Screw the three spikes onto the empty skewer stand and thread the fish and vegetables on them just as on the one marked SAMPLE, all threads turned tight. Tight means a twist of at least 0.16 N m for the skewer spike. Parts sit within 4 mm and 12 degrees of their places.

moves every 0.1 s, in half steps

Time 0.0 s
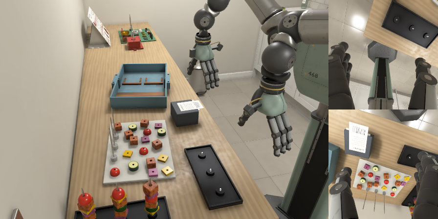C533 R534618495500600499554500416126t500425645i523574647m500574647r477574647e574525557 L567619402500600501447500585126t500576645i523426647m500426647r477426647e630533363

R504498500 L504498500
B500496500
B500485500
B500471500
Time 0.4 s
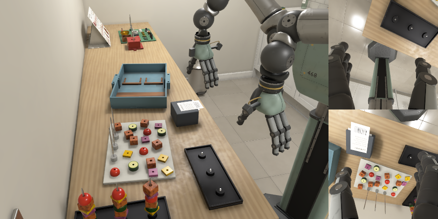C533 R533617497499600500554500416126t500425645i523574647m500574647r477574647e573525559 L566619404500600501447499585126t500576645i523426647m500426647r477426647e629533365

B500459501
R493504513 B500452500
B500449500
L502500500 B500450500
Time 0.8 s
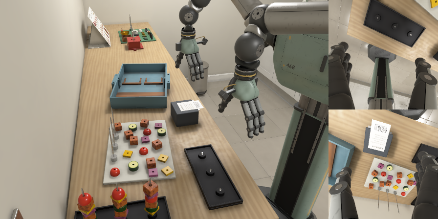C533 R520618517500600499554499416126t500425645i523574647m500574647r477574647e562525576 L553619424500600500447500585126t500576645i523426647m500426647r477426647e618533382

B500456501
B500467501
B500481500
hold
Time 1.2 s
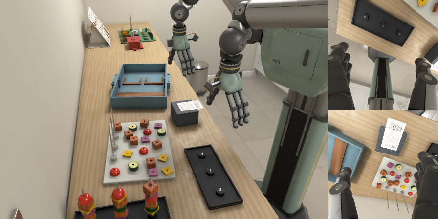C533 R514618527500600499554499416126t500425645i523574647m500574647r477574647e554524588 L547619434501600500447500585126t500576645i523426647m500426647r477426647e611533394

hold
L507498495
hold
hold
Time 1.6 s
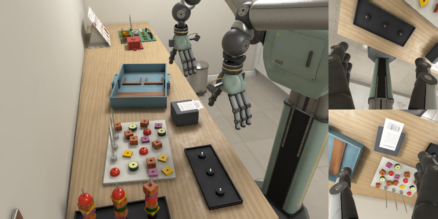C533 R515617525500600500554500416126t500425645i523574647m500574647r477574647e554525588 L548619433500600501447499585126t500576645i523426647m500426647r477426647e611533394

hold
hold
hold
hold
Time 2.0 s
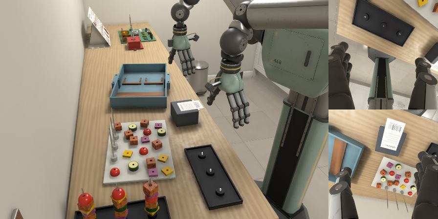C533 R514618526500600499554499416126t500425645i523574647m500574647r477574647e554525589 L547619434500600501447500585126t500576645i523426647m500426647r477426647e611533395

R504498498 L504498498
R502498502
R499496506498502500500
R499494508498502502500
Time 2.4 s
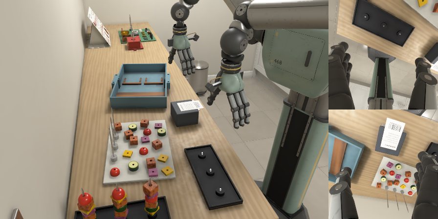C533 R514617527500600498553499415126t500425645i523574647m500574647r477574647e554525589 L547619434500600501447500585126t500576645i523426647m500426647r477426647e611533395

R497494508498502502500
R497492510496502502500
R495490512496504502500e511504515
R494490518494504503500e515504515
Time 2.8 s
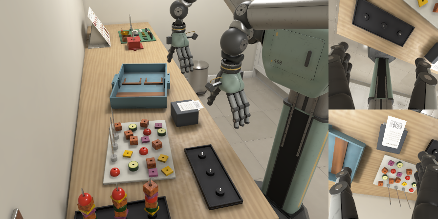C533 R512616529498600495551497414126t500425645i523574647m500574647r477574647e556526592 L547619433500600501447500585126t500576645i523426647m500426647r477426647e611533395

R492490519494504503500e516506522
R492490519492504503500e514512523
R492490521492504503500e516514526
R492490523490506503500e517518530
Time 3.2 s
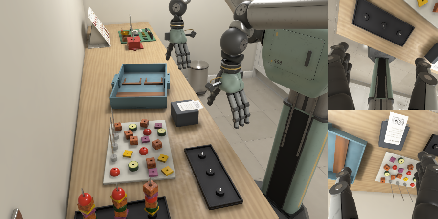C533 R510614534496599489548492413126t500425645i523574647m500574647r477574647e560529599 L547619434500600501447500585126t500576645i523426647m500426647r477426647e611533395

R492492523490506503500e515520529
R492492523488504503500e515524529
R492494521488504503500
R494496522486504501500
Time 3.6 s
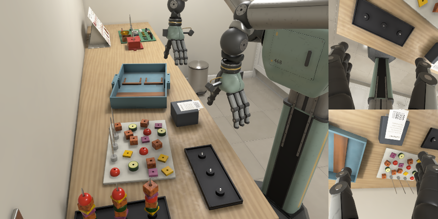C533 R507613538494598481546486412126t500425645i523574647m500574647r477574647e565535606 L547619434500600501447500585126t500576645i523426647m500426647r477426647e611533395

R494498520486502501500
R495502516486502503500
R495504514484500503500e511544531
R495504510484498503500e507550529
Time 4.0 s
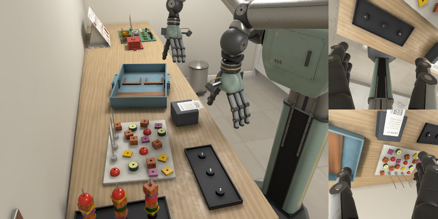C533 R505614542492594467545474415126t500425645i523574647m500574647r477574647e568544614 L547619434500600501447500585126t500576645i523426647m500426647r477426647e611533395

R496506504484498503500e502550524
R494510499484496503500e498552522
R495510493482494502500e496554520
R495510488482494502500e493556515
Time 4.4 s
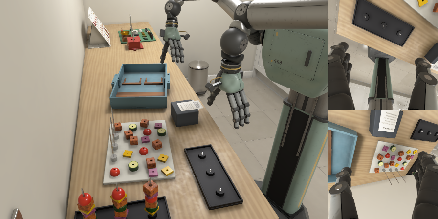C533 R503615542492590456548465420126t500425645i523574647m500574647r477574647e569555619 L547619434500600501447500585126t500576645i523426647m500426647r477426647e611533395

R496510482484492503500e485556511
R496510476486490503500e479554506
R495508469486488505500e476554502
R495508465486486505500e474550498
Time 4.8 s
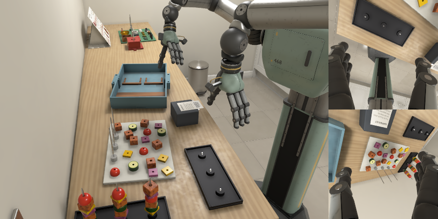C533 R501618536494583444556456430126t500425645i523574647m500574647r477574647e566567621 L547619434500600501447500585126t500576645i523426647m500426647r477426647e611533395

R495506461486484505500e470546493
R496502459488484505500e467540489
R496498455489482507500e463534485
R496498453491480509500e461530482
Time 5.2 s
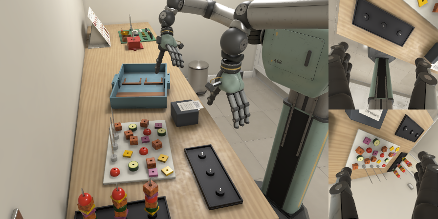C533 R500619528498578437565453440126t500425645i523574647m500574647r477574647e559576619 L547619434500600501447500585126t500576645i523426647m500426647r477426647e611532395

R496494451491482509500e464522479
R498492452493482509500e462516479
R498490454495480510500e462510477
R498486456497480512500
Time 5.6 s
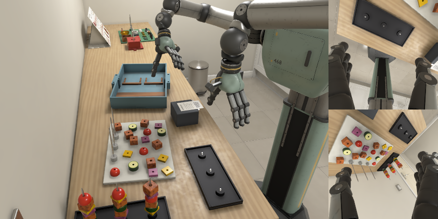C533 R498617516503574433577456455126t500425645i523574647m500574647r477574647e552579614 L547619433500600501447500585126t500576645i523426647m500426647r477426647e611533395

R498486458499482512500
R498482458499482514500e466498473
R497480462501482514500e468494473
R497480468501484514500e472480475 Le498502502
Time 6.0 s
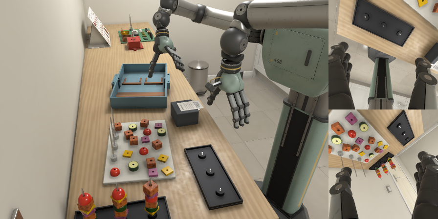C533 R497614508505575434587464466126t500425645i523574647m500574647r477574647e544579609 L547619434500600501447500585126t500576645i523426647m500426647r477426647e611532395

R497480472503484514500e476476474
R497476472505484514500e476468476
R496476476505486514500e480470478
R496476482505488514500e484474480
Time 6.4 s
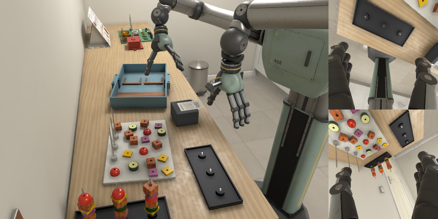C533 R496610502504577436594474475126t500425645i523574647m500574647r477574647e540573604 L547619433500600501447500585126t500576645i523426647m500426647r477426647e611533395

R495478486505490514500e486474479
R495478488507490513500e487470483
R495478491507492513500e491466483
R493478493505492512500e493472485
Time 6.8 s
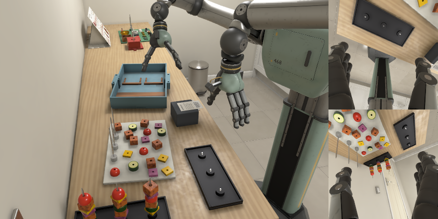C533 R494605500501580440597485481126t500425645i523574647m500574647r477574647e538567601 L547619434500600501447500585126t500576645i523426647m500426647r477426647e611532395

R494478495505494512500e495476488
R494480497505494510500e497472488
R496480500505496510500e501470490
R496484502505496510500
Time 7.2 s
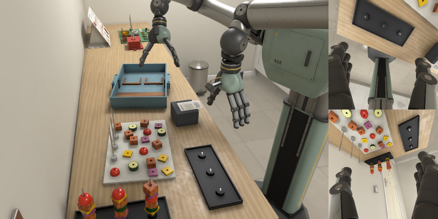C533 R492601500497582443599493485126t500425645i523574647m500574647r477574647e538561599 L547619434500600501447500585126t500576645i523426647m500426647r477426647e611532395

R496484502505496509500
R496486502503498506500
R498488500503500506500e501484494
R500490500504500504500e503480494
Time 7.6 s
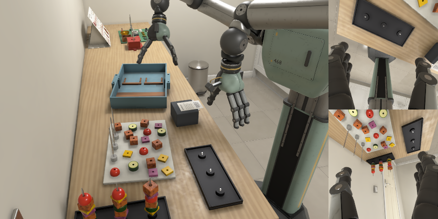C533 R490599500493584445599499486126t500425645i523574647m500574647r477574647e538558598 L547619434500600501447500585126t500576645i523426647m500426647r477426647e611532395

R502492500
R502494500500498502500
hold
hold
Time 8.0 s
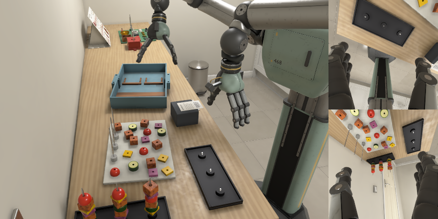C533 R490598500493584446599499487126t500425645i523574647m500574647r477574647e538557598 L547619433500600501447500585126t500576645i523426647m500426647r477426647e611533395

hold
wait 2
R506496501
R508496501
hold
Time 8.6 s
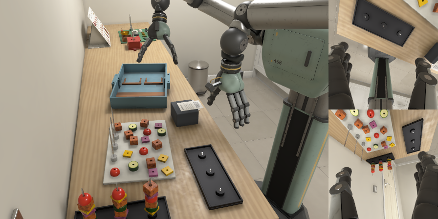C533 R490598501493584446599499487126t500425645i523574647m500574647r477574647e538557598 L547619434500600501447500585126t500576645i523426647m500426647r477426647e611533395

R504498498
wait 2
Ri500503499r500503499
Ri500512495r500512495
Ri500518491r500518491
Ri500518490r500518490
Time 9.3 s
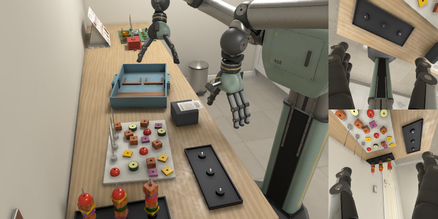C533 R490598500493584446599499487126t500425645i523580644m500574647r477580644e538557598 L547619434500600501447500585126t500576645i523426647m500426647r477426647e611533395

Ri500518487r500518487
Ri500513490r500513490
hold
hold
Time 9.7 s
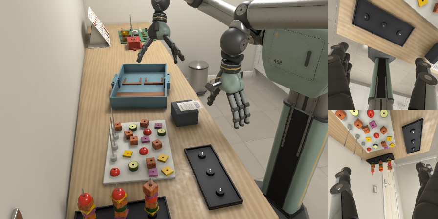C533 R490598500493584446599499487126t500424645i523601630m500574647r477601630e538557598 L547619434500600501447500585126t500576645i523426647m500426647r477426647e611533395

R501500494500504500500t500501500i500501499r500501499 L504498496
R495504488500508500500t500504500m500496500 L503494492e503490506
R491512483500510500500t500508500m500493500 L503490484e509482509
R492518481500514500500t500510500m500490500 L504486478e513480507
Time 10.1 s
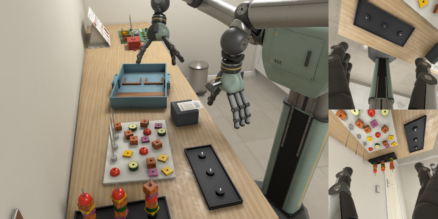C533 R489600498491584446598499482124t500428645i523602630m500570647r477602630e537557597 L547618432500600501447500585126t500576645i523426647m500426647r477426647e612530395

R490524479500518500500t500511500m500489500 L502484472e515480507
R486528477500518500500t500509500m500489500 L503480468e517476508
R484532474498518500500t500508500m500489500 L503478462e518480504
R484534474498518500500t500506499m500489499 L502476458
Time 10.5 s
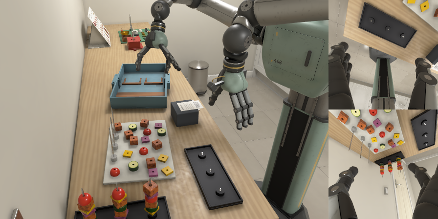C533 R485606493484584447595498469100t500439646i523602629m500557647r477602629e535557594 L547614425500600501447500585126t500576645i523426647m500426647r477426647e617525396

R482536474500518500500t500506499m500489499 L502474454
R482538474500518500500t500506500m500489500 L502472450
R482538474498518500500t500507500m500489500 L503470448
R482538474498518500500t500508500m500489500 L503468446
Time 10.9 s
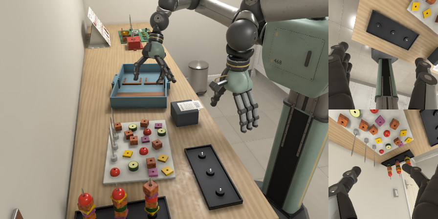C533 R480615488478584450590497456081t500445645i523602629m500544647r477602629e532558590 L547608414500600501447500585126t500576645i523426647m500426647r477426647e621523395

R482538474498518502500t500509500m500488500 L503468446
R482540472498518502500t500509500m500488500 L503468446
R484540473500516500500t500509500m500489500e481494464 L503468446
R483538470500516500500t500509500m500495500 L503468446
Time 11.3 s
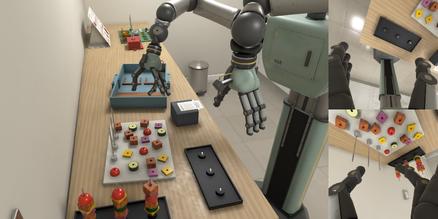C533 R476623482472583452584496446061t500453645i523602629m500532647r477602629e528558583 L547602404500600501447500585126t500576645i523426647m500426647r477426647e623521395

R483536470498518502500t500509500m500495500 L503470446
R485538471498518500500t500510500 L503472448
R485538471498518500500t500511500m500498500 L502472454
R483538468500518502500t500501500m500498500 L502472456
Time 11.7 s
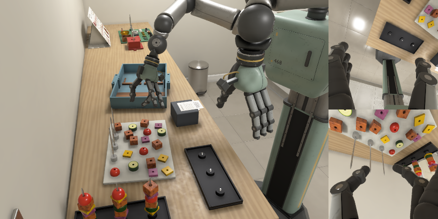C533 R471633475466583456575495434044t500465645i523602629m500526646r477602629e523559575 L546595391500600501447500585126t500576645i523426647m500426647r477426647e623520398

R485536469500518502500t500507498i500498502m500488497r500498502 L502476458e490490523
R485536467498516500500t500502499i500500499m500500501r500500499 L503478462e490488527
R485536467498516500500t500506500m500502501 L505480468e488494521
R485536469498518502500t500502500m500502500 L504484474e487502515
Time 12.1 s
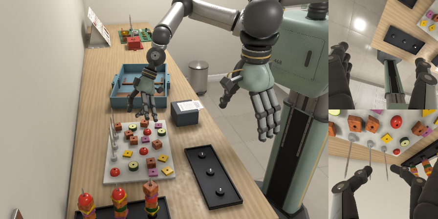C533 R466642468461583460566495425036t500469644i523600631m500523647r477600631e519561565 L546591383500600500447500585126t500576645i523426647m500426647r477426647e622517402

R485536467498518502500t500503500i500504497m500503500r500504497 L502490480e485504509
R485536465500518500500t500502500i500504496r500504496 L503492486e487504507
R485534465500518502500 Le490504505
R485534465498518502500i500501499r500501499 L504498496
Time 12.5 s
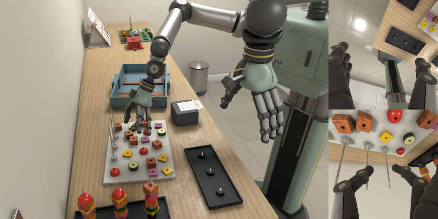C533 R462651460455582465555494416036t500472645i523602629m500525646r477602629e516564553 L546589379500600500447500585126t500576645i523426647m500426647r477426647e621517403

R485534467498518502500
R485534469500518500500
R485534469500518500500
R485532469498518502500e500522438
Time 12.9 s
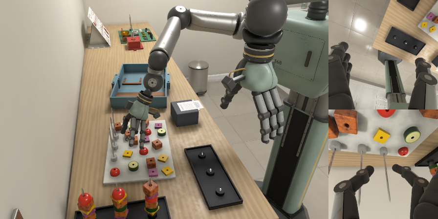C533 R458659453451582471542493410036t500472645i523603629m500526647r477603629e515569540 L546589379500600500447500585126t500576645i523426647m500426647r477426647e621517403

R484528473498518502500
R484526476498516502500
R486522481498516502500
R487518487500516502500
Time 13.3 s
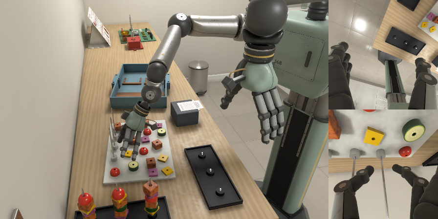C533 R454665448447582476530492405036t500472645i523603629m500526647r477603629e515574529 L546589379500600500447500585126t500576645i523426647m500426647r477426647e621517403

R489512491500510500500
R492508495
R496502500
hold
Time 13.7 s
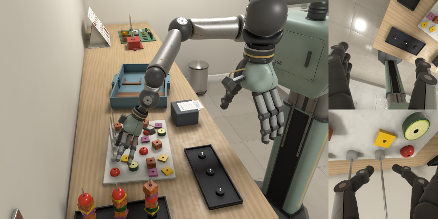C533 R452668446446582479526492404036t500472645i523603629m500526647r477603629e516576525 L546589379500600500447500585126t500576645i523426647m500426647r477426647e621517403

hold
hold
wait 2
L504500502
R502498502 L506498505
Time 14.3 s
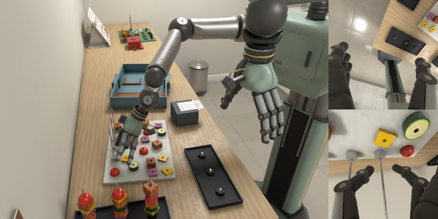C533 R452668446446582479526492404036t500472645i523603629m500526647r477603629e516576525 L546589379500600500447500585126t500576645i523426647m500426647r477426647e621517403

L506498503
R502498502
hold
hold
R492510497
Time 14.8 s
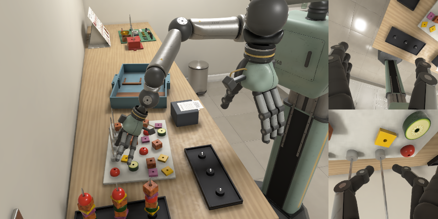C533 R452668446446582479526492404036t500472645i523603629m500526647r477603629e516576525 L546589379500600500447500585126t500576645i523426647m500426647r477426647e622517403

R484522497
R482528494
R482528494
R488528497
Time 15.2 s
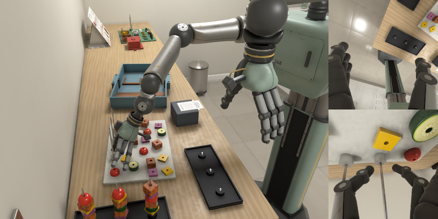C533 R447674445446582479526492404036t500472645i523603629m500526647r477603629e516581521 L546589379500600500447500585126t500576645i523426647m500426647r477426647e622517403

R494524499
R500520502
R502516502
R502508500
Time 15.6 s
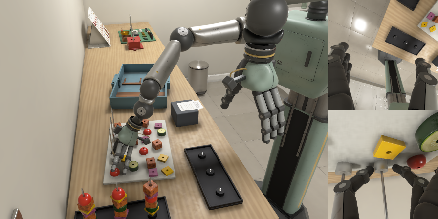C533 R446679445446582479526492404036t500472645i523603629m500526647r477603629e517585520 L546589379500600500447500585126t500576645i523426647m500426647r477426647e622517403

hold
hold
R502500502t500503500m500497500
R502500504t500504500m500495500
Rt500504500
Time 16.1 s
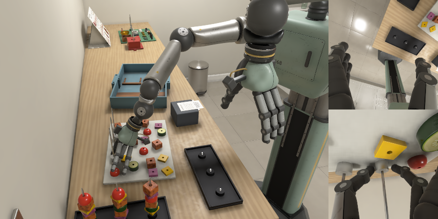C533 R446679445446582479526492404031t500474645i523603629m500523647r477603629e517585520 L546589379500600500447500585126t500576645i523426647m500426647r477426647e622517403

Rt500504500m500495500
Rt500504500m500495500
Rt500504500m500495500
Rt500504500m500495500
R502498500t500502500m500496499
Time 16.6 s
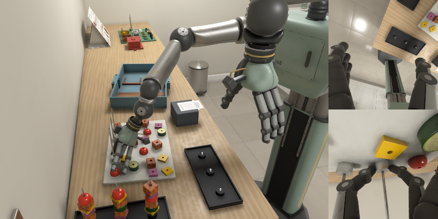C533 R446679445446582479526492404024t500477645i523603629m500518647r477603629e517585520 L546589379500600500447500585126t500576645i523426647m500426647r477426647e622517403

R502494500t500508497i500496503m500488495r500496503
R502486500t500513495i500494505m500480491r500494505e500490496
R502472502t500510496i500494505m500485494r500494505
R508460499t500506498i500494505m500492497r500494505
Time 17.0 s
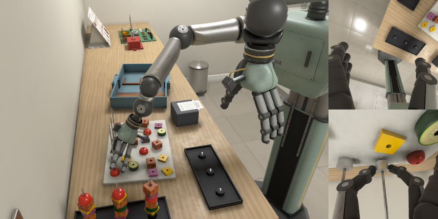C533 R446675445446582479526492404022t500478644i523597634m500517646r477597634e516583520 L546589379500600500447500585126t500576645i523426647m500426647r477426647e622517403

R527460492500494500500i500494505r500494505
R546464484500486500500t500507498i500493505m500489496r500493505
R562474477500480500500t500509497i500493504m500487495r500493504
R573480470500476500500t500510497i500494504m500484494r500494504
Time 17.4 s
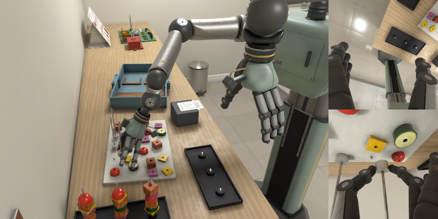C533 R457669441449582473537492408022t500478644i523589639m500517646r477589639e516577525 L546589379500600500447500585126t500576645i523426647m500426647r477426647e622517403

R575488469500476500500t500512496i500493504m500482493r500493504e501482506
R577492467500476500500t500513496i500493504m500480492r500493504e502484498
R579496469500474498500t500514495i500495503m500480491r500495503e501490494
R579496469500474498500i500496502r500496502
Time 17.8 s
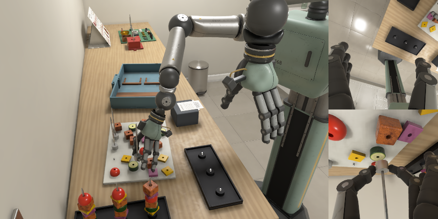C533 R474668433455582463554492416021t500478644i523583643m500517646r477583643e516573526 L546589379500600500447500585126t500576645i523426647m500426647r477426647e622517403

R577498471500476500500i500497501r500497501
R579498469500476500500
R579496469500476500500
R579496469500476500500i500498501r500498501e504496480
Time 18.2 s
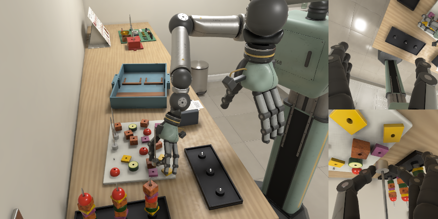C533 R491667426462582456568493427021t500478644i523580644m500516646r477580644e516572525 L546589379500600500447500585126t500576645i523426647m500426647r477426647e622517403

R577496469500478500500e506492478
R577496469500478498500e506494474
R577498469500480498500
R579498469500480500500
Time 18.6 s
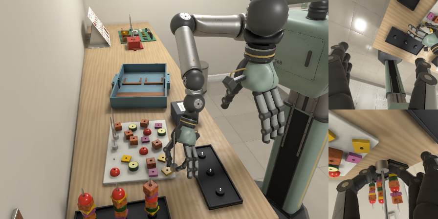C533 R508667419470582451579492439021t500478644i523578645m500516646r477578645e517571520 L546589379500600500447500585126t500576645i523426647m500426647r477426647e622517403

R579498471500480500500
R577496469500480500500
R577498469500480500500e511502467
R579498471500480500500e513498463
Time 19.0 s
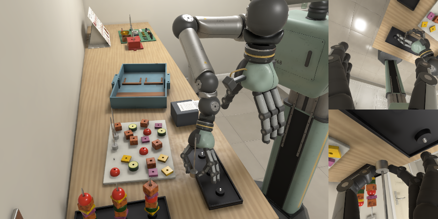C533 R525667412478582447588493452021t500478644i523578645m500516646r477578645e519571514 L546589379500600500447500585126t500576645i523426647m500426647r477426647e622517403

R579498471500478500500e513502465
R577500469500476498500e513506467
R569506472500476498500e513506469
R560508477498474500500
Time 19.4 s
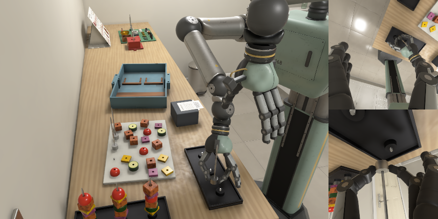C533 R541668405488582444595492469021t500478644i523578645m500516646r477578645e522571506 L547589379500600500447500585126t500576645i523426647m500426647r477426647e622517403

R539514487498478500500
R518518496500486500500
R506512501500492500500
hold
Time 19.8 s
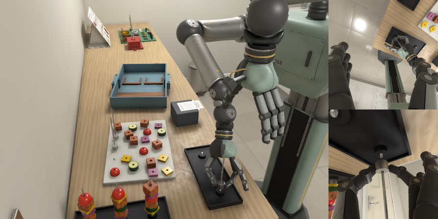C533 R545671404494582443597492478021t500478644i523578645m500516646r477578645e523574504 L546589379500600500447500585126t500576645i523426647m500426647r477426647e622517403

hold
hold
R504500502506500503500
R506502503510500505500
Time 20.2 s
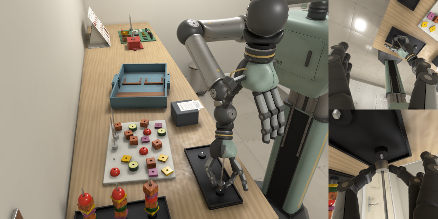C533 R545672404493583445597494478021t500478644i523578645m500516646r477578645e523573504 L546589379500600500447500585126t500576645i523426647m500426647r477426647e622517403

R506508501
R504512502
R502508504502502500500
hold
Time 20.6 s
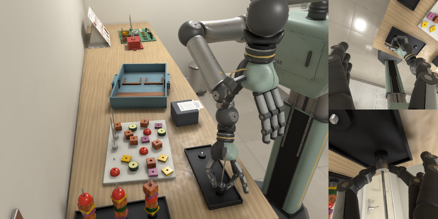C533 R546674404492584447597495477021t500478644i523578645m500516646r477578645e524574501 L546589379500600500447500585126t500576645i523426647m500426647r477426647e622517403

R502498502500500500500
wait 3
R500500500
R500502500
R502504502
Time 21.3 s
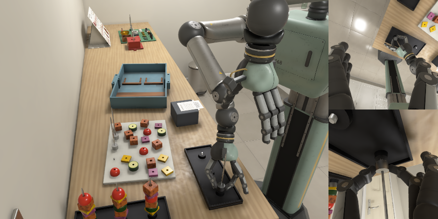C533 R545674404492584447597495477021t500478644i523578645m500516646r477578645e525574501 L547589379500600500447500585126t500576645i523426647m500426647r477426647e622517403

R502504502
R502504502
R502502502
R502500502
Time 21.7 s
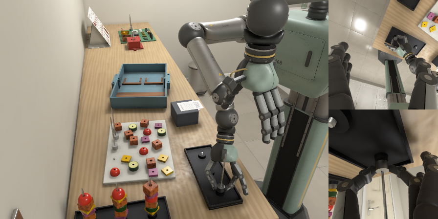C533 R546676404492585447597495477021t500478644i523578645m500516646r477578645e525575501 L547589379500600500447500585126t500576645i523426647m500426647r477426647e622517403

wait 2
Rt500507498m500490497
Rt500501500m500499500
Rt500499500m500501500
hold
Rt500499500m500501500
hold
Rt500499500m500501500
hold
R502500502494500499500t500499499
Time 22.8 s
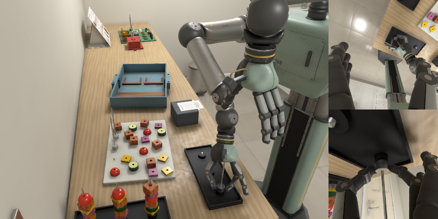C533 R546676404492584447597495477026t500475645i523578645m500519646r477578645e525575501 L547589379500600500447500585126t500576645i523426647m500426647r477426647e622517403

R502502504486500501500
R500504498480500500500
R496506482478500500500e491528513
R504504474482500500500e498522496
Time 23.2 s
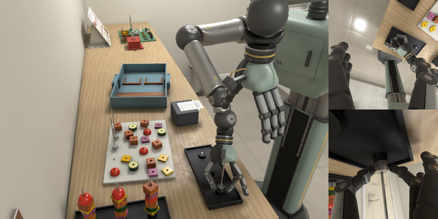C533 R545677402492577437597492478027t500474644i523578645m500519646r477578645e522580505 L547589379500600500447500585126t500576645i523426647m500426647r477426647e622517403

R524500480t500501501i500511494m500503500r500511494
R532498503i500514492r500514492
R522498526i500517490m500503500r500517490
R522500542500500500500t500505500i500512492r500512492
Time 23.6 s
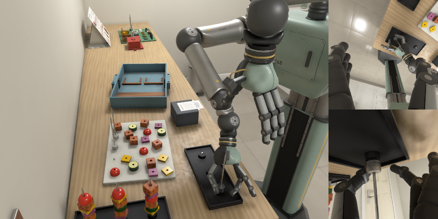C533 R548677401491574434597492478035t500470646i523590638m500522646r477590638e522581505 L546589379500600500447500585126t500576645i523426647m500426647r477426647e622517403

R532500547i500508494r500508494
R514498545t500512498
R469498537t500516497e484490539
R438498517t500514496
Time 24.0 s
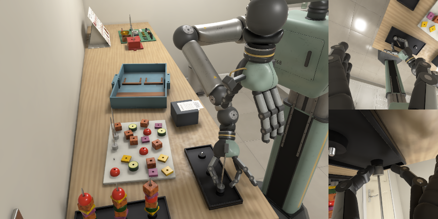C533 R547677410491574434597492478030t500475645i523598633m500523646r477598633e519580511 L547589380500600500447500585126t500576645i523426647m500426647r477426647e622517403

R453500486t500503499i500502498r500503498
R471502467t500498500i500503497r500503497
R468500459t500496501m500497500
R479498462t500496501m500490499r500501499
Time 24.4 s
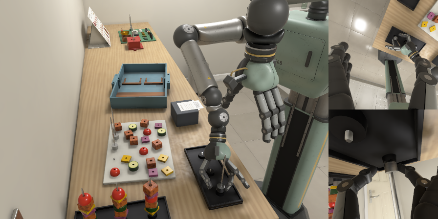C533 R540677405492574434597492479040t500478644i523600631m500536648r477600631e520580510 L547589379500600500447500585126t500576645i523426647m500426647r477426647e621517403

R512498475i500501500m500484498
R543498486m500485497
R557496487i500501500m500494499e517500463
R548496500m500501500r500501500
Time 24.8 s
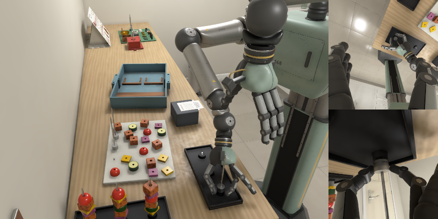C533 R545677400491574434597492478027t500476645i523602630m500520646r477602630e522581504 L546589379500600500447500585126t500576645i523426647m500426647r477426647e622517403

R526498522
R523500540
R532500547t500507499
R516500548t500512498r500501499
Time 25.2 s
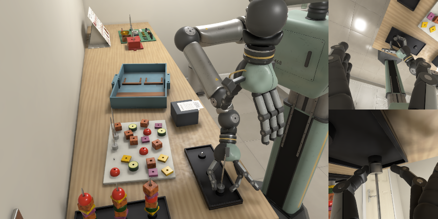C533 R549677405490574434597493477040t500465647i523602630m500522646r477601631e521580507 L546589379501600500447500585126t500576645i523426647m500426647r477426647e622517403

R468500539t500515497r500502498
R438500515t500513497e487494535
R453500484t500503499e500498504
R471498465t500498500e506504480
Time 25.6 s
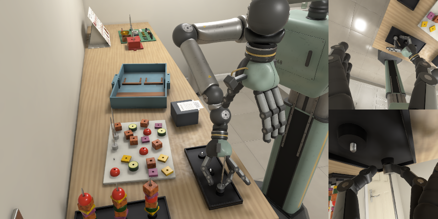C533 R543677409492574434597492479029t500479644i523602630m500525646r477601631e519580513 L547589380500600500447500585126t500576645i523426647m500426647r477426647e622517403

R468498459e508506477
R477498464t500497501m500490500e510502475
R512500477m500484498
R544498484m500485498
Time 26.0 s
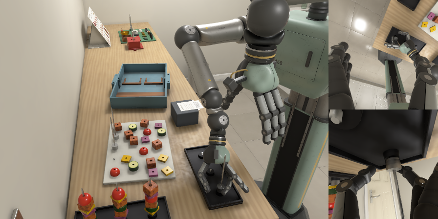C533 R541677401491574434597492478033t500476645i523602630m500526647r477601631e521580507 L546589379500600500447500585126t500576645i523426647m500426647r477426647e621517403

R557496487m500493498
R548496500m500501500
R526498522
R521500540
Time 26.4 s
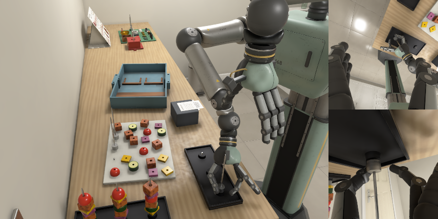C533 R548677401490574434597492477034t500470646i523602630m500521646r477601631e522581505 L546589379500600500447500585126t500576645i523426647m500426647r477426647e622517403

R532500547t500507498m500502500
R514498543t500511497e490494521
R467498537t500515497m500501500e484488539
R438498515t500513497
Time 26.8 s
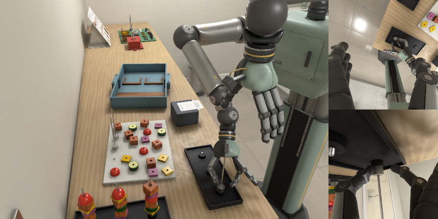C533 R547677410491574434597492478031t500474645i523602630m500523646r477601631e519579511 L547589380500600500447500585126t500576645i523426647m500426647r477426647e622517403

R453500486t500503500
R471502467t500498501
R468498459
R479498462m500490499
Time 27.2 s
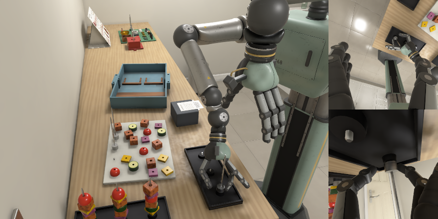C533 R540677405492574434597492479041t500477645i523602630m500536648r477601631e520580510 L547589380500600500447500585126t500576645i523426647m500426647r477426647e622517403

R512500475m500483498
R543500486m500485497e513504467
R557496487m500493499e516502461
R548494498m500501500
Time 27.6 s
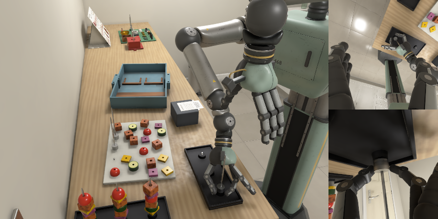C533 R546677400491574434597492478026t500476645i523602630m500519646r477601631e523581504 L546589379500600500447500585126t500576645i523426647m500426647r477426647e622517403

R526496522
R523500540m500504501
R532500547t500507498
R514500545t500511497
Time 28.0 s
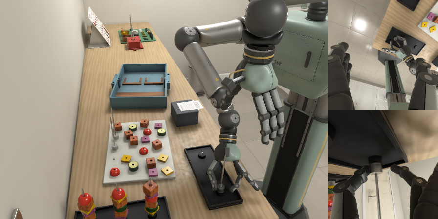C533 R549677404490574434597493477039t500465647i523602630m500522646r477601631e521580507 L546589379500600500447500585126t500576645i523426647m500426647r477426647e622517403

R467498537t500515497e482494541
R438498517t500513497e487490535
R453500486t500503500
R473502467t500498501
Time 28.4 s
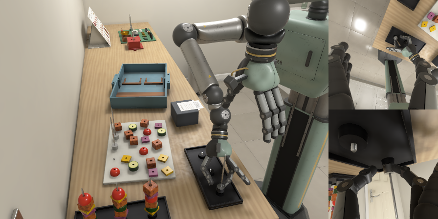C533 R543677409492574434597492479029t500479644i523602630m500526647r477601631e519579512 L547589380500600500447500585126t500576645i523426647m500426647r477426647e622517403

R468496459m500497500
R481498462m500490499
R522500478m500484497
R543498492m500485497
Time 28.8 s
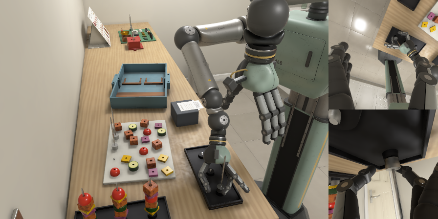C533 R541677401491574434597492478032t500476645i523602630m500525647r477601631e521581508 L546589379500600500447500585126t500576645i523426647m500426647r477426647e621517403

R530496499m500494499
Rm500501500
Rm500503501
hold
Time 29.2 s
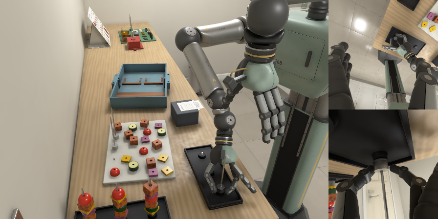C533 R545677401491574434597492478028t500476645i523602630m500521646r477601631e522581506 L547589379500600500447500585126t500576645i523426647m500426647r477426647e622517403

hold
Rm500501500
R500498502
hold
hold
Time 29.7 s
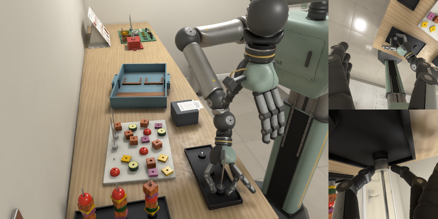C533 R545677401491574434597492478029t500476645i523602630m500523647r477601631e522581506 L547589379500600500447500585126t500576645i523426647m500426647r477426647e622517403

R502500502
hold
R504498500
R517498491e508498481
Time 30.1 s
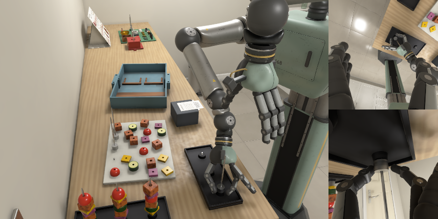C533 R545677401491574434597492478029t500476645i523602630m500523647r477601631e522581506 L546589379500600500447500585126t500576645i523426647m500426647r477426647e622517403

R529498489
R525498508
R519498532
R526500545t500505499
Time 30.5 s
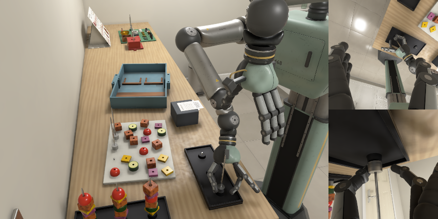C533 R548677403490574434597493477038t500468647i523602630m500523647r477601631e522581505 L546589379500600500447500585126t500576645i523426647m500426647r477426647e622517403

R530500547t500508498
R494498544t500513497e487494535
R447496529t500515496e482492543
R440498501t500508498e492494521
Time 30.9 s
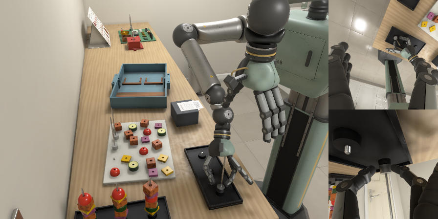C533 R545677410491574434597492478029t500476645i523602630m500523647r477601631e519579512 L547589380500600500447500585126t500576645i523426647m500426647r477426647e622517403

R464502475t500501500
R471500461t500497501
R468498457m500493500
R495500467m500486499
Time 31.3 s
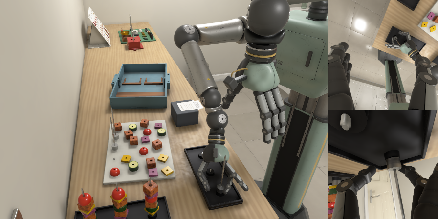C533 R539677402491574434597492478039t500476645i523602630m500533648r477601631e520580510 L547589379500600500447500585126t500576645i523426647m500426647r477426647e621517403

R530500481m500483497
R553498487
R555496491m500498499e515504469
R537496513m500502500e503496488
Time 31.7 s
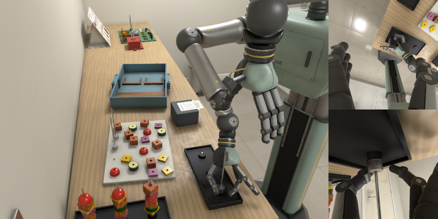C533 R548677400491574434597492478030t500472645i523602630m500520646r477601631e523581504 L546589379500600500447500585126t500576645i523426647m500426647r477426647e622517403

R521498534m500503501
R524500544t500505499
R528500547t500509498
R492498541t500513497m500501500
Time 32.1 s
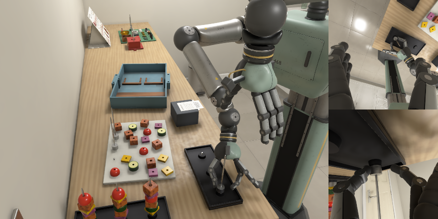C533 R550677408491574434597492478036t500469646i523602630m500522647r477601631e521580508 L546589379500600500447500585126t500576645i523426647m500426647r477426647e622517403

R447496527t500514497
R442498501t500507499e492496523
R464500475t500501500e505496488
R471500461t500498501
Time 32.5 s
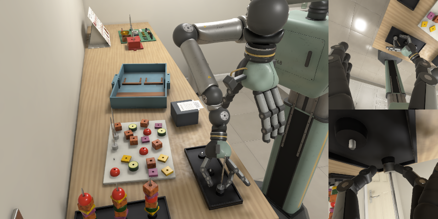C533 R542677408492575434597492479033t500478644i523602630m500528647r477601631e519579512 L547589380500600500447500585126t500576645i523426647m500426647r477426647e622517403

R468498457t500497501m500494500
R493500467m500486499
R530500481m500483497
R553498487m500489498
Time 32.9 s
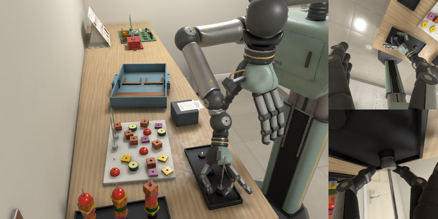C533 R543677400491574434597492478028t500476645i523602630m500521646r477601631e521580507 L546589379501600500447500585126t500576645i523426647m500426647r477426647e621517403

R555496489m500498500
R537498509m500502501
R519498530m500504501e495492510
R521500540t500505499e493492513
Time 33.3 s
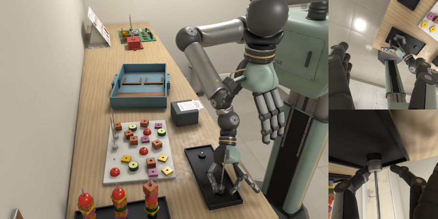C533 R548677402490574434597493477037t500468647i523602630m500522647r477601631e522580505 L546589379500600500447500585126t500576645i523426647m500426647r477426647e622517403

R523500540t500508498
R491500533t500512497
R456496520t500515497
R452498500t500511497
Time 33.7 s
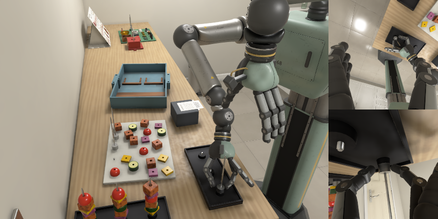C533 R544677408491574434597492478030t500477644i523602630m500524647r477601631e520580510 L547589380500600500447500585126t500576645i523426647m500426647r477426647e622517403

R468498479t500502500
R471498469t500498500m500497499
R475498468t500497501m500492498
R519500472t500497501m500488498e515502465
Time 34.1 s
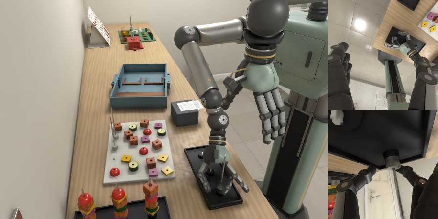C533 R540677401491574434597492478033t500477644i523602630m500527647r477601631e521581509 L547589379500600500447500585126t500576645i523426647m500426647r477426647e621517403

R566500480m500489498e520502452
R562496504m500496499
R531496531m500501500
R522500542t500504499
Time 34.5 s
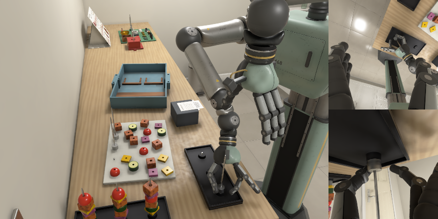C533 R548677402490574433597493478036t500467647i523602630m500521646r477601631e522580504 L546589378500600501447500585126t500576645i523426647m500426647r477426647e622517403

R522500544t500508498
R491500537t500512497
R458498524t500515497
R450498500t500512497
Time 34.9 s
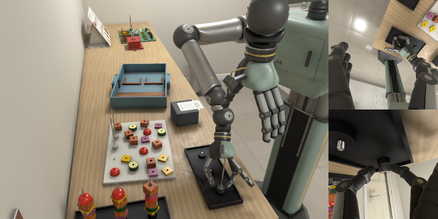C533 R544677408491574434597492478030t500476645i523602630m500524646r477601631e520580511 L547589380500600500447500585126t500576645i523426647m500426647r477426647e622517403

R468500479t500502500e503500490
R469498469t500498500m500497500e508496481
R471498469t500496501m500492499e506504482
R501500484m500488499e506506480
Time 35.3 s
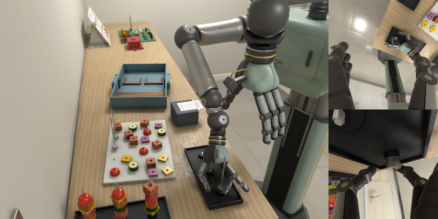C533 R539677402491574434597492478035t500476644i523602630m500529647r477601631e521580508 L547589379500600500447500585126t500576645i523426647m500426647r477426647e622517403

R538498499502502500500m500487498
R539496514508500497500m500494499
R520494518515498493500m500499499
R505496512517498491500m500502500
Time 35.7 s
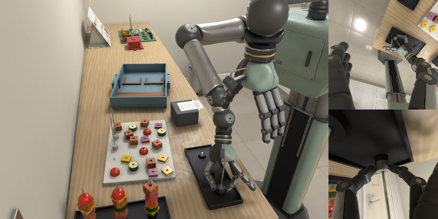C533 R546677404494579440597490478027t500475645i523602630m500520646r477601630e522578506 L547589379500600500447500585126t500576645i523426647m500426647r477426647e622517403

R500498504517498489500
R498498500513500493500m500502501
hold
hold
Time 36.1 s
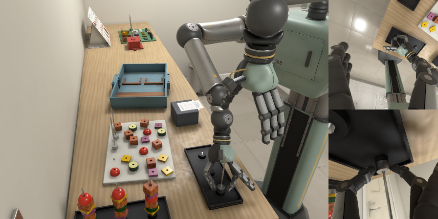C533 R545677404498584445597488477030t500475645i523602630m500523647r477601630e523576504 L546589379500600500447500585126t500576645i523426647m500426647r477426647e622517403

hold
hold
hold
R502500502t500503500m500496500
Rt500505500m500494500
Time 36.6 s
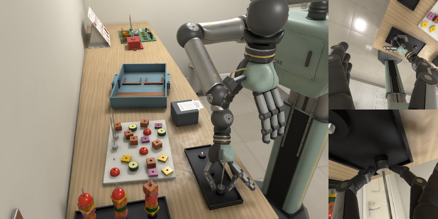C533 R545677404497584445597488477029t500476645i523602630m500522647r477601630e523576504 L547589379500600500447500585126t500576645i523426647m500426647r477426647e622517403

hold
Rt500499500m500494500
R502498502500512500500t500505498m500491497r500501499
R504498502500524500500t500516494i500497502m500476489r500498501
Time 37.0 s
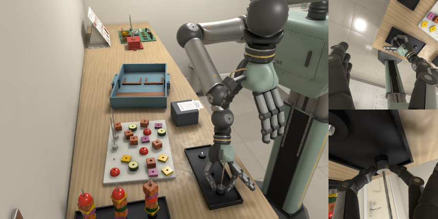C533 R545677404496584446596488474024t500477645i523602630m500519648r477601631e523577503 L547589379500600500447500585126t500576645i523426647m500426647r477426647e622517403

R504498500500528502500t500525489i500494505m500464479r500495504
R502498500500530502500t500527487i500492507m500462477r500493505
R502496502498530500500t500527487i500494505r500495504e512502475
R504496502498530500500i500495503m500463479r500497502
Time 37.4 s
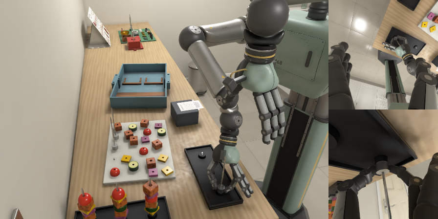C533 R546677404485584447589488456020t500479644i523594636m500516646r477592638e525578499 L547589379500600500447500585126t500576645i523426647m500426647r477426647e622517403

R504496502500530502500i500496503r500499501
R504494502500530502500i500497502r500499501
R502494502500530500500r500497502
R502494500500528500500r500498501
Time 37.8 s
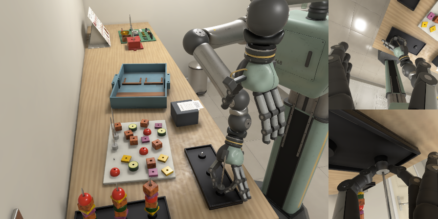C533 R546677404473584452576488436020t500479644i523589640m500516646r477590640e529580493 L547589379500600500447500585126t500576645i523426647m500426647r477426647e622517403

R502494502500518500500
Ri500499501
hold
hold
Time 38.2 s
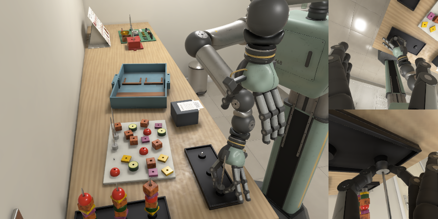C533 R546677404470584455571488431020t500479644i523589640m500516646r477584643e530581491 L547589379500600500447500585126t500576645i523426647m500426647r477426647e622517403

Rt500527487i500500499
hold
R501492506
hold
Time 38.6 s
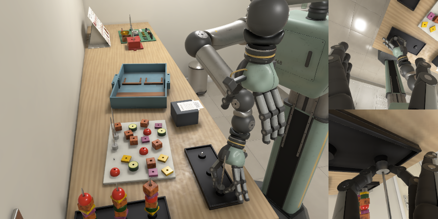C533 R546677404470584454571488431020t500479644i523585642m500516646r477584643e530581491 L547589379500600500447500585126t500576645i523426647m500426647r477426647e622517403

hold
hold
R502492504500514502500
R502492504500526502500
R502492502500530500500
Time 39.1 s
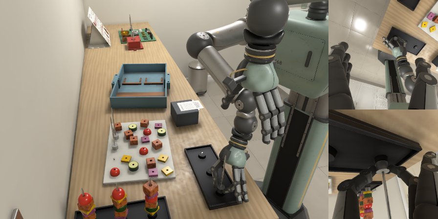C533 R546677404466584457565489425020t500479644i523584643m500517646r477584643e532582488 L547589379500600500447500585126t500576645i523426647m500426647r477426647e622517403

R502492502498528500500
R502492504498518502500
hold
hold
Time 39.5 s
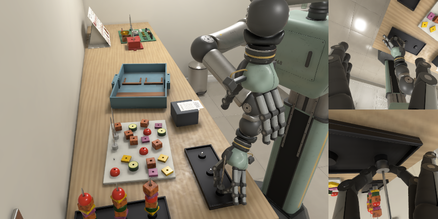C533 R546677404460583462555488417020t500479644i523584643m500517646r477584643e535583485 L547589379500600500447500585126t500576645i523426647m500426647r477426647e622517403

R503492506500502500500
hold
Rt500521491i500504498m500471485r500504498
Rt500507498i500501499m500489497r500501499
Rt500499500i500499500m500500501r500499500
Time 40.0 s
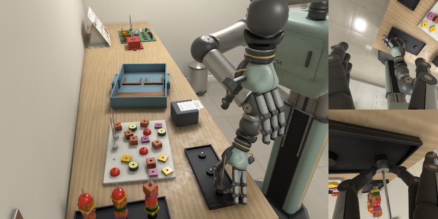C533 R546677404460583462554488417020t500479644i523585643m500517646r477585642e535583485 L546589379500600500447500585126t500576645i523426647m500426647r477426647e622517403

Ri500499501m500501500r500499501
R502496504t500499499i500497502r500497502
Rm500500499
Rt500497500i500502499m500502499r500503498
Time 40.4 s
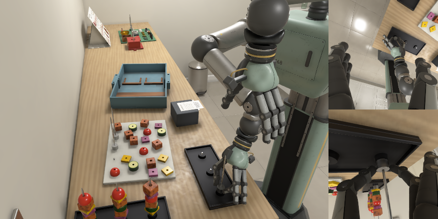C533 R546676404460583462554488417025t500477645i523584643m500520647r477584643e536583485 L547589379500600500447500585126t500576645i523426647m500426647r477426647e622517403

Rt500493500i500510494m500508499r500509494
Rt500492500i500509494m500510499
Rt500494500i500512492m500507500r500510493
Rt500498500i500508494m500503500r500510493
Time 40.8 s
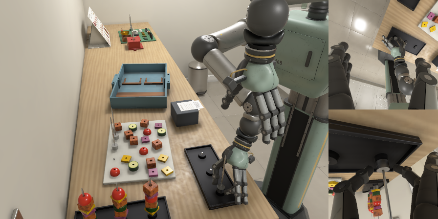C533 R546676404460583462554488417038t500471645i523589640m500527646r477590639e536583485 L547589379500600500447500585126t500576645i523426647m500426647r477426647e622517403

Ri500513490r500509493
R504498504r500508494
R517494516e500494498
R532488529e500490498
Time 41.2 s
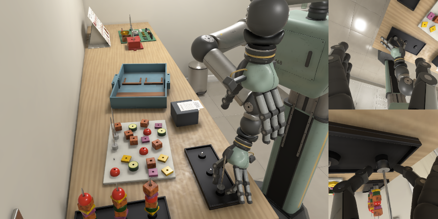C533 R547676405460583462554488417041t500470644i523600632m500528646r477600631e536582484 L547589379500600500447500585126t500576645i523426647m500426647r477426647e622517403

R536482551500502500500i500503497r500502498e493488505
R526476571e489468511
R498468584500506500500e477452532
R474464590502508500500i500503497e461468555
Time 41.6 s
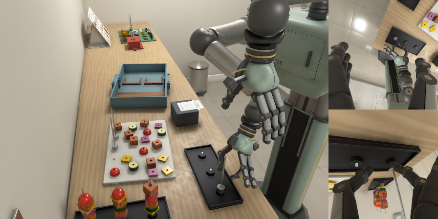C533 R552671419459583463552488416041t500470644i523600631m500528646r477602629e533575488 L547589379500600500447500585126t500576645i523426647m500426647r477426647e622517403

R452464588502508500500e454474570
R439466581502510500500
R427470574502510500500
R420474565500512500500
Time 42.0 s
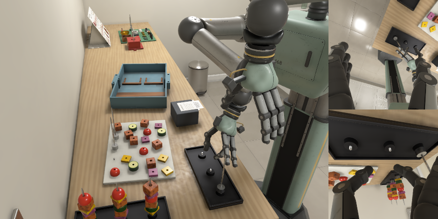C533 R539664437457584466547489412041t500470644i523600632m500528646r477602629e523570505 L546589379500600500447500585126t500576645i523426647m500426647r477426647e622517403

R413478556500514500500
R409484550502514500500e475490582
R406490544502514500500e481490575
R402494537502514500500
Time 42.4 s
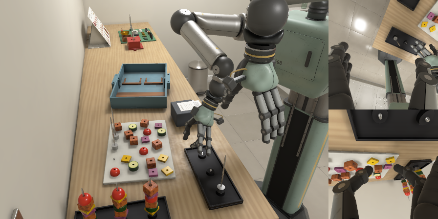C533 R518661448454584471537489408041t500470644i523600632m500528646r477602629e517567524 L546589379500600500447500585126t500576645i523426647m500426647r477426647e622517403

R401496533502516500500
R399500531500516502500
R399502527500516502500
R400502523502516500500
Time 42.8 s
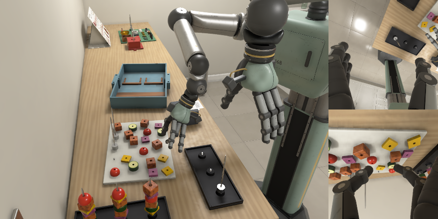C533 R496661454450584478526490404041t500470644i523600632m500528646r477602629e515569535 L546589379500600500447500585126t500576645i523426647m500426647r477426647e622517403

R398502521502516500500e499504514
R400504519500518502500
R398506519500520502500
R402510519500520500500
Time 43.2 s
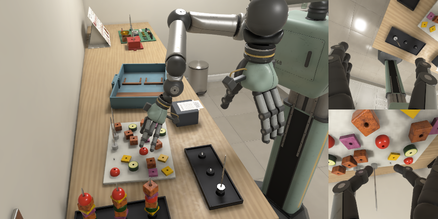C533 R475662458448584485515491401041t500470644i523600632m500528646r477602629e515571537 L546589379500600500447500585126t500576645i523426647m500426647r477426647e622517403

R402512517500520502500
R412514516502520502500
R437516510502518502500
R459514504500514502500e503514462
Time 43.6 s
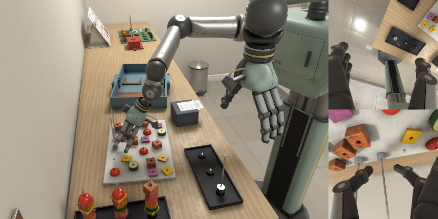C533 R453666462446584495498492400041t500470644i523600632m500528646r477602629e515576531 L546589379500600500447500585126t500576645i523426647m500426647r477426647e622517403

R484508501
R498498500
hold
hold
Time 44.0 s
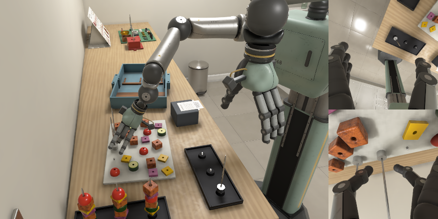C533 R450667463446584496495492400041t500470644i523600632m500528646r477602629e515576529 L547589379500600500447500585126t500576645i523426647m500426647r477426647e622517403

R502498500
hold
R502500498
R504500496
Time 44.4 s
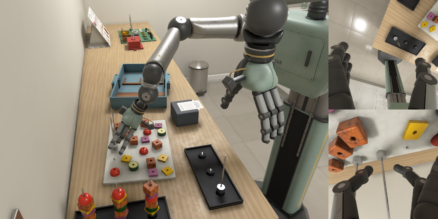C533 R450668462446584496495492400041t500470645i523600632m500528646r477602629e515576529 L546589379500600500447500585126t500576645i523426647m500426647r477426647e622517403

R504500498
hold
hold
R492510501
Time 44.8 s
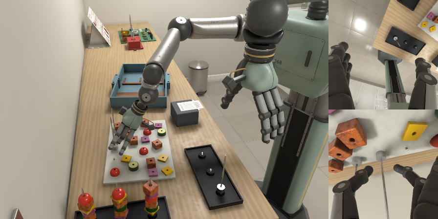C533 R450668462446584496495492400041t500470644i523600632m500528646r477602629e515577528 L546589379500600500447500585126t500576645i523426647m500426647r477426647e622517403

R482522502
R478528502
R480528502
R486528503
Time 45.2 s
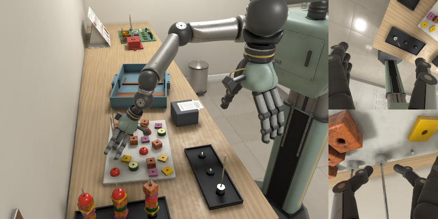C533 R445675463446584496495492400041t500470645i523600632m500528646r477602629e515581526 L546589379500600500447500585126t500576645i523426647m500426647r477426647e622517403

R492526501500500500500
R498520500
R504516500
R502508500
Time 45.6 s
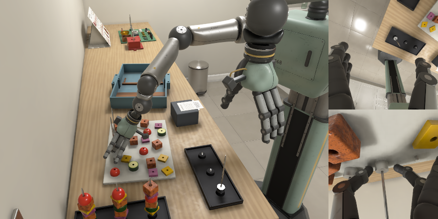C533 R444679462446584496495492400040t500470644i523600632m500528646r477602629e516584524 L546589379500600500447500585126t500576645i523426647m500426647r477426647e622517403

hold
Rt500500501
hold
Rt500501501i500503498m500499501
R504502504t500504500m500496500
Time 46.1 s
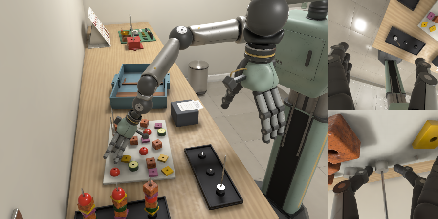C533 R444679462446584496495493400041t500470645i523600631m500528646r477602629e516585524 L547589379500600500447500585126t500576645i523426647m500426647r477426647e622517403

R504500504t500505500
Rt500505500m500495500
Rt500505500m500495500
R502500500t500505500
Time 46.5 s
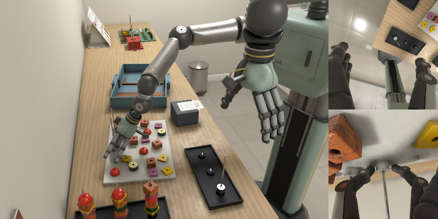C533 R444679463446584496495493400031t500474645i523602629m500523647r477602629e516584524 L546589379500600500447500585126t500576645i523426647m500426647r477426647e622517403

Rt500505500m500495500
Rt500505500m500495500
Rt500500501m500495500
R504494500t500501500m500499500
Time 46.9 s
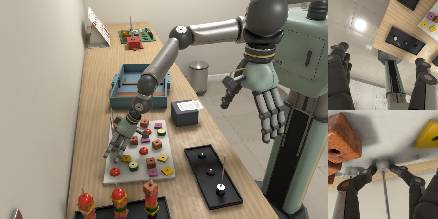C533 R444679463446584496495492400024t500478645i523602629m500520647r477602629e516585524 L546589379500600500447500585126t500576645i523426647m500426647r477426647e622517403

R504486500t500506498i500498502m500491497r500498502
R502470500t500512495i500494505m500484493r500494505
R508456499500498500500t500509497m500488496
R529452495500486500500t500507498i500494505m500490497r500494505
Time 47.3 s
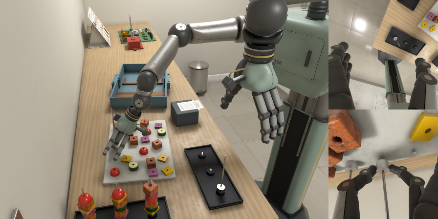C533 R445674462446584496496492400022t500479645i523598633m500518646r477598633e515581526 L546589379500600500447500585126t500576645i523426647m500426647r477426647e622517403

R549454486500474500500t500506498i500494505m500492497r500494505e495462532
R564464476500468500500t500508498i500493505m500489496r500493505e499464532
R573478470500466500500t500509497i500493505m500487495r500493505e498476522
R579486467500464498500t500511496i500494504m500484494r500493504
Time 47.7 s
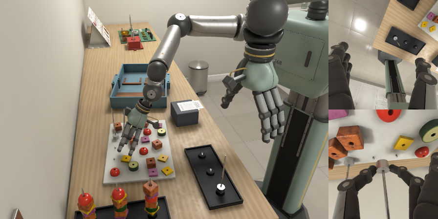C533 R458666457448584484518492402022t500479645i523591638m500518646r477591638e514574534 L546589380500600500447500585126t500576645i523426647m500426647r477426647e622517403

R579490465500464498500t500512496i500494504m500482493r500493504
R581494465500466500500t500513495m500480492
R581494465500466500500t500514495m500479491r500494503
R583496469500464500500t500515495m500478491r500494503
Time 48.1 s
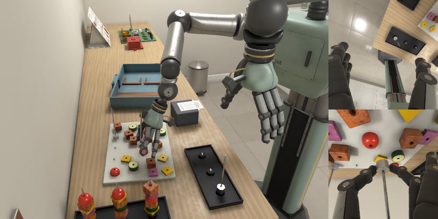C533 R475665449454584471544493410021t500479644i523586642m500518646r477584642e514572538 L546589379500600500447500585126t500576645i523426647m500426647r477426647e622517403

R583498471500466500500e502490504
R585498471500466498500r500496502
R585498471500466498500
R585500473500466498500
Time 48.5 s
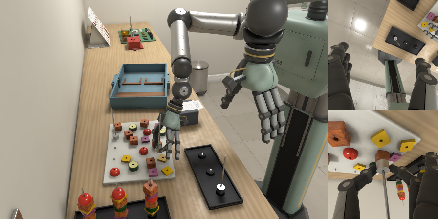C533 R493665443463584460565493425021t500479645i523585642m500518646r477579645e514570539 L546589379500600500447500585126t500576645i523426647m500426647r477426647e622517403

R585500473500466500500
R585500473500468500500e501498486
R585500473500468498500e502496482
R583500475500468498500e502500482
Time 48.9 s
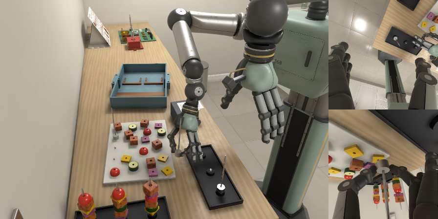C533 R510665437473584453580493441021t500479645i523585642m500518646r477578645e515570536 L546589379500600500447500585126t500576645i523426647m500426647r477426647e622517403

R583502475500466500500e502502476
R583504475500466500500
R581506475500466500500
R576510477498464498500
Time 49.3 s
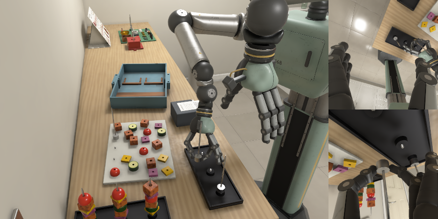C533 R530667431487584448594493466021t500479645i523585642m500518646r477578645e515570531 L546589379500600500447500585126t500576645i523426647m500426647r477426647e622517403

R564512480498466498500
R543518488500474500500
R520520496500484500500
R508512501
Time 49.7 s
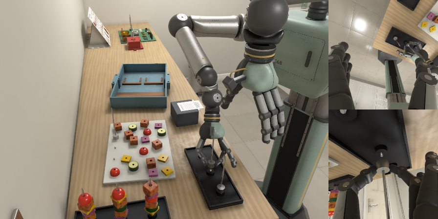C533 R540671427498584446599493486021t500479645i523585642m500518646r477578645e515574528 L546589379500600500447500585126t500576645i523426647m500426647r477426647e622517403

R502502502
hold
hold
R502500498510500501500e506486472
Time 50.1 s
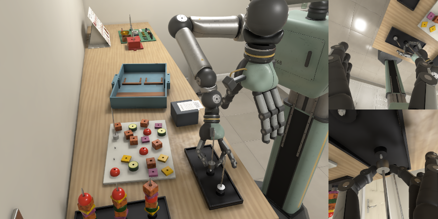C533 R540671427499584446599492486021t500479645i523585642m500518646r477578645e515574528 L546589379500600500447500585126t500576645i523426647m500426647r477426647e622517403

R500502498520500502500e512478451
R500506498516500501500
R500512500
hold
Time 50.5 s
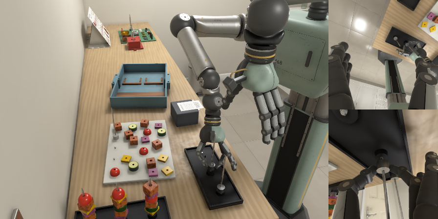C533 R540673427499589455599494486021t500479645i523585642m500518646r477578645e517572521 L547589379500600500447500585126t500576645i523426647m500426647r477426647e622517403

hold
R502498502
hold
hold
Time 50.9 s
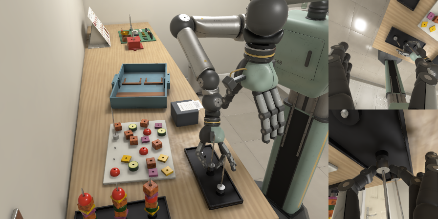C533 R540674427499589454599494486021t500479645i523585642m500518646r477578645e517572521 L546589379500600500447500585126t500576645i523426647m500426647r477426647e622517403

hold
R502500500
R502502500
R502504502
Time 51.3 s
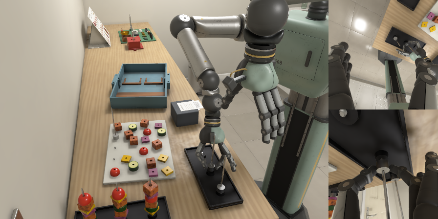C533 R540674427499589454599494486021t500479645i523585642m500518646r477578645e517573521 L546589379500600500447500585126t500576645i523426647m500426647r477426647e622517403

R502506502
R502506502
hold
hold
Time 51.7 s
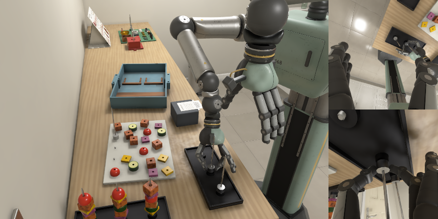C533 R540676427499589454599494486022t500479645i523585642m500519646r477578645e517574521 L546589379500600500447500585126t500576645i523426647m500426647r477426647e622517403

hold
R502498500t500507498m500489496
Rt500501500m500499500
Rt500499500m500501500
hold
Rt500499500m500501500
hold
Rt500498500m500502500
hold
Rt500498499
R502500502t500499500i500505497r500507497
R502502502492500499500i500509494m500501500r500514492
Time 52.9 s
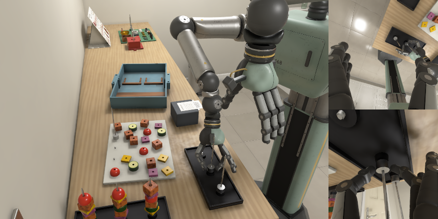C533 R540676427499589454599494486029t500475645i523587641m500522647r477582644e517574521 L547589379500600500447500585126t500576645i523426647m500426647r477426647e622517403

R502504504480500500500i500509494r500518488
R500506498470502503500i500507495r500515489e488538549
R500506482466502503500i500507495r500512491
R508504477472500501500i500505496
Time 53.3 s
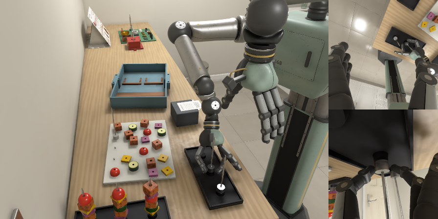C533 R540677424497577436599492486030t500475645i523596635m500523647r477600631e515581529 L546589380500600500447500585126t500576645i523426647m500426647r477426647e622517403

R526500484486500501500i500504496r500504497
R530498503i500504497
R518498524i500504496r500501499
R518500542t500503499i500504497e498496526
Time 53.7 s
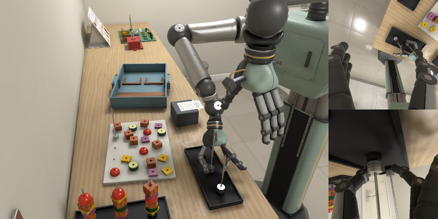C533 R543677424496574433599492486035t500470646i523597634m500523647r477602630e514584532 L546589379500600500447500585126t500576645i523426647m500426647r477426647e622517403

R528500549t500506498i500504496
R510500545t500510498
R463500535t500514497i500503497
R439498511
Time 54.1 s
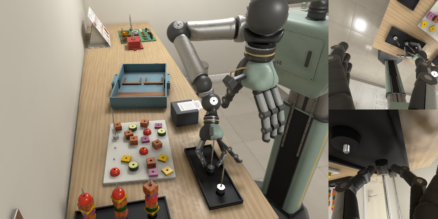C533 R541677433497574433599492486031t500474645i523601630m500523647r477603629e514583540 L547589380500600500447500585126t500576645i523426647m500426647r477426647e622517403

R456500480t500502500
R475500462e501496466
R470498453t500498501e499496462
R482496458m500489499e501500466
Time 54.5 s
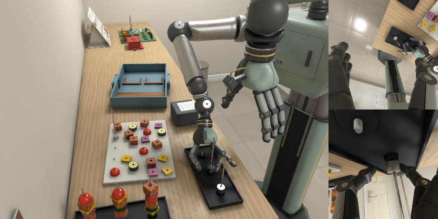C533 R535677428498575433599491488043t500477645i523602629m500537648r477603629e514583537 L547589380500600500447500585126t500576645i523426647m500426647r477426647e621517403

R514498473t500499500m500482497e503502468
R545498488m500483497
R559496491m500493498
R548498504m500501500
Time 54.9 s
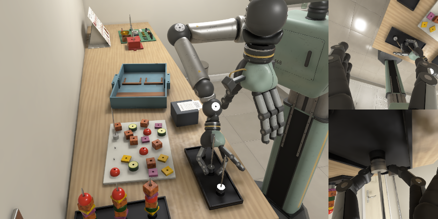C533 R542677423497574433599492486026t500475645i523602629m500519645r477603629e514583530 L546589379500600500447500585126t500576645i523426647m500426647r477426647e622517403

R526498524m500504501
R519500540
R528500549t500506499
R510500547t500510498
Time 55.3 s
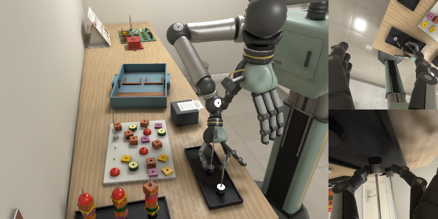C533 R544677430496574433599492486039t500466646i523602629m500522647r477603629e514584535 L546589379501600500447500585126t500576645i523426647m500426647r477426647e622517403

R463500535t500514497e496490542
R437498510t500512497
R456498480t500503499
R475502462t500499501
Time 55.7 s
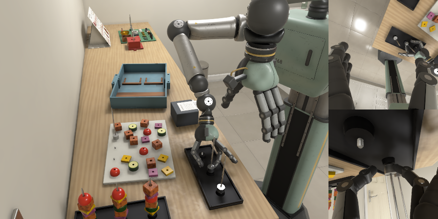C533 R536677431498575434599491488033t500478644i523602629m500529647r477603629e514582540 L547589380500600500447500585126t500576645i523426647m500426647r477426647e622517403

R470498453t500497501
R482498458m500489499
R514500475m500482497
R545500488m500483497e503502468
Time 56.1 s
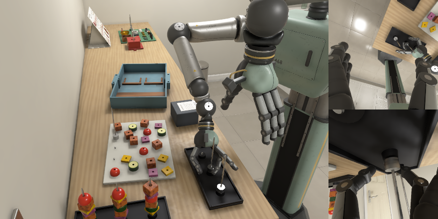C533 R536677424497575434599492487030t500476645i523602629m500523647r477603629e514583534 L546589379500600500447500585126t500576645i523426647m500426647r477426647e621517403

R559496491m500493498
R548496502m500501500
R526496524m500504501
R518500542
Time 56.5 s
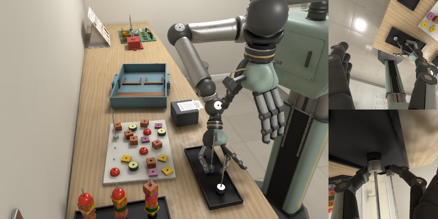C533 R543677425496574433599493486035t500468646i523602629m500521646r477603629e514584531 L546589379500600500447500585126t500576645i523426647m500426647r477426647e622517403

R528500547t500506499
R510500543t500510498
R465500535t500515497e498492542
R437498510t500512497e500486526
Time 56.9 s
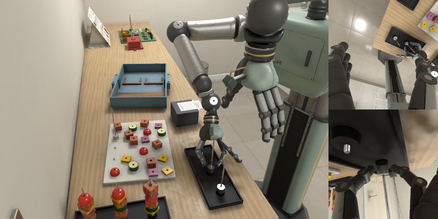C533 R539677433497574433599492486029t500476645i523602629m500523646r477603629e514583540 L547588380500600500447500585126t500576645i523426647m500426647r477426647e622517403

R456500480t500503499
R475502464t500499500
R470498455t500497501
R481498460m500488499
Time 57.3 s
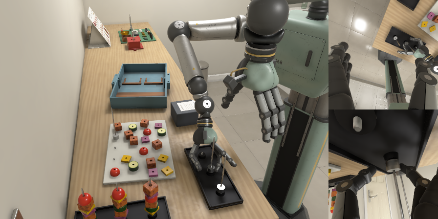C533 R535677427498574433599491488043t500477644i523602629m500537648r477603629e514583537 L547589380500600500447500585126t500576645i523426647m500426647r477426647e621517403

R514500475m500482498
R545500486m500483497
R559496491m500491498
R548496504m500500499e502500482
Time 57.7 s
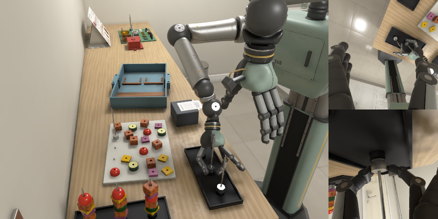C533 R541677423497575433599492486025t500476645i523602629m500518646r477603629e514584531 L546589379500600500447500585126t500576645i523426647m500426647r477426647e622517403

R526498524m500504501
R519500540m500505501
R528500549t500506499
R510500545t500510498
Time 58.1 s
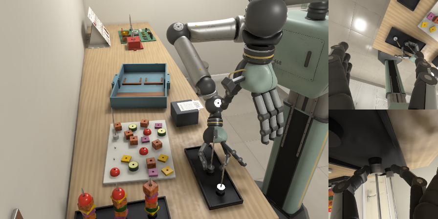C533 R544677430496575433599492486039t500466647i523602629m500522646r477603629e514583535 L546589379501600500447500585126t500576645i523426647m500426647r477426647e622517403

R463498535t500514497
R437498508t500512497e499492528
R456500480t500503499e499492490
R475500462t500499500
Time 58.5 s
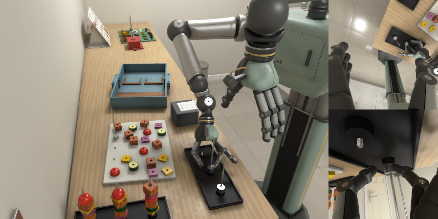C533 R536677431498575434599491488034t500478644i523602629m500529647r477603629e514582540 L547589380500600500447500585126t500576645i523426647m500426647r477426647e622517403

R470498455t500497501
R485498461m500488499
R524500478m500481498
R543500496m500483497
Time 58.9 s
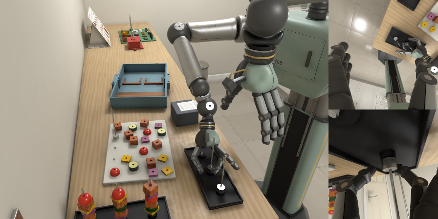C533 R537677424497575433599492487029t500476645i523602629m500523647r477603629e514583534 L546589379501600500447500585126t500576645i523426647m500426647r477426647e621517403

R528498502m500494499
Rm500501500
Rm500504501
hold
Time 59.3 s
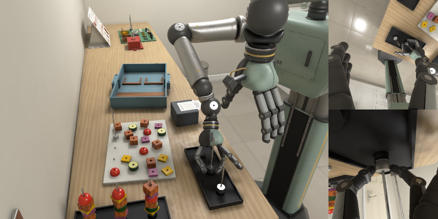C533 R539677425497574433599492486028t500476645i523602629m500521647r477603629e514584533 L547589379500600500447500585126t500576645i523426647m500426647r477426647e622517403

R510498495
R527498488
R530498499m500501500e501500484
R518498524e497494510
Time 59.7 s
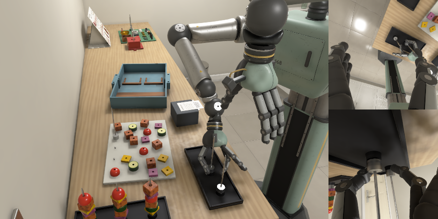C533 R543677424496574433599492486033t500472646i523602629m500522647r477603629e514584530 L546589379500600500447500585126t500576645i523426647m500426647r477426647e622517403

R518498542
R528500549t500506499
R510500545t500510498
R463498533t500515497
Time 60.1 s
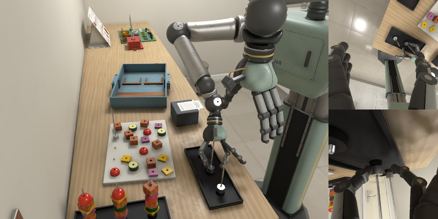C533 R543677432497574433599492487033t500472646i523602629m500523647r477603629e514583537 L546589380500600500447500585126t500576645i523426647m500426647r477426647e622517403

R437498510
R457500482t500503500e499492492
R475500462t500499501
R472498453t500497501
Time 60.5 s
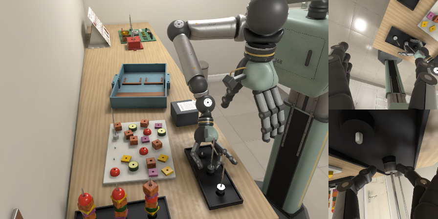C533 R536677430498575434599491488038t500477645i523602629m500533648r477603629e514582538 L547589380500600500447500585126t500576645i523426647m500426647r477426647e622517403

R482498458m500488498
R514498475m500482497
R545498488m500483497
R559498491m500494499
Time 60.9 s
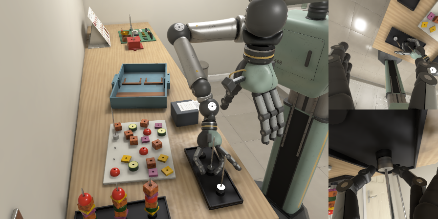C533 R538677423497575433599492486028t500476645i523602629m500521646r477603629e514583532 L546589379501600500447500585126t500576645i523426647m500426647r477426647e622517403

R548498502m500501501
R524496522m500504501e499498508
R515498535e496492522
R521500540t500506498
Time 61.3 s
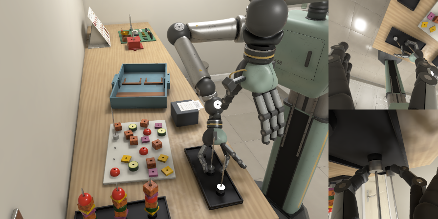C533 R543677427496574433599493486038t500467647i523602629m500522647r477603629e514583532 L546589379500600500447500585126t500576645i523426647m500426647r477426647e622517403

R507500537t500510497
R470500525t500514497
R449498504t500514497
R461500482t500505499
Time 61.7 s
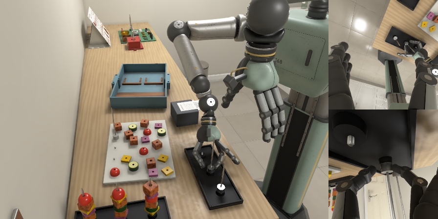C533 R538677431497575433599492487031t500478644i523602629m500526647r477603629e514583539 L547589380500600500447500585126t500576645i523426647m500426647r477426647e622516402

R474500472t500499501
R471500465t500497501m500494499
R495500469t500497501m500489498e503498466
R550500478m500486497
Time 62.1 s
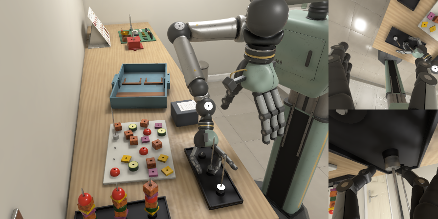C533 R536677424497575433599492486030t500476645i523602629m500524647r477603629e514583533 L546589379500600500447500585126t500576645i523426647m500426647r477426647e622517403

R571498496m500493499
R542496522m500499500
R519498536m500502501
R522500542
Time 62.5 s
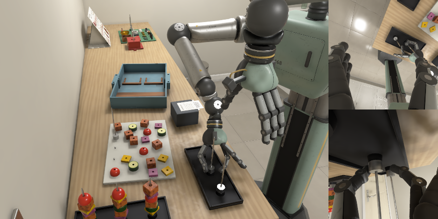C533 R543677427496574433599493486037t500467647i523602629m500521646r477603629e514584533 L546589379500600500447500585126t500576645i523426647m500426647r477426647e622517403

R507500537t500509498
R470500525t500514497m500501500e495492530
R449498506t500514497e498490518
R459498482t500506499e501496494
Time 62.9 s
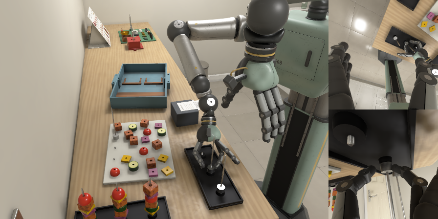C533 R538677431497574433599492487030t500476645i523602629m500524647r477603629e514582538 L547589380500600500447500585126t500576645i523426647m500426647r477426647e622517403

R475500470t500499500e500502478
R469500465e500500474
R495500467m500489499
R548498474m500486498
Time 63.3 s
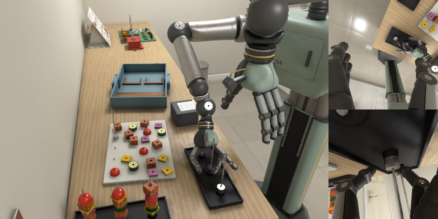C533 R536677424497575433599492486032t500476644i523602629m500525647r477603629e514582533 L546589379500600500447500585126t500576645i523426647m500426647r477426647e621517403

R571498496m500491498
R542496524m500499499
R519496536m500502500
R522500544t500505499
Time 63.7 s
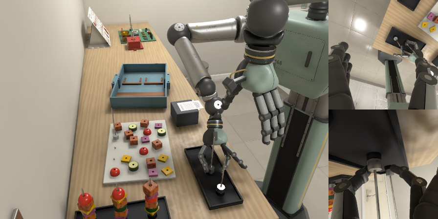C533 R543676426496574433599493486037t500467646i523602629m500522646r477603629e514584532 L546589379500600500447500585126t500576645i523426647m500426647r477426647e622517403

R504504543t500509498e498496526
R469504533t500514497e497494532
R449498508t500515497e496494520
R461498484t500506499e501496494
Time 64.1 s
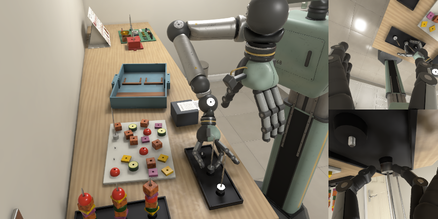C533 R537677431497574433599492487031t500478644i523602629m500526647r477603629e514582539 L547588380500600500447500585126t500576645i523426647m500426647r477426647e622517403

R475500470t500500501
R469498461t500497501m500495500
R495498465m500489499
R548498476m500485498
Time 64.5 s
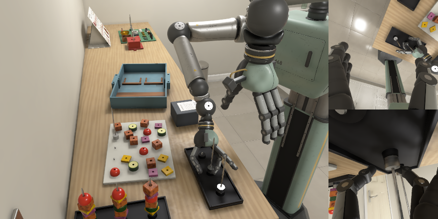C533 R536677424497575433599492487031t500476645i523602629m500525647r477603629e514583534 L546589379501600500447500585126t500576645i523426647m500426647r477426647e621517403

R571498496
R544496522m500499500e500498498
R519498536m500502500
R522502542
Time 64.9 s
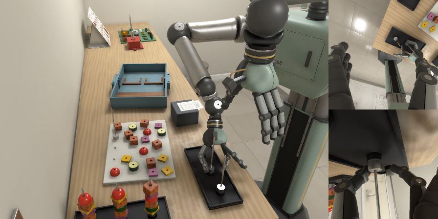C533 R543676426496574433599493486037t500467647i523602629m500521647r477603629e514583532 L546589379500600500447500585126t500576645i523426647m500426647r477426647e622517403

R504504541t500509498m500502500
R469502535t500513497
R451496510t500514496
R461498484t500506498
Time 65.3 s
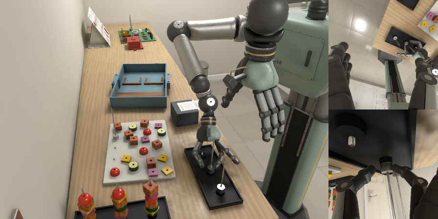C533 R538677431497574433599492487031t500477644i523602629m500526647r477603629e514583539 L547588380500600500447500585126t500576645i523426647m500426647r477426647e622517403

R475500470t500501500
R469498461t500498501m500495500e503496470
R485498471m500489499
R523500492t500498501m500485498
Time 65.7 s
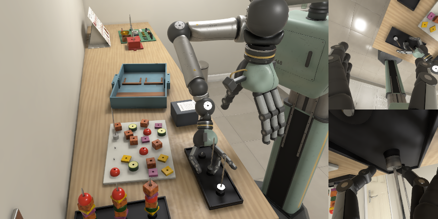C533 R535677424497575433599492487032t500477645i523602629m500526647r477603629e514582534 L546589379500600500447500585126t500576645i523426647m500426647r477426647e621517403

R543498510504500498500m500489498
R530496521512500497500m500494498
R511494517517500493500m500500499
R501496506519498492500m500503500
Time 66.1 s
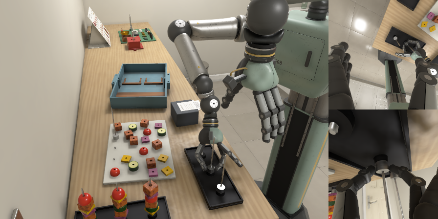C533 R540677428500580441598489486027t500475645i523602629m500520646r477603629e514580531 L547589380500600500447500585126t500576645i523426647m500426647r477426647e622517403

R498498500517498493500m500504501
hold
hold
hold
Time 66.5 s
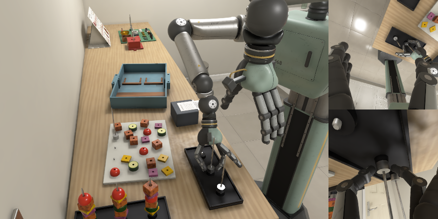C533 R540677427502583445598488486030t500475645i523602629m500523647r477603629e515578528 L546589379500600500447500585126t500576645i523426647m500426647r477426647e622517403

hold
hold
Rt500504500m500496500
R502500502t500506500m500495500
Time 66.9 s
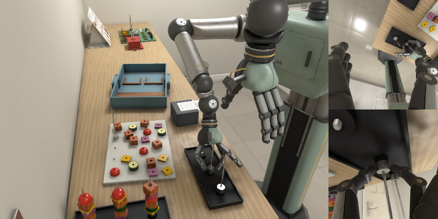C533 R540677428502583445598488486027t500477645i523602629m500521647r477603629e515578528 L546589379500600500447500585126t500576645i523426647m500426647r477426647e622517403

Rm500495500
R502498504500502500500t500501500m500495500
R504498502500512500500t500510496i500498502m500485494r500498502
R504498500500524500500t500520492i500495504m500471486r500494505
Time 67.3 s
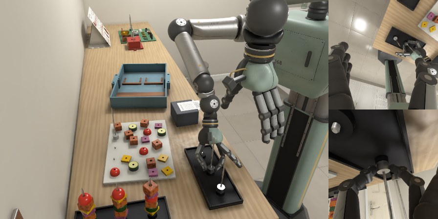C533 R540677428499584445597488480022t500479645i523602630m500519647r477602630e515578528 L546589379500600500447500585126t500576645i523426647m500426647r477426647e622517403

R504498500500528500500t500528486i500494505m500461476e504498480
R504498500500530502500i500494505m500462478r500494505
R504496500500530502500t500528486i500494505r500494505
R504496502500530500500t500527487i500493505r500494505
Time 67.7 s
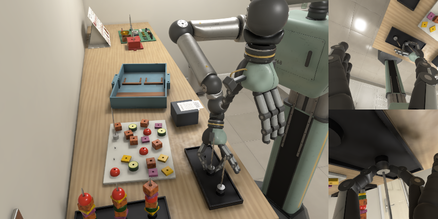C533 R540677428487584447591488460020t500480645i523595636m500518646r477595636e516578524 L547589379500600500447500585126t500576645i523426647m500426647r477426647e622517403

R504496500500530500500i500493505r500493505
R502496500500530502500i500493504
R502496500500530502500i500493504
R502496500500530500500i500493504r500496502
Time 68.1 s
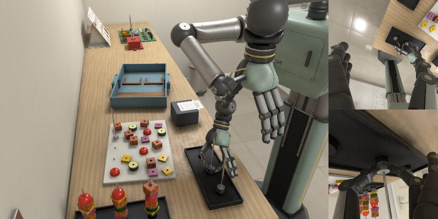C533 R540677428477584450581489443020t500480645i523587641m500518646r477589640e517580517 L547589379500600500447500585126t500576645i523426647m500426647r477426647e622517403

R502494500498520500500i500493504r500496502
R502496502i500494503r500496502
R502496502500502500500r500495502
Rr500495502
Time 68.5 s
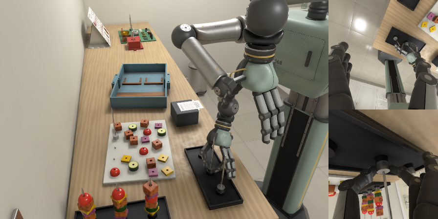C533 R540677427473583452577488437020t500480645i523580644m500517646r477583643e518580514 L546589379500600500447500585126t500576645i523426647m500426647r477426647e622517403

Rt500521491m500471486r500497501
Rt500507498m500489497r500502499
Rt500499500i500501500m500500501r500504498
Rm500501500
Rt500500499
Rt500500499m500500499r500501500
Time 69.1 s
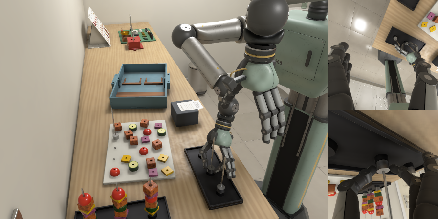C533 R540677427473583452576488436025t500477645i523580644m500520646r477585642e518580514 L546589379500600500447500585126t500576645i523426647m500426647r477426647e622517403

Rt500498499m500502499
Rt500493500i500507496m500506500r500506497
Rt500492500i500512493m500509500r500511493
Rt500494500i500513492m500507500r500512492
Rt500497500i500512492m500503500r500510493
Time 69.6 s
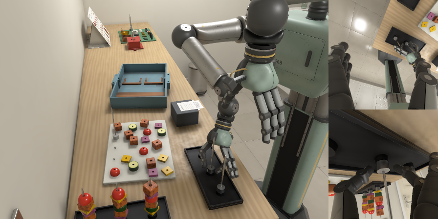C533 R540677428473583452576488436040t500471645i523592638m500528646r477596635e518580514 L547589379500600500447500585126t500576645i523426647m500426647r477426647e622517403

Ri500510492r500507494
R504498504i500509493r500505496
R513494517e500490502
R525490536500502500500i500504497
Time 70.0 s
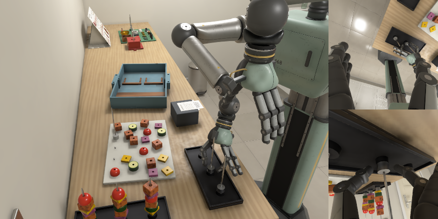C533 R542676430473584452576488436040t500470645i523602630m500528646r477600632e518579514 L546589379500600500447500585126t500576645i523426647m500426647r477426647e622517403

R533484559500504500500r500504497
R533478577500508500500
R514470586500514502500i500501499
R492466586502520502500e495468532
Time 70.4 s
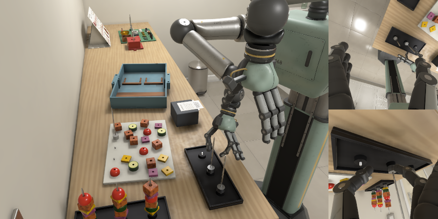C533 R547671447469583454571488431040t500470645i523602630m500528646r477602629e517576519 L547589379500600500447500585126t500576645i523426647m500426647r477426647e622517403

R463464577502526500500e494458544
R438462563502528500500
R421464549502528502500
R412468540502530502500
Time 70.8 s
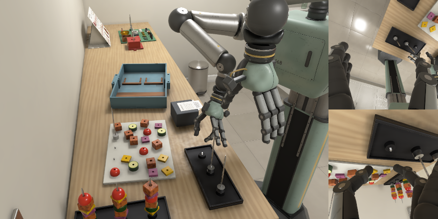C533 R532664460460584462555489417040t500470645i523601630m500528646r477603629e515568532 L546589379500600500447500585126t500576645i523426647m500426647r477426647e621517403

R406474536502532500500
R407480530502530500500e500486550
R405484528502532502500e501488536
R406490524502532502500e500498524
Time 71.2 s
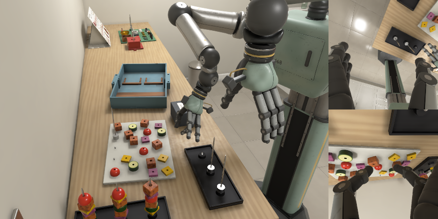C533 R513660466453584472537490408040t500470645i523601630m500528646r477603629e515565543 L546589379500600500447500585126t500576645i523426647m500426647r477426647e622517403

R404496522502532502500e501500516
R402500519500532500500
R402502515500532500500
R402506515502534502500
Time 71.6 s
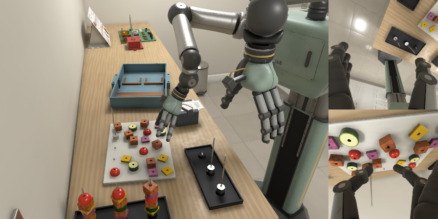C533 R488661471448584486510490401040t500470645i523601630m500528646r477603629e515566546 L546589379500600500447500585126t500576645i523426647m500426647r477426647e622517403

R402510515502534502500
R400510513502534502500e497514466
R402512513500534502500e498514458
R405512512500534502500
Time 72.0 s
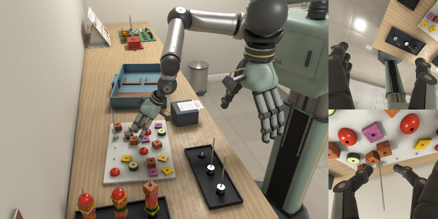C533 R468663474446584500487491401040t500470645i523601630m500528646r477603629e515569539 L546589379500600500447500585126t500576645i523426647m500426647r477426647e622517403

R413514512502534500500
R421512511502532502500
R441514511500524502500
R461512511500516502500
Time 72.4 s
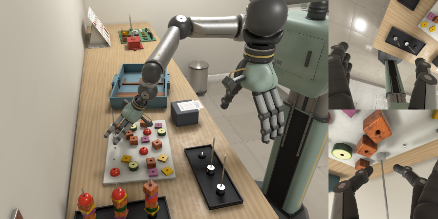C533 R450667477448584514463492407040t500470645i523601630m500528646r477603629e515575529 L546589379500600500447500585126t500576645i523426647m500426647r477426647e622517403

R481506506500508502500
hold
hold
hold
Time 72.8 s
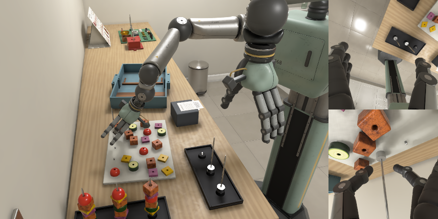C533 R448668477448584515461492408040t500470645i523601630m500528646r477603629e515576527 L546589379500600500447500585126t500576645i523426647m500426647r477426647e622517403

R491510505
R483522509
R481528510
R481530510
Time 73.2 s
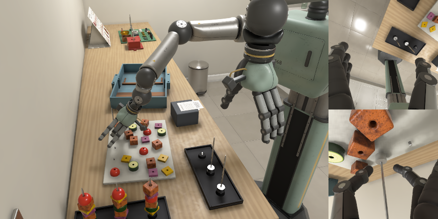C533 R444673479448584515461492408040t500470645i523601630m500528646r477603629e515579526 L546589379500600500447500585126t500576645i523426647m500426647r477426647e622517403

R487528507
R494526503500500500500
R498522502
R502516502
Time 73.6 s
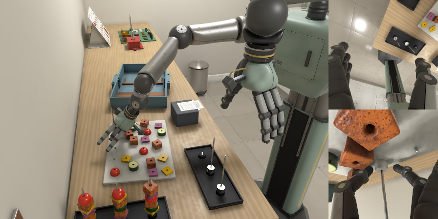C533 R442679479448584515461493408040t500470645i523601630m500528646r477603629e516584524 L546589379500600500447500585126t500576645i523426647m500426647r477426647e622517403

R504508502
hold
hold
R502504500
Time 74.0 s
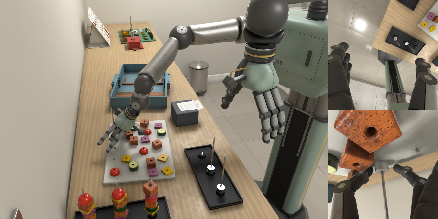C533 R442679480448584515461493408039t500471644i523601630m500528646r477603629e516584524 L547589379500600500447500585126t500576645i523426647m500426647r477426647e622517403

Rt500499501
Rt500501501m500499501
R504502502t500504500m500496500
R504500502
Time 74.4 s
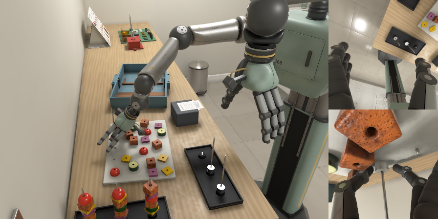C533 R442679480448584516461493408037t500472645i523601630m500526647r477603629e516584524 L547589379500600500447500585126t500576645i523426647m500426647r477426647e622517403

Rt500505500m500495500
Rt500505500m500495500
R502500500
Rt500505500m500495500
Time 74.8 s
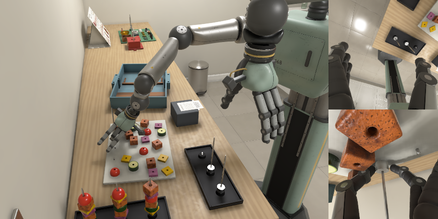C533 R442679480448584515461493408028t500475645i523601630m500521646r477603629e516584524 L546589379500600500447500585126t500576645i523426647m500426647r477426647e622517403

Rt500505500m500495500
Rm500495500
R502494500t500501500m500499500
R502486500t500506498i500500499m500491497r500498502e501490494
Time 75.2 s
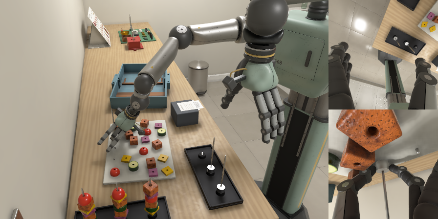C533 R442679480448584515461493408024t500477645i523601630m500519647r477603629e516584524 L546589379500600500447500585126t500576645i523426647m500426647r477426647e622517403

R502472500t500511496i500497503m500483493r500494505
R506458501500494500500t500508497i500493506m500487495
R518454498500482500500t500506498i500493506m500491497r500494505
R533458495500470500500i500493505r500494505
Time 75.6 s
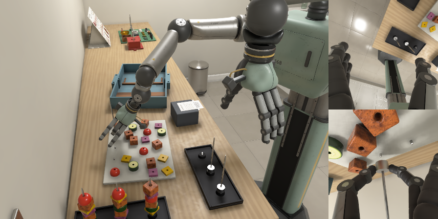C533 R444672479447584512467493406022t500478645i523596635m500517646r477597634e515578529 L546589379500600500447500585126t500576645i523426647m500426647r477426647e622517403

R545468492498466500500t500508498i500494504m500489496r500494505
R553478489500466500500t500509497i500496503m500486495r500493505
R560484485500466500500t500511496i500494503m500484493
R564488482500464498500t500512496i500495503m500482493e501482536
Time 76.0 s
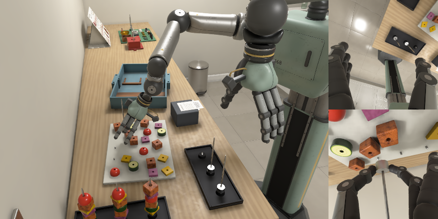C533 R456666476445584496496492400022t500478645i523587641m500517646r477589640e514572541 L546589380500600500447500585126t500576645i523426647m500426647r477426647e622517403

R568492482500464498500t500513495i500497502m500480491r500496502e503482534
R572494480500466500500t500514495i500496502m500479491r500496502e503488530
R574496481500466500500i500497502r500495503e502494524
R574496479500464498500i500498501r500495503e502494522
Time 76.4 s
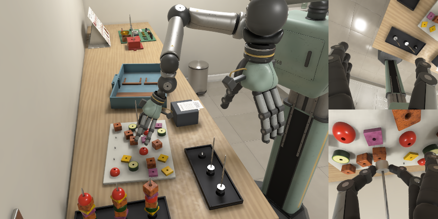C533 R472666471449584481523493403021t500478644i523584643m500517646r477585642e515568549 L546589379500600500447500585126t500576645i523426647m500426647r477426647e622517403

R574498481500464498500i500498501r500495502e502498522
R576500481500464500500i500499500r500497501e502498520
R576498479500466500500
R574498479500466498500i500499500r500497501
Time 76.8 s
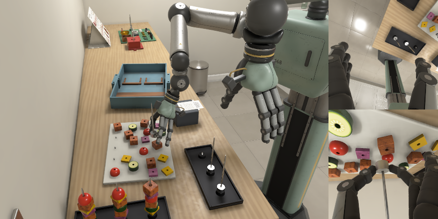C533 R488666466455584469548493413021t500478644i523582643m500517646r477581644e516567554 L546589379500600500447500585126t500576645i523426647m500426647r477426647e622517403

R576498477500464498500i500497501
R578498477500464500500
R578498477498464500500i500497501e502498504
R576498477498464498500
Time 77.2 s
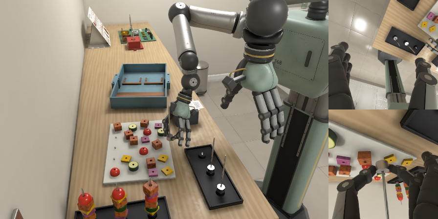C533 R505666461466584458570493429021t500478644i523579645m500517646r477578645e516567556 L546589379500600500447500585126t500576645i523426647m500426647r477426647e622517403

R578498477500464498500
R576500477500464500500
R574500477500464500500
R570502478500466500500
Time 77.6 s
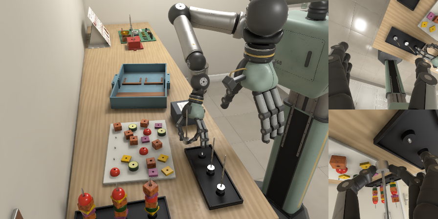C533 R521666455478584450587493450021t500478644i523578645m500517646r477578645e516568555 L546589379500600500447500585126t500576645i523426647m500426647r477426647e622517403

R564504480500466500500e497502486
R556506483500466500500e497502486
R547506486500466500500e497508492
R541512488500466498500e496514496
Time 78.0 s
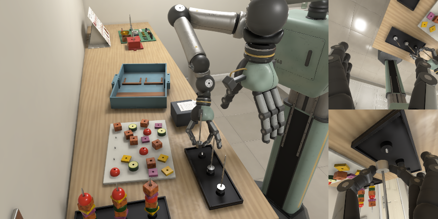C533 R533668452491584447596493474021t500478644i523578645m500517646r477578645e515569552 L546589379500600500447500585126t500576645i523426647m500426647r477426647e622517403

R525518492498472498500e498520500
R510520499498480500500e499524508
R504512502e499516506
Re500508502
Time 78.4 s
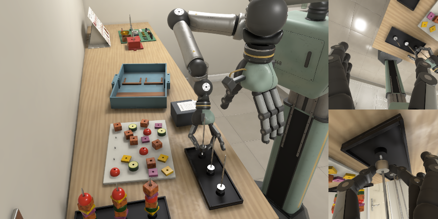C533 R535672451498584445599493486021t500478644i523578645m500517646r477578645e515573553 L546589379500600500447500585126t500576645i523426647m500426647r477426647e621518403

R502496498500500500500
hold
hold
R504500500500500502500
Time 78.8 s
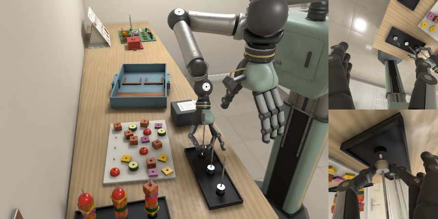C533 R535671451498584445599493486021t500478644i523578645m500517646r477578645e515573553 L546589379500600500447500585126t500576645i523426647m500426647r477426647e621518404

R504504500498500504500
R504510500
R502512500
R502508500
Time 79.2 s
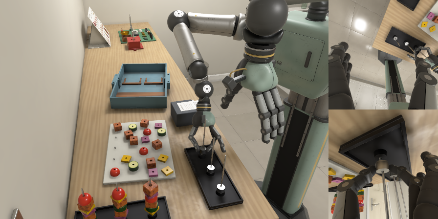C533 R535674451497583445599494486021t500478644i523578645m500517646r477578645e515575552 L546589379500600500447500585126t500576645i523426647m500426647r477426647e621518404

hold
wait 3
R500500500
R500502500
R502504502
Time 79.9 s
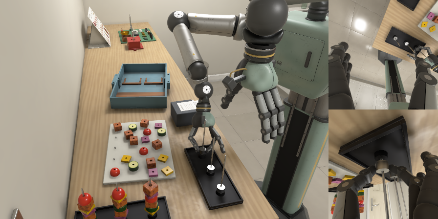C533 R535674451497583445599494486021t500478644i523578645m500517646r477578645e514576552 L546589379500600500447500585126t500576645i523426647m500426647r477426647e621518403

R502506502
R502506500
hold
hold
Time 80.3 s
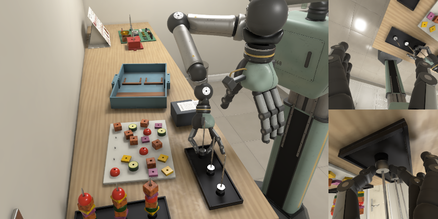C533 R535676451497583445599494486021t500478644i523578645m500517646r477578645e514577552 L546589379500600500447500585126t500576645i523426647m500426647r477426647e621518403

hold
Rt500507498m500489496
Rt500501500m500499500
Rt500499500m500501500
hold
Rt500499500m500501500
R502500500
Rt500498500m500502500
Rt500498499
hold
Rt500500499i500509495m500502500r500509495
R504500500496500500500t500501500i500516491m500502500r500516491
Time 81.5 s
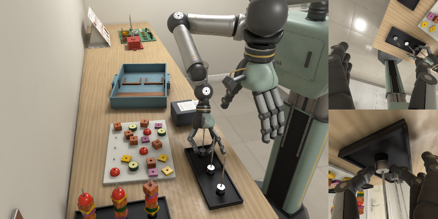C533 R535676451497583445599494486029t500474644i523579644m500521647r477579644e514577552 L546589379500600500447500585126t500576645i523426647m500426647r477426647e621518403

R504502502488500499500t500501501i500517490r500517490e503534536
R501504494482502500500i500512492r500512492
R498506478480502500500i500509494r500509494
R508504473486500501500i500506495r500506495
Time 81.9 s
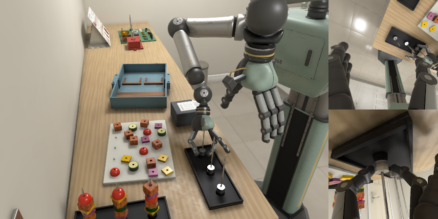C533 R535677448497577436599492486030t500475645i523596634m500522647r477597634e515584558 L546589380500600500447500585126t500576645i523426647m500426647r477426647e622517402

R528500480492500501500i500505496r500505496
R532498501i500502498r500502498
R520498526i500504496r500504496
R520500544i500504496r500504496
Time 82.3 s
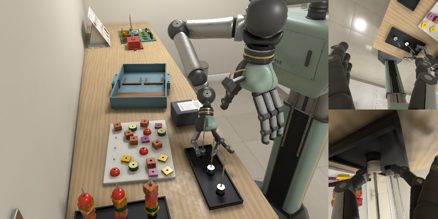C533 R538677448496574433599493486036t500469646i523599633m500523647r477599633e515586559 L546589379500600500447500585126t500576645i523426647m500426647r477426647e622517403

R530500549t500507498
R512500545t500511497
R467500535t500516497
R439498509t500514497
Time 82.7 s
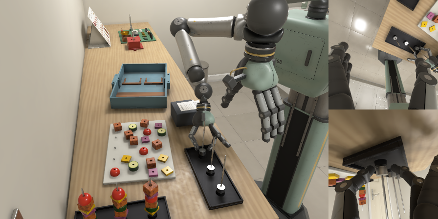C533 R536677456496574433599493486031t500474645i523598633m500523647r477598633e518586569 L547589380500600500447500585126t500576645i523426647m500426647r477426647e622517403

R456500480t500504500i500504496r500504496
R473500461t500499500
R472498455
R484496458t500497501i500506494m500490499
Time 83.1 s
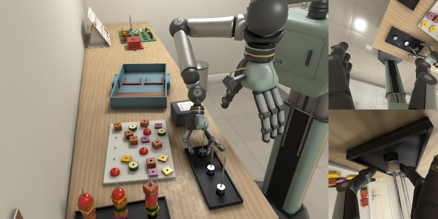C533 R529677449497574433599492487041t500477644i523598633m500535648r477598633e516586564 L547589380500600500447500585126t500576645i523426647m500426647r477426647e621517403

R516496475m500483497r500504496e493498467
R547498488m500485497r500506494e495500469
R559498491i500504496m500496499
R548498502m500501501
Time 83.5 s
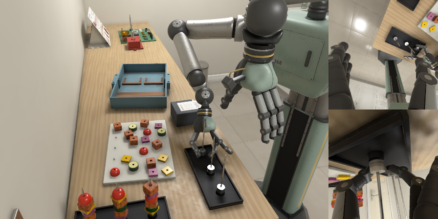C533 R536677446497574433599492486027t500475645i523599632m500519646r477599633e515586558 L546589379500600500447500585126t500576645i523426647m500426647r477426647e622517403

R524498524m500503501r500504496
R521500540t500503499
R530500547t500507498
R512500545t500512497i500504496m500501500
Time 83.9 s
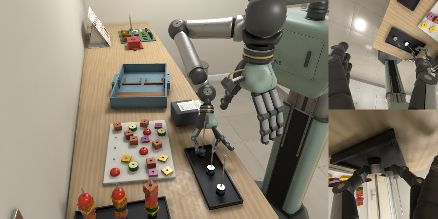C533 R539677453496574433599493486040t500464647i523598633m500522647r477598633e516587564 L546589379501600500447500585126t500576645i523426647m500426647r477426647e622517403

R465500535t500516497
R439498509t500514497r500504496
R454500480t500503499e494488479
R475500462t500499500i500504496
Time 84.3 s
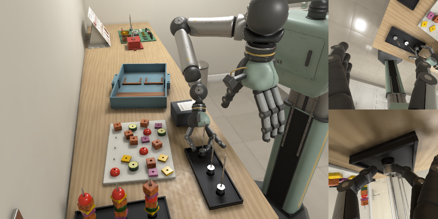C533 R531677454498574433599492487033t500479644i523598633m500529647r477598633e517586568 L547589380500600500447500585126t500576645i523426647m500426647r477426647e622517403

R472498455t500496501
R483498460t500497501m500489499r500504496
R516498475i500506494m500483498
R547498488m500485497
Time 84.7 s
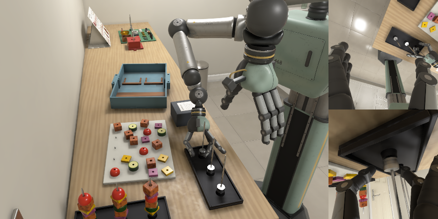C533 R531677447497574433599492486029t500476645i523598633m500523647r477598633e516586560 L546589379500600500447500585126t500576645i523426647m500426647r477426647e621517403

R559498491m500496499r500506494
R548498502i500504496m500501500
R524498522m500504501
R519500540r500504496e507498531
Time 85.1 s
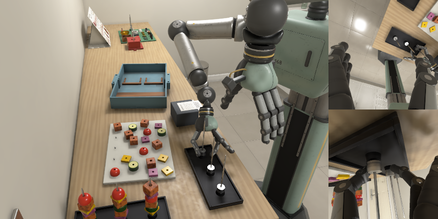C533 R538677448496574433599493486036t500468646i523599633m500522647r477599632e515587559 L546589379500600500447500585126t500576645i523426647m500426647r477426647e622517403

R530500549t500508498e507496537
R512500545t500512498
R465498533t500516497i500504496
R439498509t500514497
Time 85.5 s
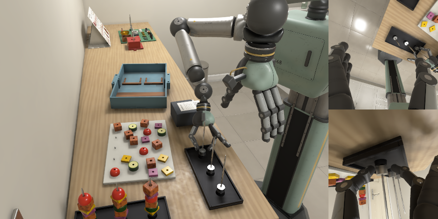C533 R534677457496574433599493486029t500476645i523598633m500523647r477598633e518586568 L547588380500600500447500585126t500576645i523426647m500426647r477426647e622517403

R456500480t500503499r500504496
R475502462t500498501
R472498455t500496501i500504496
R483498460m500490499
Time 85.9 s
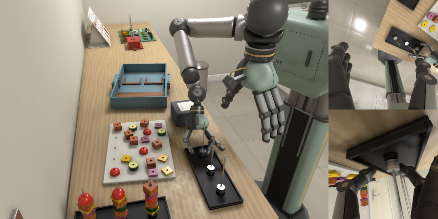C533 R529677451498574433599492488041t500477645i523598633m500536648r477598633e516586564 L547589380500600500447500585126t500576645i523426647m500426647r477426647e621517403

R516500475m500483497r500504496e493500465
R545498486m500484497e495502469
R559496489i500506494m500493498e495504469
R550498504m500501500
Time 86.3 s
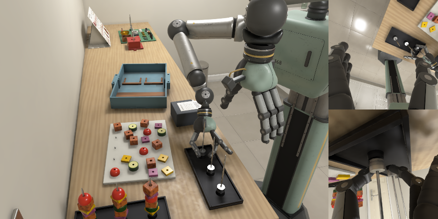C533 R536677446497574433599492486025t500476645i523598633m500519646r477598633e515586557 L546589379500600500447500585126t500576645i523426647m500426647r477426647e622517403

R524498526i500504496m500504501r500504496
R518500542i500504496
R530500549t500507499
R512500543t500511498i500504496
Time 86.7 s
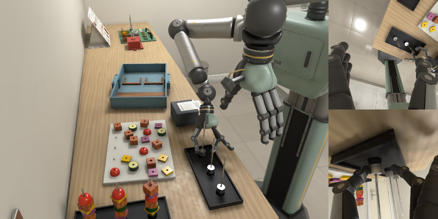C533 R539677452496574433599493486041t500464647i523598633m500522646r477598633e516587564 L546589379501600500447500585126t500576645i523426647m500426647r477426647e622517403

R465500533t500516497r500504496
R439498509t500514497
R456500480t500503499
R475500462t500499500i500504496e488492457
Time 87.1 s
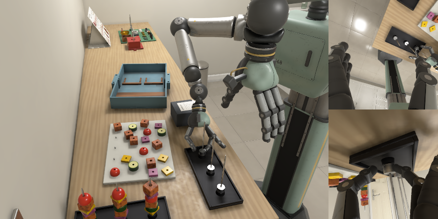C533 R531677454498574433599492487032t500479644i523598633m500529647r477597634e518586568 L547589380500600500447500585126t500576645i523426647m500426647r477426647e622517403

R472498455t500496501r500504496
R487498461m500490499
R526500478m500483498
R545498496t500499500i500506494m500485497
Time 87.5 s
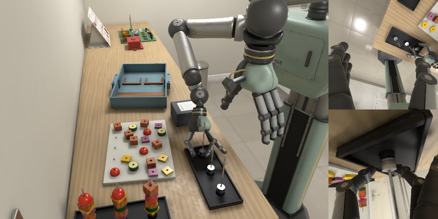C533 R532677447497574433599492487030t500476645i523598633m500523647r477597634e516586560 L546589379501600500447500585126t500576645i523426647m500426647r477426647e621517403

R530496501m500495499r500504497
R510496501500500500500m500501500
Ri500504496m500504501
Rr500504496
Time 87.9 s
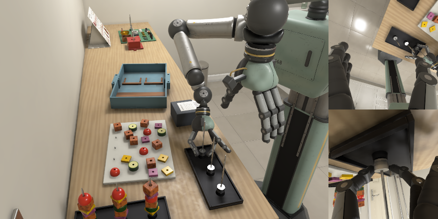C533 R534677448497574433599492486029t500475645i523599632m500522646r477599632e515586560 L546589380500600500447500585126t500576645i523426647m500426647r477426647e622517403

R510500495
R529500489r500504497
R532498499
R520498522i500504496
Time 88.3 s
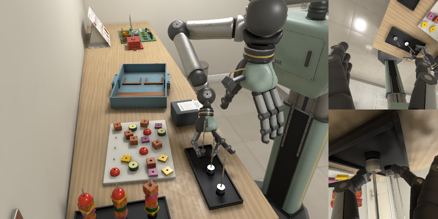C533 R538677446496574433599492486034t500472646i523598633m500523647r477601630e515587558 L546589379500600500447500585126t500576645i523426647m500426647r477426647e622517403

R518500542t500504499r500501499e507498533
R530500549t500507499e507496535
R512500545t500512498
R465498533t500517497i500504496
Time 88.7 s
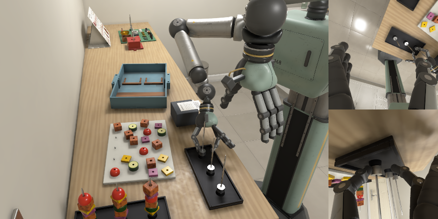C533 R538677456497574433599492487034t500471646i523598633m500523647r477602629e517586566 L546589380500600500447500585126t500576645i523426647m500426647r477426647e622517403

R439498509t500514497
R456500480t500503499
R475500462t500498501
R472498455t500496501i500506494
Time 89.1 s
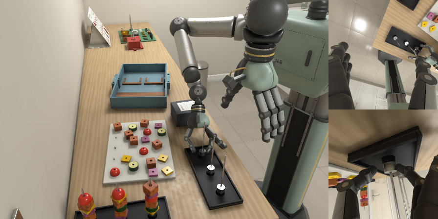C533 R530677452498574433599491488039t500478644i523598633m500534648r477602629e517585566 L547589380500600500447500585126t500576645i523426647m500426647r477426647e621517403

R483498460m500489499
R516500473i500504496m500483497e491498465
R545498486i500504496m500484497
R559496489m500494499
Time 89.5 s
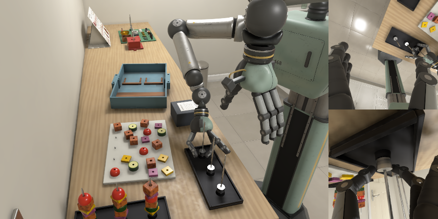C533 R534677446497574433599492486026t500476645i523598633m500520646r477602629e515586559 L546589379501600500447500585126t500576645i523426647m500426647r477426647e621517403

R548496502i500504496m500501500
R524498522m500504501
R515500537
R524502542t500506499
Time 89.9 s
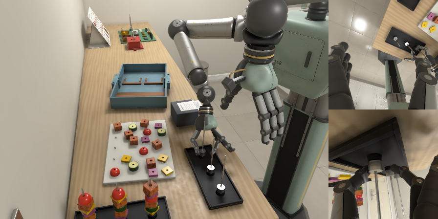C533 R538677450496574433599493486038t500466647i523598633m500522647r477602629e516587561 L546589379501600500447500585126t500576645i523426647m500426647r477426647e622517403

R509502535t500510498i500504496
R472500524t500515497
R449498504t500516497
R461498482t500507498e495490484
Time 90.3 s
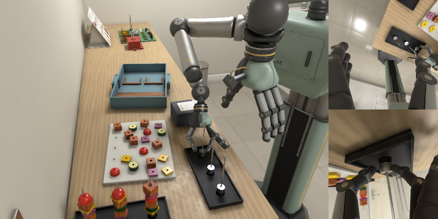C533 R533677454497574433599492487029t500477645i523598633m500523647r477602629e517586567 L547589380500600500447500585126t500576645i523426647m500426647r477426647e622517403

R477500470t500499500i500506494e491492467
R471500465m500495499e491496467
R497500470m500491498e493502467
R552498477i500504496m500488498e493510463
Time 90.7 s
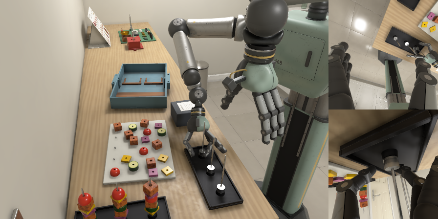C533 R530677447497574433599492487032t500477644i523599632m500526647r477602629e516585560 L546589379500600500447500585126t500576645i523426647m500426647r477426647e621517403

R573498494m500494499e494508475
R544498522m500499500
R521498538t500501500m500502500
R524500542t500506499
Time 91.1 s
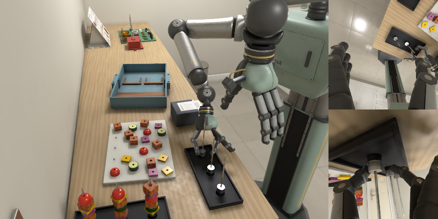C533 R538677449496574433599493486037t500467646i523598633m500521646r477602629e516586561 L546589379500600500447500585126t500576645i523426647m500426647r477426647e622517403

R507500535t500510498i500504496
R470500523t500515497
R449500504t500515497
R463500483t500506499
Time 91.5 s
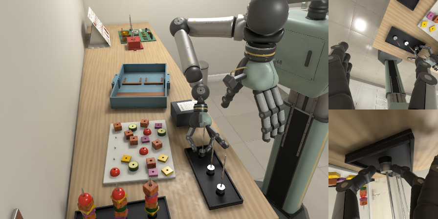C533 R532677454497574433599492487030t500478644i523598633m500526646r477602629e517586567 L547589380500600500447500585126t500576645i523426647m500426647r477426647e622517403

R477500470t500500501i500504496
R473500465t500497501m500495500e491496465
R497500470m500491499e491494461
R550498476m500487498e494504457
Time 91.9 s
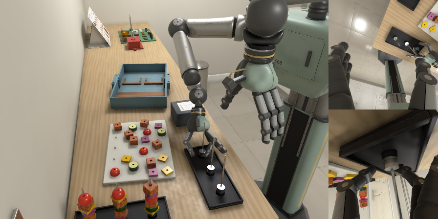C533 R531677447497574433599492487031t500476645i523598633m500525647r477602629e515585560 L546589379500600500447500585126t500576645i523426647m500426647r477426647e621517403

R571496494i500504496m500493499
R542496520m500499500
R521498536m500502500
R524500542
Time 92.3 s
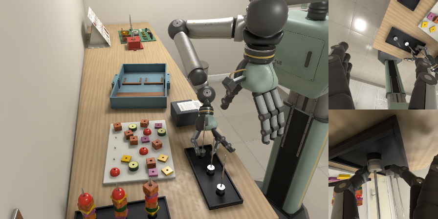C533 R538676449496574433599493486038t500466647i523598633m500522646r477602629e515586560 L546589379500600500447500585126t500576645i523426647m500426647r477426647e622517403

R508502541t500510497i500504496
R471502532t500515497
R451498508t500515496
R461500482t500507498
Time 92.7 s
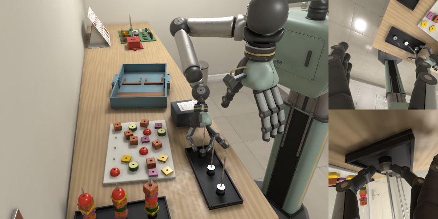C533 R533677454497574433599492487031t500478644i523597634m500526647r477602629e517586567 L547588380500600500447500585126t500576645i523426647m500426647r477426647e622517403

R475500470t500500501i500504496m500499500e491492467
R471498463t500497501
R495498465m500490499
R550500476m500486498
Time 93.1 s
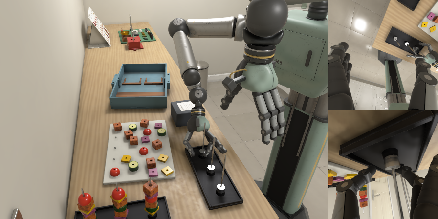C533 R531677447497574433599492487031t500476645i523597634m500525647r477602629e516585560 L546589379501600500447500585126t500576645i523426647m500426647r477426647e621517403

R571498496i500504497m500493499
R544496522m500499500
R521496536m500502500
R522500542t500505499i500504496
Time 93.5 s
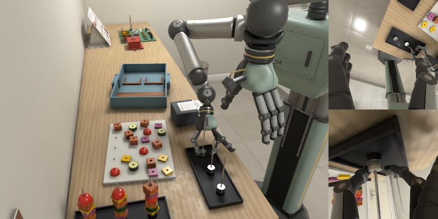C533 R538677449496574433599493486038t500466647i523599632m500522646r477602629e516587561 L546589379500600500447500585126t500576645i523426647m500426647r477426647e622517403

R507502539t500510498e505494529
R469502529t500515497i500504497e506486523
R449498506t500515497e503492510
R461498482t500507498e497498486
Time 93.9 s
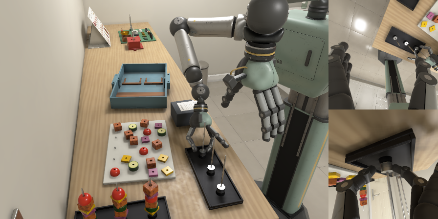C533 R533677454497574433599492487031t500478644i523602630m500527647r477602629e517585566 L547588380500600500447500585126t500576645i523426647m500426647r477426647e622517403

R475500470t500500501e493500471
R471498463t500497501m500494500e491496467
R486498475m500490499
R525498492m500486498
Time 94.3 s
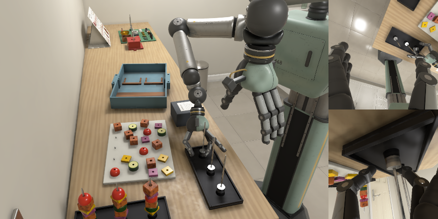C533 R530677448497574433599492487033t500476645i523603629m500527647r477602629e516585561 L546589379501600500447500585126t500576645i523426647m500426647r477426647e621517403

R543498510504500498500m500489498
R530496519512500495500m500494499
R511496515519498494500m500501500
R501498506519498494500m500504501
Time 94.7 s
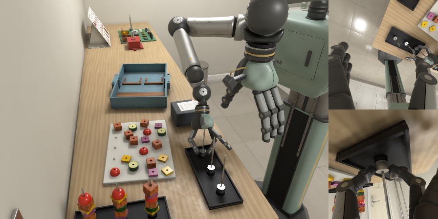C533 R535677451500580441599489487027t500475645i523603629m500520646r477602629e515583558 L547589380500600500447500585126t500576645i523426647m500426647r477426647e622517403

R498498500517498493500
R500498498
Rm500501500
hold
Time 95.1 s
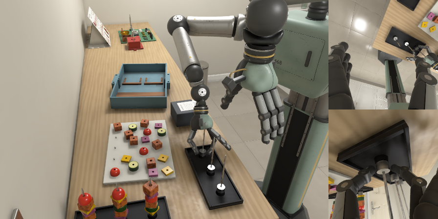C533 R535677451503584445598488486030t500475645i523603629m500523647r477602629e514580555 L546589379500600500447500585126t500576645i523426647m500426647r477426647e622517403

hold
hold
R502498500t500502500m500498500
R502498502t500505500m500495500
Rt500505500
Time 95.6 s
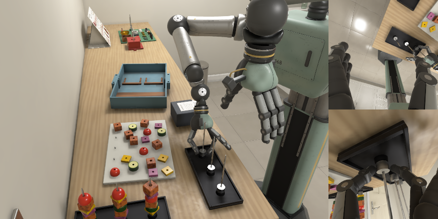C533 R535677451503584445598488487027t500477645i523603629m500521647r477602629e514580555 L546589379500600500447500585126t500576645i523426647m500426647r477426647e622517403

R504498502500502500500t500505500m500495500
R504498500500512500500t500505498i500499501m500493497
R506498501500524502500t500515494i500495505m500478490r500496504
R506498501500528502500t500524489i500494505m500465481r500494505e496500482
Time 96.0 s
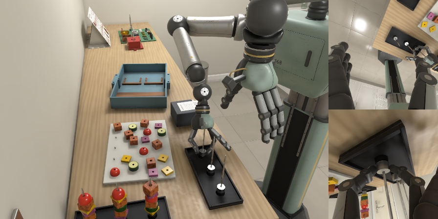C533 R535677451497583445597488477022t500479645i523602630m500518646r477602630e514581554 L546589379500600500447500585126t500576645i523426647m500426647r477426647e622517403

R504498500500530500500t500527486i500494505m500462478r500494505
R504498500500530500500t500528487i500494505m500463479r500494505
R504496500500530500500t500527487i500494505r500494505
R504496500500530500500i500493505r500493505
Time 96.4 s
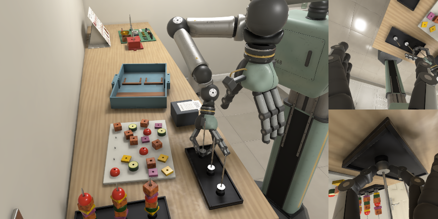C533 R535677451487584447591488459020t500480645i523596635m500517646r477596635e514581550 L546589379500600500447500585126t500576645i523426647m500426647r477426647e622517403

R504496500500530502500i500494504
R504496500500530502500
R504496500500528500500i500495503r500496502e500492454
R502496500500518500500i500495503r500495503
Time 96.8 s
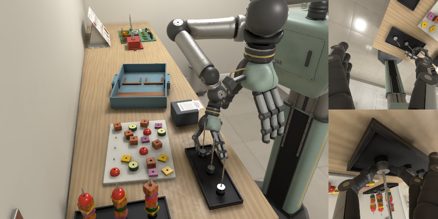C533 R535677451475583451578488439020t500480645i523589640m500517645r477589640e514581541 L546589379500600500447500585126t500576645i523426647m500426647r477426647e622517403

hold
R502496502500504500500i500496502r500495503
hold
hold
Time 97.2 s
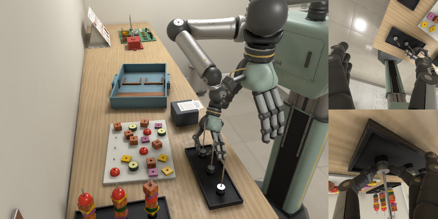C533 R535677451473583452577488437020t500480645i523583643m500517645r477583643e514581540 L546589379500600500447500585126t500576645i523426647m500426647r477426647e622517403

R502496500500514500500i500497501m500463480
R502496500500524500500
R502496500500528502500i500497501
R502496500500528502500i500497501
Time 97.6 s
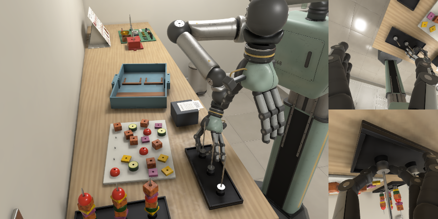C533 R536677451467583456568488427020t500480645i523580644m500517645r477582644e514581533 L546589379500600500447500585126t500576645i523426647m500426647r477426647e622518403

R502496500500520500500
hold
hold
Rt500521491m500471486
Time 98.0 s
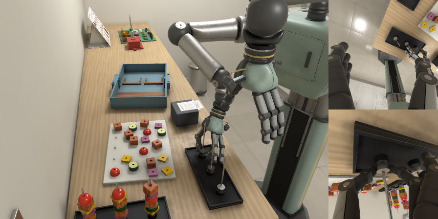C533 R535677450464583458561488422020t500480645i523578645m500517646r477582644e515581528 L546589379500600500447500585126t500576645i523426647m500426647r477426647e622517403

Rt500507498m500489497
Rt500499500m500499500
Rm500501500
Rt500499499
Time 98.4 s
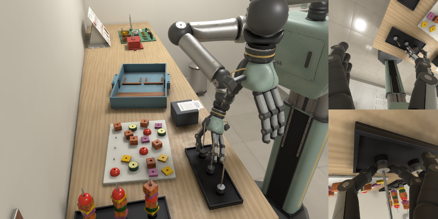C533 R536677451464584459561488422025t500478645i523578645m500520646r477582644e515581528 L547589379500600500447500585126t500576645i523426647m500426647r477426647e622517403

Rm500500499
Rt500497499m500501499
Rt500493500i500508496m500506500r500507496
Rt500491500i500514493m500511500r500512493
Ri500514492m500509500r500512492
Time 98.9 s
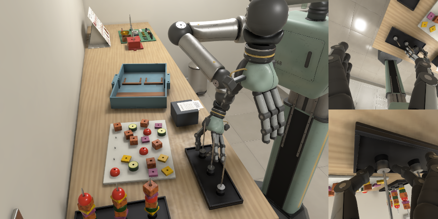C533 R535677451464584459561488422038t500471644i523587640m500527646r477590639e515581528 L546589379500600500447500585126t500576645i523426647m500426647r477426647e621518403

Ri500513491m500505500r500510493
Ri500512491r500508494
R506498503r500508493
R517492514
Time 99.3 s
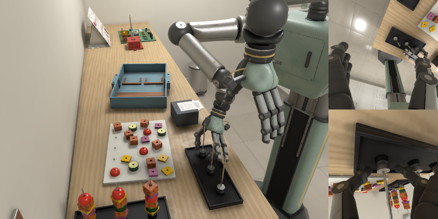C533 R536677451464584459561488422044t500468644i523599632m500530646r477599633e515581528 L546589379500600500447500585126t500576645i523426647m500426647r477426647e621518403

R532486529502500500500i500503497r500504496
R536480549504500500500
R530474565504500498500r500504496
R501474574506500499500e494474562
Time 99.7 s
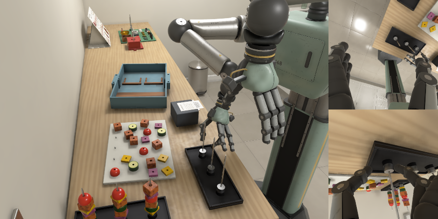C533 R542673461464585460561489422044t500468644i523602629m500530646r477599633e515578529 L547589379500600500447500585126t500576645i523426647m500426647r477426647e621518403

R467478577506500499500e494478612
R439482573504502498500e503488649
R422486565502502498500
R413488554502500498500r500504496
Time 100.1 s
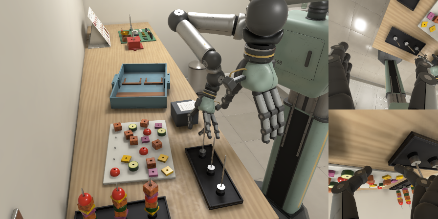C533 R530669476465586463561491421044t500468644i523602629m500530646r477598633e515575558 L546589379500600500447500585126t500576645i523426647m500426647r477426647e622517403

R408488544502500498500
R405488526504500498500r500506494
R405486504504500498500e511492529
R422486471506500499500e491482471
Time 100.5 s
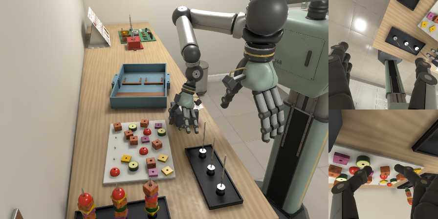C533 R509667482466588465561492421044t500468644i523602629m500530646r477599633e520576576 L546589380500600500447500585126t500576645i523426647m500426647r477426647e621517403

R439486440508500497500r500504496e477476426
R463486414508502497500
R483488400508502499500
R497490393508502499500
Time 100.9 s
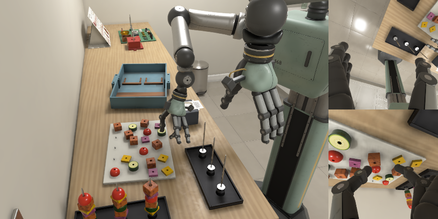C533 R499665463469591471560495420044t500468644i523602629m500530646r477598633e515571555 L546589379500600500447500585126t500576645i523426647m500426647r477426647e621517403

R506492392506502499500
R508494392506500499500r500504496e503496372
R505498394508500497500e513498373
R503508398508502497500e523504378
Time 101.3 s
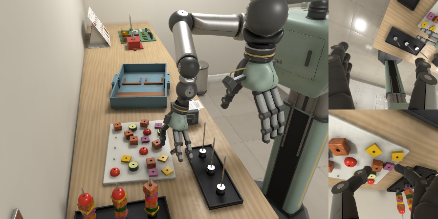C533 R500664439471593477559498419044t500468644i523602629m500530646r477598633e516570527 L546589379500600500447500585126t500576645i523426647m500426647r477426647e622517403

R502518410506502497500
R499522440504500498500r500504496
R497524472502500500500
R497516494
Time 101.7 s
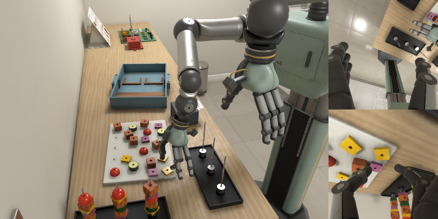C533 R500670427473594481559501419044t500468644i523602629m500530646r477598633e520574510 L547589379500600500447500585126t500576645i523426647m500426647r477426647e622517403

hold
Rr500504496
hold
hold
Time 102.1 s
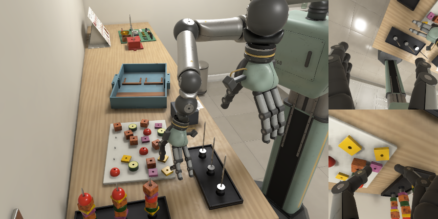C533 R499670427472594480559500419044t500468644i523602629m500530646r477598633e520574510 L547589379500600500447500585126t500576645i523426647m500426647r477426647e622517403

hold
Rr500504496
hold
R502498504
hold
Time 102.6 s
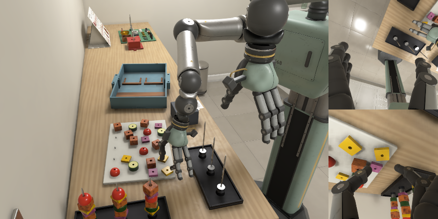C533 R499670428472594480559500419044t500468644i523602629m500530646r477597634e520574510 L547589379500600500447500585126t500576645i523426647m500426647r477426647e622517403

hold
Rr500504496
R502506500
R504520502
R504530502
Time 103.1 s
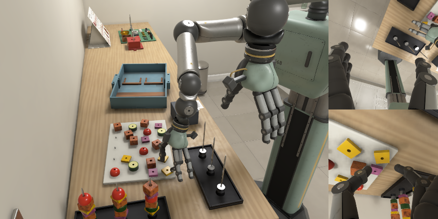C533 R500673428472594481559501419044t500468644i523602629m500530646r477597634e520576510 L547589379500600500447500585126t500576645i523426647m500426647r477426647e622517403

R502532502
R502528502r500504497
R504522502
R502512502
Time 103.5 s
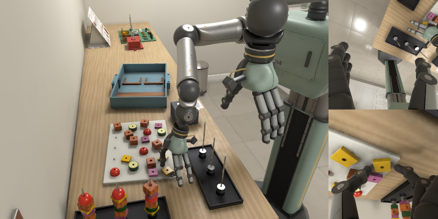C533 R500679428472594480559500419044t500468644i523602629m500530646r477599633e520579509 L546589379500600500447500585126t500576645i523426647m500426647r477426647e622517403

Rr500504496
R502500502
Rm500500501r500504497
hold
Rt500503501m500498501
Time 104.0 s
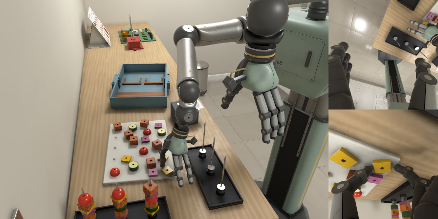C533 R500679428472594480559500419044t500468644i523602629m500530646r477600631e520580509 L547589379500600500447500585126t500576645i523426647m500426647r477426647e622517403

Rt500506500m500494500
Rt500509500m500495500
Rt500505500m500495500
Rt500505500m500495500
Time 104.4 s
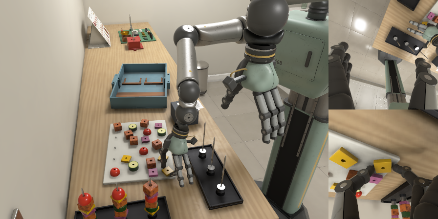C533 R500679428472594480559500419034t500474645i523602629m500526646r477603629e520580509 L547589379500600500447500585126t500576645i523426647m500426647r477426647e622517403

Rt500504500m500495500
Rt500504500m500495500
Rt500502499i500499501m500496499r500499501
Rt500503499i500497503m500494498r500494505
Rt500504499i500496503m500493498
Ri500495504r500494505
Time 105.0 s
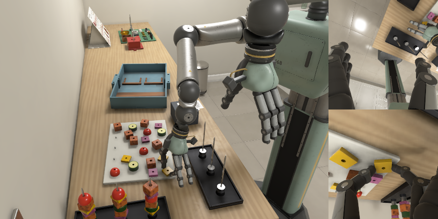C533 R500679428472594480559500419030t500476645i523600631m500524646r477599632e520580509 L547589379500600500447500585126t500576645i523426647m500426647r477426647e622517403

Ri500494505r500494505
Rr500494505
Ri500495504r500494504
Ri500494504r500498502
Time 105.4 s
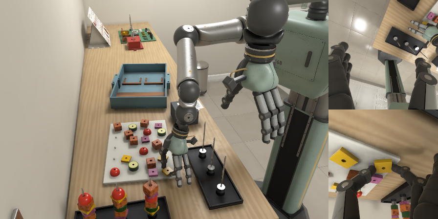C533 R500679428472594480559500419030t500477645i523595635m500524646r477594637e520580509 L547589379500600500447500585126t500576645i523426647m500426647r477426647e622517403

hold
Ri500496503r500499501
Rr500500499
Rr500502499
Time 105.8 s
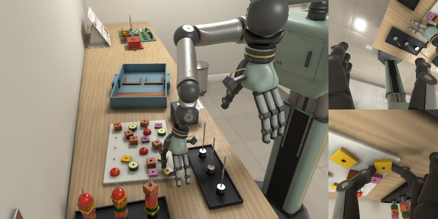C533 R500679428472594480559500419030t500477645i523590639m500524646r477591638e520580509 L547589379500600500447500585126t500576645i523426647m500426647r477426647e622517403

R502488502r500501499
R502468502r500497501
R505442510500498500500m500495499r500498501
R512422527498492502500i500501499r500498501e491448537
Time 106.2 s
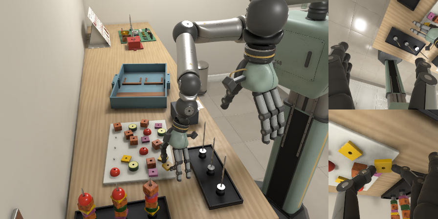C533 R500671429472594480560500420030t500476645i523589640m500524646r477590638e520576511 L546589379500600500447500585126t500576645i523426647m500426647r477426647e622517403

R516408542496486504500
R521408554496484504500
R531412557496484504500
R542416552496484504500
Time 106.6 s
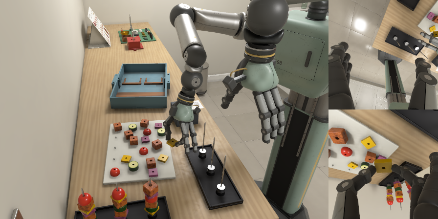C533 R506651441472592473569500428030t500477645i523590639m500524646r477590638e517564528 L547589379500600500447500585126t500576645i523426647m500426647r477426647e622517403

R554420543498486502500e503454554
R569426536498490500500e509454537
R582434529498492500500m500494499e512458521
R590440524500494502500i500499500e516456505
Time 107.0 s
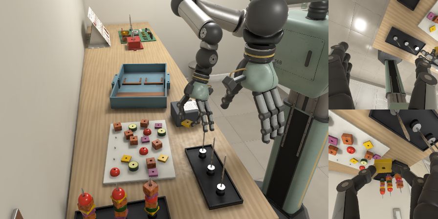C533 R519637447473591468574499433030t500477645i523590639m500524646r477590638e518554538 L546589379500600500447500585126t500576645i523426647m500426647r477426647e622517403

R585454518500494502500i500499501r500499501e523446494
R575468515498492500500e523452494
R555488511498492500500
R532510507498494500500
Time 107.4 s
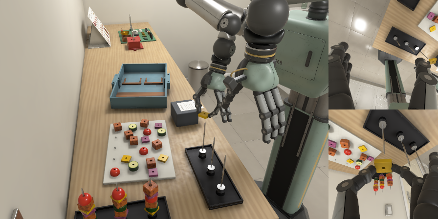C533 R534630451473590466578499437030t500477645i523590639m500524647r477590639e522545538 L547589379500600500447500585126t500576645i523426647m500426647r477426647e621517403

R514516503500496500500i500501499m500495499r500501499
R504510502
hold
hold
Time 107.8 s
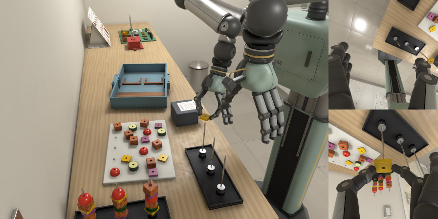C533 R536633451474590465579499438030t500477645i523590639m500524647r477590638e522546537 L546589379500600500447500585126t500576645i523426647m500426647r477426647e621517403

hold
hold
R502500500
R500504500
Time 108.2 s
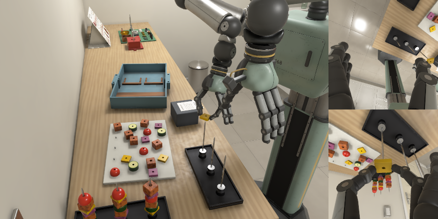C533 R536633451474590465579499438030t500477645i523590638m500524647r477590638e522546537 L546589379500600500447500585126t500576645i523426647m500426647r477426647e622517403

R502510500
R502514500
R502516500
R502518502
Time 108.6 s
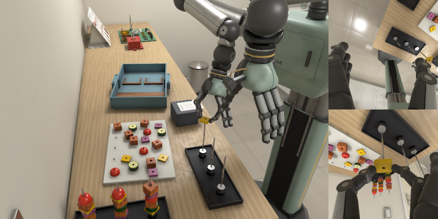C533 R536637451474590465579499438030t500477645i523590638m500524647r477590638e521548536 L546589379500600500447500585126t500576645i523426647m500426647r477426647e622517403

R504512502
hold
hold
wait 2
R502516502493500505500
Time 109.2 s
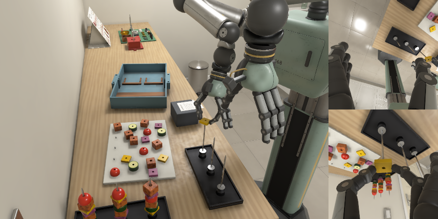C533 R536638451474590465579499438030t500477645i523590638m500524647r477590638e520549536 L546589379500600500447500585126t500576645i523426647m500426647r477426647e622517403

R502534502489500509500
R504548502487498509500
R504552502487498509500e489538493
R504558502
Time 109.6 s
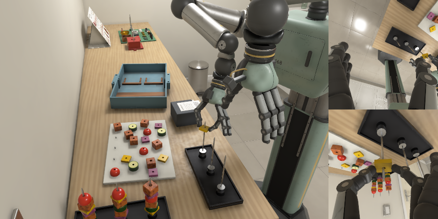C533 R536648451469585458579499439030t500477645i523590638m500524647r477590638e518556535 L546589379500600500447500585126t500576645i523426647m500426647r477426647e622517403

R504558502498500502500
R502560502
R502560502
R502558500
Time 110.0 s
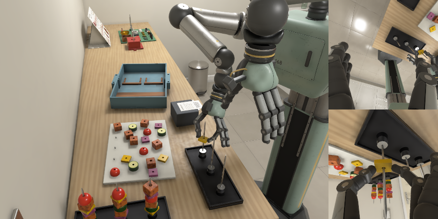C533 R536659451468584457579499439030t500477645i523590638m500524647r477590638e516566532 L546589379500600500447500585126t500576645i523426647m500426647r477426647e622517403

R504556502e495540493
R504542502
R502528502
R502514500
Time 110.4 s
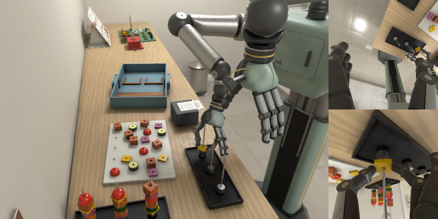C533 R536670451468584457579499439030t500477645i523590638m500524647r477590638e515573531 L546589379500600500447500585126t500576645i523426647m500426647r477426647e622517403

hold
hold
hold
hold
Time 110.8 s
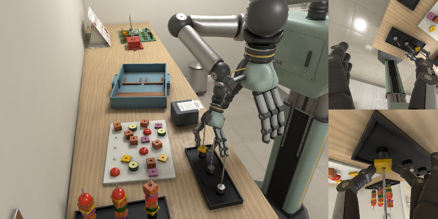C533 R536672451468584457579499439030t500477645i523590638m500524647r477590638e515574531 L546589379500600500447500585126t500576645i523426647m500426647r477426647e622517403

hold
R504498500
hold
hold
Rt500503499m500496499
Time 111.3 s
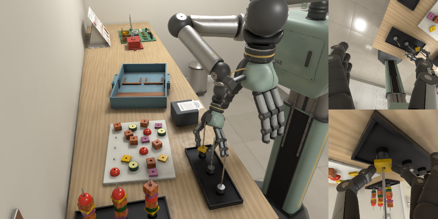C533 R536672451468584457579499439030t500477645i523590638m500524647r477590638e515574530 L546589379500600500447500585126t500576645i523426647m500426647r477426647e622517403

R502500500t500501500m500499500
R502502500t500499500m500501500
hold
R502500500t500499500m500501500
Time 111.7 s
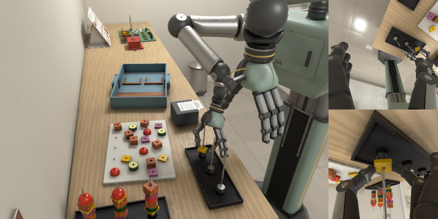C533 R536672451468584457579499439032t500475645i523590638m500525647r477590638e515574530 L546589379500600500447500585126t500576645i523426647m500426647r477426647e622517403

R504500502t500499500m500501500
R511498515t500497500m500503500
R515494533502498498500t500492500i500504497m500506500r500504497
R497484552505494494500t500491500i500508494m500507500r500508494
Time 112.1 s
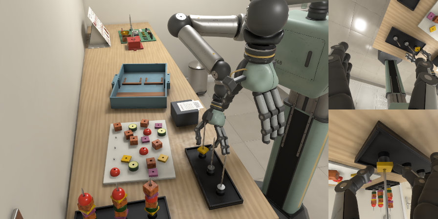C533 R538671456469585458580499440040t500471645i523592637m500529647r477592637e515574533 L547589379500600500447500585126t500576645i523426647m500426647r477426647e622517403

R474476568509490491500i500509493r500509493
R447474574509488489500i500508494r500507495e508480635
R427476572509490489500r500505496
R414482565509492491500i500503497r500503497
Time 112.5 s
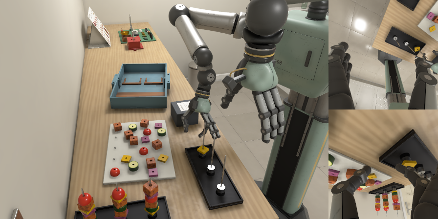C533 R524666471479590461584496446049t500466645i523601630m500533647r477601631e516570559 L546589380500600500447500585126t500576645i523426647m500426647r477426647e622517403

R410488558507492493500i500502499r500502498
R409492552507494495500e522500568
R409496550506496497500e518498548
R414500544506494497500e511502529
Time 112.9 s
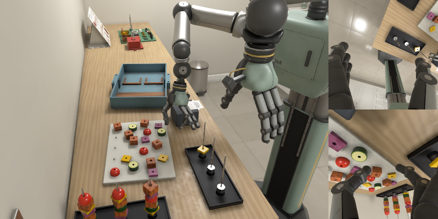C533 R504666483484592464586495450049t500466645i523603629m500533647r477602629e521571576 L546589379500600500447500585126t500576645i523426647m500426647r477426647e622517403

R424506537507494495500e503502508
R448514523507496495500
R473518510504496496500
R492512501
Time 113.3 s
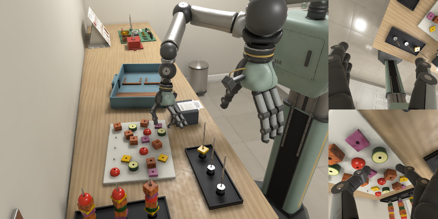C533 R494669487489594467588494453049t500466645i523603629m500533647r477602629e521571577 L546589380500600500447500585126t500576645i523426647m500426647r477426647e622517403

hold
hold
hold
hold
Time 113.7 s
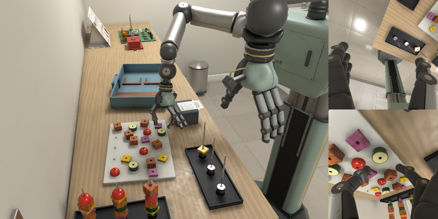C533 R494669487489594467588494453049t500466645i523603629m500533647r477602629e521572577 L546589380500600500447500585126t500576645i523426647m500426647r477426647e622517403

R500512500
R498526500
R500534500
R500534500e495528493
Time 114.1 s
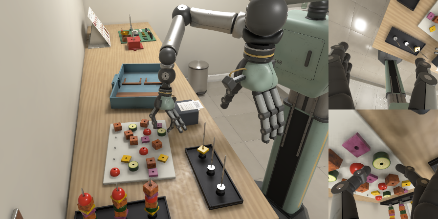C533 R493675487489594467588494453049t500466645i523603629m500533647r477602629e521574576 L546589380500600500447500585126t500576645i523426647m500426647r477426647e622517403

R502526500e495526491
R504518502e497514494
Re498506496
hold
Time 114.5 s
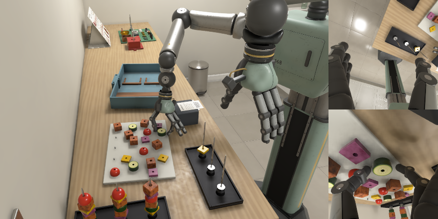C533 R493679488489594467588494453049t500466645i523603629m500533647r477602629e520577576 L546589380500600500447500585126t500576645i523426647m500426647r477426647e622517403

hold
R502500498
Rt500502500m500497500
Rt500505500m500494500
Rt500509500
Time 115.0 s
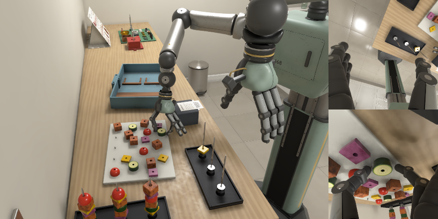C533 R493679487489594467588494453045t500467645i523603629m500529647r477602629e520577575 L546589380500600500447500585126t500576645i523426647m500426647r477426647e621517403

Rt500505500m500494500
Rt500505500m500494500
Rt500506500
Rt500504499i500499501m500495498r500499501
Rt500505499i500495504m500494498r500497503
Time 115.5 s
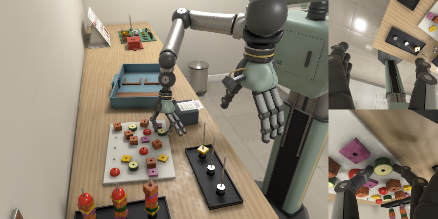C533 R493679487489594467588494453036t500472645i523603629m500526647r477602629e520577575 L546589380500600500447500585126t500576645i523426647m500426647r477426647e621517403

Rt500506499i500494505m500492498r500496504
Rt500506499i500494505r500494505
R504496500i500494505r500494505
R504478498i500494504r500494505
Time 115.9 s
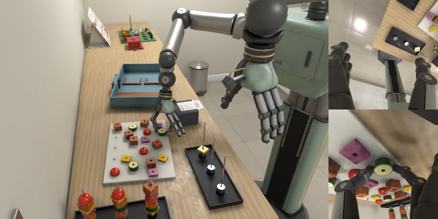C533 R493678488489594468588494453035t500472645i523595635m500525647r477596635e520577576 L546589380500600500447500585126t500576645i523426647m500426647r477426647e621517403

R503456494t500505499i500496503m500494498r500494504
R510434477i500499501r500497502
R516418455500502502500i500498501r500499500
R524416438i500499500r500499501
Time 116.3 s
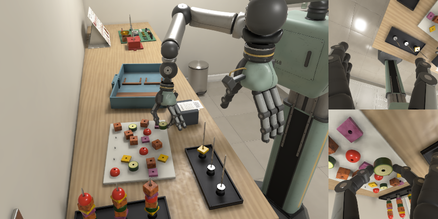C533 R495663481488594467588495452035t500473645i523592638m500525647r477592637e520572574 L546589380500600500447500585126t500576645i523426647m500426647r477426647e621517403

R527424428i500501499e485458440
R529428424500500502500i500500499e488454437
R529430422i500499500r500499500
R533434421500502502500r500501499
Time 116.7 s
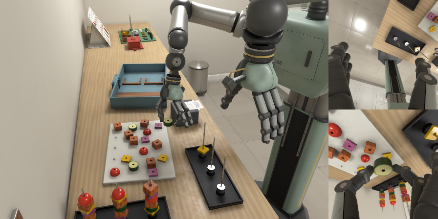C533 R500650466487593467588495452035t500473645i523591638m500525647r477591639e518563562 L546589379500600500447500585126t500576645i523426647m500426647r477426647e622517403

R535436419
R539440419r500500499
R544444418498502502500e505464420
R550452416e509466417
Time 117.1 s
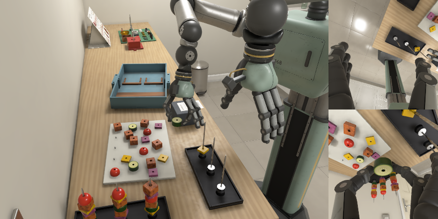C533 R510635446485593466587496451035t500473645i523590638m500525647r477590638e518555545 L546589379500600500447500585126t500576645i523426647m500426647r477426647e622517403

R554456416498502502500e514470415
R560462417498502504500
R565468420498502504500
R569478422498502504500
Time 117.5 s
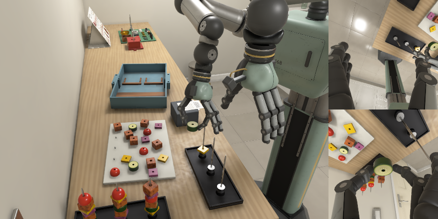C533 R523628428483592466586497450035t500473645i523590638m500525647r477590637e522549526 L546589379500600500447500585126t500576645i523426647m500426647r477426647e622517403

R575486424496502504500e530488410
R577492427496504504500e536488413
R577494427496504504500e542492409
R570502434496504504500
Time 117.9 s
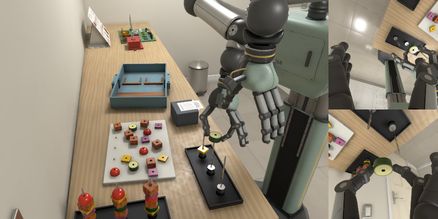C533 R540627411480591464585498447035t500473645i523590638m500525647r477590637e530546507 L547589379500600500447500585126t500576645i523426647m500426647r477426647e622517403

R559510447497502506500
R537520467498502504500
R517524485
R504514500
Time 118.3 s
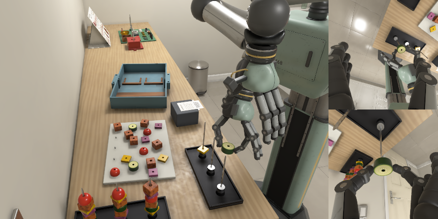C533 R547631404478590463584499446035t500473645i523590638m500525647r477590637e535549496 L547589379500600500447500585126t500576645i523426647m500426647r477426647e622517403

R500502504498500502500
R502498504
R504498504500500500500
R502498502
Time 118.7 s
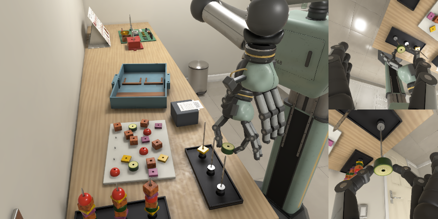C533 R547632404477590463584499446035t500473645i523590638m500525647r477590637e535549496 L547589379500600500447500585126t500576645i523426647m500426647r477426647e622517403

R500502504
R499506506
R499510506
R502516504
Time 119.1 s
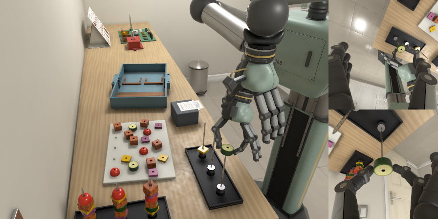C533 R546633405477590463584499446035t500473645i523590638m500525647r477590637e534550496 L547589379500600500447500585126t500576645i523426647m500426647r477426647e622517403

R502520504
R502522502
R502530504494500503500
R502538504487500507500
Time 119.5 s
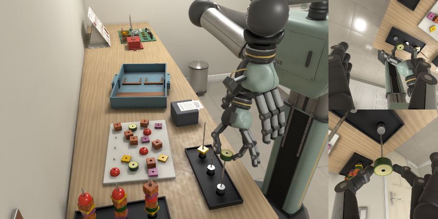C533 R546640405476589460584499446035t500473645i523590638m500525647r477590637e533553496 L547589379500600500447500585126t500576645i523426647m500426647r477426647e622517403

R502546504485500509500e492524497
R504552504487500509500
R506556505
R504560504
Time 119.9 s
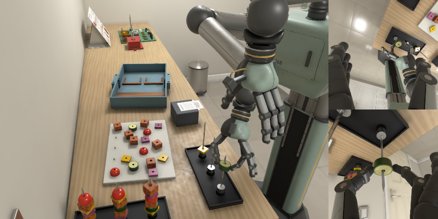C533 R547652405471584455584499445035t500473645i523590638m500525647r477590637e531559495 L547589379500600500447500585126t500576645i523426647m500426647r477426647e622517403

R502560504
R502560504
R504558502
R504554502e501534490
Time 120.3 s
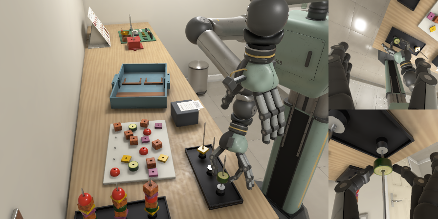C533 R546665405471584455584499445035t500472645i523590638m500525646r477590637e531568493 L546589379500600500447500585126t500576645i523426647m500426647r477426647e622517403

R504544504e501528492
R504528504e501520494
R504514502
hold
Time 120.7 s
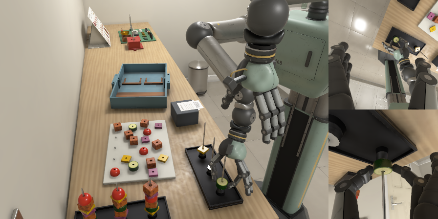C533 R546671405471584455584499445035t500472645i523590638m500525646r477590637e531572491 L547589379500600500447500585126t500576645i523426647m500426647r477426647e622517403

hold
Ri500500501m500495499r500500501
Rt500504499m500496500
R502500504t500501500i500499500m500499500r500499500
Rt500499500i500499500m500501500r500499500
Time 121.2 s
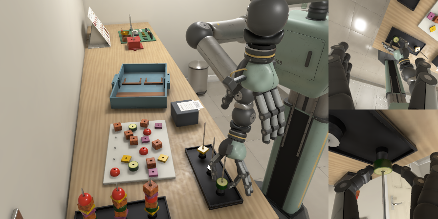C533 R546671405471584454584499445036t500472645i523590639m500525647r477591638e531573491 L547589379500600500447500585126t500576645i523426647m500426647r477426647e622517403

R502500502
R502500502t500499500
R502500502t500499500m500501500
R502500504t500497500m500503500
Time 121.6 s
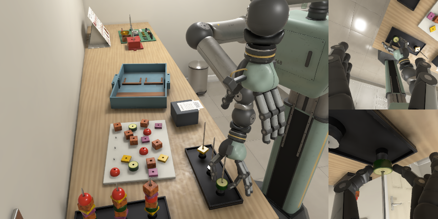C533 R547672405472584455584499445038t500470646i523590638m500526647r477590638e531573491 L547589379500600500447500585126t500576645i523426647m500426647r477426647e622517403

R507494511t500496500
R511482515t500497500i500503498r500503498
R506458505t500499500i500508495r500507496
R497434488i500508495m500501500r500510494
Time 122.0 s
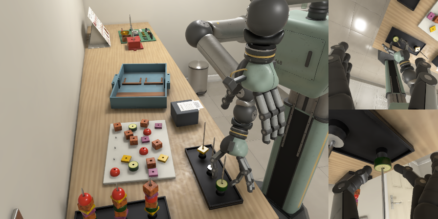C533 R548669407471584455584499445044t500467646i523591637m500529647r477591637e531570492 L547589379500600500447500585126t500576645i523426647m500426647r477426647e622517403

R490414477500502500500t500501499i500508495r500509494e510450501
R484402476500504500500i500506495r500505496e512444503
R480396482502508500500r500503497e511444507
R474398494502512498500i500502498e511448509
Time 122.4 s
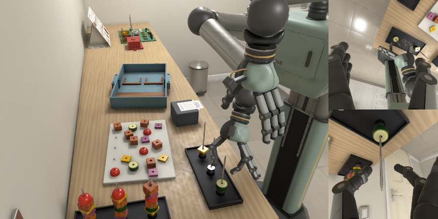C533 R545650402471584455583499444043t500468645i523600631m500529647r477601631e533559493 L547589379500600500447500585126t500576645i523426647m500426647r477426647e622517403

R465406509502516498500r500503497e506450519
R455420528504522498500
R449444554504526496500i500504496
R445466573504530496500e488468543
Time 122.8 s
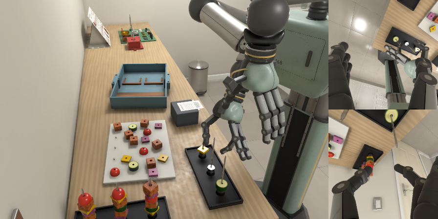C533 R535631407466586463572499431043t500469645i523600632m500529647r477600632e533549499 L547589379500600500447500585126t500576645i523426647m500426647r477426647e622517403

R446488586504530496500e490466547
R450502590504530496500i500503498r500504496e485476551
R453510594505528494500e487478553
R453516596505526494500i500503497e485484555
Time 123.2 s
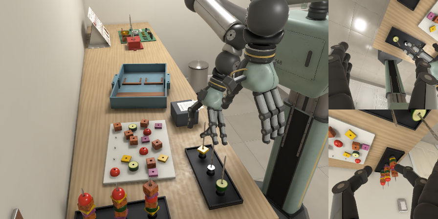C533 R523630427462589474555499417043t500469645i523601631m500529647r477600631e530542511 L547589379500600500447500585126t500576645i523426647m500426647r477426647e622517403

R457522595504524496500
R459526595504524496500i500501499
R463528595502524496500
R463530595502524496500e478516562
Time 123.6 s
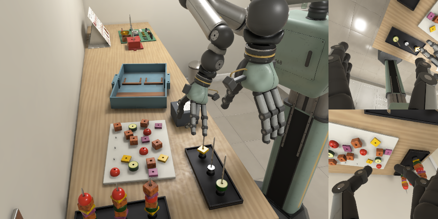C533 R514636447461590483539499408043t500469645i523603629m500529647r477600631e524544525 L546589379500600500447500585126t500576645i523426647m500426647r477426647e622517403

R466532593502522496500e483516561
R466532591503520494500
R466534591503522494500
R466538591502522496500
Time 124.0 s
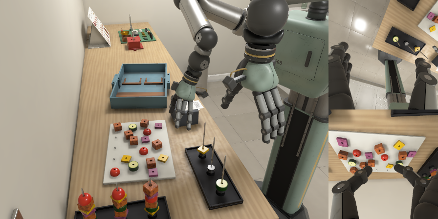C533 R505644468462592490523499403043t500469645i523603629m500529647r477600631e520548540 L547589379500600500447500585126t500576645i523426647m500426647r477426647e622517403

R466540591502520496500e490528563
R464542589502520496500e494526562
R464546585502520496500
R467552581500520496500
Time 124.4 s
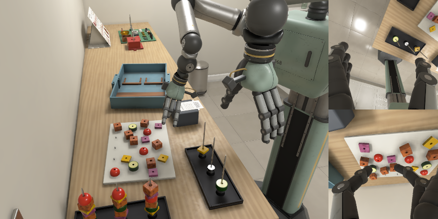C533 R497654487464593498508500400043t500469645i523603629m500529647r477600631e519555555 L546589379500600500447500585126t500576645i523426647m500426647r477426647e622517403

R468558571500518496500
R469560557500516498500
R479554536500510498500
R489538515500504500500
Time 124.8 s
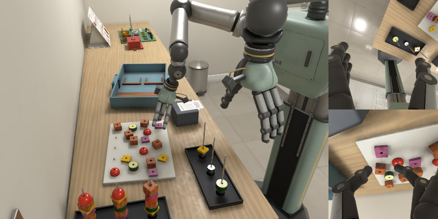C533 R490667500467594501496500400043t500468645i523603629m500529647r477600631e518564563 L546589380500600500447500585126t500576645i523426647m500426647r477426647e622517403

R496520504
hold
hold
hold
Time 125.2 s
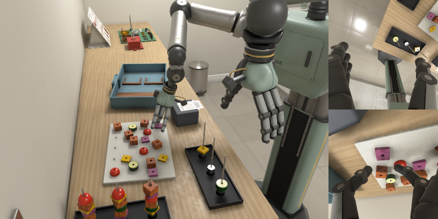C533 R489670500466594502496500400043t500468645i523603629m500529647r477600631e518565563 L546589379500600500447500585126t500576645i523426647m500426647r477426647e622517403

R504512498500502500500
R504528496e493528491
R502538496e491544491
R502538500
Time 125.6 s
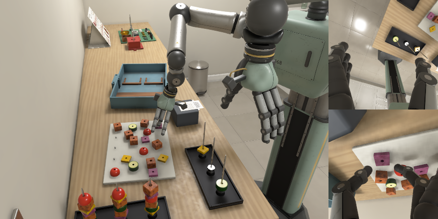C533 R489675500466594502495500400043t500468645i523603629m500529647r477600631e517570562 L546589379500600500447500585126t500576645i523426647m500426647r477426647e622517403

R504532500
R502520500
R504508500
hold
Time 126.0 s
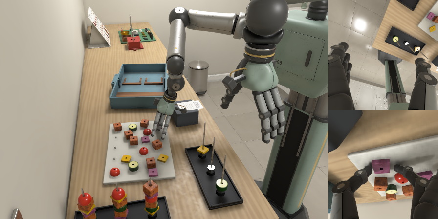C533 R489679500466594502495500400043t500469645i523603629m500529646r477600631e516573562 L547589379500600500447500585126t500576645i523426647m500426647r477426647e622517403

Rm500502501
hold
Rt500501501m500500501r500503498
R504502502t500505501m500496501
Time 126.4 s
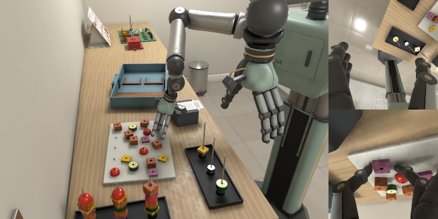C533 R489679500466594501495500400043t500469645i523603629m500529646r477601631e516573562 L546589379500600500447500585126t500576645i523426647m500426647r477426647e621517403

R504500502t500508500m500492500
Rt500502500m500499500
R502500502t500505499i500497503m500493499r500497502
Rt500504499i500494505m500494499r500494505
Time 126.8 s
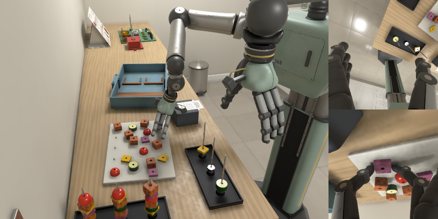C533 R489679500466594502495500400035t500473645i523603629m500525646r477602629e516573562 L546589379500600500447500585126t500576645i523426647m500426647r477426647e621517403

Rr500494505
Rt500504499i500494504r500494504
Ri500494505r500494505
Ri500493505r500494504
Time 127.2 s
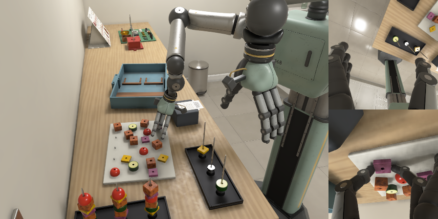C533 R489679500466594502495500400031t500474645i523596635m500523646r477595635e516573562 L546589379500600500447500585126t500576645i523426647m500426647r477426647e622517403

Rm500496499r500495503
R504496500i500499501
R504480500i500499501r500498501
R504460496500498500500
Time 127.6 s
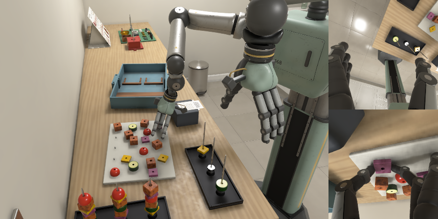C533 R489678500466594502495500400031t500474645i523592638m500523646r477589639e516573562 L546589379500600500447500585126t500576645i523426647m500426647r477426647e622517403

R512440481500492502500i500502498r500501500
R521426464500486502500
R529424448500482502500i500503498
R532428439502480502500i500499501e500456458
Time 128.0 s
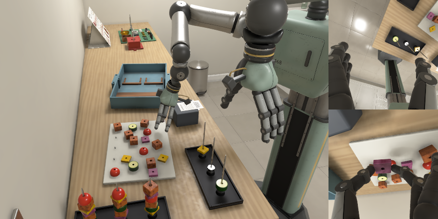C533 R492666495466594499503500400031t500474645i523593637m500523646r477590638e517566561 L546589380500600500447500585126t500576645i523426647m500426647r477426647e622517403

R534434433502478502500e500456450
R534438429500478502500i500501499e502462450
R539442427498478502500e507454446
R543442428498476502500e513444443
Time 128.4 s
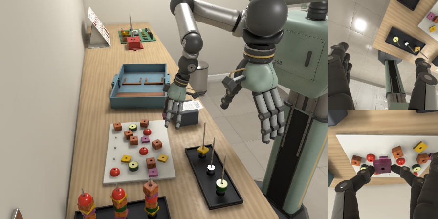C533 R500652480464593493519500402031t500474645i523592637m500523646r477590639e518556550 L546589379500600500447500585126t500576645i523426647m500426647r477426647e622517403

R547446428500476502500i500499500e513452443
R549452426500478502500e513464443
R553458426498478502500i500497502
R555462427498478502500
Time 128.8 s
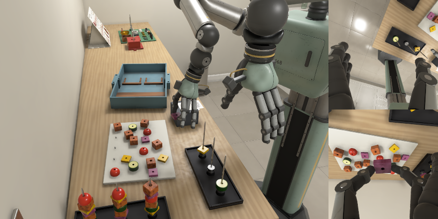C533 R511640461465592485538500408031t500474645i523592637m500523646r477590639e521547538 L547589379500600500447500585126t500576645i523426647m500426647r477426647e622517403

R559466429498478502500
R563470429498478502500
R565474427498478502500e522480436
R567478428498476502500
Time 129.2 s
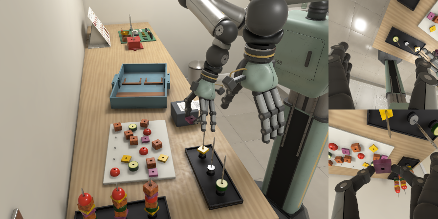C533 R524633445467592478553500415031t500474645i523591638m500523646r477590639e525542525 L546589379500600500447500585126t500576645i523426647m500426647r477426647e622517403

R566480432498474502500
R564486435498472502500
R553492447496470502500
R540500461496470502500e508502481
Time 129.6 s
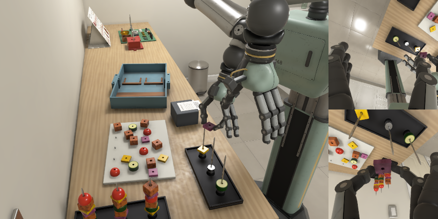C533 R538630431470591471570499428031t500474645i523591638m500523646r477590639e529541514 L547589379500600500447500585126t500576645i523426647m500426647r477426647e622517403

R522510478496476502500
R511514493498484502500
R504510502498492500500
hold
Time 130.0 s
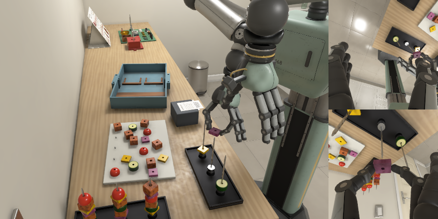C533 R541633427474590465579499438031t500474645i523591638m500523646r477590639e529542514 L547589379500600500447500585126t500576645i523426647m500426647r477426647e622517403

hold
hold
hold
hold
R502500502500498500500
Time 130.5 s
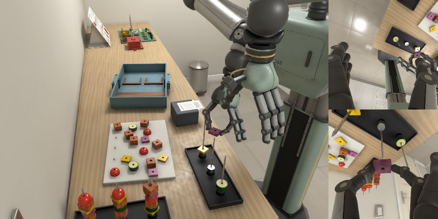C533 R541633427474590465579499438031t500474645i523591638m500523646r477590639e529542514 L547589379500600500447500585126t500576645i523426647m500426647r477426647e622517403

hold
hold
hold
R502502502
R502506502
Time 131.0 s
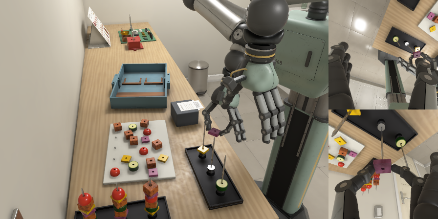C533 R541633428474590465579499439031t500474645i523591638m500523646r477590639e529542514 L547589379500600500447500585126t500576645i523426647m500426647r477426647e622517403

R502510502
R502514502
R502518502
R502520502
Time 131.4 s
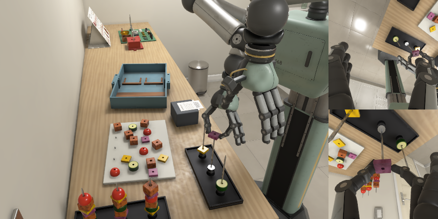C533 R541637428474590465579499439031t500474645i523591638m500523646r477590639e528544513 L547589379500600500447500585126t500576645i523426647m500426647r477426647e622517403

R504528502495500506500
R504538504489500509500
R504546504487500509500
R502552504487500509500
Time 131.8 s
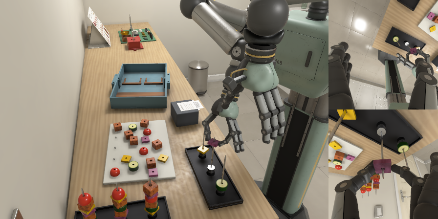C533 R541646428469586459579499439031t500474645i523591638m500523646r477590639e526550511 L547589379500600500447500585126t500576645i523426647m500426647r477426647e622517403

R502558504e491536485
R502560504
R502560502
R504560500
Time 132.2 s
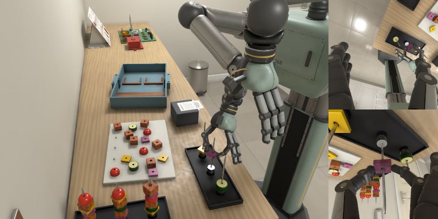C533 R541660428468584457579499439031t500474645i523591638m500523646r477590639e524558508 L547589379500600500447500585126t500576645i523426647m500426647r477426647e622517403

R502558502
R502554502e497536488
R502542504
R502528502
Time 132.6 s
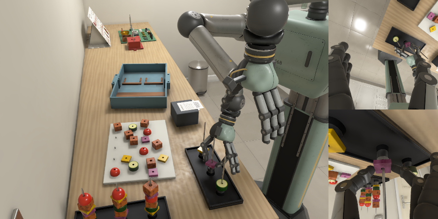C533 R541671428468584457579499439031t500474645i523591638m500523646r477590639e524566505 L546589379500600500447500585126t500576645i523426647m500426647r477426647e622517403

R502514502
hold
hold
R502498502t500502500m500497500
R502500502t500501500m500499500
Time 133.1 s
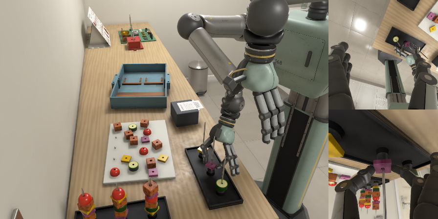C533 R541672428468584457579499439031t500474645i523591638m500523646r477590639e524568505 L547589379500600500447500585126t500576645i523426647m500426647r477426647e622517403

Rt500499500m500501500
R502502502
Rt500499500
Rt500498500m500501500
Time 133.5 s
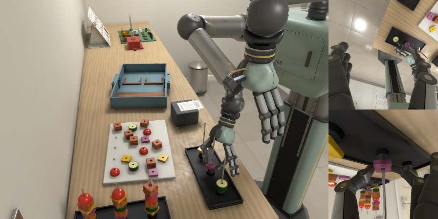C533 R541673428468584457579499439033t500473645i523591638m500524646r477590639e524568505 L547589379500600500447500585126t500576645i523426647m500426647r477426647e622517403

R507494509t500497500m500503500
R513484515t500495500i500504497m500505500r500504497
R504462504i500507495m500505500r500508494
R491440489i500509493m500504500r500510493
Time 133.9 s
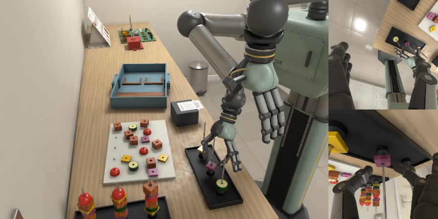C533 R542669429468584457579499439041t500470645i523594636m500528646r477593636e524566506 L547589379500600500447500585126t500576645i523426647m500426647r477426647e622517403

R478418480i500508494r500508494e504448518
R470408479r500505496e506442525
R463404485500498500500i500503497e503444536
R456406494r500502498
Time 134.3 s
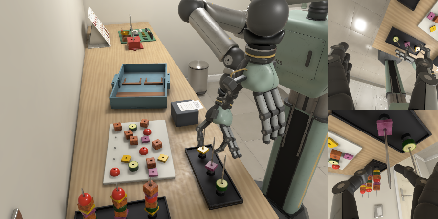C533 R536650425468584457580499439044t500468645i523602630m500530646r477601630e524553511 L547589379500600500447500585126t500576645i523426647m500426647r477426647e622517403

R445412507500496500500i500501499
R438424521500494500500i500504496
R430442538500492500500i500504496
R423460555500492500500e485496597
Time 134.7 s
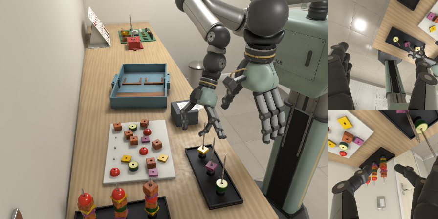C533 R520632430470584455583499444044t500468645i523600631m500530646r477603629e522547527 L547589379500600500447500585126t500576645i523426647m500426647r477426647e622517403

R426482570500490500500i500504497e487506599
R433498578500490500500e487520601
R436510583500490500500e491528602
R442518583500488500500i500501499e497534598
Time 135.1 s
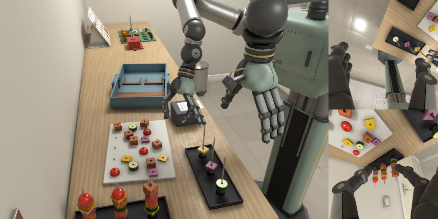C533 R504633447474584453587499451044t500468645i523603628m500530646r477603629e520550550 L546589379500600500447500585126t500576645i523426647m500426647r477426647e622517403

R446524586500488500500e502540595
R452530586500490500500e506542589
R454536588500490500500e513540583
R458536585500490500500e517536576
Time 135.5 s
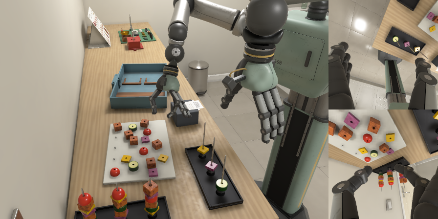C533 R493640466478584451591499458044t500468645i523603629m500530646r477603629e522559571 L546589380500600500447500585126t500576645i523426647m500426647r477426647e622517403

R460536583500490500500e520536572
R460540583500490500500
R460544583500490500500e521552560
R462546583500490500500e521550552
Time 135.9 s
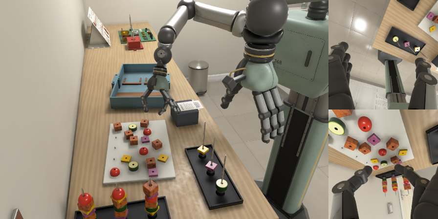C533 R484650485482584449594499465044t500468645i523603629m500530646r477603629e527568587 L546589380500600500447500585126t500576645i523426647m500426647r477426647e622517403

R462548583500490500500e521534540
R463550579500490500500e517532532
R466554569500490500500e510534519
R469558559500492500500e503528506
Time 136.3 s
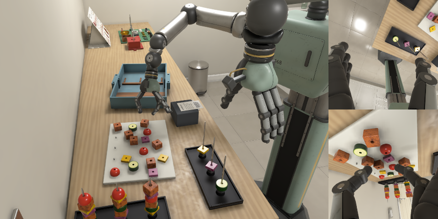C533 R475662502486584447596498473044t500468645i523603629m500530646r477603629e531576595 L546589380500600500447500585126t500576645i523426647m500426647r477426647e622517403

R479550534e496514498
R493536511500498500500
R500518500
R502504498
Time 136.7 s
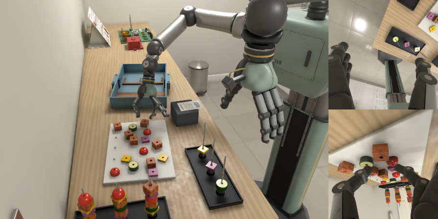C533 R473669505488584447597498474044t500468645i523603629m500530646r477603629e531579594 L546589380500600500447500585126t500576645i523426647m500426647r477426647e622517403

hold
hold
hold
hold
R502496498
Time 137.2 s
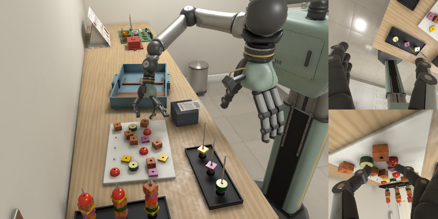C533 R473669505487584447597498474044t500468645i523603629m500530646r477603629e531579594 L546589380500600500447500585126t500576645i523426647m500426647r477426647e622517403

hold
hold
R504496498
hold
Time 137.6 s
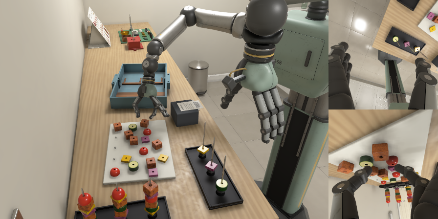C533 R473669504487584447597498474044t500468645i523603629m500530646r477603629e530579594 L546589380500600500447500585126t500576645i523426647m500426647r477426647e622517403

hold
R502512502
R500526504500498502500
R502532502
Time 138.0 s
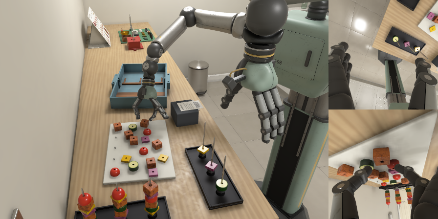C533 R472672505487584447597499475044t500468645i523603629m500530646r477603629e530579593 L546589380500600500447500585126t500576645i523426647m500426647r477426647e622517403

R504530500
R502524498
R502516500e495514491
R504506500e496510498
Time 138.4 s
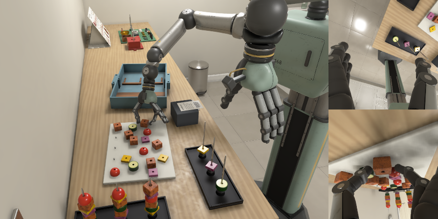C533 R472677505487584447597499475044t500468645i523603629m500530646r477603629e529582592 L546589380500600500447500585126t500576645i523426647m500426647r477426647e622517403

Re498506498
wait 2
R502498498t500502500m500499500
Rt500505500m500495500
Rt500508500m500492500
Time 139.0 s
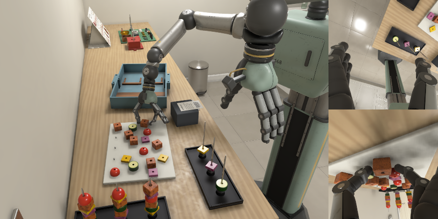C533 R472678505487584447597499475044t500469645i523603629m500530646r477603629e529582592 L546589380500600500447500585126t500576645i523426647m500426647r477426647e622517403

Rt500501500m500496500
Rt500504499i500497503m500495499r500497502
Rt500504499i500494505m500495499r500494505
Ri500494505m500495499r500494505
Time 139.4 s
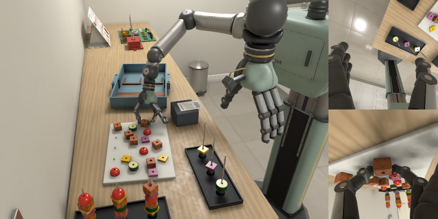C533 R473678505487584447597499475032t500474644i523601631m500523646r477600631e529582592 L546589380500600500447500585126t500576645i523426647m500426647r477426647e622517403

Rt500500501i500502498m500499500r500502498
R504494498t500502500i500501499m500496499r500501500
R504478498i500497502r500497502
R507458495t500504499i500494505m500495499
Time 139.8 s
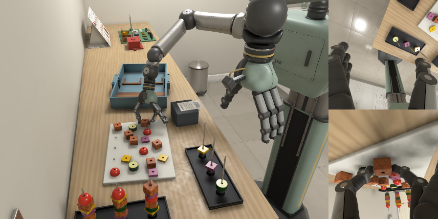C533 R473677505487584447597499475031t500474645i523600631m500523646r477600631e530582593 L546589380500600500447500585126t500576645i523426647m500426647r477426647e622517403

R518440476502502500500i500494505r500494505
R530430455502504500500i500493505m500495499r500495504
R536430437500506500500i500496503r500494504
R541434425500508500500t500504499r500497502
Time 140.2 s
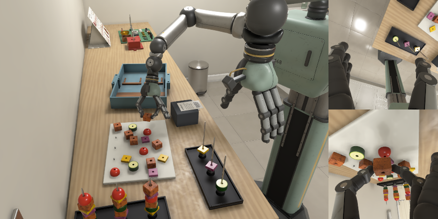C533 R478662496485584448596499472030t500474645i523592638m500522646r477592638e530579593 L546589380500600500447500585126t500576645i523426647m500426647r477426647e622517403

R543440420500508500500i500498501r500498501e476472458
R544446418500508500500i500499500r500499501
R546448418500508500500
R548448416500508500500i500499501
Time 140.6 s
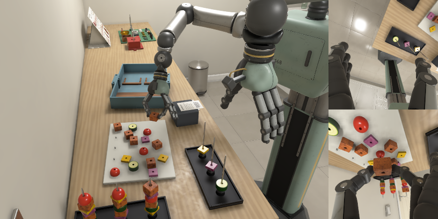C533 R487650478482584449594499466030t500475645i523590639m500522646r477590639e525573584 L546589379500600500447500585126t500576645i523426647m500426647r477426647e621517403

R548450416500508500500
R550454416500506500500e473468421
R554458416500506500500e477462418
R554460416500508500500i500500499r500501499
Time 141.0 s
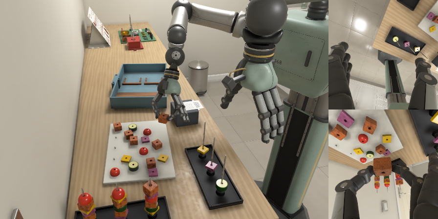C533 R496642462480584450592499462030t500475645i523589639m500522646r477589640e519566569 L546589380500600500447500585126t500576645i523426647m500426647r477426647e621517403

R557464419500506500500
R562466417500506502500
R565470420500506502500i500500501r500499500e495470401
R567474422500506500500e503466400
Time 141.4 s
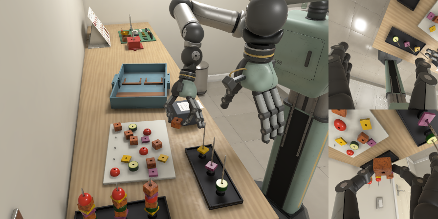C533 R509634444477584451590499457030t500475645i523589639m500522646r477590639e517559549 L546589379500600500447500585126t500576645i523426647m500426647r477426647e622517403

R569478422500506500500
R571480424i500502498
R573484424500504500500i500505496
R575488426500506500500e529478396
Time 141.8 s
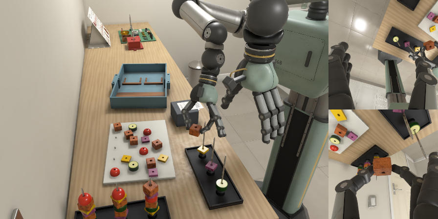C533 R524630426476584452589499454030t500475645i523590639m500522646r477588639e520554527 L546589379500600500447500585126t500576645i523426647m500426647r477426647e622517403

R577490427500506502500i500499500
R575490428498506502500
R566494436498506500500
R555502449500506500500i500498501
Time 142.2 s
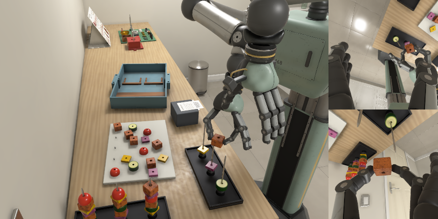C533 R541629409473584453586499449030t500475645i523590639m500522646r477589639e528551506 L547589379500600500447500585126t500576645i523426647m500426647r477426647e622517403

R535510469500506500500
R517514487
R504510500498502500500
R500502504
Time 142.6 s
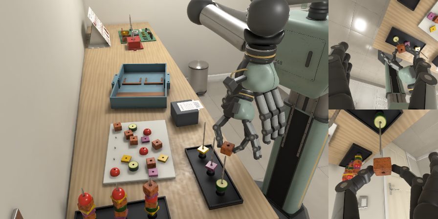C533 R546631404472584454584499446030t500475645i523589639m500522646r477589639e532552499 L547589379500600500447500585126t500576645i523426647m500426647r477426647e622517403

hold
hold
hold
hold
R502498504
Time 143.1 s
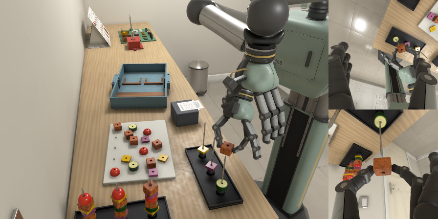C533 R546631404472584454584498446030t500475645i523589639m500522646r477589639e532552499 L547589379500600500447500585126t500576645i523426647m500426647r477426647e622517403

R499500506
hold
R502498504502500500500
hold
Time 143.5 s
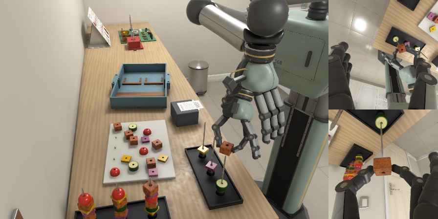C533 R546631404472584454584499446030t500475645i523589639m500522646r477589639e532552499 L547589379500600500447500585126t500576645i523426647m500426647r477426647e622517403

hold
R502502502
R502504502
R502510502
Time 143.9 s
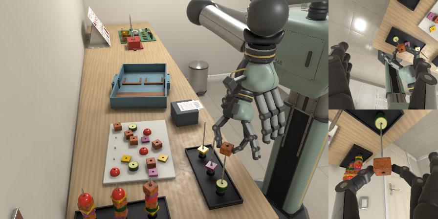C533 R546632404472584454584499446030t500475645i523589639m500522646r477589639e532552499 L547589379500600500447500585126t500576645i523426647m500426647r477426647e622517403

R502514502
R502518502
R502522502
R502530504e499514494
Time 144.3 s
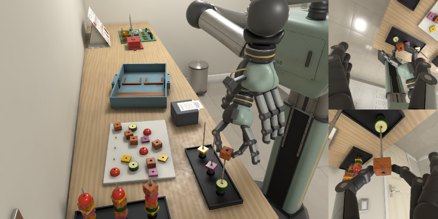C533 R546637404472584455584499446030t500475645i523589639m500522646r477589639e531555498 L547589379500600500447500585126t500576645i523426647m500426647r477426647e622517403

R502538504
R502548502
R502556502
R502560502
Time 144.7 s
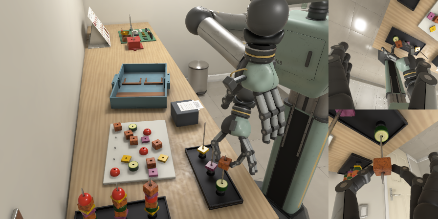C533 R546649404472585455584499446030t500475645i523589639m500522646r477589639e531560496 L547589379500600500447500585126t500576645i523426647m500426647r477426647e622517403

R502564504
R502564502e497538492
R502560502e499534492
R502546504
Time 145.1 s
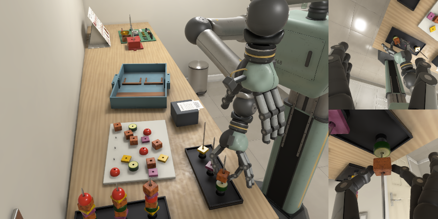C533 R546663404472584455584499446030t500475645i523589639m500522646r477589639e530569493 L547589379500600500447500585126t500576645i523426647m500426647r477426647e622517403

R502532504
R502516502
hold
hold
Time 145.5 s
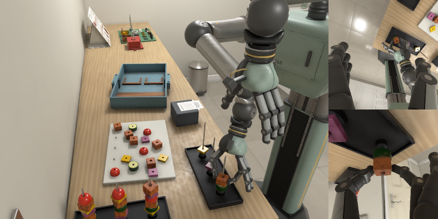C533 R546666404472584454584499446030t500475645i523589639m500522646r477589639e530572493 L547589379500600500447500585126t500576645i523426647m500426647r477426647e622517403

R502498502t500503499m500496499
R502500502t500501500m500499500
Rt500499500m500501500
R502500502
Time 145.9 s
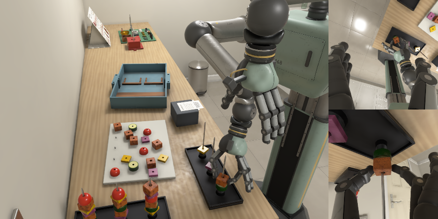C533 R546666404472584454584499446032t500474645i523589639m500523646r477589639e530572493 L547589379500600500447500585126t500576645i523426647m500426647r477426647e622517403

R502502502t500499500m500501500
R502502504t500499500m500501500
R509496515t500497500m500503500
R512490523500504502500t500492500i500505497m500507500r500505497
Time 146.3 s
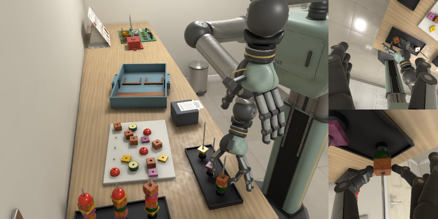C533 R547666406471584455584499445036t500472645i523589639m500525646r477589639e530572493 L547589379500600500447500585126t500576645i523426647m500426647r477426647e622517403

R505476514498508502500i500509494m500508500r500509494
R492460497500508500500t500495500i500510493r500511492
R474442478500506500500i500509493r500509493
R459430462500502500500r500506495e506464503
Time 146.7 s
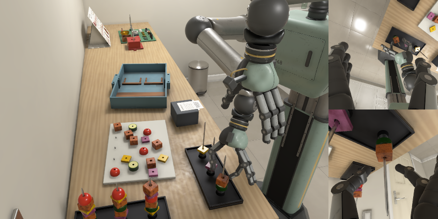C533 R544656404469584455581499441048t500466645i523599632m500532646r477600631e530568493 L547589379500600500447500585126t500576645i523426647m500426647r477426647e622517403

R448426457i500504497e508460503
R441430463500502500500r500502498
R430444480500510500500i500501499
R416462498500518500500
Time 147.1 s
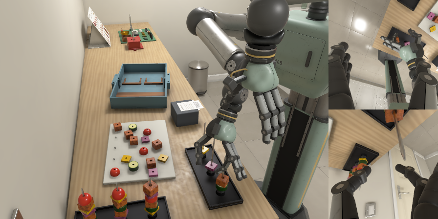C533 R529643397467584458578499437048t500466645i523602630m500532646r477602629e531561494 L547589379500600500447500585126t500576645i523426647m500426647r477426647e622517403

R410486520500526500500
R411504534498532502500i500503497
R418516541498536502500
R421520547500536500500i500504496e491514507
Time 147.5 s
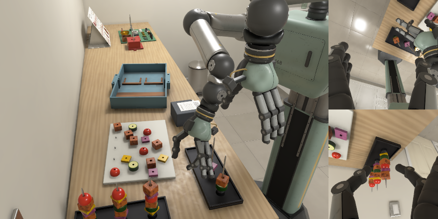C533 R510645404458584466560499420048t500466645i523600631m500532646r477602629e529563497 L546589379500600500447500585126t500576645i523426647m500426647r477426647e622517403

R427524550500534500500e491514507
R427528552500536502500
R431532552500536502500i500504496
R431532550500534502500i500504496
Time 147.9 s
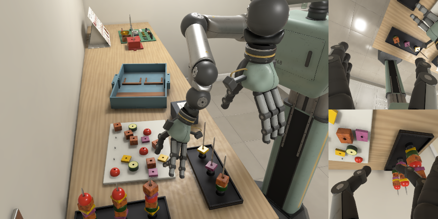C533 R495651414451584477540499408048t500466645i523600632m500532646r477602629e527566499 L547589379500600500447500585126t500576645i523426647m500426647r477426647e622517403

R433532550500534500500
R433530550500536500500
R435532548500536502500
R438534545500534502500
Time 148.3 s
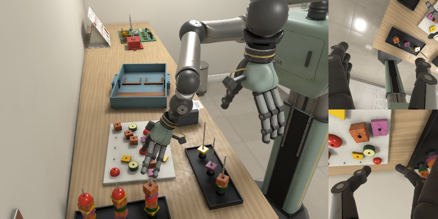C533 R478660426446584493511499401048t500466645i523600632m500532646r477602629e525573499 L546589379500600500447500585126t500576645i523426647m500426647r477426647e622517403

R442534543500534500500e510534477
R446536539500534500500e517536469
R461532527500526502500
R476526516500518502500
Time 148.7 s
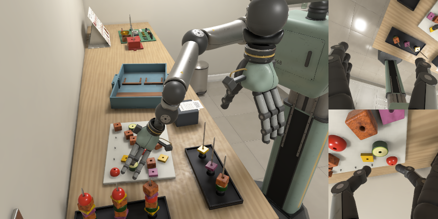C533 R467668433446584505488499401048t500466645i523600632m500532646r477602629e528580495 L546589379500600500447500585126t500576645i523426647m500426647r477426647e622517403

R489514509
hold
hold
hold
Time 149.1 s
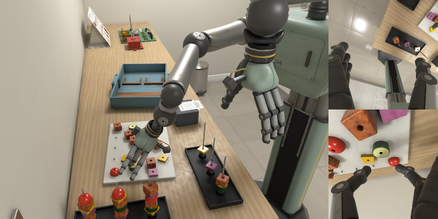C533 R466669433446584506486499401048t500466645i523600632m500532646r477602629e529582493 L547589379500600500447500585126t500576645i523426647m500426647r477426647e622517403

R506514503
R510528503
R508536503
R504534502
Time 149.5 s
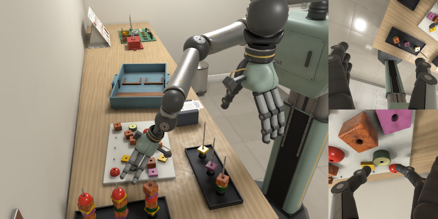C533 R467675433446584506486499401048t500466645i523600632m500532646r477602629e529586493 L546589379500600500447500585126t500576645i523426647m500426647r477426647e622517403

R504530502
R502520502
hold
hold
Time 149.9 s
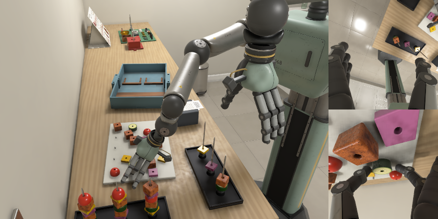C533 R467679433446584506487499401048t500466645i523600632m500532646r477602629e530589492 L547589379500600500447500585126t500576645i523426647m500426647r477426647e622517403

hold
R502498502
hold
R504498502t500502500i500503497m500499500
Rt500505500m500495500
Rt500509500m500492500
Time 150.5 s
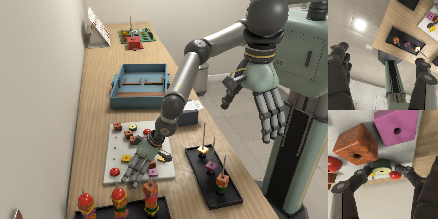C533 R467679433446584506487499401046t500467645i523600632m500531646r477602629e530589492 L547589379500600500447500585126t500576645i523426647m500426647r477426647e622517403

Rt500505500i500503497m500495500
Rt500505500m500495500
Rt500501500m500498500
Rt500504499i500501499m500494499r500499502
Ri500499501r500497503
Rt500505499i500498502m500493498r500495504
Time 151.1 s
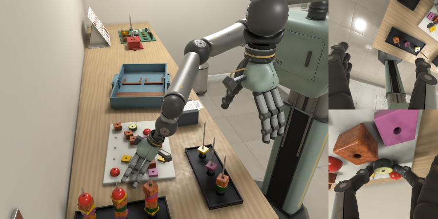C533 R467679433446584506487499401036t500472645i523598633m500526647r477602629e530589492 L547589379500600500447500585126t500576645i523426647m500426647r477426647e622517403

Ri500498501r500494505
R502494502i500498501r500494505
R504478502i500499501r500494504
R508460505500496500500i500495503r500493505
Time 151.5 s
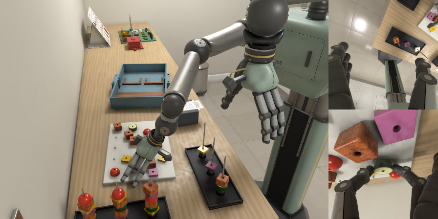C533 R467677433446584506486499401035t500473645i523595635m500526646r477595635e530588492 L546589379500600500447500585126t500576645i523426647m500426647r477426647e622517403

R525442510500484500500
R545428518500474500500i500497502r500496502e462434561
R560426525500470498500i500497502e466432569
R567432532500468498500e471440574
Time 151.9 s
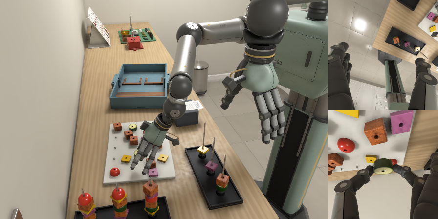C533 R476663436446584497504499400035t500473645i523591638m500526646r477588639e522574505 L547589379500600500447500585126t500576645i523426647m500426647r477426647e622517403

R573436533500466500500
R575442533500464498500
R578442531500466498500e492446562
R582444529502466498500e504434551
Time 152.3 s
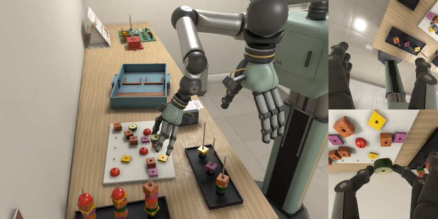C533 R492650442448584483529498404035t500473645i523589639m500526646r477588639e518562522 L546589379500600500447500585126t500576645i523426647m500426647r477426647e622517403

R588448526502466498500e506446543
R590450524502468498500
R590452522500470498500
R591456518500472498500e518448522
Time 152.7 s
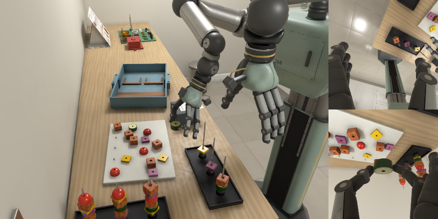C533 R511639447454584471552499415035t500473645i523589639m500526646r477588639e520552532 L547589379500600500447500585126t500576645i523426647m500426647r477426647e622517403

R595458515500470500500e523442516
R593462512502470500500e517458514
R581472513502470498500
R563480510500470498500
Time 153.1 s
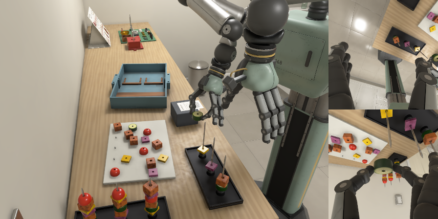C533 R530631450461584461570499429035t500473645i523589639m500526646r477588639e523542536 L547589379500600500447500585126t500576645i523426647m500426647r477426647e621517403

R539498508500476498500
R520508504500484498500
R508508501500492500500
R504502500
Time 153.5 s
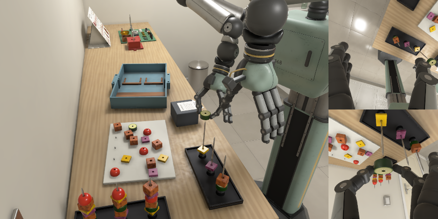C533 R536632451467584457579499438035t500473645i523589639m500526646r477588639e523544539 L546589379500600500447500585126t500576645i523426647m500426647r477426647e621517403

hold
hold
hold
hold
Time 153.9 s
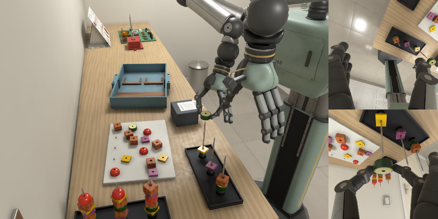C533 R536632451467584457579499438035t500473645i523589639m500526646r477588639e522544539 L547589379500600500447500585126t500576645i523426647m500426647r477426647e622517403

R502502502
R502506502
R502514500
R502520500
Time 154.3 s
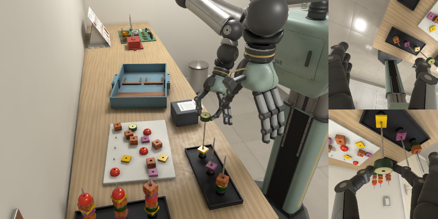C533 R536634451467584457579499438035t500473645i523589639m500526646r477588639e522545538 L546589379500600500447500585126t500576645i523426647m500426647r477426647e621517403

R504522502
R504522502
R504528502
R502534500
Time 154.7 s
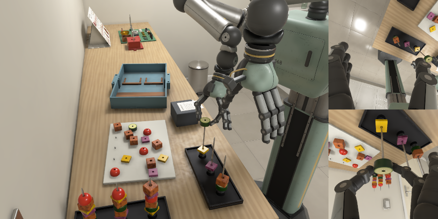C533 R536640451467584457579499438035t500473645i523589639m500526646r477588639e520549536 L546589379500600500447500585126t500576645i523426647m500426647r477426647e622517403

R502542500e491526487
R502546500e491528487
R502550502e489534487
R502554502
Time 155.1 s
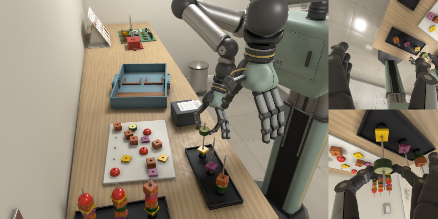C533 R536651451467584457579499438035t500473645i523589639m500526646r477588639e519555533 L546589379500600500447500585126t500576645i523426647m500426647r477426647e621517403

R504556502500498500500
R504556502
R502554500
R502552502
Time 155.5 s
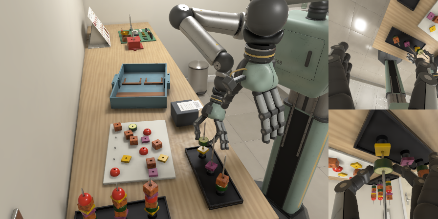C533 R536662451467584457579499439035t500473645i523589639m500526646r477588639e516565531 L546589379500600500447500585126t500576645i523426647m500426647r477426647e622517403

R502538502
R504526502e499516494
R504512502e501504494
Re500502500
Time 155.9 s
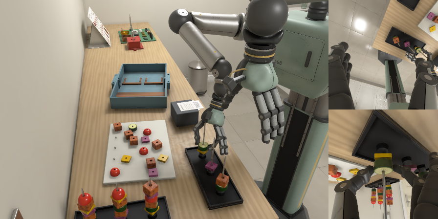C533 R536669451467584457579499439035t500473645i523589639m500526646r477588639e516569529 L546589379500600500447500585126t500576645i523426647m500426647r477426647e622517403

R502498500
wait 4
R502498500
hold
hold
R502500500t500502500m500497500
Rt500499500m500499500
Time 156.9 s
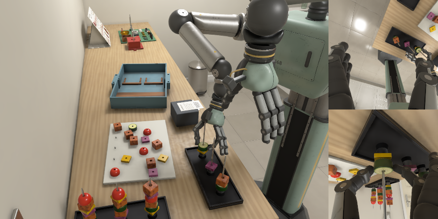C533 R536669451467584457579499439036t500473645i523589639m500526647r477588639e516569530 L546589379500600500447500585126t500576645i523426647m500426647r477426647e621517403

R504502500m500501500
Rt500499500
R502500502t500499500m500501500
R502500504t500499500m500501500
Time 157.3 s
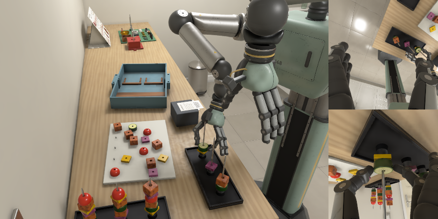C533 R536670451467584457579499439039t500471645i523589639m500527647r477588639e516570529 L546589379500600500447500585126t500576645i523426647m500426647r477426647e621517403

R513498517t500496500m500504500
R519496532500496498500t500497500m500503500
R512494547502486498500i500502498r500503499
R497494556504476496500i500508495r500507495
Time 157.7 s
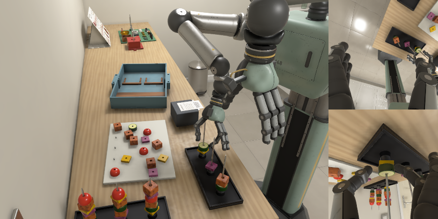C533 R538669457470585456582499443044t500469645i523589639m500530647r477589639e515570537 L547589379500600500447500585126t500576645i523426647m500426647r477426647e622517403

R467492553505470494500i500511492r500509494
R440492545505468494500i500510493r500509493
R419492533502468496500i500505495e520502610
R408490524502470496500r500505496
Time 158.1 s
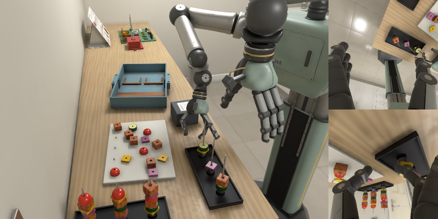C533 R523668467485587453594498465044t500468645i523598633m500530647r477599631e517571564 L546589380500600500447500585126t500576645i523426647m500426647r477426647e621517403

R402490519504470496500i500504496e515506554
R402492521506470499500i500504496r500503498e509512531
R404492522506472499500i500504496e503506512
R406492524504472498500e499496494
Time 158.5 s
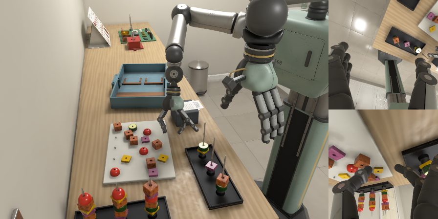C533 R504666471495589454599497484044t500468645i523598634m500530647r477603629e520572573 L546589379500600500447500585126t500576645i523426647m500426647r477426647e621517403

R406490524504472498500
R404490524506472499500
R406492524506472499500
R404492524506470501500i500504497
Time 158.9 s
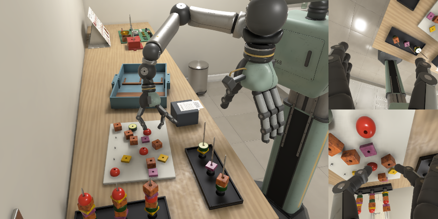C533 R483665477506590458600495506044t500468645i523597634m500530647r477603629e518570567 L546589380500600500447500585126t500576645i523426647m500426647r477426647e622517403

R404494524506470501500e481506420
R408498522506470501500e480516406
R418504519506472501500i500504496e484524390
R430508514506474503500e493528381
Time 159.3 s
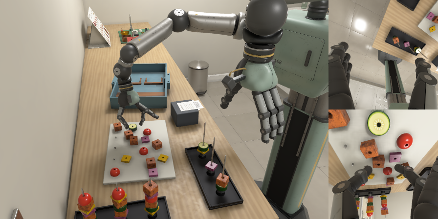C533 R461666483517592465595494530044t500468645i523600632m500530647r477603629e514572548 L546589380500600500447500585126t500576645i523426647m500426647r477426647e622517403

R455514504504480502500i500504497
R480514498502488502500
R496510500502496502500
Ri500501499
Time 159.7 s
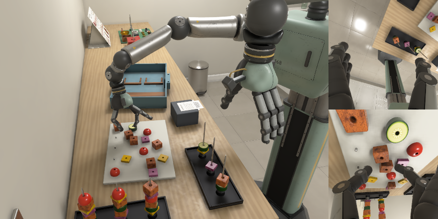C533 R456669482519593467592494538044t500468645i523603629m500530647r477603629e514577534 L546589379500600500447500585126t500576645i523426647m500426647r477426647e622517403

R504498502500500502500
R504498500
R504500500
R504512500
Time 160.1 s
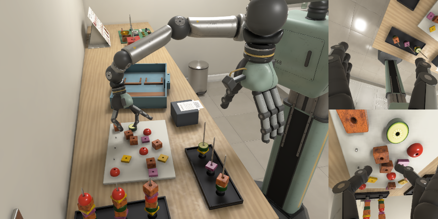C533 R456669483519593467592495538044t500468645i523602629m500530647r477603629e514577534 L546589380500600500447500585126t500576645i523426647m500426647r477426647e622517403

R502526502
R502532502
R504532500
R504526500
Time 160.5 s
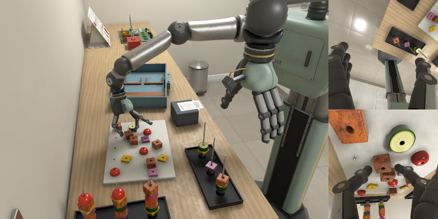C533 R456676483519593467592495538044t500468645i523602629m500530647r477603629e514582533 L546589379500600500447500585126t500576645i523426647m500426647r477426647e622517403

R504516500
R506508501
R504500500
hold
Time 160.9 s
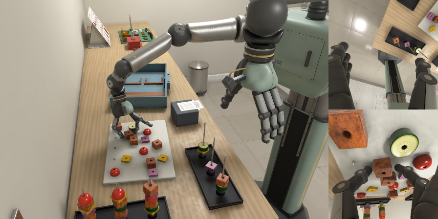C533 R456678483519593467592495538044t500468645i523602629m500530647r477603629e514583532 L546589380500600500447500585126t500576645i523426647m500426647r477426647e622517403

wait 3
R506496501
hold
R506496501
hold
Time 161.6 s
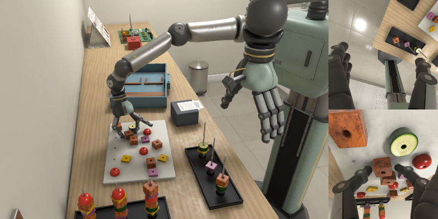C533 R456678483519593467592495538044t500468645i523602629m500530647r477603629e514583532 L546589379500600500447500585126t500576645i523426647m500426647r477426647e622517403

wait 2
Rt500504500m500496500
Rt500507500m500493500
Rt500505500m500490500
Rt500506500m500495500
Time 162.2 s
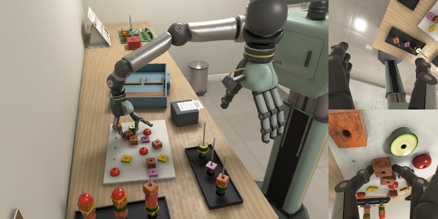C533 R456678483519593467592495538033t500473645i523602629m500524647r477603629e514583533 L546589379500600500447500585126t500576645i523426647m500426647r477426647e622517403

Rt500506500m500495500
Rt500502499m500497499
Rt500503499i500496503m500493498r500497502
Ri500494505r500495504
Rt500505499i500494505m500492498r500495505
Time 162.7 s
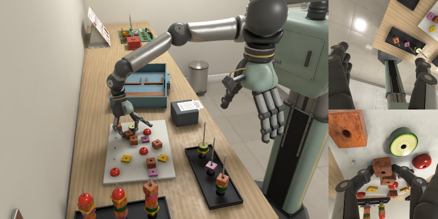C533 R456678483519593467592495538030t500474645i523599632m500522647r477600631e514583532 L546589379500600500447500585126t500576645i523426647m500426647r477426647e622517403

Ri500494505r500494505
R506486501i500494505r500494505
R508468501500504500500i500495504r500497502
R519448494500512500500i500497502r500501499
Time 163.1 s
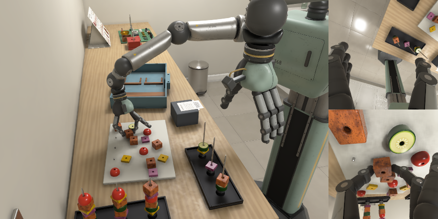C533 R456675483518593467593495537030t500475645i523593637m500522647r477592638e514581534 L546589379500600500447500585126t500576645i523426647m500426647r477426647e622517403

R536432479498522500500i500501499
R553428465498526500500
R567432450498526502500i500499500
R572444440498524502500
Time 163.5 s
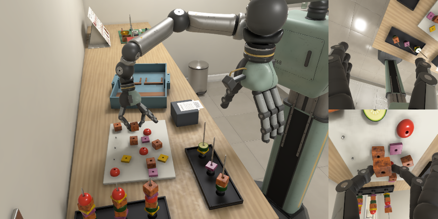C533 R466661475511592463598496520030t500475645i523593637m500522647r477592638e514572550 L546589380500600500447500585126t500576645i523426647m500426647r477426647e622517403

R574452432498522500500
R576458431498522500500i500497502
R578460431496520500500
R580462437496520500500
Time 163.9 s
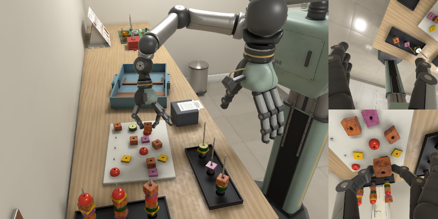C533 R482651460504591460600497503030t500475645i523589639m500522647r477592638e515570554 L546589379500600500447500585126t500576645i523426647m500426647r477426647e622517403

R582462439498522500500
R584462441498522500500e499486470
R586462441498520502500e499482464
R587464446498522502500e499484462
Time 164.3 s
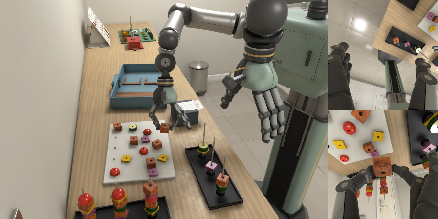C533 R497644449498591458599497488030t500475645i523588640m500522647r477592638e515567550 L546589380500600500447500585126t500576645i523426647m500426647r477426647e622517403

R589462450498524502500e502480456
R590460454498524502500e505474448
R594462458498524502500e508472438
R594462458498526502500e510470431
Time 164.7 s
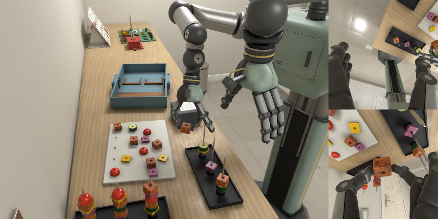C533 R519635437488590458595498469030t500475645i523588640m500522647r477592638e516562539 L546589379500600500447500585126t500576645i523426647m500426647r477426647e622517403

R596466460498528502500e517466417
R588472464498530502500e524464414
R573480468498532502500e534454415
R552492479498530502500e536452431
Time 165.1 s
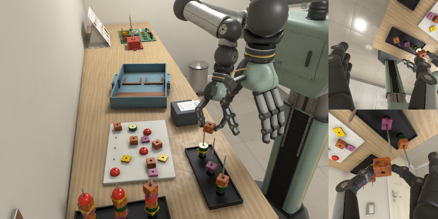C533 R538630429478589461586498448030t500475645i523588640m500522647r477592638e522553521 L547589379500600500447500585126t500576645i523426647m500426647r477426647e622517403

R529508491498522502500e528468452
R512512499498512502500e514488475
hold
R500500504500502500500
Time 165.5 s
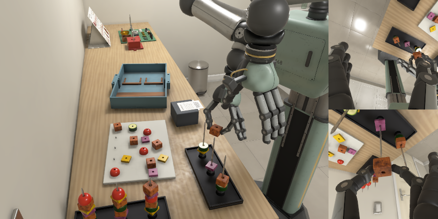C533 R542631427472588462579499439030t500475645i523588640m500522647r477592638e526548514 L547589379500600500447500585126t500576645i523426647m500426647r477426647e622517403

hold
hold
R504502502
R504506504
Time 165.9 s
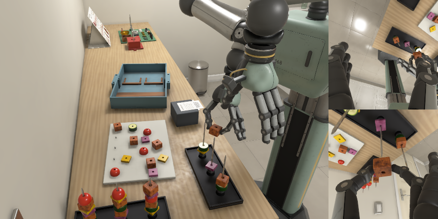C533 R541632427472589463579499439030t500475645i523588640m500522647r477592638e526548514 L547589379500600500447500585126t500576645i523426647m500426647r477426647e622517403

R504510504
R502516502
R502520502
R502522502
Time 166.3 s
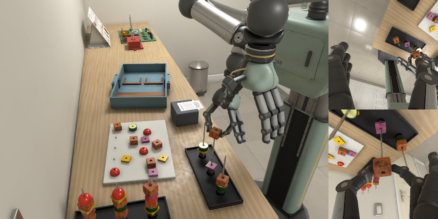C533 R542635428472589463579499439030t500475645i523588640m500522647r477592638e525550513 L547589379500600500447500585126t500576645i523426647m500426647r477426647e622517403

R502526502496500504500
R502532502491500505500
R504542504491500507500
R504548504491500507500
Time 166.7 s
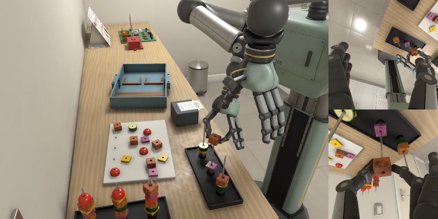C533 R541641428470586460579499439030t500475645i523588640m500522647r477592638e524555512 L547589379500600500447500585126t500576645i523426647m500426647r477426647e622517403

R504552502e493534489
R504554502498500502500e495534488
R504556502e495538488
R504558502e495540490
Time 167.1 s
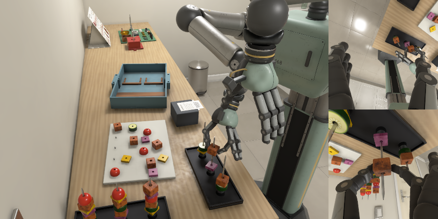C533 R541653428467584457579499438029t500475645i523588640m500522647r477592638e523563509 L546589379500600500447500585126t500576645i523426647m500426647r477426647e622517403

R502552502
R502550502
R504540502
R504526502
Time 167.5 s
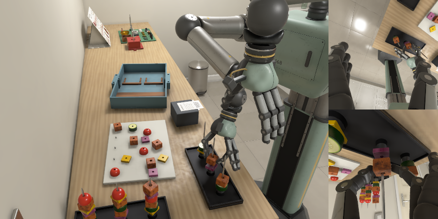C533 R542666428467584457579499438029t500474645i523588640m500521647r477592638e522570507 L546589379500600500447500585126t500576645i523426647m500426647r477426647e622517403

R502510502
hold
hold
hold
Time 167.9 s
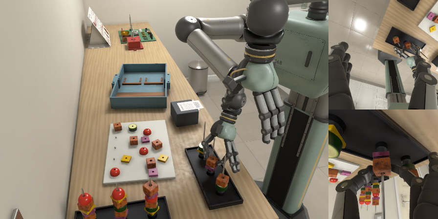C533 R541668428467584457579499438029t500474645i523588640m500521647r477592638e522571507 L547589379500600500447500585126t500576645i523426647m500426647r477426647e622517403

hold
R502500502
hold
hold
hold
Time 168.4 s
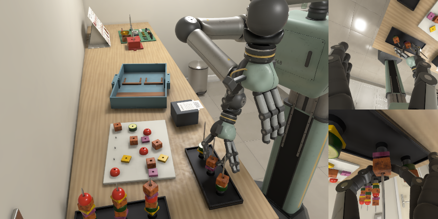C533 R541668428467584457579499438029t500474645i523588640m500521647r477592638e522571507 L547589379500600500447500585126t500576645i523426647m500426647r477426647e622517403

R502500504t500503499m500497499r500502499
Rt500499500m500499500r500501500
R502502502m500501500
Rt500499500
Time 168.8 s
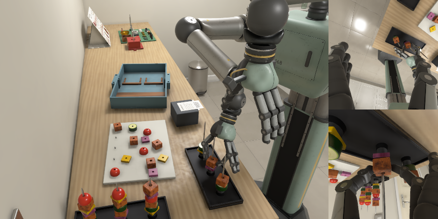C533 R541668428467584457579499438032t500473645i523588640m500523647r477592638e522572508 L547589379500600500447500585126t500576645i523426647m500426647r477426647e622517403

R500500502t500499500m500501500
R502500504t500499500m500501500
R511498515500502500500t500495500i500501499m500505500
R520490524500508498500t500494500i500507495m500507500r500506495
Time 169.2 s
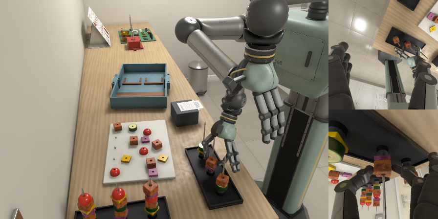C533 R543669430467584458578499437037t500471645i523589639m500526647r477591639e522572508 L546589379500600500447500585126t500576645i523426647m500426647r477426647e622517403

R518472520502516496500i500511493r500505496
R509456509504522496500t500498500i500510493
R493434489502522498500i500508494r500510492e520448480
R476418474502516498500i500505496e525420490
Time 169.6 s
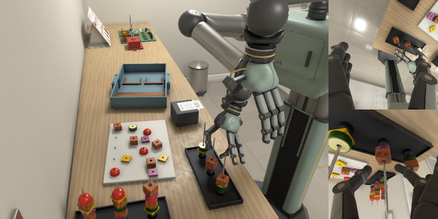C533 R543657430464586464568498427045t500468645i523600632m500530647r477596635e524565504 L547589379500600500447500585126t500576645i523426647m500426647r477426647e622517403

R467412463502510498500e520422504
R463410461e515444507
R459412460r500502498e509460511
R451416462e509466511
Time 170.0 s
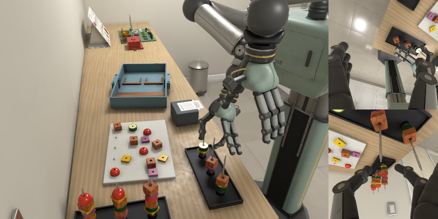C533 R535641422463586466566498425045t500468645i523602629m500531647r477602630e528551505 L547589379500600500447500585126t500576645i523426647m500426647r477426647e622517403

R440424471500504500500
R431436486500508498500r500502498
R421458509500514496500r500503497
R415482531500518496500
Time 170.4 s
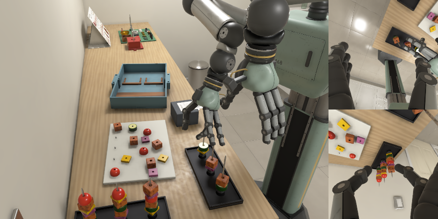C533 R518627419463588469560497420045t500468645i523602629m500531647r477600631e528546510 L547589379500600500447500585126t500576645i523426647m500426647r477426647e622517403

R415506549502520496500
R422522559502522496500e479516536
R428534564500522496500e478520540
R436538567500522496500e479524538
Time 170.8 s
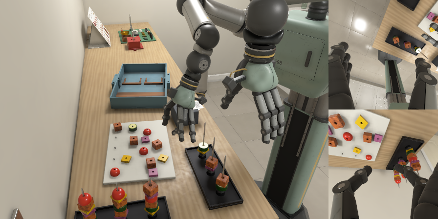C533 R502631430462589476548497412045t500468645i523602629m500531647r477600631e524549518 L546589379500600500447500585126t500576645i523426647m500426647r477426647e622517403

R437544571502522496500
R440546569500520496500
R442550569500520496500
R444550567500522496500
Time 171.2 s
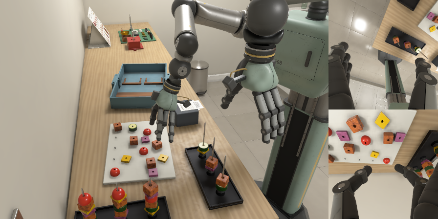C533 R487643447461591484531496405045t500468645i523602629m500531647r477600631e519556528 L546589379500600500447500585126t500576645i523426647m500426647r477426647e622517403

R444552569500522496500
R444552567501522494500
R442552565501524494500
R444554563500524496500
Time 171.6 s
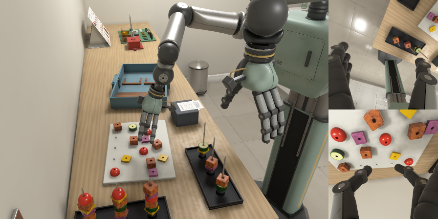C533 R473656462463593491513495401045t500468645i523602629m500531647r477600631e516564536 L546589379500600500447500585126t500576645i523426647m500426647r477426647e622517403

R448556560498526496500
R453554550498526496500
R467546533498522496500
R482534517500516496500
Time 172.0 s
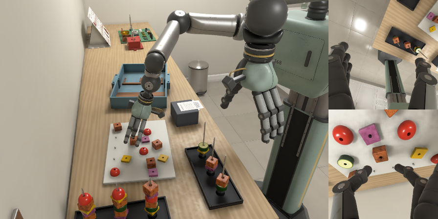C533 R464666471466594496497494400045t500468645i523602629m500531647r477600631e514572538 L546589380500600500447500585126t500576645i523426647m500426647r477426647e622517403

R495518506
R502504502500502500500
hold
hold
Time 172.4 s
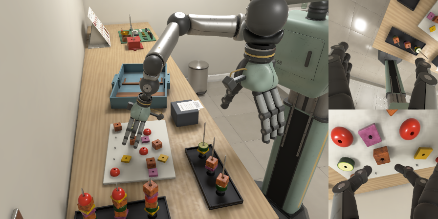C533 R463669472466594497493494400045t500468645i523602629m500531647r477600631e514574538 L546589379500600500447500585126t500576645i523426647m500426647r477426647e622517403

hold
hold
R502498498
hold
hold
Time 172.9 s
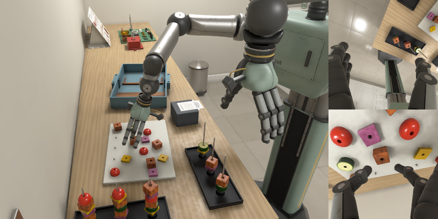C533 R463669471466594497493494400045t500468645i523602629m500531647r477600631e514574537 L546589379500600500447500585126t500576645i523426647m500426647r477426647e622517403

hold
R502510500
R502526498
R502534498
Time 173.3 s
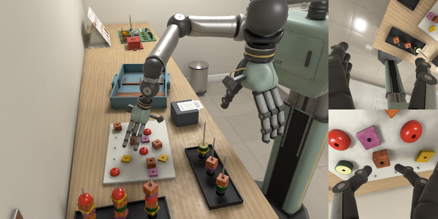C533 R463673471466594497493494400045t500468645i523602629m500531647r477600631e514575536 L546589379500600500447500585126t500576645i523426647m500426647r477426647e622517403

R502534498
R502526500e501510488
R504516500
R504506500
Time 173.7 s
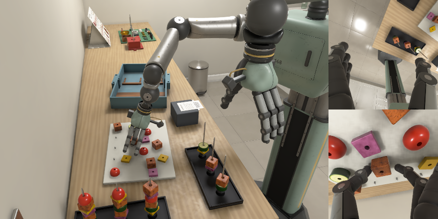C533 R463678471466594497493495400045t500468645i523602629m500531647r477600631e514578535 L546589379500600500447500585126t500576645i523426647m500426647r477426647e622517403

hold
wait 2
Rt500505500m500496500r500502498
Rt500508500m500492500
Rt500506500m500494500
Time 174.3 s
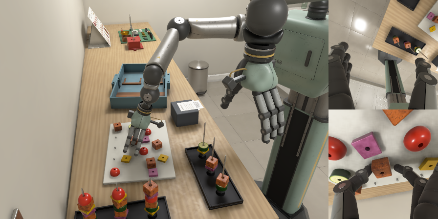C533 R463678471466594497493494400039t500471645i523602629m500528647r477600632e514578535 L546589379500600500447500585126t500576645i523426647m500426647r477426647e622517403

Rt500506500m500494500
Rt500502499m500498499
Rt500505499i500499501m500493498r500502499
Ri500496503r500499501
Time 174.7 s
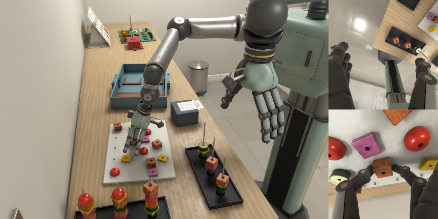C533 R463678471466594497493494400032t500474645i523602630m500524647r477600632e514578535 L546589379500600500447500585126t500576645i523426647m500426647r477426647e622517403

Rt500505499i500495504m500493498r500497502
R504486500i500495504r500496503
R506468501500498502500i500494505r500496503
R516448495500490502500i500494505r500495504
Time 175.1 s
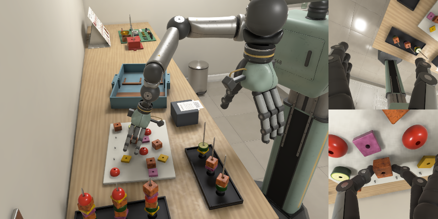C533 R464675471466594497494494400031t500475645i523597634m500523647r477596634e514577536 L546589379500600500447500585126t500576645i523426647m500426647r477426647e622517403

R539432489502478502500i500495503r500494504
R558424483502470502500i500499500r500496503
R570428478502466504500
R578434477502466504500i500504497r500498501e507460513
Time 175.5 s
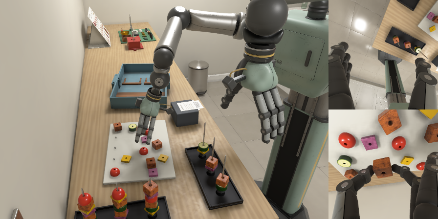C533 R475660468465593490515495401030t500475645i523589640m500523647r477591638e515568542 L546589379500600500447500585126t500576645i523426647m500426647r477426647e622517403

R583440475502468502500e508462505
R585442475502470502500e508464505
R587446474500470502500e508468501
R589450476500472502500e508470497
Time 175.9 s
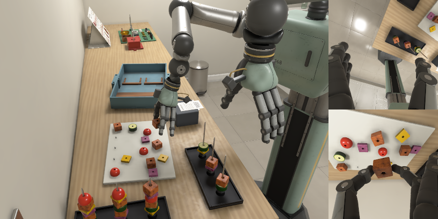C533 R493648462465592482538496408030t500475645i523591638m500523647r477589639e517559544 L546589379500600500447500585126t500576645i523426647m500426647r477426647e622517403

R590452476500472502500e509472491
R594454476500472502500e509470485
R594458478500474502500e512466479
R594460476500474502500e518450474
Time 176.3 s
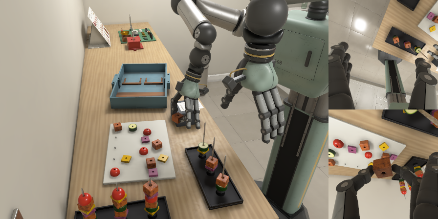C533 R513638457468591475557497418030t500475645i523591638m500523647r477589639e519552542 L546589379500600500447500585126t500576645i523426647m500426647r477426647e622517403

R594462476500474502500e520450474
R588466480500472502500e518464476
R578474483500470502500
R557484489498474502500
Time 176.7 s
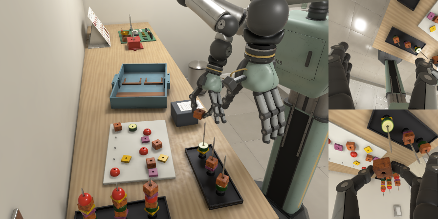C533 R530632452471591469571499429030t500475645i523591638m500523647r477589639e523543537 L547589379500600500447500585126t500576645i523426647m500426647r477426647e621517403

R531502495498482502500
R512510499500490500500
hold
hold
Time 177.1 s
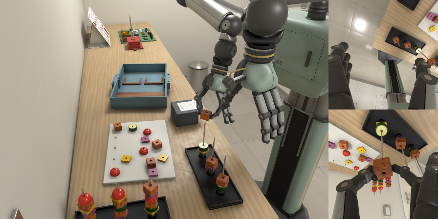C533 R536632451474590465579499438030t500475645i523591638m500523647r477589639e523544537 L546589379500600500447500585126t500576645i523426647m500426647r477426647e621517403

hold
R504500500
R502504502
R502510502
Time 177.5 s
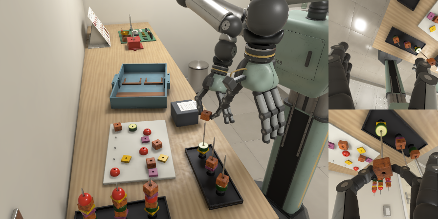C533 R536632451474590466579499438030t500475645i523591638m500523647r477589639e522544537 L547589379500600500447500585126t500576645i523426647m500426647r477426647e622517403

R502516502
R502518500
R502522500498498502500
R504528502493498505500
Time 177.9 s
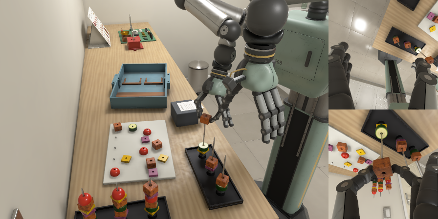C533 R536637451474590465579499439030t500475645i523591638m500523647r477589639e521547536 L546589379500600500447500585126t500576645i523426647m500426647r477426647e621517403

R504536504489500509500
R504546502487500509500e489532491
R504554502487500509500
R504556502
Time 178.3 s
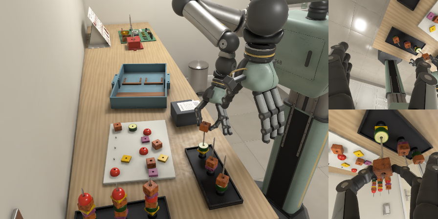C533 R536647451468585458579499439030t500475645i523591638m500523646r477589639e519554534 L546589379500600500447500585126t500576645i523426647m500426647r477426647e622517403

R504558502
R504558502
R504556502
R504544502e495532490
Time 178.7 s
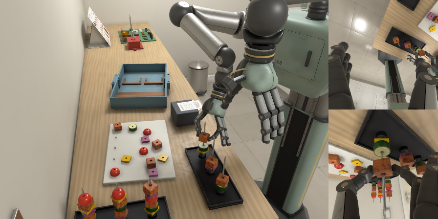C533 R536659451468584457579499438030t500475645i523591638m500523646r477589639e516564531 L546589379500600500447500585126t500576645i523426647m500426647r477426647e622517403

R504530502
R504514502
hold
hold
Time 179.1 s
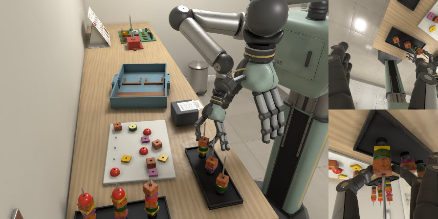C533 R536664451468584457579499438030t500475645i523591638m500523646r477589639e516566531 L546589379500600500447500585126t500576645i523426647m500426647r477426647e622517403

hold
R502500500t500502499i500502499m500497499
Rt500501500i500501500m500500501
R504500500t500499500m500501500
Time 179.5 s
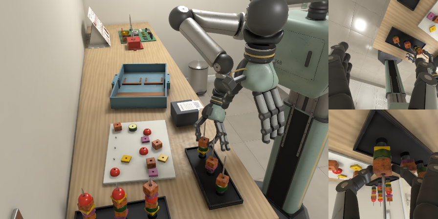C533 R536664451468584457579499438031t500475645i523592638m500523647r477589639e516566530 L546589379500600500447500585126t500576645i523426647m500426647r477426647e622517403

R504500500t500499500m500501500
R502500500t500499500
R502500504t500498500m500501500
R511498515500498502500t500494500m500505500r500501499
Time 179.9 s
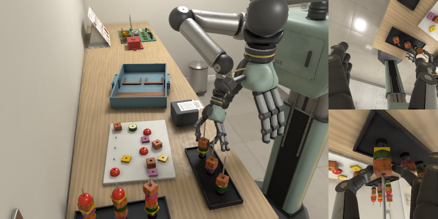C533 R536665451468584457579499438034t500473645i523591639m500525647r477589639e516567531 L546589379500600500447500585126t500576645i523426647m500426647r477426647e622517403

R517496530500494502500i500506495m500506500r500507495
R508496545500484500500i500505496m500504500r500510493
R487498557500474500500m500502500
R456500560500470500500i500510492r500507494
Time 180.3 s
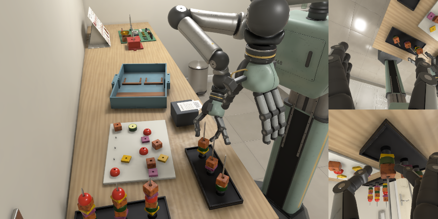C533 R537664460472584454585500448044t500468645i523592638m500529647r477598633e515569546 L547589379500600500447500585126t500576645i523426647m500426647r477426647e622517403

R431498556500468498500r500504496e523522665
R416496547498470498500t500500499r500503497e534516638
R410496538498470500500e533516601
R409498530500470500500i500502498e525510562
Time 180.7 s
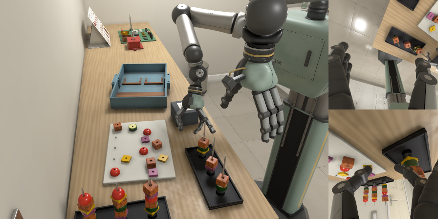C533 R521664470482584449594499466044t500468645i523601631m500530647r477601630e521573576 L546589380500600500447500585126t500576645i523426647m500426647r477426647e621517403

R406498524500470500500
R402500519500470502500i500501499r500501500
R398500517500468502500i500503498
R401502511500468500500
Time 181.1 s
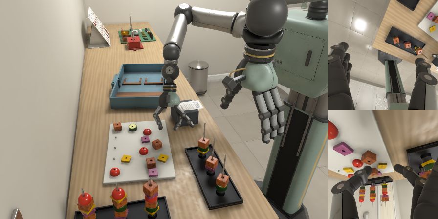C533 R497664475496584446600500492044t500468645i523601631m500530647r477603629e523574581 L546589379500600500447500585126t500576645i523426647m500426647r477426647e621517403

R403504507500468500500i500502498
R413510504500468502500e477510444
R428516502500470502500 Le493504505
R454520498500478502500
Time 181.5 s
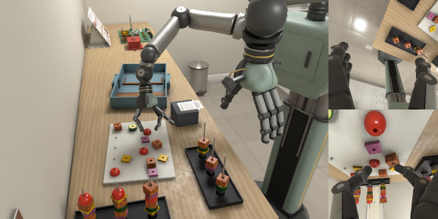C533 R478667477509584446599500516044t500468645i523603629m500530647r477603629e518575569 L546589380500600500447500585126t500576645i523426647m500426647r477426647e621518403

R480520494500488502500
R498514498502496500500
hold
R504498500500500502500
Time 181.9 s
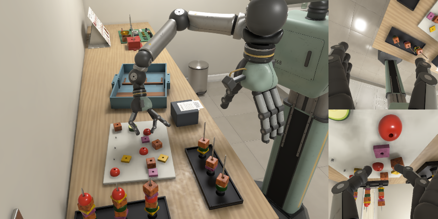C533 R475670476512584447598500522044t500468645i523603629m500530647r477603629e517576564 L546589380500600500447500585126t500576645i523426647m500426647r477426647e622517403

hold
R502500500
R502512502
R502526502
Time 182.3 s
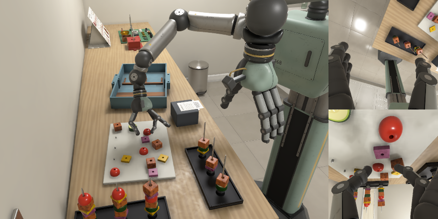C533 R475671476511584447598501522044t500468645i523603629m500530647r477603629e517576565 L546589380500600500447500585126t500576645i523426647m500426647r477426647e622517403

R502534502
R502534500
R502526500500500500500
R504518498
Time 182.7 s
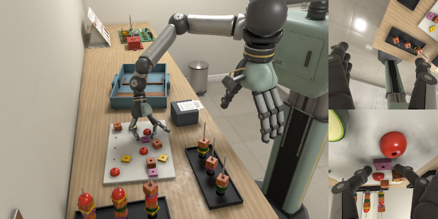C533 R474679476512584447598500522044t500468645i523603629m500530647r477603629e516580563 L546589380500600500447500585126t500576645i523426647m500426647r477426647e622517403

R504508500
hold
Rt500500501
Rm500501500
Rm500499500
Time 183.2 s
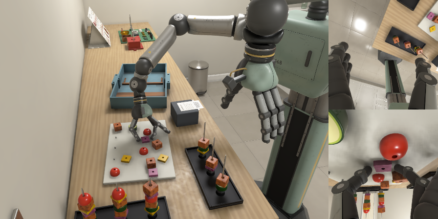C533 R474679476511584447598501522044t500468645i523603629m500529646r477603629e516581563 L546589380500600500447500585126t500576645i523426647m500426647r477426647e622517403

R504502500t500504500m500495500
R504500500t500507500m500491500
Rt500510500m500495500
Rt500505500m500495500
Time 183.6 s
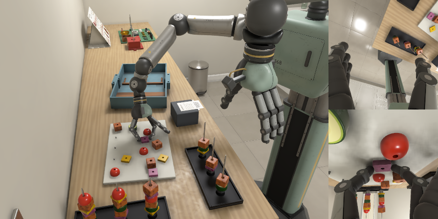C533 R474679476511584447598501522034t500472645i523603629m500523647r477603629e516581563 L546589380500600500447500585126t500576645i523426647m500426647r477426647e622517403

Rt500505500m500496500
Rt500502499i500499501m500496499
Rt500504499i500495505m500494498r500497502
Ri500494505r500495504
Rt500505499i500494505m500494499r500495504
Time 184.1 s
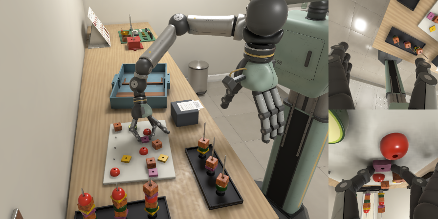C533 R474679476511584447598501522031t500474645i523600632m500522646r477600632e516581563 L546589380500600500447500585126t500576645i523426647m500426647r477426647e622517403

Ri500495504r500494505
R504498502i500494504r500494505
R506480501r500494505
R509460495500502500500t500504499i500496503m500495498r500497502
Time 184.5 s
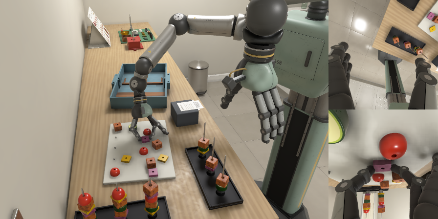C533 R475678476512584447598500522030t500474645i523593637m500522647r477594637e516580563 L546589380500600500447500585126t500576645i523426647m500426647r477426647e622517403

R520438476500508500500i500497502r500500499
R534424457502512500500i500498501r500503498
R543420442502514500500
R546424434500514500500
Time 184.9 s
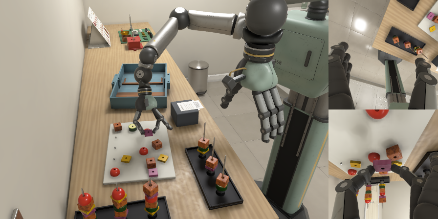C533 R479665470508584447599501515030t500474645i523590639m500522646r477591639e517574566 L546589380500600500447500585126t500576645i523426647m500426647r477426647e622517403

R548430430500514500500
R549432428500514498500e495468463
R551434428500514498500
R555436427500514500500
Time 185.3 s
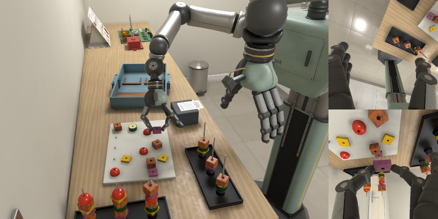C533 R491648453502584446600500503030t500474645i523590638m500522646r477595636e517567560 L546589380500600500447500585126t500576645i523426647m500426647r477426647e622517403

R559442429500514500500
R563446429500516500500
R567450428500518502500e502468436
R573454426500518502500e504466428
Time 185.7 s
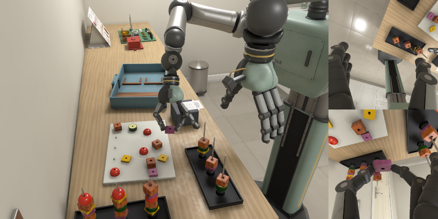C533 R504637437495584446600500491030t500474645i523590638m500522646r477595636e516561549 L546589380500600500447500585126t500576645i523426647m500426647r477426647e622517403

R579462429500520500500e507470420
R582470431500520500500
R586480435500522500500
R588486438500524500500
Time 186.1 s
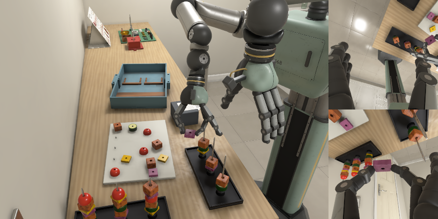C533 R521630422487584448597500475030t500474645i523590638m500522646r477595636e519555531 L546589379500600500447500585126t500576645i523426647m500426647r477426647e622517403

R592490438498524500500t500504499m500494499e529480396
R588494440498526502500r500500499e540478393
R581500445500528502500i500499501e546484394
R570506456500528500500e547494404
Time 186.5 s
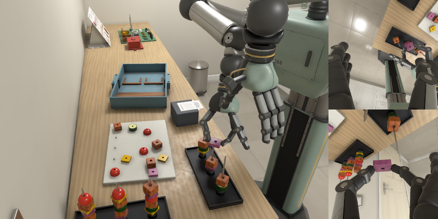C533 R540630408477584451590500457030t500474645i523590638m500522647r477592638e527551508 L547589379500600500447500585126t500576645i523426647m500426647r477426647e622517403

R545512472498522500500e534502435
R521518490498514500500
R506512501500508500500
hold
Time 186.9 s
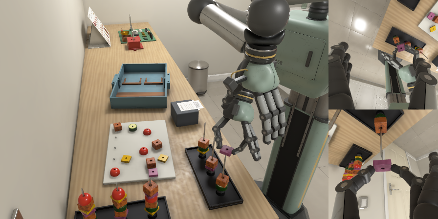C533 R546633404471584454584499446030t500474645i523589639m500522647r477590639e532551498 L547589379500600500447500585126t500576645i523426647m500426647r477426647e622517403

Ri500501499r500505496
R502498502
hold
R502502502
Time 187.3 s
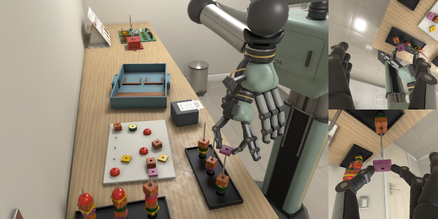C533 R546633404471584454584499446030t500474645i523590639m500522647r477590639e532551498 L547589379500600500447500585126t500576645i523426647m500426647r477426647e622517403

R502506504
R502510504
R500514504
R502518502
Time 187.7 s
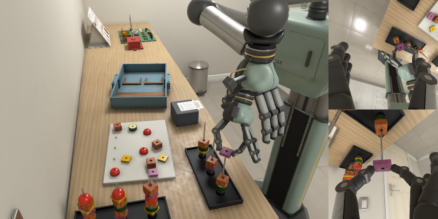C533 R546635404471584454584499446030t500474645i523590638m500522647r477590639e532552498 L547589379500600500447500585126t500576645i523426647m500426647r477426647e622517403

R502520502
R502530502
R502542504
R502550502
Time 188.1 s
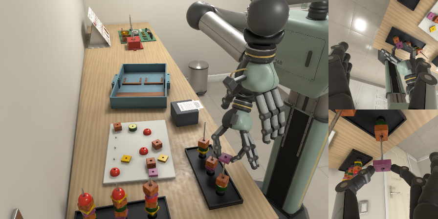C533 R546642404471584454584499446030t500474645i523590638m500522647r477590639e531557496 L547589379500600500447500585126t500576645i523426647m500426647r477426647e622517403

R502558502
R502562502e497536490
R500562504e497538490
R502550504e497532494
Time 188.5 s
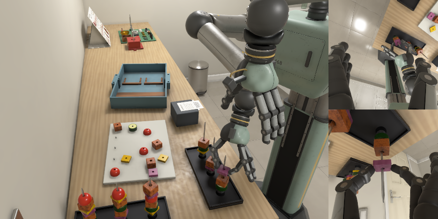C533 R546656404471584454584499446030t500474645i523590638m500522647r477590639e531565494 L547589379500600500447500585126t500576645i523426647m500426647r477426647e622517403

R502532502
R502516502
hold
hold
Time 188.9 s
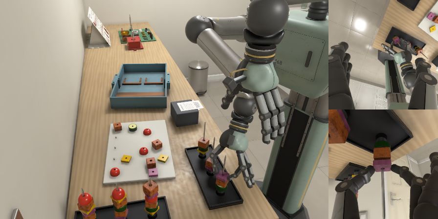C533 R546661404471584454584499446030t500474645i523590638m500522647r477590639e530568493 L547589379500600500447500585126t500576645i523426647m500426647r477426647e622517403

hold
hold
hold
R500498504
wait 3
R502500502t500502499m500497499r500503498
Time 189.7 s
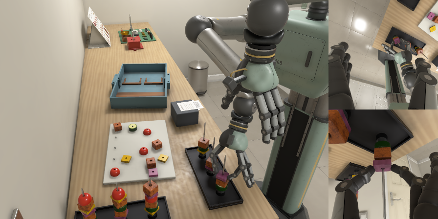C533 R546661404471584454584499446030t500474645i523590638m500522647r477590639e530568493 L547589379500600500447500585126t500576645i523426647m500426647r477426647e622517403

Rt500501500m500499500r500501500
R502500502t500499500m500501500
R502502504t500499500m500501500
Rt500498500m500501500r500499501
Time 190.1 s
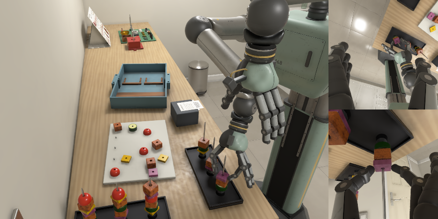C533 R546661404471584454584499446033t500473645i523590638m500524647r477591639e530568493 L547589379500600500447500585126t500576645i523426647m500426647r477426647e622517403

R502500504m500501500r500498502
R507498513500502500500t500495500i500501500m500505500r500499501
R512492523500504500500t500492500i500506496m500509500r500506495
R500478518500508500500t500494500i500509494r500506496
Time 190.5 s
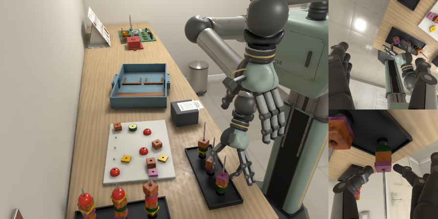C533 R547661407471584455583499445041t500470645i523592638m500528647r477590640e530568494 L547589379500600500447500585126t500576645i523426647m500426647r477426647e622517403

R484462503500512500500i500509493r500511491
R463444483500510500500i500507494
R449432469r500508493
R439428466i500502498e503464510
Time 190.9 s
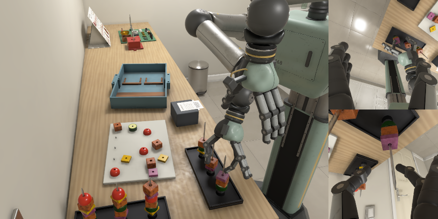C533 R538648403468584457580499439049t500466645i523598633m500533647r477600631e530562495 L547589379500600500447500585126t500576645i523426647m500426647r477426647e622517403

R436430472i500502498
R430444496500502500500
R423464525500508500500r500501499
R421482553498512500500i500503498
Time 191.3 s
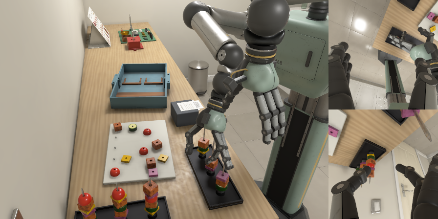C533 R522638403467584458577499437049t500466645i523596635m500533647r477602629e528557501 L547589379500600500447500585126t500576645i523426647m500426647r477426647e622517403

R423498571498514500500e468500563
R428508582500516500500i500504497e470502566
R436514583500516500500i500505496e472508564
R442520587500516502500e474512566
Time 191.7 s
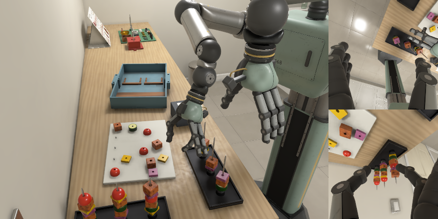C533 R506641421462584462569498428049t500466645i523601631m500533647r477602629e522557516 L546589379500600500447500585126t500576645i523426647m500426647r477426647e622517403

R446522586500516502500e478514564
R446524588500516500500e480518566
R446528588502518500500e484516565
R448528590502518500500
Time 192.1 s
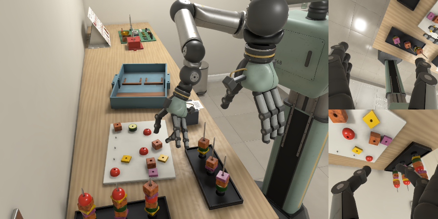C533 R494646440457584467560499420049t500466645i523602629m500533647r477602629e517560531 L546589379500600500447500585126t500576645i523426647m500426647r477426647e622517403

R452528590500516500500
R452530590500516500500
R452530588500518500500e496518562
R450530588500518500500
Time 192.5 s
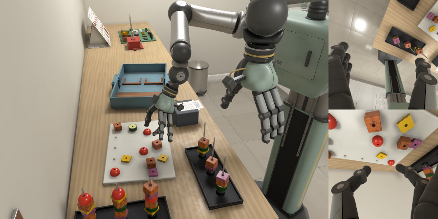C533 R482653460453584473549499413049t500466645i523603629m500533647r477602629e516564547 L546589379500600500447500585126t500576645i523426647m500426647r477426647e622517403

R452528586500516500500
R452530588502518500500
R452530586500518500500e506518549
R452532584500518500500
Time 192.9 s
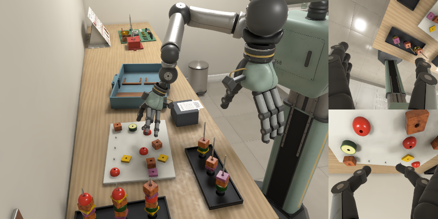C533 R471661479450584479537499407049t500466645i523603629m500533647r477602629e516569560 L546589379500600500447500585126t500576645i523426647m500426647r477426647e622517403

R452530584500518502500
R457528578500518502500
R462526567500518500500
R474524544500514500500e500508504
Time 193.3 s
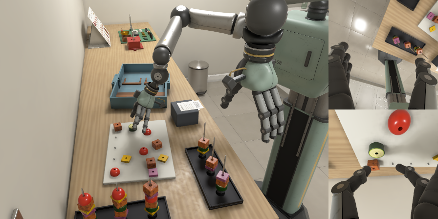C533 R461667495448584486524498403049t500466645i523603629m500533647r477602629e518574570 L546589380500600500447500585126t500576645i523426647m500426647r477426647e622517403

R486518521502510500500e499506494
R495508506e497504490
R502502502
hold
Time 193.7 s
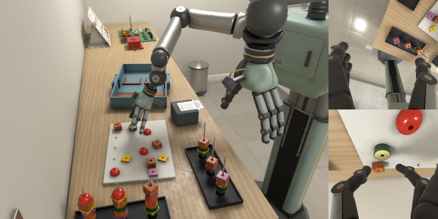C533 R459669497448584488521499402049t500466645i523603629m500533647r477602629e518574569 L546589379500600500447500585126t500576645i523426647m500426647r477426647e622517403

hold
hold
hold
R504498496
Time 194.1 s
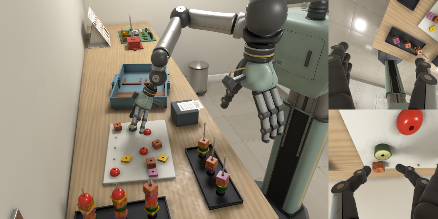C533 R460669497448584488521499402049t500466645i523603629m500533647r477602629e518574569 L546589380500600500447500585126t500576645i523426647m500426647r477426647e622517403

hold
hold
hold
R502510498
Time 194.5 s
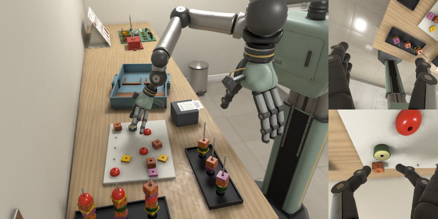C533 R460670497448584488521499402049t500466645i523603629m500533647r477602629e518574569 L546589380500600500447500585126t500576645i523426647m500426647r477426647e622517403

R500526498
R500534498
R502534498
R502526500
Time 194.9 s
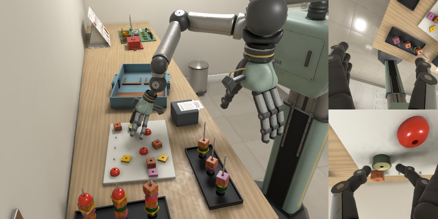C533 R459677496448585488521499402049t500466645i523603629m500533647r477602629e517578567 L546589379500600500447500585126t500576645i523426647m500426647r477426647e622517403

R504516500
R504506500
hold
hold
Rt500504500m500496500
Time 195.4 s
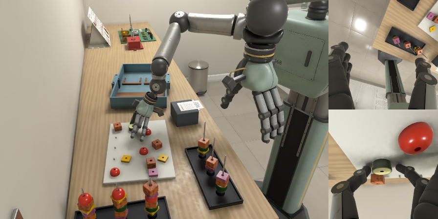C533 R459679496448584488521499402049t500466645i523603629m500533647r477602629e517579567 L546589380500600500447500585126t500576645i523426647m500426647r477426647e622517403

Rt500505500m500492500
Rt500505500m500494500
Rt500505500m500494500
Rt500505500m500495500
Rt500506500
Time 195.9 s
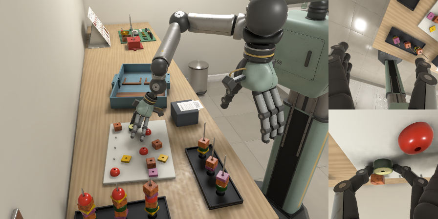C533 R459679496448584488521499402037t500472645i523603629m500526647r477602629e517579567 L546589380500600500447500585126t500576645i523426647m500426647r477426647e622517403

Rt500503499i500499501m500494498r500499501
Rt500503499i500496503m500493498r500495504
R502498500t500505498i500495505m500490497r500494505
Ri500494505m500492498r500494505
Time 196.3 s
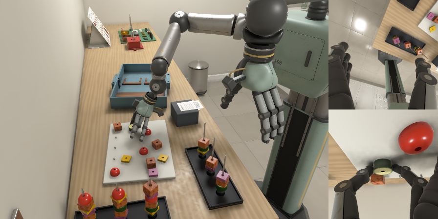C533 R459679496448584488521499402035t500472645i523599633m500525647r477598633e517579567 L546589380500600500447500585126t500576645i523426647m500426647r477426647e622517403

R504488500i500494505r500494504
R506474499500498502500t500505499i500494504r500494504
R517458489500492502500i500496503r500494504
R534448477500484500500e505472509
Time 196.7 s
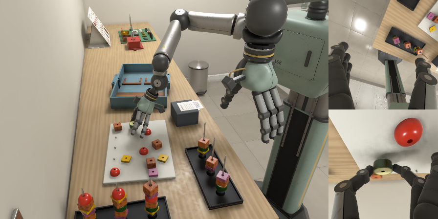C533 R461674496447584487524499403035t500473645i523593637m500525647r477592637e518577569 L546589380500600500447500585126t500576645i523426647m500426647r477426647e622517403

R551446464500480500500i500497502r500497502
R562444455500478500500i500498501r500498502
R569444448500478500500
R569448446500478500500i500498501
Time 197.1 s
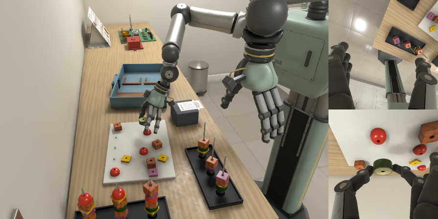C533 R475661485451584477541499409035t500472645i523590638m500525647r477590639e519571570 L546589380500600500447500585126t500576645i523426647m500426647r477426647e622517403

R569450446500480498500e496470474
R571450444500480498500e495468465
R573452442500480500500e495470463
R571454444500482500500e496470459
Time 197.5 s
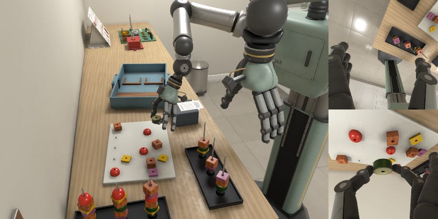C533 R489652474454584471553499415035t500472645i523589639m500525647r477589640e518565564 L546589379500600500447500585126t500576645i523426647m500426647r477426647e622517403

R571454442500482500500e496470451
R574456440500484500500e497470446
R574458440500486500500e500468438
R572458438500486500500e502466434
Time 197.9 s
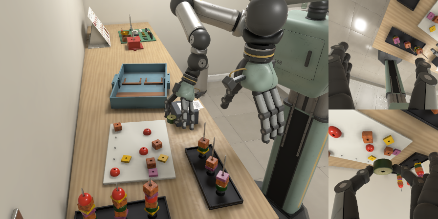C533 R504643461458584465563499422035t500472645i523589639m500525647r477589640e518557553 L546589379500600500447500585126t500576645i523426647m500426647r477426647e622517403

R572462436500488500500e504468428
R572464438500490500500e509468424
R570466436500492500500e513468421
R572468434500494500500e520468415
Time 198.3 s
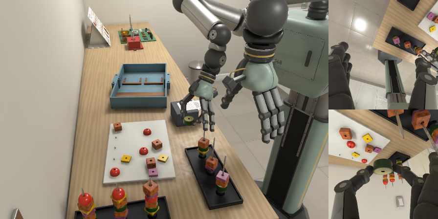C533 R522635445461584462569499428035t500472645i523589639m500525647r477589640e520550537 L546589379500600500447500585126t500576645i523426647m500426647r477426647e622517403

R570470434500494500500
R572472432500492500500
R566480440500490500500
R557490449500486500500
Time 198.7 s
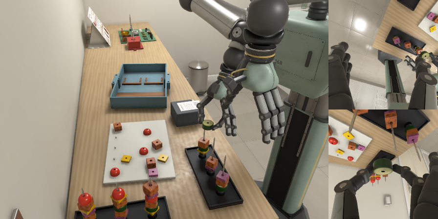C533 R537630431464584460574499433035t500472645i523589639m500525647r477589640e526545519 L547589379500600500447500585126t500576645i523426647m500426647r477426647e622517403

R541502466500486500500
R522514484498488500500
R508514497498492498500
R502506502
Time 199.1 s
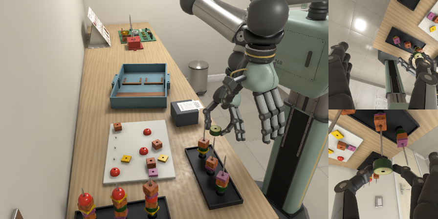C533 R541632427468584457579499438035t500472645i523589639m500525647r477589640e526546515 L546589379500600500447500585126t500576645i523426647m500426647r477426647e622517403

hold
hold
hold
hold
hold
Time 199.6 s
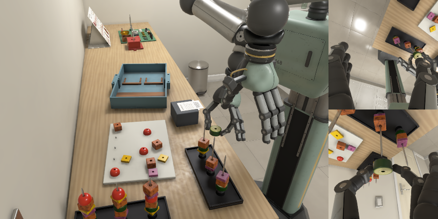C533 R541632427468584457579498438035t500472645i523589639m500525647r477589640e526547515 L547589379500600500447500585126t500576645i523426647m500426647r477426647e622517403

R500500504e502496500
hold
hold
hold
R502500504
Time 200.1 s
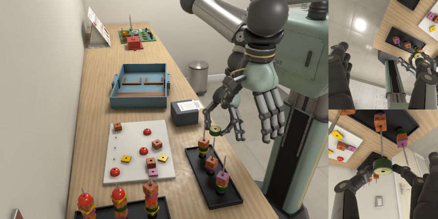C533 R541632427468584457579498438035t500472645i523589639m500525647r477589640e526546515 L547589379500600500447500585126t500576645i523426647m500426647r477426647e622517403

R502504504
R502512502
R504518502
R504520502
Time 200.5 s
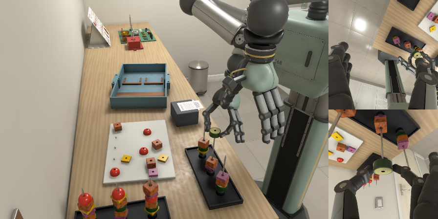C533 R541635427468584457579498438035t500472645i523589639m500525647r477589640e526547515 L547589379500600500447500585126t500576645i523426647m500426647r477426647e622517403

R502522502
R502526502
R502532502
R502542502
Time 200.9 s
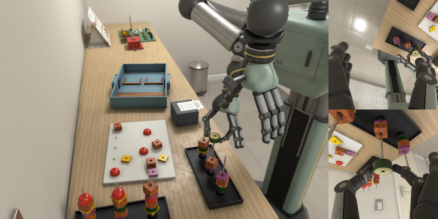C533 R541641427468584457579498438035t500472645i523589639m500525647r477589640e525551513 L547589379500600500447500585126t500576645i523426647m500426647r477426647e622517403

R502548502
R502552502500498502500
R502554502e495532486
R504552502500500500500
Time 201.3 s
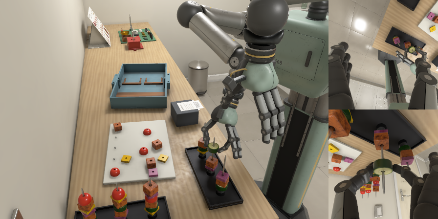C533 R541653427467584457579499439035t500472645i523589639m500525647r477589640e523558510 L546589379500600500447500585126t500576645i523426647m500426647r477426647e622517403

R504548502
R502538502
R502526502
R502512502
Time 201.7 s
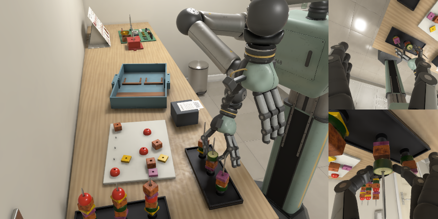C533 R541662427468584457579499438035t500472645i523589639m500525647r477589640e523565508 L547589379500600500447500585126t500576645i523426647m500426647r477426647e622517403

R502502502
hold
hold
R500500502t500502499m500496499
Rt500501500m500499500
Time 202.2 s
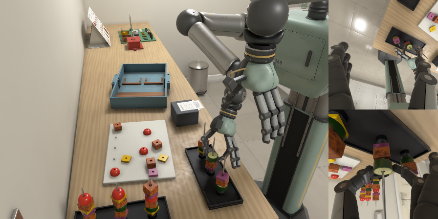C533 R541662427468584457579499438035t500472645i523589639m500525647r477589640e523565508 L547589379500600500447500585126t500576645i523426647m500426647r477426647e622517403

R502500502t500499500m500501500
R502500502t500499500
R502502502t500499500m500501500
R504500504t500498500m500501500
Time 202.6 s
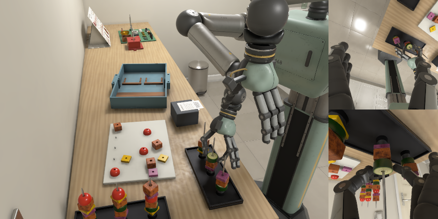C533 R541663428467584457579499438038t500471645i523589639m500527647r477589640e522566508 L547589379500600500447500585126t500576645i523426647m500426647r477426647e622517403

R513496515t500495500i500501499m500505500r500501499
R522490524t500494500i500507495m500506500r500507495
R520474518t500496500i500510493m500505500r500510493
R512452505t500498500i500510493m500502499r500511492e508462505
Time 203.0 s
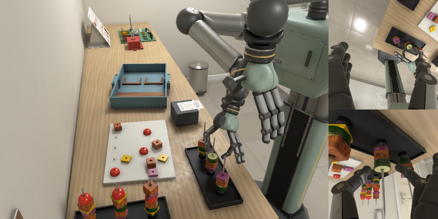C533 R544659431468584457579499438048t500466645i523596634m500532647r477596634e523564508 L547589379500600500447500585126t500576645i523426647m500426647r477426647e622517403

R497430486i500508494r500507494
R485412471r500504496
R469410463
R457420464i500501499r500504496
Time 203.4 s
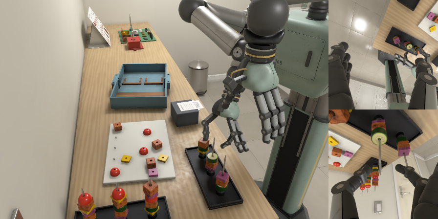C533 R539641424468584457579499439048t500466645i523602630m500532646r477598633e525553511 L547589379500600500447500585126t500576645i523426647m500426647r477426647e622517403

R434444472502500502500r500504496
R413468480e492496527
R398492491e483512535
R398510501e481520534
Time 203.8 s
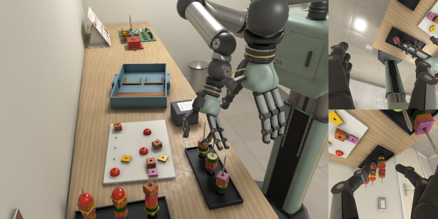C533 R520636420467584458579500439048t500466645i523602629m500532646r477598633e523552517 L547589379500600500447500585126t500576645i523426647m500426647r477426647e622517403

R397522507
R401528509r500504496
R402536513
R402540513r500506494
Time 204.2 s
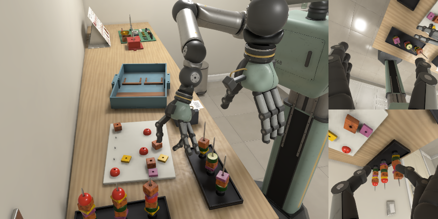C533 R497643422467584458579500439048t500466645i523602629m500532646r477598633e519558523 L546589379500600500447500585126t500576645i523426647m500426647r477426647e622517403

R404542516
R406544516e492532503
R406544516r500504496
R406542514
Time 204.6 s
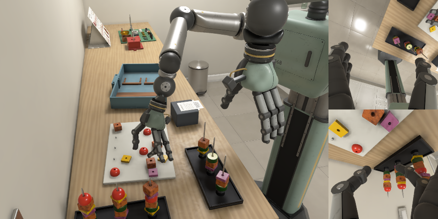C533 R475653425467584458579500439048t500466645i523602629m500532646r477599632e517566524 L546589379500600500447500585126t500576645i523426647m500426647r477426647e622517403

R408546514
R409548512
R413548510
R423546507r500504496
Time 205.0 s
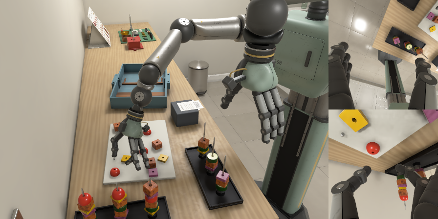C533 R455664427467584458579500439048t500466645i523602629m500532646r477598633e517576520 L546589379500600500447500585126t500576645i523426647m500426647r477426647e622517403

R445540505
R472530501
R492514499r500504496
R500502500
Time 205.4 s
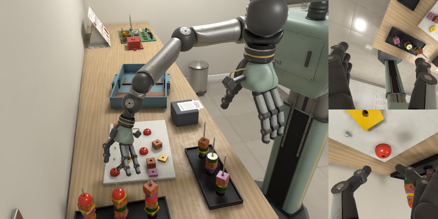C533 R449670427467584457579500439048t500466645i523602629m500532646r477598633e518583514 L546589379500600500447500585126t500576645i523426647m500426647r477426647e622517403

hold
hold
Rr500504496
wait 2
R506498503
Rr500504496
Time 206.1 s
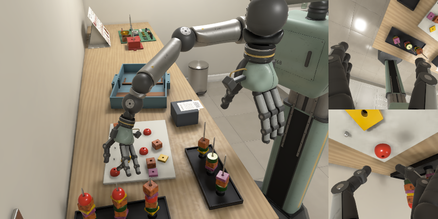C533 R449670427466584457579500438048t500466645i523602629m500532646r477598633e518583514 L546589379500600500447500585126t500576645i523426647m500426647r477426647e622517403

hold
R502496500
hold
R506506503
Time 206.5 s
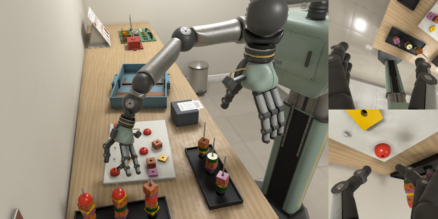C533 R449670427466584457579500438048t500466645i523602629m500532646r477597634e518583514 L546589379500600500447500585126t500576645i523426647m500426647r477426647e622517403

R508520505r500504496
R508530503
R506534503
R504530502
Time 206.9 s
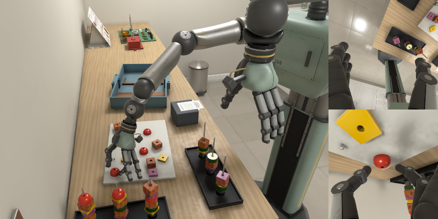C533 R450678428466584458579500438048t500466645i523602629m500532646r477597634e519587514 L546589379500600500447500585126t500576645i523426647m500426647r477426647e622517403

R504522502
R504512500r500504497
hold
hold
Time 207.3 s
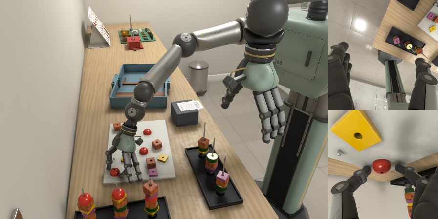C533 R450679427466584457579500438048t500466645i523602629m500532646r477599633e519589513 L547589379500600500447500585126t500576645i523426647m500426647r477426647e622517403

Rm500501501r500504496
hold
Rt500504500m500497501
Rt500507500m500494501
R502500504t500510500m500491500
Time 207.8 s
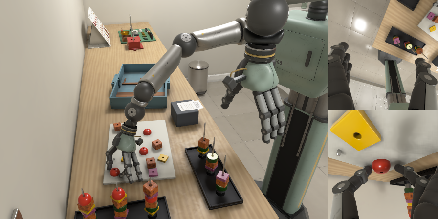C533 R450679427466584457579500439043t500469645i523602629m500530647r477598633e519589513 L547589379500600500447500585126t500576645i523426647m500426647r477426647e622517403

Rt500502500m500498500
Rt500504499i500497502m500493498r500502498
Rt500504499i500495504m500493499r500500499
Ri500494505r500499501
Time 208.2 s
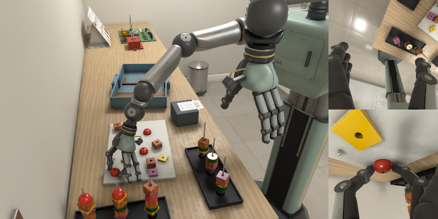C533 R450679428466584457579500438032t500474644i523599632m500524646r477596635e519589513 L546589379500600500447500585126t500576645i523426647m500426647r477426647e622517403

R504500502i500494505m500496499r500499501
Rt500504499i500494505m500496499
Ri500494504
Rr500499500
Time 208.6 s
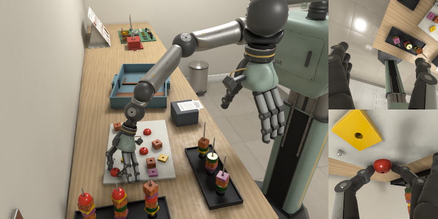C533 R450679427466584457579500438031t500474644i523594636m500523646r477596635e519589513 L546589379500600500447500585126t500576645i523426647m500426647r477426647e622517403

R504490502
R506472505i500495503m500496499e498480500
R519450508r500496503e490458517
R547438514t500503500i500498501
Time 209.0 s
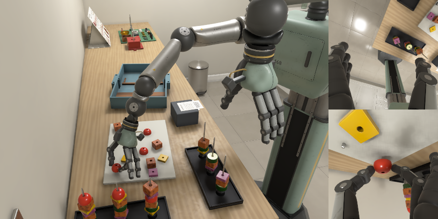C533 R452674428466584458579500438031t500474644i523590639m500523646r477594636e518583516 L546589379500600500447500585126t500576645i523426647m500426647r477426647e622517403

R571436518
R584444524i500501500r500499501
R590452524500500498500r500501499
R594456522e498462544
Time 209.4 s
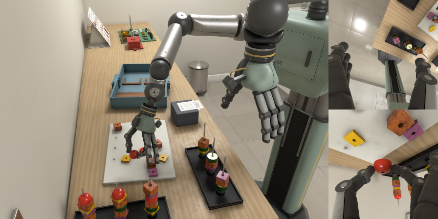C533 R471661433466584457579500438031t500474645i523590639m500523646r477591638e515572530 L547589379500600500447500585126t500576645i523426647m500426647r477426647e622517403

R592458522e501464534
R594454524r500499500e503464534
R594454524t500504499m500495499e504470526
R594454524r500498501e506468523
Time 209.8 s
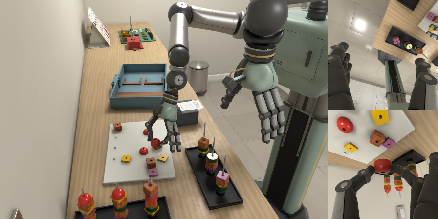C533 R492651439467584457579500438031t500475645i523590639m500523646r477590638e516564539 L546589379500600500447500585126t500576645i523426647m500426647r477426647e622517403

R594452524e507470517
R590452522r500499501e507470511
R590452524e510464505
R592452524e512460501
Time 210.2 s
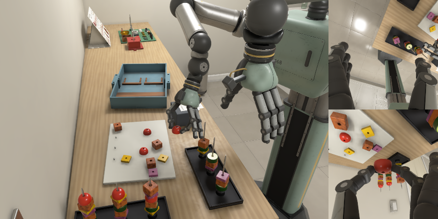C533 R509642443467584457579500438031t500475645i523590639m500523646r477589639e517556543 L546589379500600500447500585126t500576645i523426647m500426647r477426647e622517403

R594454524e515458493
R592456522500500498500e515460489
R586460522e515462485
R573470519e516466483
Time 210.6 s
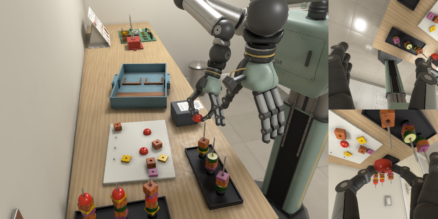C533 R528633449467584456579499439031t500475645i523590639m500523646r477589639e521547541 L547589379500600500447500585126t500576645i523426647m500426647r477426647e622517403

R551486515
R530502507
R514510503
Rt500503499m500496499r500501499
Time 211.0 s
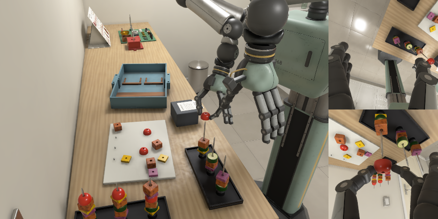C533 R536633451468584457579499439031t500475645i523590639m500523646r477589639e522545538 L546589379500600500447500585126t500576645i523426647m500426647r477426647e621517403

hold
hold
R502502500
R502506500
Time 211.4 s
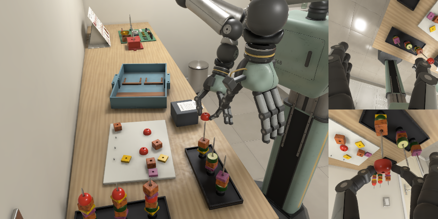C533 R536633451468584457579499439031t500475645i523590639m500523646r477590638e522545538 L547589379500600500447500585126t500576645i523426647m500426647r477426647e622517403

R502512500
R502516502
R502520502
R504522500
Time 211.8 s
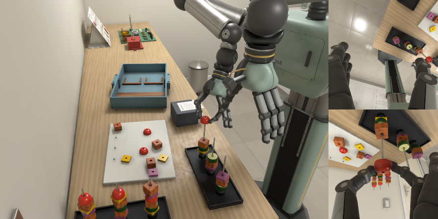C533 R536637451468584457579499439031t500475645i523590639m500523646r477590638e521547537 L546589379500600500447500585126t500576645i523426647m500426647r477426647e622517403

R504528500
R502536502
R502546502
R502550500
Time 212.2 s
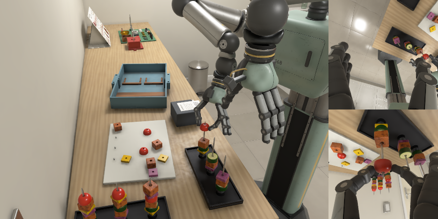C533 R536646450468584457579499438031t500475645i523590639m500523646r477590638e519553535 L546589379500600500447500585126t500576645i523426647m500426647r477426647e622517403

R502554500e489536483
R504554502e491536485
R504544502e493532489
R504530502
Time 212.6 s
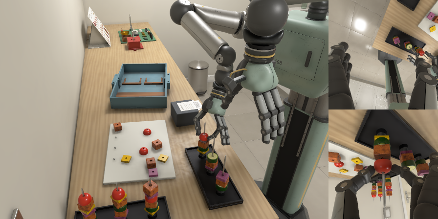C533 R536657450468584457579499438031t500475645i523590639m500523646r477590638e517560531 L546589379500600500447500585126t500576645i523426647m500426647r477426647e622517403

R502512502
hold
hold
R504498500
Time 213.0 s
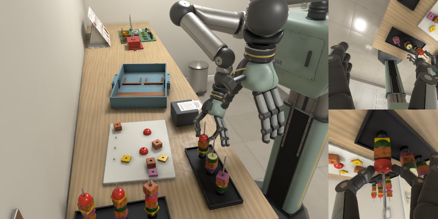C533 R536658451468584457579499438031t500475645i523590639m500523646r477590638e517562531 L546589379500600500447500585126t500576645i523426647m500426647r477426647e622517403

Ri500500499m500497499
R502500500t500501500i500500499m500499500
Rt500499500i500501500m500501500
R502502502i500501500
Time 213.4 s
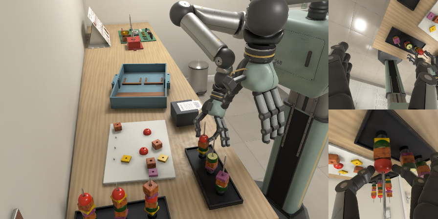C533 R536659451468584457579499438033t500474645i523591638m500524646r477590638e517562531 L546589379500600500447500585126t500576645i523426647m500426647r477426647e622517403

Rt500499500m500501500
R502500500t500498500m500501500
R504500502t500497500m500503500
R511496511t500495500i500504497m500505500r500504497
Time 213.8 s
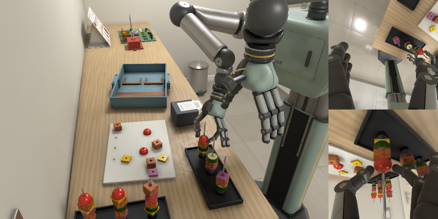C533 R536659451468584457579499438036t500472645i523590639m500526646r477590638e517562531 L546589379500600500447500585126t500576645i523426647m500426647r477426647e622517403

R517488518t500495500i500508494r500508494
R511466507i500509493r500509494
R499444492i500508494r500507495
R478428482500504500500i500506495m500501500r500505496
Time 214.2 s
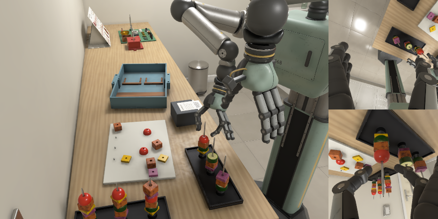C533 R537650451468584457579499438044t500468645i523600632m500530646r477599632e518557532 L547589379500600500447500585126t500576645i523426647m500426647r477426647e622517403

R453424482500506500500r500503497e511458531
R427438485500506500500e509472539
R411458490500508500500
R401486503500512500500r500501499
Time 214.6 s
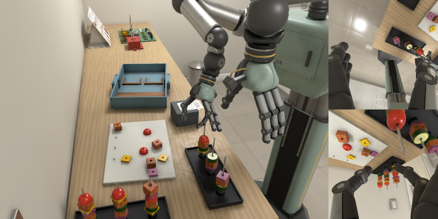C533 R520639448465584459575499434045t500468645i523602629m500530646r477602629e519551540 L547589379500600500447500585126t500576645i523426647m500426647r477426647e622517403

R400508515500514500500
R415534531500516500500
R426550544500518502500
R439564551500520502500e492538527
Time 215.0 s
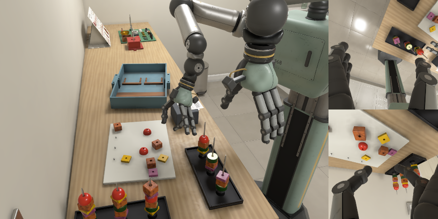C533 R502646454461585463567499426045t500468645i523602629m500530646r477602629e517559549 L546589379500600500447500585126t500576645i523426647m500426647r477426647e622517403

R449572550498520502500
R458576544500518502500
R463574535500514500500
R474562520500510500500
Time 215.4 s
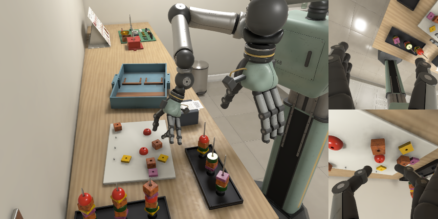C533 R491664464456584469556499417045t500468645i523602629m500530646r477602629e515568553 L546589379500600500447500585126t500576645i523426647m500426647r477426647e622517403

R487542507500506502500
R498522502
Re499500492
hold
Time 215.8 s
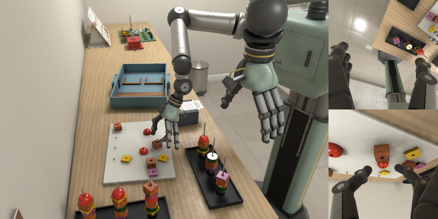C533 R489669465455584470554499416045t500468645i523602629m500530646r477602629e515571552 L546589379500600500447500585126t500576645i523426647m500426647r477426647e622517403

hold
R502512498
R500526498
R500532500
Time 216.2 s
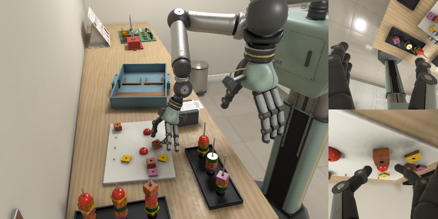C533 R489673464455584470554499416045t500468645i523602629m500530646r477602629e515573551 L546589379500600500447500585126t500576645i523426647m500426647r477426647e622517403

R502532500
R504524500
R504516500
hold
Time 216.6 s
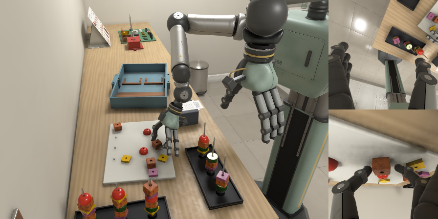C533 R489678464455584470554499416045t500468645i523602629m500530646r477602629e514576550 L546589379500600500447500585126t500576645i523426647m500426647r477426647e622517403

R502500502
hold
R502498500
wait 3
R502498498
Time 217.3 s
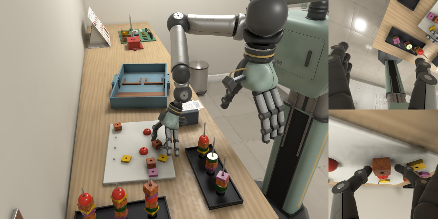C533 R489678464455584470554499416045t500468645i523602629m500530646r477602629e514577550 L546589379500600500447500585126t500576645i523426647m500426647r477426647e622517403

hold
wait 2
Rt500503500m500497500
Rt500507500m500493500
Rt500510500m500490500
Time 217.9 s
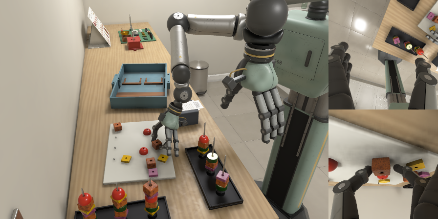C533 R489678464455584470554499416038t500471645i523602629m500527646r477602629e514577550 L546589379500600500447500585126t500576645i523426647m500426647r477426647e622517403

Rt500502500m500497500r500500501
Rt500504499i500497503m500494499r500498502
Rt500504499i500495504m500494498r500495504
Rt500505499i500494505r500494505
Ri500495504m500495499r500494505
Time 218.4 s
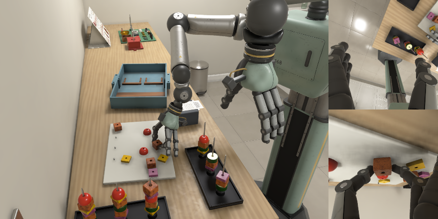C533 R489678464455584470554499416030t500475645i523598633m500523646r477599632e514577550 L546589379500600500447500585126t500576645i523426647m500426647r477426647e622517403

R502488500i500494504r500494504
R502470500r500493505
R510448497500498500500i500495503r500494504e504466502
R521428490500494500500i500496503r500496503
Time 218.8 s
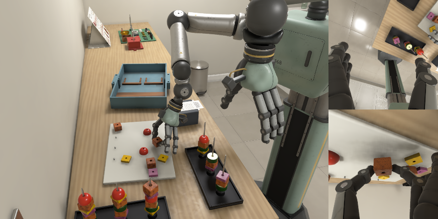C533 R489674464455584470555499416030t500475645i523592637m500523646r477592637e514573551 L546589379500600500447500585126t500576645i523426647m500426647r477426647e622517403

R536416481500492500500
R546416476500494500500
R553418473500494500500
R557422471502494500500e509448467
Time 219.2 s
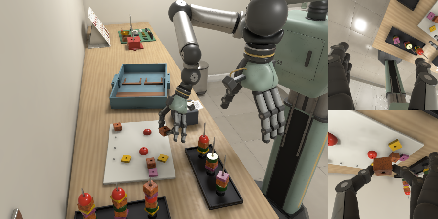C533 R499654459457584467560499420030t500475645i523589639m500523646r477589639e516564550 L546589379500600500447500585126t500576645i523426647m500426647r477426647e622517403

R561426467502494500500e512446459
R564428462500494500500e514450455
R566436460500494500500e514456451
R566440454500492500500e517458445
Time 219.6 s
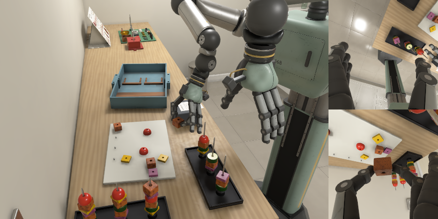C533 R513639451459584465563499423030t500475645i523589640m500523646r477589639e519552541 L546589379500600500447500585126t500576645i523426647m500426647r477426647e622517403

R569450450500492500500e519462439
R571458444500490500500e522468434
R572466438500490500500e522474430
R572472436500488500500e525480428
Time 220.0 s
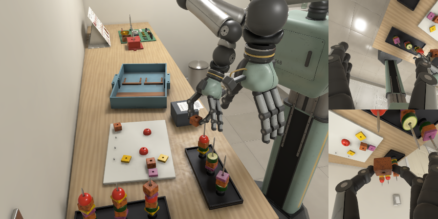C533 R528630439461584462569499427030t500475645i523589640m500523646r477589639e524544527 L546589379500600500447500585126t500576645i523426647m500426647r477426647e622517403

R568484440500486500500e522488436
R557496451500484500500e516500451
R539508465500484500500e505510470
R519518486500488500500e495516488
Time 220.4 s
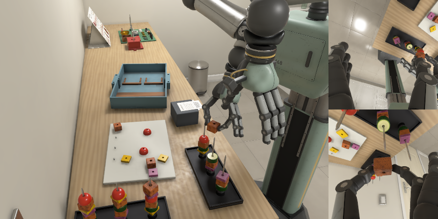C533 R540629428466584458577499436030t500475645i523589640m500523646r477589639e528543515 L547589379500600500447500585126t500576645i523426647m500426647r477426647e622517403

R506518499498492500500e492514499
hold
R502500502
hold
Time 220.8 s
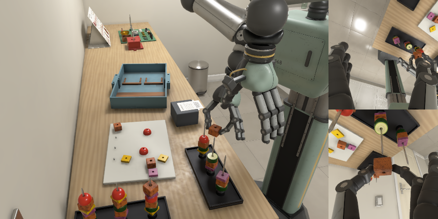C533 R541631427467584457579499438030t500475645i523589640m500523646r477589639e527544515 L546589379500600500447500585126t500576645i523426647m500426647r477426647e622517403

hold
R504502502
R504506504
R502510504
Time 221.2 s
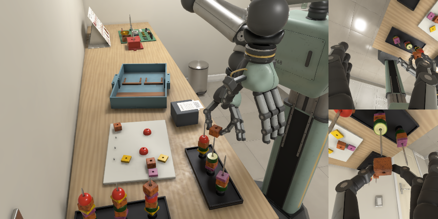C533 R541632427467584457579499438030t500475645i523589640m500523646r477589639e527545515 L547589379500600500447500585126t500576645i523426647m500426647r477426647e622517403

R502514504
R502520502
R502522502
R502528502
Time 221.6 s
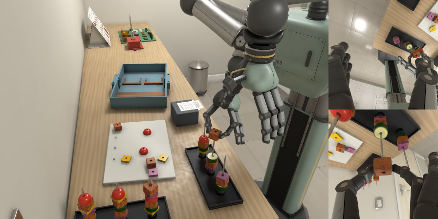C533 R541636427467584457579499438030t500475645i523589640m500523646r477589639e526547514 L547589379500600500447500585126t500576645i523426647m500426647r477426647e622517403

R504536502
R502544502
R502552502
R502554502
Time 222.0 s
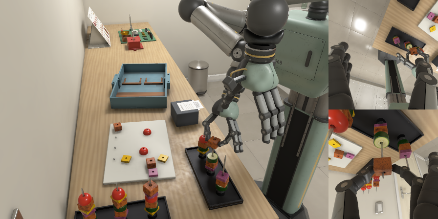C533 R541645427467584457579499438030t500475645i523589640m500523646r477589639e525554511 L547589379500600500447500585126t500576645i523426647m500426647r477426647e622517403

R504552502500498500500e495534486
R504544502e497526490
R502530502
R502514502
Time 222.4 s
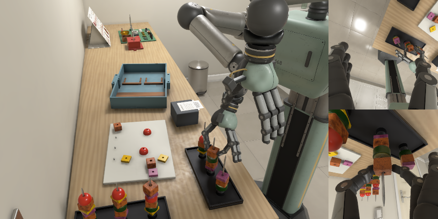C533 R541656427468584457579499439030t500475645i523589640m500523646r477589639e524560509 L546589379500600500447500585126t500576645i523426647m500426647r477426647e622517403

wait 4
R502498502
hold
hold
Rt500502499m500497499
R502500502t500499500m500499500
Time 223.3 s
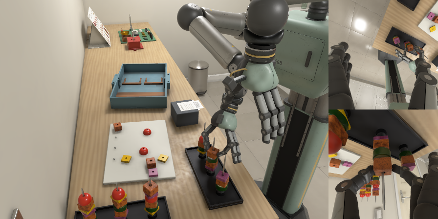C533 R541657427468584457579499439030t500475645i523589640m500523646r477589639e524560509 L547589379500600500447500585126t500576645i523426647m500426647r477426647e622517403

R502502502m500501500
Rt500499500m500501500
R500502502t500499500m500501500
R502500504t500498500m500501500
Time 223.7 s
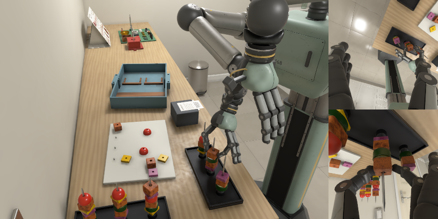C533 R541657427468584457579499439033t500474645i523589640m500524647r477589639e523561509 L547589379500600500447500585126t500576645i523426647m500426647r477426647e622517403

R511498515500504500500t500495500i500501499m500505500r500501499
R518492524500508500500t500495500i500507495m500505500r500507495
R514480519500518500500i500510493r500510493
R501464508500528502500i500510492r500510493
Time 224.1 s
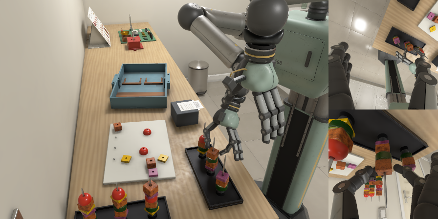C533 R543656431465584459574499433042t500469645i523594636m500529647r477594636e525559507 L546589379500600500447500585126t500576645i523426647m500426647r477426647e622517403

R485446493502530502500i500507494m500501500r500507494e526458474
R468432481502528500500i500504497m500501500r500504496e533434485
R454422472500524500500e530434497
R447422469500520500500r500502498e520456504
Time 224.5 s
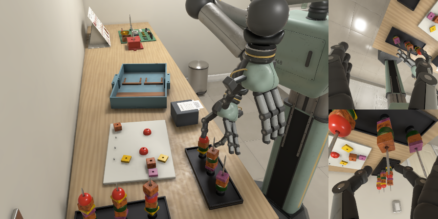C533 R538644428457584467561499421044t500468645i523599632m500530647r477601631e531546503 L547589379500600500447500585126t500576645i523426647m500426647r477426647e622517403

R436430470500518500500e512474505
R422440477500520500500e516472501
R411466490500524502500i500501499r500501500e514478499
R407490502500526502500e502500496
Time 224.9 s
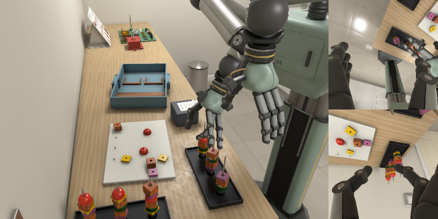C533 R520630422452584475546500411044t500468645i523602630m500530647r477602629e535540504 L546589379500600500447500585126t500576645i523426647m500426647r477426647e622517403

R406512514500526500500e488520499
R407530526500524500500e482530500
R413542530500522502500e478540502
R419548535500522502500e474552502
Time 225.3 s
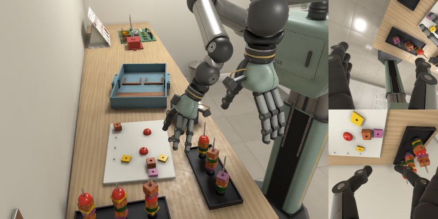C533 R499636426449584485528500404044t500468645i523603629m500530647r477603629e531546504 L546589379500600500447500585126t500576645i523426647m500426647r477426647e622517403

R422552537500522502500
R425554535500522502500
R425556535500522502500
R429556536500522502500
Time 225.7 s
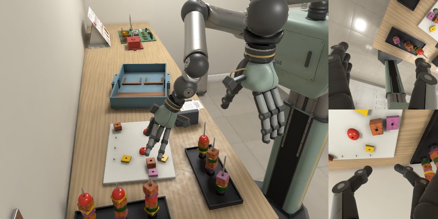C533 R483647433447584493513500401044t500468645i523603629m500530647r477603629e527557504 L546589379500600500447500585126t500576645i523426647m500426647r477426647e622517403

R427558536500522500500
R429558532498524500500e489570487
R433558532500526502500e498572478
R441554529500526502500e507570463
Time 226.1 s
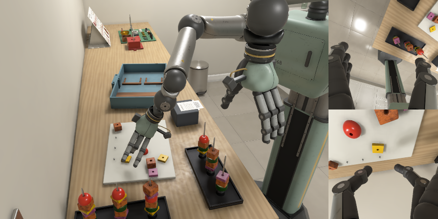C533 R465662441447584505492501400044t500468645i523603629m500530647r477603629e525570502 L546589379500600500447500585126t500576645i523426647m500426647r477426647e622517403

R458544518500524502500
R479532510500518502500
R493516505500510502500
hold
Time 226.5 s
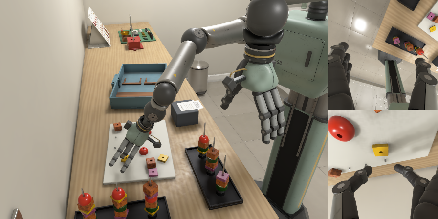C533 R458670444447584512479501402044t500468645i523603629m500530647r477603629e527579496 L546589379500600500447500585126t500576645i523426647m500426647r477426647e622517403

hold
hold
R504512502
R504528500e505536492 Le490506501
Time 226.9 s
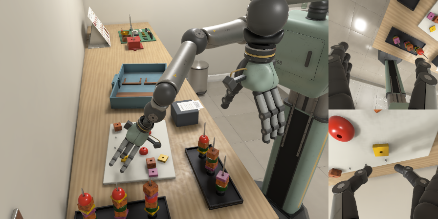C533 R458670444447584512478500402044t500468645i523603629m500530647r477603629e527580496 L547589379500600500447500585126t500576645i523426647m500426647r477426647e622517403

R504540500
R504540504
R504530502
R504520502
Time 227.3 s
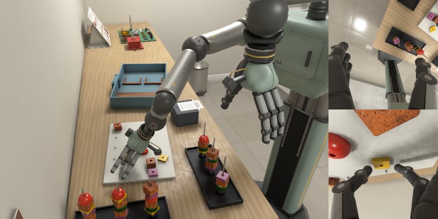C533 R459679444447584512478501402044t500468645i523603629m500530647r477603629e528587494 L546589379500600500447500585126t500576645i523426647m500426647r477426647e622517403

R504510502
hold
R504504504500500498500
hold
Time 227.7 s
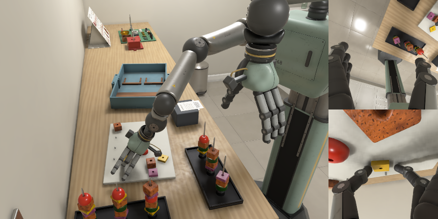C533 R459680444447584512478500402043t500468645i523603629m500529646r477603629e528588494 L547589379500600500447500585126t500576645i523426647m500426647r477426647e622517403

Rt500502500m500499500
R504502504t500505500m500495500
R504500504t500509500m500492500
Rt500501500m500498500
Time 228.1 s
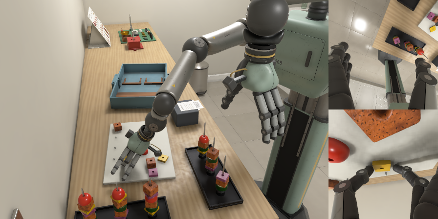C533 R459680444447584512478500402035t500473645i523603629m500525646r477603629e528588494 L547589379500600500447500585126t500576645i523426647m500426647r477426647e622517403

Rt500504499i500496503m500494499r500498502
Rt500504499i500494505m500495499r500496504
Ri500494505r500494505
Ri500494505
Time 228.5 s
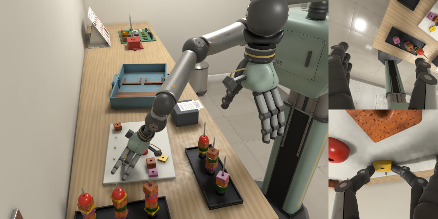C533 R459680444447584512478501402031t500474644i523598633m500523646r477599632e528588494 L547589379500600500447500585126t500576645i523426647m500426647r477426647e622517403

Ri500494505r500496503
Ri500494505m500496499r500496503
Ri500495504r500495503
R502496504i500497502r500496503
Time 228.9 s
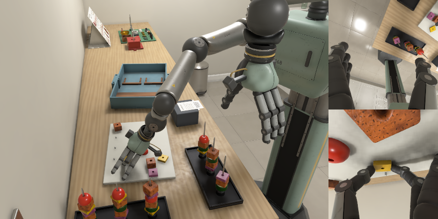C533 R459680444447584512478500402031t500474644i523596635m500523646r477594636e528588495 L547589379500600500447500585126t500576645i523426647m500426647r477426647e622517403

R504482504i500498501r500496503
R508464503500496500500r500496502
R527446492500484500500i500503498m500497500r500498501
R548438482500474500500
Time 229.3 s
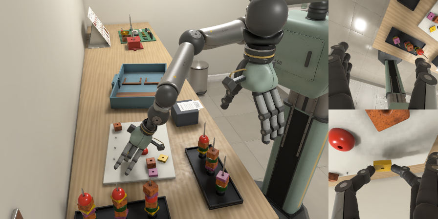C533 R461673443447584509484500401031t500475644i523590639m500523646r477589639e525581499 L546589379500600500447500585126t500576645i523426647m500426647r477426647e622517403

R563436469500470500500i500505496
R571442464502468500500m500496499
R576446457500468498500e504452502
R576452457500470498500
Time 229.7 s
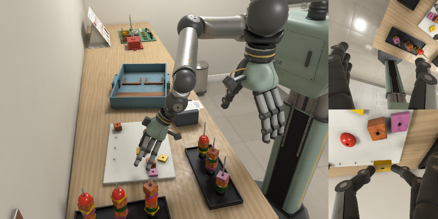C533 R478659433446584494511500401030t500475644i523592638m500523646r477590639e524569504 L547589379500600500447500585126t500576645i523426647m500426647r477426647e622517403

R580454457500470500500
R582454459500470500500
R584454461500470498500
R586456461500470498500
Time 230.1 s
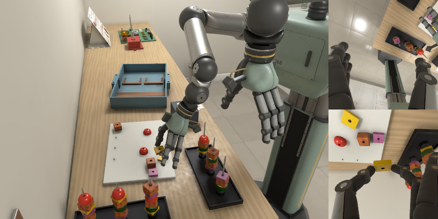C533 R496649424449584482533500406030t500475644i523591638m500523646r477590639e525561504 L547589379500600500447500585126t500576645i523426647m500426647r477426647e622517403

R586458463500472500500e513472493
R587460466500472500500e515470491
R587458466500470498500e517470489
R587460470500472498500e515474491
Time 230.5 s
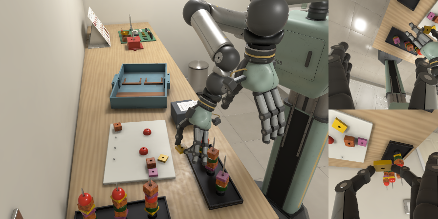C533 R515641416454584471553500415030t500475644i523591638m500523646r477590639e529554502 L547589379500600500447500585126t500576645i523426647m500426647r477426647e622517403

R589462470500472500500e515478489
R589462470500470500500e517478485
R589466470500468498500e517480487
R585468471498468498500
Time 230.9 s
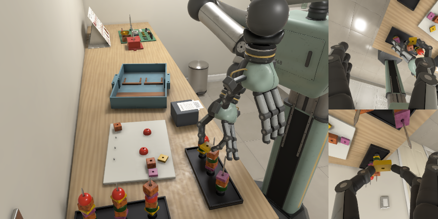C533 R535633408462584461571500430030t500475644i523591638m500523646r477590639e532549500 L547589379500600500447500585126t500576645i523426647m500426647r477426647e622517403

R577478475498470500500
R562486479500472500500
R537502489500478498500
R516514497500486498500
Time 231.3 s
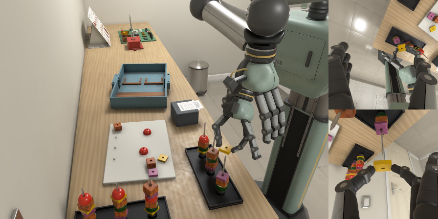C533 R546632404471584455583499444030t500475644i523591638m500523646r477590639e534548498 L547589379500600500447500585126t500576645i523426647m500426647r477426647e622517403

R504512502
hold
R502498502498500500500
hold
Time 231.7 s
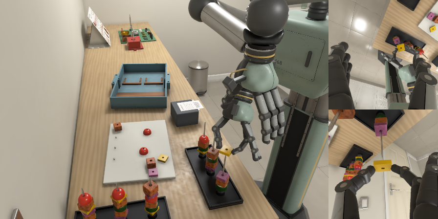C533 R546633404471584454584499446030t500475644i523591638m500523646r477590639e533549498 L547589379500600500447500585126t500576645i523426647m500426647r477426647e622517403

hold
hold
hold
R500500504
hold
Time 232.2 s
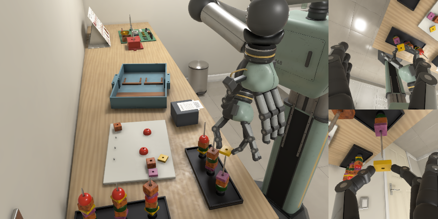C533 R546633404471584454584499446030t500475644i523591638m500523646r477590639e533549499 L547589379500600500447500585126t500576645i523426647m500426647r477426647e622517403

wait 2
R502500504
R502504504
R502508504
R502512504
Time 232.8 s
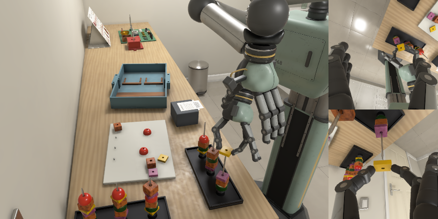C533 R546634405471584454584499446030t500475644i523591638m500523646r477590639e533550498 L547589379500600500447500585126t500576645i523426647m500426647r477426647e622517403

R502516502
R502522502
R502530502
R502536502e499518490
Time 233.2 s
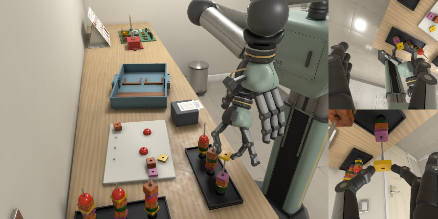C533 R546640405471584454584499446030t500475644i523591638m500523646r477590639e532553497 L547589379500600500447500585126t500576645i523426647m500426647r477426647e622517403

R502544502
R502550504
R502554504
R500554504
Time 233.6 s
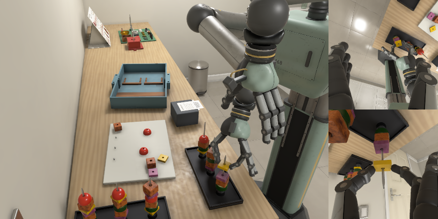C533 R546651405471584454584499445030t500475644i523591638m500523646r477590639e531559495 L547589379500600500447500585126t500576645i523426647m500426647r477426647e622517403

R502544502
R502530502
R502512502
hold
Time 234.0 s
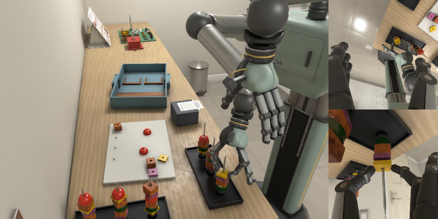C533 R546658405471584454584499445030t500475644i523591638m500523646r477590639e531564494 L547589379500600500447500585126t500576645i523426647m500426647r477426647e622517403

hold
hold
R500500502t500502500i500504497
Rt500501500i500501499m500499500
R502502502t500499500i500501500m500501500
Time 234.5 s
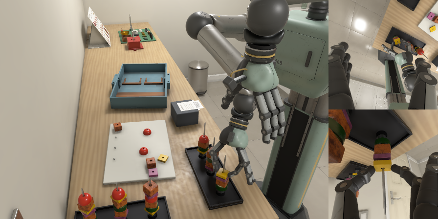C533 R546658405471584454584499445031t500475645i523592638m500523646r477590639e531564494 L547589379500600500447500585126t500576645i523426647m500426647r477426647e622517403

hold
R502500502t500499500i500501499m500501500
R502500504t500498500m500501500
R509498515500498500500t500497500i500498502m500503500e497494506
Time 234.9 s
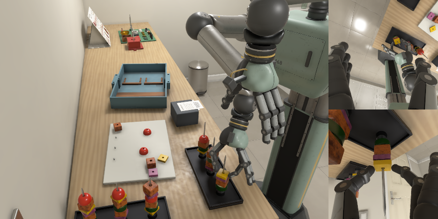C533 R546659405471584454584499445033t500473645i523591638m500524646r477590639e531565493 L547589379500600500447500585126t500576645i523426647m500426647r477426647e622517403

R512492527500494500500t500496500i500499501m500505500r500502499e493488515
R501478530500484500500i500507495r500507495
R483468529500474500500t500497500i500509493r500509493
R458456524500470500500i500506495m500502500r500509493
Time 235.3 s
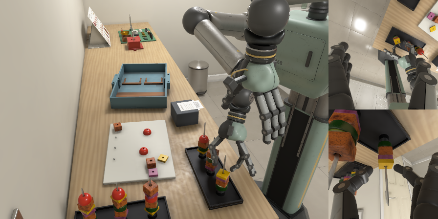C533 R546655410477584451590499456041t500470645i523595635m500529647r477595635e527561501 L547589379500600500447500585126t500576645i523426647m500426647r477426647e622517403

R434448520500470500500i500505496r500507495
R422446515500472500500
R419448511500476500500i500507494r500502498e484480565
R415450508500478500500i500504496
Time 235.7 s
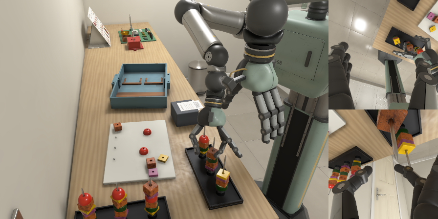C533 R530644413487584447597500475043t500469645i523600632m500530647r477602630e521556518 L546589379500600500447500585126t500576645i523426647m500426647r477426647e622517403

R413454508500478500500i500503497
R407464512500478500500i500502498r500501499
R404478518500478500500i500503498
R410502524500480500500
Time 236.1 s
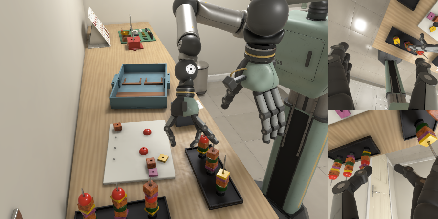C533 R510636415496584446600500492044t500469645i523600632m500530647r477602629e519555527 L547589379500600500447500585126t500576645i523426647m500426647r477426647e622517403

R417526529500484500500e491520509
R431550532500488500500
R445566535500492500500i500501499
R457580534500494500500
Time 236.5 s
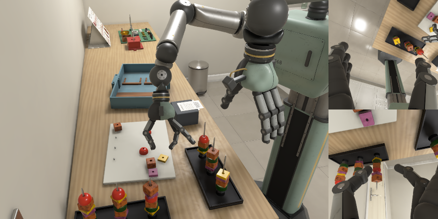C533 R494646422502584446600500502044t500469645i523602629m500530647r477602629e517561530 L546589379500600500447500585126t500576645i523426647m500426647r477426647e622517403

R463582531500494502500
R472584524500492502500
R479578514500490500500
R488560505500492500500
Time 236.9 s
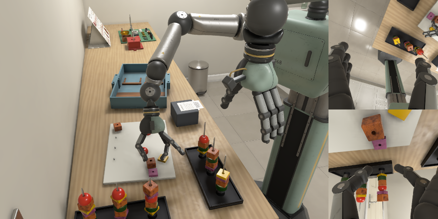C533 R486665427505584446600500509044t500469645i523603629m500530647r477602629e515572529 L546589379500600500447500585126t500576645i523426647m500426647r477426647e622517403

R496540500500494502500
R502518496
hold
hold
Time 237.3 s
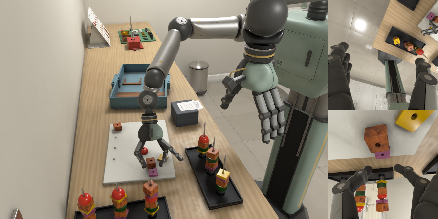C533 R485671427506584446599501511044t500469645i523603629m500530647r477602629e515576527 L546589379500600500447500585126t500576645i523426647m500426647r477426647e622517403

hold
hold
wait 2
R504496500
hold
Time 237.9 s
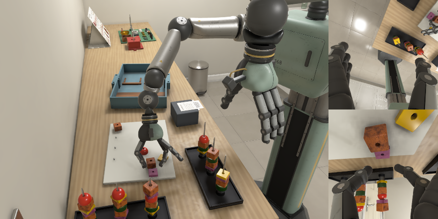C533 R486670427505584446599501511044t500469645i523603629m500530647r477602629e515576527 L546589379500600500447500585126t500576645i523426647m500426647r477426647e622517403

R504498500
hold
hold
R502512500500498500500
R500526502
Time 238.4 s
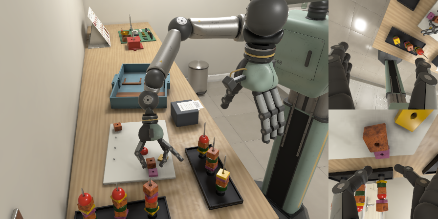C533 R486671426506584447599501512044t500469645i523603629m500530647r477602629e515577527 L546589379500600500447500585126t500576645i523426647m500426647r477426647e622517403

R500534502e501522484
R502534502e501520484
R504526502
R504516500
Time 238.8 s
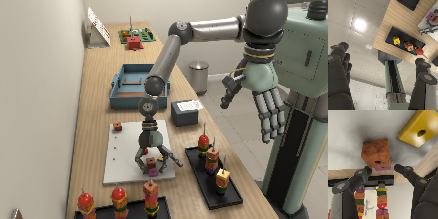C533 R485679427506584447599500512044t500469645i523603629m500530647r477602629e515580525 L546589379500600500447500585126t500576645i523426647m500426647r477426647e622517403

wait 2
R502504502
hold
Rt500501500m500499500
R502502502t500505500m500495500
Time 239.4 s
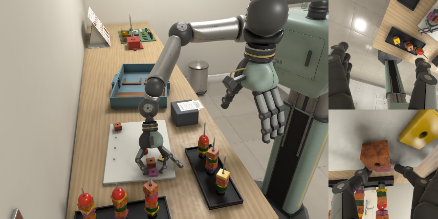C533 R486679426506584446599501512043t500469645i523603629m500530646r477602629e515581525 L547589379500600500447500585126t500576645i523426647m500426647r477426647e622517403

R502500502t500508500m500492500
Rt500502500m500499500
Rt500504499i500497503m500495499r500497503
Rt500504499i500494505m500495499r500495504
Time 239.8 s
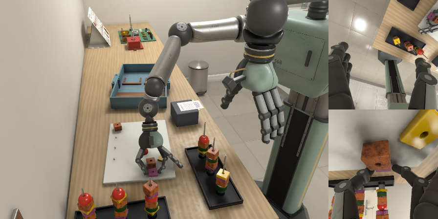C533 R485679426506584446599501512035t500473645i523602629m500525646r477602629e515581525 L546589379500600500447500585126t500576645i523426647m500426647r477426647e622517403

Rr500494505
Ri500495504r500494505
Ri500494504r500494504
Ri500494504r500493505
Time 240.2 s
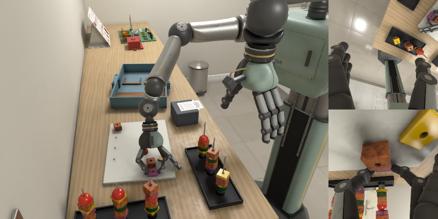C533 R485679427506584446599501512031t500474644i523596635m500523646r477595635e515581525 L546589379500600500447500585126t500576645i523426647m500426647r477426647e622517403

Rr500494504
R504496500i500496503r500496503
R504480500i500497502
R506460499500502500500t500503500
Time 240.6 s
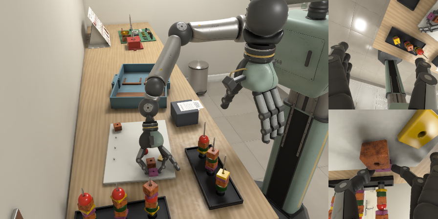C533 R486679427506584447599501512031t500474644i523591638m500523646r477590639e515580525 L546589379500600500447500585126t500576645i523426647m500426647r477426647e622517403

R518434502500508500500
R532418507500516500500i500501499r500501499
R545414514500524500500
R555416519500528498500e504446545
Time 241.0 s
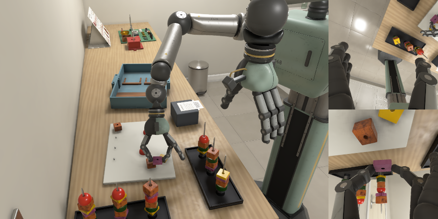C533 R490664427501584446600501503031t500474645i523589639m500523646r477589639e515570534 L546589379500600500447500585126t500576645i523426647m500426647r477426647e622517403

R560420521500530498500
R566428526500532500500
R572430530500532500500
R575438535500530500500
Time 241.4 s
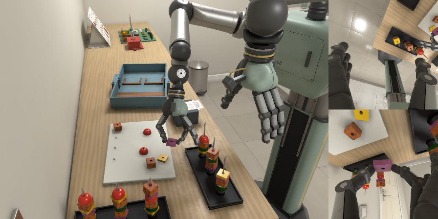C533 R505646434487584447597500477031t500474645i523590638m500523646r477590638e517560543 L546589379500600500447500585126t500576645i523426647m500426647r477426647e622517403

R579444539500528500500e513456517
R580452543500526498500t500504499m500495499e515454507
R582458546500526498500i500499501r500499501
R582464546502526500500
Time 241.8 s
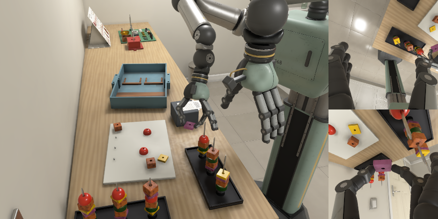C533 R520636442478584450591499459031t500475645i523590638m500523646r477590638e520550547 L546589379500600500447500585126t500576645i523426647m500426647r477426647e622517403

R573472539502526500500
R561482532500526498500
R540498520500522498500
R519508508500516500500
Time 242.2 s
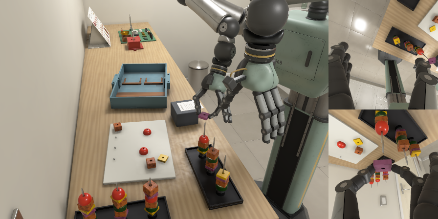C533 R534631450470584455582499443031t500475645i523589639m500523646r477589639e523543541 L547589379500600500447500585126t500576645i523426647m500426647r477426647e621517403

R506508503e506492478
Re503496494
hold
Rt500503499i500501499m500496499r500501499
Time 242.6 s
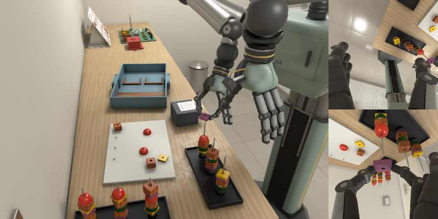C533 R535633450467584456579499439031t500475645i523589639m500523646r477589639e524542538 L546589379500600500447500585126t500576645i523426647m500426647r477426647e621517403

hold
hold
R504500500
hold
hold
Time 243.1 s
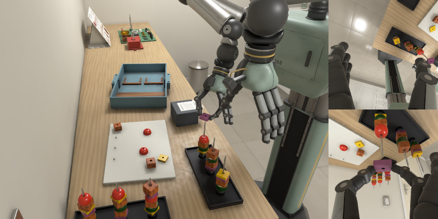C533 R536633450468584456579499439031t500475644i523590638m500523646r477590638e523542538 L546589379500600500447500585126t500576645i523426647m500426647r477426647e622517403

R502500502
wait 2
R504500502
R504504502
R504510502
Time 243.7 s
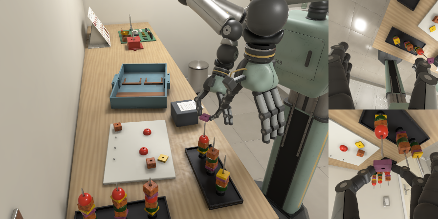C533 R536634451468584456579499439031t500475644i523590638m500523646r477590638e523542538 L546589379500600500447500585126t500576645i523426647m500426647r477426647e622517403

R502516500
R502518500
R502522500
R504532502
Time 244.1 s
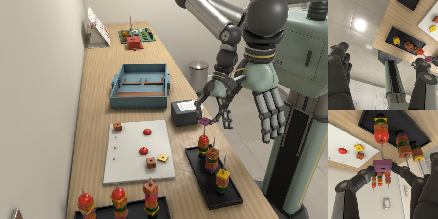C533 R536639451468584456579499439031t500475644i523590638m500523646r477590638e522545536 L546589379500600500447500585126t500576645i523426647m500426647r477426647e621517403

R502540502
R502550502
R502554502e490534479
R502546500
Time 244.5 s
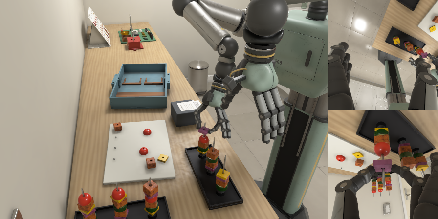C533 R536649451468584457579499439031t500475644i523590638m500523646r477590638e520552533 L546589379500600500447500585126t500576645i523426647m500426647r477426647e622517403

R502532500
R504516502
R504504502
hold
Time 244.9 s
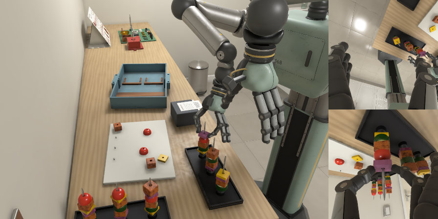C533 R536654451467584456579499439031t500475644i523590638m500523646r477590638e519555531 L546589379500600500447500585126t500576645i523426647m500426647r477426647e622517403

hold
Rt500502500m500497499
R502500500t500501500m500499500
Rt500499500m500501500
R502502502
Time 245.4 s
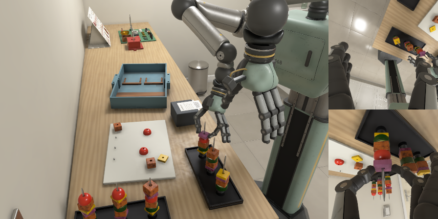C533 R536654451468584456579499439032t500474645i523590638m500524646r477590638e518555531 L546589379500600500447500585126t500576645i523426647m500426647r477426647e622517403

Rt500499500m500501500
R504500502t500499500m500501500
R511498513500504500500t500497500m500503500
R516492522502508500500t500495500i500504497m500505500r500504497
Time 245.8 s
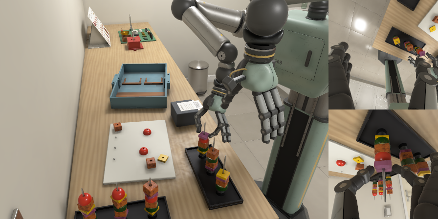C533 R537654453467584457578499437036t500472645i523590638m500526646r477590638e518555531 L546589379500600500447500585126t500576645i523426647m500426647r477426647e622517403

R509478511500516500500i500508495m500505500r500508494
R497464492500524502500i500508494r500509494
R481448470500524502500t500498500i500508494r500507495
R468438451500522500500r500505496
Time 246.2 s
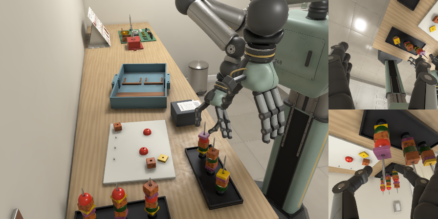C533 R534645449460584463567499426044t500469645i523599632m500530646r477600631e522549525 L547589379500600500447500585126t500576645i523426647m500426647r477426647e622517403

R457436440500522500500i500504497r500502498e525464472
R449440437500520500500r500504496e525470468
R439456444500520500500i500501499r500504496
R428482457500522500500
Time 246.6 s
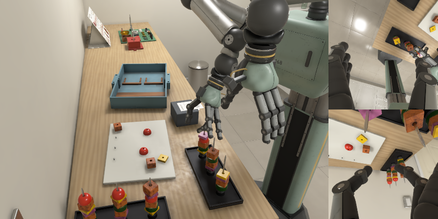C533 R522635436455584470554499416044t500468645i523602630m500530646r477599632e527543519 L547589379500600500447500585126t500576645i523426647m500426647r477426647e621517403

R418514475500522502500
R415538488500522502500i500502498
R417554503500522502500e487542483
R423566511500520502500e487544485
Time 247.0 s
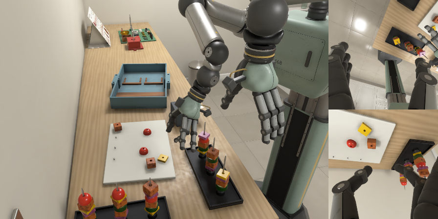C533 R503644434451584479539500408044t500468645i523601631m500530646r477599633e525550514 L546589379500600500447500585126t500576645i523426647m500426647r477426647e622517403

R428570514498520502500
R430574514498520500500
R437574510500518500500
R449572506500516502500
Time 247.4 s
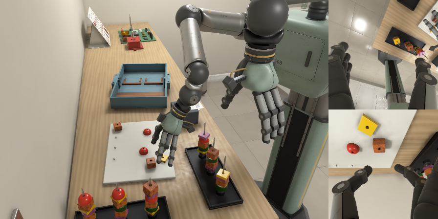C533 R488661436448584486525499403044t500468645i523601631m500530646r477599633e522561511 L546589379500600500447500585126t500576645i523426647m500426647r477426647e622517403

R468560503500512502500
R484540501498508502500e502530482
R494518501
R502504502500500500500
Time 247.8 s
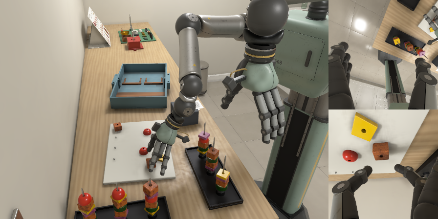C533 R484669436447584488520499402044t500468645i523601631m500530646r477599633e522568508 L547589379500600500447500585126t500576645i523426647m500426647r477426647e622517403

hold
hold
hold
hold
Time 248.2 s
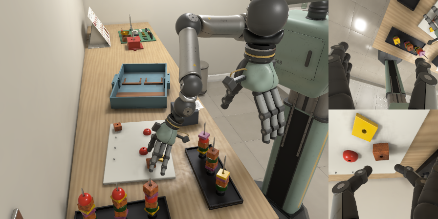C533 R484669436447584488520499402044t500468645i523601631m500530646r477599633e522568508 L546589379500600500447500585126t500576645i523426647m500426647r477426647e622517403

hold
R502496502
hold
hold
hold
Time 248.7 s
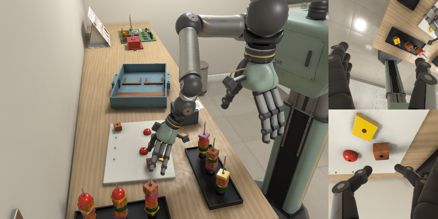C533 R484668436447584488520499402044t500468645i523601631m500530646r477599633e522568508 L547589379500600500447500585126t500576645i523426647m500426647r477426647e622517403

R502512502
R504528502
R504536502
R502534502
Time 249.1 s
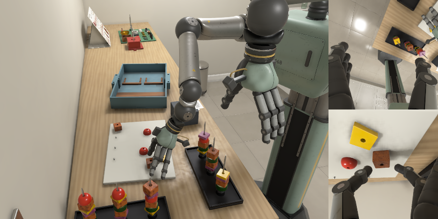C533 R484674436447584489520499402044t500468645i523601631m500530646r477599633e522572507 L547589379500600500447500585126t500576645i523426647m500426647r477426647e622517403

R502526502
R502518502
R502508502
hold
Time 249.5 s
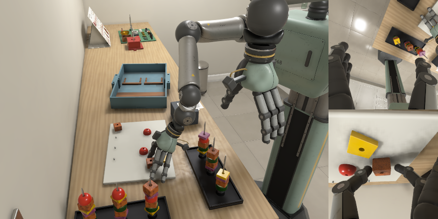C533 R484678436447584488520499402044t500468645i523601631m500530646r477599633e522575506 L546589379500600500447500585126t500576645i523426647m500426647r477426647e622517403

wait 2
Rt500503500i500502498m500497500
Rt500507500m500493500
Rt500510500m500490500
Rt500503499i500502499m500496499r500503497
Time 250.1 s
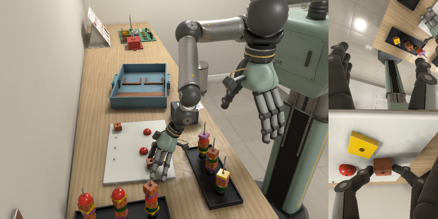C533 R484678436447584488520499402034t500473645i523600631m500525646r477599633e522575506 L546589379500600500447500585126t500576645i523426647m500426647r477426647e622517403

Rt500504499i500499501m500494499r500501499
Rt500504499i500497502m500494498r500499501
Ri500495504m500494499r500499501
Ri500495504r500499501
R502488500500498500500i500494504
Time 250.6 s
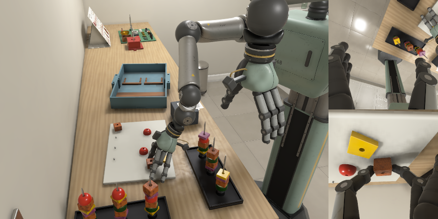C533 R484678436447584488520499402030t500475644i523597634m500523646r477596635e522575506 L546589379500600500447500585126t500576645i523426647m500426647r477426647e622517403

R504470500500496500500i500495504r500499501
R512448495500490500500i500496503e501462508
R525428486500482500500i500496502e503448512
R541420474500478500500i500499501e507448507
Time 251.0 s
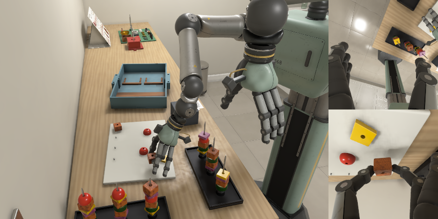C533 R487668435448584484528499404030t500475645i523591638m500523646r477596635e522567509 L546589379500600500447500585126t500576645i523426647m500426647r477426647e622517403

R552424462500480500500i500499500e512456495
R558430453500482500500i500498501e518464482
R563436449500484500500i500500499e522466474
R567440450500484500500i500499500e525466472
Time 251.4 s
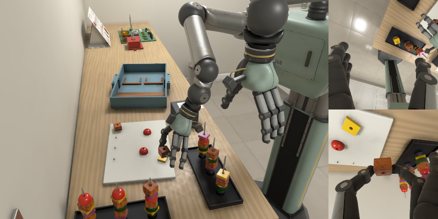C533 R499653425451584477542499409030t500475645i523589639m500523646r477596635e525557506 L546589379500600500447500585126t500576645i523426647m500426647r477426647e622517403

R570444456500482500500e524468476
R576446461500478500500
R582448463500476500500
R583452465500476500500
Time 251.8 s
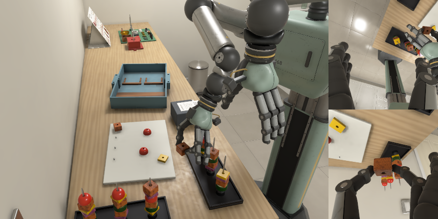C533 R516641415455584469556499417030t500475645i523589639m500523646r477596635e531550502 L547589379500600500447500585126t500576645i523426647m500426647r477426647e622517403

R587456468500474500500
R587458470500472498500e521472488
R587462472500468498500e521474490
R581468475500468500500
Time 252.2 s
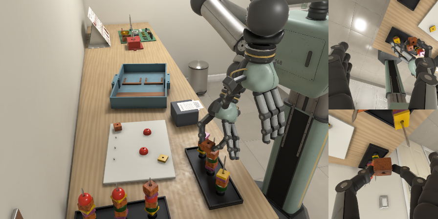C533 R535632408463584460572499431030t500475645i523589639m500523646r477596635e535544499 L547589379500600500447500585126t500576645i523426647m500426647r477426647e622517403

R570478480500472500500
R549492486500478500500
R524508496500484498500
R508514501500490498500
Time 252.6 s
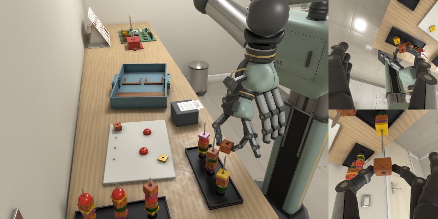C533 R546630404470584455582500443030t500475645i523589639m500523646r477596635e537543498 L547589379500600500447500585126t500576645i523426647m500426647r477426647e621517403

hold
R502500502498500500500
hold
hold
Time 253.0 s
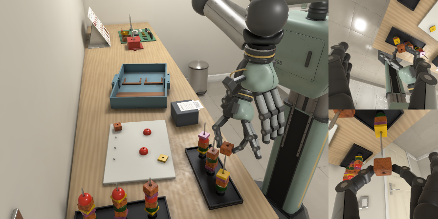C533 R546632404472584454584499446030t500475645i523589639m500523646r477596635e536544499 L547589379500600500447500585126t500576645i523426647m500426647r477426647e622517403

R502500504
R501504506
R501510506
R502514504
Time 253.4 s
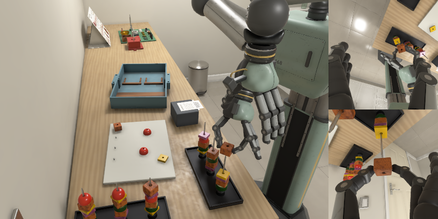C533 R546633405471584454584499446030t500475645i523589639m500523646r477596635e536544499 L547589379500600500447500585126t500576645i523426647m500426647r477426647e622517403

R502516502
R502520502
R500526502
R500532502e497516490
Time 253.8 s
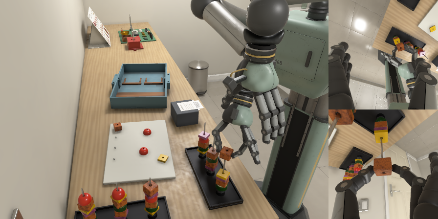C533 R546638404471584454584499446030t500475645i523589639m500523646r477596635e535547497 L547589379500600500447500585126t500576645i523426647m500426647r477426647e622517403

R502540504
R502544504
R502548502
R502546502
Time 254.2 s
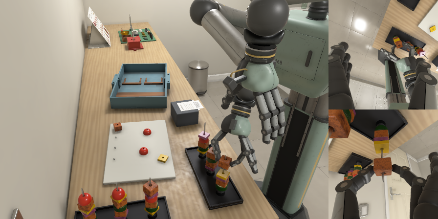C533 R546646405472584454584499446030t500475645i523589639m500523646r477596635e534553495 L547589379500600500447500585126t500576645i523426647m500426647r477426647e622517403

R502538504
R502524502
R502512504
hold
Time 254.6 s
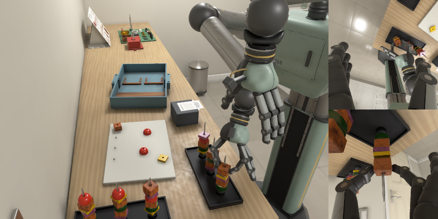C533 R546654404471584454584499445030t500475645i523589639m500523646r477596635e533557493 L547589379500600500447500585126t500576645i523426647m500426647r477426647e622517403

hold
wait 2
Rt500502500m500496499
R502500502t500501500m500499500
R502502502t500499500m500501500
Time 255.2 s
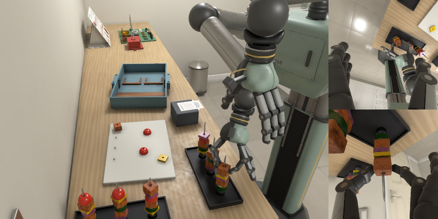C533 R546654405471584454584499445031t500475645i523589639m500523646r477596635e533557493 L547589379500600500447500585126t500576645i523426647m500426647r477426647e622517403

hold
R500500502t500499500m500501500
R502500504t500499500m500501500
R509496515t500497500m500503500
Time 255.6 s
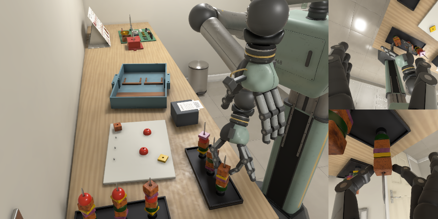C533 R546655405471584454584499446033t500474645i523589639m500525647r477596635e533557493 L547589379500600500447500585126t500576645i523426647m500426647r477426647e622517403

R514488527t500495500i500505497m500505500r500502498e501484508
R503468534500506500500i500508495r500505496
R487448537500512500500i500509494
R469430537500518500500i500509494r500504497
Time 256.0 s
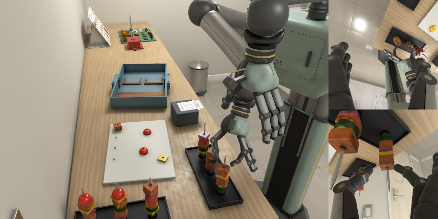C533 R547650410470584455582499443042t500470645i523594636m500529647r477596635e533552497 L547589379500600500447500585126t500576645i523426647m500426647r477426647e622517403

R454420538500522500500t500499500i500506495r500504496
R446416539502524500500i500505496r500503497
R444418539502524500500r500503497e502452544
R442428537500528502500
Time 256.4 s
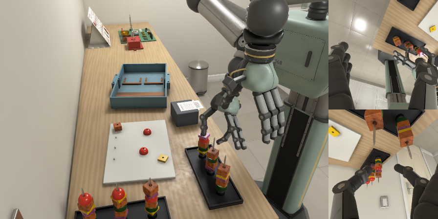C533 R535631419463584461570499429043t500469645i523603629m500530647r477601630e532541508 L546589379500600500447500585126t500576645i523426647m500426647r477426647e622517403

R443442535500532502500
R447464533502534500500e511478509
R453484532502536500500e520472496
R459500528500536502500e519482486
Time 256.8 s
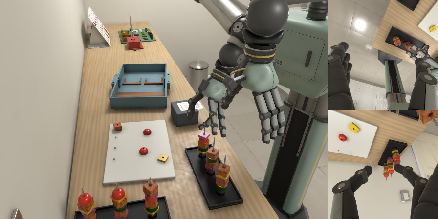C533 R524623426455584471553499415043t500469645i523603629m500530647r477602629e535535511 L547589379500600500447500585126t500576645i523426647m500426647r477426647e622517403

R462510525500536502500e516492477
R464522525500536502500e517498471
R468532525500536502500e511510467
R472540524500536500500
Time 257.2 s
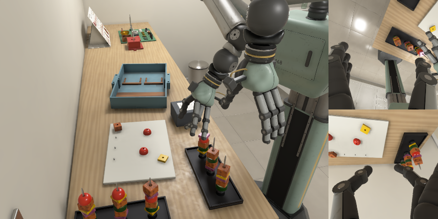C533 R515627432448584484528499404043t500469645i523603629m500530647r477602629e538534506 L547589379500600500447500585126t500576645i523426647m500426647r477426647e622517403

R472546522500536500500
R472550520502534500500e510526457
R474552520502534500500e516524455
R476556520500536502500e504540458
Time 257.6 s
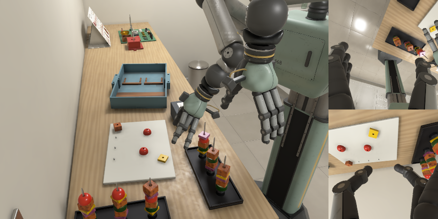C533 R508639437446584501498500400043t500469645i523603629m500530647r477602629e539540498 L546589379500600500447500585126t500576645i523426647m500426647r477426647e622517403

R474562522500536502500e493554463
R470566521500534500500e491562465
R468574521500534500500e491570467
R470580521500530502500e493572471
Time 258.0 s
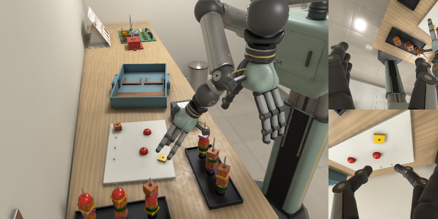C533 R502652440448584515474501403043t500469645i523603629m500530647r477602629e538552490 L547589379500600500447500585126t500576645i523426647m500426647r477426647e622517403

R472582522500524502500e492574475
R481566514500514500500e493560485
R489546509e497538492
R495522506
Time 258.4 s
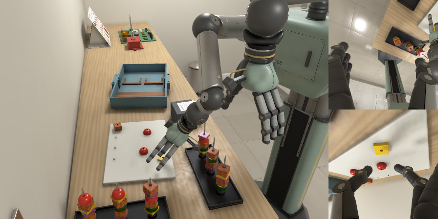C533 R496668444451584523460501409043t500469645i523603629m500530647r477602629e536565486 L546589379500600500447500585126t500576645i523426647m500426647r477426647e622517403

R500504502498500502500
R502498502
hold
hold
hold
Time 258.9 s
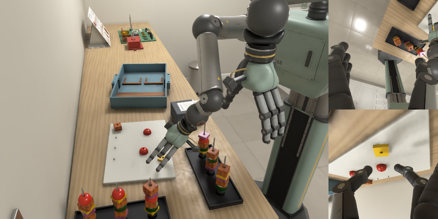C533 R496670444450584522459500409043t500469645i523603629m500530647r477602629e536565486 L547589379500600500447500585126t500576645i523426647m500426647r477426647e622517403

R502512502
R502528502500502500500
R504538502
R502538502
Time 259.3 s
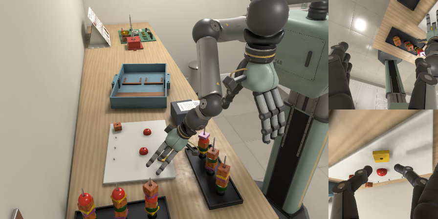C533 R496675444451584523459500409043t500469645i523603629m500530647r477602629e536569485 L547589379500600500447500585126t500576645i523426647m500426647r477426647e622517403

R502532502
R500520502
R502508502
hold
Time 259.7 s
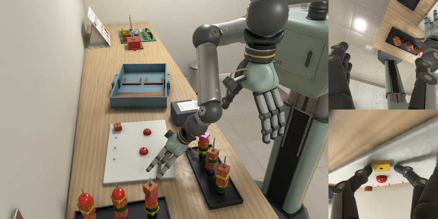C533 R496680444451584523459500409043t500469645i523603629m500529646r477602629e537573484 L547589379500600500447500585126t500576645i523426647m500426647r477426647e622517403

Rm500501500
hold
Rt500502500m500499500
Rt500505500m500495500
R502500504t500509500m500492500
Rt500505500m500490500
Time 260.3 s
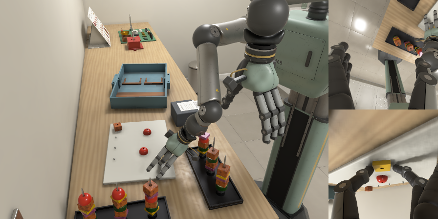C533 R496680444451584523459500409034t500473645i523603629m500525646r477602629e536573484 L547589379500600500447500585126t500576645i523426647m500426647r477426647e622517403

R502498502t500505500m500496500
Rt500501500m500500501
Rt500504499i500499501m500496499r500498502
Ri500496503r500495504
Rt500505499i500495504m500494498r500494505
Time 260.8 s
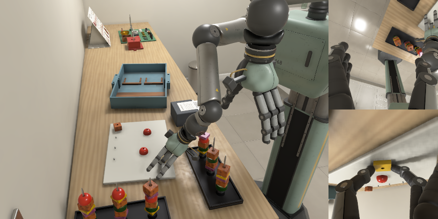C533 R496680444451584523459500409031t500474645i523601630m500523647r477601631e536573484 L547589379500600500447500585126t500576645i523426647m500426647r477426647e622517403

Rt500504499i500495504m500495499r500494505
Ri500494505r500494504
R502500504i500494505r500494504
Ri500495503
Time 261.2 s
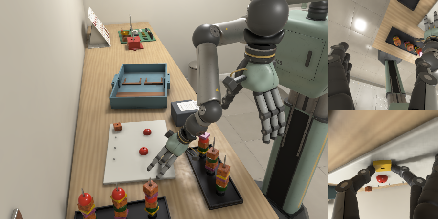C533 R496680444451584523459500409030t500475645i523596635m500523647r477593636e536573484 L547589379500600500447500585126t500576645i523426647m500426647r477426647e622517403

Ri500498501
hold
Ri500496503r500499501
hold
Rt500504499i500495504m500494498r500499501
hold
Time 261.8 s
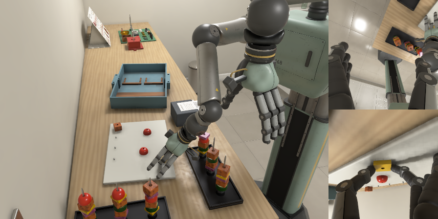C533 R496680444451584522459500409030t500475645i523595636m500522646r477591638e536573485 L547589379500600500447500585126t500576645i523426647m500426647r477426647e622517403

R502490504500498500500i500496503r500498501
R502472504502494500500i500497502
R504452500502484500500
R510442495500472500500e496440522
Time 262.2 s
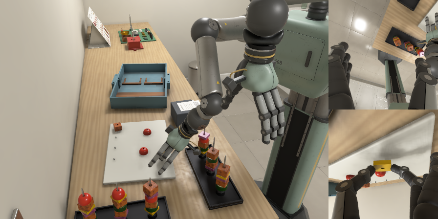C533 R497673444449584518467500406030t500475645i523591638m500522646r477589639e535568487 L546589379500600500447500585126t500576645i523426647m500426647r477426647e622517403

R513438491500466500500t500503499i500499500m500496499r500501499
R517440485500464498500e489454533
R524442482500464498500e485466537
R532444481500464500500
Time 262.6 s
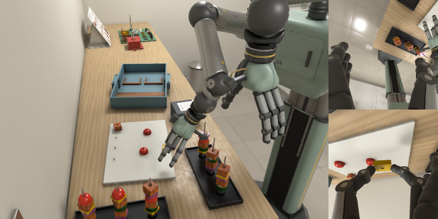C533 R501660440446584503494500400030t500475645i523590638m500522646r477590638e533556494 L547589379500600500447500585126t500576645i523426647m500426647r477426647e622517403

R542446482500466500500
R552446483500466500500
R558450485500466500500
R560450485500464498500
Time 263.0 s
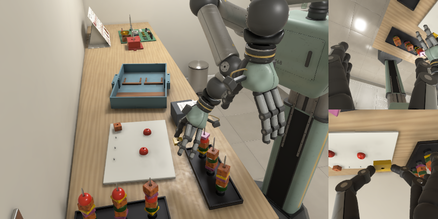C533 R512649435447584489521500402030t500475645i523590638m500522646r477590638e534546499 L547589379500600500447500585126t500576645i523426647m500426647r477426647e622517403

R561454487500464498500
R563454488498464500500e510460523
R564456486498464500500e512462521
R562456485500464498500
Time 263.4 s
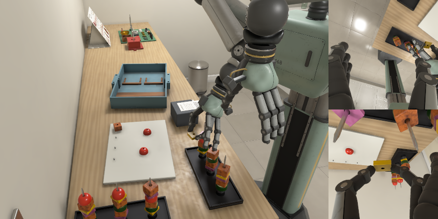C533 R524640432451584475544499410030t500475645i523590638m500522646r477590638e537537505 L546589379500600500447500585126t500576645i523426647m500426647r477426647e622517403

R559460487500466498500
R555466489500466498500
R549472492500466500500
R541478494500466500500
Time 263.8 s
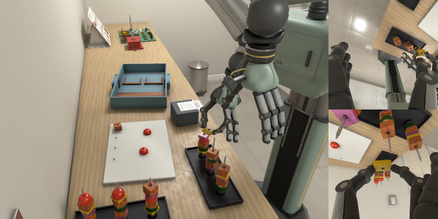C533 R538632429461584463568499427030t500475645i523590638m500522646r477590638e537532510 L547589379500600500447500585126t500576645i523426647m500426647r477426647e622517403

R531490495500468498500
R516506497500476498500e486508519
R508512501500486500500
hold
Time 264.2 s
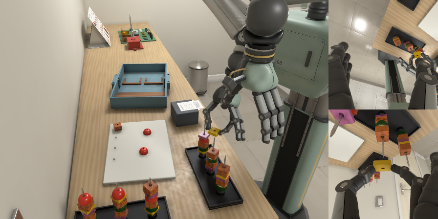C533 R541633428467584457579499438030t500475645i523590638m500522646r477590638e535532514 L546589379500600500447500585126t500576645i523426647m500426647r477426647e621517403

hold
hold
hold
R502502502
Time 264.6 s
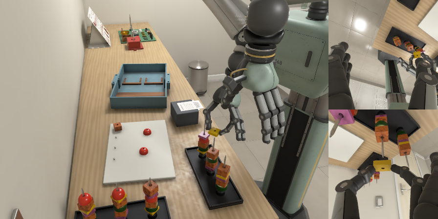C533 R541633428467584457579499438030t500475645i523590638m500522646r477590638e535532514 L547589379500600500447500585126t500576645i523426647m500426647r477426647e622517403

R504506502
R504510500
R502514500
R502518502
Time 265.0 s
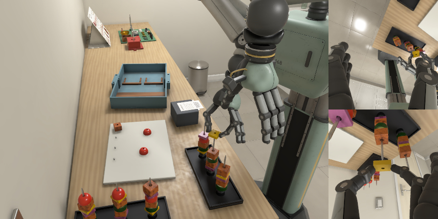C533 R541635428467584457579499438030t500475645i523590638m500522646r477590638e535534513 L547589379500600500447500585126t500576645i523426647m500426647r477426647e621517403

R502522504
R502530502
R502536502
R502544502e489528483
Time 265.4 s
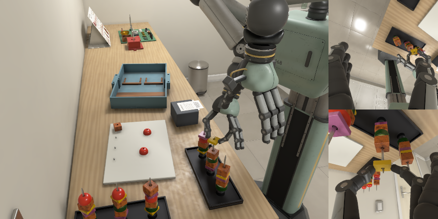C533 R541642428467584457579499438030t500475645i523590638m500522646r477590638e533538510 L547589379500600500447500585126t500576645i523426647m500426647r477426647e622517403

R502546502e490528481
R502540502e491526485
R502530502e493522489
R504514502e494514495
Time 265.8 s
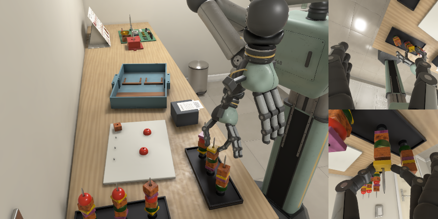C533 R541651428467584457579499438030t500475645i523590638m500522646r477590638e532543506 L547589379500600500447500585126t500576645i523426647m500426647r477426647e622517403

Re496504500
hold
hold
R500500502t500502500m500496499r500501500
R500502502t500501500m500499500r500501500
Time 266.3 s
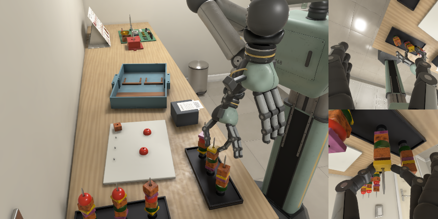C533 R541652428467584457579499438030t500475645i523590638m500522646r477590638e532543506 L547589379500600500447500585126t500576645i523426647m500426647r477426647e622517403

Rt500499500m500501500r500499500
R502500502r500499500
R502500502t500499500m500501500
R504502502t500499500m500501500
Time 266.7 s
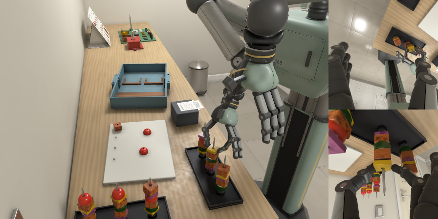C533 R541652428467584457579499438033t500474645i523590638m500524647r477590638e532544506 L547589379500600500447500585126t500576645i523426647m500426647r477426647e622517403

R511498511t500497500m500503500
R516492520t500493500i500504497m500507500r500504498
R511478515i500508495m500507500r500508495
R498466504i500508494r500510493
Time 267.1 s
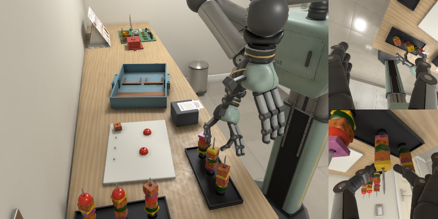C533 R543650430467584457579499438042t500469645i523594636m500529647r477593636e532542507 L547589379500600500447500585126t500576645i523426647m500426647r477426647e622517403

R473458488i500508494m500503500r500508494e500478524
R450452475e498482528
R433450466i500503498r500503497e493488530
R425454465i500504496e494496524
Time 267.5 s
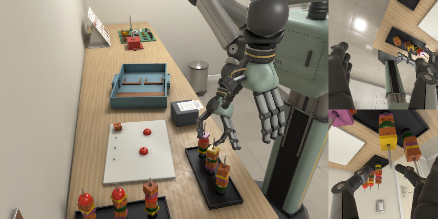C533 R536642426467584457579499438047t500467645i523599632m500532647r477601631e532538512 L547589379500600500447500585126t500576645i523426647m500426647r477426647e622517403

R414462476i500503497e490500527
R410474494r500501499
R408492516
R412510536
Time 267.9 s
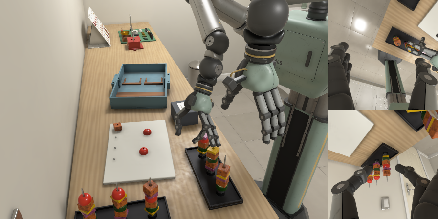C533 R516635422467584457579499438048t500467645i523602629m500532647r477602629e528539520 L547589379500600500447500585126t500576645i523426647m500426647r477426647e622517403

R421524551e461544559
R430534560e460552563
R438540567e464560569
R444544567e472556568
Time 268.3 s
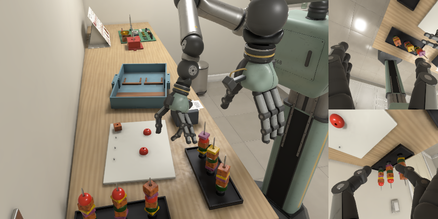C533 R497642435467584457579499438048t500467645i523602629m500532647r477602629e520549534 L546589379500600500447500585126t500576645i523426647m500426647r477426647e622517403

R448548570502498500500e476558566
R448548566e480560562
R448554562e487552553
R451560558e490556545
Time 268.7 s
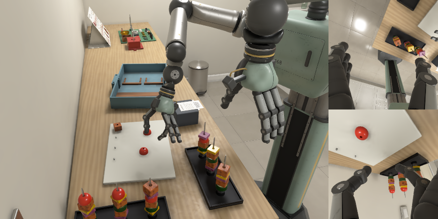C533 R485654450467584458579500439048t500467645i523602629m500532647r477602629e516561548 L546589380500600500447500585126t500576645i523426647m500426647r477426647e622517403

R456564546e491562535
R465566533e493554515
R478554516e494538497
R490538503e495526488
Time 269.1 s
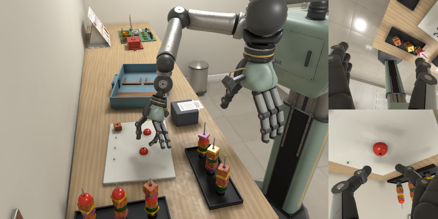C533 R476668457467585458579500439048t500467645i523602629m500532647r477602629e515572553 L546589380500600500447500585126t500576645i523426647m500426647r477426647e622517403

R498518498e497512488
hold
hold
hold
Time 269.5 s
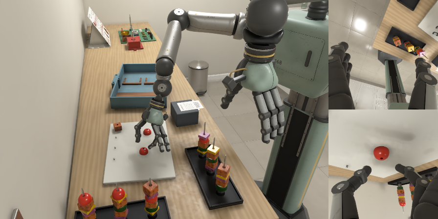C533 R476670457467584458579500439048t500467645i523602629m500532647r477602629e515573553 L546589379500600500447500585126t500576645i523426647m500426647r477426647e622517403

hold
hold
R504498498
R504496496
hold
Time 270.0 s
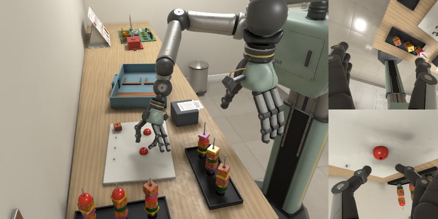C533 R476670456467584458579500439048t500467645i523602629m500532647r477602629e515573552 L546589379500600500447500585126t500576645i523426647m500426647r477426647e622517403

hold
hold
R498512502
R496526502
R498534502
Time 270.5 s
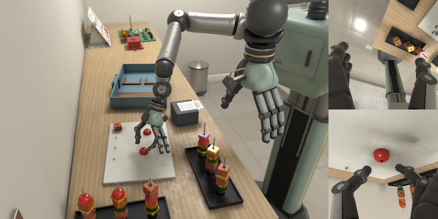C533 R475673457467584458579500439048t500467645i523602629m500532647r477602629e514575552 L546589379500600500447500585126t500576645i523426647m500426647r477426647e622517403

R502532500
R502526500
R502516500
R504508500
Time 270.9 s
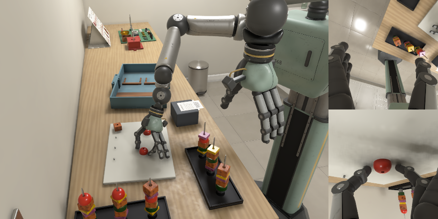C533 R475679457467584458579500439047t500467645i523602629m500532646r477602629e514578550 L546589379500600500447500585126t500576645i523426647m500426647r477426647e622517403

hold
hold
hold
R502500502t500504500m500497500
R502498502t500507500m500493500
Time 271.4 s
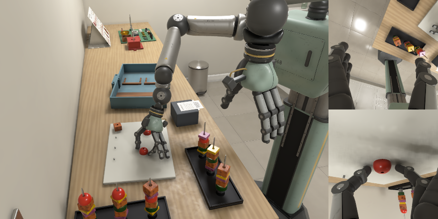C533 R475679457467584457579500439046t500467645i523602629m500531646r477602629e514579550 L546589379500600500447500585126t500576645i523426647m500426647r477426647e622517403

Rt500510500m500490500
Rt500502500m500498500
Rt500505499i500496504m500495499r500498502
Rt500505499i500494505m500495499r500497503
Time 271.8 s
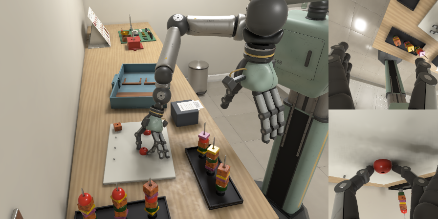C533 R475679457467584458579500439034t500473645i523601630m500524646r477601630e514578551 L546589379500600500447500585126t500576645i523426647m500426647r477426647e622517403

Ri500494505m500494499r500496504
Ri500495504m500496499r500494504
Ri500495504r500494505
Ri500495503m500496499r500494505
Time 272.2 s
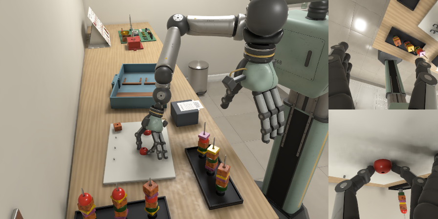C533 R475679457467584458579500439031t500474645i523596635m500523646r477596634e514578551 L546589379500600500447500585126t500576645i523426647m500426647r477426647e622517403

R504496500i500497502r500496503
R504480500r500496503
R508460499i500497502r500499501e502478502
R526440496r500499501e503466506
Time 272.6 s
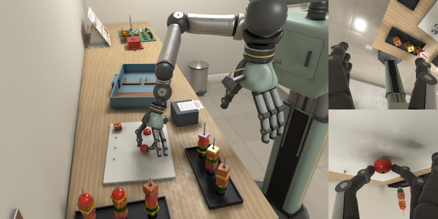C533 R476675457467584458579500439031t500475645i523593637m500523646r477592638e514576552 L546589379500600500447500585126t500576645i523426647m500426647r477426647e622517403

R547428492e505460509
R564422486r500502498e506456503
R572424482
R574426479r500501499
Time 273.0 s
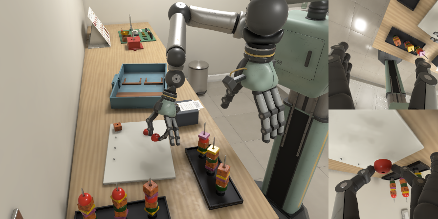C533 R490657454467584457579500439031t500475645i523591638m500523646r477593636e516567553 L547589380500600500447500585126t500576645i523426647m500426647r477426647e622517403

R576426477500500500500r500498501
R578428477
R578432477m500495499e509454465
R579436473i500499501r500498501e512448455
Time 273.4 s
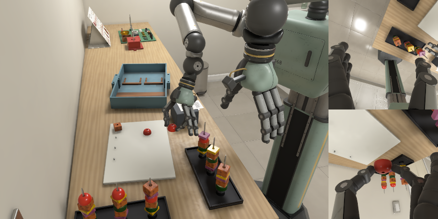C533 R507642448467584457579500439031t500475645i523591638m500523646r477591638e517557549 L546589379500600500447500585126t500576645i523426647m500426647r477426647e622517403

R583436467e515450447
R584444461m500496499e517454439
R584452455e523454428
R585464447
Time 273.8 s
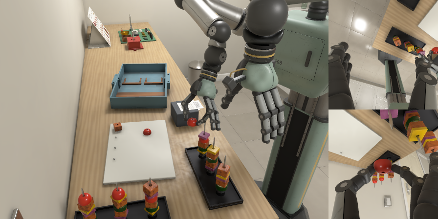C533 R523632441467584457579500439031t500475645i523590639m500523646r477590639e522546536 L546589379500600500447500585126t500576645i523426647m500426647r477426647e621517403

R584476439
R571492442498500500500
R559502451
R537512471
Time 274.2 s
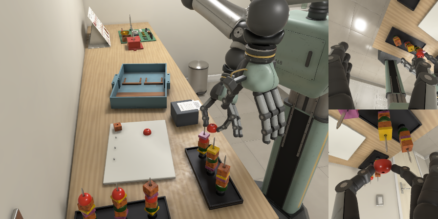C533 R540630428467584457579499439031t500475645i523590639m500523646r477590639e527543518 L547589379500600500447500585126t500576645i523426647m500426647r477426647e621517403

R517518489
R506512501
hold
hold
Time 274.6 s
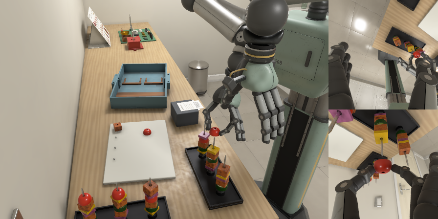C533 R541632427467584457579499439031t500475645i523590639m500523646r477590639e527544515 L546589379500600500447500585126t500576645i523426647m500426647r477426647e622517403

hold
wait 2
R500500502
R500500504
Re502496500
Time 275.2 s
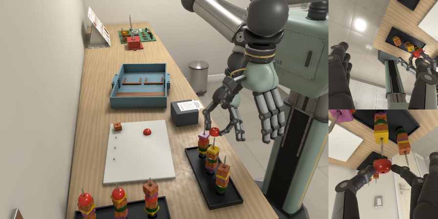C533 R540633427467584457579499439031t500475645i523590639m500523646r477590639e527544515 L547589379500600500447500585126t500576645i523426647m500426647r477426647e622517403

hold
hold
hold
R504502500
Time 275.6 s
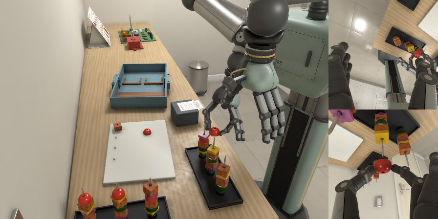C533 R541633427467584457579499439031t500475645i523590639m500523646r477590639e528543515 L547589379500600500447500585126t500576645i523426647m500426647r477426647e622517403

R506506503
R506512503
R504516502
R504520502
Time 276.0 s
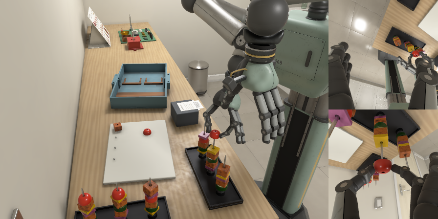C533 R541635427467584457579499439031t500475645i523590639m500523646r477590639e527545514 L547589379500600500447500585126t500576645i523426647m500426647r477426647e622517403

R502522502
R502526502
R502530502
R502536502
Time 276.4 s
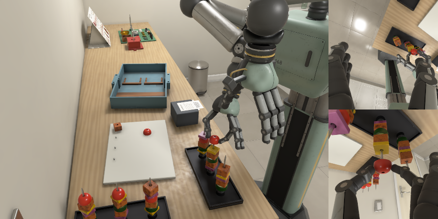C533 R541642427467584457579499439031t500475645i523590639m500523646r477590639e526548512 L547589379500600500447500585126t500576645i523426647m500426647r477426647e622517403

R502538502
R502534502
R502522502
R502510502
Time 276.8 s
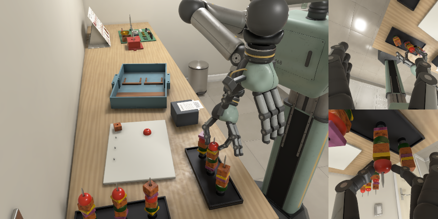C533 R541649427467584457579499439031t500475645i523590639m500523646r477590639e525554510 L546589379500600500447500585126t500576645i523426647m500426647r477426647e622517403

R502502502
hold
hold
Rt500502500m500497499r500501500
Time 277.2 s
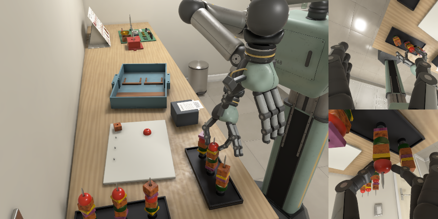C533 R541649427467584457579499439031t500475645i523590639m500523646r477590639e525554510 L547589379500600500447500585126t500576645i523426647m500426647r477426647e622517403

R502500502t500501500m500499500
R502502502t500499500m500501500r500499500e502498498
Rr500499500
R502500500t500499500m500501500
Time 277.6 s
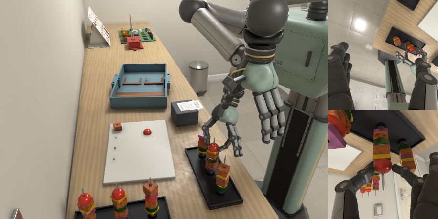C533 R541650427467584457579499439033t500474645i523590639m500524646r477589639e525553510 L547589379500600500447500585126t500576645i523426647m500426647r477426647e622517403

R504500502t500499500m500501500
R511498513t500497500m500503500
R516488524t500495500i500504497m500505500r500504497
R508466525i500508494m500505500r500508495
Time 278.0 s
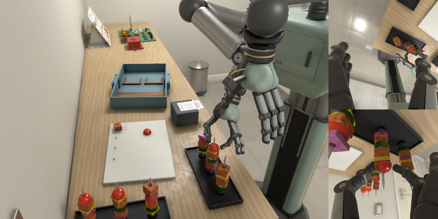C533 R543648430467584457579499439039t500471645i523592638m500528646r477591637e525552510 L546589379500600500447500585126t500576645i523426647m500426647r477426647e622517403

R494442522i500510493r500508495
R476422516t500498500i500508494r500507495
R461412515i500505495r500505496e500456562
R450416516500502498500r500504496e502462564
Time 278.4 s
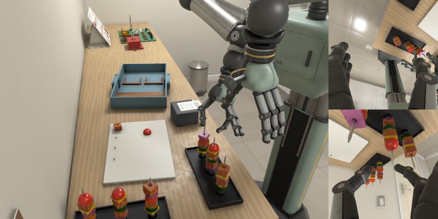C533 R538633433467584456579499439044t500468645i523601630m500530646r477599632e525544521 L547589379500600500447500585126t500576645i523426647m500426647r477426647e622517403

R442428519500504498500i500501499r500503497
R429452530500506500500i500504496
R418476545500510500500i500504496
R413498554500512500500i500504496
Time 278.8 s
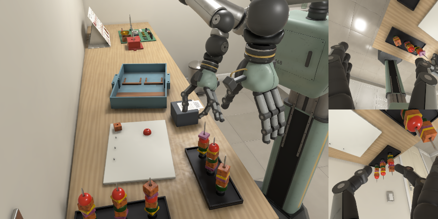C533 R522623440466584458576498435044t500468645i523600632m500530646r477602629e524542537 L547589379500600500447500585126t500576645i523426647m500426647r477426647e621517403

R417514557500512500500i500502498r500501500e487524561
R418526559502514502500e487528555
R421530557500514502500e489532553
R425534558500512500500e491534551
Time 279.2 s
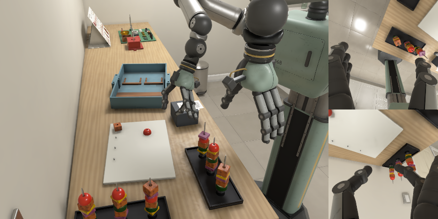C533 R501629454462584462569499427044t500468645i523598633m500530646r477603629e521548550 L546589379500600500447500585126t500576645i523426647m500426647r477426647e622517403

R424538560500512500500i500502498e492538547
R426542560500514500500e494536544
R427542558500514502500
R427544558500512502500i500502498
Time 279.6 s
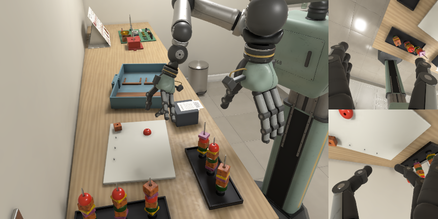C533 R484638467458584466561499421044t500468645i523597634m500530646r477603629e520556561 L546589379500600500447500585126t500576645i523426647m500426647r477426647e622517403

R429544556500512500500
R431544558500514500500
R431544558500514502500e498526518
R429546558500514502500
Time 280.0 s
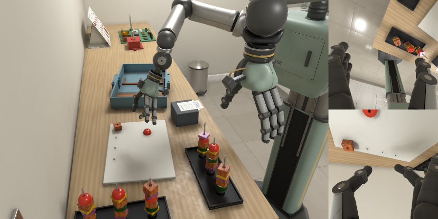C533 R467648479455584471553499415044t500468645i523595635m500530646r477603629e520563568 L546589380500600500447500585126t500576645i523426647m500426647r477426647e622517403

R429546554500514500500
R429548556500516500500
R431548552500516502500
R433548550500516502500
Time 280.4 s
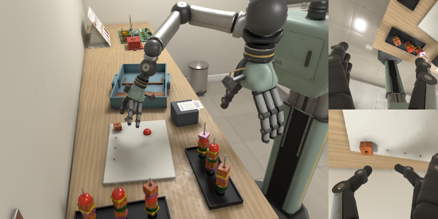C533 R453658490452584476544499410044t500468645i523595635m500530646r477603629e519569570 L546589380500600500447500585126t500576645i523426647m500426647r477426647e622517403

R440546545500516502500
R459540530500514502500
R479530514500510500500
R491514505500506500500
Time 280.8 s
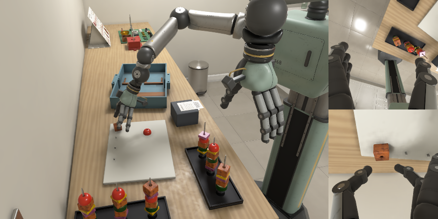C533 R442668498450584481534499406044t500468645i523595635m500530646r477603629e518575568 L546589380500600500447500585126t500576645i523426647m500426647r477426647e622517403

hold
hold
hold
hold
hold
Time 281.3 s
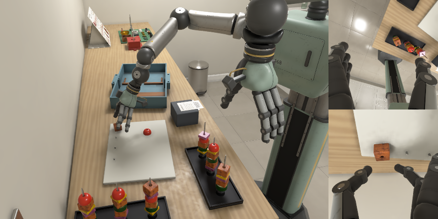C533 R442668498450584481533499406044t500468645i523595635m500530646r477603629e518575568 L546589380500600500447500585126t500576645i523426647m500426647r477426647e622517403

hold
R504496496
hold
hold
hold
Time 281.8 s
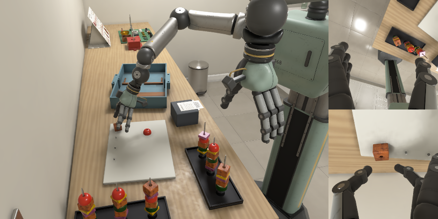C533 R442668497450584481534499406044t500468645i523595635m500530646r477603629e518575567 L546589380500600500447500585126t500576645i523426647m500426647r477426647e622517403

R502512500
R502526500500498500500
R502534500
R502532500
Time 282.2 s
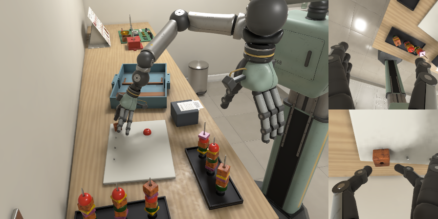C533 R442673497450584480534499406044t500468645i523595635m500530646r477603629e517578566 L546589380500600500447500585126t500576645i523426647m500426647r477426647e622517403

R502526500
R502516500
R504506500
R504500500
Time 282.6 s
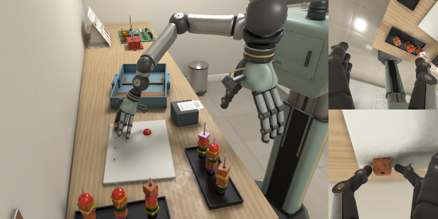C533 R442678497450584480534499406044t500468645i523595635m500530646r477603629e517580566 L546589380500600500447500585126t500576645i523426647m500426647r477426647e622517403

hold
hold
Rt500502500i500507494m500498500
Rt500505500m500495500
Rt500509500m500492500
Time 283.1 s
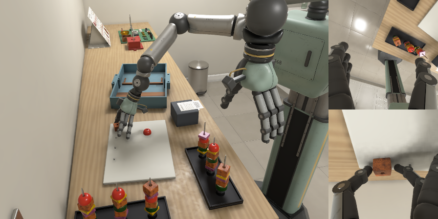C533 R442678497450584480534499406042t500469645i523598633m500529646r477603629e517580566 L546589380500600500447500585126t500576645i523426647m500426647r477426647e622517403

Rt500505500m500495500
Rt500505500m500495500
Rt500501500m500498500
Rt500504499i500501499m500495499r500499501
Ri500498501m500494498r500496503
Rt500505499i500497503r500494505
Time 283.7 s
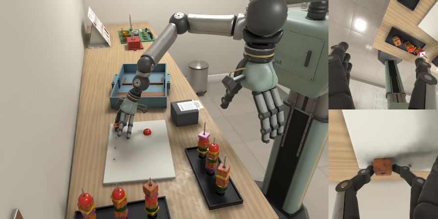C533 R442678497450584480534499406031t500475645i523599632m500523647r477602630e517580566 L546589380500600500447500585126t500576645i523426647m500426647r477426647e622517403

Ri500497502
R504494498i500499501r500494505
R504478498r500494505
R509458495500498502500i500497502m500494499
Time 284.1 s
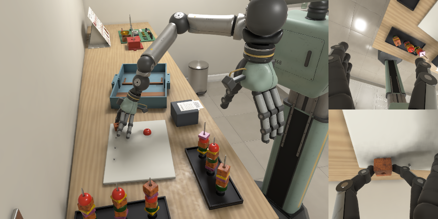C533 R442676497450584481534499406030t500476645i523596635m500523646r477595636e517579566 L546589380500600500447500585126t500576645i523426647m500426647r477426647e622517403

R530444483500494502500i500499501r500499501
R551438470500492500500
R566436458500488500500i500499501r500502498
R575440450502486500500i500499500
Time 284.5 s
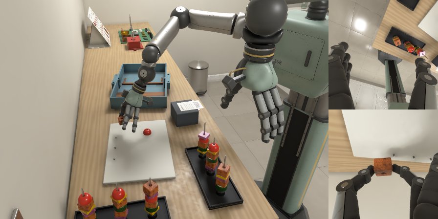C533 R449665493450584478539499408030t500476645i523595635m500523647r477593637e518574570 L546589380500600500447500585126t500576645i523426647m500426647r477426647e622517403

R579442449502486500500e501472492
R581446449500486498500e501470490
R585450449500486498500e499472484
R587452450500486500500e499474484
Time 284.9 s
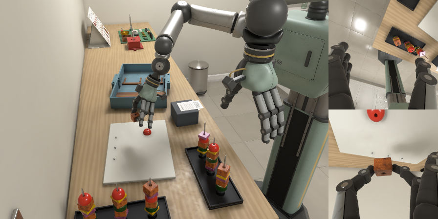C533 R466654482453584473549499413030t500476645i523590639m500523647r477590639e519568569 L546589379500600500447500585126t500576645i523426647m500426647r477426647e622517403

R589452452500486500500e498474478
R588456454500486500500e497474470
R590460454500488500500e497472466
R592462456500490498500e498470460
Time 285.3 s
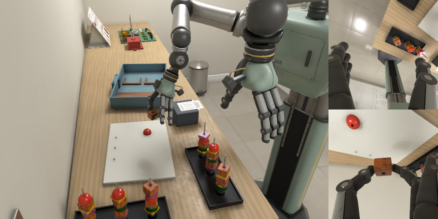C533 R488643470456584467558499419030t500476645i523590640m500523647r477590639e519562564 L546589380500600500447500585126t500576645i523426647m500426647r477426647e622517403

R594462458500490498500e498468454
R596464460500490500500e501464448
R598468463500490500500
R598470463500492500500
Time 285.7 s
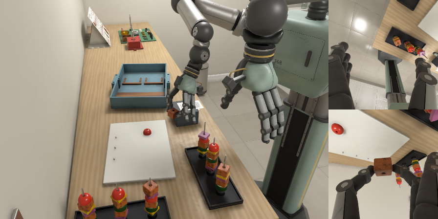C533 R509636461459584464564499424030t500476645i523590640m500523647r477590639e519554554 L546589379500600500447500585126t500576645i523426647m500426647r477426647e621517403

R598470463500490500500
R598474465502486500500
R589478468502482500500
R573484472500480500500e509478463
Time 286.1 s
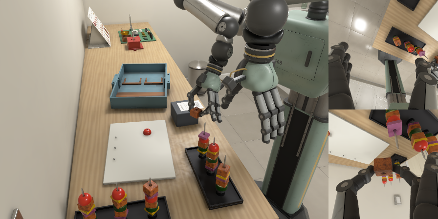C533 R529630453462584461572500431030t500476645i523590640m500523647r477590639e521547540 L546589379500600500447500585126t500576645i523426647m500426647r477426647e621517403

R548498484500482498500
R522510496500486498500
R508510501
hold
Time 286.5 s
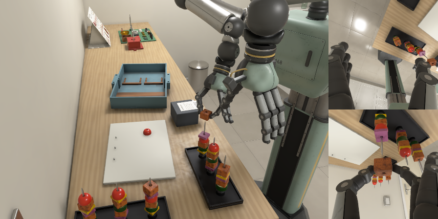C533 R536631451467584457578499438030t500476645i523589640m500523647r477590639e521546538 L547589379500600500447500585126t500576645i523426647m500426647r477426647e621517403

R502498500500498500500
hold
hold
R502502500
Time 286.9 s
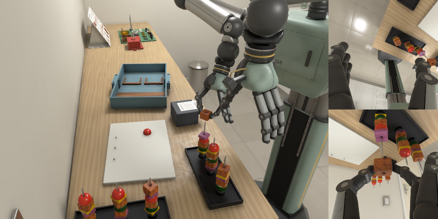C533 R536631451468584457579499439030t500476645i523589640m500523647r477590639e521547539 L547589379500600500447500585126t500576645i523426647m500426647r477426647e622517403

R500506500
R500512500
R502518502
R504520502
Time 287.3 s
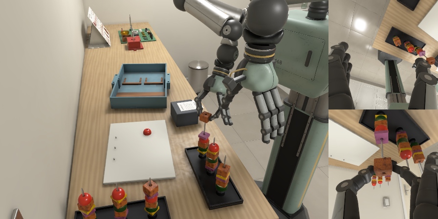C533 R536634451468584457579499439030t500476645i523589640m500523647r477590639e520548538 L546589379500600500447500585126t500576645i523426647m500426647r477426647e622517403

R504522500
R502528500
R502534502
R502540502
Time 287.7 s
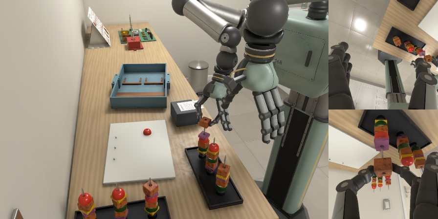C533 R536641451468584457579499439030t500476645i523589640m500523647r477590639e519553536 L546589379500600500447500585126t500576645i523426647m500426647r477426647e622517403

R502544502e493528487
R502536500
R504526500
R504514502
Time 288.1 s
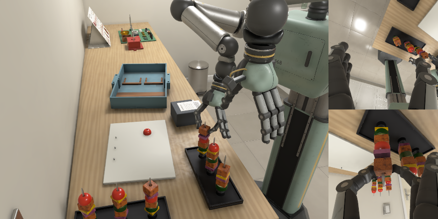C533 R536649451468584457579499438030t500476645i523589640m500523647r477590639e518558534 L546589379500600500447500585126t500576645i523426647m500426647r477426647e622517403

hold
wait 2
R502498500t500502499i500503498m500497499r500502498
R502500500t500499500i500501500m500499500r500501500
Rm500501500
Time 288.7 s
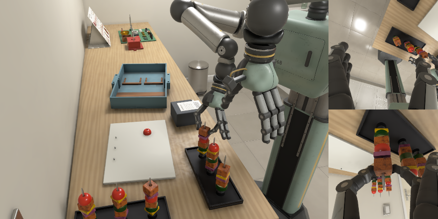C533 R536650451468584457579499438030t500475645i523590640m500523647r477589640e517558534 L546589379500600500447500585126t500576645i523426647m500426647r477426647e622517403

R502502500t500499500m500501500
Rt500499500i500499501m500501500
R504500502t500498500i500498501m500501500
R511496511t500495500i500499501m500505500
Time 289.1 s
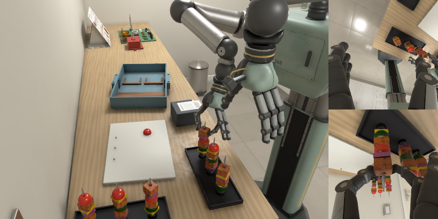C533 R536650451468584457579499439034t500474645i523589640m500525647r477591639e517559533 L546589379500600500447500585126t500576645i523426647m500426647r477426647e622517403

R516486520t500493500i500507495m500507500r500506496
R508464519i500511492r500509493
R499444516i500510492r500509493
R488428519i500508493r500507494
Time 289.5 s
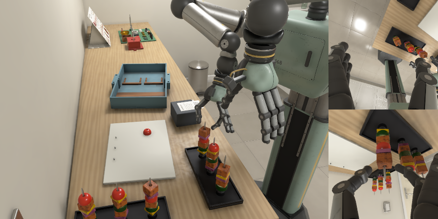C533 R537645454468584457579499439045t500468645i523596635m500531647r477596635e518554538 L546589379500600500447500585126t500576645i523426647m500426647r477426647e622517403

R477426530i500504496e514464570
R464450541t500499500i500504496r500503497e508486585
R453480550i500503498e504516593
R441510557i500505496e501540597
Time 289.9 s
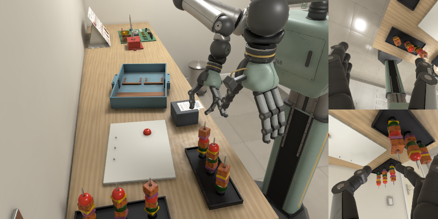C533 R529633462468584457579499439047t500467645i523598633m500532647r477602630e520551555 L547589379500600500447500585126t500576645i523426647m500426647r477426647e621517403

R430530560i500504496e505556599
R429542556i500503497e510558591
R427546552
R426546544i500504496
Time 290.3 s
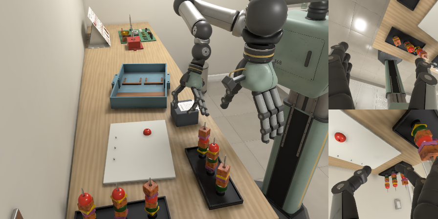C533 R513641475467584457579499439048t500467645i523600632m500532647r477602629e523563576 L546589380500600500447500585126t500576645i523426647m500426647r477426647e621517403

R424548539i500504496
R425548535
R425552535
R425554533
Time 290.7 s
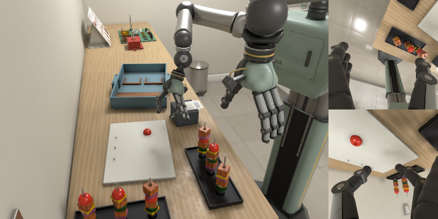C533 R495652483467584457579499439048t500467645i523600632m500532647r477602629e526573586 L546589380500600500447500585126t500576645i523426647m500426647r477426647e621517403

R425554531500500502500e501520506
R431554526
R440554521
R461548511
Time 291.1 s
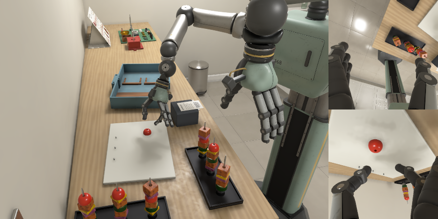C533 R481664489467584457579500439048t500467645i523600632m500532647r477602629e526577587 L546589380500600500447500585126t500576645i523426647m500426647r477426647e621517403

R480534502
R496516500
hold
hold
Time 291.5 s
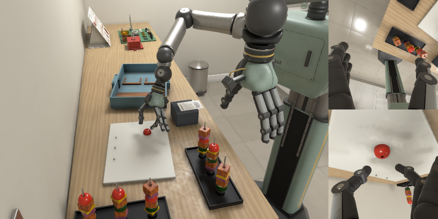C533 R476670489467584457579500439048t500467645i523600632m500532647r477602629e525579585 L546589380500600500447500585126t500576645i523426647m500426647r477426647e622517403

hold
R504512500
R504526500
R504534500
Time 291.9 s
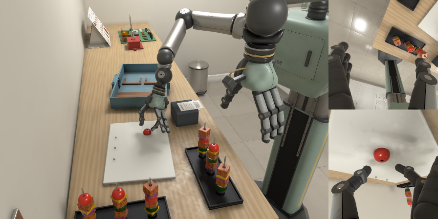C533 R477673490467584457579500438048t500467645i523600632m500532647r477602629e525580585 L546589380500600500447500585126t500576645i523426647m500426647r477426647e621517403

R502532500
R504526502
R504516500
R504508500
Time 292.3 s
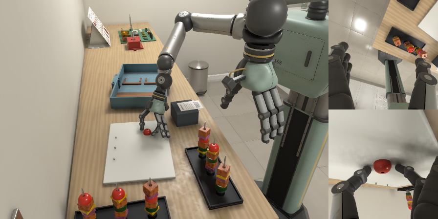C533 R477679490467584457579500438048t500467645i523600632m500532647r477602629e524583584 L546589380500600500447500585126t500576645i523426647m500426647r477426647e621517403

hold
hold
Rm500501500
R502502500t500502500i500503497m500498500
Rt500505500m500495500
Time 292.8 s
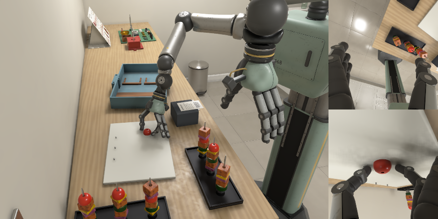C533 R477679490466584457579500438047t500467645i523599632m500531647r477602629e524583584 L546589380500600500447500585126t500576645i523426647m500426647r477426647e621517403

R502500500t500509500m500491500
Rt500511500m500489500
Rt500504499i500502498m500495499r500498502
Rt500505499i500499500m500494499r500495504
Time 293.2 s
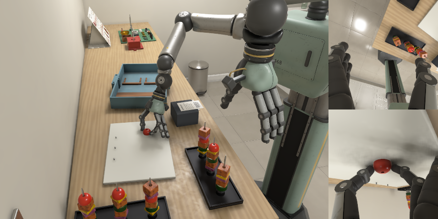C533 R476679490466584457579500438033t500473645i523598633m500523647r477602630e524583584 L546589380500600500447500585126t500576645i523426647m500426647r477426647e621517403

R506500499t500505499i500498501m500494498r500494505
Ri500499501r500494505
Ri500499500r500494505
Rr500494505
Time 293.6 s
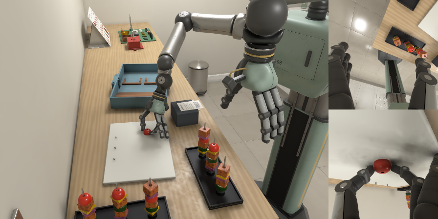C533 R477679490466584457579500438031t500474645i523595635m500522646r477596635e524583584 L546589380500600500447500585126t500576645i523426647m500426647r477426647e621517403

hold
R502496500i500495503r500498501
R504480498r500501499e498488496
R507460493m500496499
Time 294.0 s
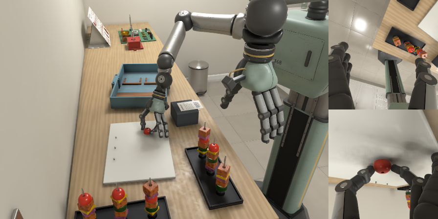C533 R477677489467584457579500438031t500474645i523591638m500522646r477592637e524582584 L546589380500600500447500585126t500576645i523426647m500426647r477426647e621517403

R514440473r500499500
R524432452502498500500
R532432433
R535438421500498500500e475466440
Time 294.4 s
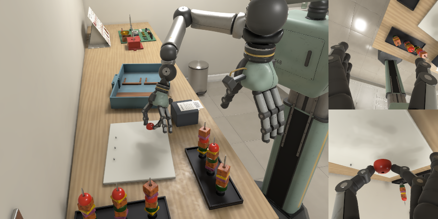C533 R481664480467584457579500439031t500474645i523590638m500523646r477590638e522577579 L546589380500600500447500585126t500576645i523426647m500426647r477426647e622517403

R538444417
R538446417500498500500
R542448415
R544452418500498500500
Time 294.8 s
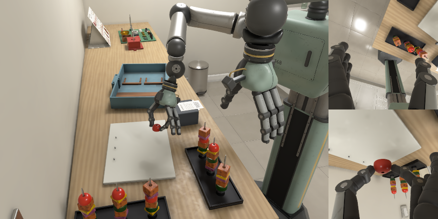C533 R491652459468584456580500440031t500474645i523590638m500523646r477590638e517570565 L546589380500600500447500585126t500576645i523426647m500426647r477426647e621517403

R547454418e489464417
R549456418500498500500
R555458421
R561460421500498500500
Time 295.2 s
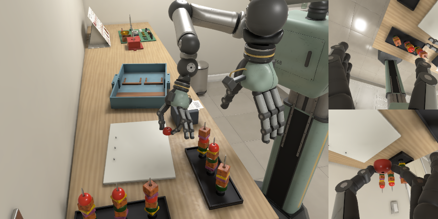C533 R502643441469584456581499442031t500474645i523590638m500523646r477590638e516563547 L546589379500600500447500585126t500576645i523426647m500426647r477426647e622517403

R563464425
R567468428500498500500e514470415
R574470432
R578470435500498500500
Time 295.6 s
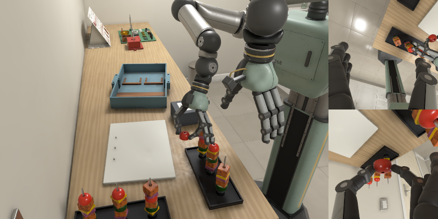C533 R517636426470584456582499443031t500474645i523590638m500523646r477590638e519556528 L546589379500600500447500585126t500576645i523426647m500426647r477426647e622517403

R580474437500498500500
R584476437
R584480441500498500500e535482419
R583482443498498500500e539484423
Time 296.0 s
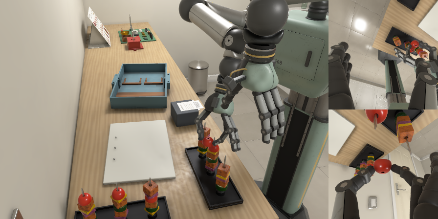C533 R535631412470584455583499444031t500474645i523590638m500523646r477590638e525552510 L546589379500600500447500585126t500576645i523426647m500426647r477426647e622517403

R573488450498498502500e536492435
R558494459500496500500e531498447
R536506475500496500500
R517512491
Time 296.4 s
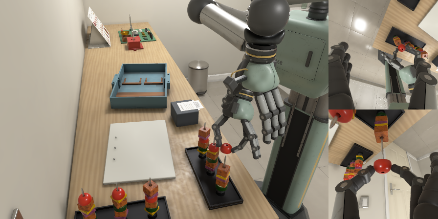C533 R546631404471584455584499445031t500474645i523590638m500523646r477590638e532551499 L547589379500600500447500585126t500576645i523426647m500426647r477426647e622517403

R504510500
R500502504
hold
hold
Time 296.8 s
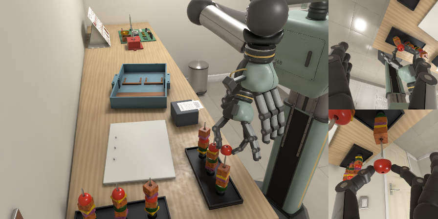C533 R546633404471584454584499446031t500474645i523590638m500523646r477590638e532552498 L547589379500600500447500585126t500576645i523426647m500426647r477426647e622517403

hold
R502498502
hold
R500500504
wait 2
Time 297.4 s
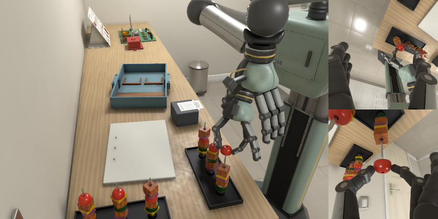C533 R546633404471584454584499446031t500474645i523590638m500523646r477590638e532552498 L547589379500600500447500585126t500576645i523426647m500426647r477426647e622517403

hold
R502500504
R504504504
R504510504
R502516504
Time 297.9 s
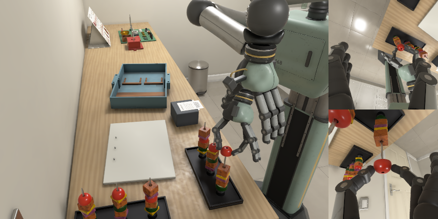C533 R546635404471584454584499446031t500474645i523590638m500523646r477590638e532553498 L547589379500600500447500585126t500576645i523426647m500426647r477426647e622517403

R502518502
R502520502
R502526502
R502530502
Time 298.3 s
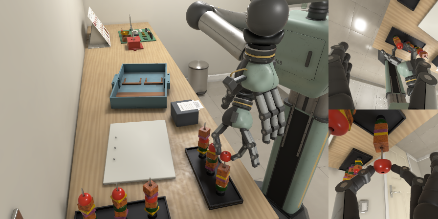C533 R546639404471584454584499446031t500474645i523590638m500523646r477590638e531556497 L547589379500600500447500585126t500576645i523426647m500426647r477426647e622517403

R502536504
R502538504
R502530502
R502524502
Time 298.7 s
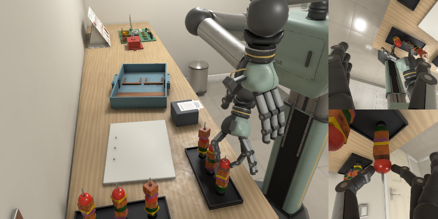C533 R546648404471584454584499446031t500474645i523590638m500523646r477590638e530561496 L547589379500600500447500585126t500576645i523426647m500426647r477426647e622517403

hold
R502502502
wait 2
Rt500502499m500497499
R500500502t500501500m500499500
Rt500499500m500501500
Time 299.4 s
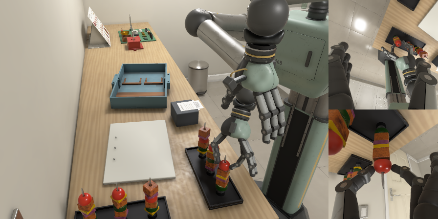C533 R546649404471584454584499446031t500474645i523590638m500523646r477590638e530562495 L547589379500600500447500585126t500576645i523426647m500426647r477426647e622517403

R502502504
Rt500499500m500501500
R504500504t500498500m500501500
R513496517t500496500m500503500e500492504
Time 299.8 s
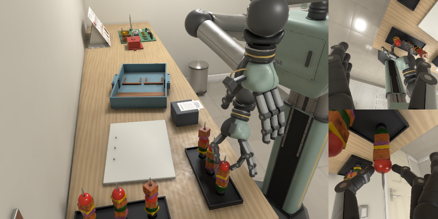C533 R546650405471584454584499446034t500473645i523590638m500524647r477590638e530563495 L547589379500600500447500585126t500576645i523426647m500426647r477426647e622517403

R525490530t500493500i500504497m500507500r500504497
R549476533t500493500i500508495m500508500r500508495
R570464528i500509494r500508494
R582460525i500508494r500507494e533464473
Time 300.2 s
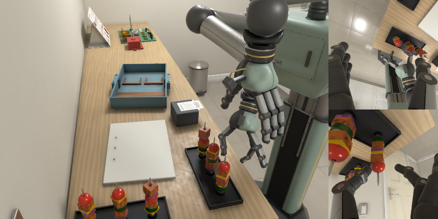C533 R554646410471584454584499446046t500467645i523596635m500531647r477596634e532558495 L546589379500600500447500585126t500576645i523426647m500426647r477426647e622517403

R582462523i500504496r500504497e547440472
R564472522i500503497e542446480
R543480518i500504496
R521490512i500502498r500503497
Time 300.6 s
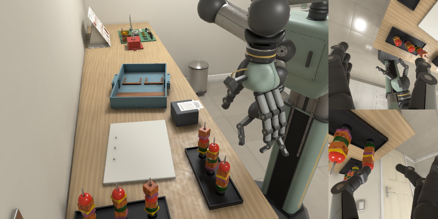C533 R570640415471584454584499446050t500466645i523599633m500533647r477600631e540548490 L547589379500600500447500585126t500576645i523426647m500426647r477426647e621517403

Ri500503498
Rr500501499
Ri500504496
hold
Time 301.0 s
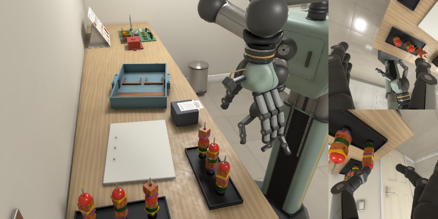C533 R571639415471584454584499446050t500466645i523601631m500533647r477603629e541548490 L546589379500600500447500585126t500576645i523426647m500426647r477426647e621517403

hold
hold
hold
hold
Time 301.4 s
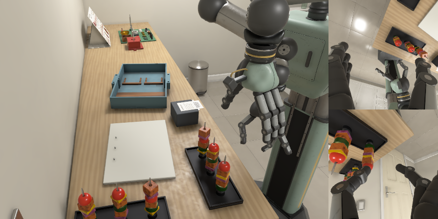C533 R571639415471584454584499446050t500466645i523602629m500533647r477603629e541548490 L547589379500600500447500585126t500576645i523426647m500426647r477426647e621517403

hold
hold
hold
hold
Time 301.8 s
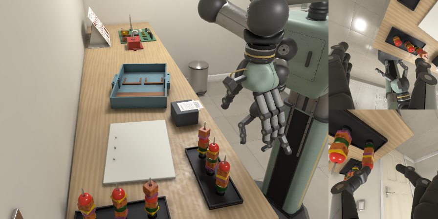C533 R571639415471584454584499446050t500466645i523602629m500533647r477603629e541548490 L547589379500600500447500585126t500576645i523426647m500426647r477426647e621517403

hold
hold
hold
hold
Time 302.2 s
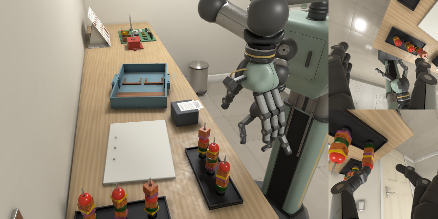C533 R571639415471584454584499446050t500466645i523602629m500533647r477603629e541548490 L547589379500600500447500585126t500576645i523426647m500426647r477426647e621517403

done
